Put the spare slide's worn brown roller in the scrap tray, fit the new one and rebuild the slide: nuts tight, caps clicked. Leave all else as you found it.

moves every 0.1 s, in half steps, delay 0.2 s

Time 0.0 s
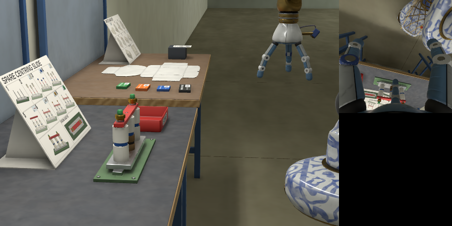C514 R588576671500600500471500404142t500418647i571541647m429541647e628500601

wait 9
R498500496500502500500
R486500480500510500500t500506500i495497500m505497500
R471498460500518500500t500512500i490494500m510494500
R457500439500528500500t500511500i490494500m510494500
R445504423500536500500t500509499i491495499m509495499
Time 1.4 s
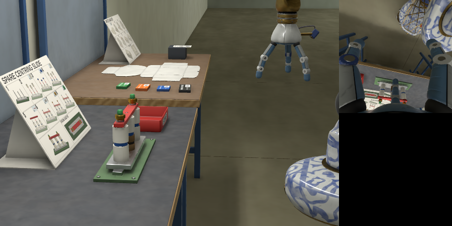C514 R587576670500600500467500405142t500420647i569540647m431540647e629500600

R441504417500540500500t500506500i491495500m509495500
R439504415498540500500t500505500i490495500m510495500
R439504415498540502500t500506500i490494500m510494500
R439506415498540502500t500507500i490494500m510494500
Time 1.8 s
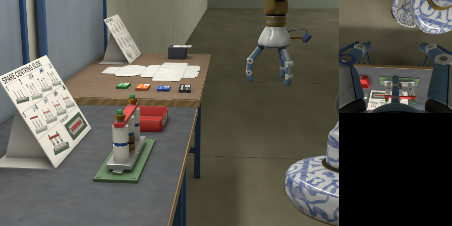C514 R573577652501600501441502419112t500434647i555532647m445532647e632501596

R439506415498540502500t500508500i490494500m510494500
R439506415498540502500t500508500i490494498m510494498
R439506415498540502500t500508500i490494494m510494494
R439506415498540500500t500508500i490494490m510494490
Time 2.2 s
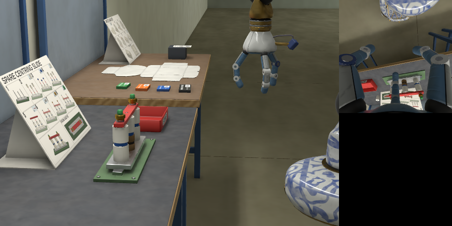C514 R560578633501600501420501440087t500443647i542524647m458524647e631501594

R437506415498540502500t500508500i489494488m511494488
R437506415498540502500t500511495i490495492m510494492
R439506415498540502500t500512491i491495496m509495496
R437508415498540502500t500511488i492495499m508496499
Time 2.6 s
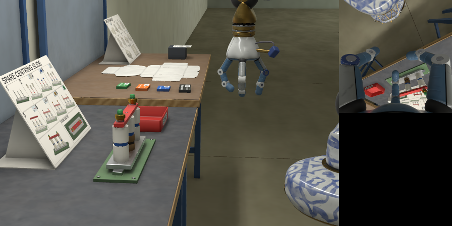C514 R546580614501600501405501468058t500454647i528516635m472516635e626500597

R437508417498538502500t500512490i495497499
R441508419498538502500t500509495
R453508433498532502500t500507498
R465506453498522502500t500505500
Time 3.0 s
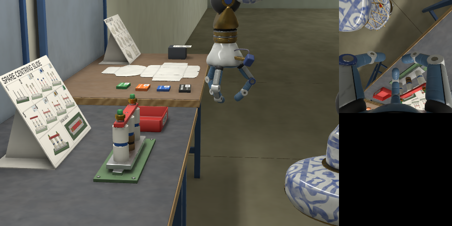C514 R534581598501600501400501493036t500468634i520512633m480512633e614500603

R480502476t500505500
R494500492500502502500
R500500500
hold
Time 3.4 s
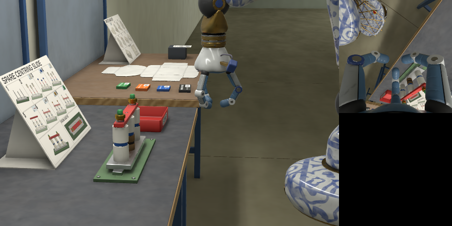C514 R527582587501600500401501511030t500476633i520511632m481511633e604502607

hold
hold
B501499500
B505495500
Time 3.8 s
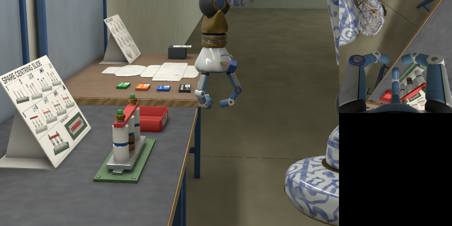C514 R527583587500600501401500511028t500478633i520511632m481511633e604502607

B512490500
B518486500
B523481500
B528476500
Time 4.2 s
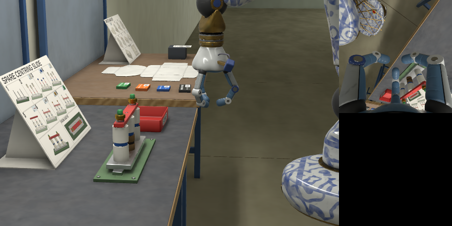C514 R524582591500600501401500511028t500478633i520511632m481511633e602502610

B533472500
B537469500
B540466500
B543463500
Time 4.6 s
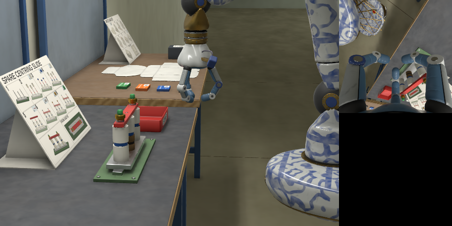C514 R515582606500600501401500511028t500478633i520511632m481511633e594502623

B546462500
B547461499
B547460499
B547460500
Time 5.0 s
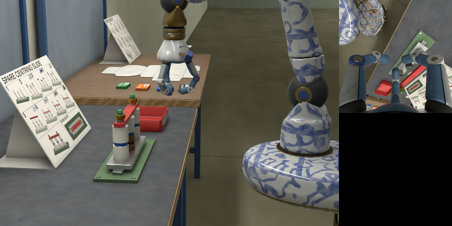C514 R501582627500600501401500511028t500478633i520511632m481511633e580502644

B546462500
B544464500
B541466500
B537468500
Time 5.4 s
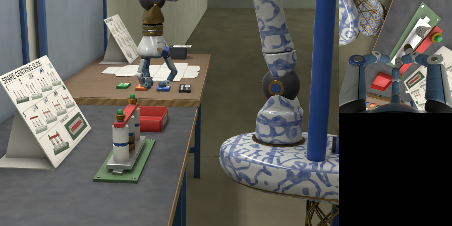C514 R487583650500600500401500511028t500478633i520511632m481511633e566502666

B533472500
B528476500
B523480500
B518485500
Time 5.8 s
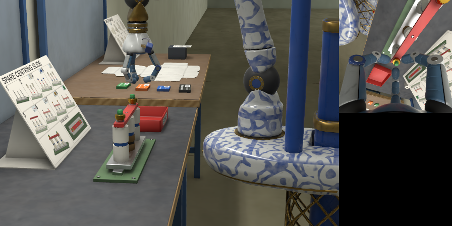C514 R476583667500600500401500511028t500478633i520511632m481511633e554502685

B512490500
hold
hold
hold
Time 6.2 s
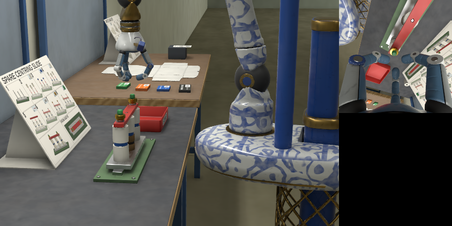C514 R471583675500600500401500511028t500478633i520511632m481511633e548502694

hold
hold
hold
hold
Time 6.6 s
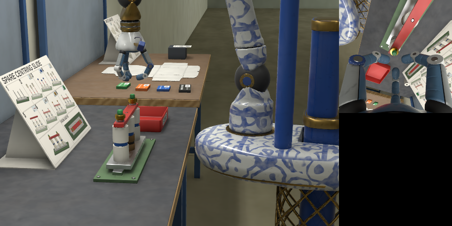C514 R471583674500600501401500511028t500478633i520511632m481511633e548502694

hold
R502512506
R502524510
R500528510
R502526508
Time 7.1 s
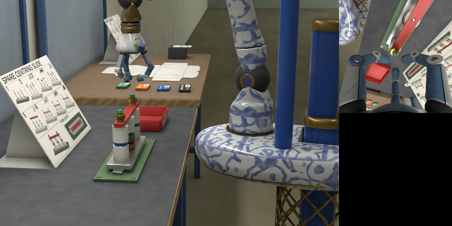C514 R471584675500600501401500511028t500478633i520511632m481511633e548502694

R502516504
hold
hold
hold
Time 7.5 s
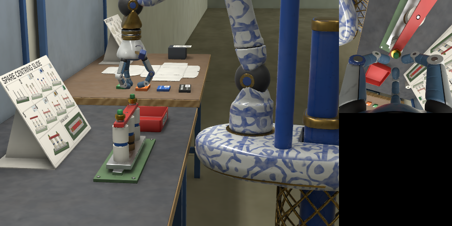C514 R471589676500600501401500511028t500478633i520511632m481511633e548502694

hold
R498516500t500501499i498499499m502498499
R498534500t500506496i491495495m510494494
R498538500498498500500t500501499i498499499m503498498
R500532500t500507497i491495495m509495495
R500520502t500498502i503501503m496502503
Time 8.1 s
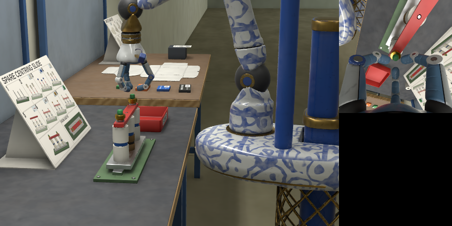C514 R471593676500600501401500511022t500480631i517510631m484509631e546503695

hold
Ri505503504m493504505
Rt500502501i499500501m500500502
Rt500505500i496498500m504498500
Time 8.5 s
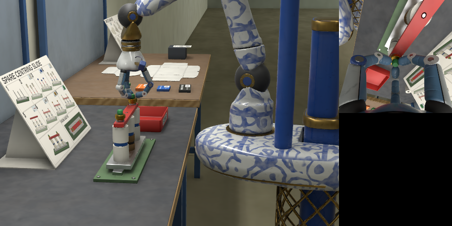C514 R471597676500600500401500510019t500481631i515508631m485508631e544503696

R500500500t500506500
Rt500505500i496498500m505497499
Rt500499500i496498500m504497500
Ri496498500m499500500
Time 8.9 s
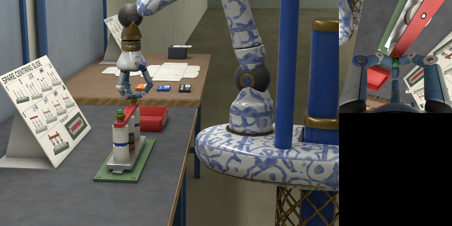C514 R471597676500600500401500510015t500485632i514508632m486508633e544503696

Rt500506496i492495494m508495494
Rt500513492i485491486m516491486
Rt500514491i484491485m518490485
Rt500511493i485492488m516491488
R500498500
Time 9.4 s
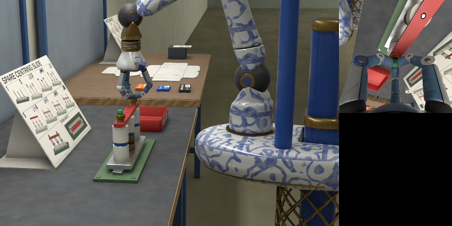C514 R471597676500600500401500510011t500486632i511506632m488507632e544503696

R500496500
R500494500m516491487
Rt500512492i484491486m517490486
R500492500t500513490i482490484m519489483
R500488500t500515489i481489482m521488481
R500490500t500514489m520489482
R500492500t500511492i485492487m516491487
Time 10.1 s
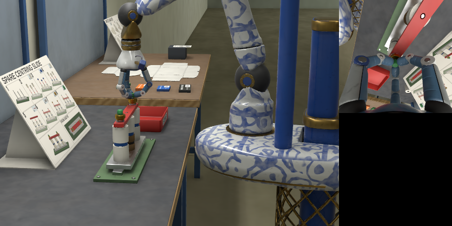C514 R471596676500600500401500510010t500487632i511506632m488507632e544503696

R502492500
R502492500
R500492500
hold
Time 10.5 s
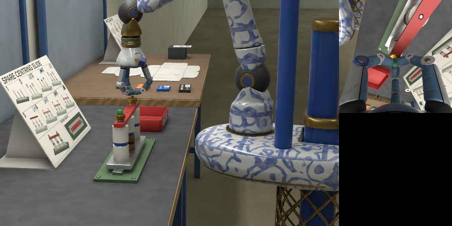C514 R471594676500600500401500510010t500487632i511506632m488507632e545503695

hold
hold
R526500498t500509494i488494491m514493490
R554506495t500508495i489495492m512494491
R574528491t500507495i491496493m511494492
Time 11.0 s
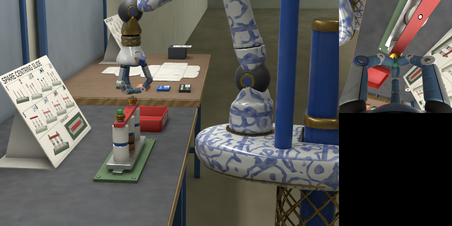C514 R471594676500600500401500510010t500487632i511506632m488507632e546503695

R578554493i490496493
R568574495t500506496i491496494m510495493
R556588495i490496493m510494492
R538600497t500507496i490495493m511493492
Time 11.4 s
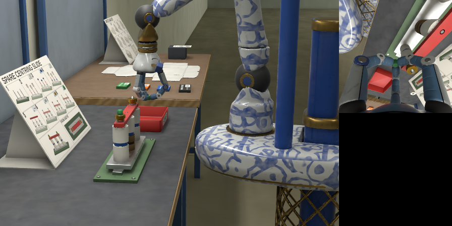C514 R483598675500600500401500510011t500487632i511507632m488507632e557501690

R526604500500500500500t500507495
R516600500
R508592498i490496493
R504572498m510494492
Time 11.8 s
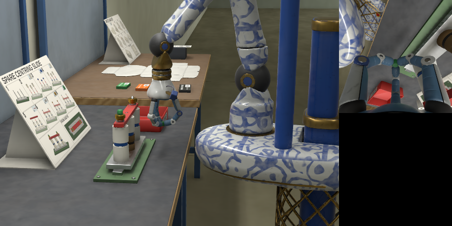C514 R495622674500600500401500510011t500487632i511507632m488508632e550502692

R502548500t500505496i492497495m508495494
R500524500t500502499i497499498m503498498
Rt500499500i501500500m500500501
Rt500499500m499501500
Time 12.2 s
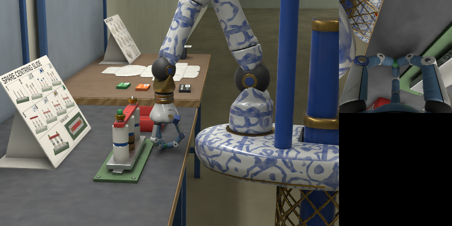C514 R496638673500600500401501510011t500487632i511507632m488508632e534506696

Rt500498500i502501500m499501500
Rt500498500i502501500m498501500
Rt500495500i505503500m496502500
Rt500496500
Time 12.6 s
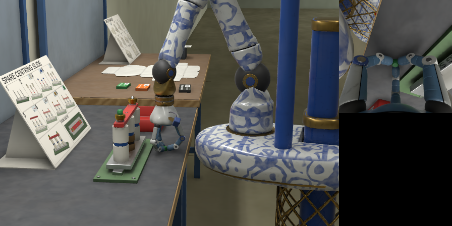C514 R496639673500600500401500510015t500485632i513507632m487509633e534507696

hold
hold
hold
hold
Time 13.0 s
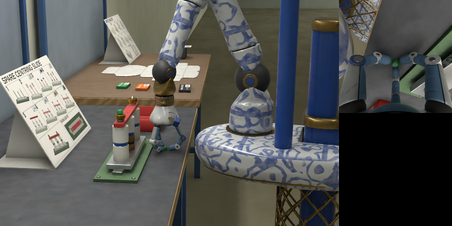C514 R496639673500600500401500510023t500480632i517510632m483510633e534507696

R500476500
R498448498
R494422492
R488408482
R480406466
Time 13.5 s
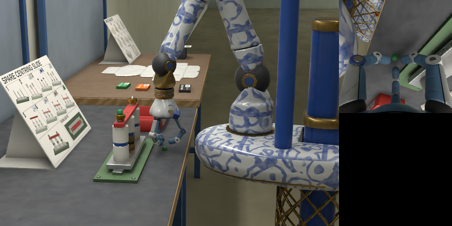C514 R496631673500600500401500510024t500480632i517510632m483511633e539505695

R471410452
R463420441
R457428433
R453436427
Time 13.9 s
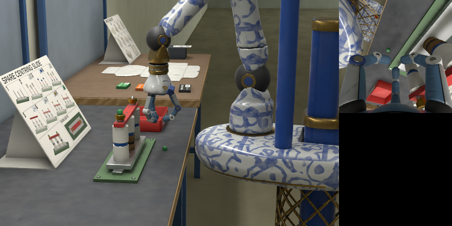C514 R490611665499600500401499510024t500480632i517510632m483511633e553501690

R451444423
R449452419
R447458415
R445466413e416532487
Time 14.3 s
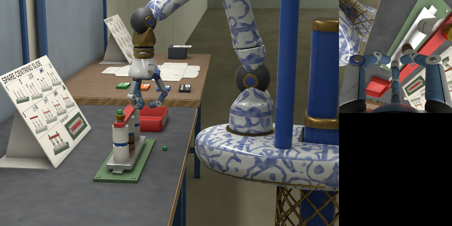C514 R480597649500600500401500510024t500480632i517510632m483511633e545503690

R447474417500500502500e420536479
R457488431
R469500450
R484502474
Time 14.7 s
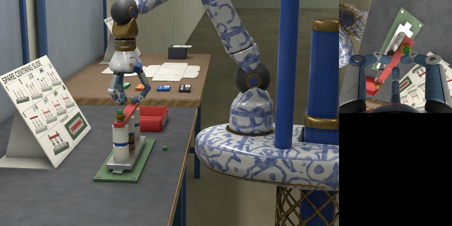C514 R470591633501600500401501510024t500480632i517510632m483511633e528509687

hold
hold
hold
hold
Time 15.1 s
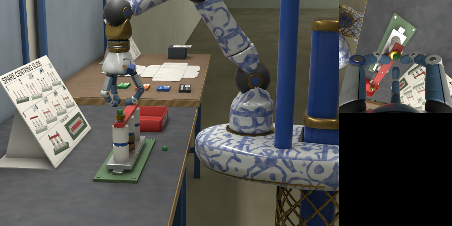C514 R466591626500600500401500510024t500480632i517510632m483511633e522513684

R498512502
R498526502
R500530500
R500526500
R500514500
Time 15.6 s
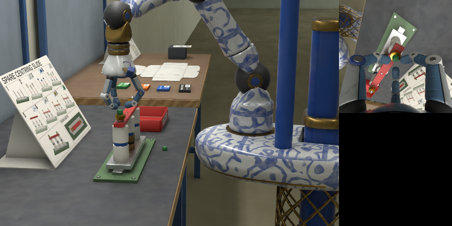C514 R466594627500600500401500510024t500480632i517510632m483511633e521513684

hold
R502500500
Rt500503500i498499500m503498499
Rt500505500i496498500m504497499
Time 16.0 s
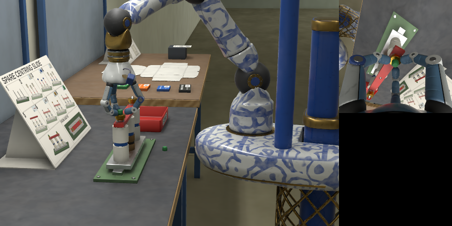C514 R466597626500600500401500510024t500480632i517510632m483511633e520514684

Ri496498500m504497500
Rt500504500i496497500m504497500
Rt500503500i496497500m504498500
R500500500t500501501i496497500m499500500
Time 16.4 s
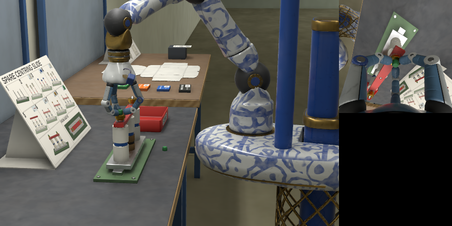C514 R466597626500600500401500510017t500484632i514509633m486508632e521514684

Rt500502498i496498497m504497497
Rt500508494i489494490m513492490
Rt500512491i485491486m518490486
Ri486492488m516491487
R500498500t500511493m516491488
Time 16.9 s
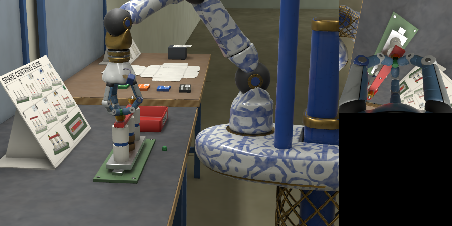C514 R466597626500600500401500510012t500486632i511506632m487507632e520514684

R500496500
R500494500
R500492500t500511492i484492487m517491486
Rt500513490i483491485m519490484
R500492502t500512491i483491486m518490485
R500492500t500510492i485492488m516491487
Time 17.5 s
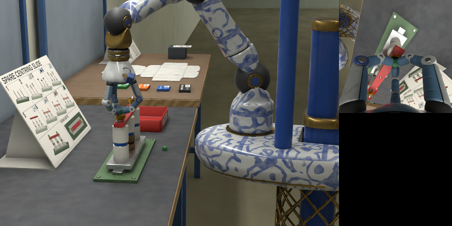C514 R466597626500600500401500510011t500487632i511506632m488507632e521514684

R500492500t500510493i485492489
R500492500
R500492500
R500492500
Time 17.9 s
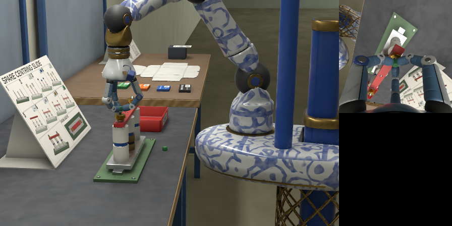C514 R466595626500600500401500510011t500487632i511506632m488507632e521513684

hold
hold
hold
R518498490t500509494i488494491m513492490
R538500479t500507495i489495492m512493491
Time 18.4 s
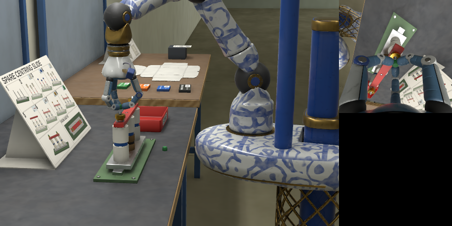C514 R466594626500600500401500510011t500487632i511506632m488507632e521513684

R557514465t500506496i490496494m510494492
R565532459i491496494m510494493
R563552461
R554566467
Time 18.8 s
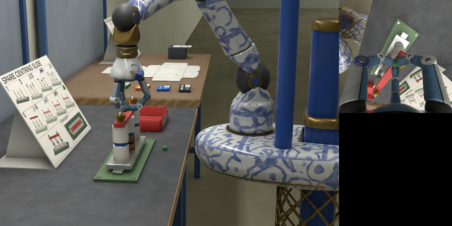C514 R473595622500600500401500510011t500487632i511506632m488507632e524512682

R542578475t500507495i490495493m511494492
R532586480
R524590484e468524480
R516590490e464528479
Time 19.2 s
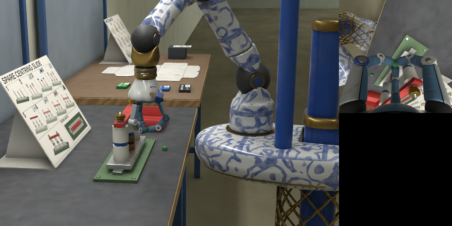C514 R485609614500600501401500510011t500487632i511506632m488507632e524513677

R510586494e468530478
R506578496
R502560500i491496494
R500538502498500502500t500505497i493497496m508495495
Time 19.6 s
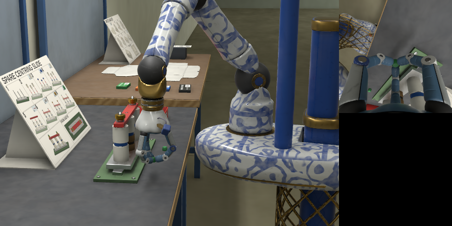C514 R489629611500600501401500510011t500487632i511506632m488507632e516519672

R500518502t500502499i497499499m503498499
R500506500t500499500i501500500m499500500
Rt500499500i501501500m499501500
Rt500498499i502501499m499501499
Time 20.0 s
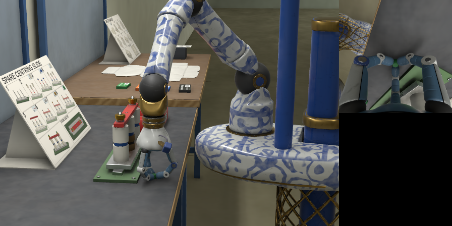C514 R489639611500600500401500510011t500486632i512506632m488507633e513523669

Rt500498500i502501500m498501500
Rt500496500i504502500m496502500
Ri503502500
R500498500
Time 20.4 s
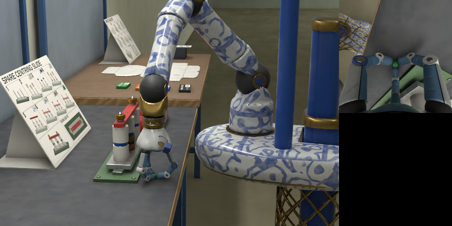C514 R489639611500600500401500510016t500484632i514507632m486508632e513523669

Ri501501500
hold
hold
R500476500500506500500t500499501
R500448500500516500500t500497501i503502501m498501500
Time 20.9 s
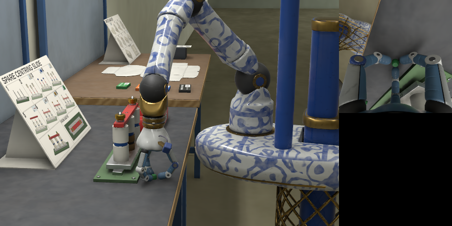C514 R489639611500600500401500510023t500481632i517509632m483510633e513523669

R498424504500542500500t500494501i505503501m495503500
R494408506500568500500t500495500
R490400508500580500500i503502500
R484398510500582500500
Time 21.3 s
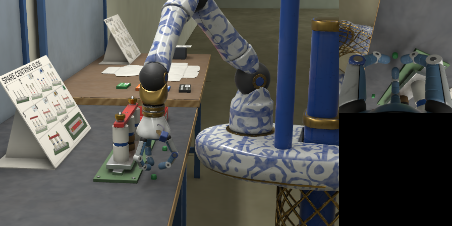C514 R489631611499600500402499520026t500479633i518510632m482510633e519518671

R474402516500582500500
R464408523500584498500
R452416531500584498500
R441428537502582500500e498498512
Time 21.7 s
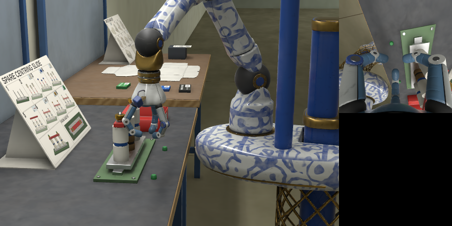C514 R485607614499600499436500577035t500475633i522512633m478513633e530510674

R435454541502576500500
R433482541502568500500
R452510529502552500500
R472530518500534500500
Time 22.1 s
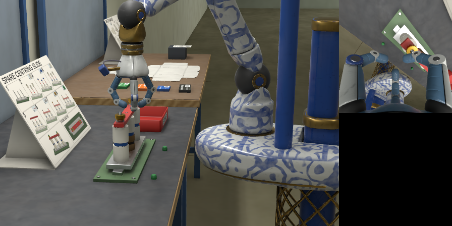C514 R473592622500600500493500600035t500475633i522513633m478513633e531509677

R488542508500518502500
R496542502t500504500i497499500m503499500
R500526500t500507500i495498500m504497500
Ri496497500m504497500
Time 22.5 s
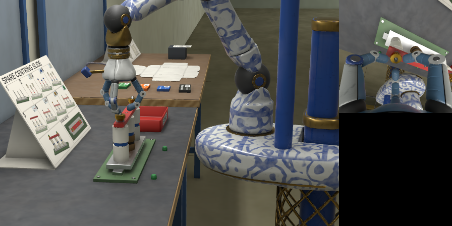C514 R466597626500600500522500598035t500475633i522513633m478513633e527511676

Ri496497500m504497500
Rt500498500i500499500m505498500
Rt500500499i497499499m502499499
Rt500504497i493496496m506497496
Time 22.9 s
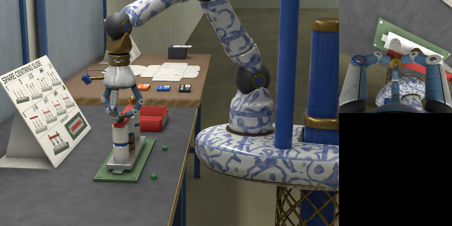C514 R466600626499600500522500598025t500480633i518510633m482510633e526512676

Rt500505497i492495495m507496495
Ri493496496m506497496
Ri493496495m507496495
Rt500505497i491495494m509496494
hold
Rm508496495
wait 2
R500498500500452498500
R500498500500404498500
R500498500500390500500i491494494m509496494
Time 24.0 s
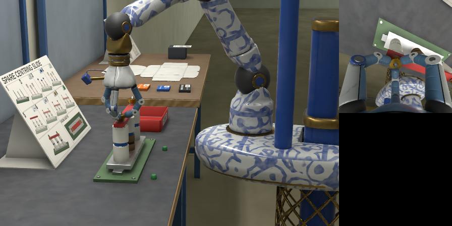C514 R466600626499600500522500598023t500481632i517510632m483509632e526512676

R500498500500388500500t500506497i490493494m511495494
R500498500500388500500t500507496i489493492m512495492
R500498500500388498500i488493492m512494492e482508520
R500500500502388498500
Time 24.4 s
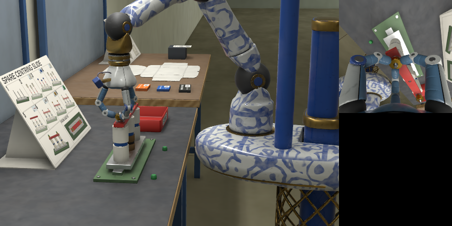C514 R466600626499600500456500590023t500481632i517510632m483509632e524512679

R500500500502388500500
R500500500500388500500
R500500500500388498500e478512524
R500500498500388498500
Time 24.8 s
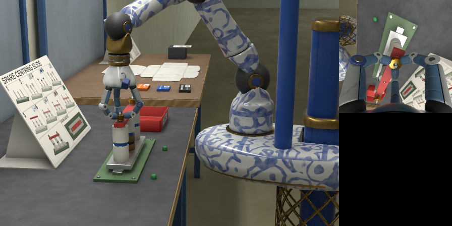C514 R466600627500600500403500526022t500481632i516510632m483509632e521514683

R500500498500388498500
R500500498502388498500
R500500498502388498500e474518522
R500500498500388498500
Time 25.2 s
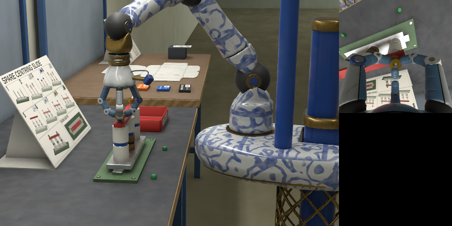C514 R466600627500600499417499444022t500481632i516510632m483509632e517516688

R500500500500388498500
R500500498500390498500
R500500498500390498500e472528522
R500502498500388498500
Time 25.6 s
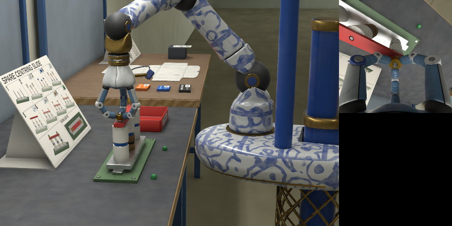C514 R466600627500600500488500401022t500481632i516509632m483509632e511520692

R500502498502388500500
R500500498502388500500
R500500498500388498500t500508495m512496493e470534518
R500500498500388498500
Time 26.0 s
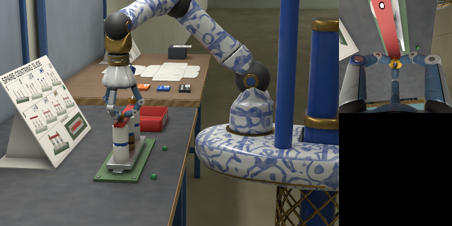C514 R466600627500600500567499425022t500481632i517509632m483509632e506526696

R500500498502388498500t500506496i491496494m509496495
R502500498502388498500t500502499i496498498m503498498
R500500498500396498500t500499500i499500500m499499500e476534510
R500500498500436500500t500498500i501500500m498500500
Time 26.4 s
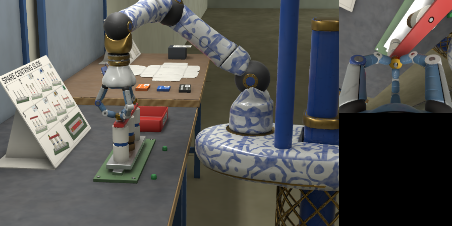C514 R466600627500600500599500512022t500481631i517509632m484510632e500533700

R500502498500478500500t500497500
Rt500497500i502500499m498501499
Ri502500499
R502500500500508500500m498501500
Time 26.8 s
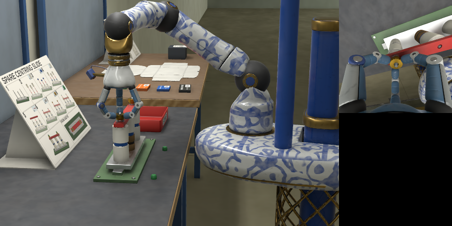C514 R466600626500600500582500558026t500479632i519511633m482510632e497537701

R502500500500548500500t500499500
R500500502500592502500
R500498502500610502500e522470490
R500498500500614502500t500499501i500501501m499501501
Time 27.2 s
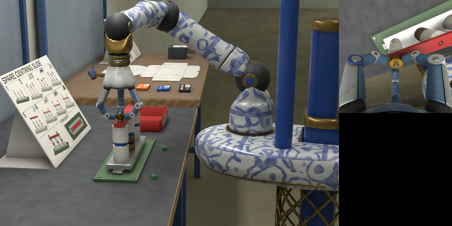C514 R466600626500600500589500545031t500477632i521511632m480511631e498536701

R500498500500616502500
R500498500498614502500m499501501
R500498502498614502500e522474486
R500500502500614500500
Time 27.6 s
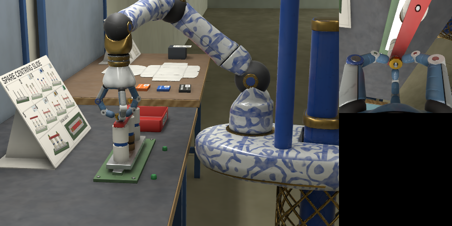C514 R466600626500600501592500461032t500476632i521512633m479511632e504528698

R500500500500614500500
R500498500498614502500
R500498500498614502500
R500498500500614502500e522482480
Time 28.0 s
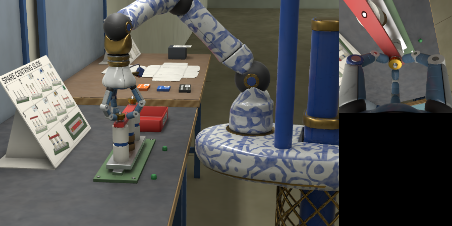C514 R466600626501600500530500405033t500475632i521512633m479512633e509522694

R500498500500614502500
R500498502498614500500
R502498500498614500500
R500500500500614502500
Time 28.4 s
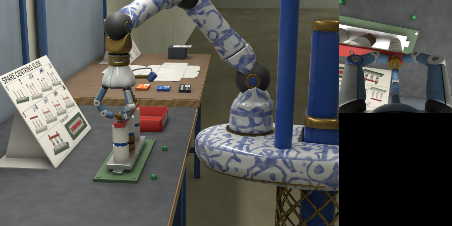C514 R466600626500600500446500416033t500475632i521512633m479512633e515518689

R500500500500614502500
R500498500500614502500e516492484
R500498502500614500500
R500498502500614500500
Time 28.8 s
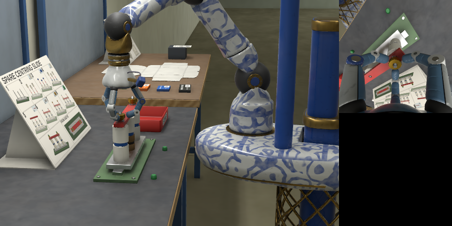C514 R466600626500600500401500488033t500475632i521512633m479512633e520514684

R502498500500614502500
R502500500500614502500
R500500500500614502500
R500500500500614502500t500503500i497499500m503499500
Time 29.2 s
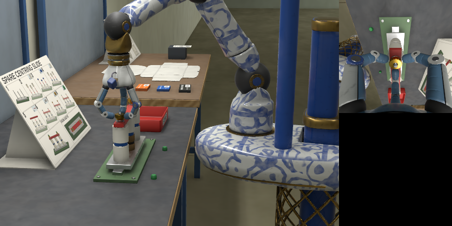C514 R466600627500600500427500568033t500475632i521512633m479512633e523513680

R500498500500614502500t500505500i495498500m505498500
R500498500500606502500t500505500i495497500
R500498500500566500500t500504500i495497500m504497500
R500500500500522500500t500498500i499499499m500499499
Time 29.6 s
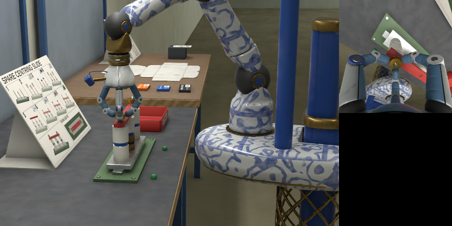C514 R466600626500600501505500600028t500478632i519511633m481511633e526512676

Rt500502498i494497496m505496496
Rt500506496i489495493m510494493
R500500498500492500500t500509495i486493491m513492491
R500498498500450500500e492502512
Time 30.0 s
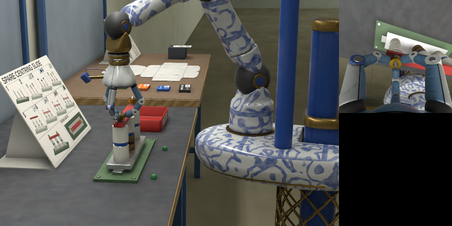C514 R466600627500600501534500594025t500479633i518510634m483511633e527512675

R502498500500406500500t500507496
R502498500500386500500i488493492
R502498500500382498500
R502498500500382498500m513494492
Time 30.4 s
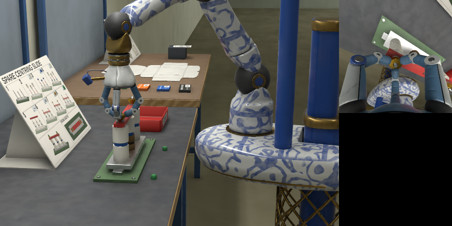C514 R466600627500600500498500600022t500481632i516510632m483509632e526512677

R500498500500382500500
R500498500500382500500e480508522
R500500500502382498500
R500500500502384498500
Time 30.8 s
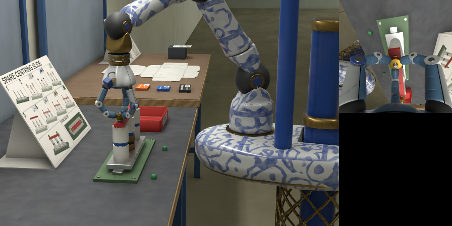C514 R466600626499600500420500560022t500481632i516510632m483509632e523513680

R502500500500384498500
R500500500500382498500i490492492
R500500500500382498500e476516524
R500500500500384498500
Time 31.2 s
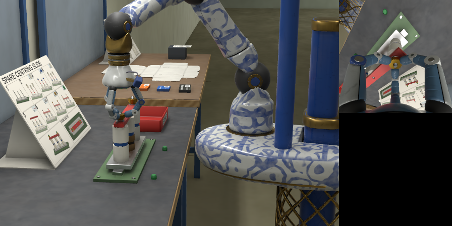C514 R466600626500600500403500476022t500481632i515510632m483509632e519515685

R500500500500384498500
R500500498500382498500e472520524
R500500500500382498500
R500500500500384498500
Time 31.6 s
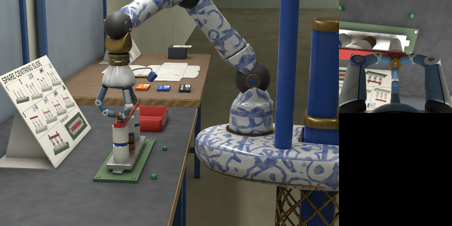C514 R466600626500600500448500414022t500481632i516509632m483509632e514518690

R500500500502384500500e472528522
R500500498500382500500m513496492
R500502498500382498500
R500502498502382498500
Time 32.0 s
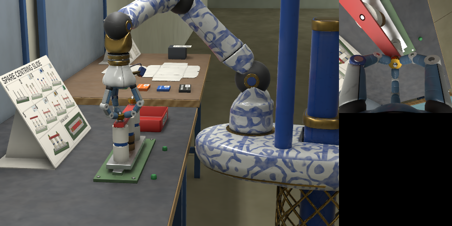C514 R466599627500600500545500411022t500480632i516509632m483509632e508523695

R500500498502384498500e472534514
R500500498500384498500
R500500498500382498500t500506497i491495495m509496495
R500500498502382498500t500502499i497498498m503498498e474536510
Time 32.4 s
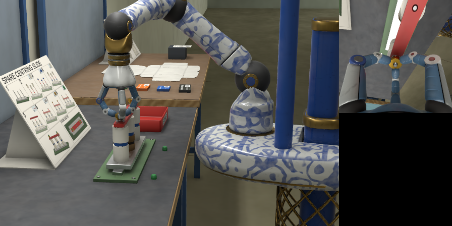C514 R466599627500600500595500469022t500480632i517509632m484509632e502530699

R500502498502390498500t500499500i500499500m499500500
R500502498500432498500t500498500i501500500
R502500498500476500500t500497500i501500499m499501499
R500500500t500497500i502500499m498501500
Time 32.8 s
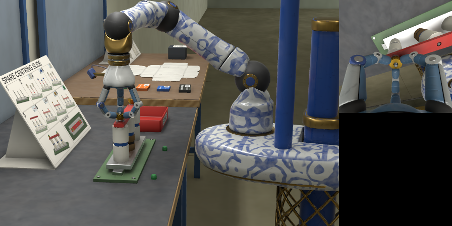C514 R466599627500600501584500554023t500481632i518510633m484510632e497537701

Ri502500499m498502500
R500500500m498501500
Rt500499500i501501500
R500500500500528500500m499501500
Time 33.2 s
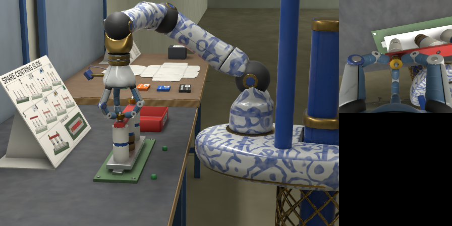C514 R466599627500600500572500570029t500477632i521511632m481511632e496538701

R500500500500576500500t500499501m499501501
R502500500500606502500e520472492
R502498500500616502500m499500501
R500498500498618502500i500501500
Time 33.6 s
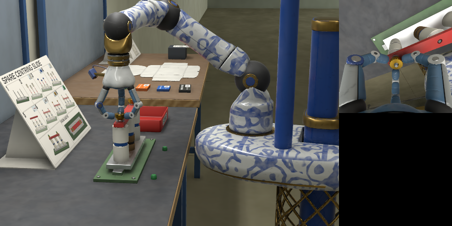C514 R466600626500600501592499538032t500476632i521511632m480512632e498536700

R500498500498618502500e524468488
R500500502500618502500
R500500502500618502500
R500498500498616502500
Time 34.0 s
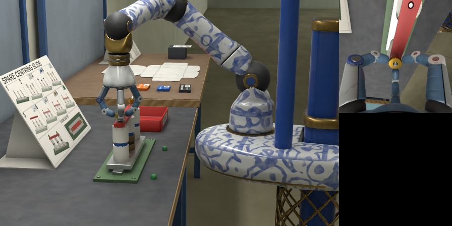C514 R466600626500600500587500451032t500476633i521512632m479512633e503529698

R500498500498616502500e524478482
R500498500500618500500
R500498500500618500500
R500498500498616502500
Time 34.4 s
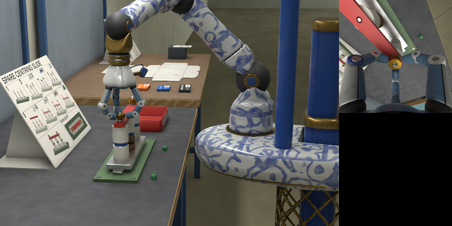C514 R466600626500600500528500404032t500476633i521512632m479512633e510522694

R500498502500616502500
R500498502500616502500e520484482
R500500500498618502500
R500500500498618502500
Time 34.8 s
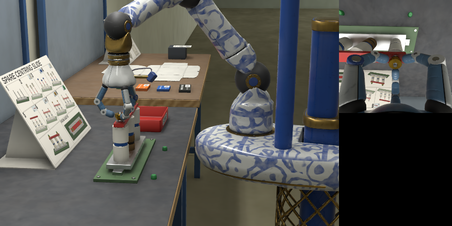C514 R466599626500600500434500425033t500476633i521512632m479512633e515517688

R502498500500616500500
R500498500500616500500
R500498500500618502500
R500498500500618502500
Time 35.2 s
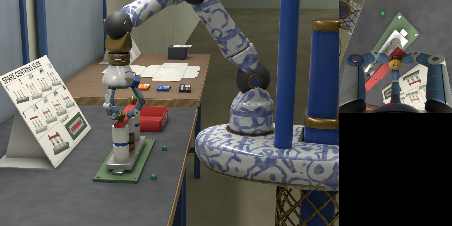C514 R466600626500600500400500505033t500476633i521512632m479512633e520514684

R500500500500616502500
R500500500500616502500e512496488
R502498500500616502500
R500498502500618502500t500505500i496498500m505497500
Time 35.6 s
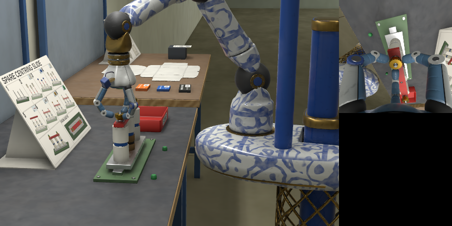C514 R466600626500600500442500581033t500476633i521512632m479512633e524513679

R500498500500618502500
R500500500498590500500t500505500i496497500m505497500
R500500500500542500500t500503500i500499500m500500499
Rt500499500i499500500m501499499
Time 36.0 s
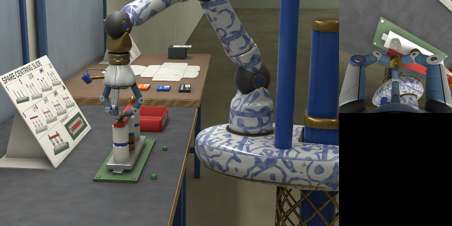C514 R466599626500600500525500597025t500480633i519511633m482510633e526512676

R500500500500500500500t500502498i494498497m506496496
Rt500505496i490495494m510494494
Rm510494494
R500498500500474500500
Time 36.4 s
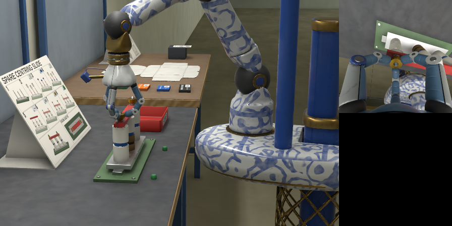C514 R466600626500600500535500594024t500480633i518510633m483510633e527512675

R500498500500426500500
R500498500500394500500t500505497m510495494
R500498500500384500500t500506496i491494494m511495493
R500500500500382500500t500507496i490493493m513494492e482506520
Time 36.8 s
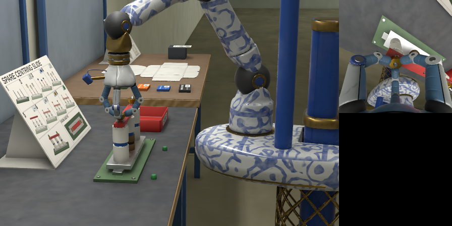C514 R466600627500600500498500600022t500481632i517510632m483509632e526512676

R500500500500382498500i489493493
R500498500500382498500
R500500498500382500500
R500500498500382500500m513493491
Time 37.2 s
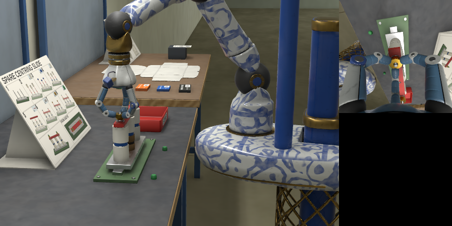C514 R466600627500600500421500561022t500481632i517509632m484509632e523513680

R500500498502382498500e476512522
R500500498502384498500
R500500498500384498500
R500500498500382498500
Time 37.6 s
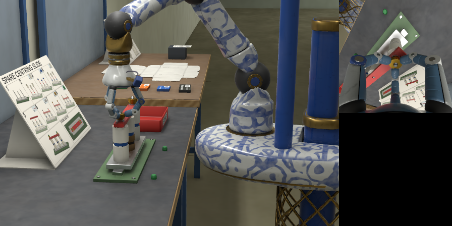C514 R466599627500600500403500476022t500481632i517509632m483509632e520514684

R500500498500382498500
R502500498500382498500e472522524
R502500498502382498500
R502500498502382498500
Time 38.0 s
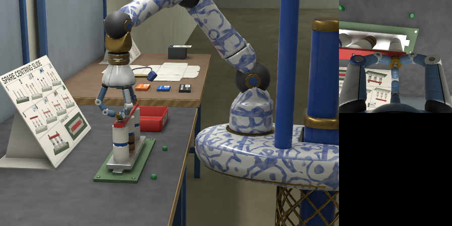C514 R466599627500600499448500415022t500481632i517509632m483508632e515517689

R502500498500382498500
R500502500500382498500i490494494m514495492e470528524
R500502500500384498500
R500500498500384498500
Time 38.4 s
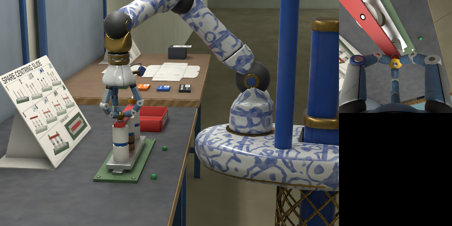C514 R466599626500600500545500411022t500481632i517509632m484508632e509522694

R502502498502382500500e472534516
R502502500502382500500
R500502500502382498500
R500502500500382498500t500504498i494497497m506497497
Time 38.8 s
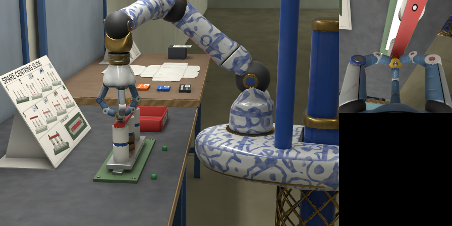C514 R466599626500600500598500479022t500481632i518508632m485508632e503529698

R500502498500384498500t500499500i500499500m500499500e472538512
R500502498502410498500i501500500m499500500
R500502498502456500500t500498500i501500500m499501500
Rt500498500i501500500m499501500
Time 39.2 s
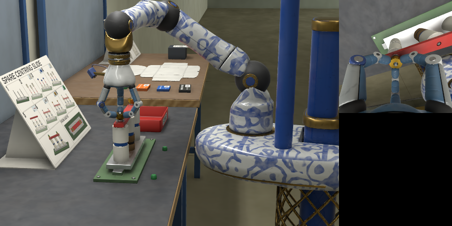C514 R466599627500600500584500554023t500480632i518509633m484509632e498536701

Rt500497500i501500499m498502500
Ri502501499
hold
R500500500500526500500
R500500502498574500500m498501500
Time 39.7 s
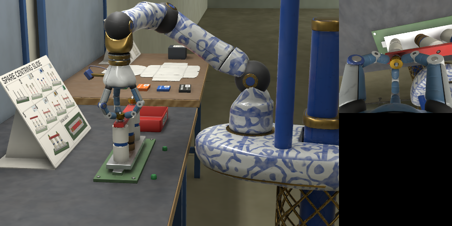C514 R466599626500600501572500569029t500477632i521511632m481510632e497538701

R500498502498608502500t500499500e520472494
R500498502500616502500i499501500
R500498500500616500500m499501500
R500498500500618502500
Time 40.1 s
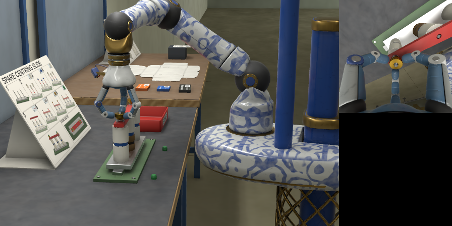C514 R466599627500600500596500528032t500476632i522511632m480511633e499534700

R500500500500618502500e526470486
R502500500498618502500
R500498500498616502500t500500501
R500498500500616502500
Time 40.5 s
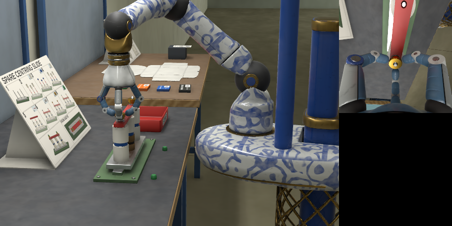C514 R466599626500600501582500442033t500476632i521512632m479512633e505527697

R500498500500618500500e524478482
R500498502498618502500
R500498502498616502500
R502498500500616500500
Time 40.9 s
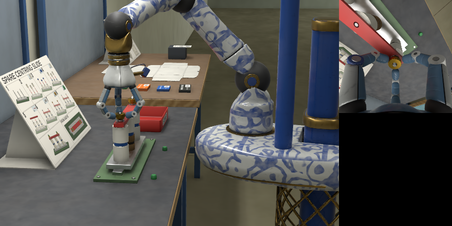C514 R466599626500600500506500400033t500476633i521512632m479512633e511521692

R500500500500618500500
R498500500500618502500e518488482
R500498500500616502500
R500498502500616502500
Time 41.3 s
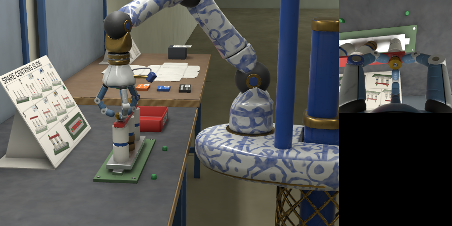C514 R466599626500600500426500433033t500476633i521512632m479512633e517516687

R500498500500616502500
R500498500498618502500
R500498500498618502500
R502500502500616502500
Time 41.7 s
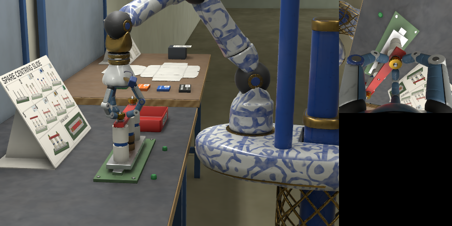C514 R466599626500600500400500505033t500476633i521512632m479512633e521514683

R500500500500616502500
R500500500500616500500
R500498500500618500500t500505500i496498501m504497500e508498488
R500498500500618502500
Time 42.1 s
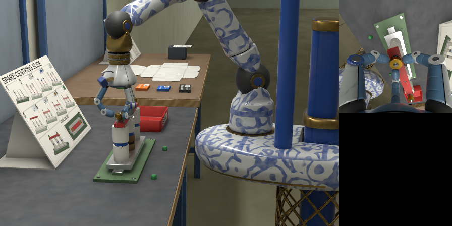C514 R466599626499600500451500587033t500476633i521512632m479512633e525512678

R500498500500590502500t500505500i496497500m504498500
R502500500500542500500t500504500m501500500
R500500502500510500500t500500498i496498497m503499498
Rt500503496i491496494m507495495
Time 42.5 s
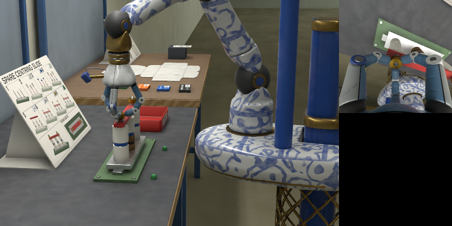C514 R466599626500600500530500595025t500480633i519511633m482510633e527512676

Rt500507494i487494491m512493492
Rt500505497i491496495m508495495
hold
R500496500t500504498
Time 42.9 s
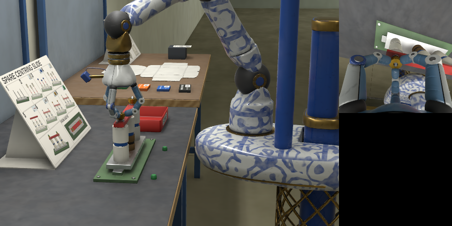C514 R466599627500600500534500594022t500481631i517509632m483509632e527512675

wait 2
R500496500500450500500
R500496500500400500500
R502498500500384500500t500505497i491496494m509496495
R502498500500384498500t500506497i490495494m510496494
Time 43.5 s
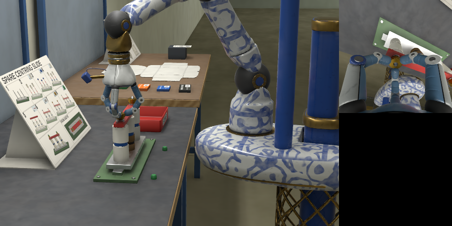C514 R466599627500600500519500598022t500481632i517510632m483509632e527512676

R500498500502382498500t500507496i489494493m511495493e482506520
R500498500500382500500i488493492m512494492
R500498500500382500500
R500498500500382498500
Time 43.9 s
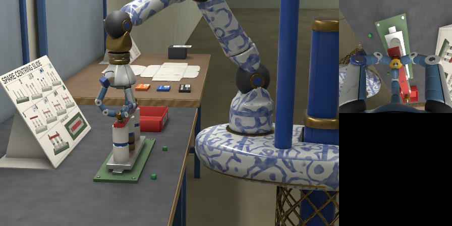C514 R466599627500600500436500577022t500481632i517510632m483509632e524512680

R500498498500384498500i488494492e480512522
R500498500500384498500
R500498500500382498500
R500498498500382498500
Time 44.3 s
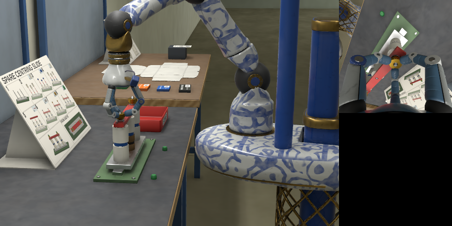C514 R466599627500600500401500487022t500481632i516510632m483509632e520514684

R500500498500382498500e476516522
R500500498500382498500
R500500500500384500500
R500500498502384500500e472522524
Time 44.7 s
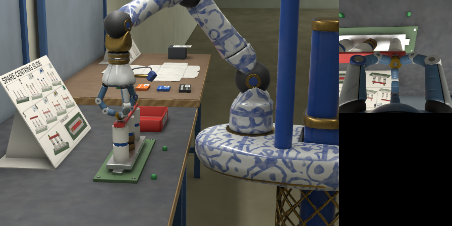C514 R466599627500600499439500420022t500481632i516509632m483508632e516517689

R500500498502382498500
R500500498500382496500
R502500498500382498500
R500500498500382498500e472532520
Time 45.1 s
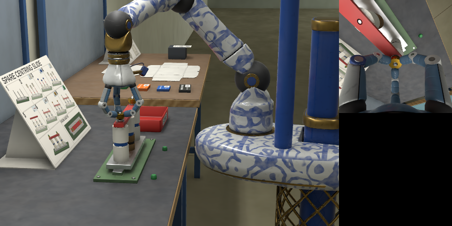C514 R466599627500600500524500403022t500481632i517509632m483508632e510521694

R500500498502382498500
R500500498502384498500
R502500498500384498500e472534514
R502500498500382498500t500505497i491495494m509496495
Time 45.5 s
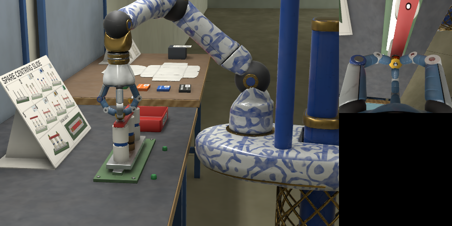C514 R466599627500600500595500469022t500481632i517509632m484509631e504528698

R500500498502382500500t500502499i497498498m503499498
R500500498502390500500t500499500i501500500m499500500e476534508
R502500498500432498500t500498500m499500500
R502500498500476498500t500498500i501500500m499501500
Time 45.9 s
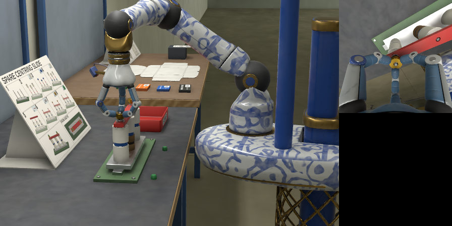C514 R466599627499600500584500554023t500481632i518510632m483509632e499535701

Rt500497500i501500500m498501500
R500502500t500497500i502501499m498502500
Rt500498500
R500500500
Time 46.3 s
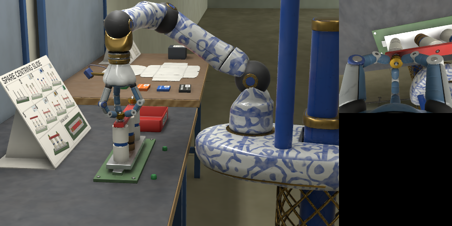C514 R466599626500600500572500570028t500478632i520511633m481510632e497538701

R500500500m499500500
Rm499501500
hold
Rt500499501i500500501
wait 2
R500500500500550502500
R500500500500600502500
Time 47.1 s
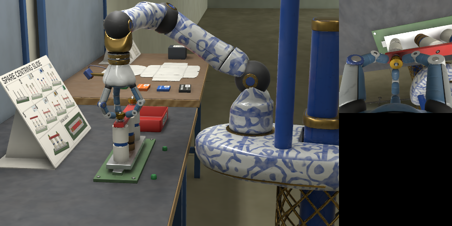C514 R466599626500600500572500569032t500475633i521512633m479512632e496538701

R502498500500616502500e522468490
R500498502498616502500
R500500502498618502500
R500498500500618500500
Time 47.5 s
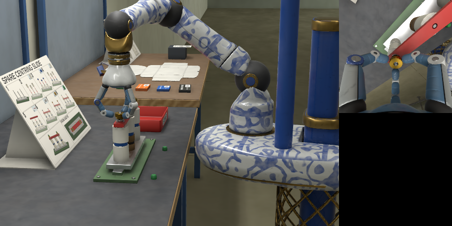C514 R466599626500600500600500506033t500475633i521512633m479512632e500533700

R500498500500618500500e524474482
R500500500498618502500
R500500502500616502500
R502498500500616502500
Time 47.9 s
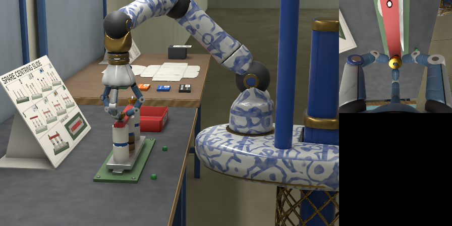C514 R466599626501600500567500425033t500475633i521512633m479512632e506526696

R500498500500618502500e524478482
R500498500498618502500
R500498500498616502500
R500498500500616500500
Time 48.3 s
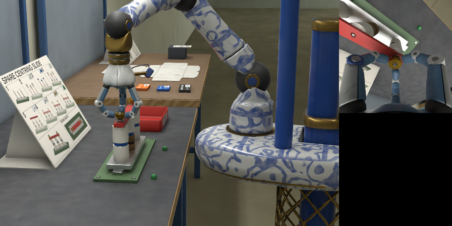C514 R466599626500600500483500401033t500475633i521512633m479512632e512520692

R500498500500616500500
R500500500500618502500
R502500502500618502500e520488484
R500498502498616502500
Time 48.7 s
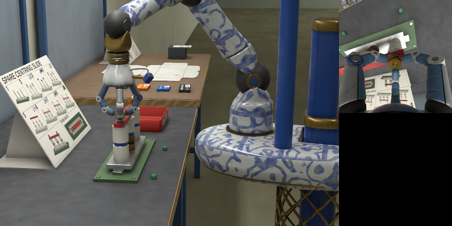C514 R466599626500600500413500451033t500475633i521512633m479512632e517516686

R500498500498616502500
R500498500500618502500
R500498500500618502500
R500498500500616502500
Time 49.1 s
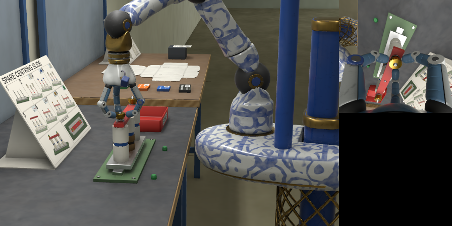C514 R466599626500600500407500538033t500475633i521512633m479512632e522513682

R502500500500616500500
R500500500500616500500t500503500i497499500m502499501
R500498500500618502500t500505500i495497500m504498501e508496490
R500498500500610502500t500505500
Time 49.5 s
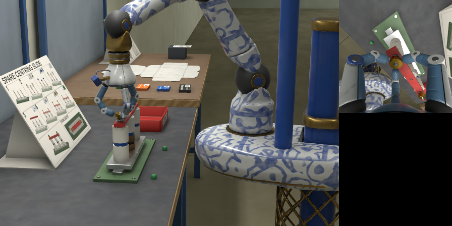C514 R466599627500600500471500596032t500475633i521512633m479512632e525512678

R500500500500566502500t500504500i498499500m505497500
R500500500500522500500t500500499i497499498m502498498
Rt500502497i492496495m507495495
R500500500500500500500t500505496i489494493m509494493
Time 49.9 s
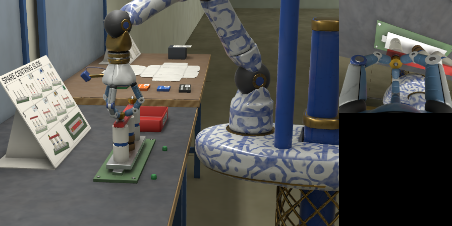C514 R466599626500600500533500594025t500480633i518510634m482511634e527511676

Ri490495494
R500498500500492500500i490495494m509495494
R500498500500452500500t500506497i489494493m511494493
R500498500500408500500t500505497i490495494m510495494
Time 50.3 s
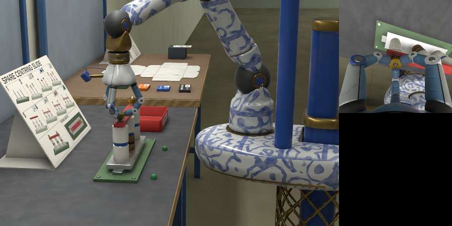C514 R466599627500600500534500594022t500481631i517509632m483510632e527511676

R502498498500390500500i491495494m509495494
R502498498500388500500i490494493m510495493
R500498500500388498500t500506496i489493492m512494492
R500498500502386498500i488493492
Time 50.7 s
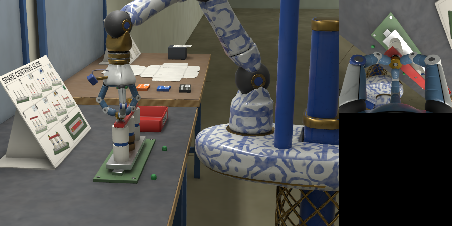C514 R466599627499600500468500595022t500481631i517509632m483509632e525512678

R500498500500386500500e482508520
R500498500500388500500
R500498500500388498500
R502500498502386498500
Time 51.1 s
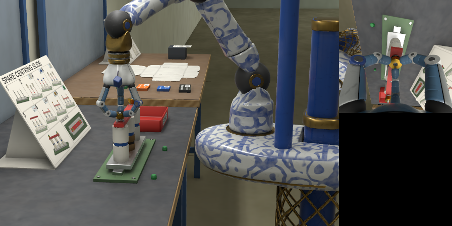C514 R466599627499600500411500546022t500481631i516509632m483509632e523513681

R502500500500386498500
R500500500500388498500e478514524
R500500500500388498500
R500500500500388498500
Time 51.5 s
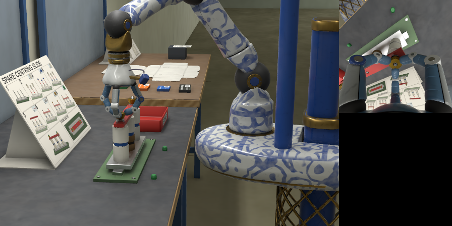C514 R466599627500600499412500453022t500481631i516509632m483509632e519515685

R500500500500388498500e476518522
R502500500502388498500
R500500500500386500500
R500500500500386500500e472524524
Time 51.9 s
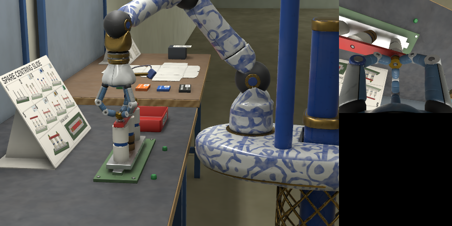C514 R466599627501600499478500403022t500480631i517508632m484509632e514518690

R500500500502388498500
R500500500502388498500
R502498498500388498500
R500496500500388498500e472532518
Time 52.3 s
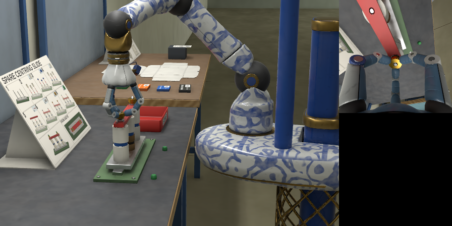C514 R466599627501600500560500420022t500480631i517508632m484509632e508523695

R500494500500388498500
R500494498500394500500
R500496500500434500500
hold
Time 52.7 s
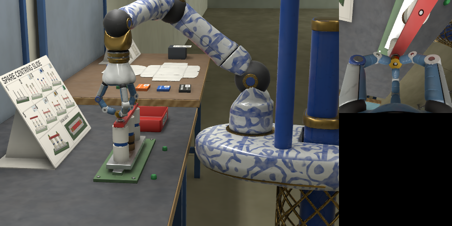C514 R466598627501600500600499492022t500480631i517508632m484510632e502530699

Rt500506497i489496493m509494494
Rt500504498i490497494m507495495
R500496500i491497495
R500480498
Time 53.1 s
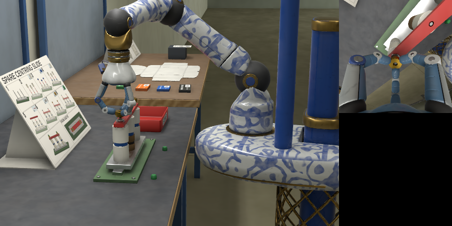C514 R466597627500600500599500511022t500480631i517508632m484509632e501532700

R498466498500504500500t500505498i490496494m509495495
R484472502500528500500t500506497i489495493m510494494
R470490506500558500500t500505497i490496494m509495494e500498488
R456508507500582502500t500505498i491496495m508495495e496502484
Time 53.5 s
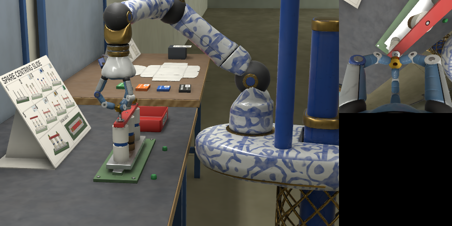C514 R465593626500600500600500507022t500480631i517509632m484509632e502530699

R450520509500594502500t500506497i490496494m509495494e496502480
R450526509500600502500t500507497i488495493m511494493e494506480
R452532509500602502500t500507496i488494492
R454538507500602502500
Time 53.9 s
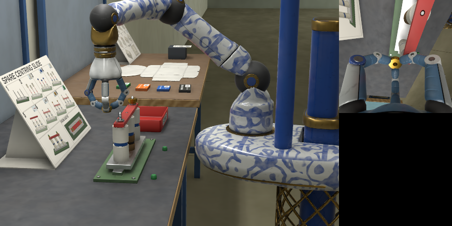C514 R456595628501600500584499446022t500480632i517509632m483509632e502530696

R458540507500600502500
R460542507500600504500
R464546505500600504500e488516486
R470548506500602502500
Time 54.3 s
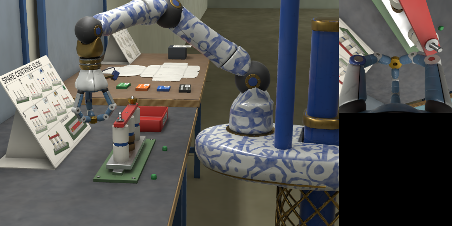C514 R446604630501600500522500403022t500480632i517508632m484509632e500533691

R472552506498602502500
R476552504500600502500
R480554504500600502500
R484556504500602504500
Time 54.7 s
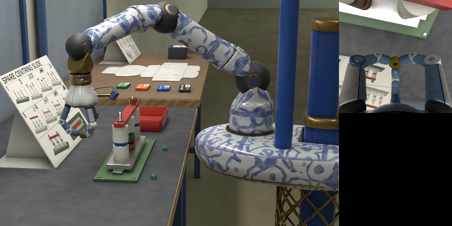C514 R439616631501600500448500415022t500480631i517508632m484509632e497536687

R490556504500600504500
R494554502498594502500e492514488
R496550500498584502500
R498542502500556502500
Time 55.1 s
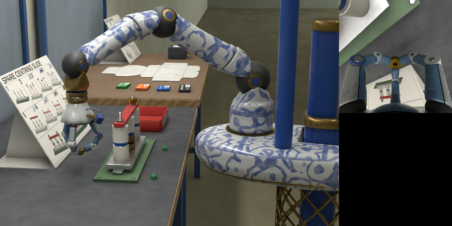C514 R436628632500600500403500475022t500480631i517508632m484509632e496539682

R500532500500526500500t500505497i491496495m509495495
R500518500t500502499i497498498m503498498
Rt500499500i501500500m499500500
R502500500500500502500t500499500i501501500m499501500
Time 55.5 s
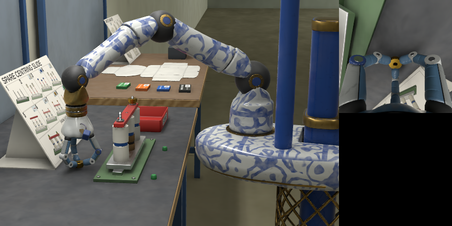C514 R435637632500600500401500510022t500480632i517509632m483509632e494542680

Rt500498500i501501500m499501500
Rt500498500i501501500m498501500
Rt500497500i502502500m497501500
Ri503502500m497502500
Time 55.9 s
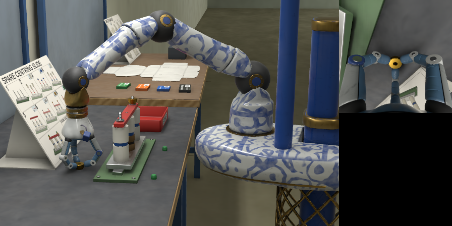C514 R435638632500600500401500510026t500479632i519509632m482510633e494542679

hold
Ri501501500
Rt500499501
Ri500501500
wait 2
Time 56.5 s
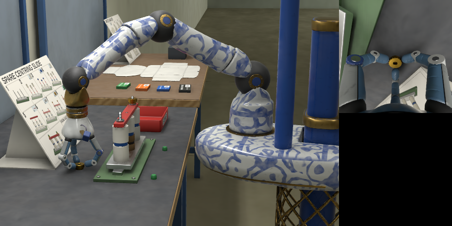C514 R435637632499600500401499510034t500475633i521512632m479512632e494542680

R500474502500508500500
R502446504500522500500i501500500
R512424514500550500500
R524414528500578500500
R535414545500590500500
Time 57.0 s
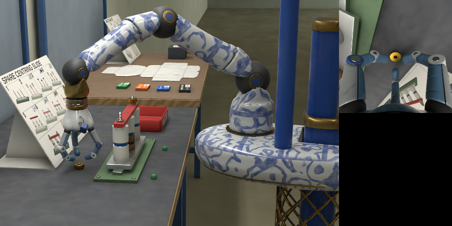C514 R436630633499600500403500523034t500475633i522512633m479512633e496539680

R543422555500592500500e560430527
R549430563500592498500
R553436567500592498500
R557444569500592498500
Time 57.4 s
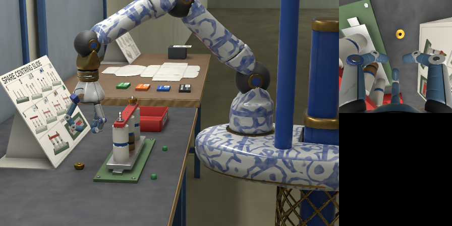C514 R444612643499600500438499579034t500475633i522512633m479512632e508524684

R559450573500592498500
R559454577500592498500
R561460577500592498500
R561466575502590498500
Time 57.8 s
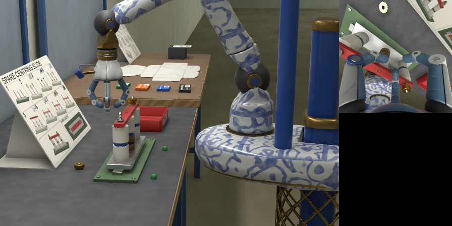C514 R455601656499600500495500600034t500475633i522512633m479512632e526511688

R555474571502582498500
R541492553500560498500
R526510532500536498500
R510528514502518498500
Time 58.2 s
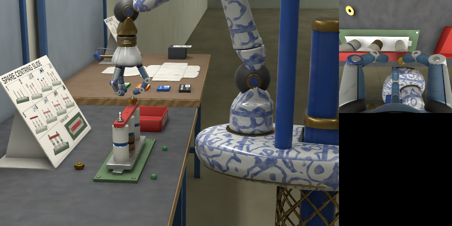C514 R468593672499600500558501581034t500475633i522512633m479512632e543503690

R502538504t500503500i497499500m502499500
R500528502t500505500i495498500m504498500
Rt500505500m504498500
Rt500504500i496497500m504498500
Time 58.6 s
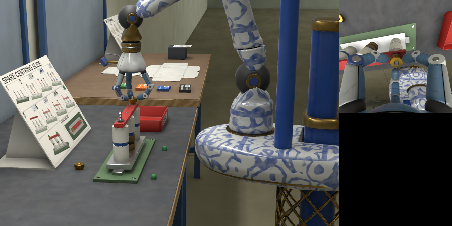C514 R471599676500600500572500570032t500476633i521512633m479512632e545503690

Rt500503500i500500499m504497500
Rt500499499i499499499m501500499
Rt500502497i494497496m505497496
Rt500505496i490494494m509495494
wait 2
R500498498500452500500
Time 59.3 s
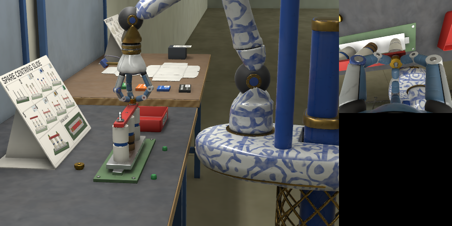C514 R471600676500600500571500570023t500481631i517510632m483509632e544503690

R500498498500404500500
R500498500500388498500t500505497i490494494m509495494
R500500498500386498500t500506497i489494493m511494493
R498500498500386500500t500507496i488493492m512494492
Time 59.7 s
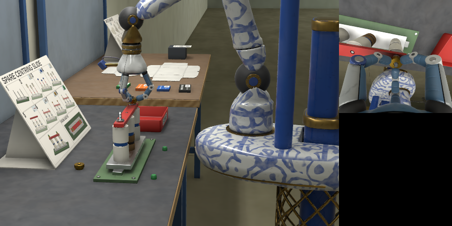C514 R471600676500600500533500594022t500481631i517510632m483509632e545503691

R498498498500386500500
R498500498500386500500
R498500498500386498500
R498500498500388498500i489493493
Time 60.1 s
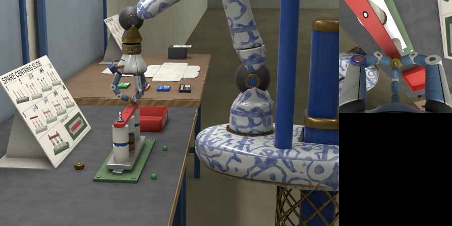C514 R471600676500600500449499586022t500482631i517510632m483509632e544503692

R498500498498388500500
R498500498498386500500e498500512
R498500498500386498500
R498500498500386498500
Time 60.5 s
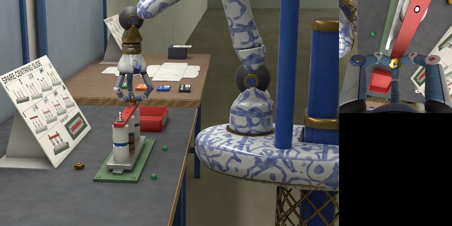C514 R471600677500600500404500528022t500481631i516510632m483509632e544503693

R500500498500386500500
R500500498500388500500
R500500498500388500500
R500500498500386498500
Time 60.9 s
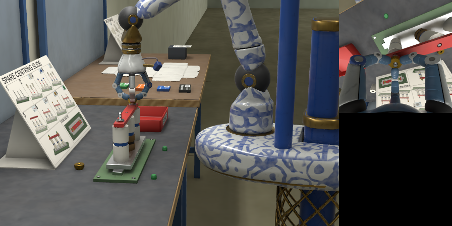C514 R471600677500600500423500436022t500481631i517509632m483508632e544503695

R500500498500386498500
R500500498500386498500
R500500498500386500500e496502516
R500500498500388500500
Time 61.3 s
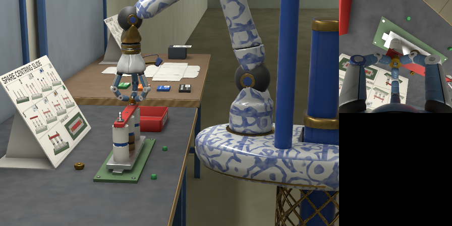C514 R471599676501600500499500400022t500481631i517509632m483509632e543503696

R500500498500388498500
R500502498500386498500
R500502498498386498500t500506497i491496495m509496495
R500502500500388498500t500502499i496498498m503498498
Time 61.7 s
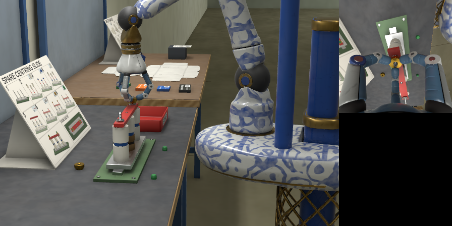C514 R471599676500600500575500434022t500481631i518508632m484509632e542504699

R500502500500396498500t500499500i499500500m499500500
R500500500500434500500t500498500i501500500m499500500
Rt500498500i501500500m498501500
R500502498500496500500t500497500i502500500m498501500
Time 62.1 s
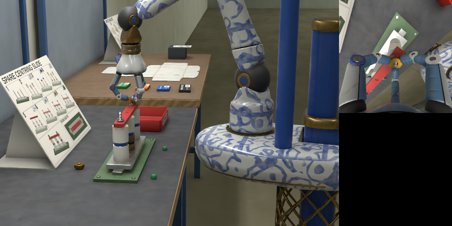C514 R471599676500600501600500501024t500480631i518509632m483509632e541505702

Rt500497500i502501499m498502500
R500500500500510500500t500498500i502501499
R500498500500550500500
R500498500500594500500m499501500
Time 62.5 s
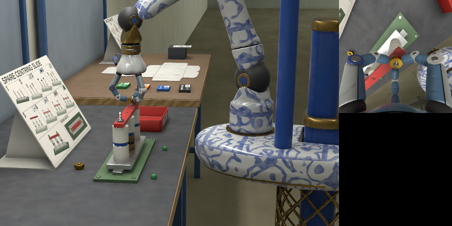C514 R471600676500600501599500511030t500476631i521511632m481510632e541505703

R500500500500614502500
R500500500500618502500t500500501i500501501
R500498500500618502500
R500498502500616500500t500500501
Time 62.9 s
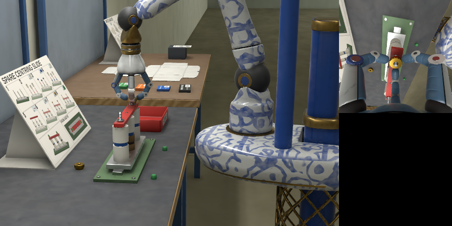C514 R471600676500600500589500454032t500476631i522511632m480511632e542504700

R500500500500616500500m499501500
R500500500500618500500
R500498500500618502500
R500498500500616502500
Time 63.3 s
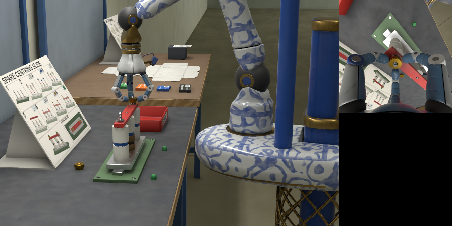C514 R471600676500600500508500400033t500476633i522512633m479512632e543504697

R500500500500616500500
R500500500500618500500
R500500500500618500500
R500500500500618500500
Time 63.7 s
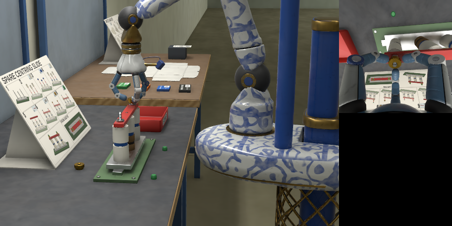C514 R471599676500600500435500424033t500476633i522512633m479513632e544503695

R500500500500618500500
R500498500500616502500
R500498500500616502500
R500500500500618500500
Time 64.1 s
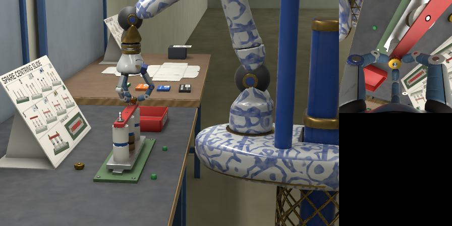C514 R471600676500600500401500515033t500476633i522512633m479513632e544503693

R500500500500618500500
R500500500500616500500
R502498500500616502500
R500498500502618502500
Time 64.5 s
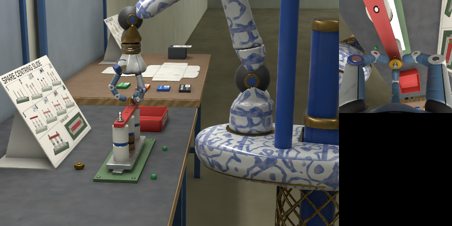C514 R471600676500600500450500586033t500476633i522512633m479513632e544503692

R500500500500618500500
R500500500500618500500t500503500i497499500m502499500
R500500500500616500500t500505500i495498500m504498500
R500498500500608500500i495497500
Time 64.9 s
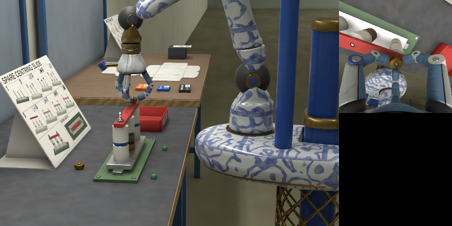C514 R471600676500600500536500593033t500476633i521512633m479513632e544503691

R500500500500568500500t500504500i496497500m504497500
Rt500503500i500500499m504497500
Rt500500499i497499498m501499499
R500500500500500500500t500503497i491496495m505497496
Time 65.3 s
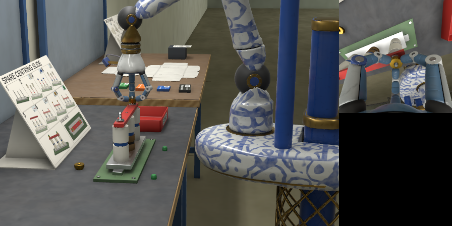C514 R471599676500600500584500555025t500481633i519510634m482511632e544503690

R500500500t500505496i488494493m508495494
hold
R500498498502492500500i490495494
R500498498500450500500t500505497i489495494m508495495
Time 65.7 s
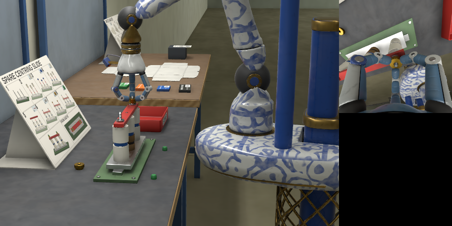C514 R471600676500600500585500553022t500482632i517509633m483510631e544503690

R500498498500406500500t500506496i488494492m510495494
R500498498500386500500t500507496i487492491m511494493
R500498500500382500500
R500498500500382500500
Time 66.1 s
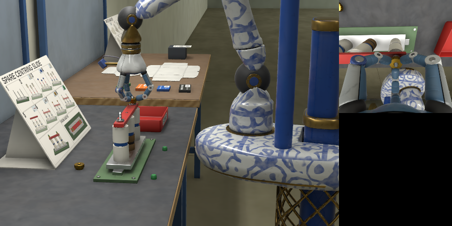C514 R471600676500600500560500580022t500482631i517510632m483510631e544503690

R500498500500382500500
R500498500500384500500
R498498498500384500500
R498498498500384498500
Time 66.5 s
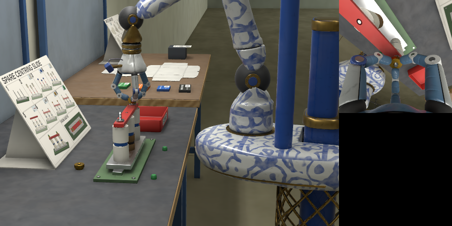C514 R471599676500600500464499593022t500482631i517510632m483509632e545503691

R498500500500384498500e496502512
R498500500500382500500
R498500498500382500500i489493492m513495492
R498500498500384498500
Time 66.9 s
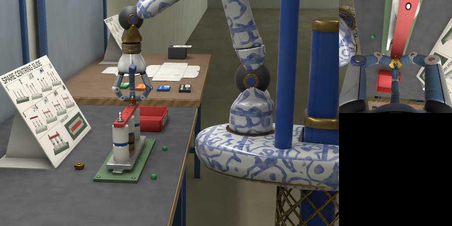C514 R471599676500600500405500531022t500481632i516509632m483509632e544503693

R498500498500384498500
R498500498500384498500
R500500498498384498500
R500500498498382498500
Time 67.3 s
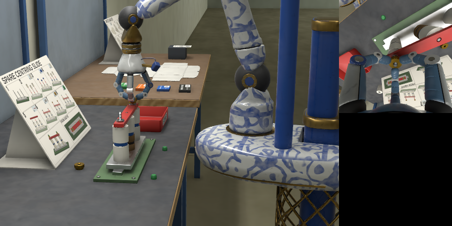C514 R471599676500600500416500446022t500481632i517508632m483509632e544503694

R500500498500382500500
R500500498500384500500
R500500498500384498500e494502516
R500500498500384498500
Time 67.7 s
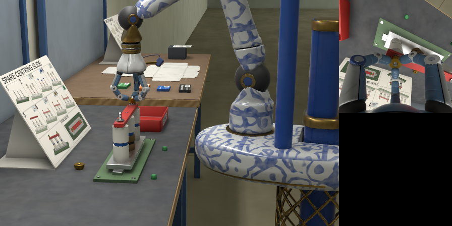C514 R471599676500600500479500402022t500481632i517508632m483509631e544503696

R500500498500382498500
R500500498500382498500
R500500498500384498500t500506497i490496495m508496495
R500500498498384500500t500502499i496498499m503498499
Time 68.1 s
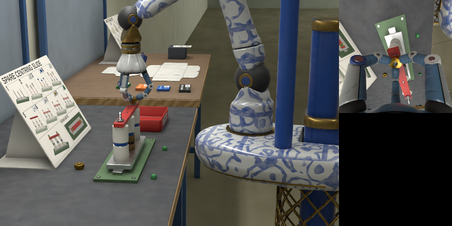C514 R471599676501600500571500430022t500481632i518508632m484509631e542504698

R500500498498392500500t500499500i499500500m499500500
R500500500500432498500t500498500i500500499
Rt500498500i501500499m498501500
Rt500498500i502500499m498502500
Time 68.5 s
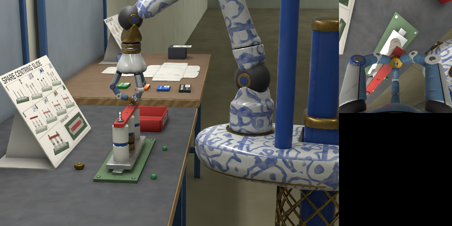C514 R471599676500600500600500497024t500480632i519509633m483509632e542504701

R500500500500500502500t500497500i502501499m497502500
Rt500498500m498501500
R500500500
R500500500500508500500i501501500
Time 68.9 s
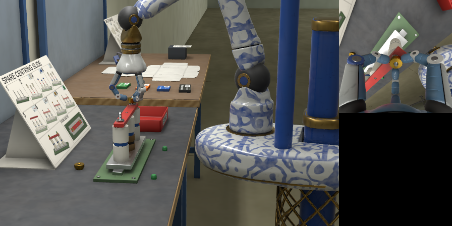C514 R471599676500600500600500508030t500477632i521510632m480511632e542504702

R500500500500550500500m499501500
R500500500500594500500i500501501m499501501
R500500500500614500500t500499501
R500498500500618500500i499501500
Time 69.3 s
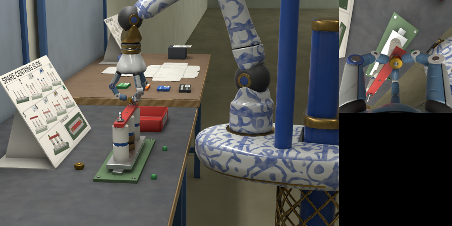C514 R471599676500600500598500481032t500476632i522511632m480512632e542504701

R500498500500618502500
R500498500500618502500
R500500500500616500500
R500500500500616500500
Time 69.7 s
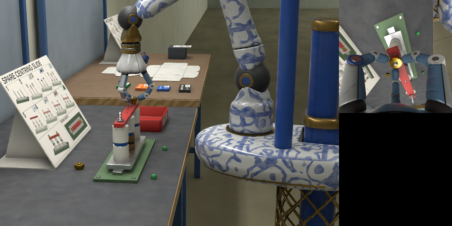C514 R471599676500600500556500417033t500475633i521512633m479512633e543504698

R500500500500618500500
R500498500500618500500
R500498500500616500500
R500500500500616502500
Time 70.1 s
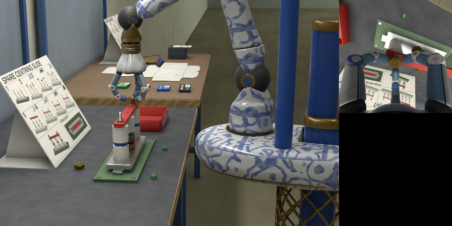C514 R471599676500600499471500404033t500475633i521512632m479512633e543503696

R500500500502618502500
R500500500500618500500
R500500500500618500500
R500500500500618500500
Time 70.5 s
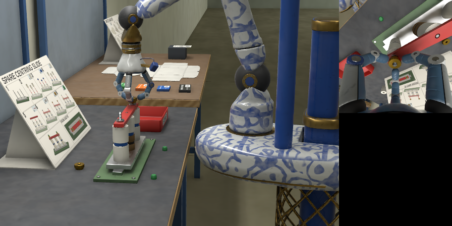C514 R471599676500600500403500474033t500475633i521512632m479512633e544503694

R500498500500616502500
R500498500500616502500
R502500500500618500500
R500500500500618500500
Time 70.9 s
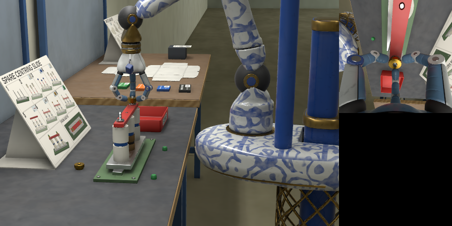C514 R471599676500600500413500550033t500475633i521512632m479512633e544503692

R500500500500616502500
R500498500500616502500
R500498500500618500500
R500500500500618500500t500503500i498499500m503499500
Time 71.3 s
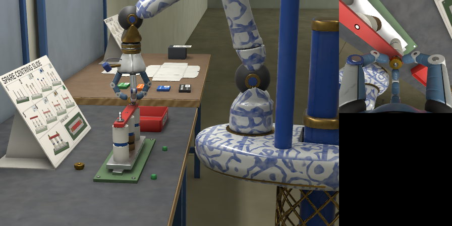C514 R471599676500600500495500600033t500475633i521512632m479512633e544503691

R500500500500618500500t500505500i496498500m504497500
R500498500502610500500t500505500i496498500m504497500
R500500500502566500500t500504500i498499500m504497500
R500500500500522502500t500504500i500501500m501500500
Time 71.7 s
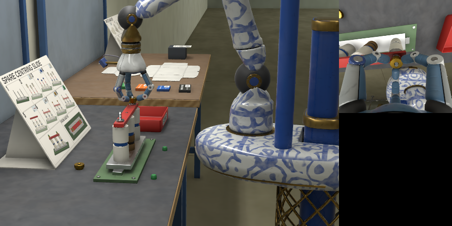C514 R471599676500600500568500574028t500478633i519511632m481511633e544503690

Rt500499499i499500499m501499499
R500500500500500500500t500502497i493496496m506496496
R500500500500492498500t500505495i488493493m511493493
R500500500500450500500t500508495i486492491m513492491
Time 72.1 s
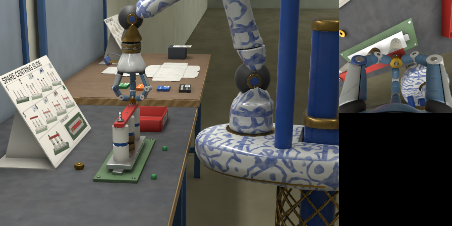C514 R471599676500600500587500550025t500481633i519511633m483510633e545503690

R500500500500406500500i488493492
R500500498500386500500m513494492
R498500500500382500500
R498500500500382500500
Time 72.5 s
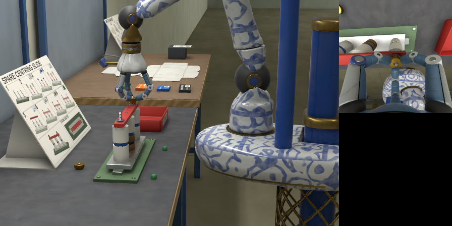C514 R471599676500600500563500578022t500482631i517510632m484509632e545503690

R498500500500382500500
R498500498500382498500
R498500498500384498500
R498500498500384500500
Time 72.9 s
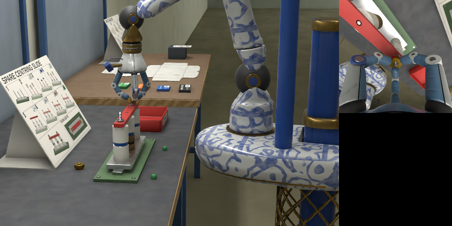C514 R471599676499600500467500594022t500482631i517510632m483509632e545503691

R498500498500382500500e498502512
R498500498500382498500
R498500498500382498500
R498500496498382500500
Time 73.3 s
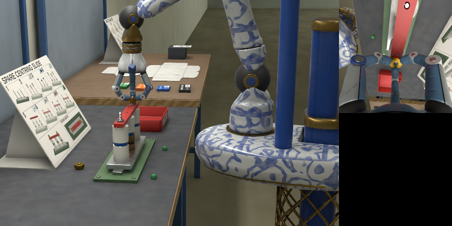C514 R471599677500600500406500534022t500482631i517510632m483509632e545503693

R498500496498384498500
R498500496500384498500
R500500496500382500500
R500500496500382500500
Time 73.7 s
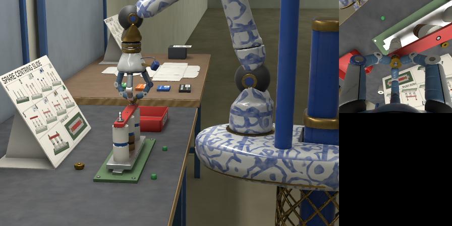C514 R471599677500600500415500448022t500481632i517509632m483508632e544503694

R500500498500382498500
R500502498500382498500
R500502498500382500500
R500502498500382498500e496502516
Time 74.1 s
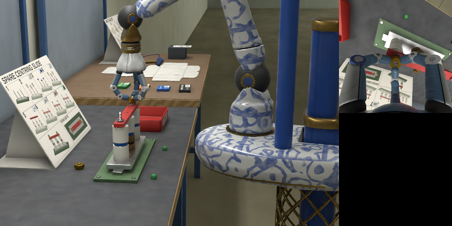C514 R471599677500600500477500403022t500481632i517509632m484508632e544503695

R500502498500384498500
R500502498500384498500
R502502498500382498500t500506498i491496495m509495494
R500502500498382498500t500502499i497498498m503498498
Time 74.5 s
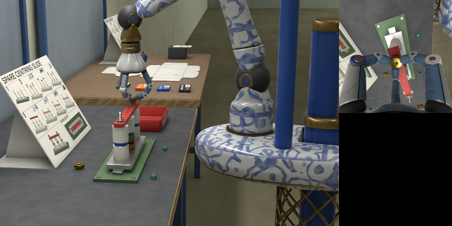C514 R471599676500600500561500421022t500481631i518509632m484509632e543504698

R500502500498392498500t500499500i500501500m499500500
R500502500500432500500t500498500i501500500m499501500
Rt500498500i501500500m499501500
Rt500498500i502500500m499502500
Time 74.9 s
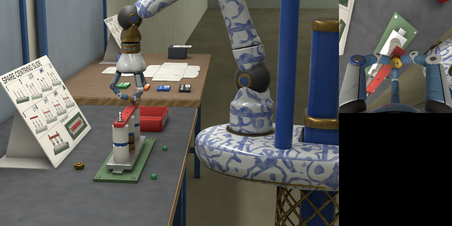C514 R471599676501600500600499496023t500480632i519509632m483509632e542504701

R500500500500500500500t500497500i503501500m498502500
Rt500498500
R500500500500508500500m498501500
R500500500500550500500i500501500m498501500
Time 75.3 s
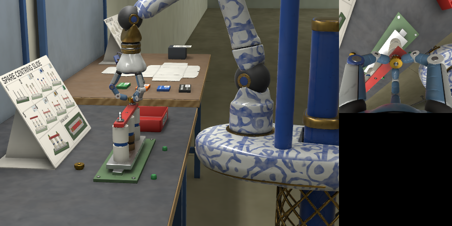C514 R471599676500600500600500506030t500477632i521511632m481511632e542504701

R500498500500594500500t500499501
R500498500500614502500i499501500m499501500
R500500500500618502500
R500500500500618500500
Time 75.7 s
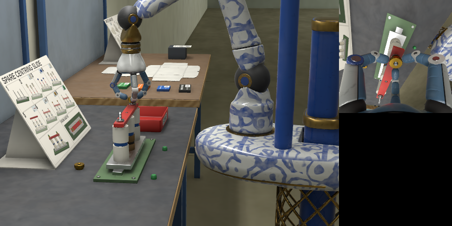C514 R471599676501600500591500459032t500476632i522512632m479512633e542504700

R500498500500618500500
R500498500500616502500
R502500500500616502500
R500500500500618500500
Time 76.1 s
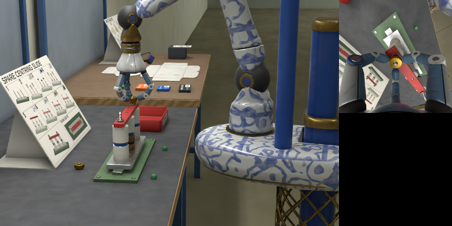C514 R471599676500600500525500403033t500475633i521512632m479512633e543504697

R500500500500618500500
R500500500500616500500
R500498500500616500500
R500498500500618500500
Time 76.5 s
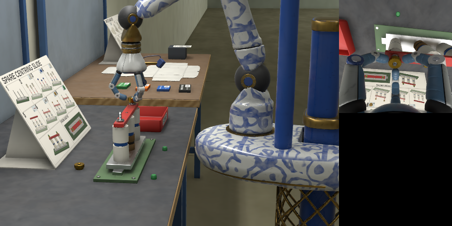C514 R471599676500600500440500420033t500475633i521512632m479512633e544503695

R500500500500618502500
R500500500500618502500
R500500500500618500500
R500500500500616500500
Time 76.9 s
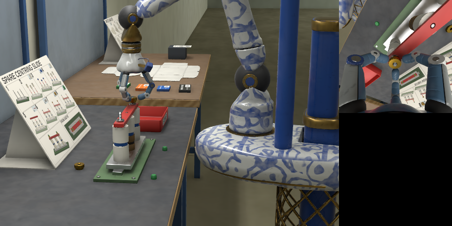C514 R471599676500600500400500497033t500475633i521512632m479512633e544503693

R500500500500616502500
R500498500500618502500
R500498500500618500500
R500500500500618500500
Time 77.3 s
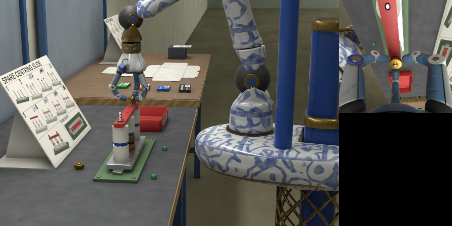C514 R471599676499600500435500576033t500475633i521512632m479512633e545503692

R500500500500616500500
R500498500500616500500
R500500500500618502500t500503500i498499500m502499500
R500500500502618502500t500505500i496498500m504497500
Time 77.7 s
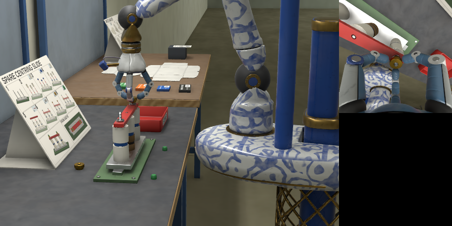C514 R471599676500600500508500600033t500475633i521512632m479512633e545503691

R502498500500610500500t500505500i496498500
R500500500500568500500t500504500i496497500m504497500
R500500500t500503500i500501500m505498500
Rt500500499i497499498m503498498
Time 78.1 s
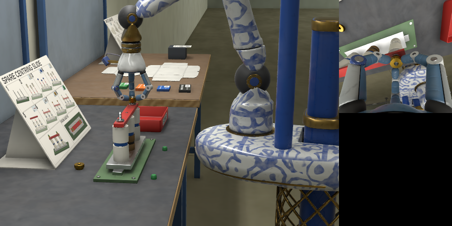C514 R471599676500600500582500558026t500480633i519511633m482510633e545503690

Rt500504496i492496494m507496494
R500500500500492500500t500505496i490494494m508495494
R500500500500450500500i491495495
R500500500500406500500t500504498
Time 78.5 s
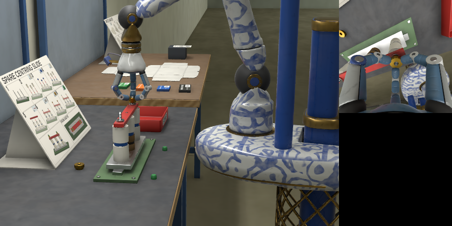C514 R471599676500600500587500549023t500481632i518510632m484509632e545503690

R500500500500386500500
R498500500500382500500t500505497i490494494m510495494
R498500500500382498500t500506496i489494493m511494492
R498500498500382498500t500507496i489493493m512494492
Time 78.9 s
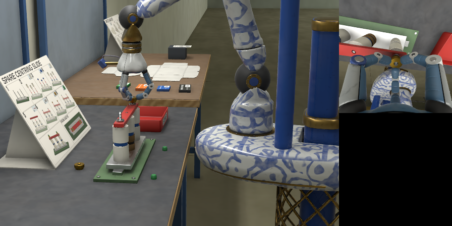C514 R471599676499600500534500594022t500482632i517510632m484509632e545503691

R498500498500382500500
R498500498500384500500
R498500498500384498500
R498500498500382498500
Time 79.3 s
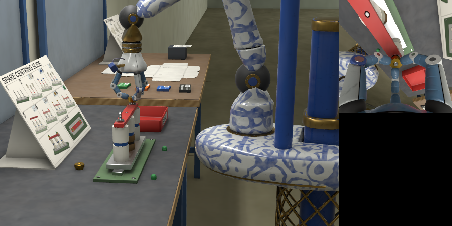C514 R471599676499600500448499585022t500482631i517510632m483509632e545503691

R498500498498382500500e496500512
R498500498498382500500
R498500498500382498500
R498500496500382498500
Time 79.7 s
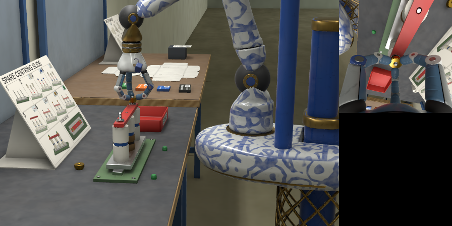C514 R471599677500600500403500524022t500481632i517510632m483509632e545503693

R498500496500382500500
R500500496500384500500
R500500496500384498500
R500500498500382498500
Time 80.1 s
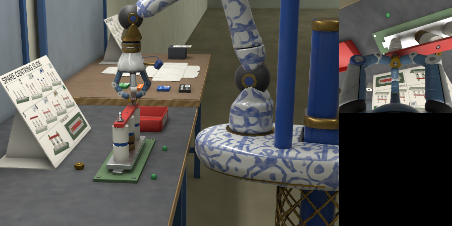C514 R471598677500600500428500430022t500481632i517509632m483508632e544503694

R500500498500382500500
R500500498500382498500
R500500498500382498500e494504516
R500502498500382498500
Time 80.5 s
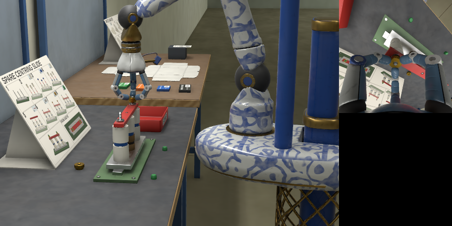C514 R471598676500600500498500400022t500481632i517509632m484508632e544503696

R500502498500384498500
R500502498498382498500t500506497i491496496m509496495
R500502500498382500500t500502499i497499498m503498498
R500502500500392500500t500499500i500501500m499500500
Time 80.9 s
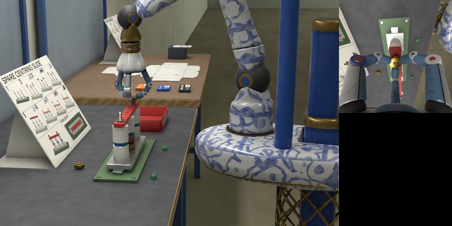C514 R471598676501600501584500445022t500481632i518509632m484509632e542504699

R500502500500432500500t500498500i501500500
Rt500498500i501500500m498501500
Rt500497500i502500500m498502500
R500500500t500497500i502500500m498502500
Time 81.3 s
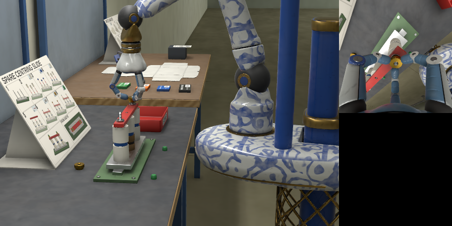C514 R471598676500600500600500506025t500479632i519511632m483509632e542504701

R500500500500508500500t500498500i502500499
R500500500500550500500
R500498500500594500500i500501500m498501500
R500498500500614500500
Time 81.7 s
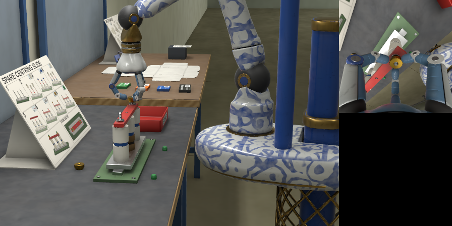C514 R471599676500600500600500498030t500476632i521511632m481511632e542504701

R500498500500618500500t500499501i500501501
R500500500500618502500
R500500500502616502500
R500500500500616500500m500501500
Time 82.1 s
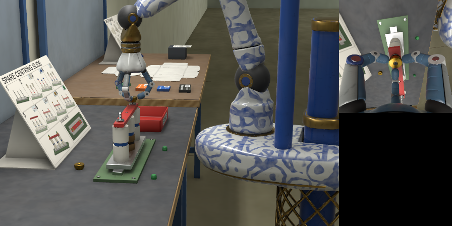C514 R471598676500600500564499423032t500476632i521512632m479511632e543504698

R500498500500618500500
R500498500500618500500
R500500500500616500500
R500500500500616502500
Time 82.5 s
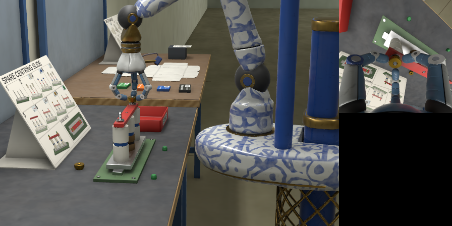C514 R471598676500600500480500402033t500475633i521512632m479512632e544503696

R500500500500618502500
R502498500500618500500
R500500500500616500500
R500500500500616500500
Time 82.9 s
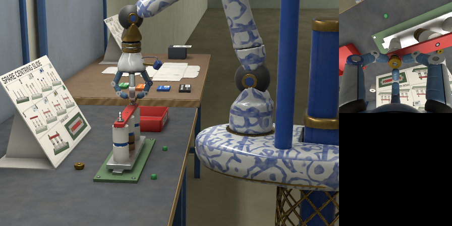C514 R471599676500600500411500454033t500475633i521512632m479512632e544503694

R500500500500618500500
R500498500500618502500
R500498500500618502500
R500500500500618500500
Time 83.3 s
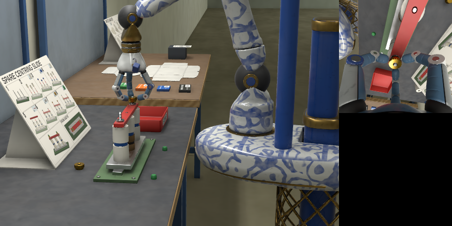C514 R471599676500600500409500541033t500475633i521512632m479512632e544503693

R500500500500618500500
R500500500500616502500
R500498500500616502500
R500498500500618500500
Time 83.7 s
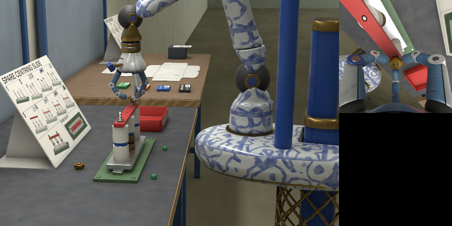C514 R471599676500600500464500593033t500475633i521512632m479512632e545503692

R500500500500618500500t500503500i497499500m502499500
R500500500500616500500t500505500i496498500m504498500
R500500500500608500500t500505500i496498500
R500500500502568500500t500504500i496498500m504497500
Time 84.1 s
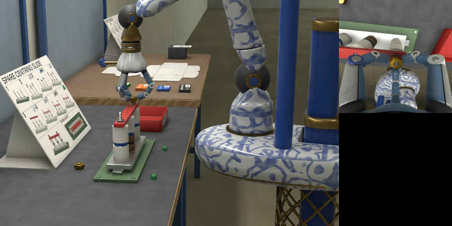C514 R471598676500600500560500580031t500477633i520511633m480512632e545503691

R502500500502524500500t500503500i500501500m504497500
Rt500499500i498500499m500499500
Rt500502498i493497496m504497497
R500500500500492500500t500505495i489494493m507495494
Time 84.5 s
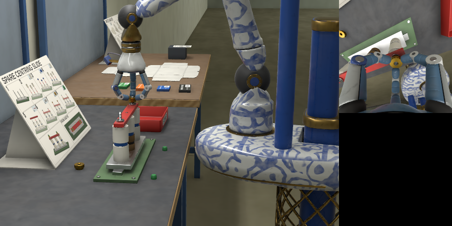C514 R471598676500600501587500549025t500481633i519510633m483510633e545503690

R500500500500452500500t500506496
R500498498500410500500t500505497i492495495
R500498498500390500500t500505497i491494494m509496495
R500498498500386500500t500506496i490493493m510495494
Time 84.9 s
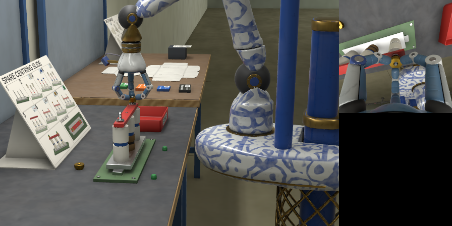C514 R471599676500600501572500569022t500481631i517510632m484509631e545503690

R498498500500388498500t500507496i488492492m511494493
R498498500500388498500
R498498498498386500500
R498500498498386500500
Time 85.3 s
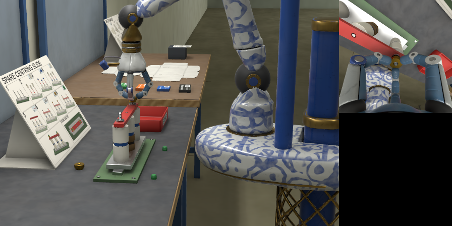C514 R471598676500600501496499600022t500482631i517510632m483509632e545503691

R498500498500388500500i489492492
R498500498500388500500
R498500498500388500500
R498500498500386498500e496500512
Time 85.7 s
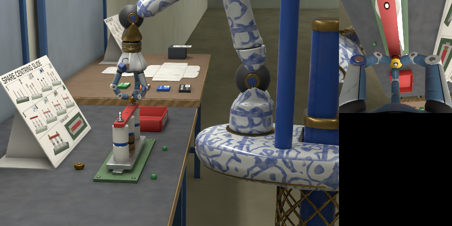C514 R471598677500600500421500562022t500481631i517510632m483509632e545503692

R498500498500386498500
R498500498500388500500
R500500498500388500500
R500500498500388498500
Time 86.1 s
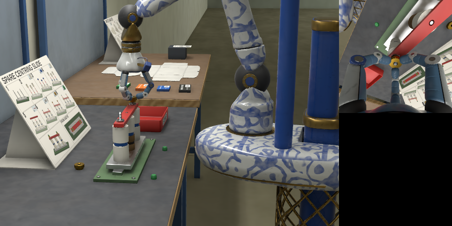C514 R471598677500600500400500491022t500481632i517509632m484509632e544503693

R500500498500388498500i490493493m512495493
R500500498500386498500
R500500498500386498500
R500500498498388498500
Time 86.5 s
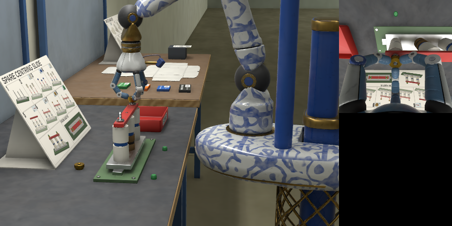C514 R471598676500600500441500419022t500481632i517508632m484509632e544503695

R502498498498388500500
R502496498500388500500
R500494500500388500500e498502514
R500492500500396498500
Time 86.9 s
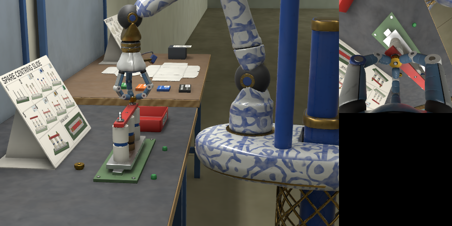C514 R471598676500600500534500406022t500481632i518507632m485509631e544503696

R500494500500436500500i488495493m509494493
R500498500500478500500
hold
R500500500500500500500t500507496i490496494m507495494
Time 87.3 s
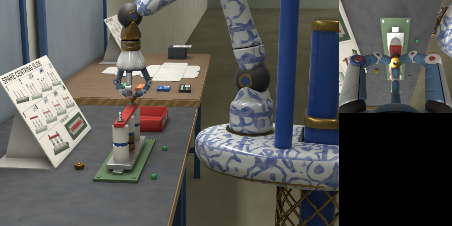C514 R471597676500600500581500441022t500481632i518507632m485509631e543504698

R500496500t500505498i492497496m506496496
R500480500
R498466500500504500500t500505497
R482468500500526500500
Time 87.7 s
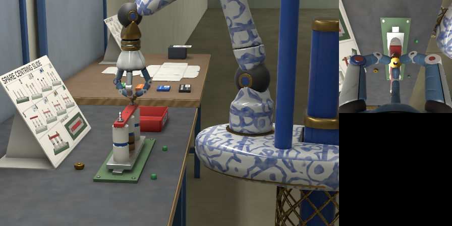C514 R471596676500600500582500442022t500481632i518508632m485509631e543503698

R462480499500552500500
R440500501500578500500t500506496i491496495m507496495
R428518501500596502500i490496494m508495494
R426536501500602502500t500508495i489495493m509494493
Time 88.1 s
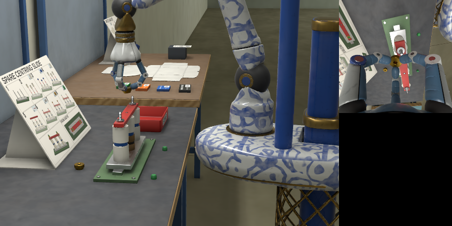C514 R465591676500600500563500422022t500481632i518508632m485509631e542504698

R432548501500604502500i488495493
R442558501500604502500
R452566499500604502500
R460574499500604502500
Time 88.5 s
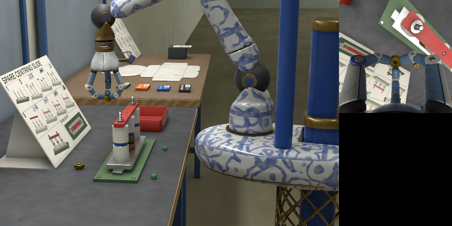C514 R450600677501600500490500401022t500481632i518508632m485509631e526511700

R468578500502604502500
R478580500502604504500
R484580500500604504500
R490578502500600502500
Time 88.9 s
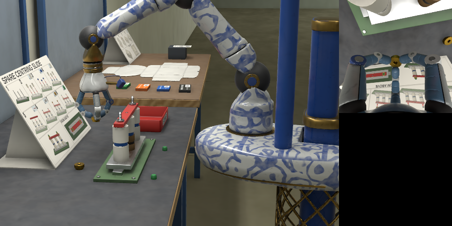C514 R442614677501600500428501430022t500481632i518508632m484509631e514518696

R494572502500588502500
R498556500500558502500
R502540500500528502500t500506496i491496495m507495495
R502522502500510502500t500502499i497499499m503498499
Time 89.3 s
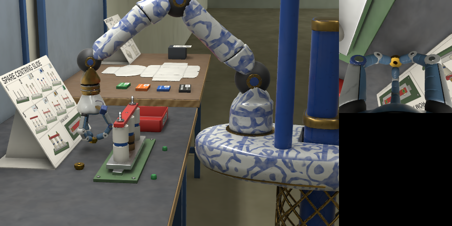C514 R439633677501600500400501502022t500481632i518508632m484509631e507524691

Rt500499500i501500500m499500500
Rt500498500i501501500m499501500
R500500500t500497500i502501500m498501500
Rt500497500i502501500m497502500
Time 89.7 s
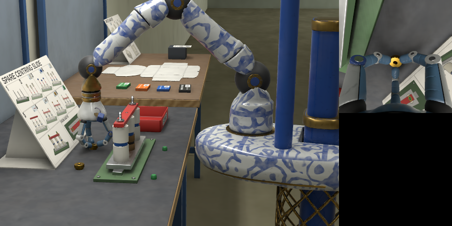C514 R440637677500600500401500510023t500480632i518508633m484509632e505526690

Rt500496500i503503500m496502500
hold
Ri501503500m497502501
hold
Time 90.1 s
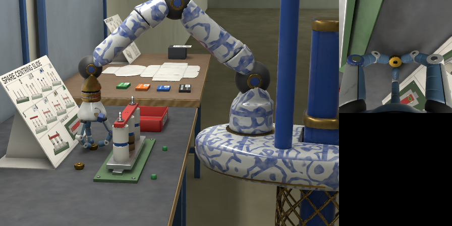C514 R440637677500600500400500510030t500476632i521510632m481511632e505526690

hold
hold
R500478500
R502452500t500498500i502501500m498501500
R504428496t500494500i505503500m495503500
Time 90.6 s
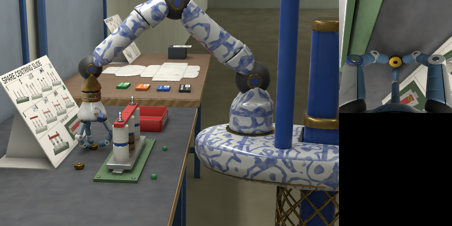C514 R440636677500600500400500510034t500475632i521512633m479513632e505526690

R508412492
R514406486
R522408480
R532416470
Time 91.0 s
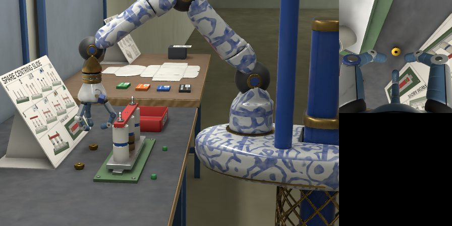C514 R440622676499600500400499510042t500470632i525514633m475515632e512520690

R543426461
R555442449
R563458441
R567478439
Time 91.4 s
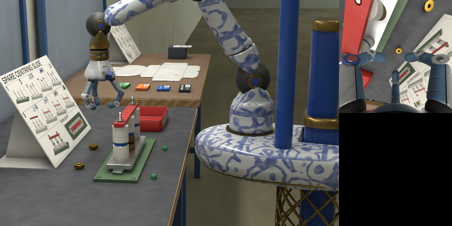C514 R449602668499600500400499510045t500469632i526515633m474515633e523512688

R567494439
R553504451
R534510466
R518508484
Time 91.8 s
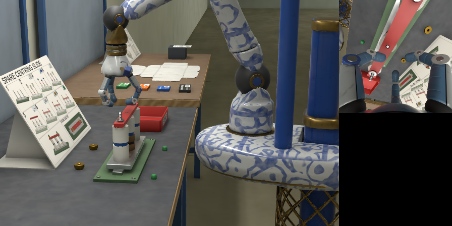C514 R461598656499600500400499510045t500469632i526515633m474515633e533507685

hold
R500500500
hold
hold
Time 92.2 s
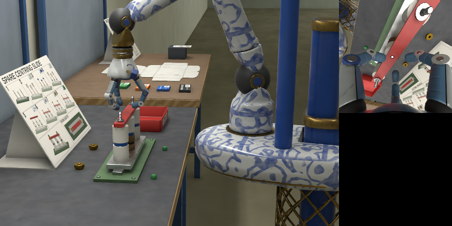C514 R466599652500600500400500510045t500469632i526515633m474515633e536506684

hold
R500512500
R500526500
R500530500
R500528502
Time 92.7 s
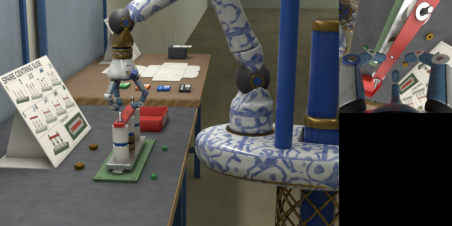C514 R466600652500600500400500510045t500469632i526515633m474515633e535506684

R500516502
R500504500
hold
Rt500501500i498499500m502499500
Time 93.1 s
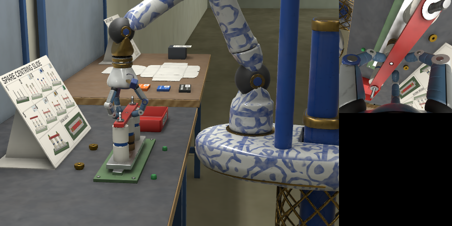C514 R466606652500600500400500510045t500469632i526515633m474515633e533507683

Rt500507500i493496500m507496500
R500500500t500510500i490494500m510494500
Rt500499500i499500499m500500499
Rt500499499i500499498m500499498
Rt500501498i499497496m501498497
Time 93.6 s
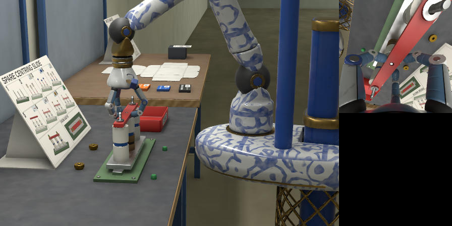C514 R466606652500600500400500510035t500472633i521513633m479513633e533507683

Ri497498497
Rt500506498i494496498m506497498
Rt500506498
Rt500506498m504497499
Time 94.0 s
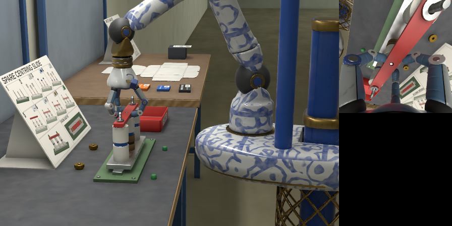C514 R466606652500600500400500510035t500471632i520512630m480512631e533507683

Rt500506498i498496499
Rm501496499
hold
R500498500
R500496500
R500492500
R500488500
R500486500i499495499m500496499
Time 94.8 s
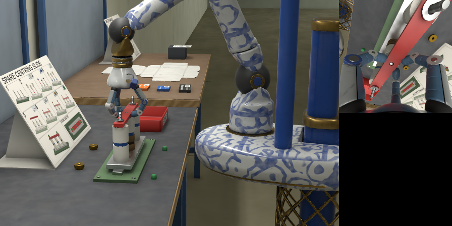C514 R466606652500600500400500510031t500472633i517512631m483512631e533507683

R500488502
R500492502
hold
hold
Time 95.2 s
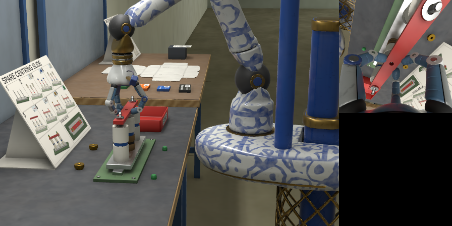C514 R466603652500600500400500510031t500472633i517512631m483512631e534507684

hold
hold
R500488500
R500480500i500495498m499495499
R500478500
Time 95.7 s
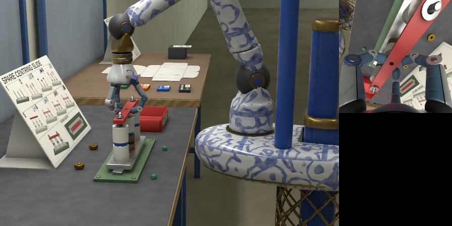C514 R466603652500600500400500510031t500472633i517512632m483512631e534507684

R502478500498500500500
R502478500
R500478500
R500478500
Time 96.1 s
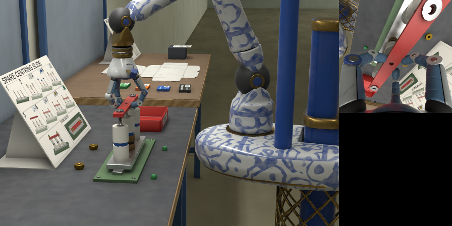C514 R466598652500600499400500510031t500472633i517512631m482511631e536506684

R500478500
R500474500
R496472500
R484480502
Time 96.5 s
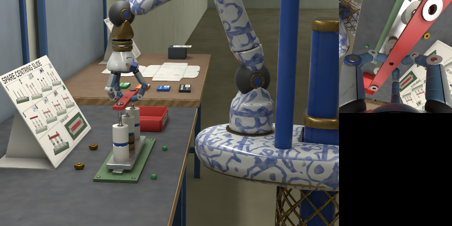C514 R466594652500600499400500510031t500472633i517512631m482511631e537505685

R470496504
R452516503
R440532503
R434548505500500500500
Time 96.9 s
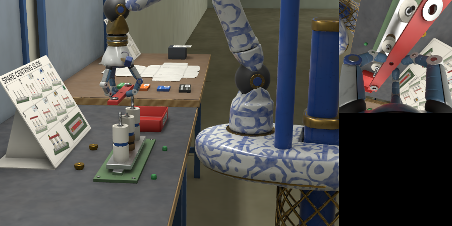C514 R463591652500600499400500510031t500472633i517512631m482511631e535506684

R434560505t500507496i501495499
R438570505500500500500
R444574503
R452578503
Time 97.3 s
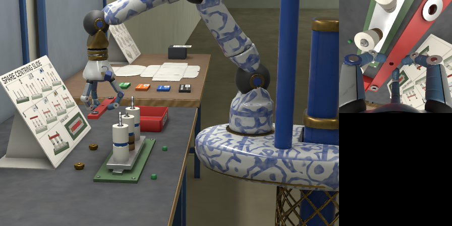C514 R447603653501600499400501510031t500472633i517512631m482511631e521514683

R460582503500498500500
R472580502
R482574502
R490556500
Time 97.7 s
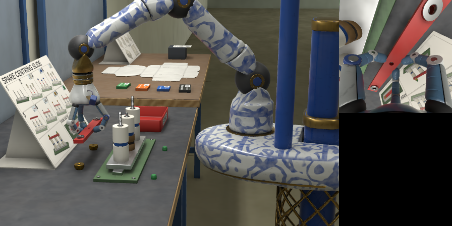C514 R437621654502600499400503509031t500472632i518512631m482511631e508524681

R496540500
R500530500
R502524500t500505498i500497500m500497500
R500512500t500502499i500499500m500499500
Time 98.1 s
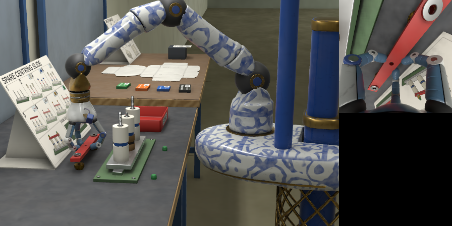C514 R435633654502600499400502509031t500472632i518512631m482511631e502531680

Rt500499500i501500500m499500500
Rt500499500i501500500m499500500
Rt500498500i502501500m498501500
Rt500498500i503501500m497501500
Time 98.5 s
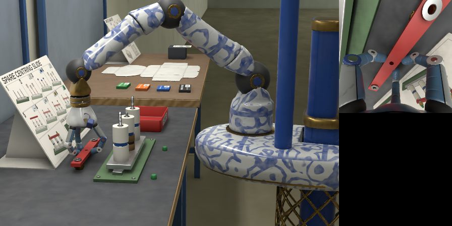C514 R435635654502600499400502509032t500471633i518512632m482512632e501532680

Rt500495501i507504500m493504500
Rt500497501i508503501m493504501
Rt500499500m494503501
Rt500501500
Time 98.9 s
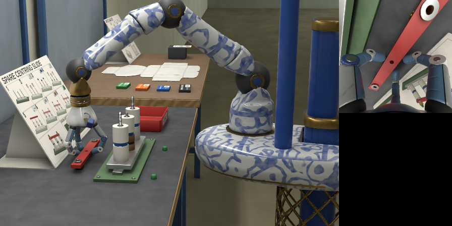C514 R435635654502600499400502509040t500468633i521514632m478513632e501532680

hold
Rt500501500
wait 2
R500478500
R502454500t500498501i502501502m498501502
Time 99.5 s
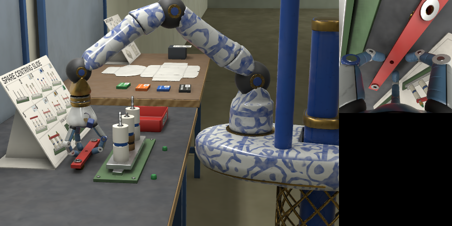C514 R435635654502600499400502509048t500468633i527516633m473516633e501532680

R506430500
R512414500
R524408498t500500501
R536412499500502500500
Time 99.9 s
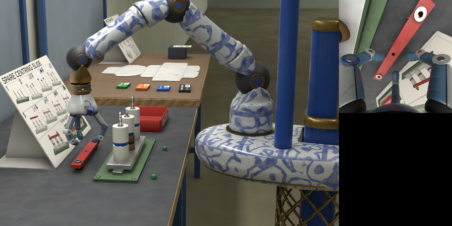C514 R436624654501600499400501509051t500466634i529517634m471517634e505528680

R554420497
R570432495502500500500
R582448495
R588466495
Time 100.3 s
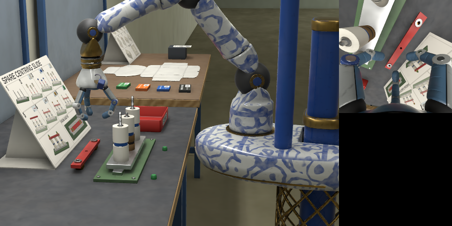C514 R444607653500600499400501510051t500466635i529517635m471517634e516517682

R584486495
R574502495500500500500
R546520497
R520534498
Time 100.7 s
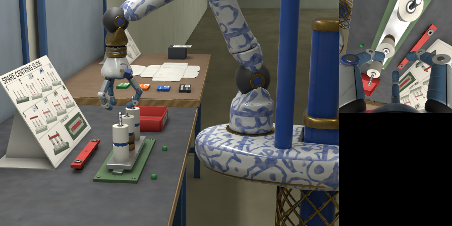C514 R462599652499600500400500510051t500466635i529517635m471517634e532508683

R504542500
R502540500
R502524500
hold
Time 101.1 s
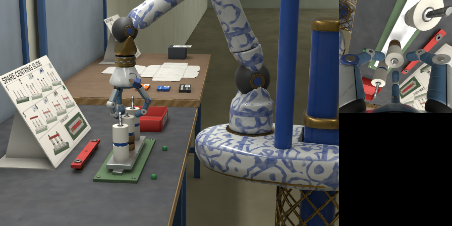C514 R468606651499600500400499510051t500466635i529517635m471517634e535506683

hold
Rt500503498i498499498m502498498
Rt500505498i496498498m504497498
Ri496498498
R500500500i497498499m504498499
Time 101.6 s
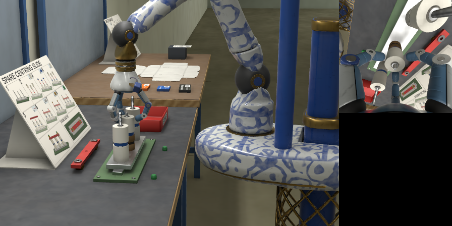C514 R468608651499600500400499510049t500468634i528516634m472516633e534507683

Rt500497501i496497500m505497500
Ri496497500m501500500
Rt500498500i499500500m501500500
Rt500503498i496498497m505497497
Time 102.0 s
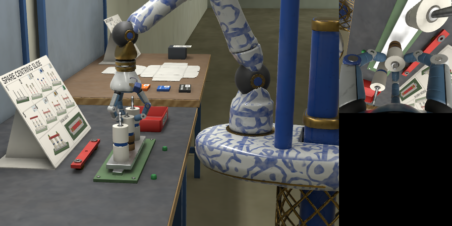C514 R468608651499600500400499510042t500470634i525514633m475514633e534507683

Rt500507497i492496495m509494495
Rt500508497i490494494m511493494
hold
Rt500505498i493496497m508495496
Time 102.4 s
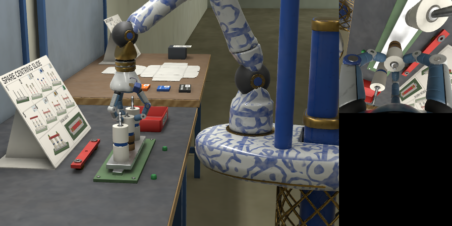C514 R468609651499600500400500510039t500470633i522513631m477513632e534507683

Rt500504499i495497498m507496497
hold
Rt500504498
R500496500i494497497m507496496
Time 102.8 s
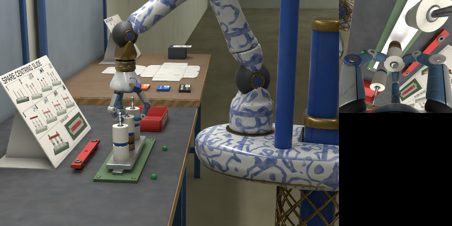C514 R468609651500600500400500510039t500470633i522513632m477514632e534507683

R500476500
R502452500
R502436500
R500428500
R504426500t500505498i493496496m508495496
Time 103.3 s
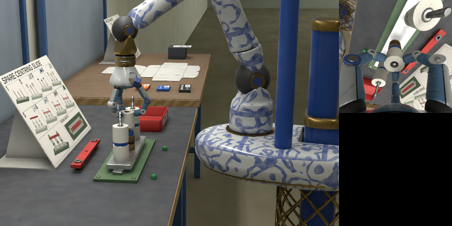C514 R468605651499600500400499510039t500470633i522513632m477514632e536506684

R510432500t500506497i491496495m509494495
R520458498t500507497
R532492496
R544532497
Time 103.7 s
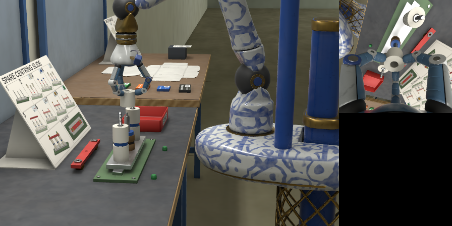C514 R469588651499600500400499510039t500470633i522512631m477514632e542504685

R554564497
R554582495
R552590495
R548594497
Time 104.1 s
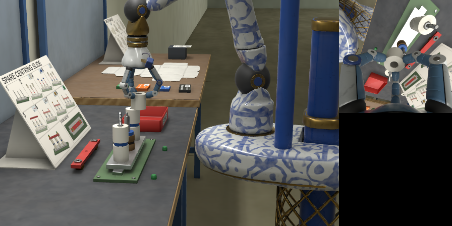C514 R478593650499600500400499510038t500470633i522513631m477513632e548502685

R544594497
R538592497
R532586496
R520566498
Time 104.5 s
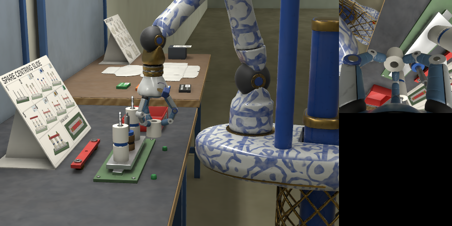C514 R488612649499600500400499510038t500470633i522513631m477513632e546503684

R508544500t500505497i494496497m507495496
R502522502t500502499i498499499m503498499
Rt500499500i500501500m499500500
Rt500499500i501501500m499501500
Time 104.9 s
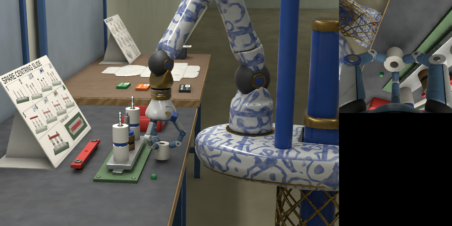C514 R494630649500600500400500510038t500470633i522513631m477513632e538506681

Rt500498500i501501500m499501500
Rt500498500i502501500m498501500
Rt500496502i503502501m497502501
Rt500497502i503502501m497502501
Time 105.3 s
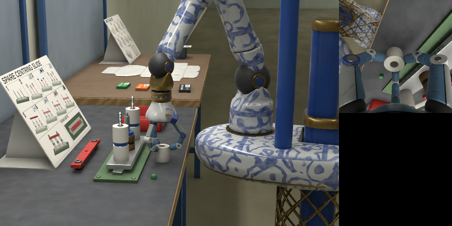C514 R494630649500600500400500510042t500468633i523514632m475515632e538506681

Rt500499501i504502502m497501501
Rt500501500m498501501
R500500500
Rt500501500i501501501
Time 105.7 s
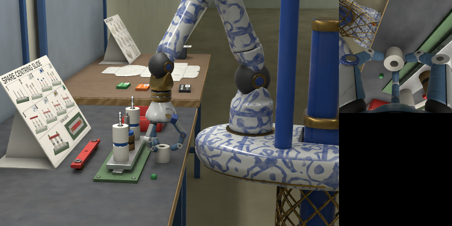C514 R494630649500600500400500510050t500465635i527516633m472516633e538506681

hold
hold
R500478500
R496452500t500503498i498498498m502499498
R482432502t500503499i497498499m503498499
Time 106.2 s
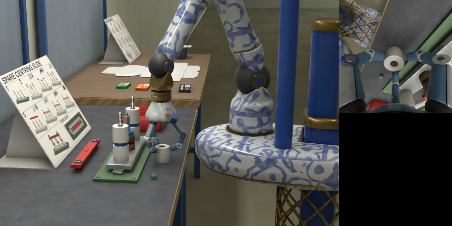C514 R494630649500600500400500510051t500466634i529517634m471517634e538506681

R464424503t500502499i499499499m502499499
R444426505t500501500i498499499m503498499
R432432507t500504498i494497497m506497497
R424438507t500499501i499499500m501499500
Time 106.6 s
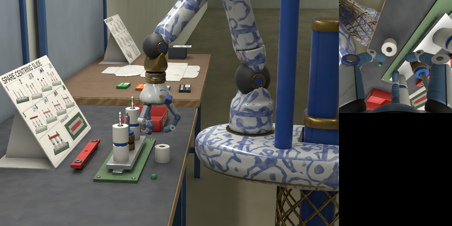C514 R490617649499600499400499510046t500469633i527515633m473515633e545503684

R424448507t500499500i502501501m498501501
R440466505
R458488505
R478520504
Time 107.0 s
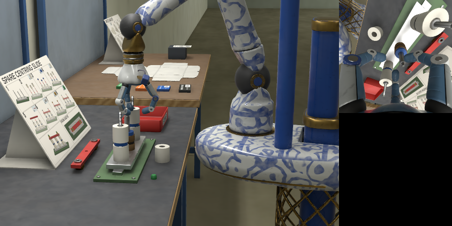C514 R472602651500600499400500510043t500469633i525515632m475514632e540505684

R492546500
R498558500
R500558500
R500552500
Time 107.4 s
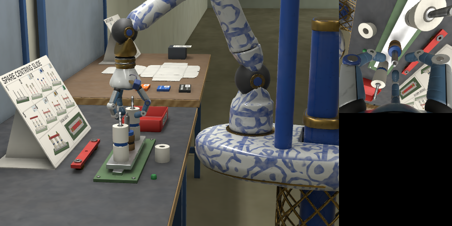C514 R468608651500600500400500510045t500469633i527515633m474515633e534507683

R502542500
R500524502
hold
hold
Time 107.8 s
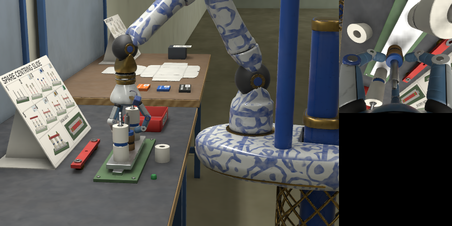C514 R468619651500600500400500510045t500469633i527515633m474515633e529509682

Rt500501500i497499500m502499500
Rt500503500i495497500m504498500
hold
Rt500506500i496497500m504497500
Rt500505500i495497500m504497500
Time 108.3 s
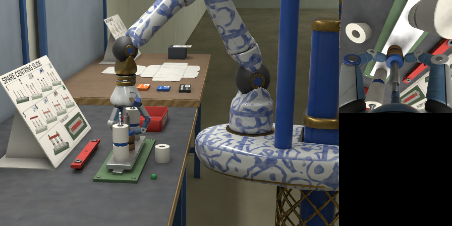C514 R468619651499600500400500510043t500470633i525515633m475515633e529509682

Rt500499500i498499500m501500500
Rt500501498i496498497m503498497
Rt500505497i493496495m507496495
Rt500506497i493496495m508495495
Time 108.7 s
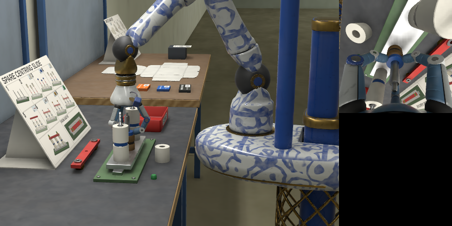C514 R468619651499600500400499510035t500473633i521512634m478513633e529509682

Rm507496497
Ri494496497
hold
hold
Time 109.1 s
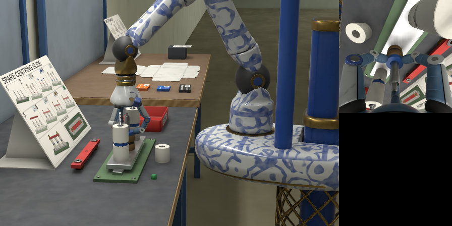C514 R468619651499600500400499510033t500474632i520512631m479512631e529509682

R500478500
R502454500
R502440500
R500434500
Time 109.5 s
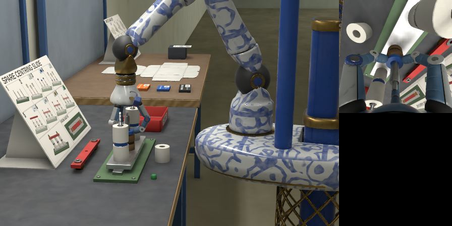C514 R468617651499600500400499510033t500474632i520511632m479512632e530509682

R500430498t500506497i493495496m507495496
R504430496
R512444488
R522466478
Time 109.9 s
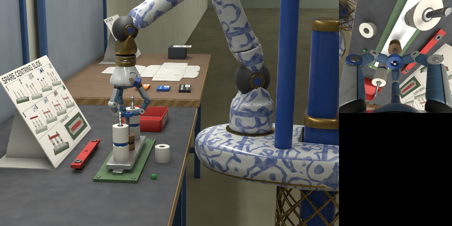C514 R468605651499600500400499510033t500474632i520511632m479512632e536506684

R539496463t500505498i494496498m506495497
R551524451t500504498i496497498m505496497
R553548447
R551564449i495497497
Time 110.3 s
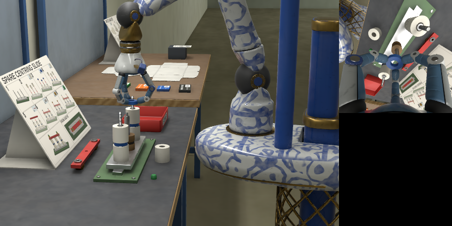C514 R473595646499600500400499510032t500474632i520511632m479512632e541504684

R547574455t500505498i494496497m506495497
R543578459t500506497i493496496m507495496
R535584464t500507497i493495496
R528588470m508495495
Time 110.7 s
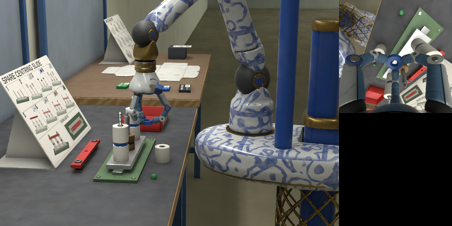C514 R484609635500600500400500510033t500474632i520511632m479512632e540505680

R520588480
R514582488
R506564494
R502542500t500505498i495497498m506496497
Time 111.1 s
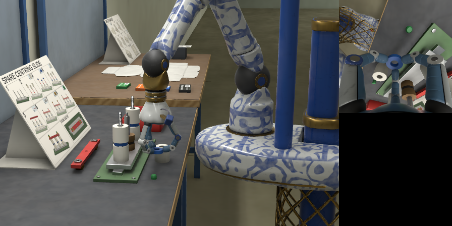C514 R491625629500600500400500510032t500474632i520511632m479512632e532510673

R500520500t500502499i498499499m502499499
Rt500499500i501500500m499500500
R500500500t500499500i501500500m499501500
Rt500498500i501501500m499501500
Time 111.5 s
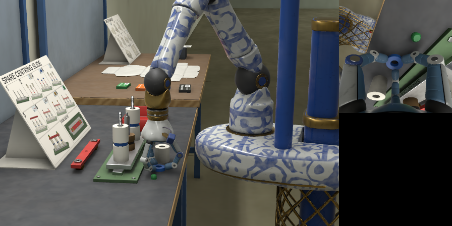C514 R492638627500600500400500510033t500474632i520511632m479512632e527513669

Rt500498500i502501500m498501500
Rt500496499i503502499m497501499
Rt500498500i504502500m497501500
Rm498501500
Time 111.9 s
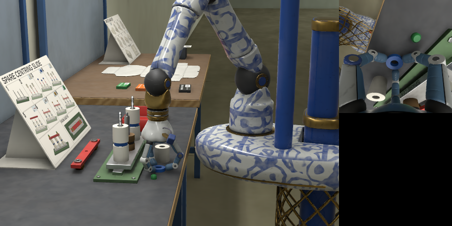C514 R492638627500600500400500510037t500471633i522512632m477513632e527513669

hold
Rt500501500i501501500
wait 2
R500474502
R500446502t500498501i502501501m498502501
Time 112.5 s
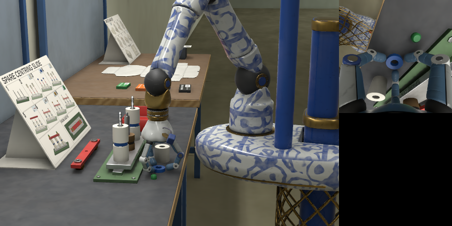C514 R492638627500600499400500510043t500470632i526515632m475514632e527513669

R498422504t500496502i504502503m496503503
R492408508
R486400514
R480400520
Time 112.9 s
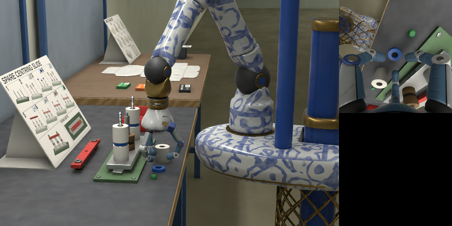C514 R492628628499600499400499509047t500468633i527516633m473516633e533509673

R470408532
R457418543
R445436555
R437454563
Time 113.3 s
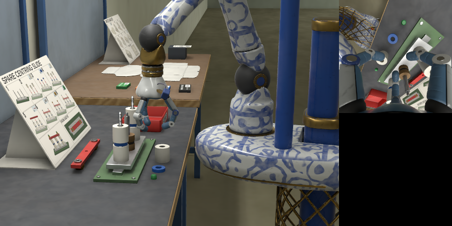C514 R487606632499600499400499509052t500466634i529517635m471517635e542504680

R435482563
R439508559
R457530541
R480542520
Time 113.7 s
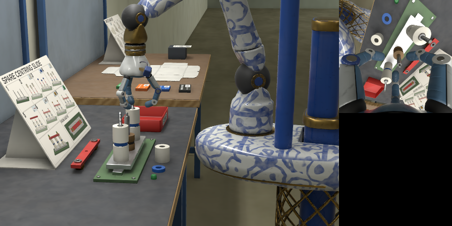C514 R474596645500600499400500509052t500466634i529517635m471517635e541504683

R494552506
R500560502
R500564502
R500562500
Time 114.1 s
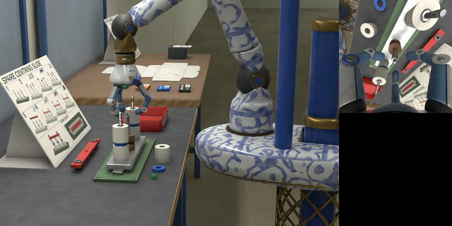C514 R468605651500600500400500509052t500466634i529517635m471517635e535507684

R500556500
R500544500
R502526500
hold
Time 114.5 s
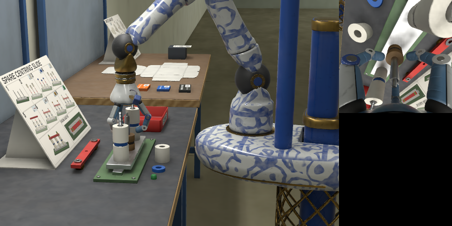C514 R468619651500600500400500510052t500466634i529517635m471517635e529510682

hold
Rt500504498i498499497m502499497
Rt500506498i496498497m504497497
Ri496498498m504497498
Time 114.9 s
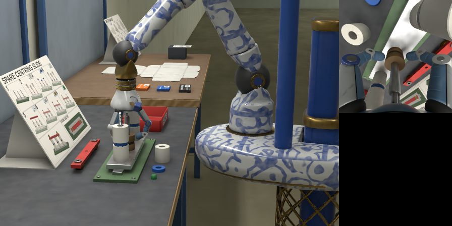C514 R468622651500600500400500510052t500466634i529517635m471517635e527510682

Rt500502500i496498500m504497500
Rt500496501i496498500m501499500
R498500500i496498500m499501500
Rt500499500i498499499m503499499
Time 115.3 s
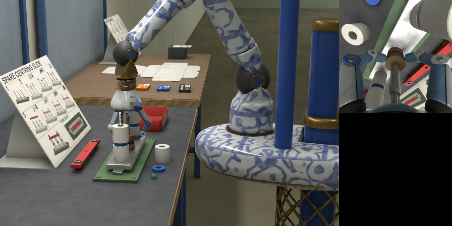C514 R468622651499600500400499510042t500471633i525515633m474515633e527510682

Rt500505499i495497497m507496497
Rt500508497i491495495m511494495
Rt500508496i490495494m511494494
Rt500506497i493496496m508495496
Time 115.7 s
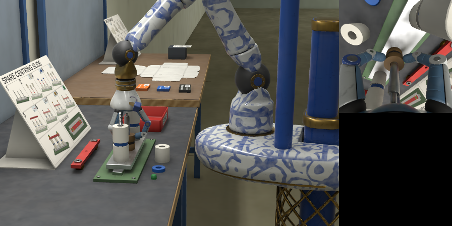C514 R468622651499600500400500510041t500469633i523513632m476514632e527510682

Rt500504498i495497497m506496497
Ri495497498
hold
Ri494497497m507496496
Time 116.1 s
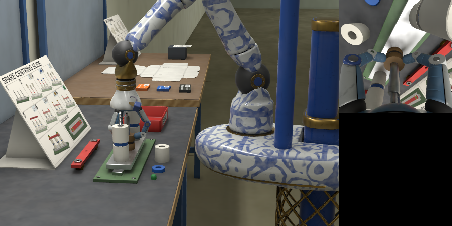C514 R468622651499600500400500510039t500470633i522512631m477514632e527510682

R502496500t500506497i492496496m509495495
R502476500t500507497i491495495m510494495
R502454500
R500436502t500505498i493496496m508495496
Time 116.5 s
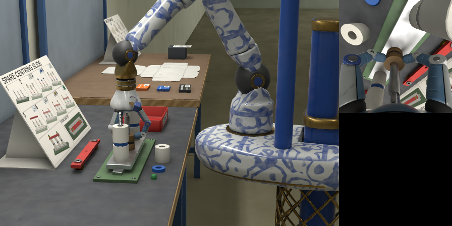C514 R468622651499600500400500510039t500470633i522512631m477514632e527510682

R500430502t500504499i495497498m506496497
R502428500
R502426500t500505498i494497497m507495496
R500426500t500506497i492496495m508494495
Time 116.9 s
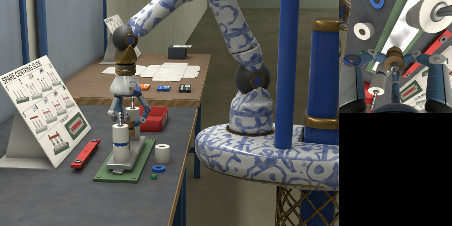C514 R468609651499600500400499509039t500470633i522513631m477514632e533507683

R500428502t500507497i491495495m509494495
R500426512
R502428526
R503446550500502498500
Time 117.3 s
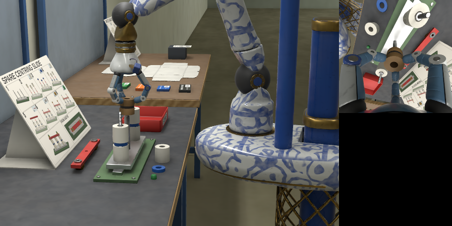C514 R468593652499600500400499510038t500470633i522512631m477513632e540505685

R505470576
R505494592
R507510598
R507522600
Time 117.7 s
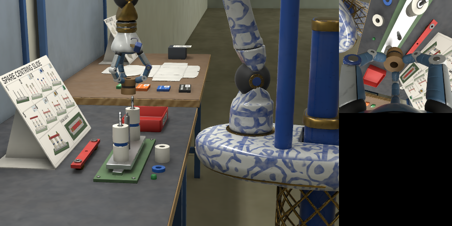C514 R469581662500600499401500510038t500470633i521512631m477513632e546503688

R507530600
R505536596
R505538594i493496497
R505542594
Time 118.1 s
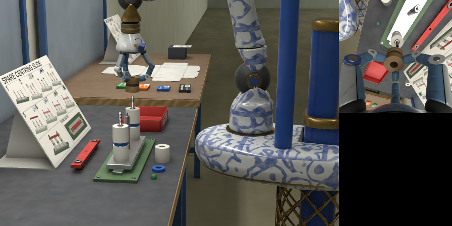C514 R471586684500600499401500510038t500470633i521512631m477513632e550502691

R507544594
R507546592500502500500
R505548590
R505550590
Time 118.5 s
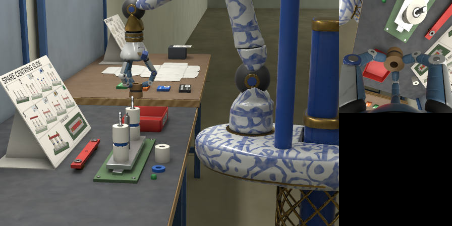C514 R472595705500600499401500510038t500470633i521512631m477513632e547502695

R507550590
R505552588
R505552582
R503544566
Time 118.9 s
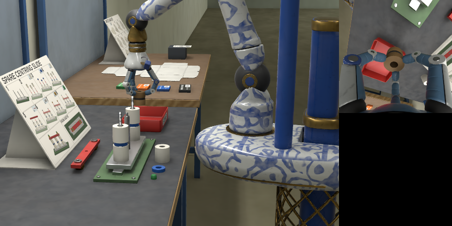C514 R473607726500600499401500511038t500470633i521512631m477513632e541505700

R501530546502502502500
R502514524
R500504508502500500500
R500500500
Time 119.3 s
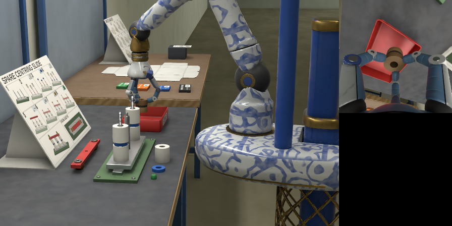C514 R474616740500600499401500511038t500470633i521512631m477513632e534508707

hold
hold
R500514500
R500530500
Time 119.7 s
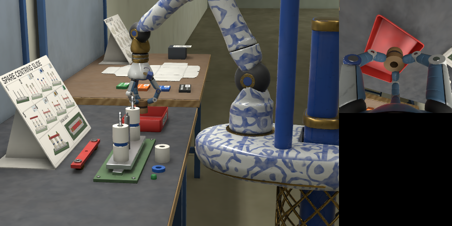C514 R475617741500600500401500511038t500470633i521512631m477513632e533508707

R498540500
R500542498
R500538500
R500530500t500505497i495496498m507496496
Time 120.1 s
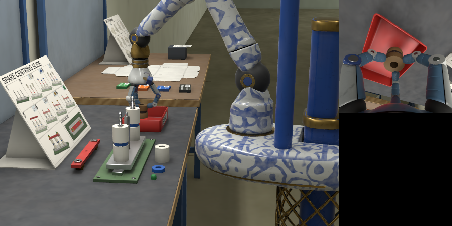C514 R474621741500600500401500511038t500470633i521512631m477513632e531510709

R500516500t500502499i498499499m503498499
Rt500499500i500501500m499500500
R500500500t500499500i501501500m499501500
R500500500t500498500i501501500m498501500
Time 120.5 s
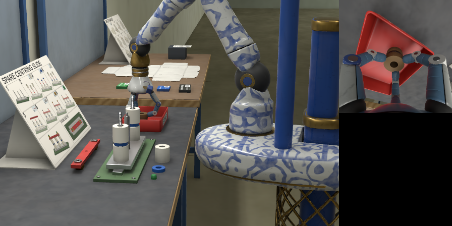C514 R474629741500600500401500511039t500470633i522512632m477513632e527512710

Rt500498500i502501500
Rt500496502i505503501m496502501
Rt500498502i505503502m496502502
Rt500500501i504502502
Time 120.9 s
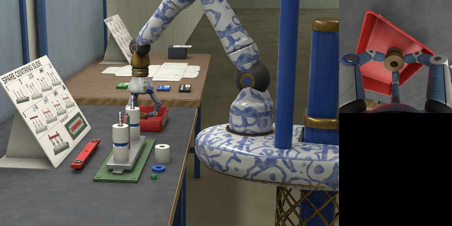C514 R474630741500600500401500511043t500467633i523514632m475515632e527512710

hold
hold
hold
R500478500
R498458500500496500500t500499502i503501503m498501503
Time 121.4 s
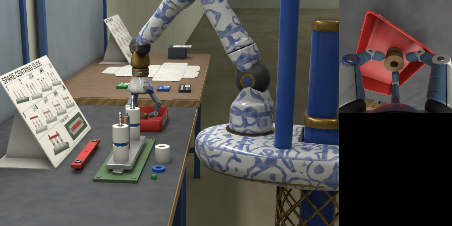C514 R474629741500600500401500511051t500466635i528517634m471517634e527512710

R486454502500482502500
R464460507502462504500
R436470513502444506500
R414480515502432508500t500499500
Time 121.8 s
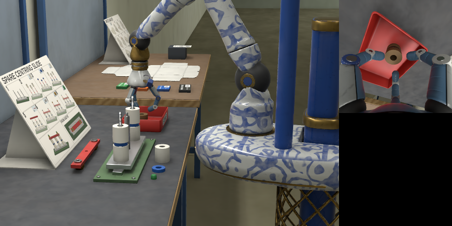C514 R473622741499600500400499505054t500465636i531517636m470518636e530510709

R404490517504426508500
R402496519506424508500
R400502519508424510500
R400506519510424510500
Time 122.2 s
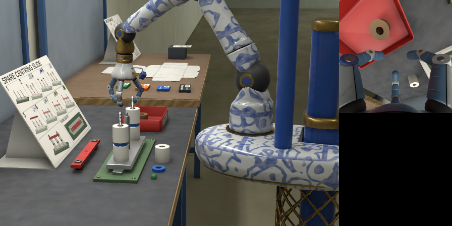C514 R456618745494600500410495458055t500465637i531518637m469518637e524515714

R400508517510424510500
R400510517512424510500
R400512519512426510500
R404514517512430510500
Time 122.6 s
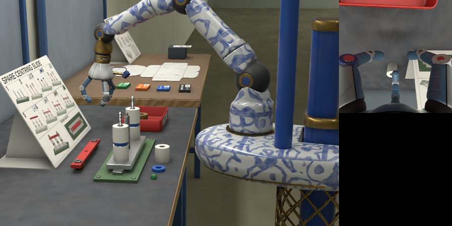C514 R434618749488599501448494414055t500464637i531518637m469518637e513527722

R424514513512442510500
R446512509510458508500
R472506506506478504500
hold
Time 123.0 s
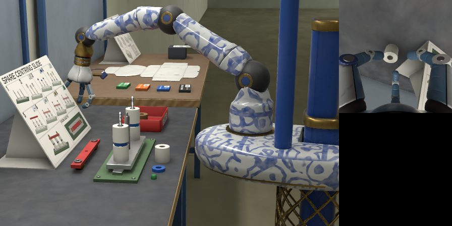C514 R414621753482598501498501400055t500464637i531518637m469518637e502543727

hold
hold
R498500500
hold
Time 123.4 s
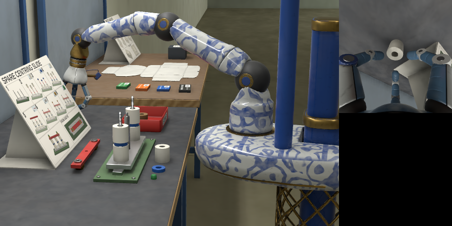C514 R410622754480598502508503400055t500464637i531518637m469518637e499547727

hold
hold
R498520504
R496540508
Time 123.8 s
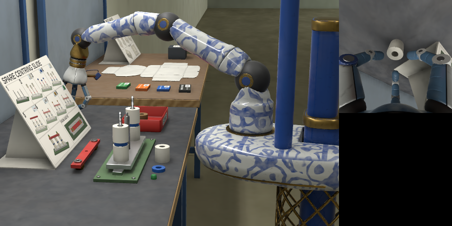C514 R410622754480598502507503400055t500464637i531518637m469518637e499547727

R496546508
R498540504
R498524500
R500508500
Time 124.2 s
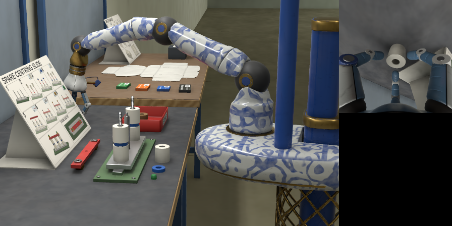C514 R409630755480598502507503400055t500464637i531518637m469518637e498551728

hold
Rt500502499i497499497m502499497
Rt500506496i495498496m504498496
Rt500505496i496498496m504498496
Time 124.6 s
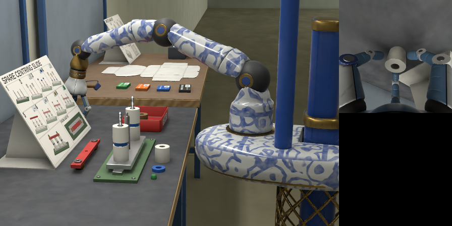C514 R409632755480598502507503400055t500464637i531518637m469518637e497552728

Ri496498498m504498498
Ri497498499m503498499
Rt500501500i496497500m504497500
Rt500502500i496497500m504497500
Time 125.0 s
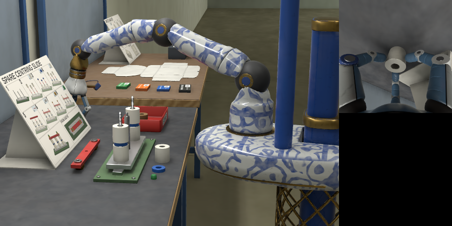C514 R409632755480598502507503400044t500470632i526515633m474515633e498552728

Rt500502500i500501500m500501500
Rt500499500i498499499m502499499
Rt500502499i493497496m507497496
Rt500505497i489494494m511494494
Rt500507497i488494494m512494494
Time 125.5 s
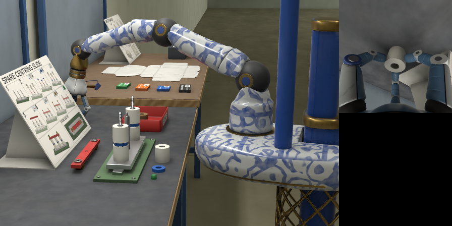C514 R409632755480598502507503400042t500470633i525514633m475514633e498552728

Rm510495495
hold
hold
R508482498
R520460496500498500500m509495496
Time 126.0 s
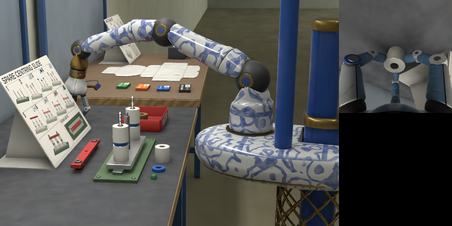C514 R409632755480598502507503400038t500471632i523513632m478513631e498552728

R540440493500496500500
R558430489500494498500
R566424481500494498500
R566422475500494496500
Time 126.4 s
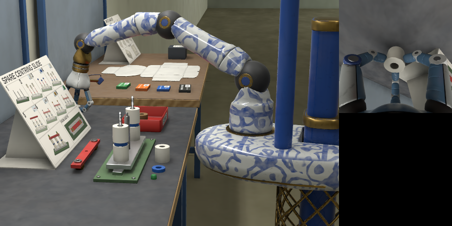C514 R414625754480598502509504400038t500471632i523513632m478513631e502543728

R564422467500494496500
R563422461498494496500
R563424455498494496500
R559426451500494496500
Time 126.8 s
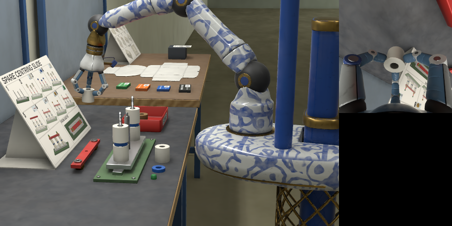C514 R428608748481598502513505401038t500471632i523513632m478513631e516525724

R555428443500494496500
R553430439498494496500
R551432435498494496500
R547436429500492496500
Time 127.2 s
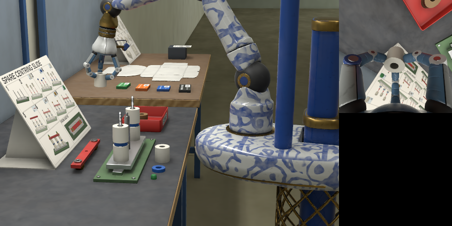C514 R441592737482598501518505402038t500471632i523513632m478513631e529513716

R543440423500492496500
R541442421498494496500
R539448417498494496500
R537452411498494496500
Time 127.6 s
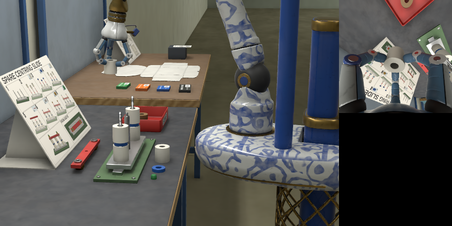C514 R451578722483599501523505403038t500471632i523513632m478513631e541505706

R535458406498494496500
R531462404500492496500
R527470402500492496500i489494493
R525480400498494496500
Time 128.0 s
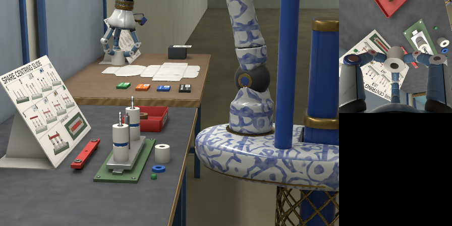C514 R458568705485599500526504404038t500471632i523513632m478513631e550502697

R523492398498494496500m508494497
R521502398498494498500
R517518400498494498500
R515534406500494498500
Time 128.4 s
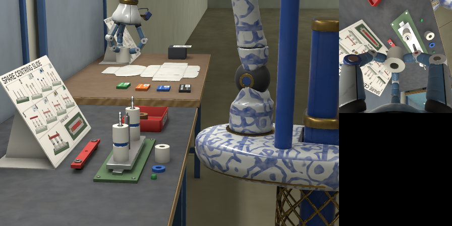C514 R465563681487599499532503405038t500471632i523513632m478512632e554501692

R511556418500492498500
R507572430498492498500
R505586448498494498500
R502592468498494498500
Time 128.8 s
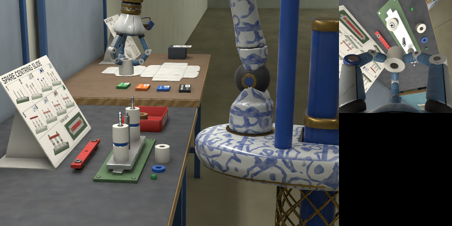C514 R468569662488599499536503407038t500471632i523513632m477512632e551501690

R502578484498494500500
R500556494498496500500
R500528500
hold
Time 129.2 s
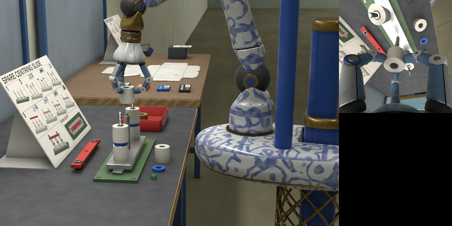C514 R469588652491600498540502408038t500471632i523513632m477512632e543503691

hold
R500500500
R500500500
hold
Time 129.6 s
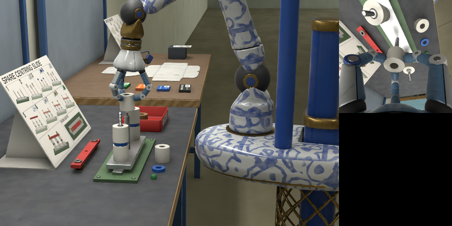C514 R469593651490599497541502409038t500471632i523513632m477512632e542504691

hold
R500500500
R500502500500500502500
R500502500498500504500
R500500498498500504500
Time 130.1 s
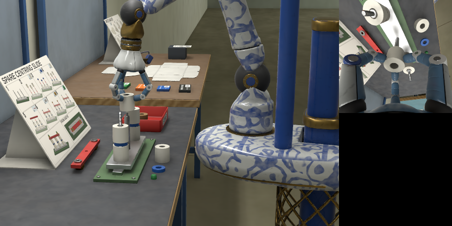C514 R469593651490599497541501409038t500471632i523513632m477512632e542504691

R500502498498500504500
hold
R500502500500500502500
R500506500
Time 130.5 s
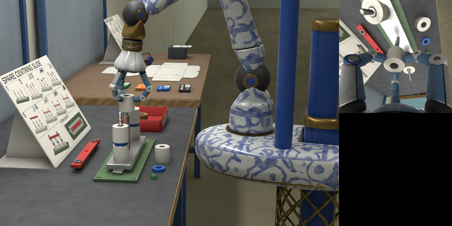C514 R468594651488599496541502409038t500471632i523513632m477512632e543503691

R500508500
R500508500
R500508500
R500508500
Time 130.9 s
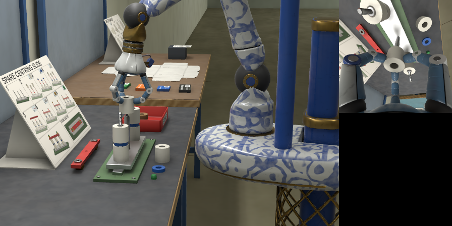C514 R468595651487599496541502409038t500471632i523513632m477512632e543503691

R500508500
R500510502
R500510502i490493494m509495496
R500508500
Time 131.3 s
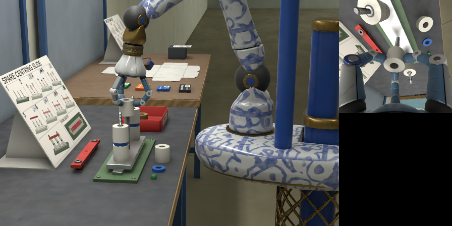C514 R468597651487599496541502409038t500471632i523513632m477512632e542504691

R500506500
R500502500
hold
hold
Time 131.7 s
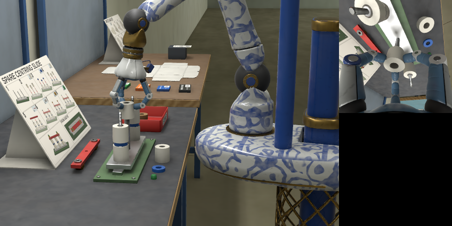C514 R468599651487599496541502409038t500471632i523512632m478512632e541504691

R500518500
R500540500
R500554502
R500560502
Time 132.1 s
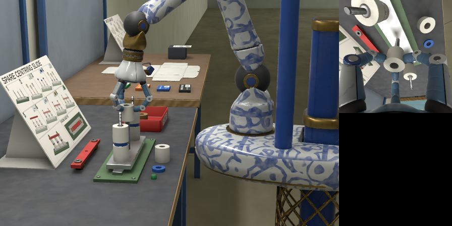C514 R468601651487599496541502409038t500471632i524512632m478512632e540504691

R500562500
R500562500
R500552500
R500540500t500505498i491495495m506496497
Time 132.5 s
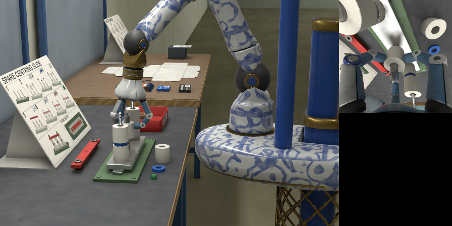C514 R468616651487599496541502409038t500471632i524512632m478512632e533507692

R500522500t500502499i497498498m502498499
R500508502t500499500i501500500m499500500
Rt500499500i501501500m499501500
Rt500498500i502501500m499501500
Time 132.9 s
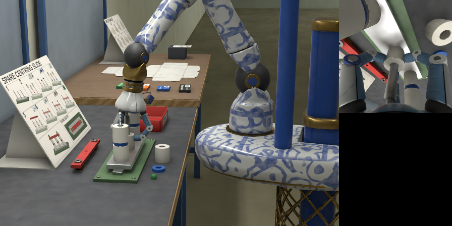C514 R468623651487599496541502409039t500470632i524512632m478513632e528509691

R500500500t500498500i502501500m498501500
Rt500496503i504503502m494503502
Rt500498502m495503502
hold
Ri501502500
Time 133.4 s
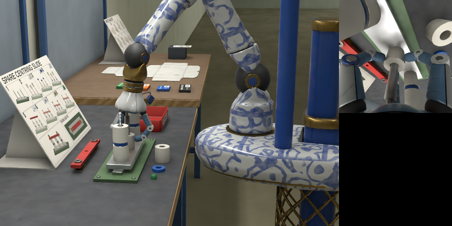C514 R468623651487599496541502409046t500467633i527514633m474514633e528509691

Ri500501500
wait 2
R500474500
R500450500
R502434500
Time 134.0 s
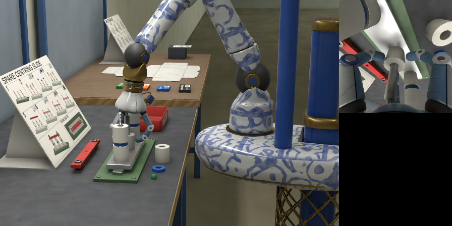C514 R468623651487599496541502409051t500466634i529516634m471516634e528509691

R502430500
R500430498
R502436498498504500500t500503498i497499498m502499498
R514464484496526498500t500502499i497499499m502499499
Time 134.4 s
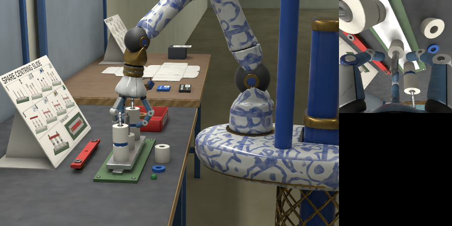C514 R468610651486599496541502409051t500466634i529516634m471517634e536506692

R530494470494552494500t500505499i494497498m506497498
R545516457492578492500t500500501i500500499m501500500
R555530447492598490500t500503498i495497497m505497497
R557542445492606490500t500500499i502501500m499501500
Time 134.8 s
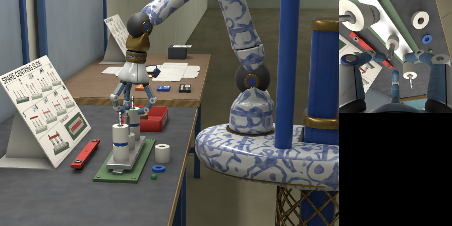C514 R472602647487599496522499402045t500469633i526515633m474515633e542504690

R555550449492608490500
R549556455492608492500
R543566459494608492500
R532574466496608492500m499500500
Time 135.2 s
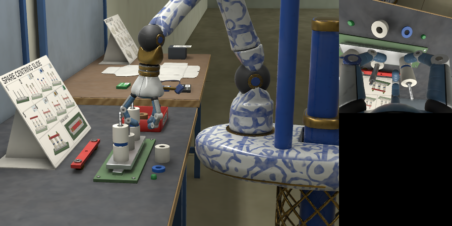C514 R484611636493600498447495416043t500470632i525515632m475515632e540505684

R524576476496604494500
R514564486498586496500
R506548494500562496500
R500526498500532498500
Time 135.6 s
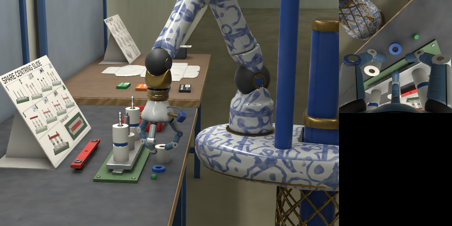C514 R492627628498600500402498481045t500470632i527515632m474515633e532509675

R500506500498510500500
hold
hold
hold
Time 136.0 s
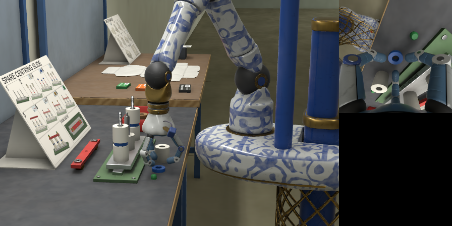C514 R493633627500600500401500510045t500470632i527515632m474515633e529512671

R500512502
R500524502
R500526500
R500522500
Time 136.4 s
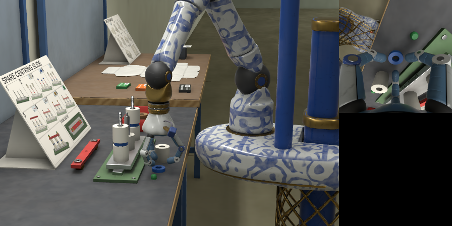C514 R493634627500600500401500510045t500470632i527515632m474515633e528512671

R500514502
hold
hold
Rt500504500i498499500m502499500
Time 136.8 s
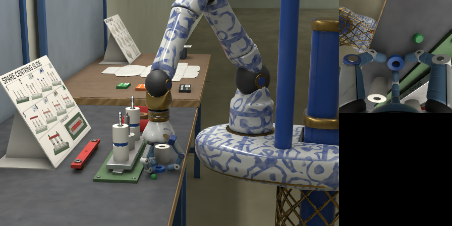C514 R493639627500600500400500510045t500470632i527515632m474515633e526514669

R500500500t500506500i496498500m504497500
Rm504497500
Rt500504500i496498500m504497500
Rt500503500i496498500m505498500
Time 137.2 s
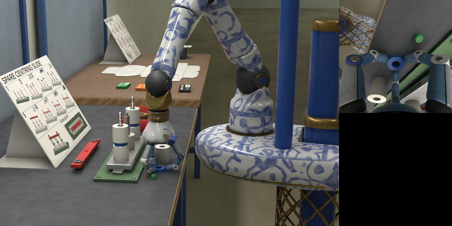C514 R493639627500600499400500510038t500475632i524514632m476514633e526514669

Rt500499499i498499499m502499498
Rt500501498i495497497m506497496
Rt500504497i492495495m509495495
Rt500506497
Rt500505498i492496496
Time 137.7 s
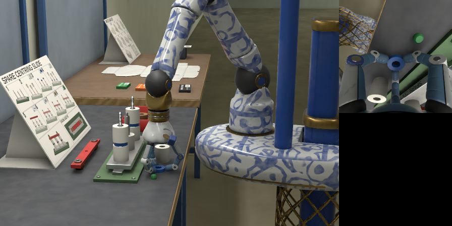C514 R493639627500600499400500510035t500475632i523513633m478512633e526514669

hold
hold
R500478500
R500454502
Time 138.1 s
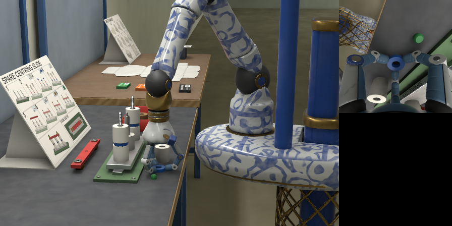C514 R493639627500600500400500510033t500476631i522512632m479511632e526514669

R496432506
R490416510
R482412516
R474414526
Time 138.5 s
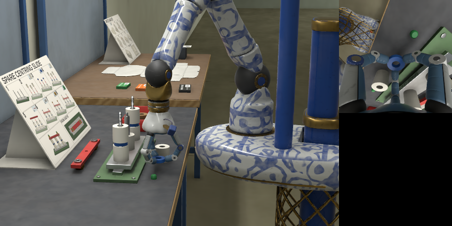C514 R492630628500600499400500510033t500476632i522512632m479511632e531510673

R466420534
R457426541
R449438549
R445450555
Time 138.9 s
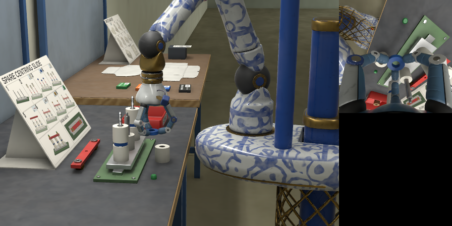C514 R488613632499600499400500510033t500476632i522512632m479511632e540505680

R441466557
R443482555
R457502539
R476514524
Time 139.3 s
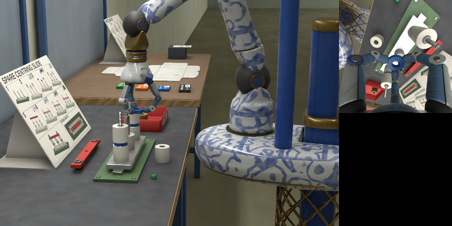C514 R475600645500600499400500510033t500476632i522512632m479511632e540505684

R490512510
hold
hold
hold
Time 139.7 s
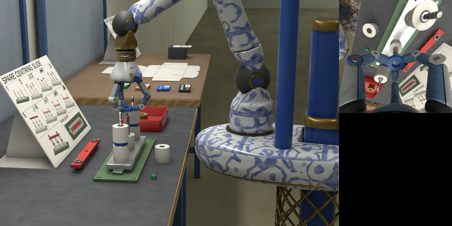C514 R469601651500600499400500510033t500476632i522512632m479511632e536506685

hold
R500500500
R500504502
R500508502
R500508500
R500508500
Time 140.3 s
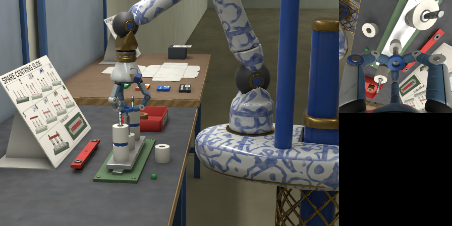C514 R469602651500600500400500510033t500476632i522512632m479511632e536506685

R500510500
R500510502
R502508500
R502508500
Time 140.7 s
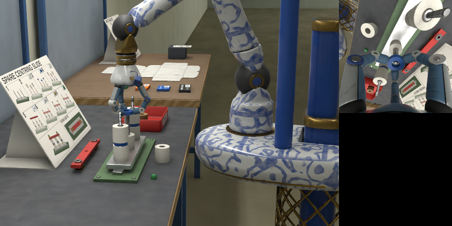C514 R469604651500600500400500510033t500476632i522512632m479511632e535506685

R500508500
R498506500
R500504500
hold
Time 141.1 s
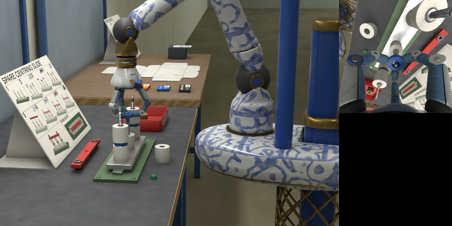C514 R469606652500600500400500510033t500476632i522512632m479511632e535507685

hold
R500514500
R500530500
R500542500
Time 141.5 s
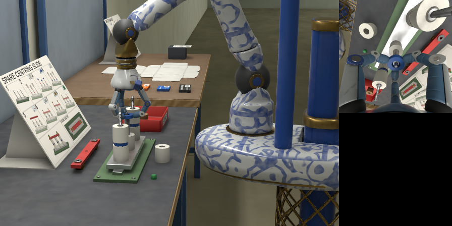C514 R469607652500600500400500510033t500476632i522512632m479511632e534507685

R500546500
R500540500
R500530500t500503498i494497497m505497497
R502516500t500501499i498499499m502499499
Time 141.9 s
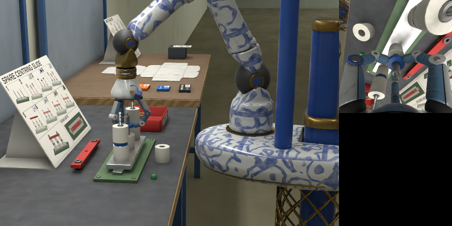C514 R469615652500600500400500510033t500476632i522512632m479511632e530509684

R500506500t500499500i501500500m500501500
Rt500499500i501501500m499501500
Rt500498500i501501500m499501500
Rt500498500i502501500m498501500
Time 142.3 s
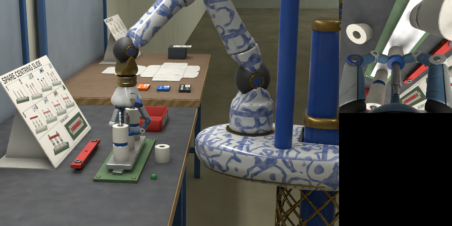C514 R469620651500600500400500510034t500475631i523512632m478511632e528510683

Rt500497500i503501500m498501500
Ri502501500m498501500
Ri500501500m498501500
Rt500498501i500501500m499501500
Rm499501500
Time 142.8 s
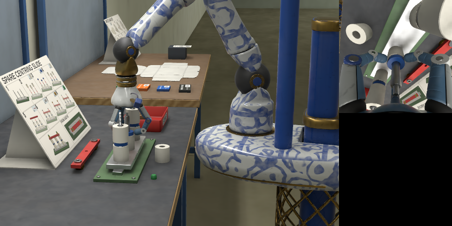C514 R469620651500600500400500510042t500472632i526514632m475514632e528510683

hold
Rm500501500
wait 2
R500476500
R502452500
R502440500
R500436500
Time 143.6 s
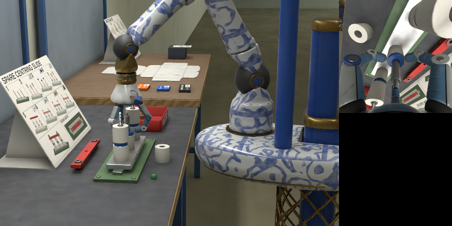C514 R469618651500600500400500510044t500470633i526515632m474515632e529509684

R500440500
R508456500t500498501i502501501m498501501
R524492498t500496503i503502503m496502503
R544530497t500497502
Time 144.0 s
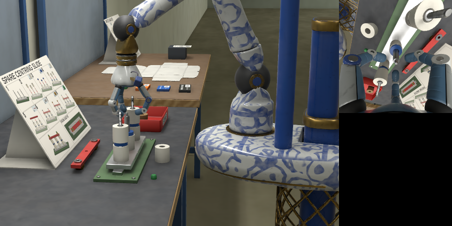C514 R469603651499600499400499510044t500470633i526515632m474515632e536506685

R562552493t500498501m498501501
R572562493
R572566493
R568564495
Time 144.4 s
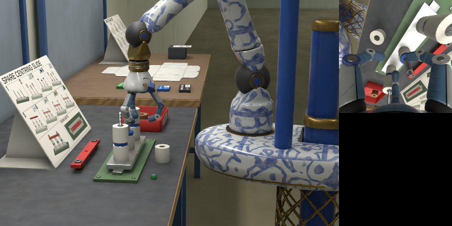C514 R478608650500600500400500510051t500467635i529517635m471517635e540504685

R554552495
R538536497
R520520498
hold
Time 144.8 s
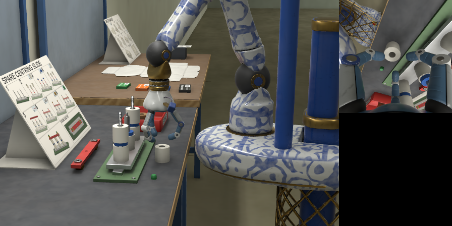C514 R492622649499600500400499510051t500466635i529517635m471517635e543504683

hold
hold
hold
R500514502
R500526502
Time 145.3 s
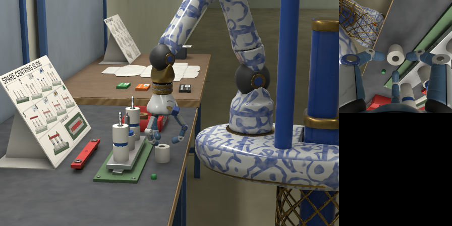C514 R495624649500600500400500510051t500466635i529517635m471517635e542504683

R498528500
R500526500
hold
R500504500
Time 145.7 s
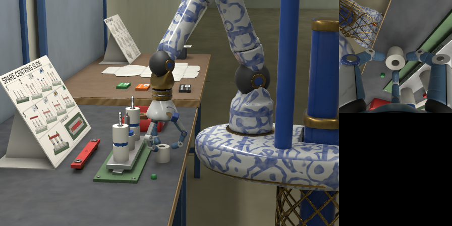C514 R495629649500600500400500510051t500466635i529517635m471517635e539505682

hold
Rt500506498i496498498m504498498
hold
Rm504498498
Rt500501499i497498499m504498499
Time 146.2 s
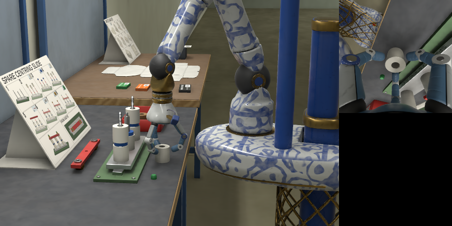C514 R495631649500600500400500510049t500468634i528516635m471516634e537506681

Rt500495501i495497499m501499499
Rt500496501i499499499
Rt500501500i495498498m505497498
Rt500506497i492496495m509495495
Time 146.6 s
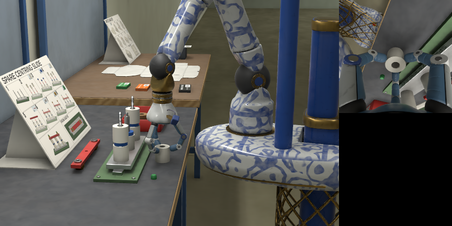C514 R495631649500600500400500510042t500471633i525514633m475515633e537506681

Rt500508496i490494494m511494494
hold
Ri492495496m509495496
Rt500507498
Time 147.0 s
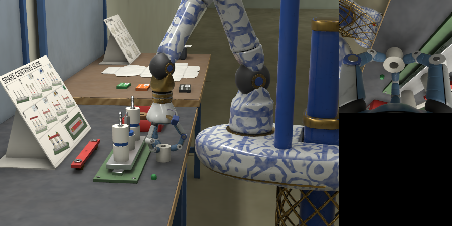C514 R495631649500600500400500510039t500470633i522512631m477513631e537506681

Rm509494496
Rt500506498i493496497m508495496
Rt500507497i492496496m509494495
R500486500
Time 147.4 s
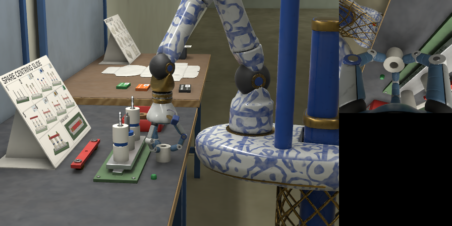C514 R495631649500600500400500510038t500470633i522512631m477514631e537506681

R500464500
R498438500
R494416500
R486404502
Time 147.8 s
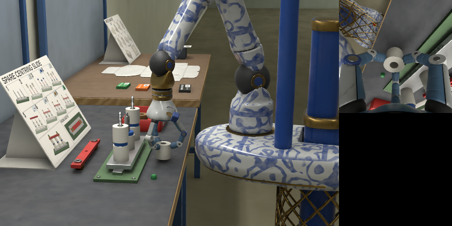C514 R495627649500600500400500510038t500470633i522512631m477514631e540505682

R478400502
R464406501
R448414503
R430432505
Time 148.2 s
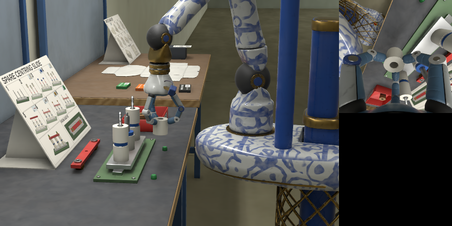C514 R492607649499600499400499510038t500470633i522512631m477513631e552502686

R414458507
R416484507
R434502505
R460508503
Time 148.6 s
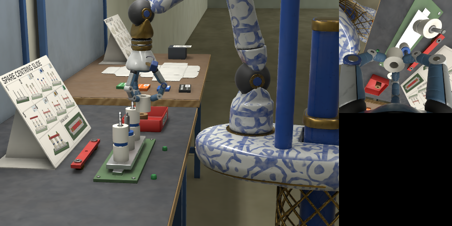C514 R477593650500600499400500510038t500470633i522512631m477513631e546503686

R482506502
R496502502
hold
Rm508493495
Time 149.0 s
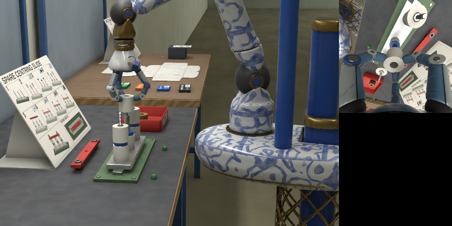C514 R468594651500600500400500510038t500470633i522512631m477514631e538505685

hold
hold
hold
R500502500502500498500
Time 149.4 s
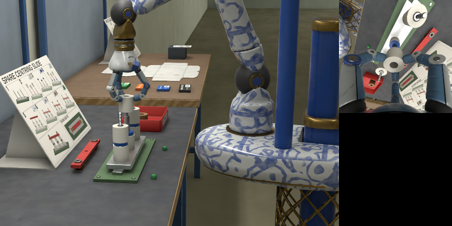C514 R468594651500600500400500510038t500470633i521512631m477513631e538505685

R500502500502500496500
R500502500
R502504502500500498500
R502506500
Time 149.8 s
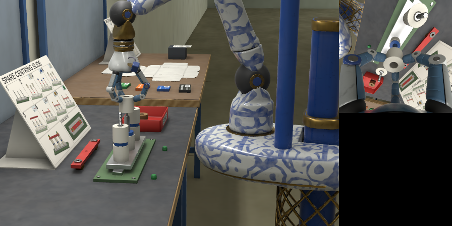C514 R468594651501600501400501510038t500470633i521512631m477513631e537506685

R500508500
R500508500
R500508500i493495497
R500510500
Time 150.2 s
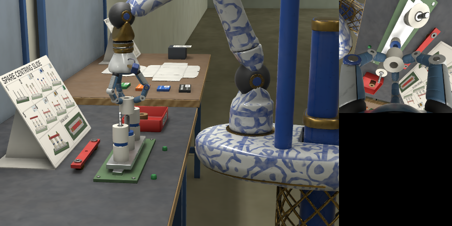C514 R468595651502600501401502510038t500470633i521512631m477513631e536506685

R500510500
R500508500
R500504500
hold
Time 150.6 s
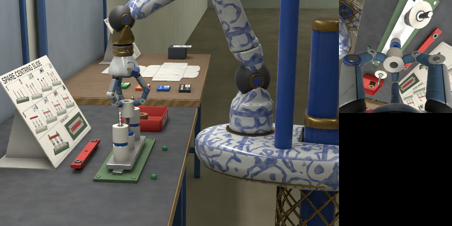C514 R468598651502600501401502510038t500470633i522512631m477513632e536506685

R502500500
hold
hold
R500520500
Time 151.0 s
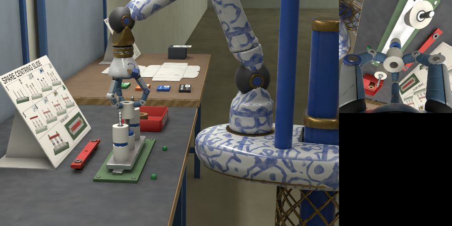C514 R468598651502600501401502510038t500470633i522512632m477513631e535506685

R500540500
R500546500
R500542502t500506497i495497497m507495496
R500526502t500502499i498499499m502498499
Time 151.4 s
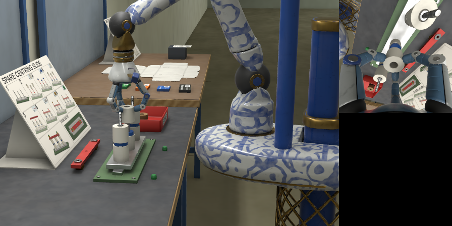C514 R468602651502600501401502510038t500470633i522512632m477513631e534507684

R500508500t500500501i501500500m499500500
Rt500499502i501500500m499501500
Rt500499502i501501500m499501500
Rt500498503i502501500m498501500
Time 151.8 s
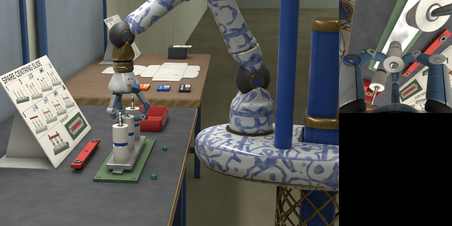C514 R468609651502600501401502510040t500469633i522512632m477513632e531508684

hold
hold
Rt500500498i504503502m497502502
Rt500501497i504503502
hold
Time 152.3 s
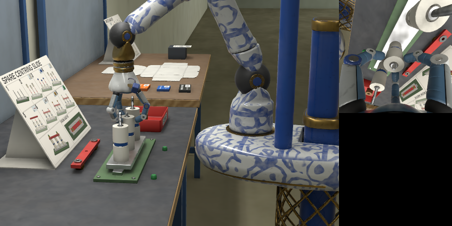C514 R468609651502600501401502510045t500466637i525514632m474515632e531508684

Rt500500499i502501501
hold
hold
R500478500
R500456500
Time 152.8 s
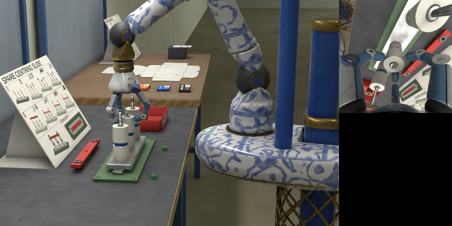C514 R468609651502600501401502510050t500467634i529516634m471516634e531508684

R492456500
R478468502t500503498i498499498m502499499
R450484503t500503499i497498499m503498499
R426498505t500502499i499499499m502499499
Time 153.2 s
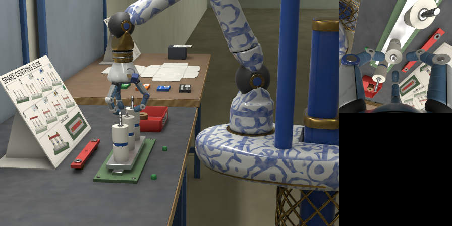C514 R467601651502600500401502510050t500467634i529516634m471516634e534507684

R412516507500500502500i497499499m502499499
R408532507i500500499m500500499
R418552505
R432572505i501500500m499500500
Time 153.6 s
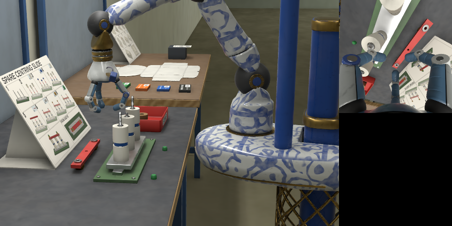C514 R453601652502600501401502510045t500469633i526515633m474515633e523513683

R452584503498500504500
R470588502
R486574502e472528504
R494554500500498504500
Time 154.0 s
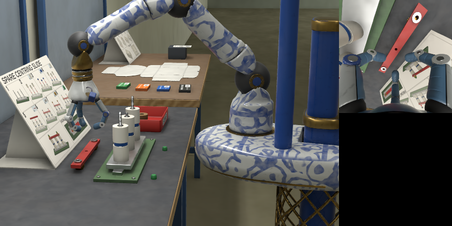C514 R437618654502600500401502510045t500469633i527515632m473515632e508524682

R500528500
R502510500
hold
hold
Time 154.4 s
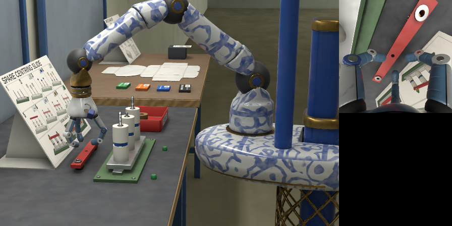C514 R436628654500600500400500509045t500469633i527515632m473515632e504529682

hold
R500516500
R498534500
R498540500
R500534502
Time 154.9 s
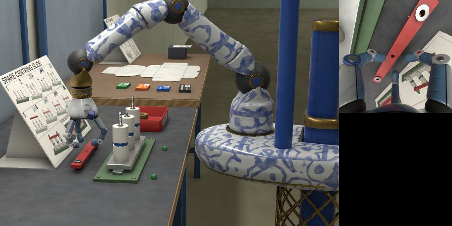C514 R436629654500600500400500509045t500469633i527515632m473515632e503529682

R500520502
hold
hold
Rt500501499i498499500m502499500
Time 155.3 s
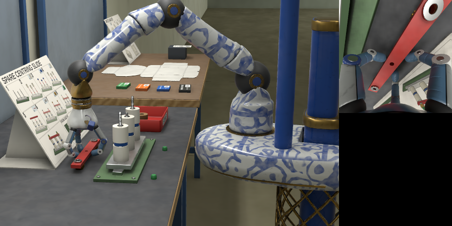C514 R435637654500600500400500509045t500469633i527515632m473515632e501532681

Rt500506499i493496500m507496500
Rt500510500i490494500m510495500
Rt500501500i500501500m500501500
Rt500502498i500499498m500499498
Rt500504496i498497496m502497496
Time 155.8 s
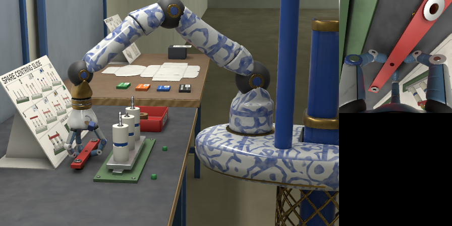C514 R436637654500600500400500509036t500473633i522513633m479513633e501532681

hold
Rt500506498i496496498m504496498
Rm503496499
Ri497496499
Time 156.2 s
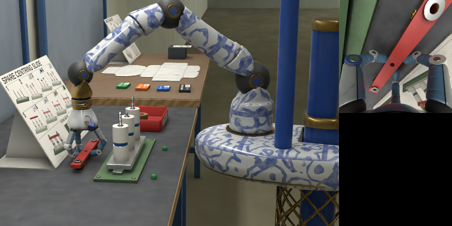C514 R435637654500600500400500509035t500473632i521513631m479513631e501532681

hold
hold
R500486500
R500470500
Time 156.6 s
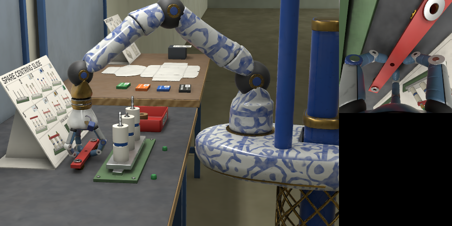C514 R435637654500600500400500509034t500473632i520513631m480513631e501532681

R502454500
R504442500
R510430500t500506497i499496499m501496499
R516420498
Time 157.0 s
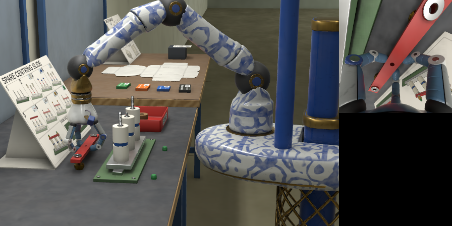C514 R435631654500600500400500509033t500473633i520513631m480513631e503530682

R524416498
R534418496
R544422497
R554428497500502498500
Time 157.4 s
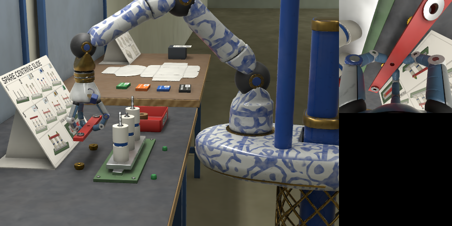C514 R439615654499600500400499509034t500473633i520513632m480513631e510522683

R564436497
R570444495
R570456495
R566470497i500495499m500495499
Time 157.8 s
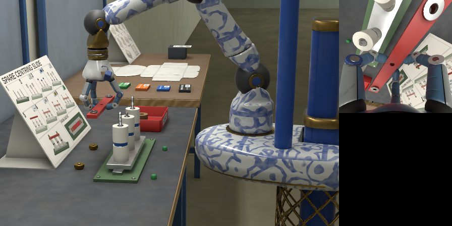C514 R450599653499600499401499510034t500473633i520513632m480513631e523512684

R552486497
R538500497
R520514498
R506520500
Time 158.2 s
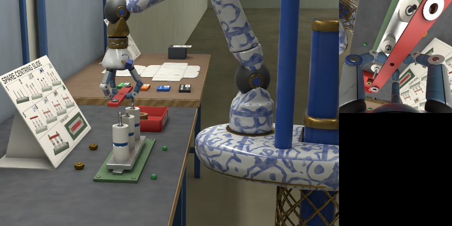C514 R464592652499600500401499510034t500473633i520512632m479512632e536506685

R500514500
hold
hold
hold
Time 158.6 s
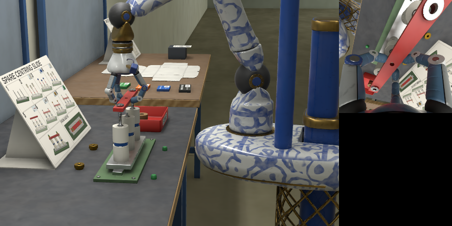C514 R466596651500600500401500510034t500473633i520512632m479512632e536506685

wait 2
R500502502
R500502502500500498500
R502502500t500507496
R502504500500500498500
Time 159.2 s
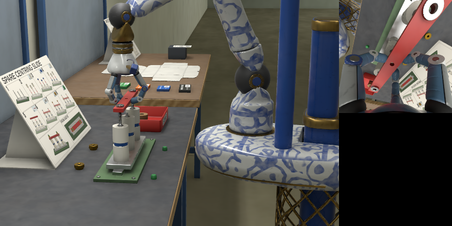C514 R466596652500600500400500510034t500473633i520512632m479512632e536506685

R500506500
R500506502
R500508500
hold
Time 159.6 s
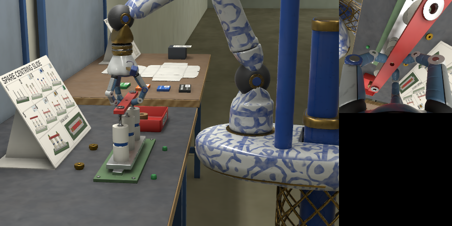C514 R467597652501600500401501510034t500473633i520512632m479512632e535506685

R500500500
hold
hold
hold
R500504500
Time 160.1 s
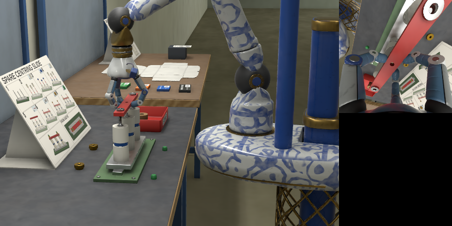C514 R467599652501600500401501510034t500473633i520512632m479512632e535506685

R500510500
R500512500
R500512500
R500514502
R500516502
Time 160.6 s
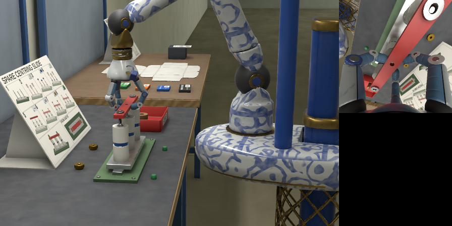C514 R467600652501600500401501510034t500473633i520512632m479512632e534507685

R502518500
R502516500t500505497i500497499m500497499
R500510500t500502499i500499500m500499500
Rt500499500i501500500m499500500
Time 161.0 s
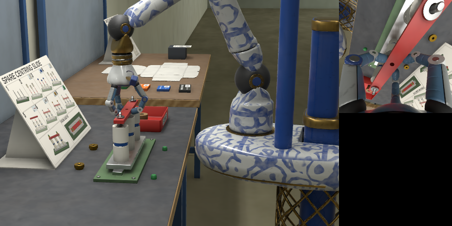C514 R467604652502600500401502510034t500473633i520512632m479512632e533507685

Rt500499500i501501500m499501500
Rt500498500i502501500m498501500
Rt500498500i503501500m497501500
Rt500495501i506503501m494503501
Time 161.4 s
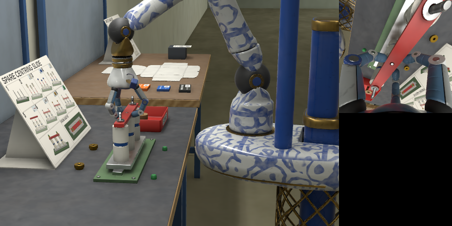C514 R467606652501600500401501510037t500471633i521514632m479513632e532508685

Rt500497500
hold
hold
Ri501500500
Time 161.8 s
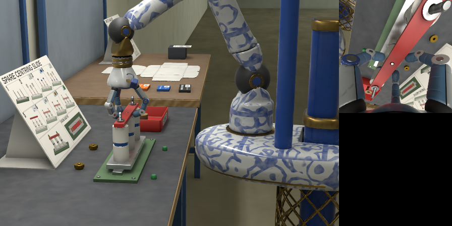C514 R467606652501600500401501510047t500467633i526516633m473516633e532507685

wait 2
R500480500
R496462504t500503500i498498500m502498500
R482464518t500505500i496497500m504497500
R464476533i496497500m504497500
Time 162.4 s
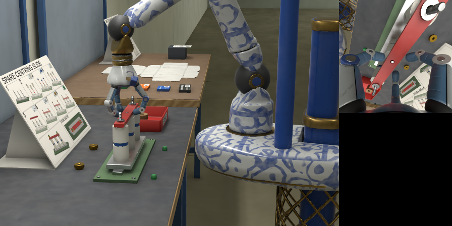C514 R467604652502600500401502510049t500467633i528516633m473516633e533507685

R441488551i496498500m504498500
R427500565t500502500i499500500m501500500
R427524567500500502500t500504498i497499498m503498498
R433546561t500502500i499500500m501499500
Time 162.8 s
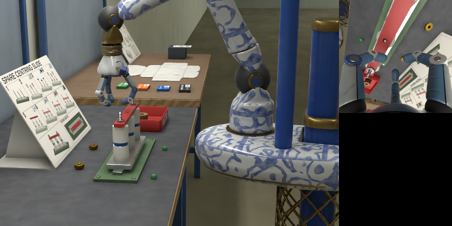C514 R457598661502600500401502510038t500472633i523513633m477513633e530508687

R445568549t500501499i498498499m502498499
R457586537t500502499i495497498m505497498
R472596526t500500501i500500501m499501501
R482598516500500504500i502501501
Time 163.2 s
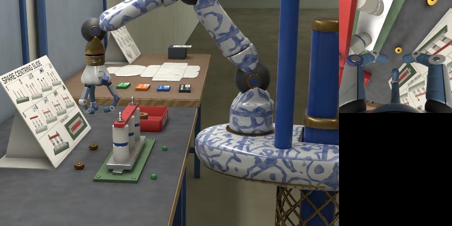C514 R443610673502600499401502510033t500475632i521512632m479512632e518515690

R492582508t500499501
R498560502
R502532498
hold
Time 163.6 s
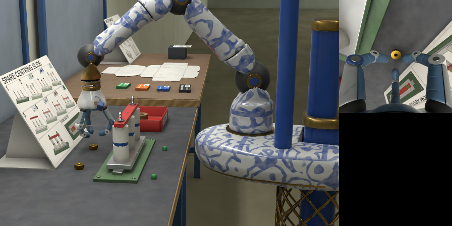C514 R440628677501600499401501510034t500475633i521512632m478513633e509523691

hold
hold
R500500500
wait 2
R500514500
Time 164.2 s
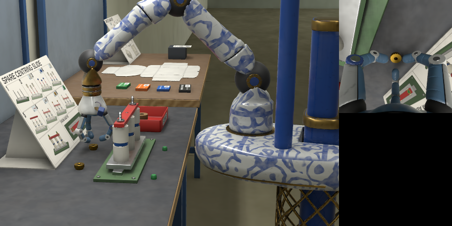C514 R440632676500600499401500510035t500475633i522513632m478513633e507524691

R498528500
R498530502
R500526502
R502516500
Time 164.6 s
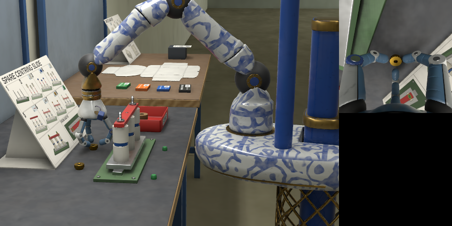C514 R440636676500600499401500510035t500475633i522513632m478513633e506526691

hold
hold
Rt500504500i498499500m503498500
Rt500506500i496498500m505497500
R500500500
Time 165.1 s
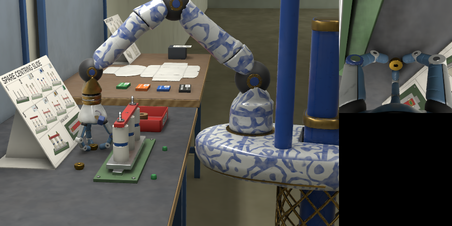C514 R440639676500600499401500510035t500475633i522513632m478513633e504527691

Rt500504500i496498500m505497500
Rt500503500i496498500m502499500
Rt500498500i498499500m500500499
Rt500501498i496497497m506497496
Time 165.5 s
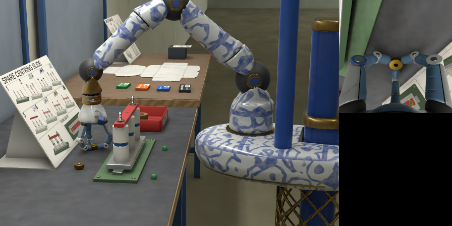C514 R440639676500600499401500510025t500481633i518511633m482510633e504527691

Rt500505496i492495494m510494493
Rt500506496
Rm508495496
hold
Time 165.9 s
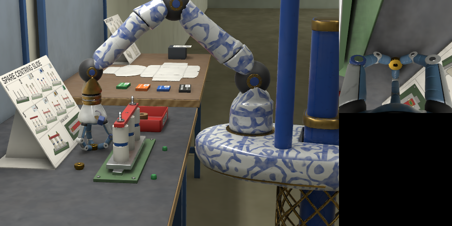C514 R440639676500600499401500510022t500480632i517509632m484509632e504527691

hold
R500478500500482500500m508495495
R500456500500460500500
R504442502500430500500i492496495
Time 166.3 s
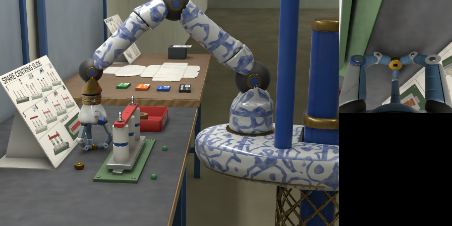C514 R440639676500600499401500510022t500481631i517509631m484509632e504527691

R506434500500404500500t500506497i490495495m510494494
R508430500500394498500t500507496i489495493m511493492e524480534
R512430500500390498500t500508496m512493492e524482534
R518432500500390498500
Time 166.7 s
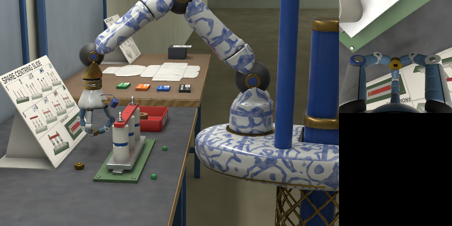C514 R441627676499600499408499460022t500481631i517509631m484509632e509522695

R522434500500390498500i490494494
R528436500500390498500
R534438500500390498500
R540444499500390498500
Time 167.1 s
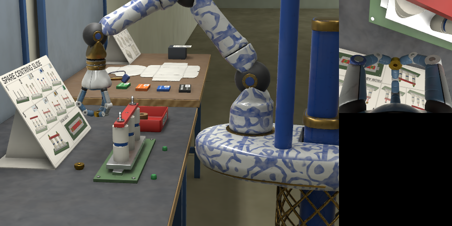C514 R444612676500600500468499405022t500481632i516509631m484509632e516518702

R546448499500390498500
R554456501500390498500
R560464501500390498500e552476517
R564474499500390496500
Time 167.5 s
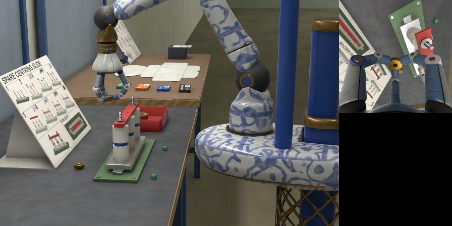C514 R454598676500600500558500419022t500481632i517509631m484509632e525512705

R564486501500394496500
R554500501500412498500
R538508499500436498500
R518506500500466498500
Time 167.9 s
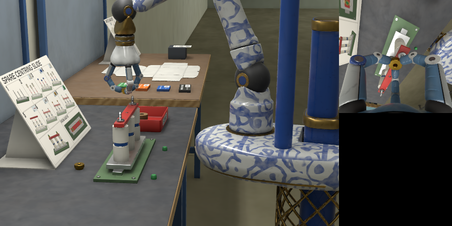C514 R468593676500600500599500486022t500481632i517509631m484509632e538506707

R504502500
Rt500506496i491495495m509494494
Rt500505497i493497496m507495495
hold
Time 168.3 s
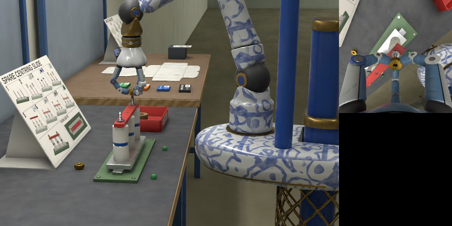C514 R471594676500600500600500508022t500481632i517509631m484509632e542505707

hold
R500502502i494496496m508495495
R500504504
R498506504
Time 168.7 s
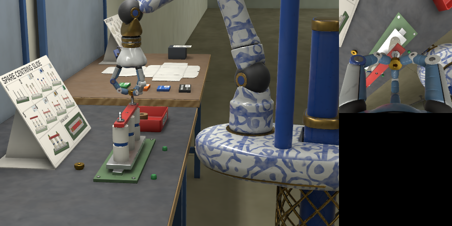C514 R471594676500600500600500508022t500481632i516509631m483508632e542505707

R498506502
R500508500
R502508500
R500508500
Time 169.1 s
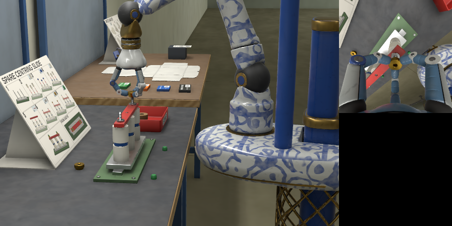C514 R471596676500600500600500508022t500481632i517509631m483508632e541505708

R500508500
R500508500
R500508500
R500508500
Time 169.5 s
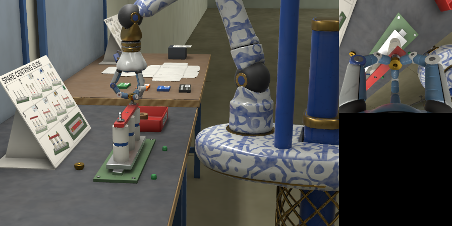C514 R471598676500600500600500508022t500481632i517509631m483508632e540506708

R500508500
R500506500
hold
R500502500i493495496m508495495
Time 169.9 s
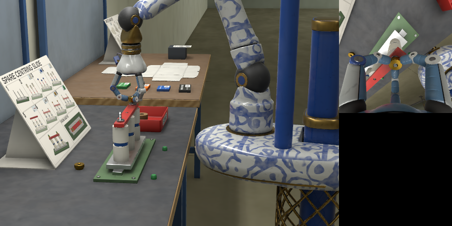C514 R471599676500600500600500508022t500481631i517509631m484508632e539506709

Rt500506497i491494495m510494494
Rt500507496i490494494m511494493
R500502500500526500500t500508496i489494493m511493493
R500502500500574500500
R500502500500606500500
R500502500500616502500
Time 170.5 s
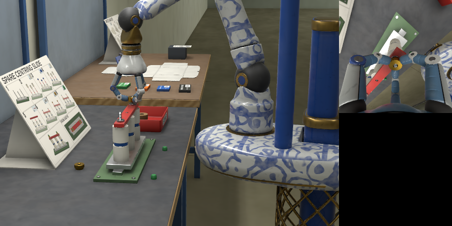C514 R471600676500600500600500492021t500481631i517508631m484509631e540506708

R500500500502618502500
R500500500502618500500
R500500500500616500500
R502500500500616502500
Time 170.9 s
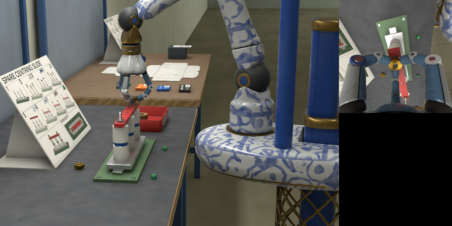C514 R471600676500600500558500419021t500481631i517508631m484509631e541504702

R502500500500616502500
R502500500500616502500
R502500500500616500500
R502500500500616500500
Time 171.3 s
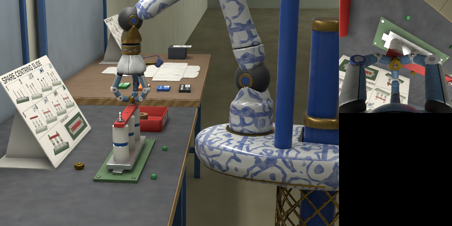C514 R471600676500600500484500401021t500481631i517508631m484508632e543504698

R502500500500616502500
R502500500500616502500
R502500498500616500500
R502498498500616500500
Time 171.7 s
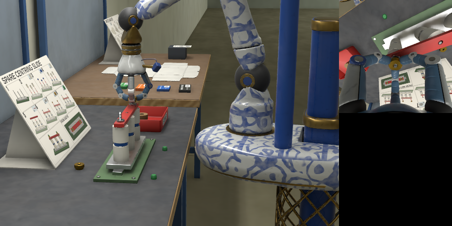C514 R471600677500600500409500460021t500481631i516509631m484509632e543503696

R502498498500616502500
R502500498500616502500
R500500498500616502500
R500498498500616502500
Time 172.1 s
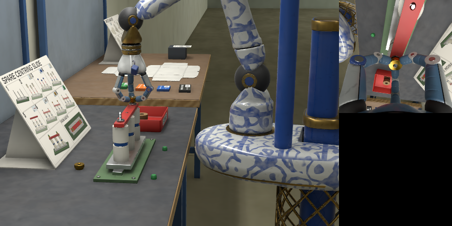C514 R471600677500600500411500545021t500481631i516509631m484509632e544503694

R502498498500616502500
R500498498500616500500
R500498498500616500500
R500498498500616502500
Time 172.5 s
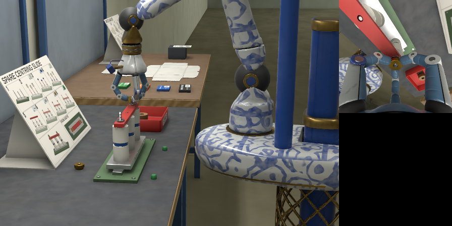C514 R471600677500600500479500598022t500481631i517509631m484509632e544503693

R500498498500616502500t500504498i494497497m506496497
R500498498500616500500t500501500i499500500m501500500
R500498498500590500500t500499500i500501500m499500500
R500500500502544500500t500498499i501501499m498500499
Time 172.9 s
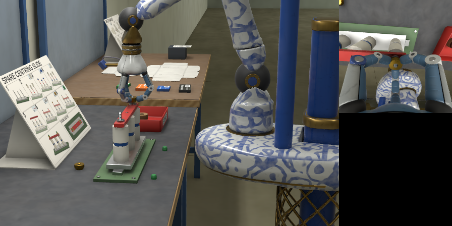C514 R471600677500600500553500585022t500481632i517509632m484509632e544503692

Rt500498499i501501499m498500499
Rt500497500i501501500m498501500
Ri502501500m498501500
R500500500500472500500i501501500
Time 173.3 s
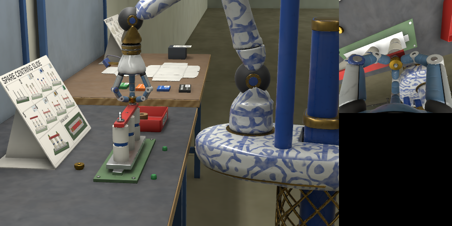C514 R471600676500600501583500556026t500479631i519510632m482510632e544503691

R500500500500426500500m498501500
R500500500500394500500t500499500
R500498500500384500500t500499501i501501501
R500498500500382498500
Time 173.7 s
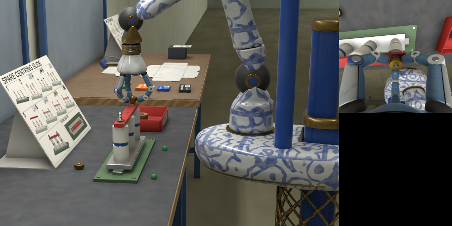C514 R471600676500600501557500582031t500477632i520511632m480511632e544503691

R500500500500382498500
R500500500498382498500e498502512
R500500502498382500500
R500500502500384500500
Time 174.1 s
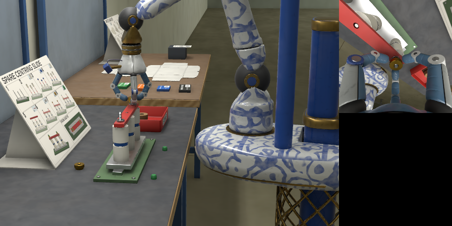C514 R471600676500600501471499596033t500476633i521512633m479512632e544503692

R502500500500384498500
R500500500500382498500
R500500500500382500500
R500500500500384500500
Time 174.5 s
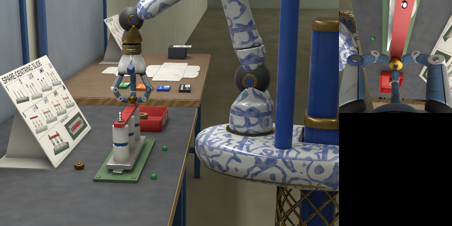C514 R471600676500600500407500537033t500476633i521512633m479512632e544503694

R500500500500384498500
R500500500500382498500e492502516
R500500500500382498500
R500500502500384498500
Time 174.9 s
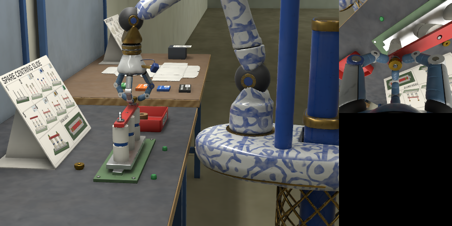C514 R471600676500600500413500451033t500476633i521512633m479512632e544503695

R500500500500384498500
R500500500500382500500
R500500500500382500500
R500500500500384498500
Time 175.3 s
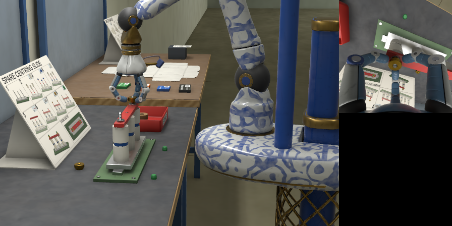C514 R471600676501600500473500404033t500476633i521512633m479512632e542504698

R500500500500384498500
R500500500500382498500e494506526
R500500502500382498500
R500500502498384498500t500506500i496498500m504498500
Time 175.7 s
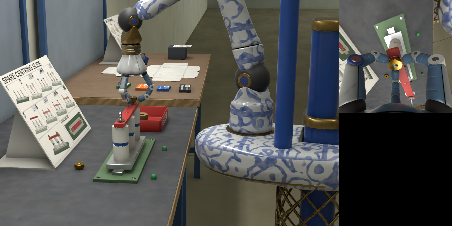C514 R471600676500600500567500426033t500476633i521512633m479512632e541504701

R500502500498384498500
R502502500500410500500i495497500m504498500
R500500500500456500500t500498500i498499500m504498501
Rt500501498i497498498m503499498
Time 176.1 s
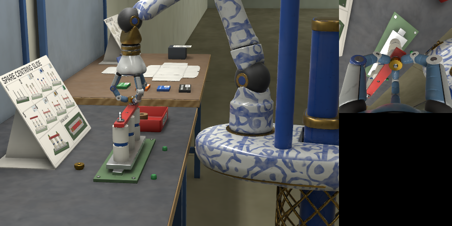C514 R471600676501600500600499503026t500480633i518511633m482510632e539506708

Rt500505496i493496495m507496495
Rt500509494i488493491m511494491
R500498500500528500500m511494492
R500498500500576502500t500507496
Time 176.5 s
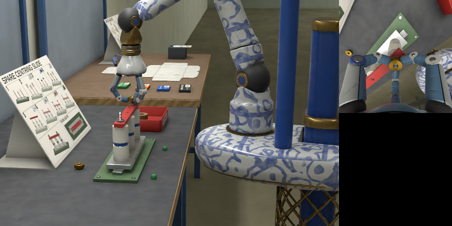C514 R471600676500600500599500514023t500480632i517510632m484509632e539507709

R500496500500608502500
R500496500500616502500m510494494
R500496500500616502500
R502496500500618500500
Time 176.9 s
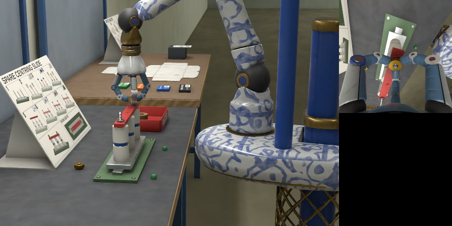C514 R471600676500600500594500466022t500481631i517509632m484509631e540505705

R502496500500618500500
R500496500502618500500
R502496500502618502500
R502496500500616502500
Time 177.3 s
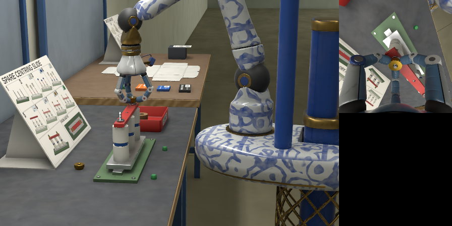C514 R471600676501600500521500402022t500481632i516509632m484509632e542504700

R502496500500616502500
R502496500500618500500
R502496500500618500500
R502496500500618502500
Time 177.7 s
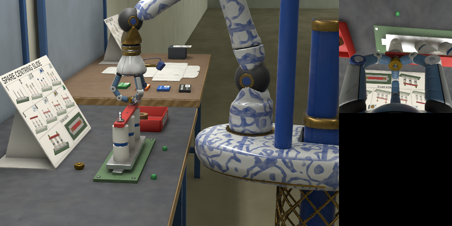C514 R471601676500600500437500422022t500481632i516509632m484509632e543504697

R502494498500618502500
R502494498500616500500
R502496498500616500500
R502494498500618502500
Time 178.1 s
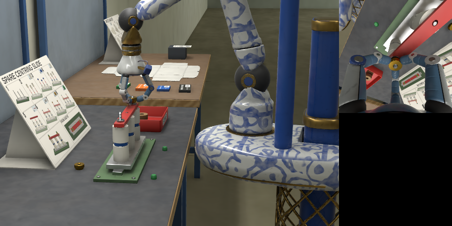C514 R471601677500600500400500501022t500481632i516510632m484509632e543503695

R500494498500618502500
R500494498500618502500
R500494498500618502500
R500494498500616500500
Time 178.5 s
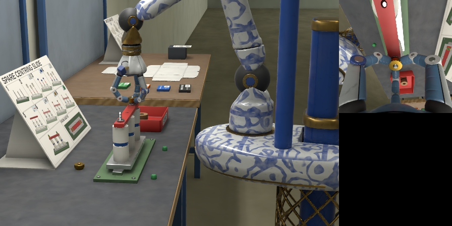C514 R471601677500600500438500579022t500481632i516510632m484509632e544503693

R500494498500616500500t500507496i489495493m511493492
R500494498502618502500
R500494498502618502500t500504498i494497497m506497496
R500494500500618502500t500499500i500499500m501500500
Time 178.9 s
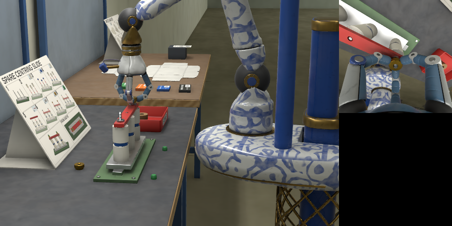C514 R471601677500600500511500599022t500481632i516510632m484509632e544503692

R500494500500590500500i501500500m499500500
R500496500500542500500t500498500m499500500
Rt500498499i501501498m498501499
Rt500497499m498501499
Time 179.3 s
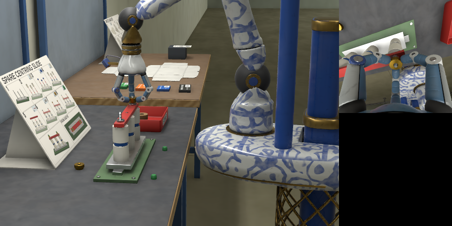C514 R471600676500600500580500560025t500480632i519510633m483511633e544503691

R500500498500500500500i502502499m497501499
hold
Rm499500500
R502500502500472500500m499500500
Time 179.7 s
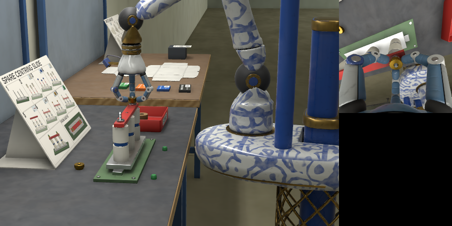C514 R471600676500600500583500556030t500477631i520512632m480512632e544503691

R502500502500426500500t500499501
R500498500500394500500
R498498500500384500500i500500501
R500500500500382498500
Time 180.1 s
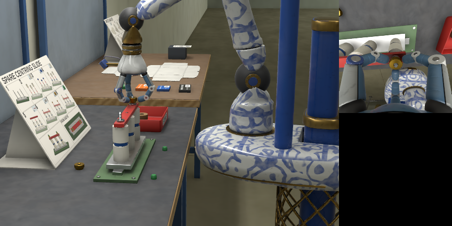C514 R471600676500600500557500582032t500476632i521512632m479512632e545503691

R500500500500382498500
R500500500500384500500e498500512
R500500502500384500500
R500500502500382498500
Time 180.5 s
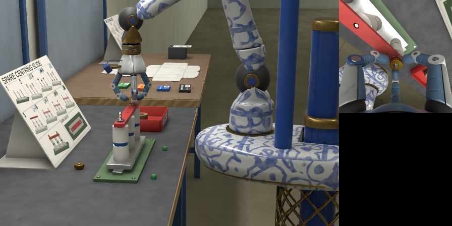C514 R471600676500600500482500598033t500475632i521513633m479512632e544503692

R500500500500382498500
R500500500500384500500
R500500500500384500500
R500500500500382498500
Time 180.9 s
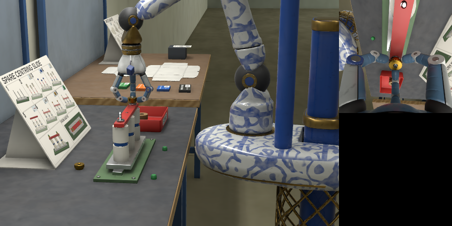C514 R471600676500600500407500538033t500475632i521513633m479512632e544503694

R500500500500382498500
R500500500500384498500
R500500500500384498500
R500500500500382498500e496504516
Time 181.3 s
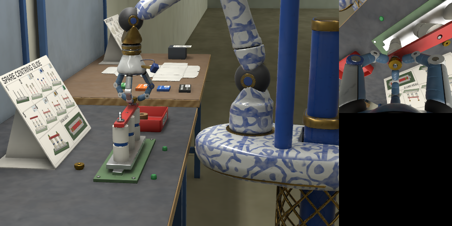C514 R471600676500600500413500452033t500475632i521512633m479512632e543503695

R500500500500382498500
R500500502500384498500
R500500500500384500500
R502500500498382500500
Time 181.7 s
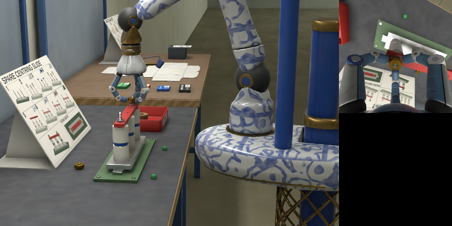C514 R471600676501600500483500401033t500475632i521512633m479512632e542504698

R502500500500382498500
R500500500500382498500e492504524
R500500500500384498500
R500500502500384498500t500505501i496497500m504498501
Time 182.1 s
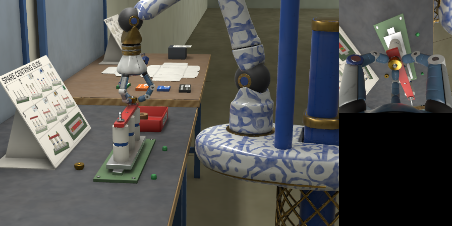C514 R471600676500600500567500425033t500475632i521512633m479512632e542504701

R500500500500382498500
R500500500498410500500t500505500i495497500m504498500
R500500500498458500500t500499500i499500500m505497500
R500500498500490500500t500501498i497498498m503498498
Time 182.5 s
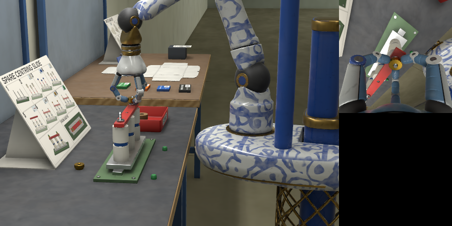C514 R471600676500600501600500503026t500479633i518511633m482510633e540506707

R500500500t500505496i493495495m507496495
Rt500509495i488493492m511494492
R500498500500528500500t500507496m510494493
R500498500500574502500
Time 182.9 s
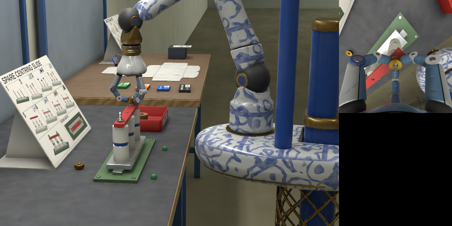C514 R471600676500600500599500513023t500480632i517510633m484509632e539506708

R500498500500606502500t500507496i489494493m511494493
R500496500500616502500t500508496i488493492m511494492
R500496500500618500500
R500496500500618500500
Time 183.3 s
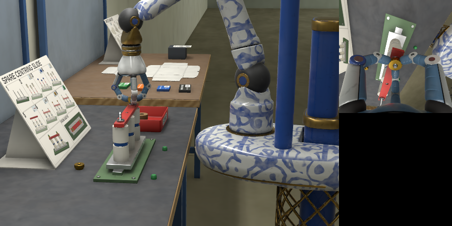C514 R471600676500600500594500466022t500480632i517510632m484509632e541505704

R500496500500618502500i488494492
R500496500502618502500
R500496500500616500500
R502496500500616500500
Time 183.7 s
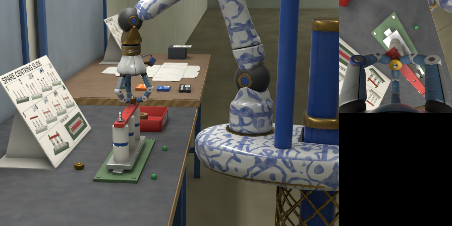C514 R471600676500600500521500402022t500480632i516510632m484509632e542504700

R502496500500618502500
R502496500500618502500
R502496500500618500500
R502496500500618500500
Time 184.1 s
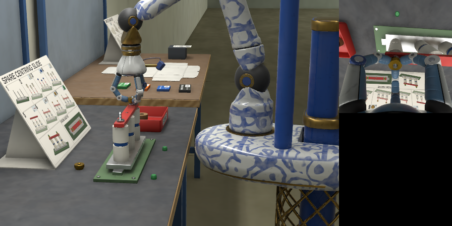C514 R471601676500600500437500423022t500481632i516510632m484509632e543504697

R502496500500618502500
R502494498500616502500
R502494498500616500500
R502496498500618500500
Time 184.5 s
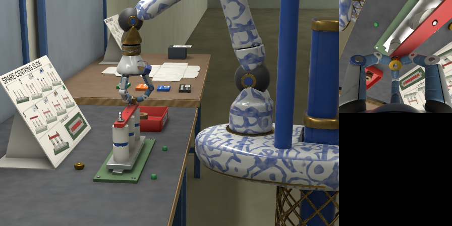C514 R471601677500600499400500502022t500481632i516510632m484509632e543503695

R502496498502618502500
R500494500502618502500
R500494498500618502500
R500494498500616502500
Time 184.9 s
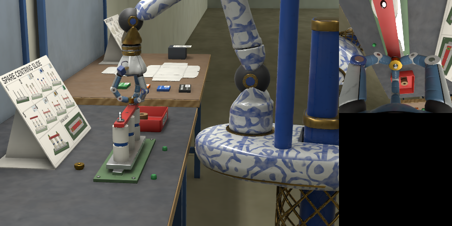C514 R471601677500600500439500579022t500481632i516510632m484509632e544503693

R502494498500616500500
R500494498500618500500
R500494498502618502500t500504497i494496496m506497496
R500494498502618502500t500499500i499500500m500499500
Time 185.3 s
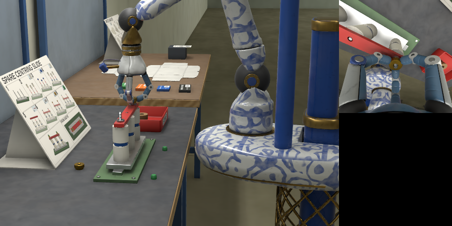C514 R471601677500600500512500599022t500481632i516510632m484509632e544503692

R500494500500590500500i500501500m499500500
R500496500500542500500t500498500i500501499m498500500
Rt500498500i501501499m498501499
R502500500500502500500t500497500i501501499m498501499
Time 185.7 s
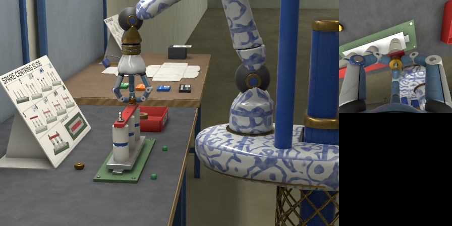C514 R471600676500600500581500559025t500480632i518511634m483510633e544503691

Ri502501499m498501500
Rm498501500
R500498500500472500500t500499500
R500498500500424500500i501500500
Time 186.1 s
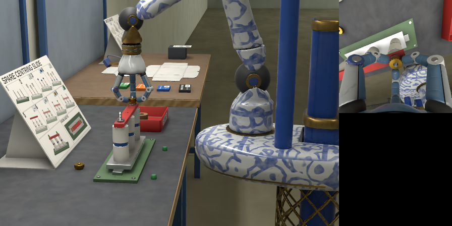C514 R471600676500600500584500555030t500477632i520513632m480512632e544503691

R500500500500394500500
R500500500500384500500
R500500500500382500500
R500500500500382498500
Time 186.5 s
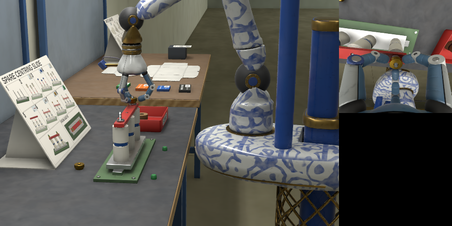C514 R471600676500600500539500592032t500476632i521513632m479512632e545503691

R500500500500384498500e496502512
R500500502500384500500
R500500502500382500500
R500500500500382498500
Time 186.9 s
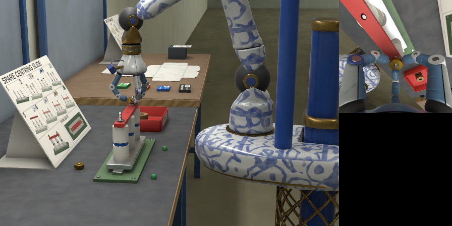C514 R471600676500600500462500593032t500476632i521513632m479512632e544503693

R500500500500384498500
R500500500500384498500
R500500500500382498500
R500500500500382498500
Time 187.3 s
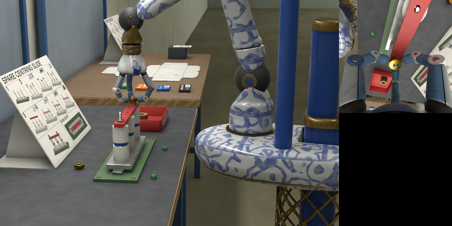C514 R471600676500600500402500518032t500476632i521513632m479512632e544503694

R500500500498384500500
R500500500498384500500
R500500500500382498500e494502516
R500498500502382498500
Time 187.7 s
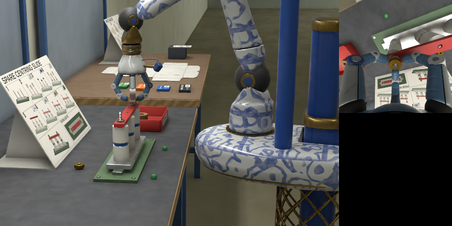C514 R471600676500600499425499434032t500476632i521513632m479512632e543503695

R500500502500382500500
R500500500500384500500
R500500500500384498500
R500500500500382498500e492504522
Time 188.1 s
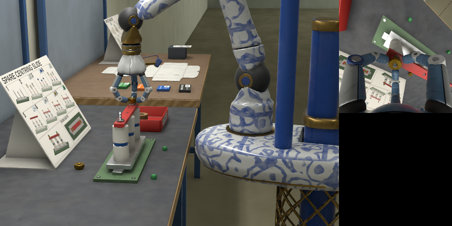C514 R471600676500600500505500400032t500476632i521513632m479512632e543504698

R500500502500382498500
R500500502500384498500
R500500500500384498500t500505500i496497500m504498500
R502500500498384500500
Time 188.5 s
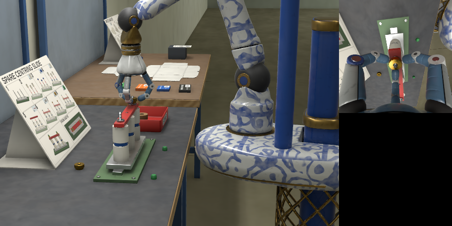C514 R471600676501600500574500433032t500476632i521513632m479512632e541505702

R500500500498410500500m504498500
R500500500500456500500t500498500i496497500m504498500
Rt500501498i497498498m503498498
Rt500505497i493495495m507496495
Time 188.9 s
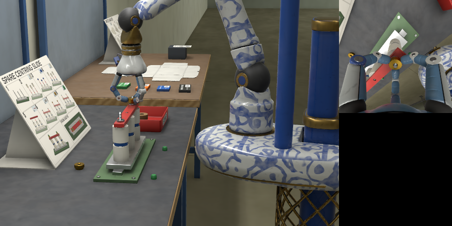C514 R471600677500600500599500511025t500479633i518511633m482510633e540506707

Rt500508496i490494493m510494493
R500500498500528500500t500505497i492496495m508496495
R500498500500574500500
R500498500500606502500t500505497i491495494
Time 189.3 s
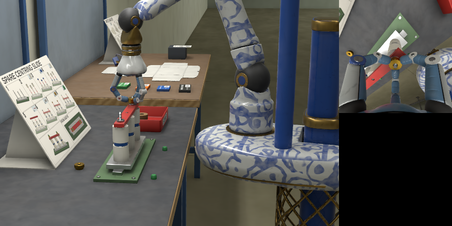C514 R471600676500600500600500510022t500480632i517509632m484509632e540506707

R500498500500618502500t500506497i490495494m509495494
R500498500500618500500t500507496i489494492m510494493
R500498500500618500500i488494493
R500496500502618502500
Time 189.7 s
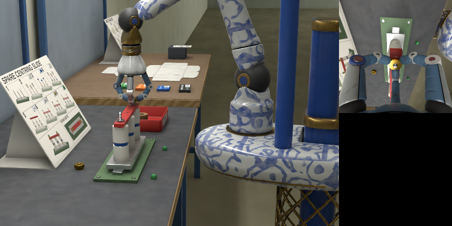C514 R471600676500600500577500436022t500480631i517509632m484509632e541505703

R500496500502618502500
R500496500500616502500
R500496500500616502500
R500496500500618500500
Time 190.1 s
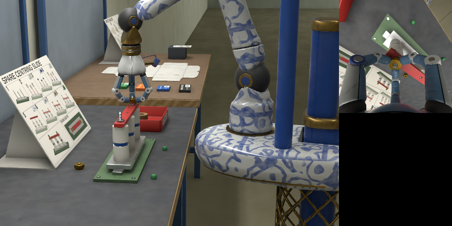C514 R471600676500600500498500400022t500480632i516509632m484509631e542504699

R502496500500618500500
R502496500500618502500
R502496500500618502500
R502496500500616502500
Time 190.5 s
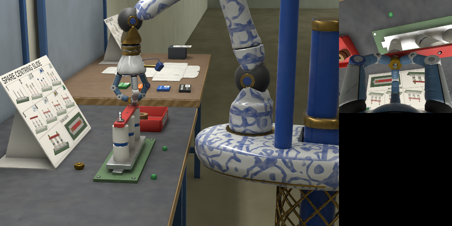C514 R471600676500600500421500439022t500480632i516509632m483509632e543503696

R502496500500616500500
R502496500500618500500
R502496500500618502500
R502496498500618502500
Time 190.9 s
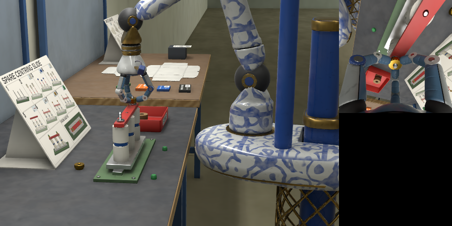C514 R471600676500600500401500513022t500480632i516510632m483509632e543503694

R502496498500618500500
R502496498500618500500
R502496498502618502500
R502496498502616502500
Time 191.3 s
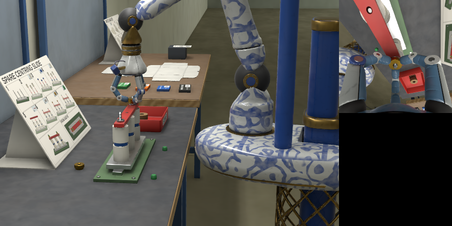C514 R471601677500600500449500586022t500481631i516510632m483509632e544503693

R502494498500616500500
R500494498500618500500t500504498i494497496m506497497
R500496498500618502500t500500499i499500500m501500500
R500496498500590502500t500499500i501500500m499500500
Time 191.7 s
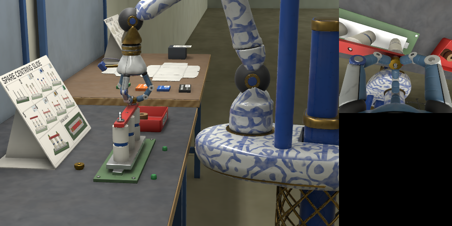C514 R471601677500600500545500589022t500481632i516510632m484510632e544503692

R500496498500542500500t500498499i500500499m498500499
Rt500498500i501501499m498500499
Rt500497500i501501499m498501499
R502500500500500500500i501501499m498501500
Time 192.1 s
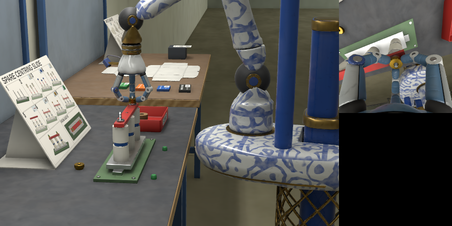C514 R471600676500600500584500555027t500479631i519511633m482511632e544503691

hold
R500498502500474500500i500501499
R500498502500426500500
R500500500500394500500i501501500
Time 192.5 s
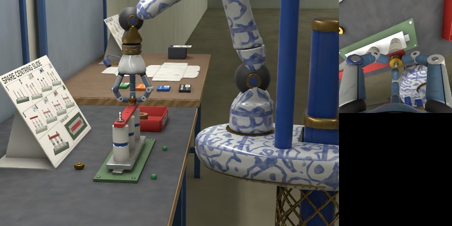C514 R471600676500600500584500554031t500476631i520512632m480511632e544503691

R500500500500384500500t500500501
R500500500500382500500i501500501m499501501
R500500500500382500500
R500500500500382498500e496502512
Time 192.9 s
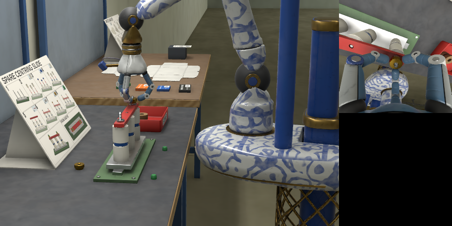C514 R471600676499600500518500598032t500476632i521513632m480511632e544503691

R500500500500384498500t500499500
R500500502500384500500
R500500500500382500500
R500500500500382498500
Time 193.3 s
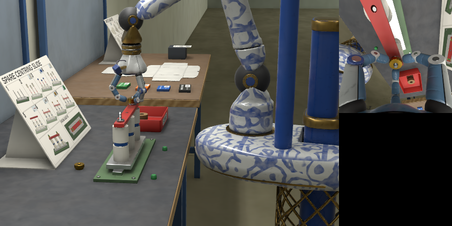C514 R471600676500600500434500575033t500476632i521512633m479512633e544503693

R500500502500384498500
R500500500500384500500
R500500500500382500500
R500500500500382498500
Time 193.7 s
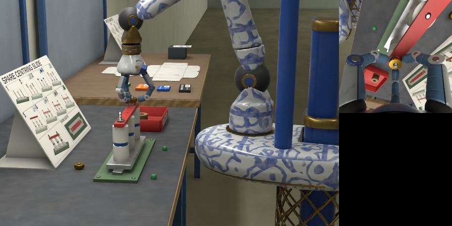C514 R471600676500600500400500507033t500475632i521512633m479512633e544503694

R500500500500384498500
R500500500500384498500e494502516
R500500500500382498500
R500500500500382498500
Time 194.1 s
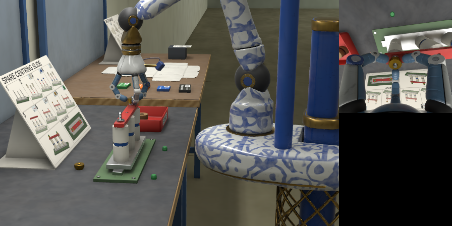C514 R471600676500600500441500420033t500475632i521512633m479512633e543503696

R500500500500384500500
R500500500500384500500
R500500500500382498500
R500500500500382498500e494504522
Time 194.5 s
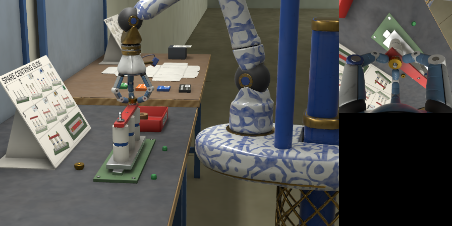C514 R471600676500600500526500403033t500475632i521512633m479512633e542504699

R502500500498384498500
R502500502500384498500t500505500i495497500m504497500
R500500500500384500500
R500500500500410500500i495497500m505497500
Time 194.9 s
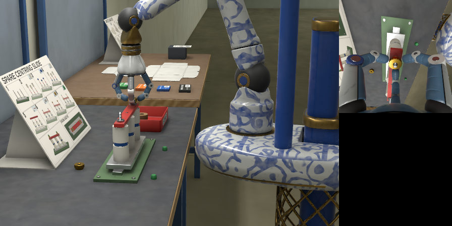C514 R471600676501600500592499460033t500475632i521512633m479512633e541505703

R500500500500456500500t500498500i499500500m505497500
R500500500t500502498i496497497m504498497
Rt500509495i487492491m512494491
Rt500515491i480487483m519489483
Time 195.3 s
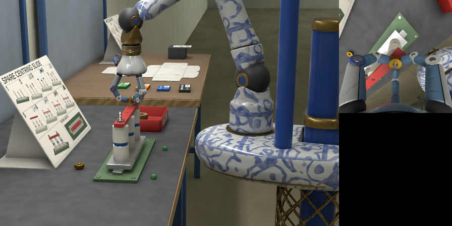C514 R471600676500600501599500511025t500478633i518511634m483509633e540506707

R498498500500528500500t500515490i478487482m521488482
R498498500500574500500i479487483m520489484
R498496500500606502500
R500496500500616502500i481486483
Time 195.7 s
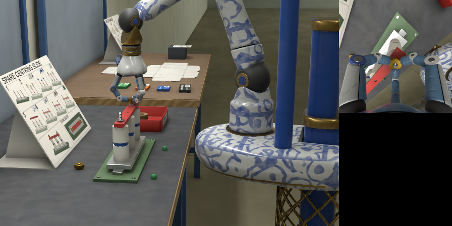C514 R471600676500600501600500496021t500480631i515511632m485509631e540506706

R500496502500618502500
R500496502500618502500
R500496502500618502500
R500494502500616500500
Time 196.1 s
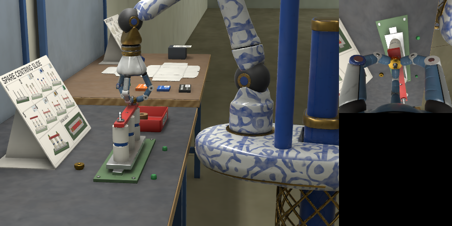C514 R471601676500600500561500421021t500480631i515511632m485509631e541504701

R502494502500616500500
R502494502500618502500
R502494502500616502500
R504494500500616502500
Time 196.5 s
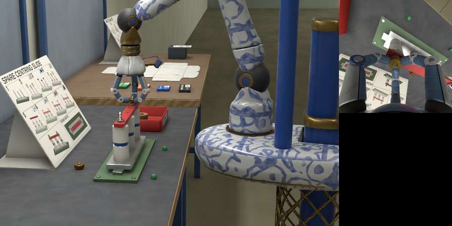C514 R471601676501600500488500401021t500480631i515511632m485509631e542504698

R504494500500616502500
R504494500500616500500
R504494498500604500500
R504494498500582502500t500515490i482485484m519488485
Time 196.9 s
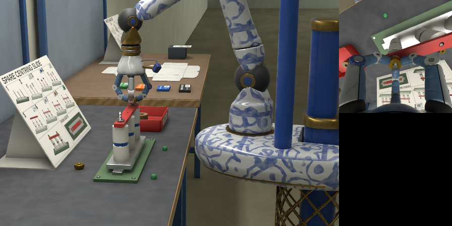C514 R471601677500600500416500446021t500480631i515511632m485509632e543503696

R504494498500566502500
R504494498500560500500
R502494496500560500500
R502494496500560502500
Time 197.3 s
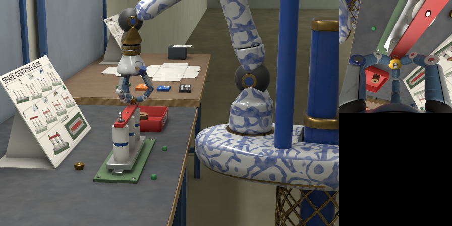C514 R471601677500600500401500514021t500480632i516510632m486510632e543503694

R502500500500486500500t500515489i479488483m516486484
hold
R502498500
R502498500
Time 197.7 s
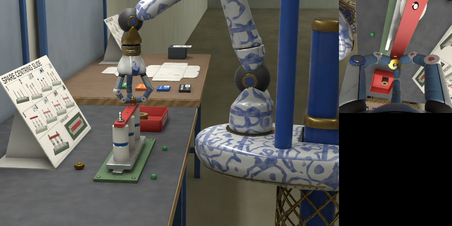C514 R471601677500600500405500532021t500480631i516508632m487511632e543503694

hold
R502498500500504500500
R504494498500516500500i480488484m517485484
R504492498500528500500
R504492498500534500500
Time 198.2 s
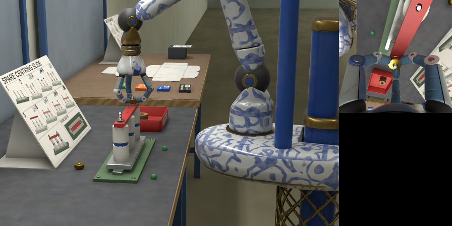C514 R471601677500600500404500527021t500480631i516509632m486510632e543503694

R504492498500536500500i480490485m516483484
R504492498500538500500
R504492498500534500500i478492484
R504494498500520502500
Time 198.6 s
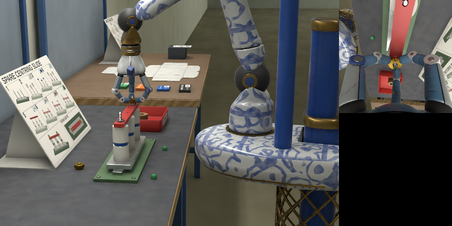C514 R471601677500600500411500546021t500480632i517507632m487511632e543503694

hold
R502492498500502500500i477494484m515482484
hold
hold
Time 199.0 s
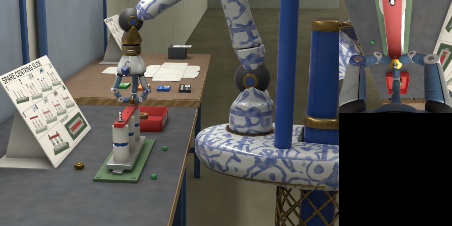C514 R471601677500600500421500562021t500481632i517506632m486510632e544503693

R504492498500512500500i477495484
R504492498500526500500
R502492498500530500500
R502492498500528500500t500515488i476496484
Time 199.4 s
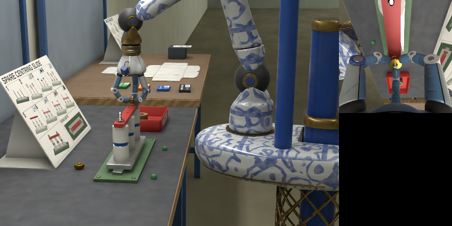C514 R471601677500600500424500565021t500481632i517507632m486510632e544503693

R502492498500518500500
hold
Rm515481483
hold
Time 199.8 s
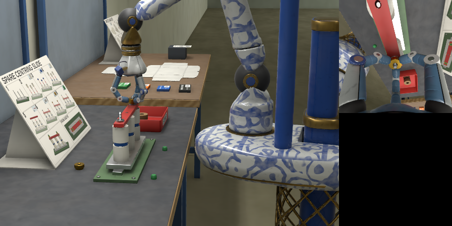C514 R471601677500600500436500577021t500481632i517507632m486510632e544503693

R502498500500500500500
hold
hold
R502498500i477495485
R500500500500500500500
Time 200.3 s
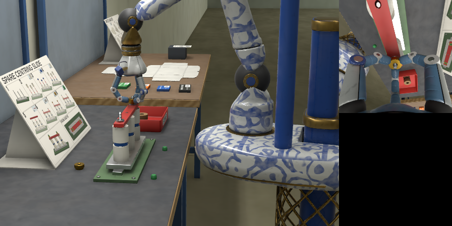C514 R471601677500600501436500577021t500481631i516508632m485508632e543503693

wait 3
Rt500514490m517486485
Rt500507495i489497494m509492494
Rt500499500i500499500m501500500
Ri501500500m499500500
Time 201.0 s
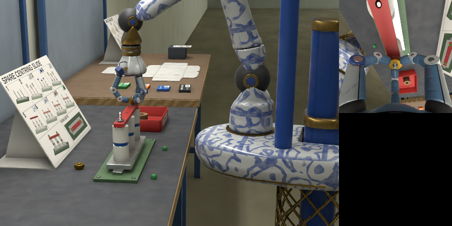C514 R471601677500600501435500576021t500481631i516509632m484508632e543503693

Rt500499500i500501500
Rt500499500i500502500m498500500
Rt500497500i501502500m497500500
Rt500495500i504503499m494503499
Rt500496501i505503500m495503500
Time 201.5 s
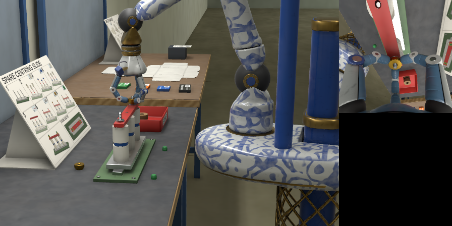C514 R471601677500600500436500577025t500478632i518510633m483509633e543503693

Rt500499501i503502500m497503500
Rm500501501
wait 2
R502474500498504500500
R502450496
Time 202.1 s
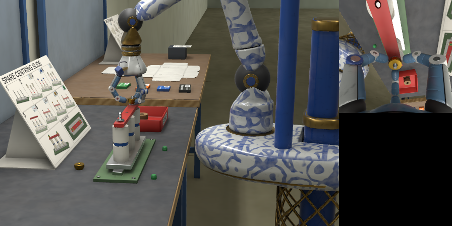C514 R471601677500600500436500577035t500474633i522513632m478512633e543503693

R496454490500498500500
R484472480500490500500
R467494460500482500500
R453510441500476500500
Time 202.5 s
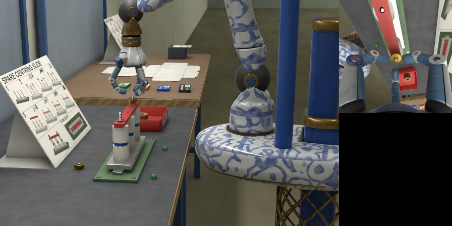C514 R471593676500600500436500577035t500475633i522513632m478512633e546502692

R443524427500472500500
R441532425500470500500
R443540425500468502500
R443546427500468502500
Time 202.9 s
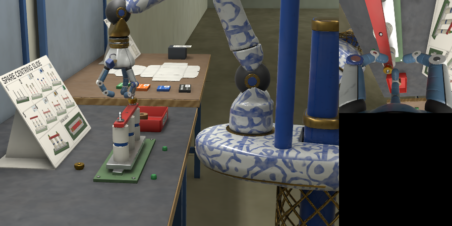C514 R461595664501600500424501565035t500475633i522513632m478512633e534506692

R445550429500468502500
R447556431498468502500
R451564435498468502500
R453570441500468502500
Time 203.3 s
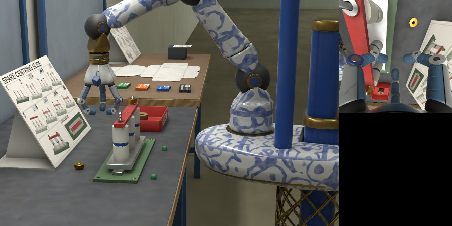C514 R450603650501600501412501548035t500475633i522513632m478512633e516517687

R459578449500470502500
R469582460498470502500
R480570476498476504500
R492552490498482504500
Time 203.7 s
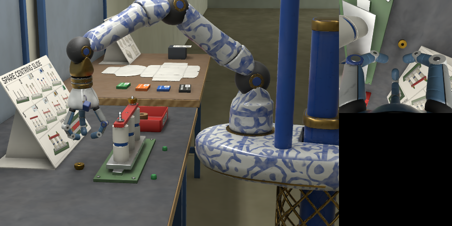C514 R440618637501600501404501526035t500475633i522513632m478512633e502531679

R498528498
hold
R500500500500500500500
R500500500
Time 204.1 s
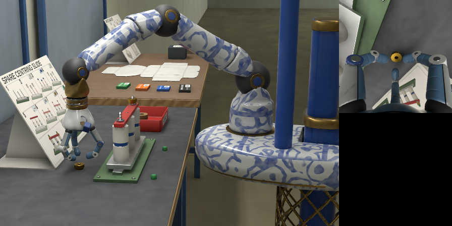C514 R436632632500600500401500510035t500475633i522513632m478512633e497538677

hold
hold
hold
R500514500
R500528500
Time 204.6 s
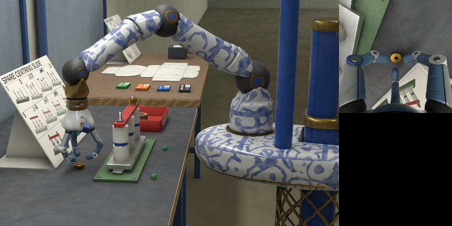C514 R436632632500600500401500510035t500475633i522513632m478512633e497538676

R498532500
R498528500
R500518500
hold
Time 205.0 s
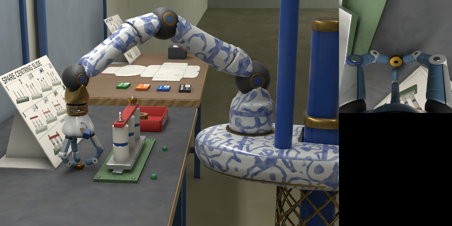C514 R436637632500600500401500510035t500475633i522513632m478512633e496540676

hold
Rt500503500i498499500m503499500
Rt500505500i496497500m505498500
Rt500505500m505498500
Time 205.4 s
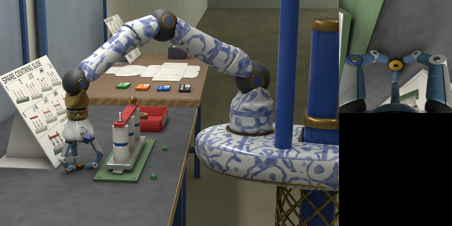C514 R436639632500600500401500510035t500475633i522513632m478512633e495541676

Rt500504500i496497500m505497499
Rt500503500i496498500m505497499
Rt500499499i498499499m502498498
Rt500503497i494497496m507496495
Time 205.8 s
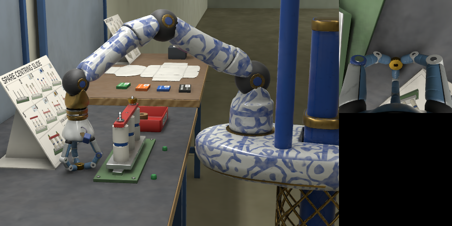C514 R436639632500600500401500510025t500480633i518510633m483510633e495541676

Rt500507495i489494492m511494492
Rt500508495i488494492m512494492
Ri489494493
hold
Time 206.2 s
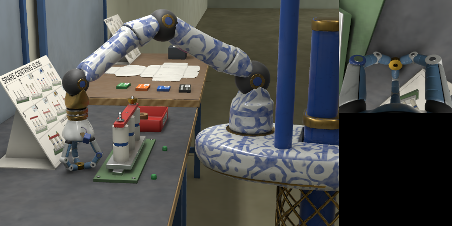C514 R436639632500600500401500510022t500480631i517509631m484509632e495541676

Rt500505497i491495495m509495494
Rt500504498i493497496m507496496
R500496500500496500500
R500482500500484500500
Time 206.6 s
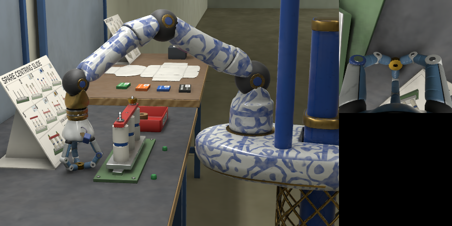C514 R436639632500600500401500510022t500481631i517509631m484509632e495541676

R500464500500468500500i493496496e502490514
R502452500500438500500e502488522
R506448500502410500500t500505497i492496495m509495495e504488524
R508446500502400498500t500506497i490495494m510494494e506488522
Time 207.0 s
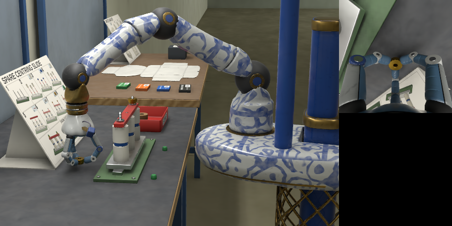C514 R436634632500600500400500491022t500480631i517509631m484509632e496540677

R512446498500398498500t500507496i489494493m511494493e506486522
R514448498500396498500
R516448498502394498500
R520448496502396498500
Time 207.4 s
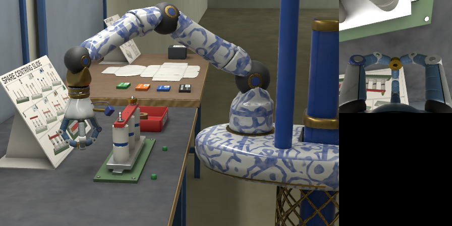C514 R437623631500600500427500432022t500480631i517509631m484509632e497537682

R524450496500396498500
R526452496500396498500
R530454494500396498500e506492522
R532456494502396498500e504494524
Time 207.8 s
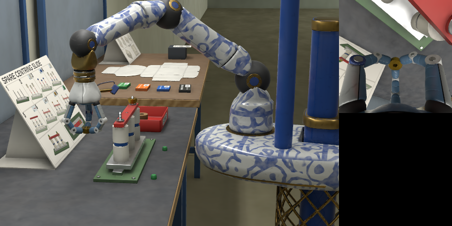C514 R442611631499600500509500400022t500480631i517509631m485509632e499533687

R534458496502396498500
R538460495500396498500
R542464493500396498500
R544466493502396498500
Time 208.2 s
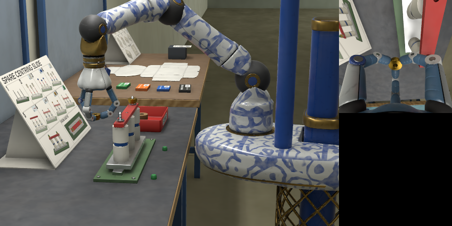C514 R450601630499600500577500437022t500480631i517509631m485509632e501531692

R544470493502396498500e502502518
R548478493502398496500e498506522
R546486495500402496500e496506520
R536498495500422498500e494508516
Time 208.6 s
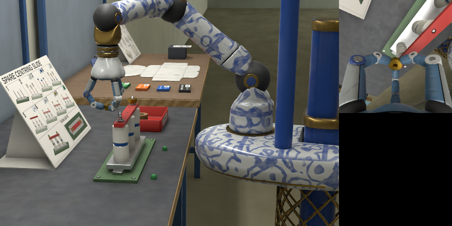C514 R459594628499600500599501511022t500480631i517509631m485509632e503529696

R522510496500444498500
R510510498500470498500
hold
Rt500506497i491496495m508494495
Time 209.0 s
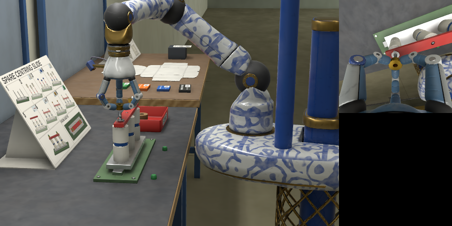C514 R466594627500600500580500560022t500480631i517509631m485509632e502531700

Rt500504498i493497496m506495496
hold
Ri493496496m507496496
Rt500505497
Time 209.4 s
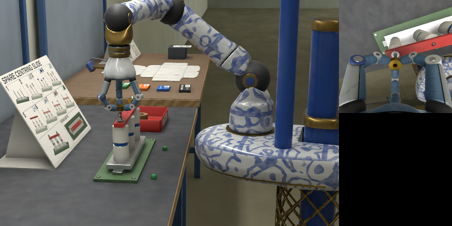C514 R466594627500600500579500561022t500480632i517509631m484508632e501531700

hold
hold
R498502502
R498504502
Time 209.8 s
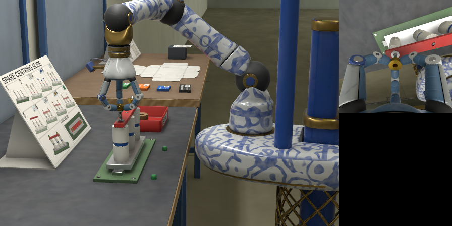C514 R466594627500600500579500561022t500480632i517509631m484508632e501531700

R500506502
R500508500
R500508500
R500508500
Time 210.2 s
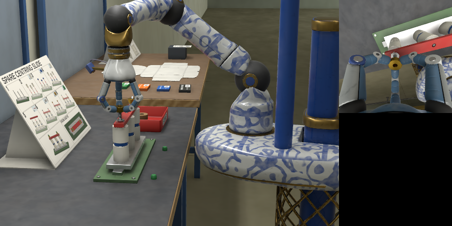C514 R466595627500600500579500561022t500480632i517509631m484508632e501531700

R500508500
R500508500
R500510500
R500510502
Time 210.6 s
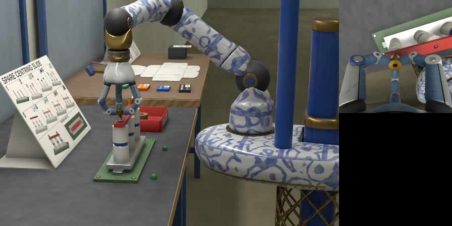C514 R466597627500600500579500561022t500480631i517509631m484508632e501532700

R500508502
R500506500
R500504500
hold
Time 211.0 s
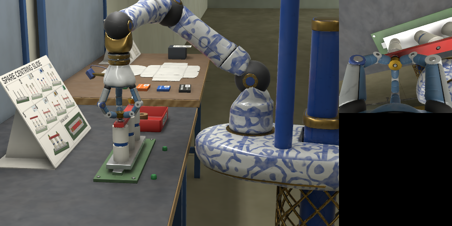C514 R466599627500600500579500561022t500480631i517509631m484508632e500532701

hold
R500502500500548500500
R500502500500596502500
R500502500500612502500t500505497i492495495m508495494e522472484
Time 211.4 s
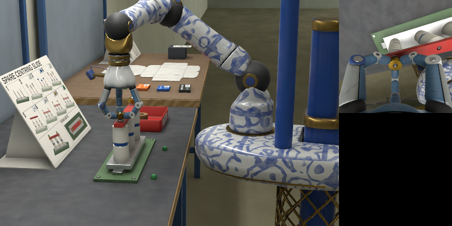C514 R466600627500600500579500561022t500480631i517509631m484508632e500533701

R500502502500612502500t500506497i491494494m509494494
R500500502500612502500t500508496i490494493m510494493
R500500502500614502500m510493494
R500500502498614500500i490495494
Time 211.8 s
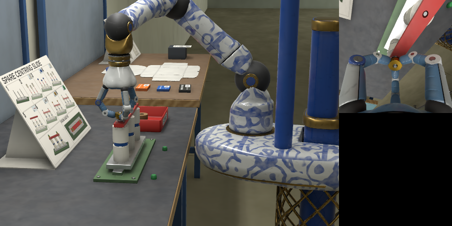C514 R466600627500600500599500487022t500480631i517508631m484509631e505526697

R500500502498614500500
R500500502500614502500e522480480
R502498502500612502500
R502498502500612500500
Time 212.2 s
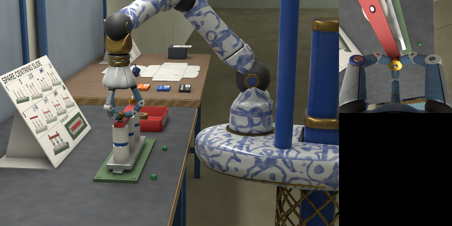C514 R466600626500600500545500411022t500481631i517508631m484509631e511520692

R502500502500614500500
R502498502500614502500
R502498502498612502500
R502498502498612502500
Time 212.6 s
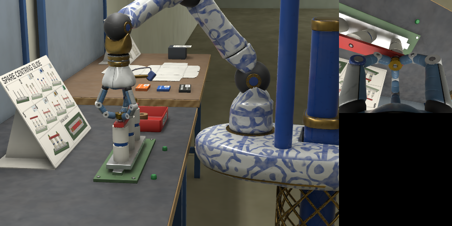C514 R466600627500600500461500408022t500481631i517509631m484509632e516516687

R502498500500612500500
R502498500500612500500e512494484
R502498500500614502500
R502498500500614502500
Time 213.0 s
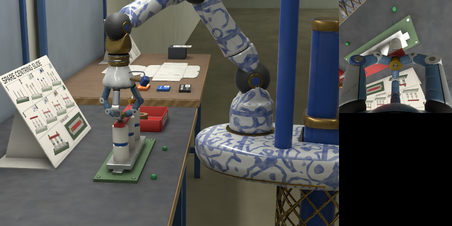C514 R466600627500600500405500469022t500481631i517508631m484509632e521514683

R502498500500612502500
R502498500498612502500
R502498500498612502500
R502498500500612500500
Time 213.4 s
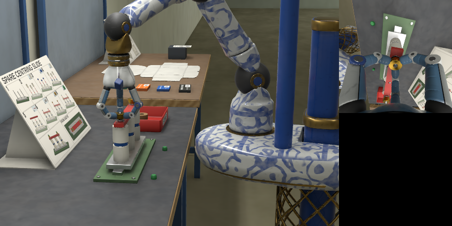C514 R466600627500600500415500552022t500481631i517508631m484509632e524512679

R500498500500614500500t500505497i492496495m508494495
R500498500500614502500t500502499i497499498m503498498
R500496500500604502500t500499500i501500500m499500500
R500498500500564500500t500499500i501501500m499501500
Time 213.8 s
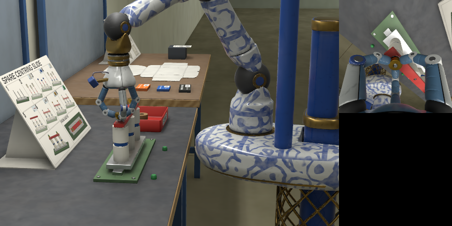C514 R466600627500600500485500599022t500480631i517508631m484509632e526512675

R500498500500522500500t500498500i501501500m499501500
Rt500498499i501501499m498501499
Rt500497499i502501499m498501499
R500500500500492500500t500499500i502501500
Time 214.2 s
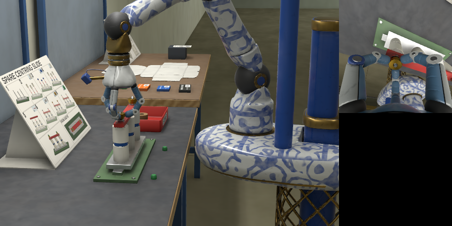C514 R466600627500600500524500597026t500478632i519509632m483510633e528511674

R500500500500452500500t500499501i501501501m498501501
R500500500500408500500i500501501m498501501e486504516
R500500500500390500500i500501501
R500500502500386498500i500501501
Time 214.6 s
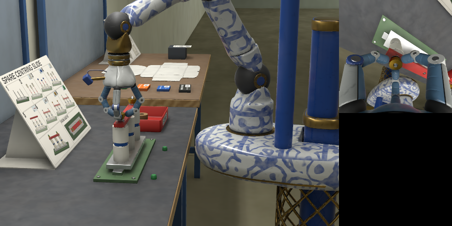C514 R466600627500600500508500600030t500476631i521510631m481511632e528511674

R502500500502386498500
R500500500500386500500i500501500
R500500500500386500500
R500500502500386498500
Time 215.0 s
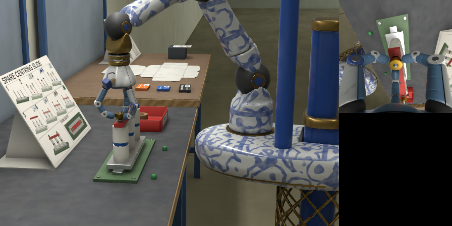C514 R466600627500600500423500564032t500476632i521512633m479512633e525512678

R500500500500386498500e480510522
R500500500500386498500
R500500502500386500500t500500501
R500500500500386500500
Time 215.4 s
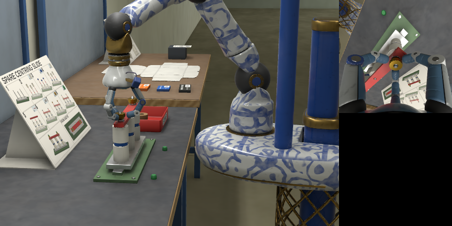C514 R466600627500600500400500492032t500476632i521512632m479512633e522513682

R500500500502386498500
R500502500502386498500
R500502500500386498500e474516524
R500500500500386498500
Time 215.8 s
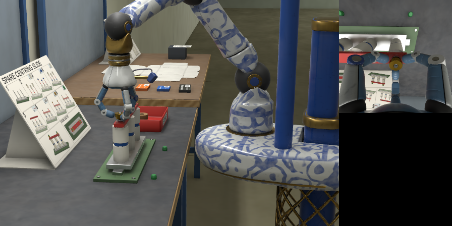C514 R466600627500600500451500413032t500476633i521512632m479512633e518515686

R500500500500386500500
R500500500500386500500
R500500500502386498500e472524524
R500500500502386498500
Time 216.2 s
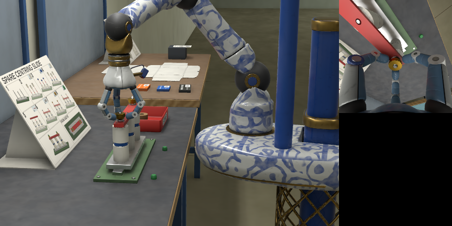C514 R466600627500600499535500406032t500476633i521512632m479512633e513518691

R500500500500388498500
R502500500500386498500
R500500500500386500500e472532520
R498500500500386500500t500503500i498499500m502499500
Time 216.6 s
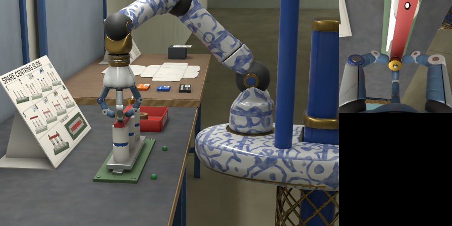C514 R466600627500600500594500466032t500476633i521512632m479512633e508524696

R500500500502386498500t500505500i496497500m504497500
R502500500502394498500t500505500m504497500
R500500500500436500500t500504500i496497500m504497500
R500500500500478500500t500500499i499499499m501500499
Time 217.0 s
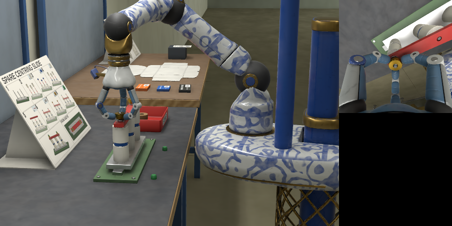C514 R466600627500600500587500550026t500479633i519511633m482510633e502531699

Rt500503497i495497496m506498496
Rt500507495i490494493m511495493
R500500500500508500500t500509494i487492491m513494491
R500500500498550500500t500508495i488493492m512494492e508490498
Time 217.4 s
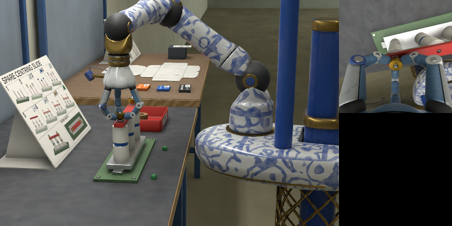C514 R466600627500600500575500566024t500480632i518510632m483509632e500533700

R500498502498596502500
R500498502500614502500t500507496m510494493
R500498500500618502500e524470484
R500496502500618502500i488495493m510493493
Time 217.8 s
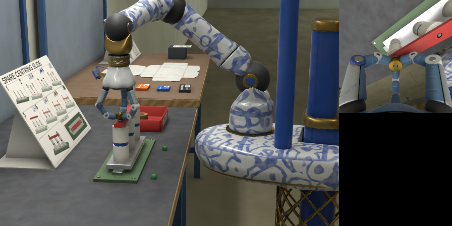C514 R466600627500600500597500523022t500481632i517509631m484510631e502530699

R502498502500618502500
R502498502500618502500
R502496502498616502500
R502496502498616502500
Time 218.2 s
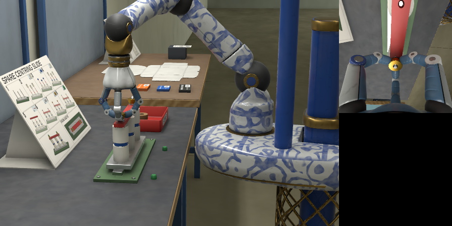C514 R466601627500600500579500438022t500481632i517509631m484509631e508523695

R502496502500618500500e522482480
R500496500500618500500
R500496500500618502500
R502496502500618502500
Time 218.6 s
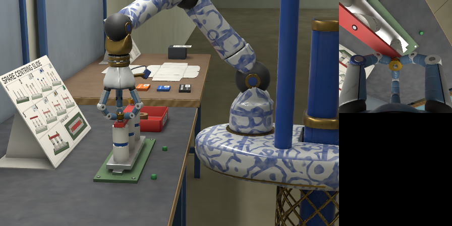C514 R466601627500600500501500400022t500481632i517509631m484509632e514518690

R502496502498616502500
R502496500498616502500
R502496500500618502500
R502496500500618500500e514494484
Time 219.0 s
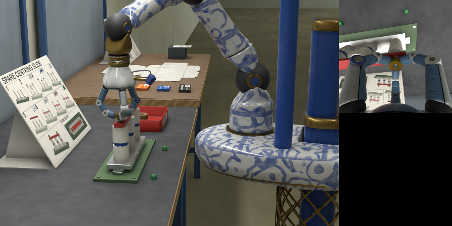C514 R466601627500600500423500437022t500481632i517509631m484510632e519515685

R502494500500616502500
R500494500500616502500m511492492
R502496500500618502500
R502494500498618502500
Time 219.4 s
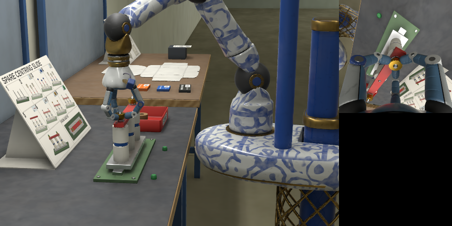C514 R466601627500600501402500521022t500481632i517509632m484510632e522513681

R502494500500618502500
R502494500500618502500
R500494500500616502500t500506497i490497495m508494495
R500494500500616500500t500502499i497499498m503498498
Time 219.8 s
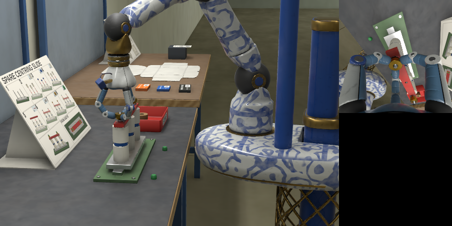C514 R466601627500600500456500590022t500481632i517509632m484509632e526512677

R502494500500610500500t500499500i501500500m500501500
R502496500500568502500m499501499
Rt500498499i501501499m498500499
R500500502500504500500t500498499i501501499m498501499
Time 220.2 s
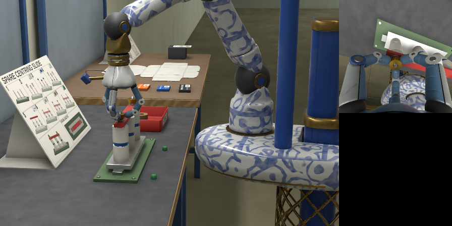C514 R466600627500600500535500594025t500480633i519509633m483511633e528511673

Rt500497499i502502499m498501500
Rt500498500m498501500
R500500500500490500500i501501501m498501501
R500500500500450500500t500499501i500501501
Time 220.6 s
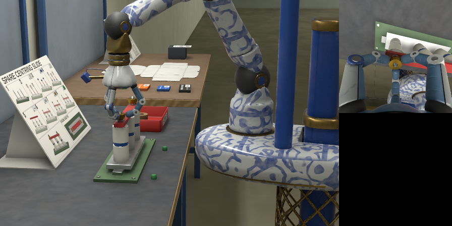C514 R466600627500600500540500592030t500477631i520511632m481511632e529511673

R500500500500406500500i500501501e486504516
R500500500502386500500
R500500502500382498500
R500500500500382498500
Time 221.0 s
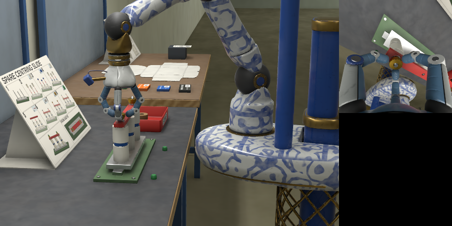C514 R466600627500600500492500600032t500476632i521512633m479512632e527511675

R500500500500384500500
R500500500500384500500
R500500500500382498500
R500500500502382498500e480508522
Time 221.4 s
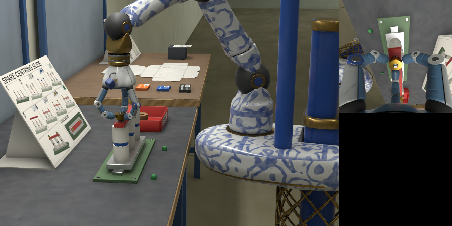C514 R466600627500600500417500556032t500475632i521512633m479512632e525512678

R500500500502382498500
R500500502500384498500
R500500500500384498500
R500500500500382498500
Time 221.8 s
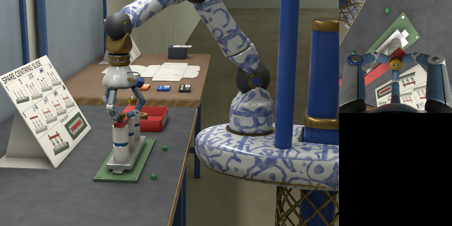C514 R466600627500600501405500470032t500475632i521512633m479512632e521514682

R500500500500382498500
R500500500500384498500e478514526
R500500500500384498500
R500500500500382498500
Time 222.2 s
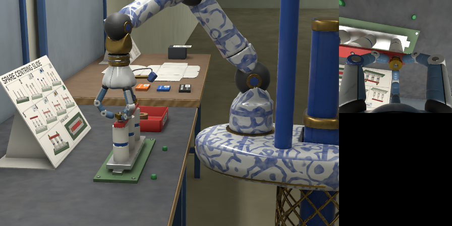C514 R466600627500600500464500407032t500475632i521512633m479512632e518516686

R500500500500382500500
R502500500500384500500e474522524
R500500500502384498500
R500502500502382498500
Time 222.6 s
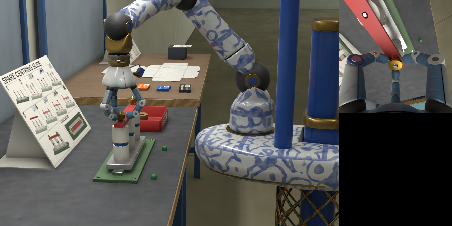C514 R466600627500600500550500414032t500475632i521512633m479512632e512519692

R500502500500382498500
R500500500500384498500e472532522
R500500500500384498500t500503500i498499500m502499500
R500500500500382500500t500505500i496497500m504497500
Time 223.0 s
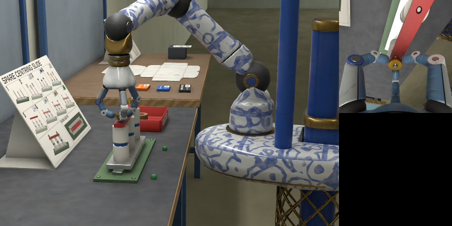C514 R466600627500600500599500485032t500475632i521512633m479512632e506525696

R500500500500390500500t500505500i496497500
R500500500500434498500t500504500i496497500m504497500
R500500500500478500500t500500499i498499499m502499499
Rt500503497i493496495m507497495
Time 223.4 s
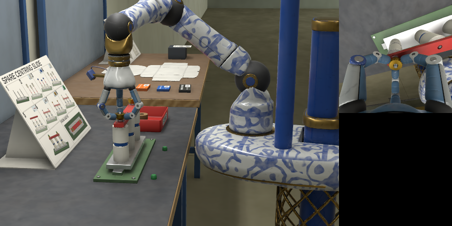C514 R466600627500600500578500562025t500480633i518510633m482510633e501532700

R502500500500500500500t500506495i489494492m512495492
R500500500500508500500t500508495i488493491m512494492e496504500
R500498500500550500500t500507496i489493492
R500498500500594500500
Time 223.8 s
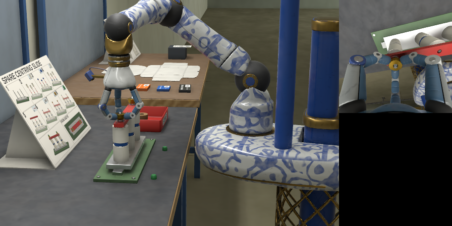C514 R466600627500600500576500565022t500481631i517510632m484509632e500533700

R500498500500614502500
R500496502500618502500
R500496502500618502500e526472484
R500498500500618502500
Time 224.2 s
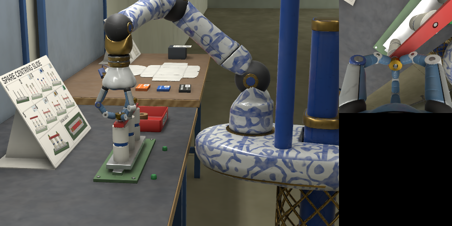C514 R466601627500600500599500512022t500481631i517509632m484509631e504528698

R500496502500618502500
R502496502498618502500
R502496502498618502500
R502496502500618500500
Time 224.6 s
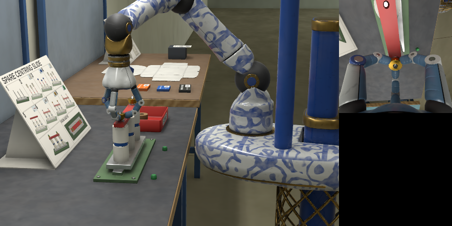C514 R466601627500600500563500422022t500481631i517509632m484509631e510522693

R502496502500616500500e520484480
R502496502500616502500
R502496502500618502500
R502496500500618502500
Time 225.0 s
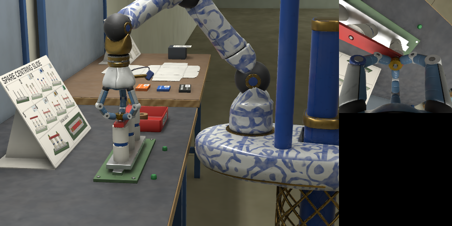C514 R466601627500600500479500402022t500481631i517509632m484509632e515517689

R502496500500616502500
R502494500498616502500
R502494500498618502500i488495493m510493493
R502494500500618502500
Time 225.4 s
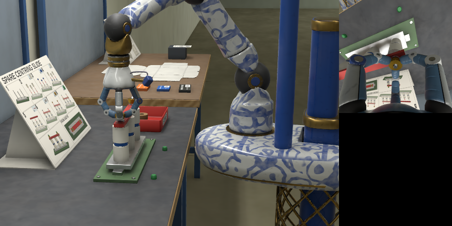C514 R466601627500600501416500446022t500481631i517509632m484509632e520514683

R502494500500618500500
R502494500500616502500e512494488
R502494500500616502500
R502494500500618502500
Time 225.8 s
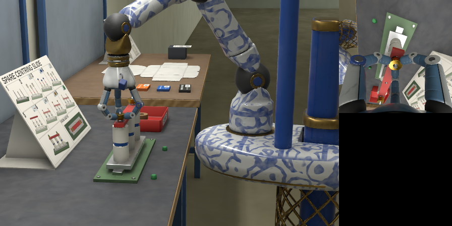C514 R466601627501600500405500532022t500481631i516509632m483509632e523513679

R502494500500618502500
R502494500500618502500t500505497i491495494m509495494
R500494500500618500500t500502499i497498498m503498498
R500494500500608500500t500499500i500501500m499500500
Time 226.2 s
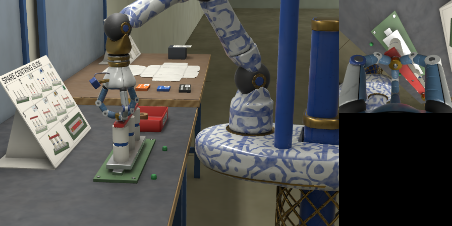C514 R466601627500600500477500597022t500481631i517510632m484509632e526512676

R500494500500566502500t500499500i501501500m499500500
R502496500500524502500t500498499i501501499m499500499
Rt500498499i501501499m498501499
Rt500497499i502501499m497501499
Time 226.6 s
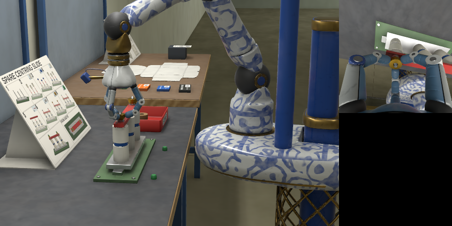C514 R466600627500600500539500592026t500479632i518510633m482510633e528511673

R500500502500490500500t500498500i502501500m498501500
R500500502500450500500i501501500
R500500500500406500500t500500501m499501500
R500500500500386498500t500500501
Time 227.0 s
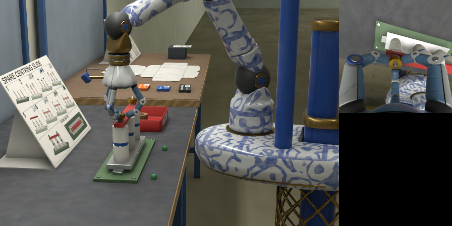C514 R466600627500600500537500593031t500476631i520511632m480511632e528511673

R500500500502382498500e484506520
R500500502500382500500i501500500
R500500502500382500500t500499500
R500500500500384498500
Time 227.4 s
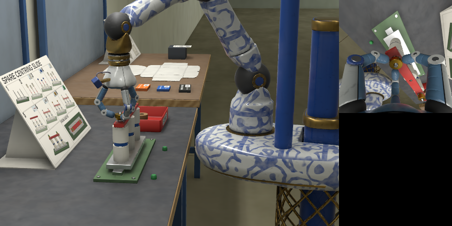C514 R466600627500600500449500586032t500476632i520512632m479511632e526512676

R500500500500384498500
R500500500500382498500
R500500500500382500500
R500500500500384500500e480510522
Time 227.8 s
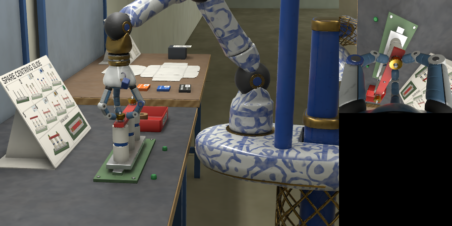C514 R466600627500600500401500515033t500475632i521512632m479512632e523513680

R500500500502384498500
R500500500502382498500
R500500500500382498500
R500500502500384498500
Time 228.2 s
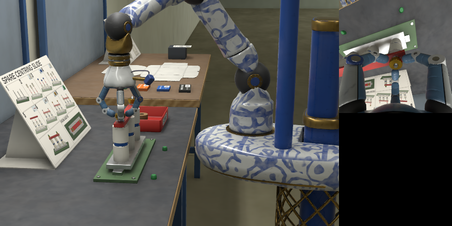C514 R466600627500600500427500432033t500475632i521512632m479512632e520515684

R500500500500384498500
R500502500500382498500e472520526
R500500500500382498500
R500500500500382500500
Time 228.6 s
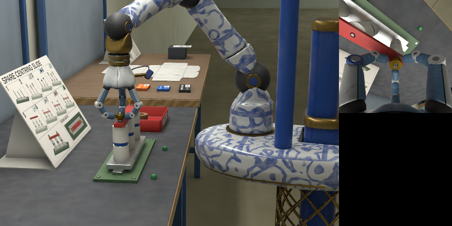C514 R466600627500600500508500400033t500475632i521512632m479512632e515517689

R502500498500382500500
R500500500502384498500e470528522
R500502500502384498500
R500502500500384498500
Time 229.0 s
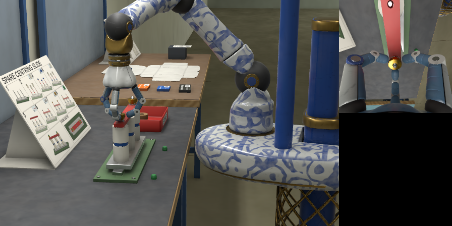C514 R466600627500600499576500435033t500475632i521512632m479512632e510522694

R500500500500382500500t500503500i498499500m502500500
R500500500500382500500t500505500i496498500m504498500e472534518
R500500500500392498500
R500500502500434498500t500504500i496498500m504498500
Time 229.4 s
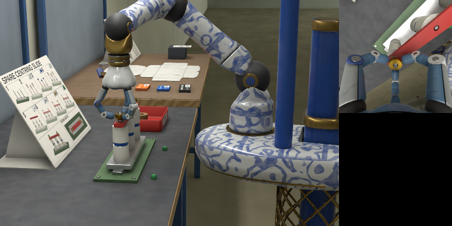C514 R466600627500600500595500530031t500477632i520512632m480512632e503528698

R502500500500476500500t500498500i501500500m501500500
Rt500501499i496498498m504498498
R500500500t500505496i492495494m508496494
R500500500500510500500t500504498i494497497m505497497
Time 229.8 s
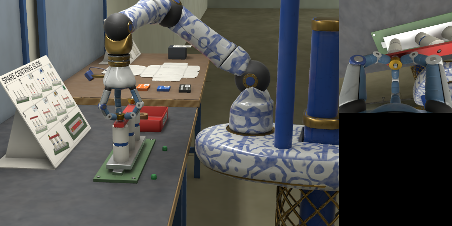C514 R466600627500600500575500566026t500479633i518510633m482510632e500533701

R500498500500550500500i494497497m505497497
R500498500500594502500t500504498i493496496m506496497
R500498500500614502500t500505497i492496495m507496495e524470484
R500498500500618502500t500506497i490495494m508495495
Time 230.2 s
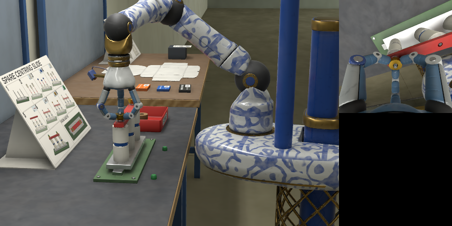C514 R466600627500600500585500553023t500480632i517510632m484510631e501531700

R500498500500618502500t500507496i489495493m509495494
R500496502500618502500i489494493m510494494
R500496502498618502500e526476482
R500496502498618502500
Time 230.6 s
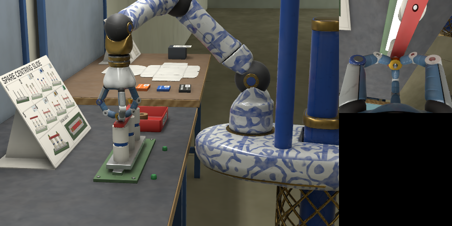C514 R466601627500600500590500457022t500480631i516509631m484509631e507524696

R500496502500616500500
R502496500500616500500
R502496502500618502500
R502496502500618502500
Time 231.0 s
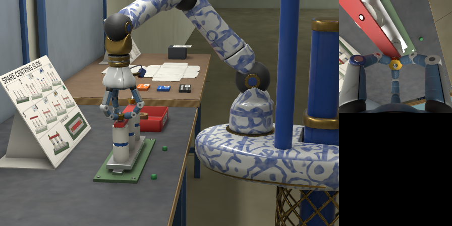C514 R466601627500600500523500403022t500481631i516509631m484509631e513519691

R502496502500618502500
R502496502498616502500e518488484
R502496500498616502500
R502496502500618502500
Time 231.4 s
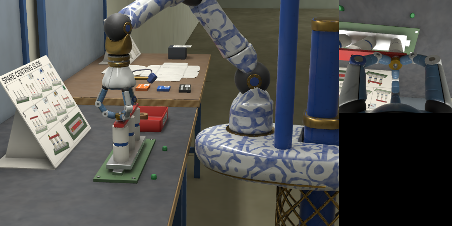C514 R466601627500600500438500421022t500481631i516509631m484509632e518516685

R502496500500618500500
R502494500500616500500
R502494500500616502500
R502494500500618502500
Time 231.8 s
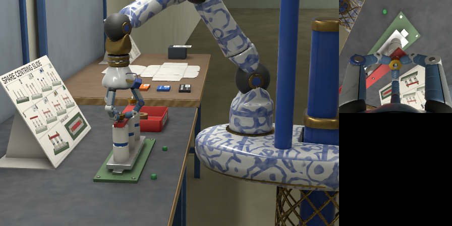C514 R466601627500600500401500488022t500481631i516509631m484509632e522514681

R502494500500618502500
R502494500500616502500
R502494500500616502500
R502494500500618502500t500505497i492496495m508495494
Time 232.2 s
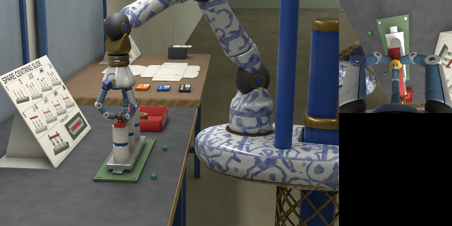C514 R466601627501600500437500577022t500481632i517509632m484509632e525512677

R500494500500618502500t500502499i497499498m503498498
R500494500500608502500t500499500i500501500m499500500
R500494500500568500500i501500500m499501500e502498498
R500496500500524500500t500498499i501501499m499501499
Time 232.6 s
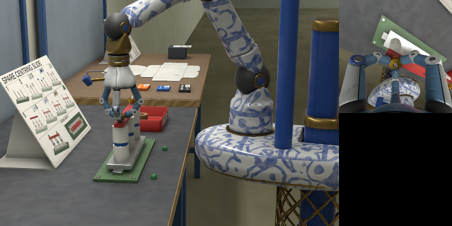C514 R466601627500600500520500598023t500480632i517510632m483510632e528512674

R500500502t500498499i501501499m498501499
Rt500497499i502501499m498501499
R500500500500490500500t500498500
R500500500500450500500t500499501m498501501
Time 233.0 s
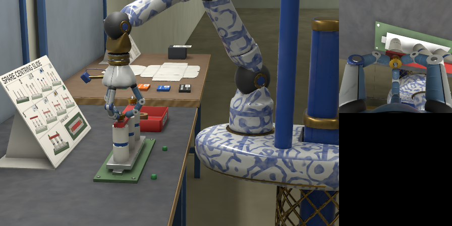C514 R466600627500600500539500592028t500478631i519511632m481511632e528511673

R500500500500406500500i501501501
R502500500500386498500
R500500502500382498500
R500500500500382500500
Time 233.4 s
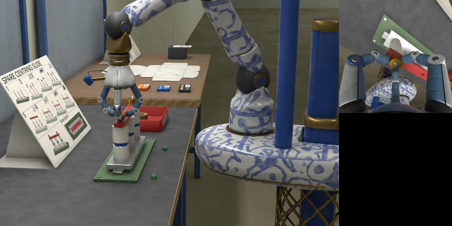C514 R466600627500600500492500600032t500476632i521512632m479512632e527511675

R500500500500384500500
R500500500500384500500
R500500500500382498500e482506522
R500500502502382498500
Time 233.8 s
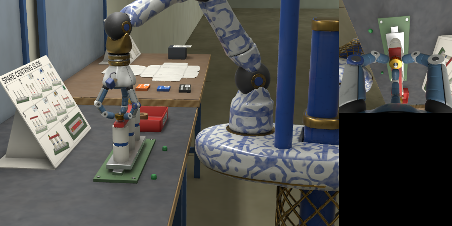C514 R466600627500600500417500556032t500476632i521512632m479512632e525512678

R500500502502384498500
R500500500500384498500t500499500
R500500500500382498500
R500500500500382498500e480512524
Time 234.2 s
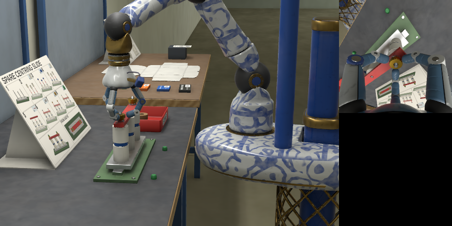C514 R466600627500600501402500481032t500476632i521512632m479512632e521513682

R502500500500382498500
R500502500500384498500
R500500500500384500500
R500500500500382498500e476518526
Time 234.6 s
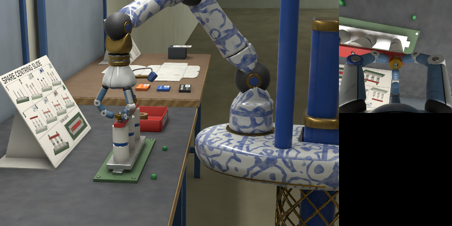C514 R466600627500600500464500407033t500475632i521512632m479512632e517516687

R502500500500382498500
R500500500500384498500
R500500500502384500500e472526522
R500502500502382500500
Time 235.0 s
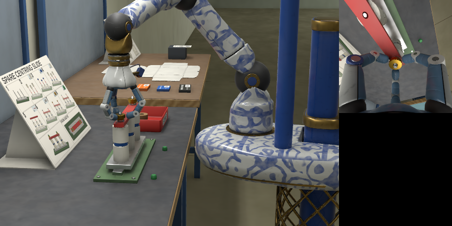C514 R466600627500600500551500414033t500475632i521512632m479512632e512519692

R500502500500382498500
R500500500500384498500
R500500500500384498500t500503500i498499500m502499500
R500500500500382498500t500505500i496498500m504498500e470536518
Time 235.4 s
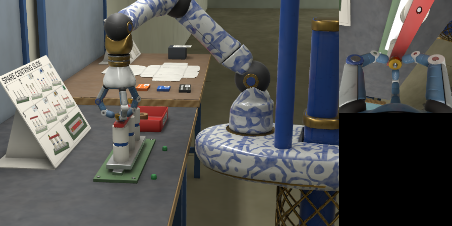C514 R466600627500600500599500486033t500475632i521512632m479512632e506525696

R500500500500390500500m504497500
R500500500500434500500t500504500i496497500m504497500
R502500500502478500500t500499500i499499500m501500500
Rt500505496i492495494m509496494
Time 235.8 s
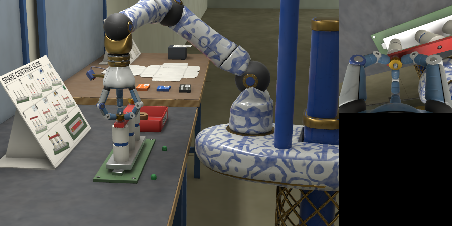C514 R466600627500600499578500563026t500479632i518511633m482510633e501532700

R500500500500500500500t500511492i484491487m516492487
Ri485491489m515492489
R500498500500508500500t500510494
R500496500500546500500t500509495m513492491
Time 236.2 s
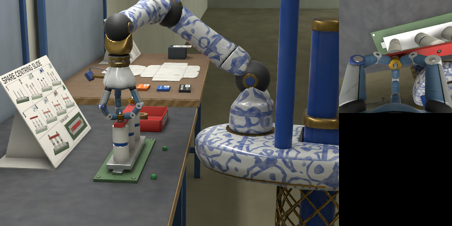C514 R466600627500600500575500566022t500480631i516510631m484509631e500533700

R500496500498586502500
R500496500500604502500t500510494i485491489m514492490e522474488
R500496500500606502500t500512493i483490487m516490488
R500496500500608502500t500513491i481489485m518490486
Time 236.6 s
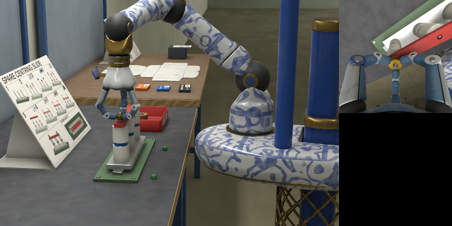C514 R466601627500600500596500528021t500481631i516509631m484509631e502530699

R500496500500608502500t500514491m519489485
R500496500498606500500
R500496502498606502500e522478484
R500496502500606502500
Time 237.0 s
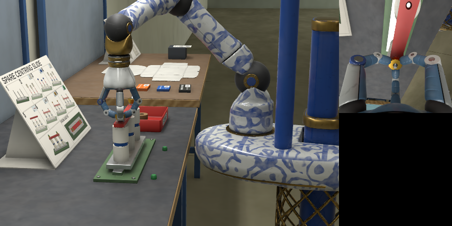C514 R466601627500600500586500449021t500481631i516509631m485509631e508524695

R502496502500606500500
R502494502500608502500
R502494502500608502500
R502494502500606502500
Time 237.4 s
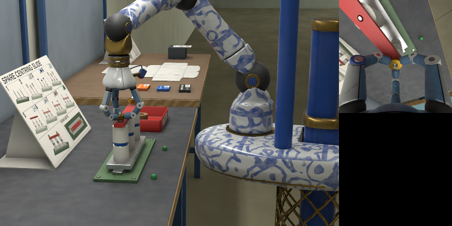C514 R466601627500600500522500402021t500481631i516509631m485509631e513519691

R502494502500606502500
R502494500500606502500
R502494500498604502500e514490488
R502494502498588502500
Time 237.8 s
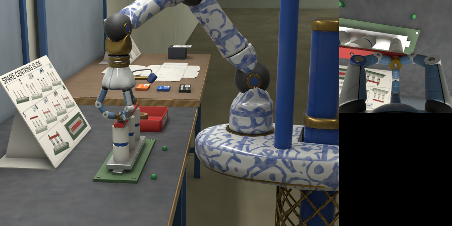C514 R466601627500600501444500417021t500481631i516509631m485509631e518516686

R502494502500570500500
R502494500500562500500
R502494500500560502500
R502494500500560502500t500512492i482490487m516489487
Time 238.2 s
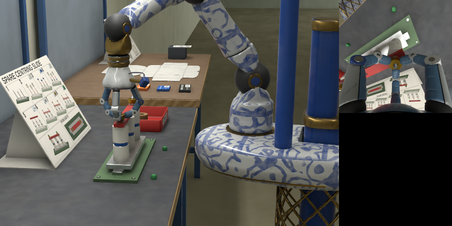C514 R466601627500600500406501467021t500481631i516509631m485510631e520514683

R502494500500560500500t500513491i481490486m517488486
R502494500500560500500i480489485m518487485
R502494500500560502500
R502492500500562502500
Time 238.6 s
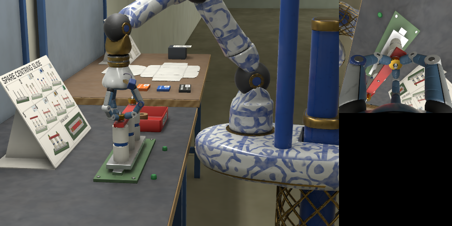C514 R466601627501600500401501512021t500481631i517509631m485510631e522513681

R502500500500486500500
Rt500514490i478492484m516485484
hold
R502498500
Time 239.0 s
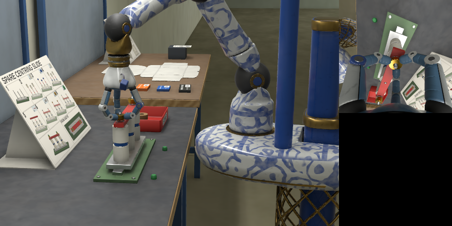C514 R466601627500600500403500524021t500481631i517508632m485510632e523513680

hold
R502498500500504500500
R502496500500514500500
R502494500500524500500
R502494498500528500500
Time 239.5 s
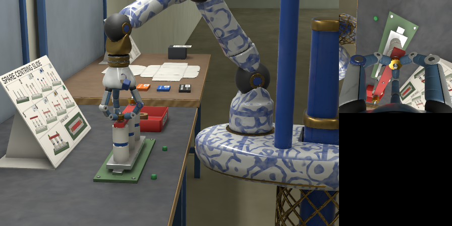C514 R466601627500600500403500523021t500481631i516509631m485509632e523513680

R502494498500528500500
R502494498500528500500
R502494500500526500500
R502494500500516500500i478493484m516483484
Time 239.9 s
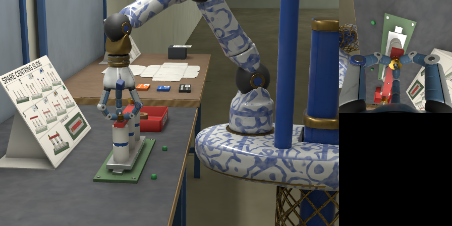C514 R466601627500600500409500541021t500481631i517507631m486511632e524513679

hold
hold
R504494500500514500500i477495484m515482484
R504494500500526502500
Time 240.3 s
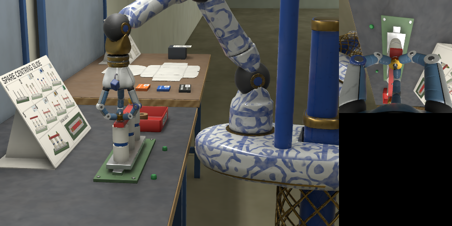C514 R466601627501600500414501552021t500481631i518506631m486512632e524512678

R504494500500528502500m514481484
R502494498500528500500
R502494500500528500500
R502494500498526500500
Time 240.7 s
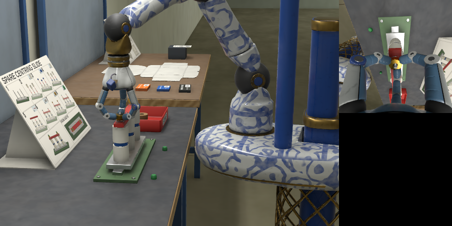C514 R466601627500600500423500564021t500482631i517507631m486511632e525512678

R502494500500518500500i477495484m515483484
hold
hold
R502498500500500500500
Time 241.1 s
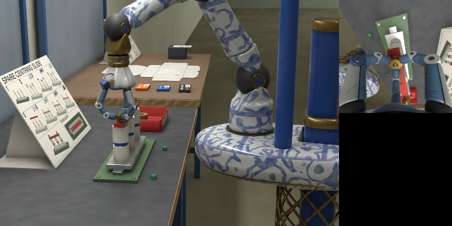C514 R466601627501600500435501576021t500481631i517507631m485510632e525512677

hold
Ri476496485m515482484
hold
R502500500500500500500
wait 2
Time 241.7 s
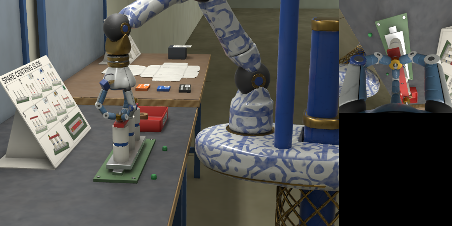C514 R466601627501600500434500575021t500482631i517508631m485509631e525512677

hold
Rt500513491i478494485m516484484
Rt500506496i489497494m508492494
Rt500499500i499500500m501500500
Ri500501500m499500500
R500500500t500498500i500501500m499500500
Rt500498500i500501500m498499500
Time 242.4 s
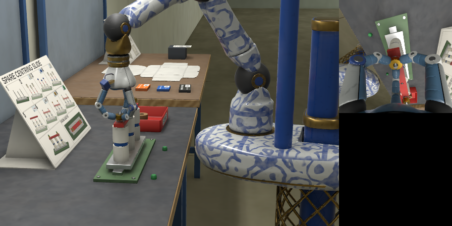C514 R466601627501600500434500575022t500481631i518508632m484510632e525512677

Rt500497500i502502500m498500500
Rt500496501i503503500m495502500
Ri503504500m495502500
Ri502502500m497501500
hold
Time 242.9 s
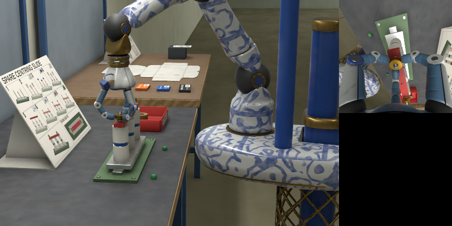C514 R466601627501600500434500575031t500476632i521511632m480512632e525512677

hold
R502476500500502502500
R504454498t500504500i498499500m502499500
R512462492498496500500i496498500m504498500
R524486484500488498500m504498500
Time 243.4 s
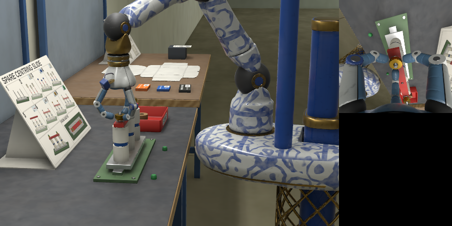C514 R466599627500600500435500576035t500475632i522512632m478513632e526512677

R540508475500478500500t500503498i495498497m505497497
R554526467500470500500t500501500i499500500m501499500
R557540465500468500500t500503498i494497497m506497497
R552550467500466500500t500508495i488493492m512493492
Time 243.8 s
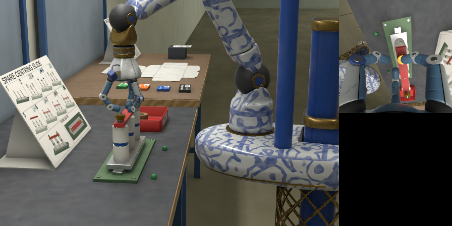C514 R471595623500600500428500570025t500479632i518510632m482510632e529510677

R546558471500466500500t500501500i498499500m502499500
R540566475500466498500t500496503i505503504m494503504
R532572480500464498500
R526574484498466500500
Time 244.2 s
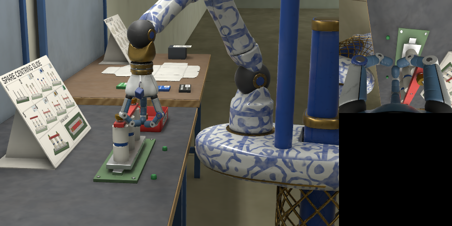C514 R483606616500600500413500549009t500485629i510506627m490506627e530510674

R518576488498466500500
R512574494500468500500
R506560496500474500500
R504542498498482500500
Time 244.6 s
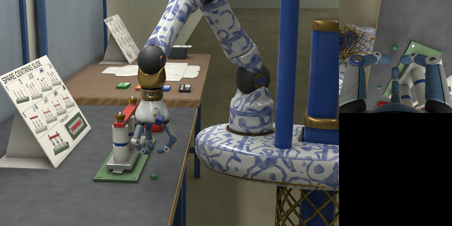C514 R489621612500600500404500528024t500479632i517510632m483510632e524514670

R500522500498490500500
hold
hold
hold
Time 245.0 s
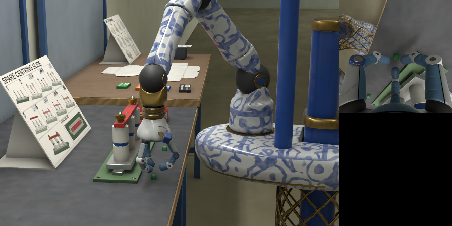C514 R490633611501600500401501510025t500479633i517510632m482510632e520518667

hold
R500512500
R500524500500500502500
R500526502
R500522502
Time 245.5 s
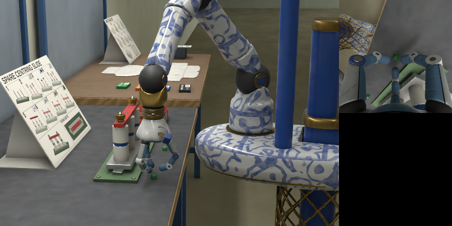C514 R490634611501600500400501510025t500479633i517510632m482510632e519519667

R500512500
R500504500
hold
Rt500504500i498499500m502499500
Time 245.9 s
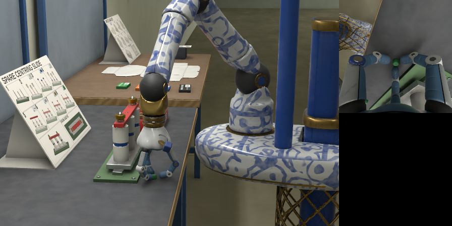C514 R490639611500600500400500510025t500479633i517510632m482510632e518520665

Rt500506500i496498500m504498500
Rm504498500
Rt500504500i496498500m504498500
Rt500504500i496497500m504498500
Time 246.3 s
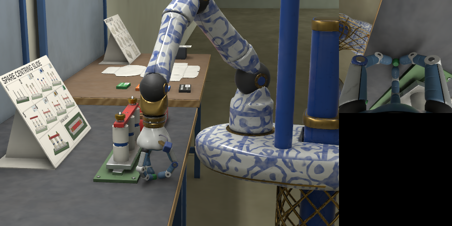C514 R490639611500600500400500510018t500484633i515509632m484509633e518520665

Rt500504500i496497500m504498500
Rt500500499i500499499m501499499
Rt500501498i496498497m504498497
Rt500504496i493496494m507496494
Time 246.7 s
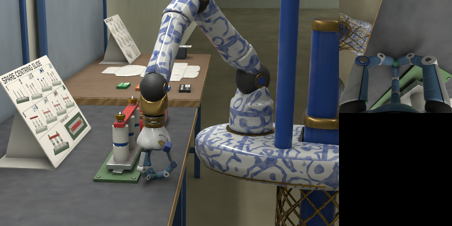C514 R490638611500600500400500510012t500487633i512507633m487507633e518520665

Rt500506496i491495494m509495494
Rt500504497i494497496m506497496
hold
Rt500505497i493497495m507496495
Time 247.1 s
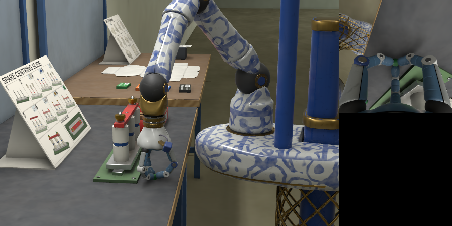C514 R490639611500600500400500510011t500487632i512506632m488507632e518520665

hold
hold
R500478500
R500454500e514482520
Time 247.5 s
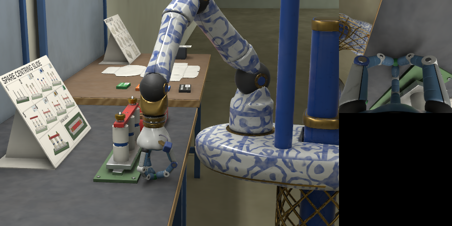C514 R490639611500600500400500510011t500487632i512507632m488507632e518520665

R496430504e522474528
R490416508i492496495m508495495e528470530
R484410512e530472530
R476408514e528478528
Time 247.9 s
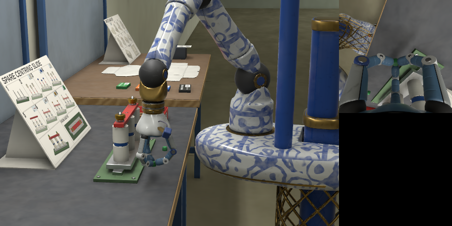C514 R489627612499600500401500510011t500487632i512507632m488507632e521517669

R468412520e522482526
R462416525e514486524
R454424531
R446432533
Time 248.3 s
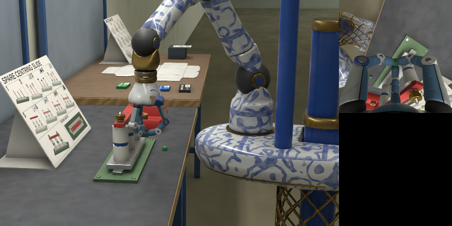C514 R483607616499600499400499510011t500487632i511507632m488506632e527511675

R441446535
R443464537
R458488527
R474506516
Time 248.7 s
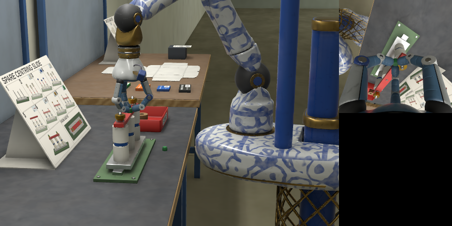C514 R471594623500600499400500510011t500487632i511507632m488506632e528510680

R488510506
hold
hold
hold
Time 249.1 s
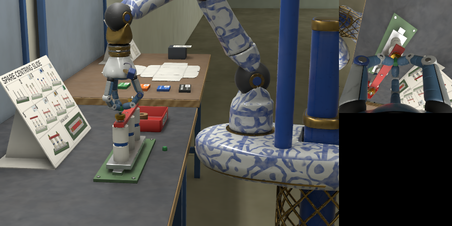C514 R466594626500600500400500510011t500487632i511507632m488506632e525511681

hold
R500500500
R498502500
R498506500
R500508500
R500508500
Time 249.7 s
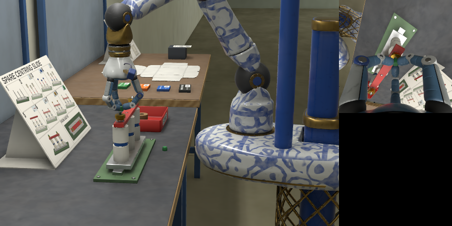C514 R466594626500600500400500510011t500487632i511507632m488506632e525512680

R500510500
R500512500
R500510500
R500512500
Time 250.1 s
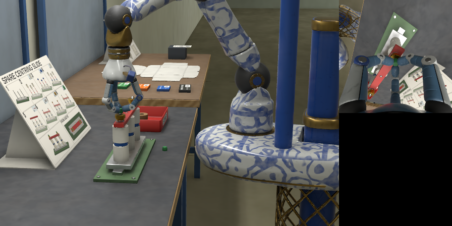C514 R466596626499600500400499510011t500487632i511507632m488506632e524512680

R500516500
R500518500
hold
hold
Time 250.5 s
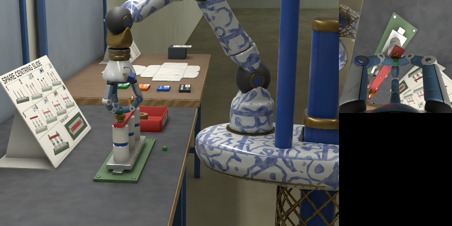C514 R466597626499600500400499510011t500487631i511507631m488506632e524512680

R502504498t500503499i496497498m505498498
R502496498t500500501i499500500m501500500
R502496498t500499500i501500500m499500500
Rt500498500i502501500m499501500
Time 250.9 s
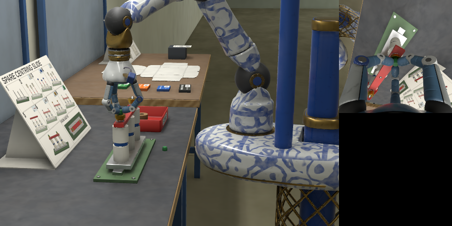C514 R466597626499600500400499510011t500487631i511507631m488507632e524512680

Rt500497500i503501500m498501500
Rt500496500i503502500m498501500
Rm497501499
hold
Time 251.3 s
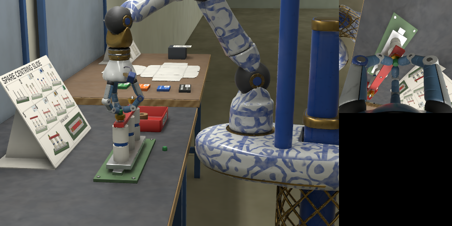C514 R466596626500600500400500510015t500485631i513508631m486508632e524512680

R500496502t500499500i502501500m499501500
R500478502t500498501i502501501m499501501
R504464506t500498501i503501501m499501501
R516470524t500498501
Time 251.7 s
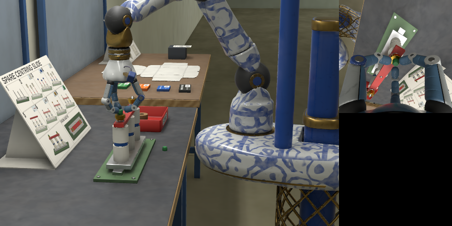C514 R466596626500600500400500510021t500482631i515509631m483509632e524512680

R527488544
R541514565
R549534579
R553546585
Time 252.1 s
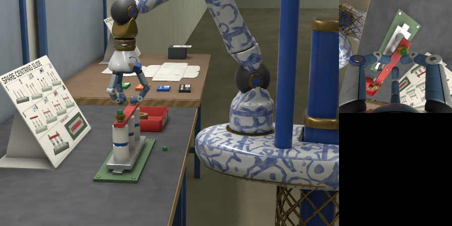C514 R470591633499600500400499510024t500480632i518510632m483509632e530508683

R551554583m500501500
R549560579
R547564575502502498500
R547568573
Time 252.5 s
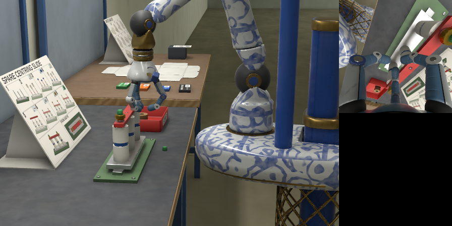C514 R481600649499600500400499510024t500480632i518510632m483510632e545503688

R543572569
R539578563
R533582554
R523572536
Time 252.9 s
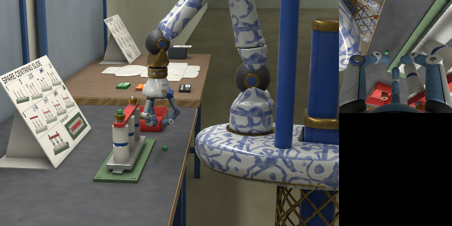C514 R492618667499600500401499510025t500479632i518510632m483510632e550501690

R512554518
R506530506
hold
hold
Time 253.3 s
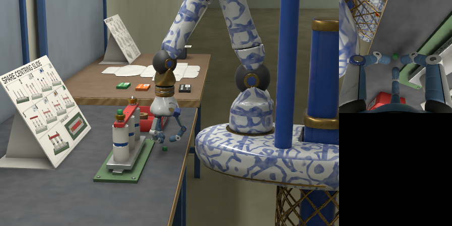C514 R496632673500600500401500510025t500479632i518510632m483510632e542503692

hold
hold
R500512502
R498524502
R498526502
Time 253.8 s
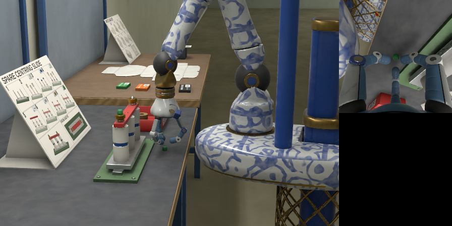C514 R497633673500600501401500511025t500479632i518510632m483510632e541504692

R500522500
R502512500
hold
hold
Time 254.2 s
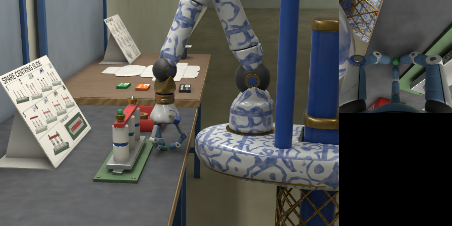C514 R496637674500600501401500510025t500479632i518510632m483510632e535506692

Rt500503500i498499500m502498500
Rt500505500i496498500m504497500
hold
Rt500504500i496498500m504498500
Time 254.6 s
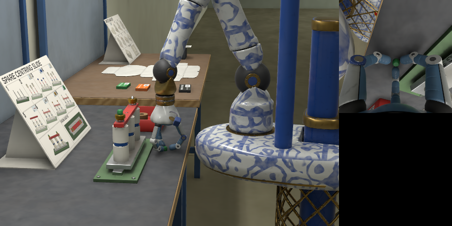C514 R496638674500600501401500511022t500481632i517510632m484510632e535506692

Rt500504500i496498500m504498500
Rt500504500m504498500
Rt500499500i500500501m501500500
R500502500t500501498i497498497m504498497
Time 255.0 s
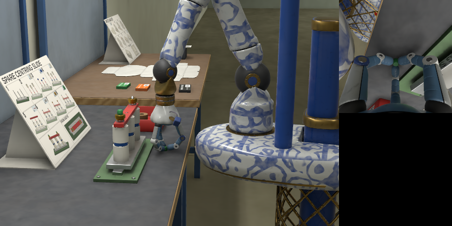C514 R496638674500600501401500510013t500486633i513507632m488507633e535506692

Rt500504497i493496495m507496495
Rt500506496i491495493m509495493
Ri492496495
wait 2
R500478500
R498454500
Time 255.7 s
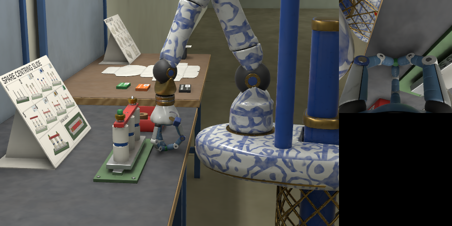C514 R496639674500600501401500511011t500487631i512507632m489506632e535506692

R496432502
R490418502
R482410500
R476410502
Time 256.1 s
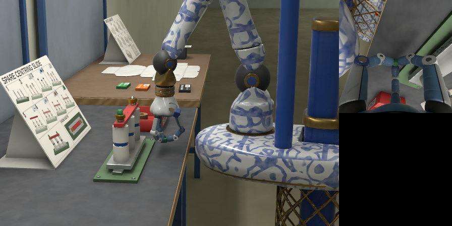C514 R496632674499600501401499510011t500487631i512507632m489506632e544503692

R466412504
R458416505
R448422505
R440428507
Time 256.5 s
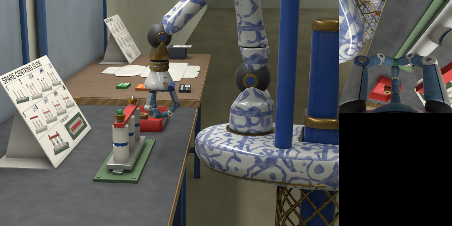C514 R491610674499600501401499510011t500487631i512507632m489506632e557500689

R436444507
R438464507
R454488505
R472508504
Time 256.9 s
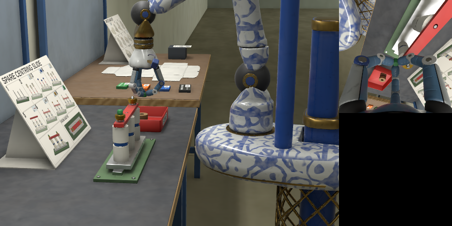C514 R478594676500600501401499510011t500487631i512507632m489506632e553501691

hold
R496502500
R500500500
hold
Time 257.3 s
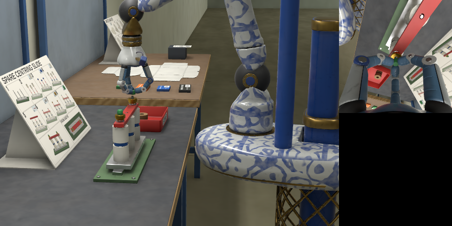C514 R472594677500600501401500510011t500487631i512507632m489506632e547502693

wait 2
R500502500
R500504502
R500506502
R500508500
R498510500
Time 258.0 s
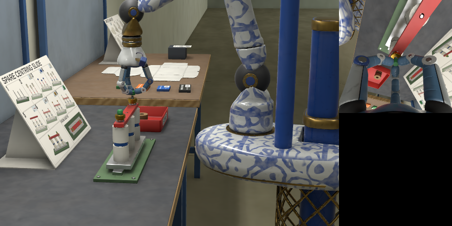C514 R471594677500600501401499510011t500487631i512507632m489506632e547502693

R498510500
R500510500
R502508500
R502512500
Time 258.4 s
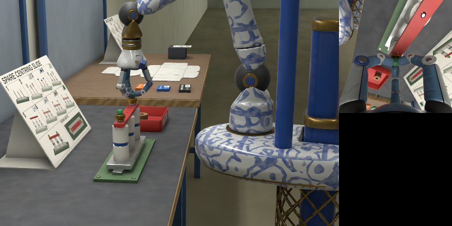C514 R471596677500600501401500510011t500487631i512507632m489506632e545502693

R500516500
R500516500
Rt500504498i492495495m508496495
hold
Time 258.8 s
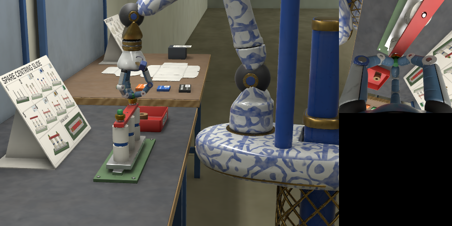C514 R471597677499600501401499510011t500487631i512507631m488507631e545502693

hold
R502502500t500502499i496498498m504498498
R502494500t500501500i500500501m501500500
R502492500t500499500i501500500m499500500
Rt500498500i502501500m499501500
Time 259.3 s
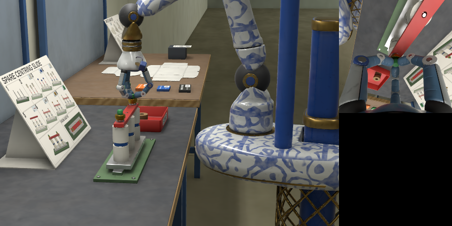C514 R471597677499600501401499510011t500487631i512507631m488507631e545502693

Rt500497500m498501500
R500500500t500497500i502501500m497501500
Rt500497500i502501500m497502500
R500496500t500497501i502502501m497502501
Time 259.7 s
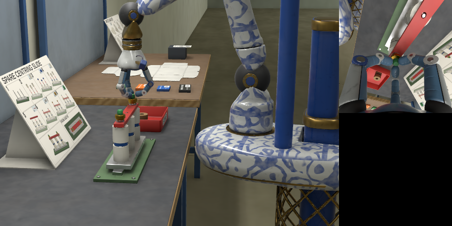C514 R471596677500600501401499510015t500484631i514508631m487508631e546502693

R500480500i502501501
R504460500t500496501i503502501m497502501
R526444498t500491501i508504501m493504501
R550438495t500487502i512507502m489507502
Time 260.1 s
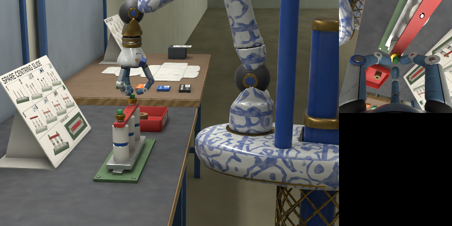C514 R471593677499600501401499510022t500481632i516509632m483509632e546502693

R570442493t500487506i515509508m486508508
R578450493498500498500t500484513i514509513m485509513
R570466493i510506510m490506510
R552480495e556504477
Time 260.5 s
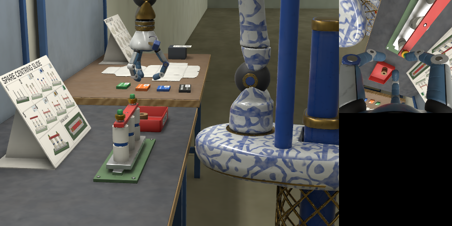C514 R483581675499600501401499510053t500466637i530517638m470517638e560500689

R528492496
hold
hold
hold
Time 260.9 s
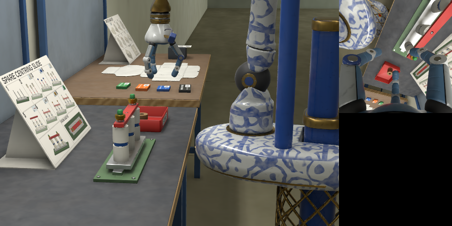C514 R493577674499600500401499510070t500457646i538522645m463522645e573500684

hold
hold
hold
hold
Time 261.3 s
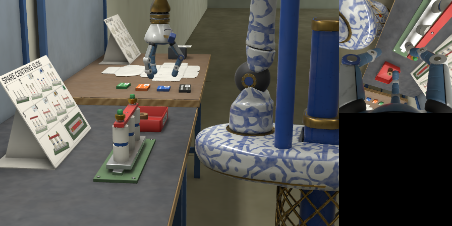C514 R492577674500600500401500510070t500457646i538522645m463522645e573500684

hold
hold
hold
hold
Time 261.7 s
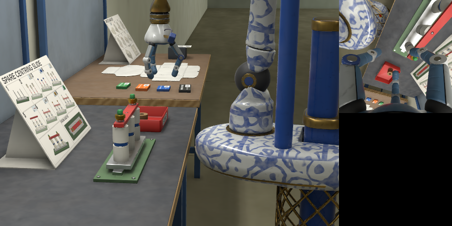C514 R492577674500600500401500510070t500457646i538522645m463522645e573500684

done
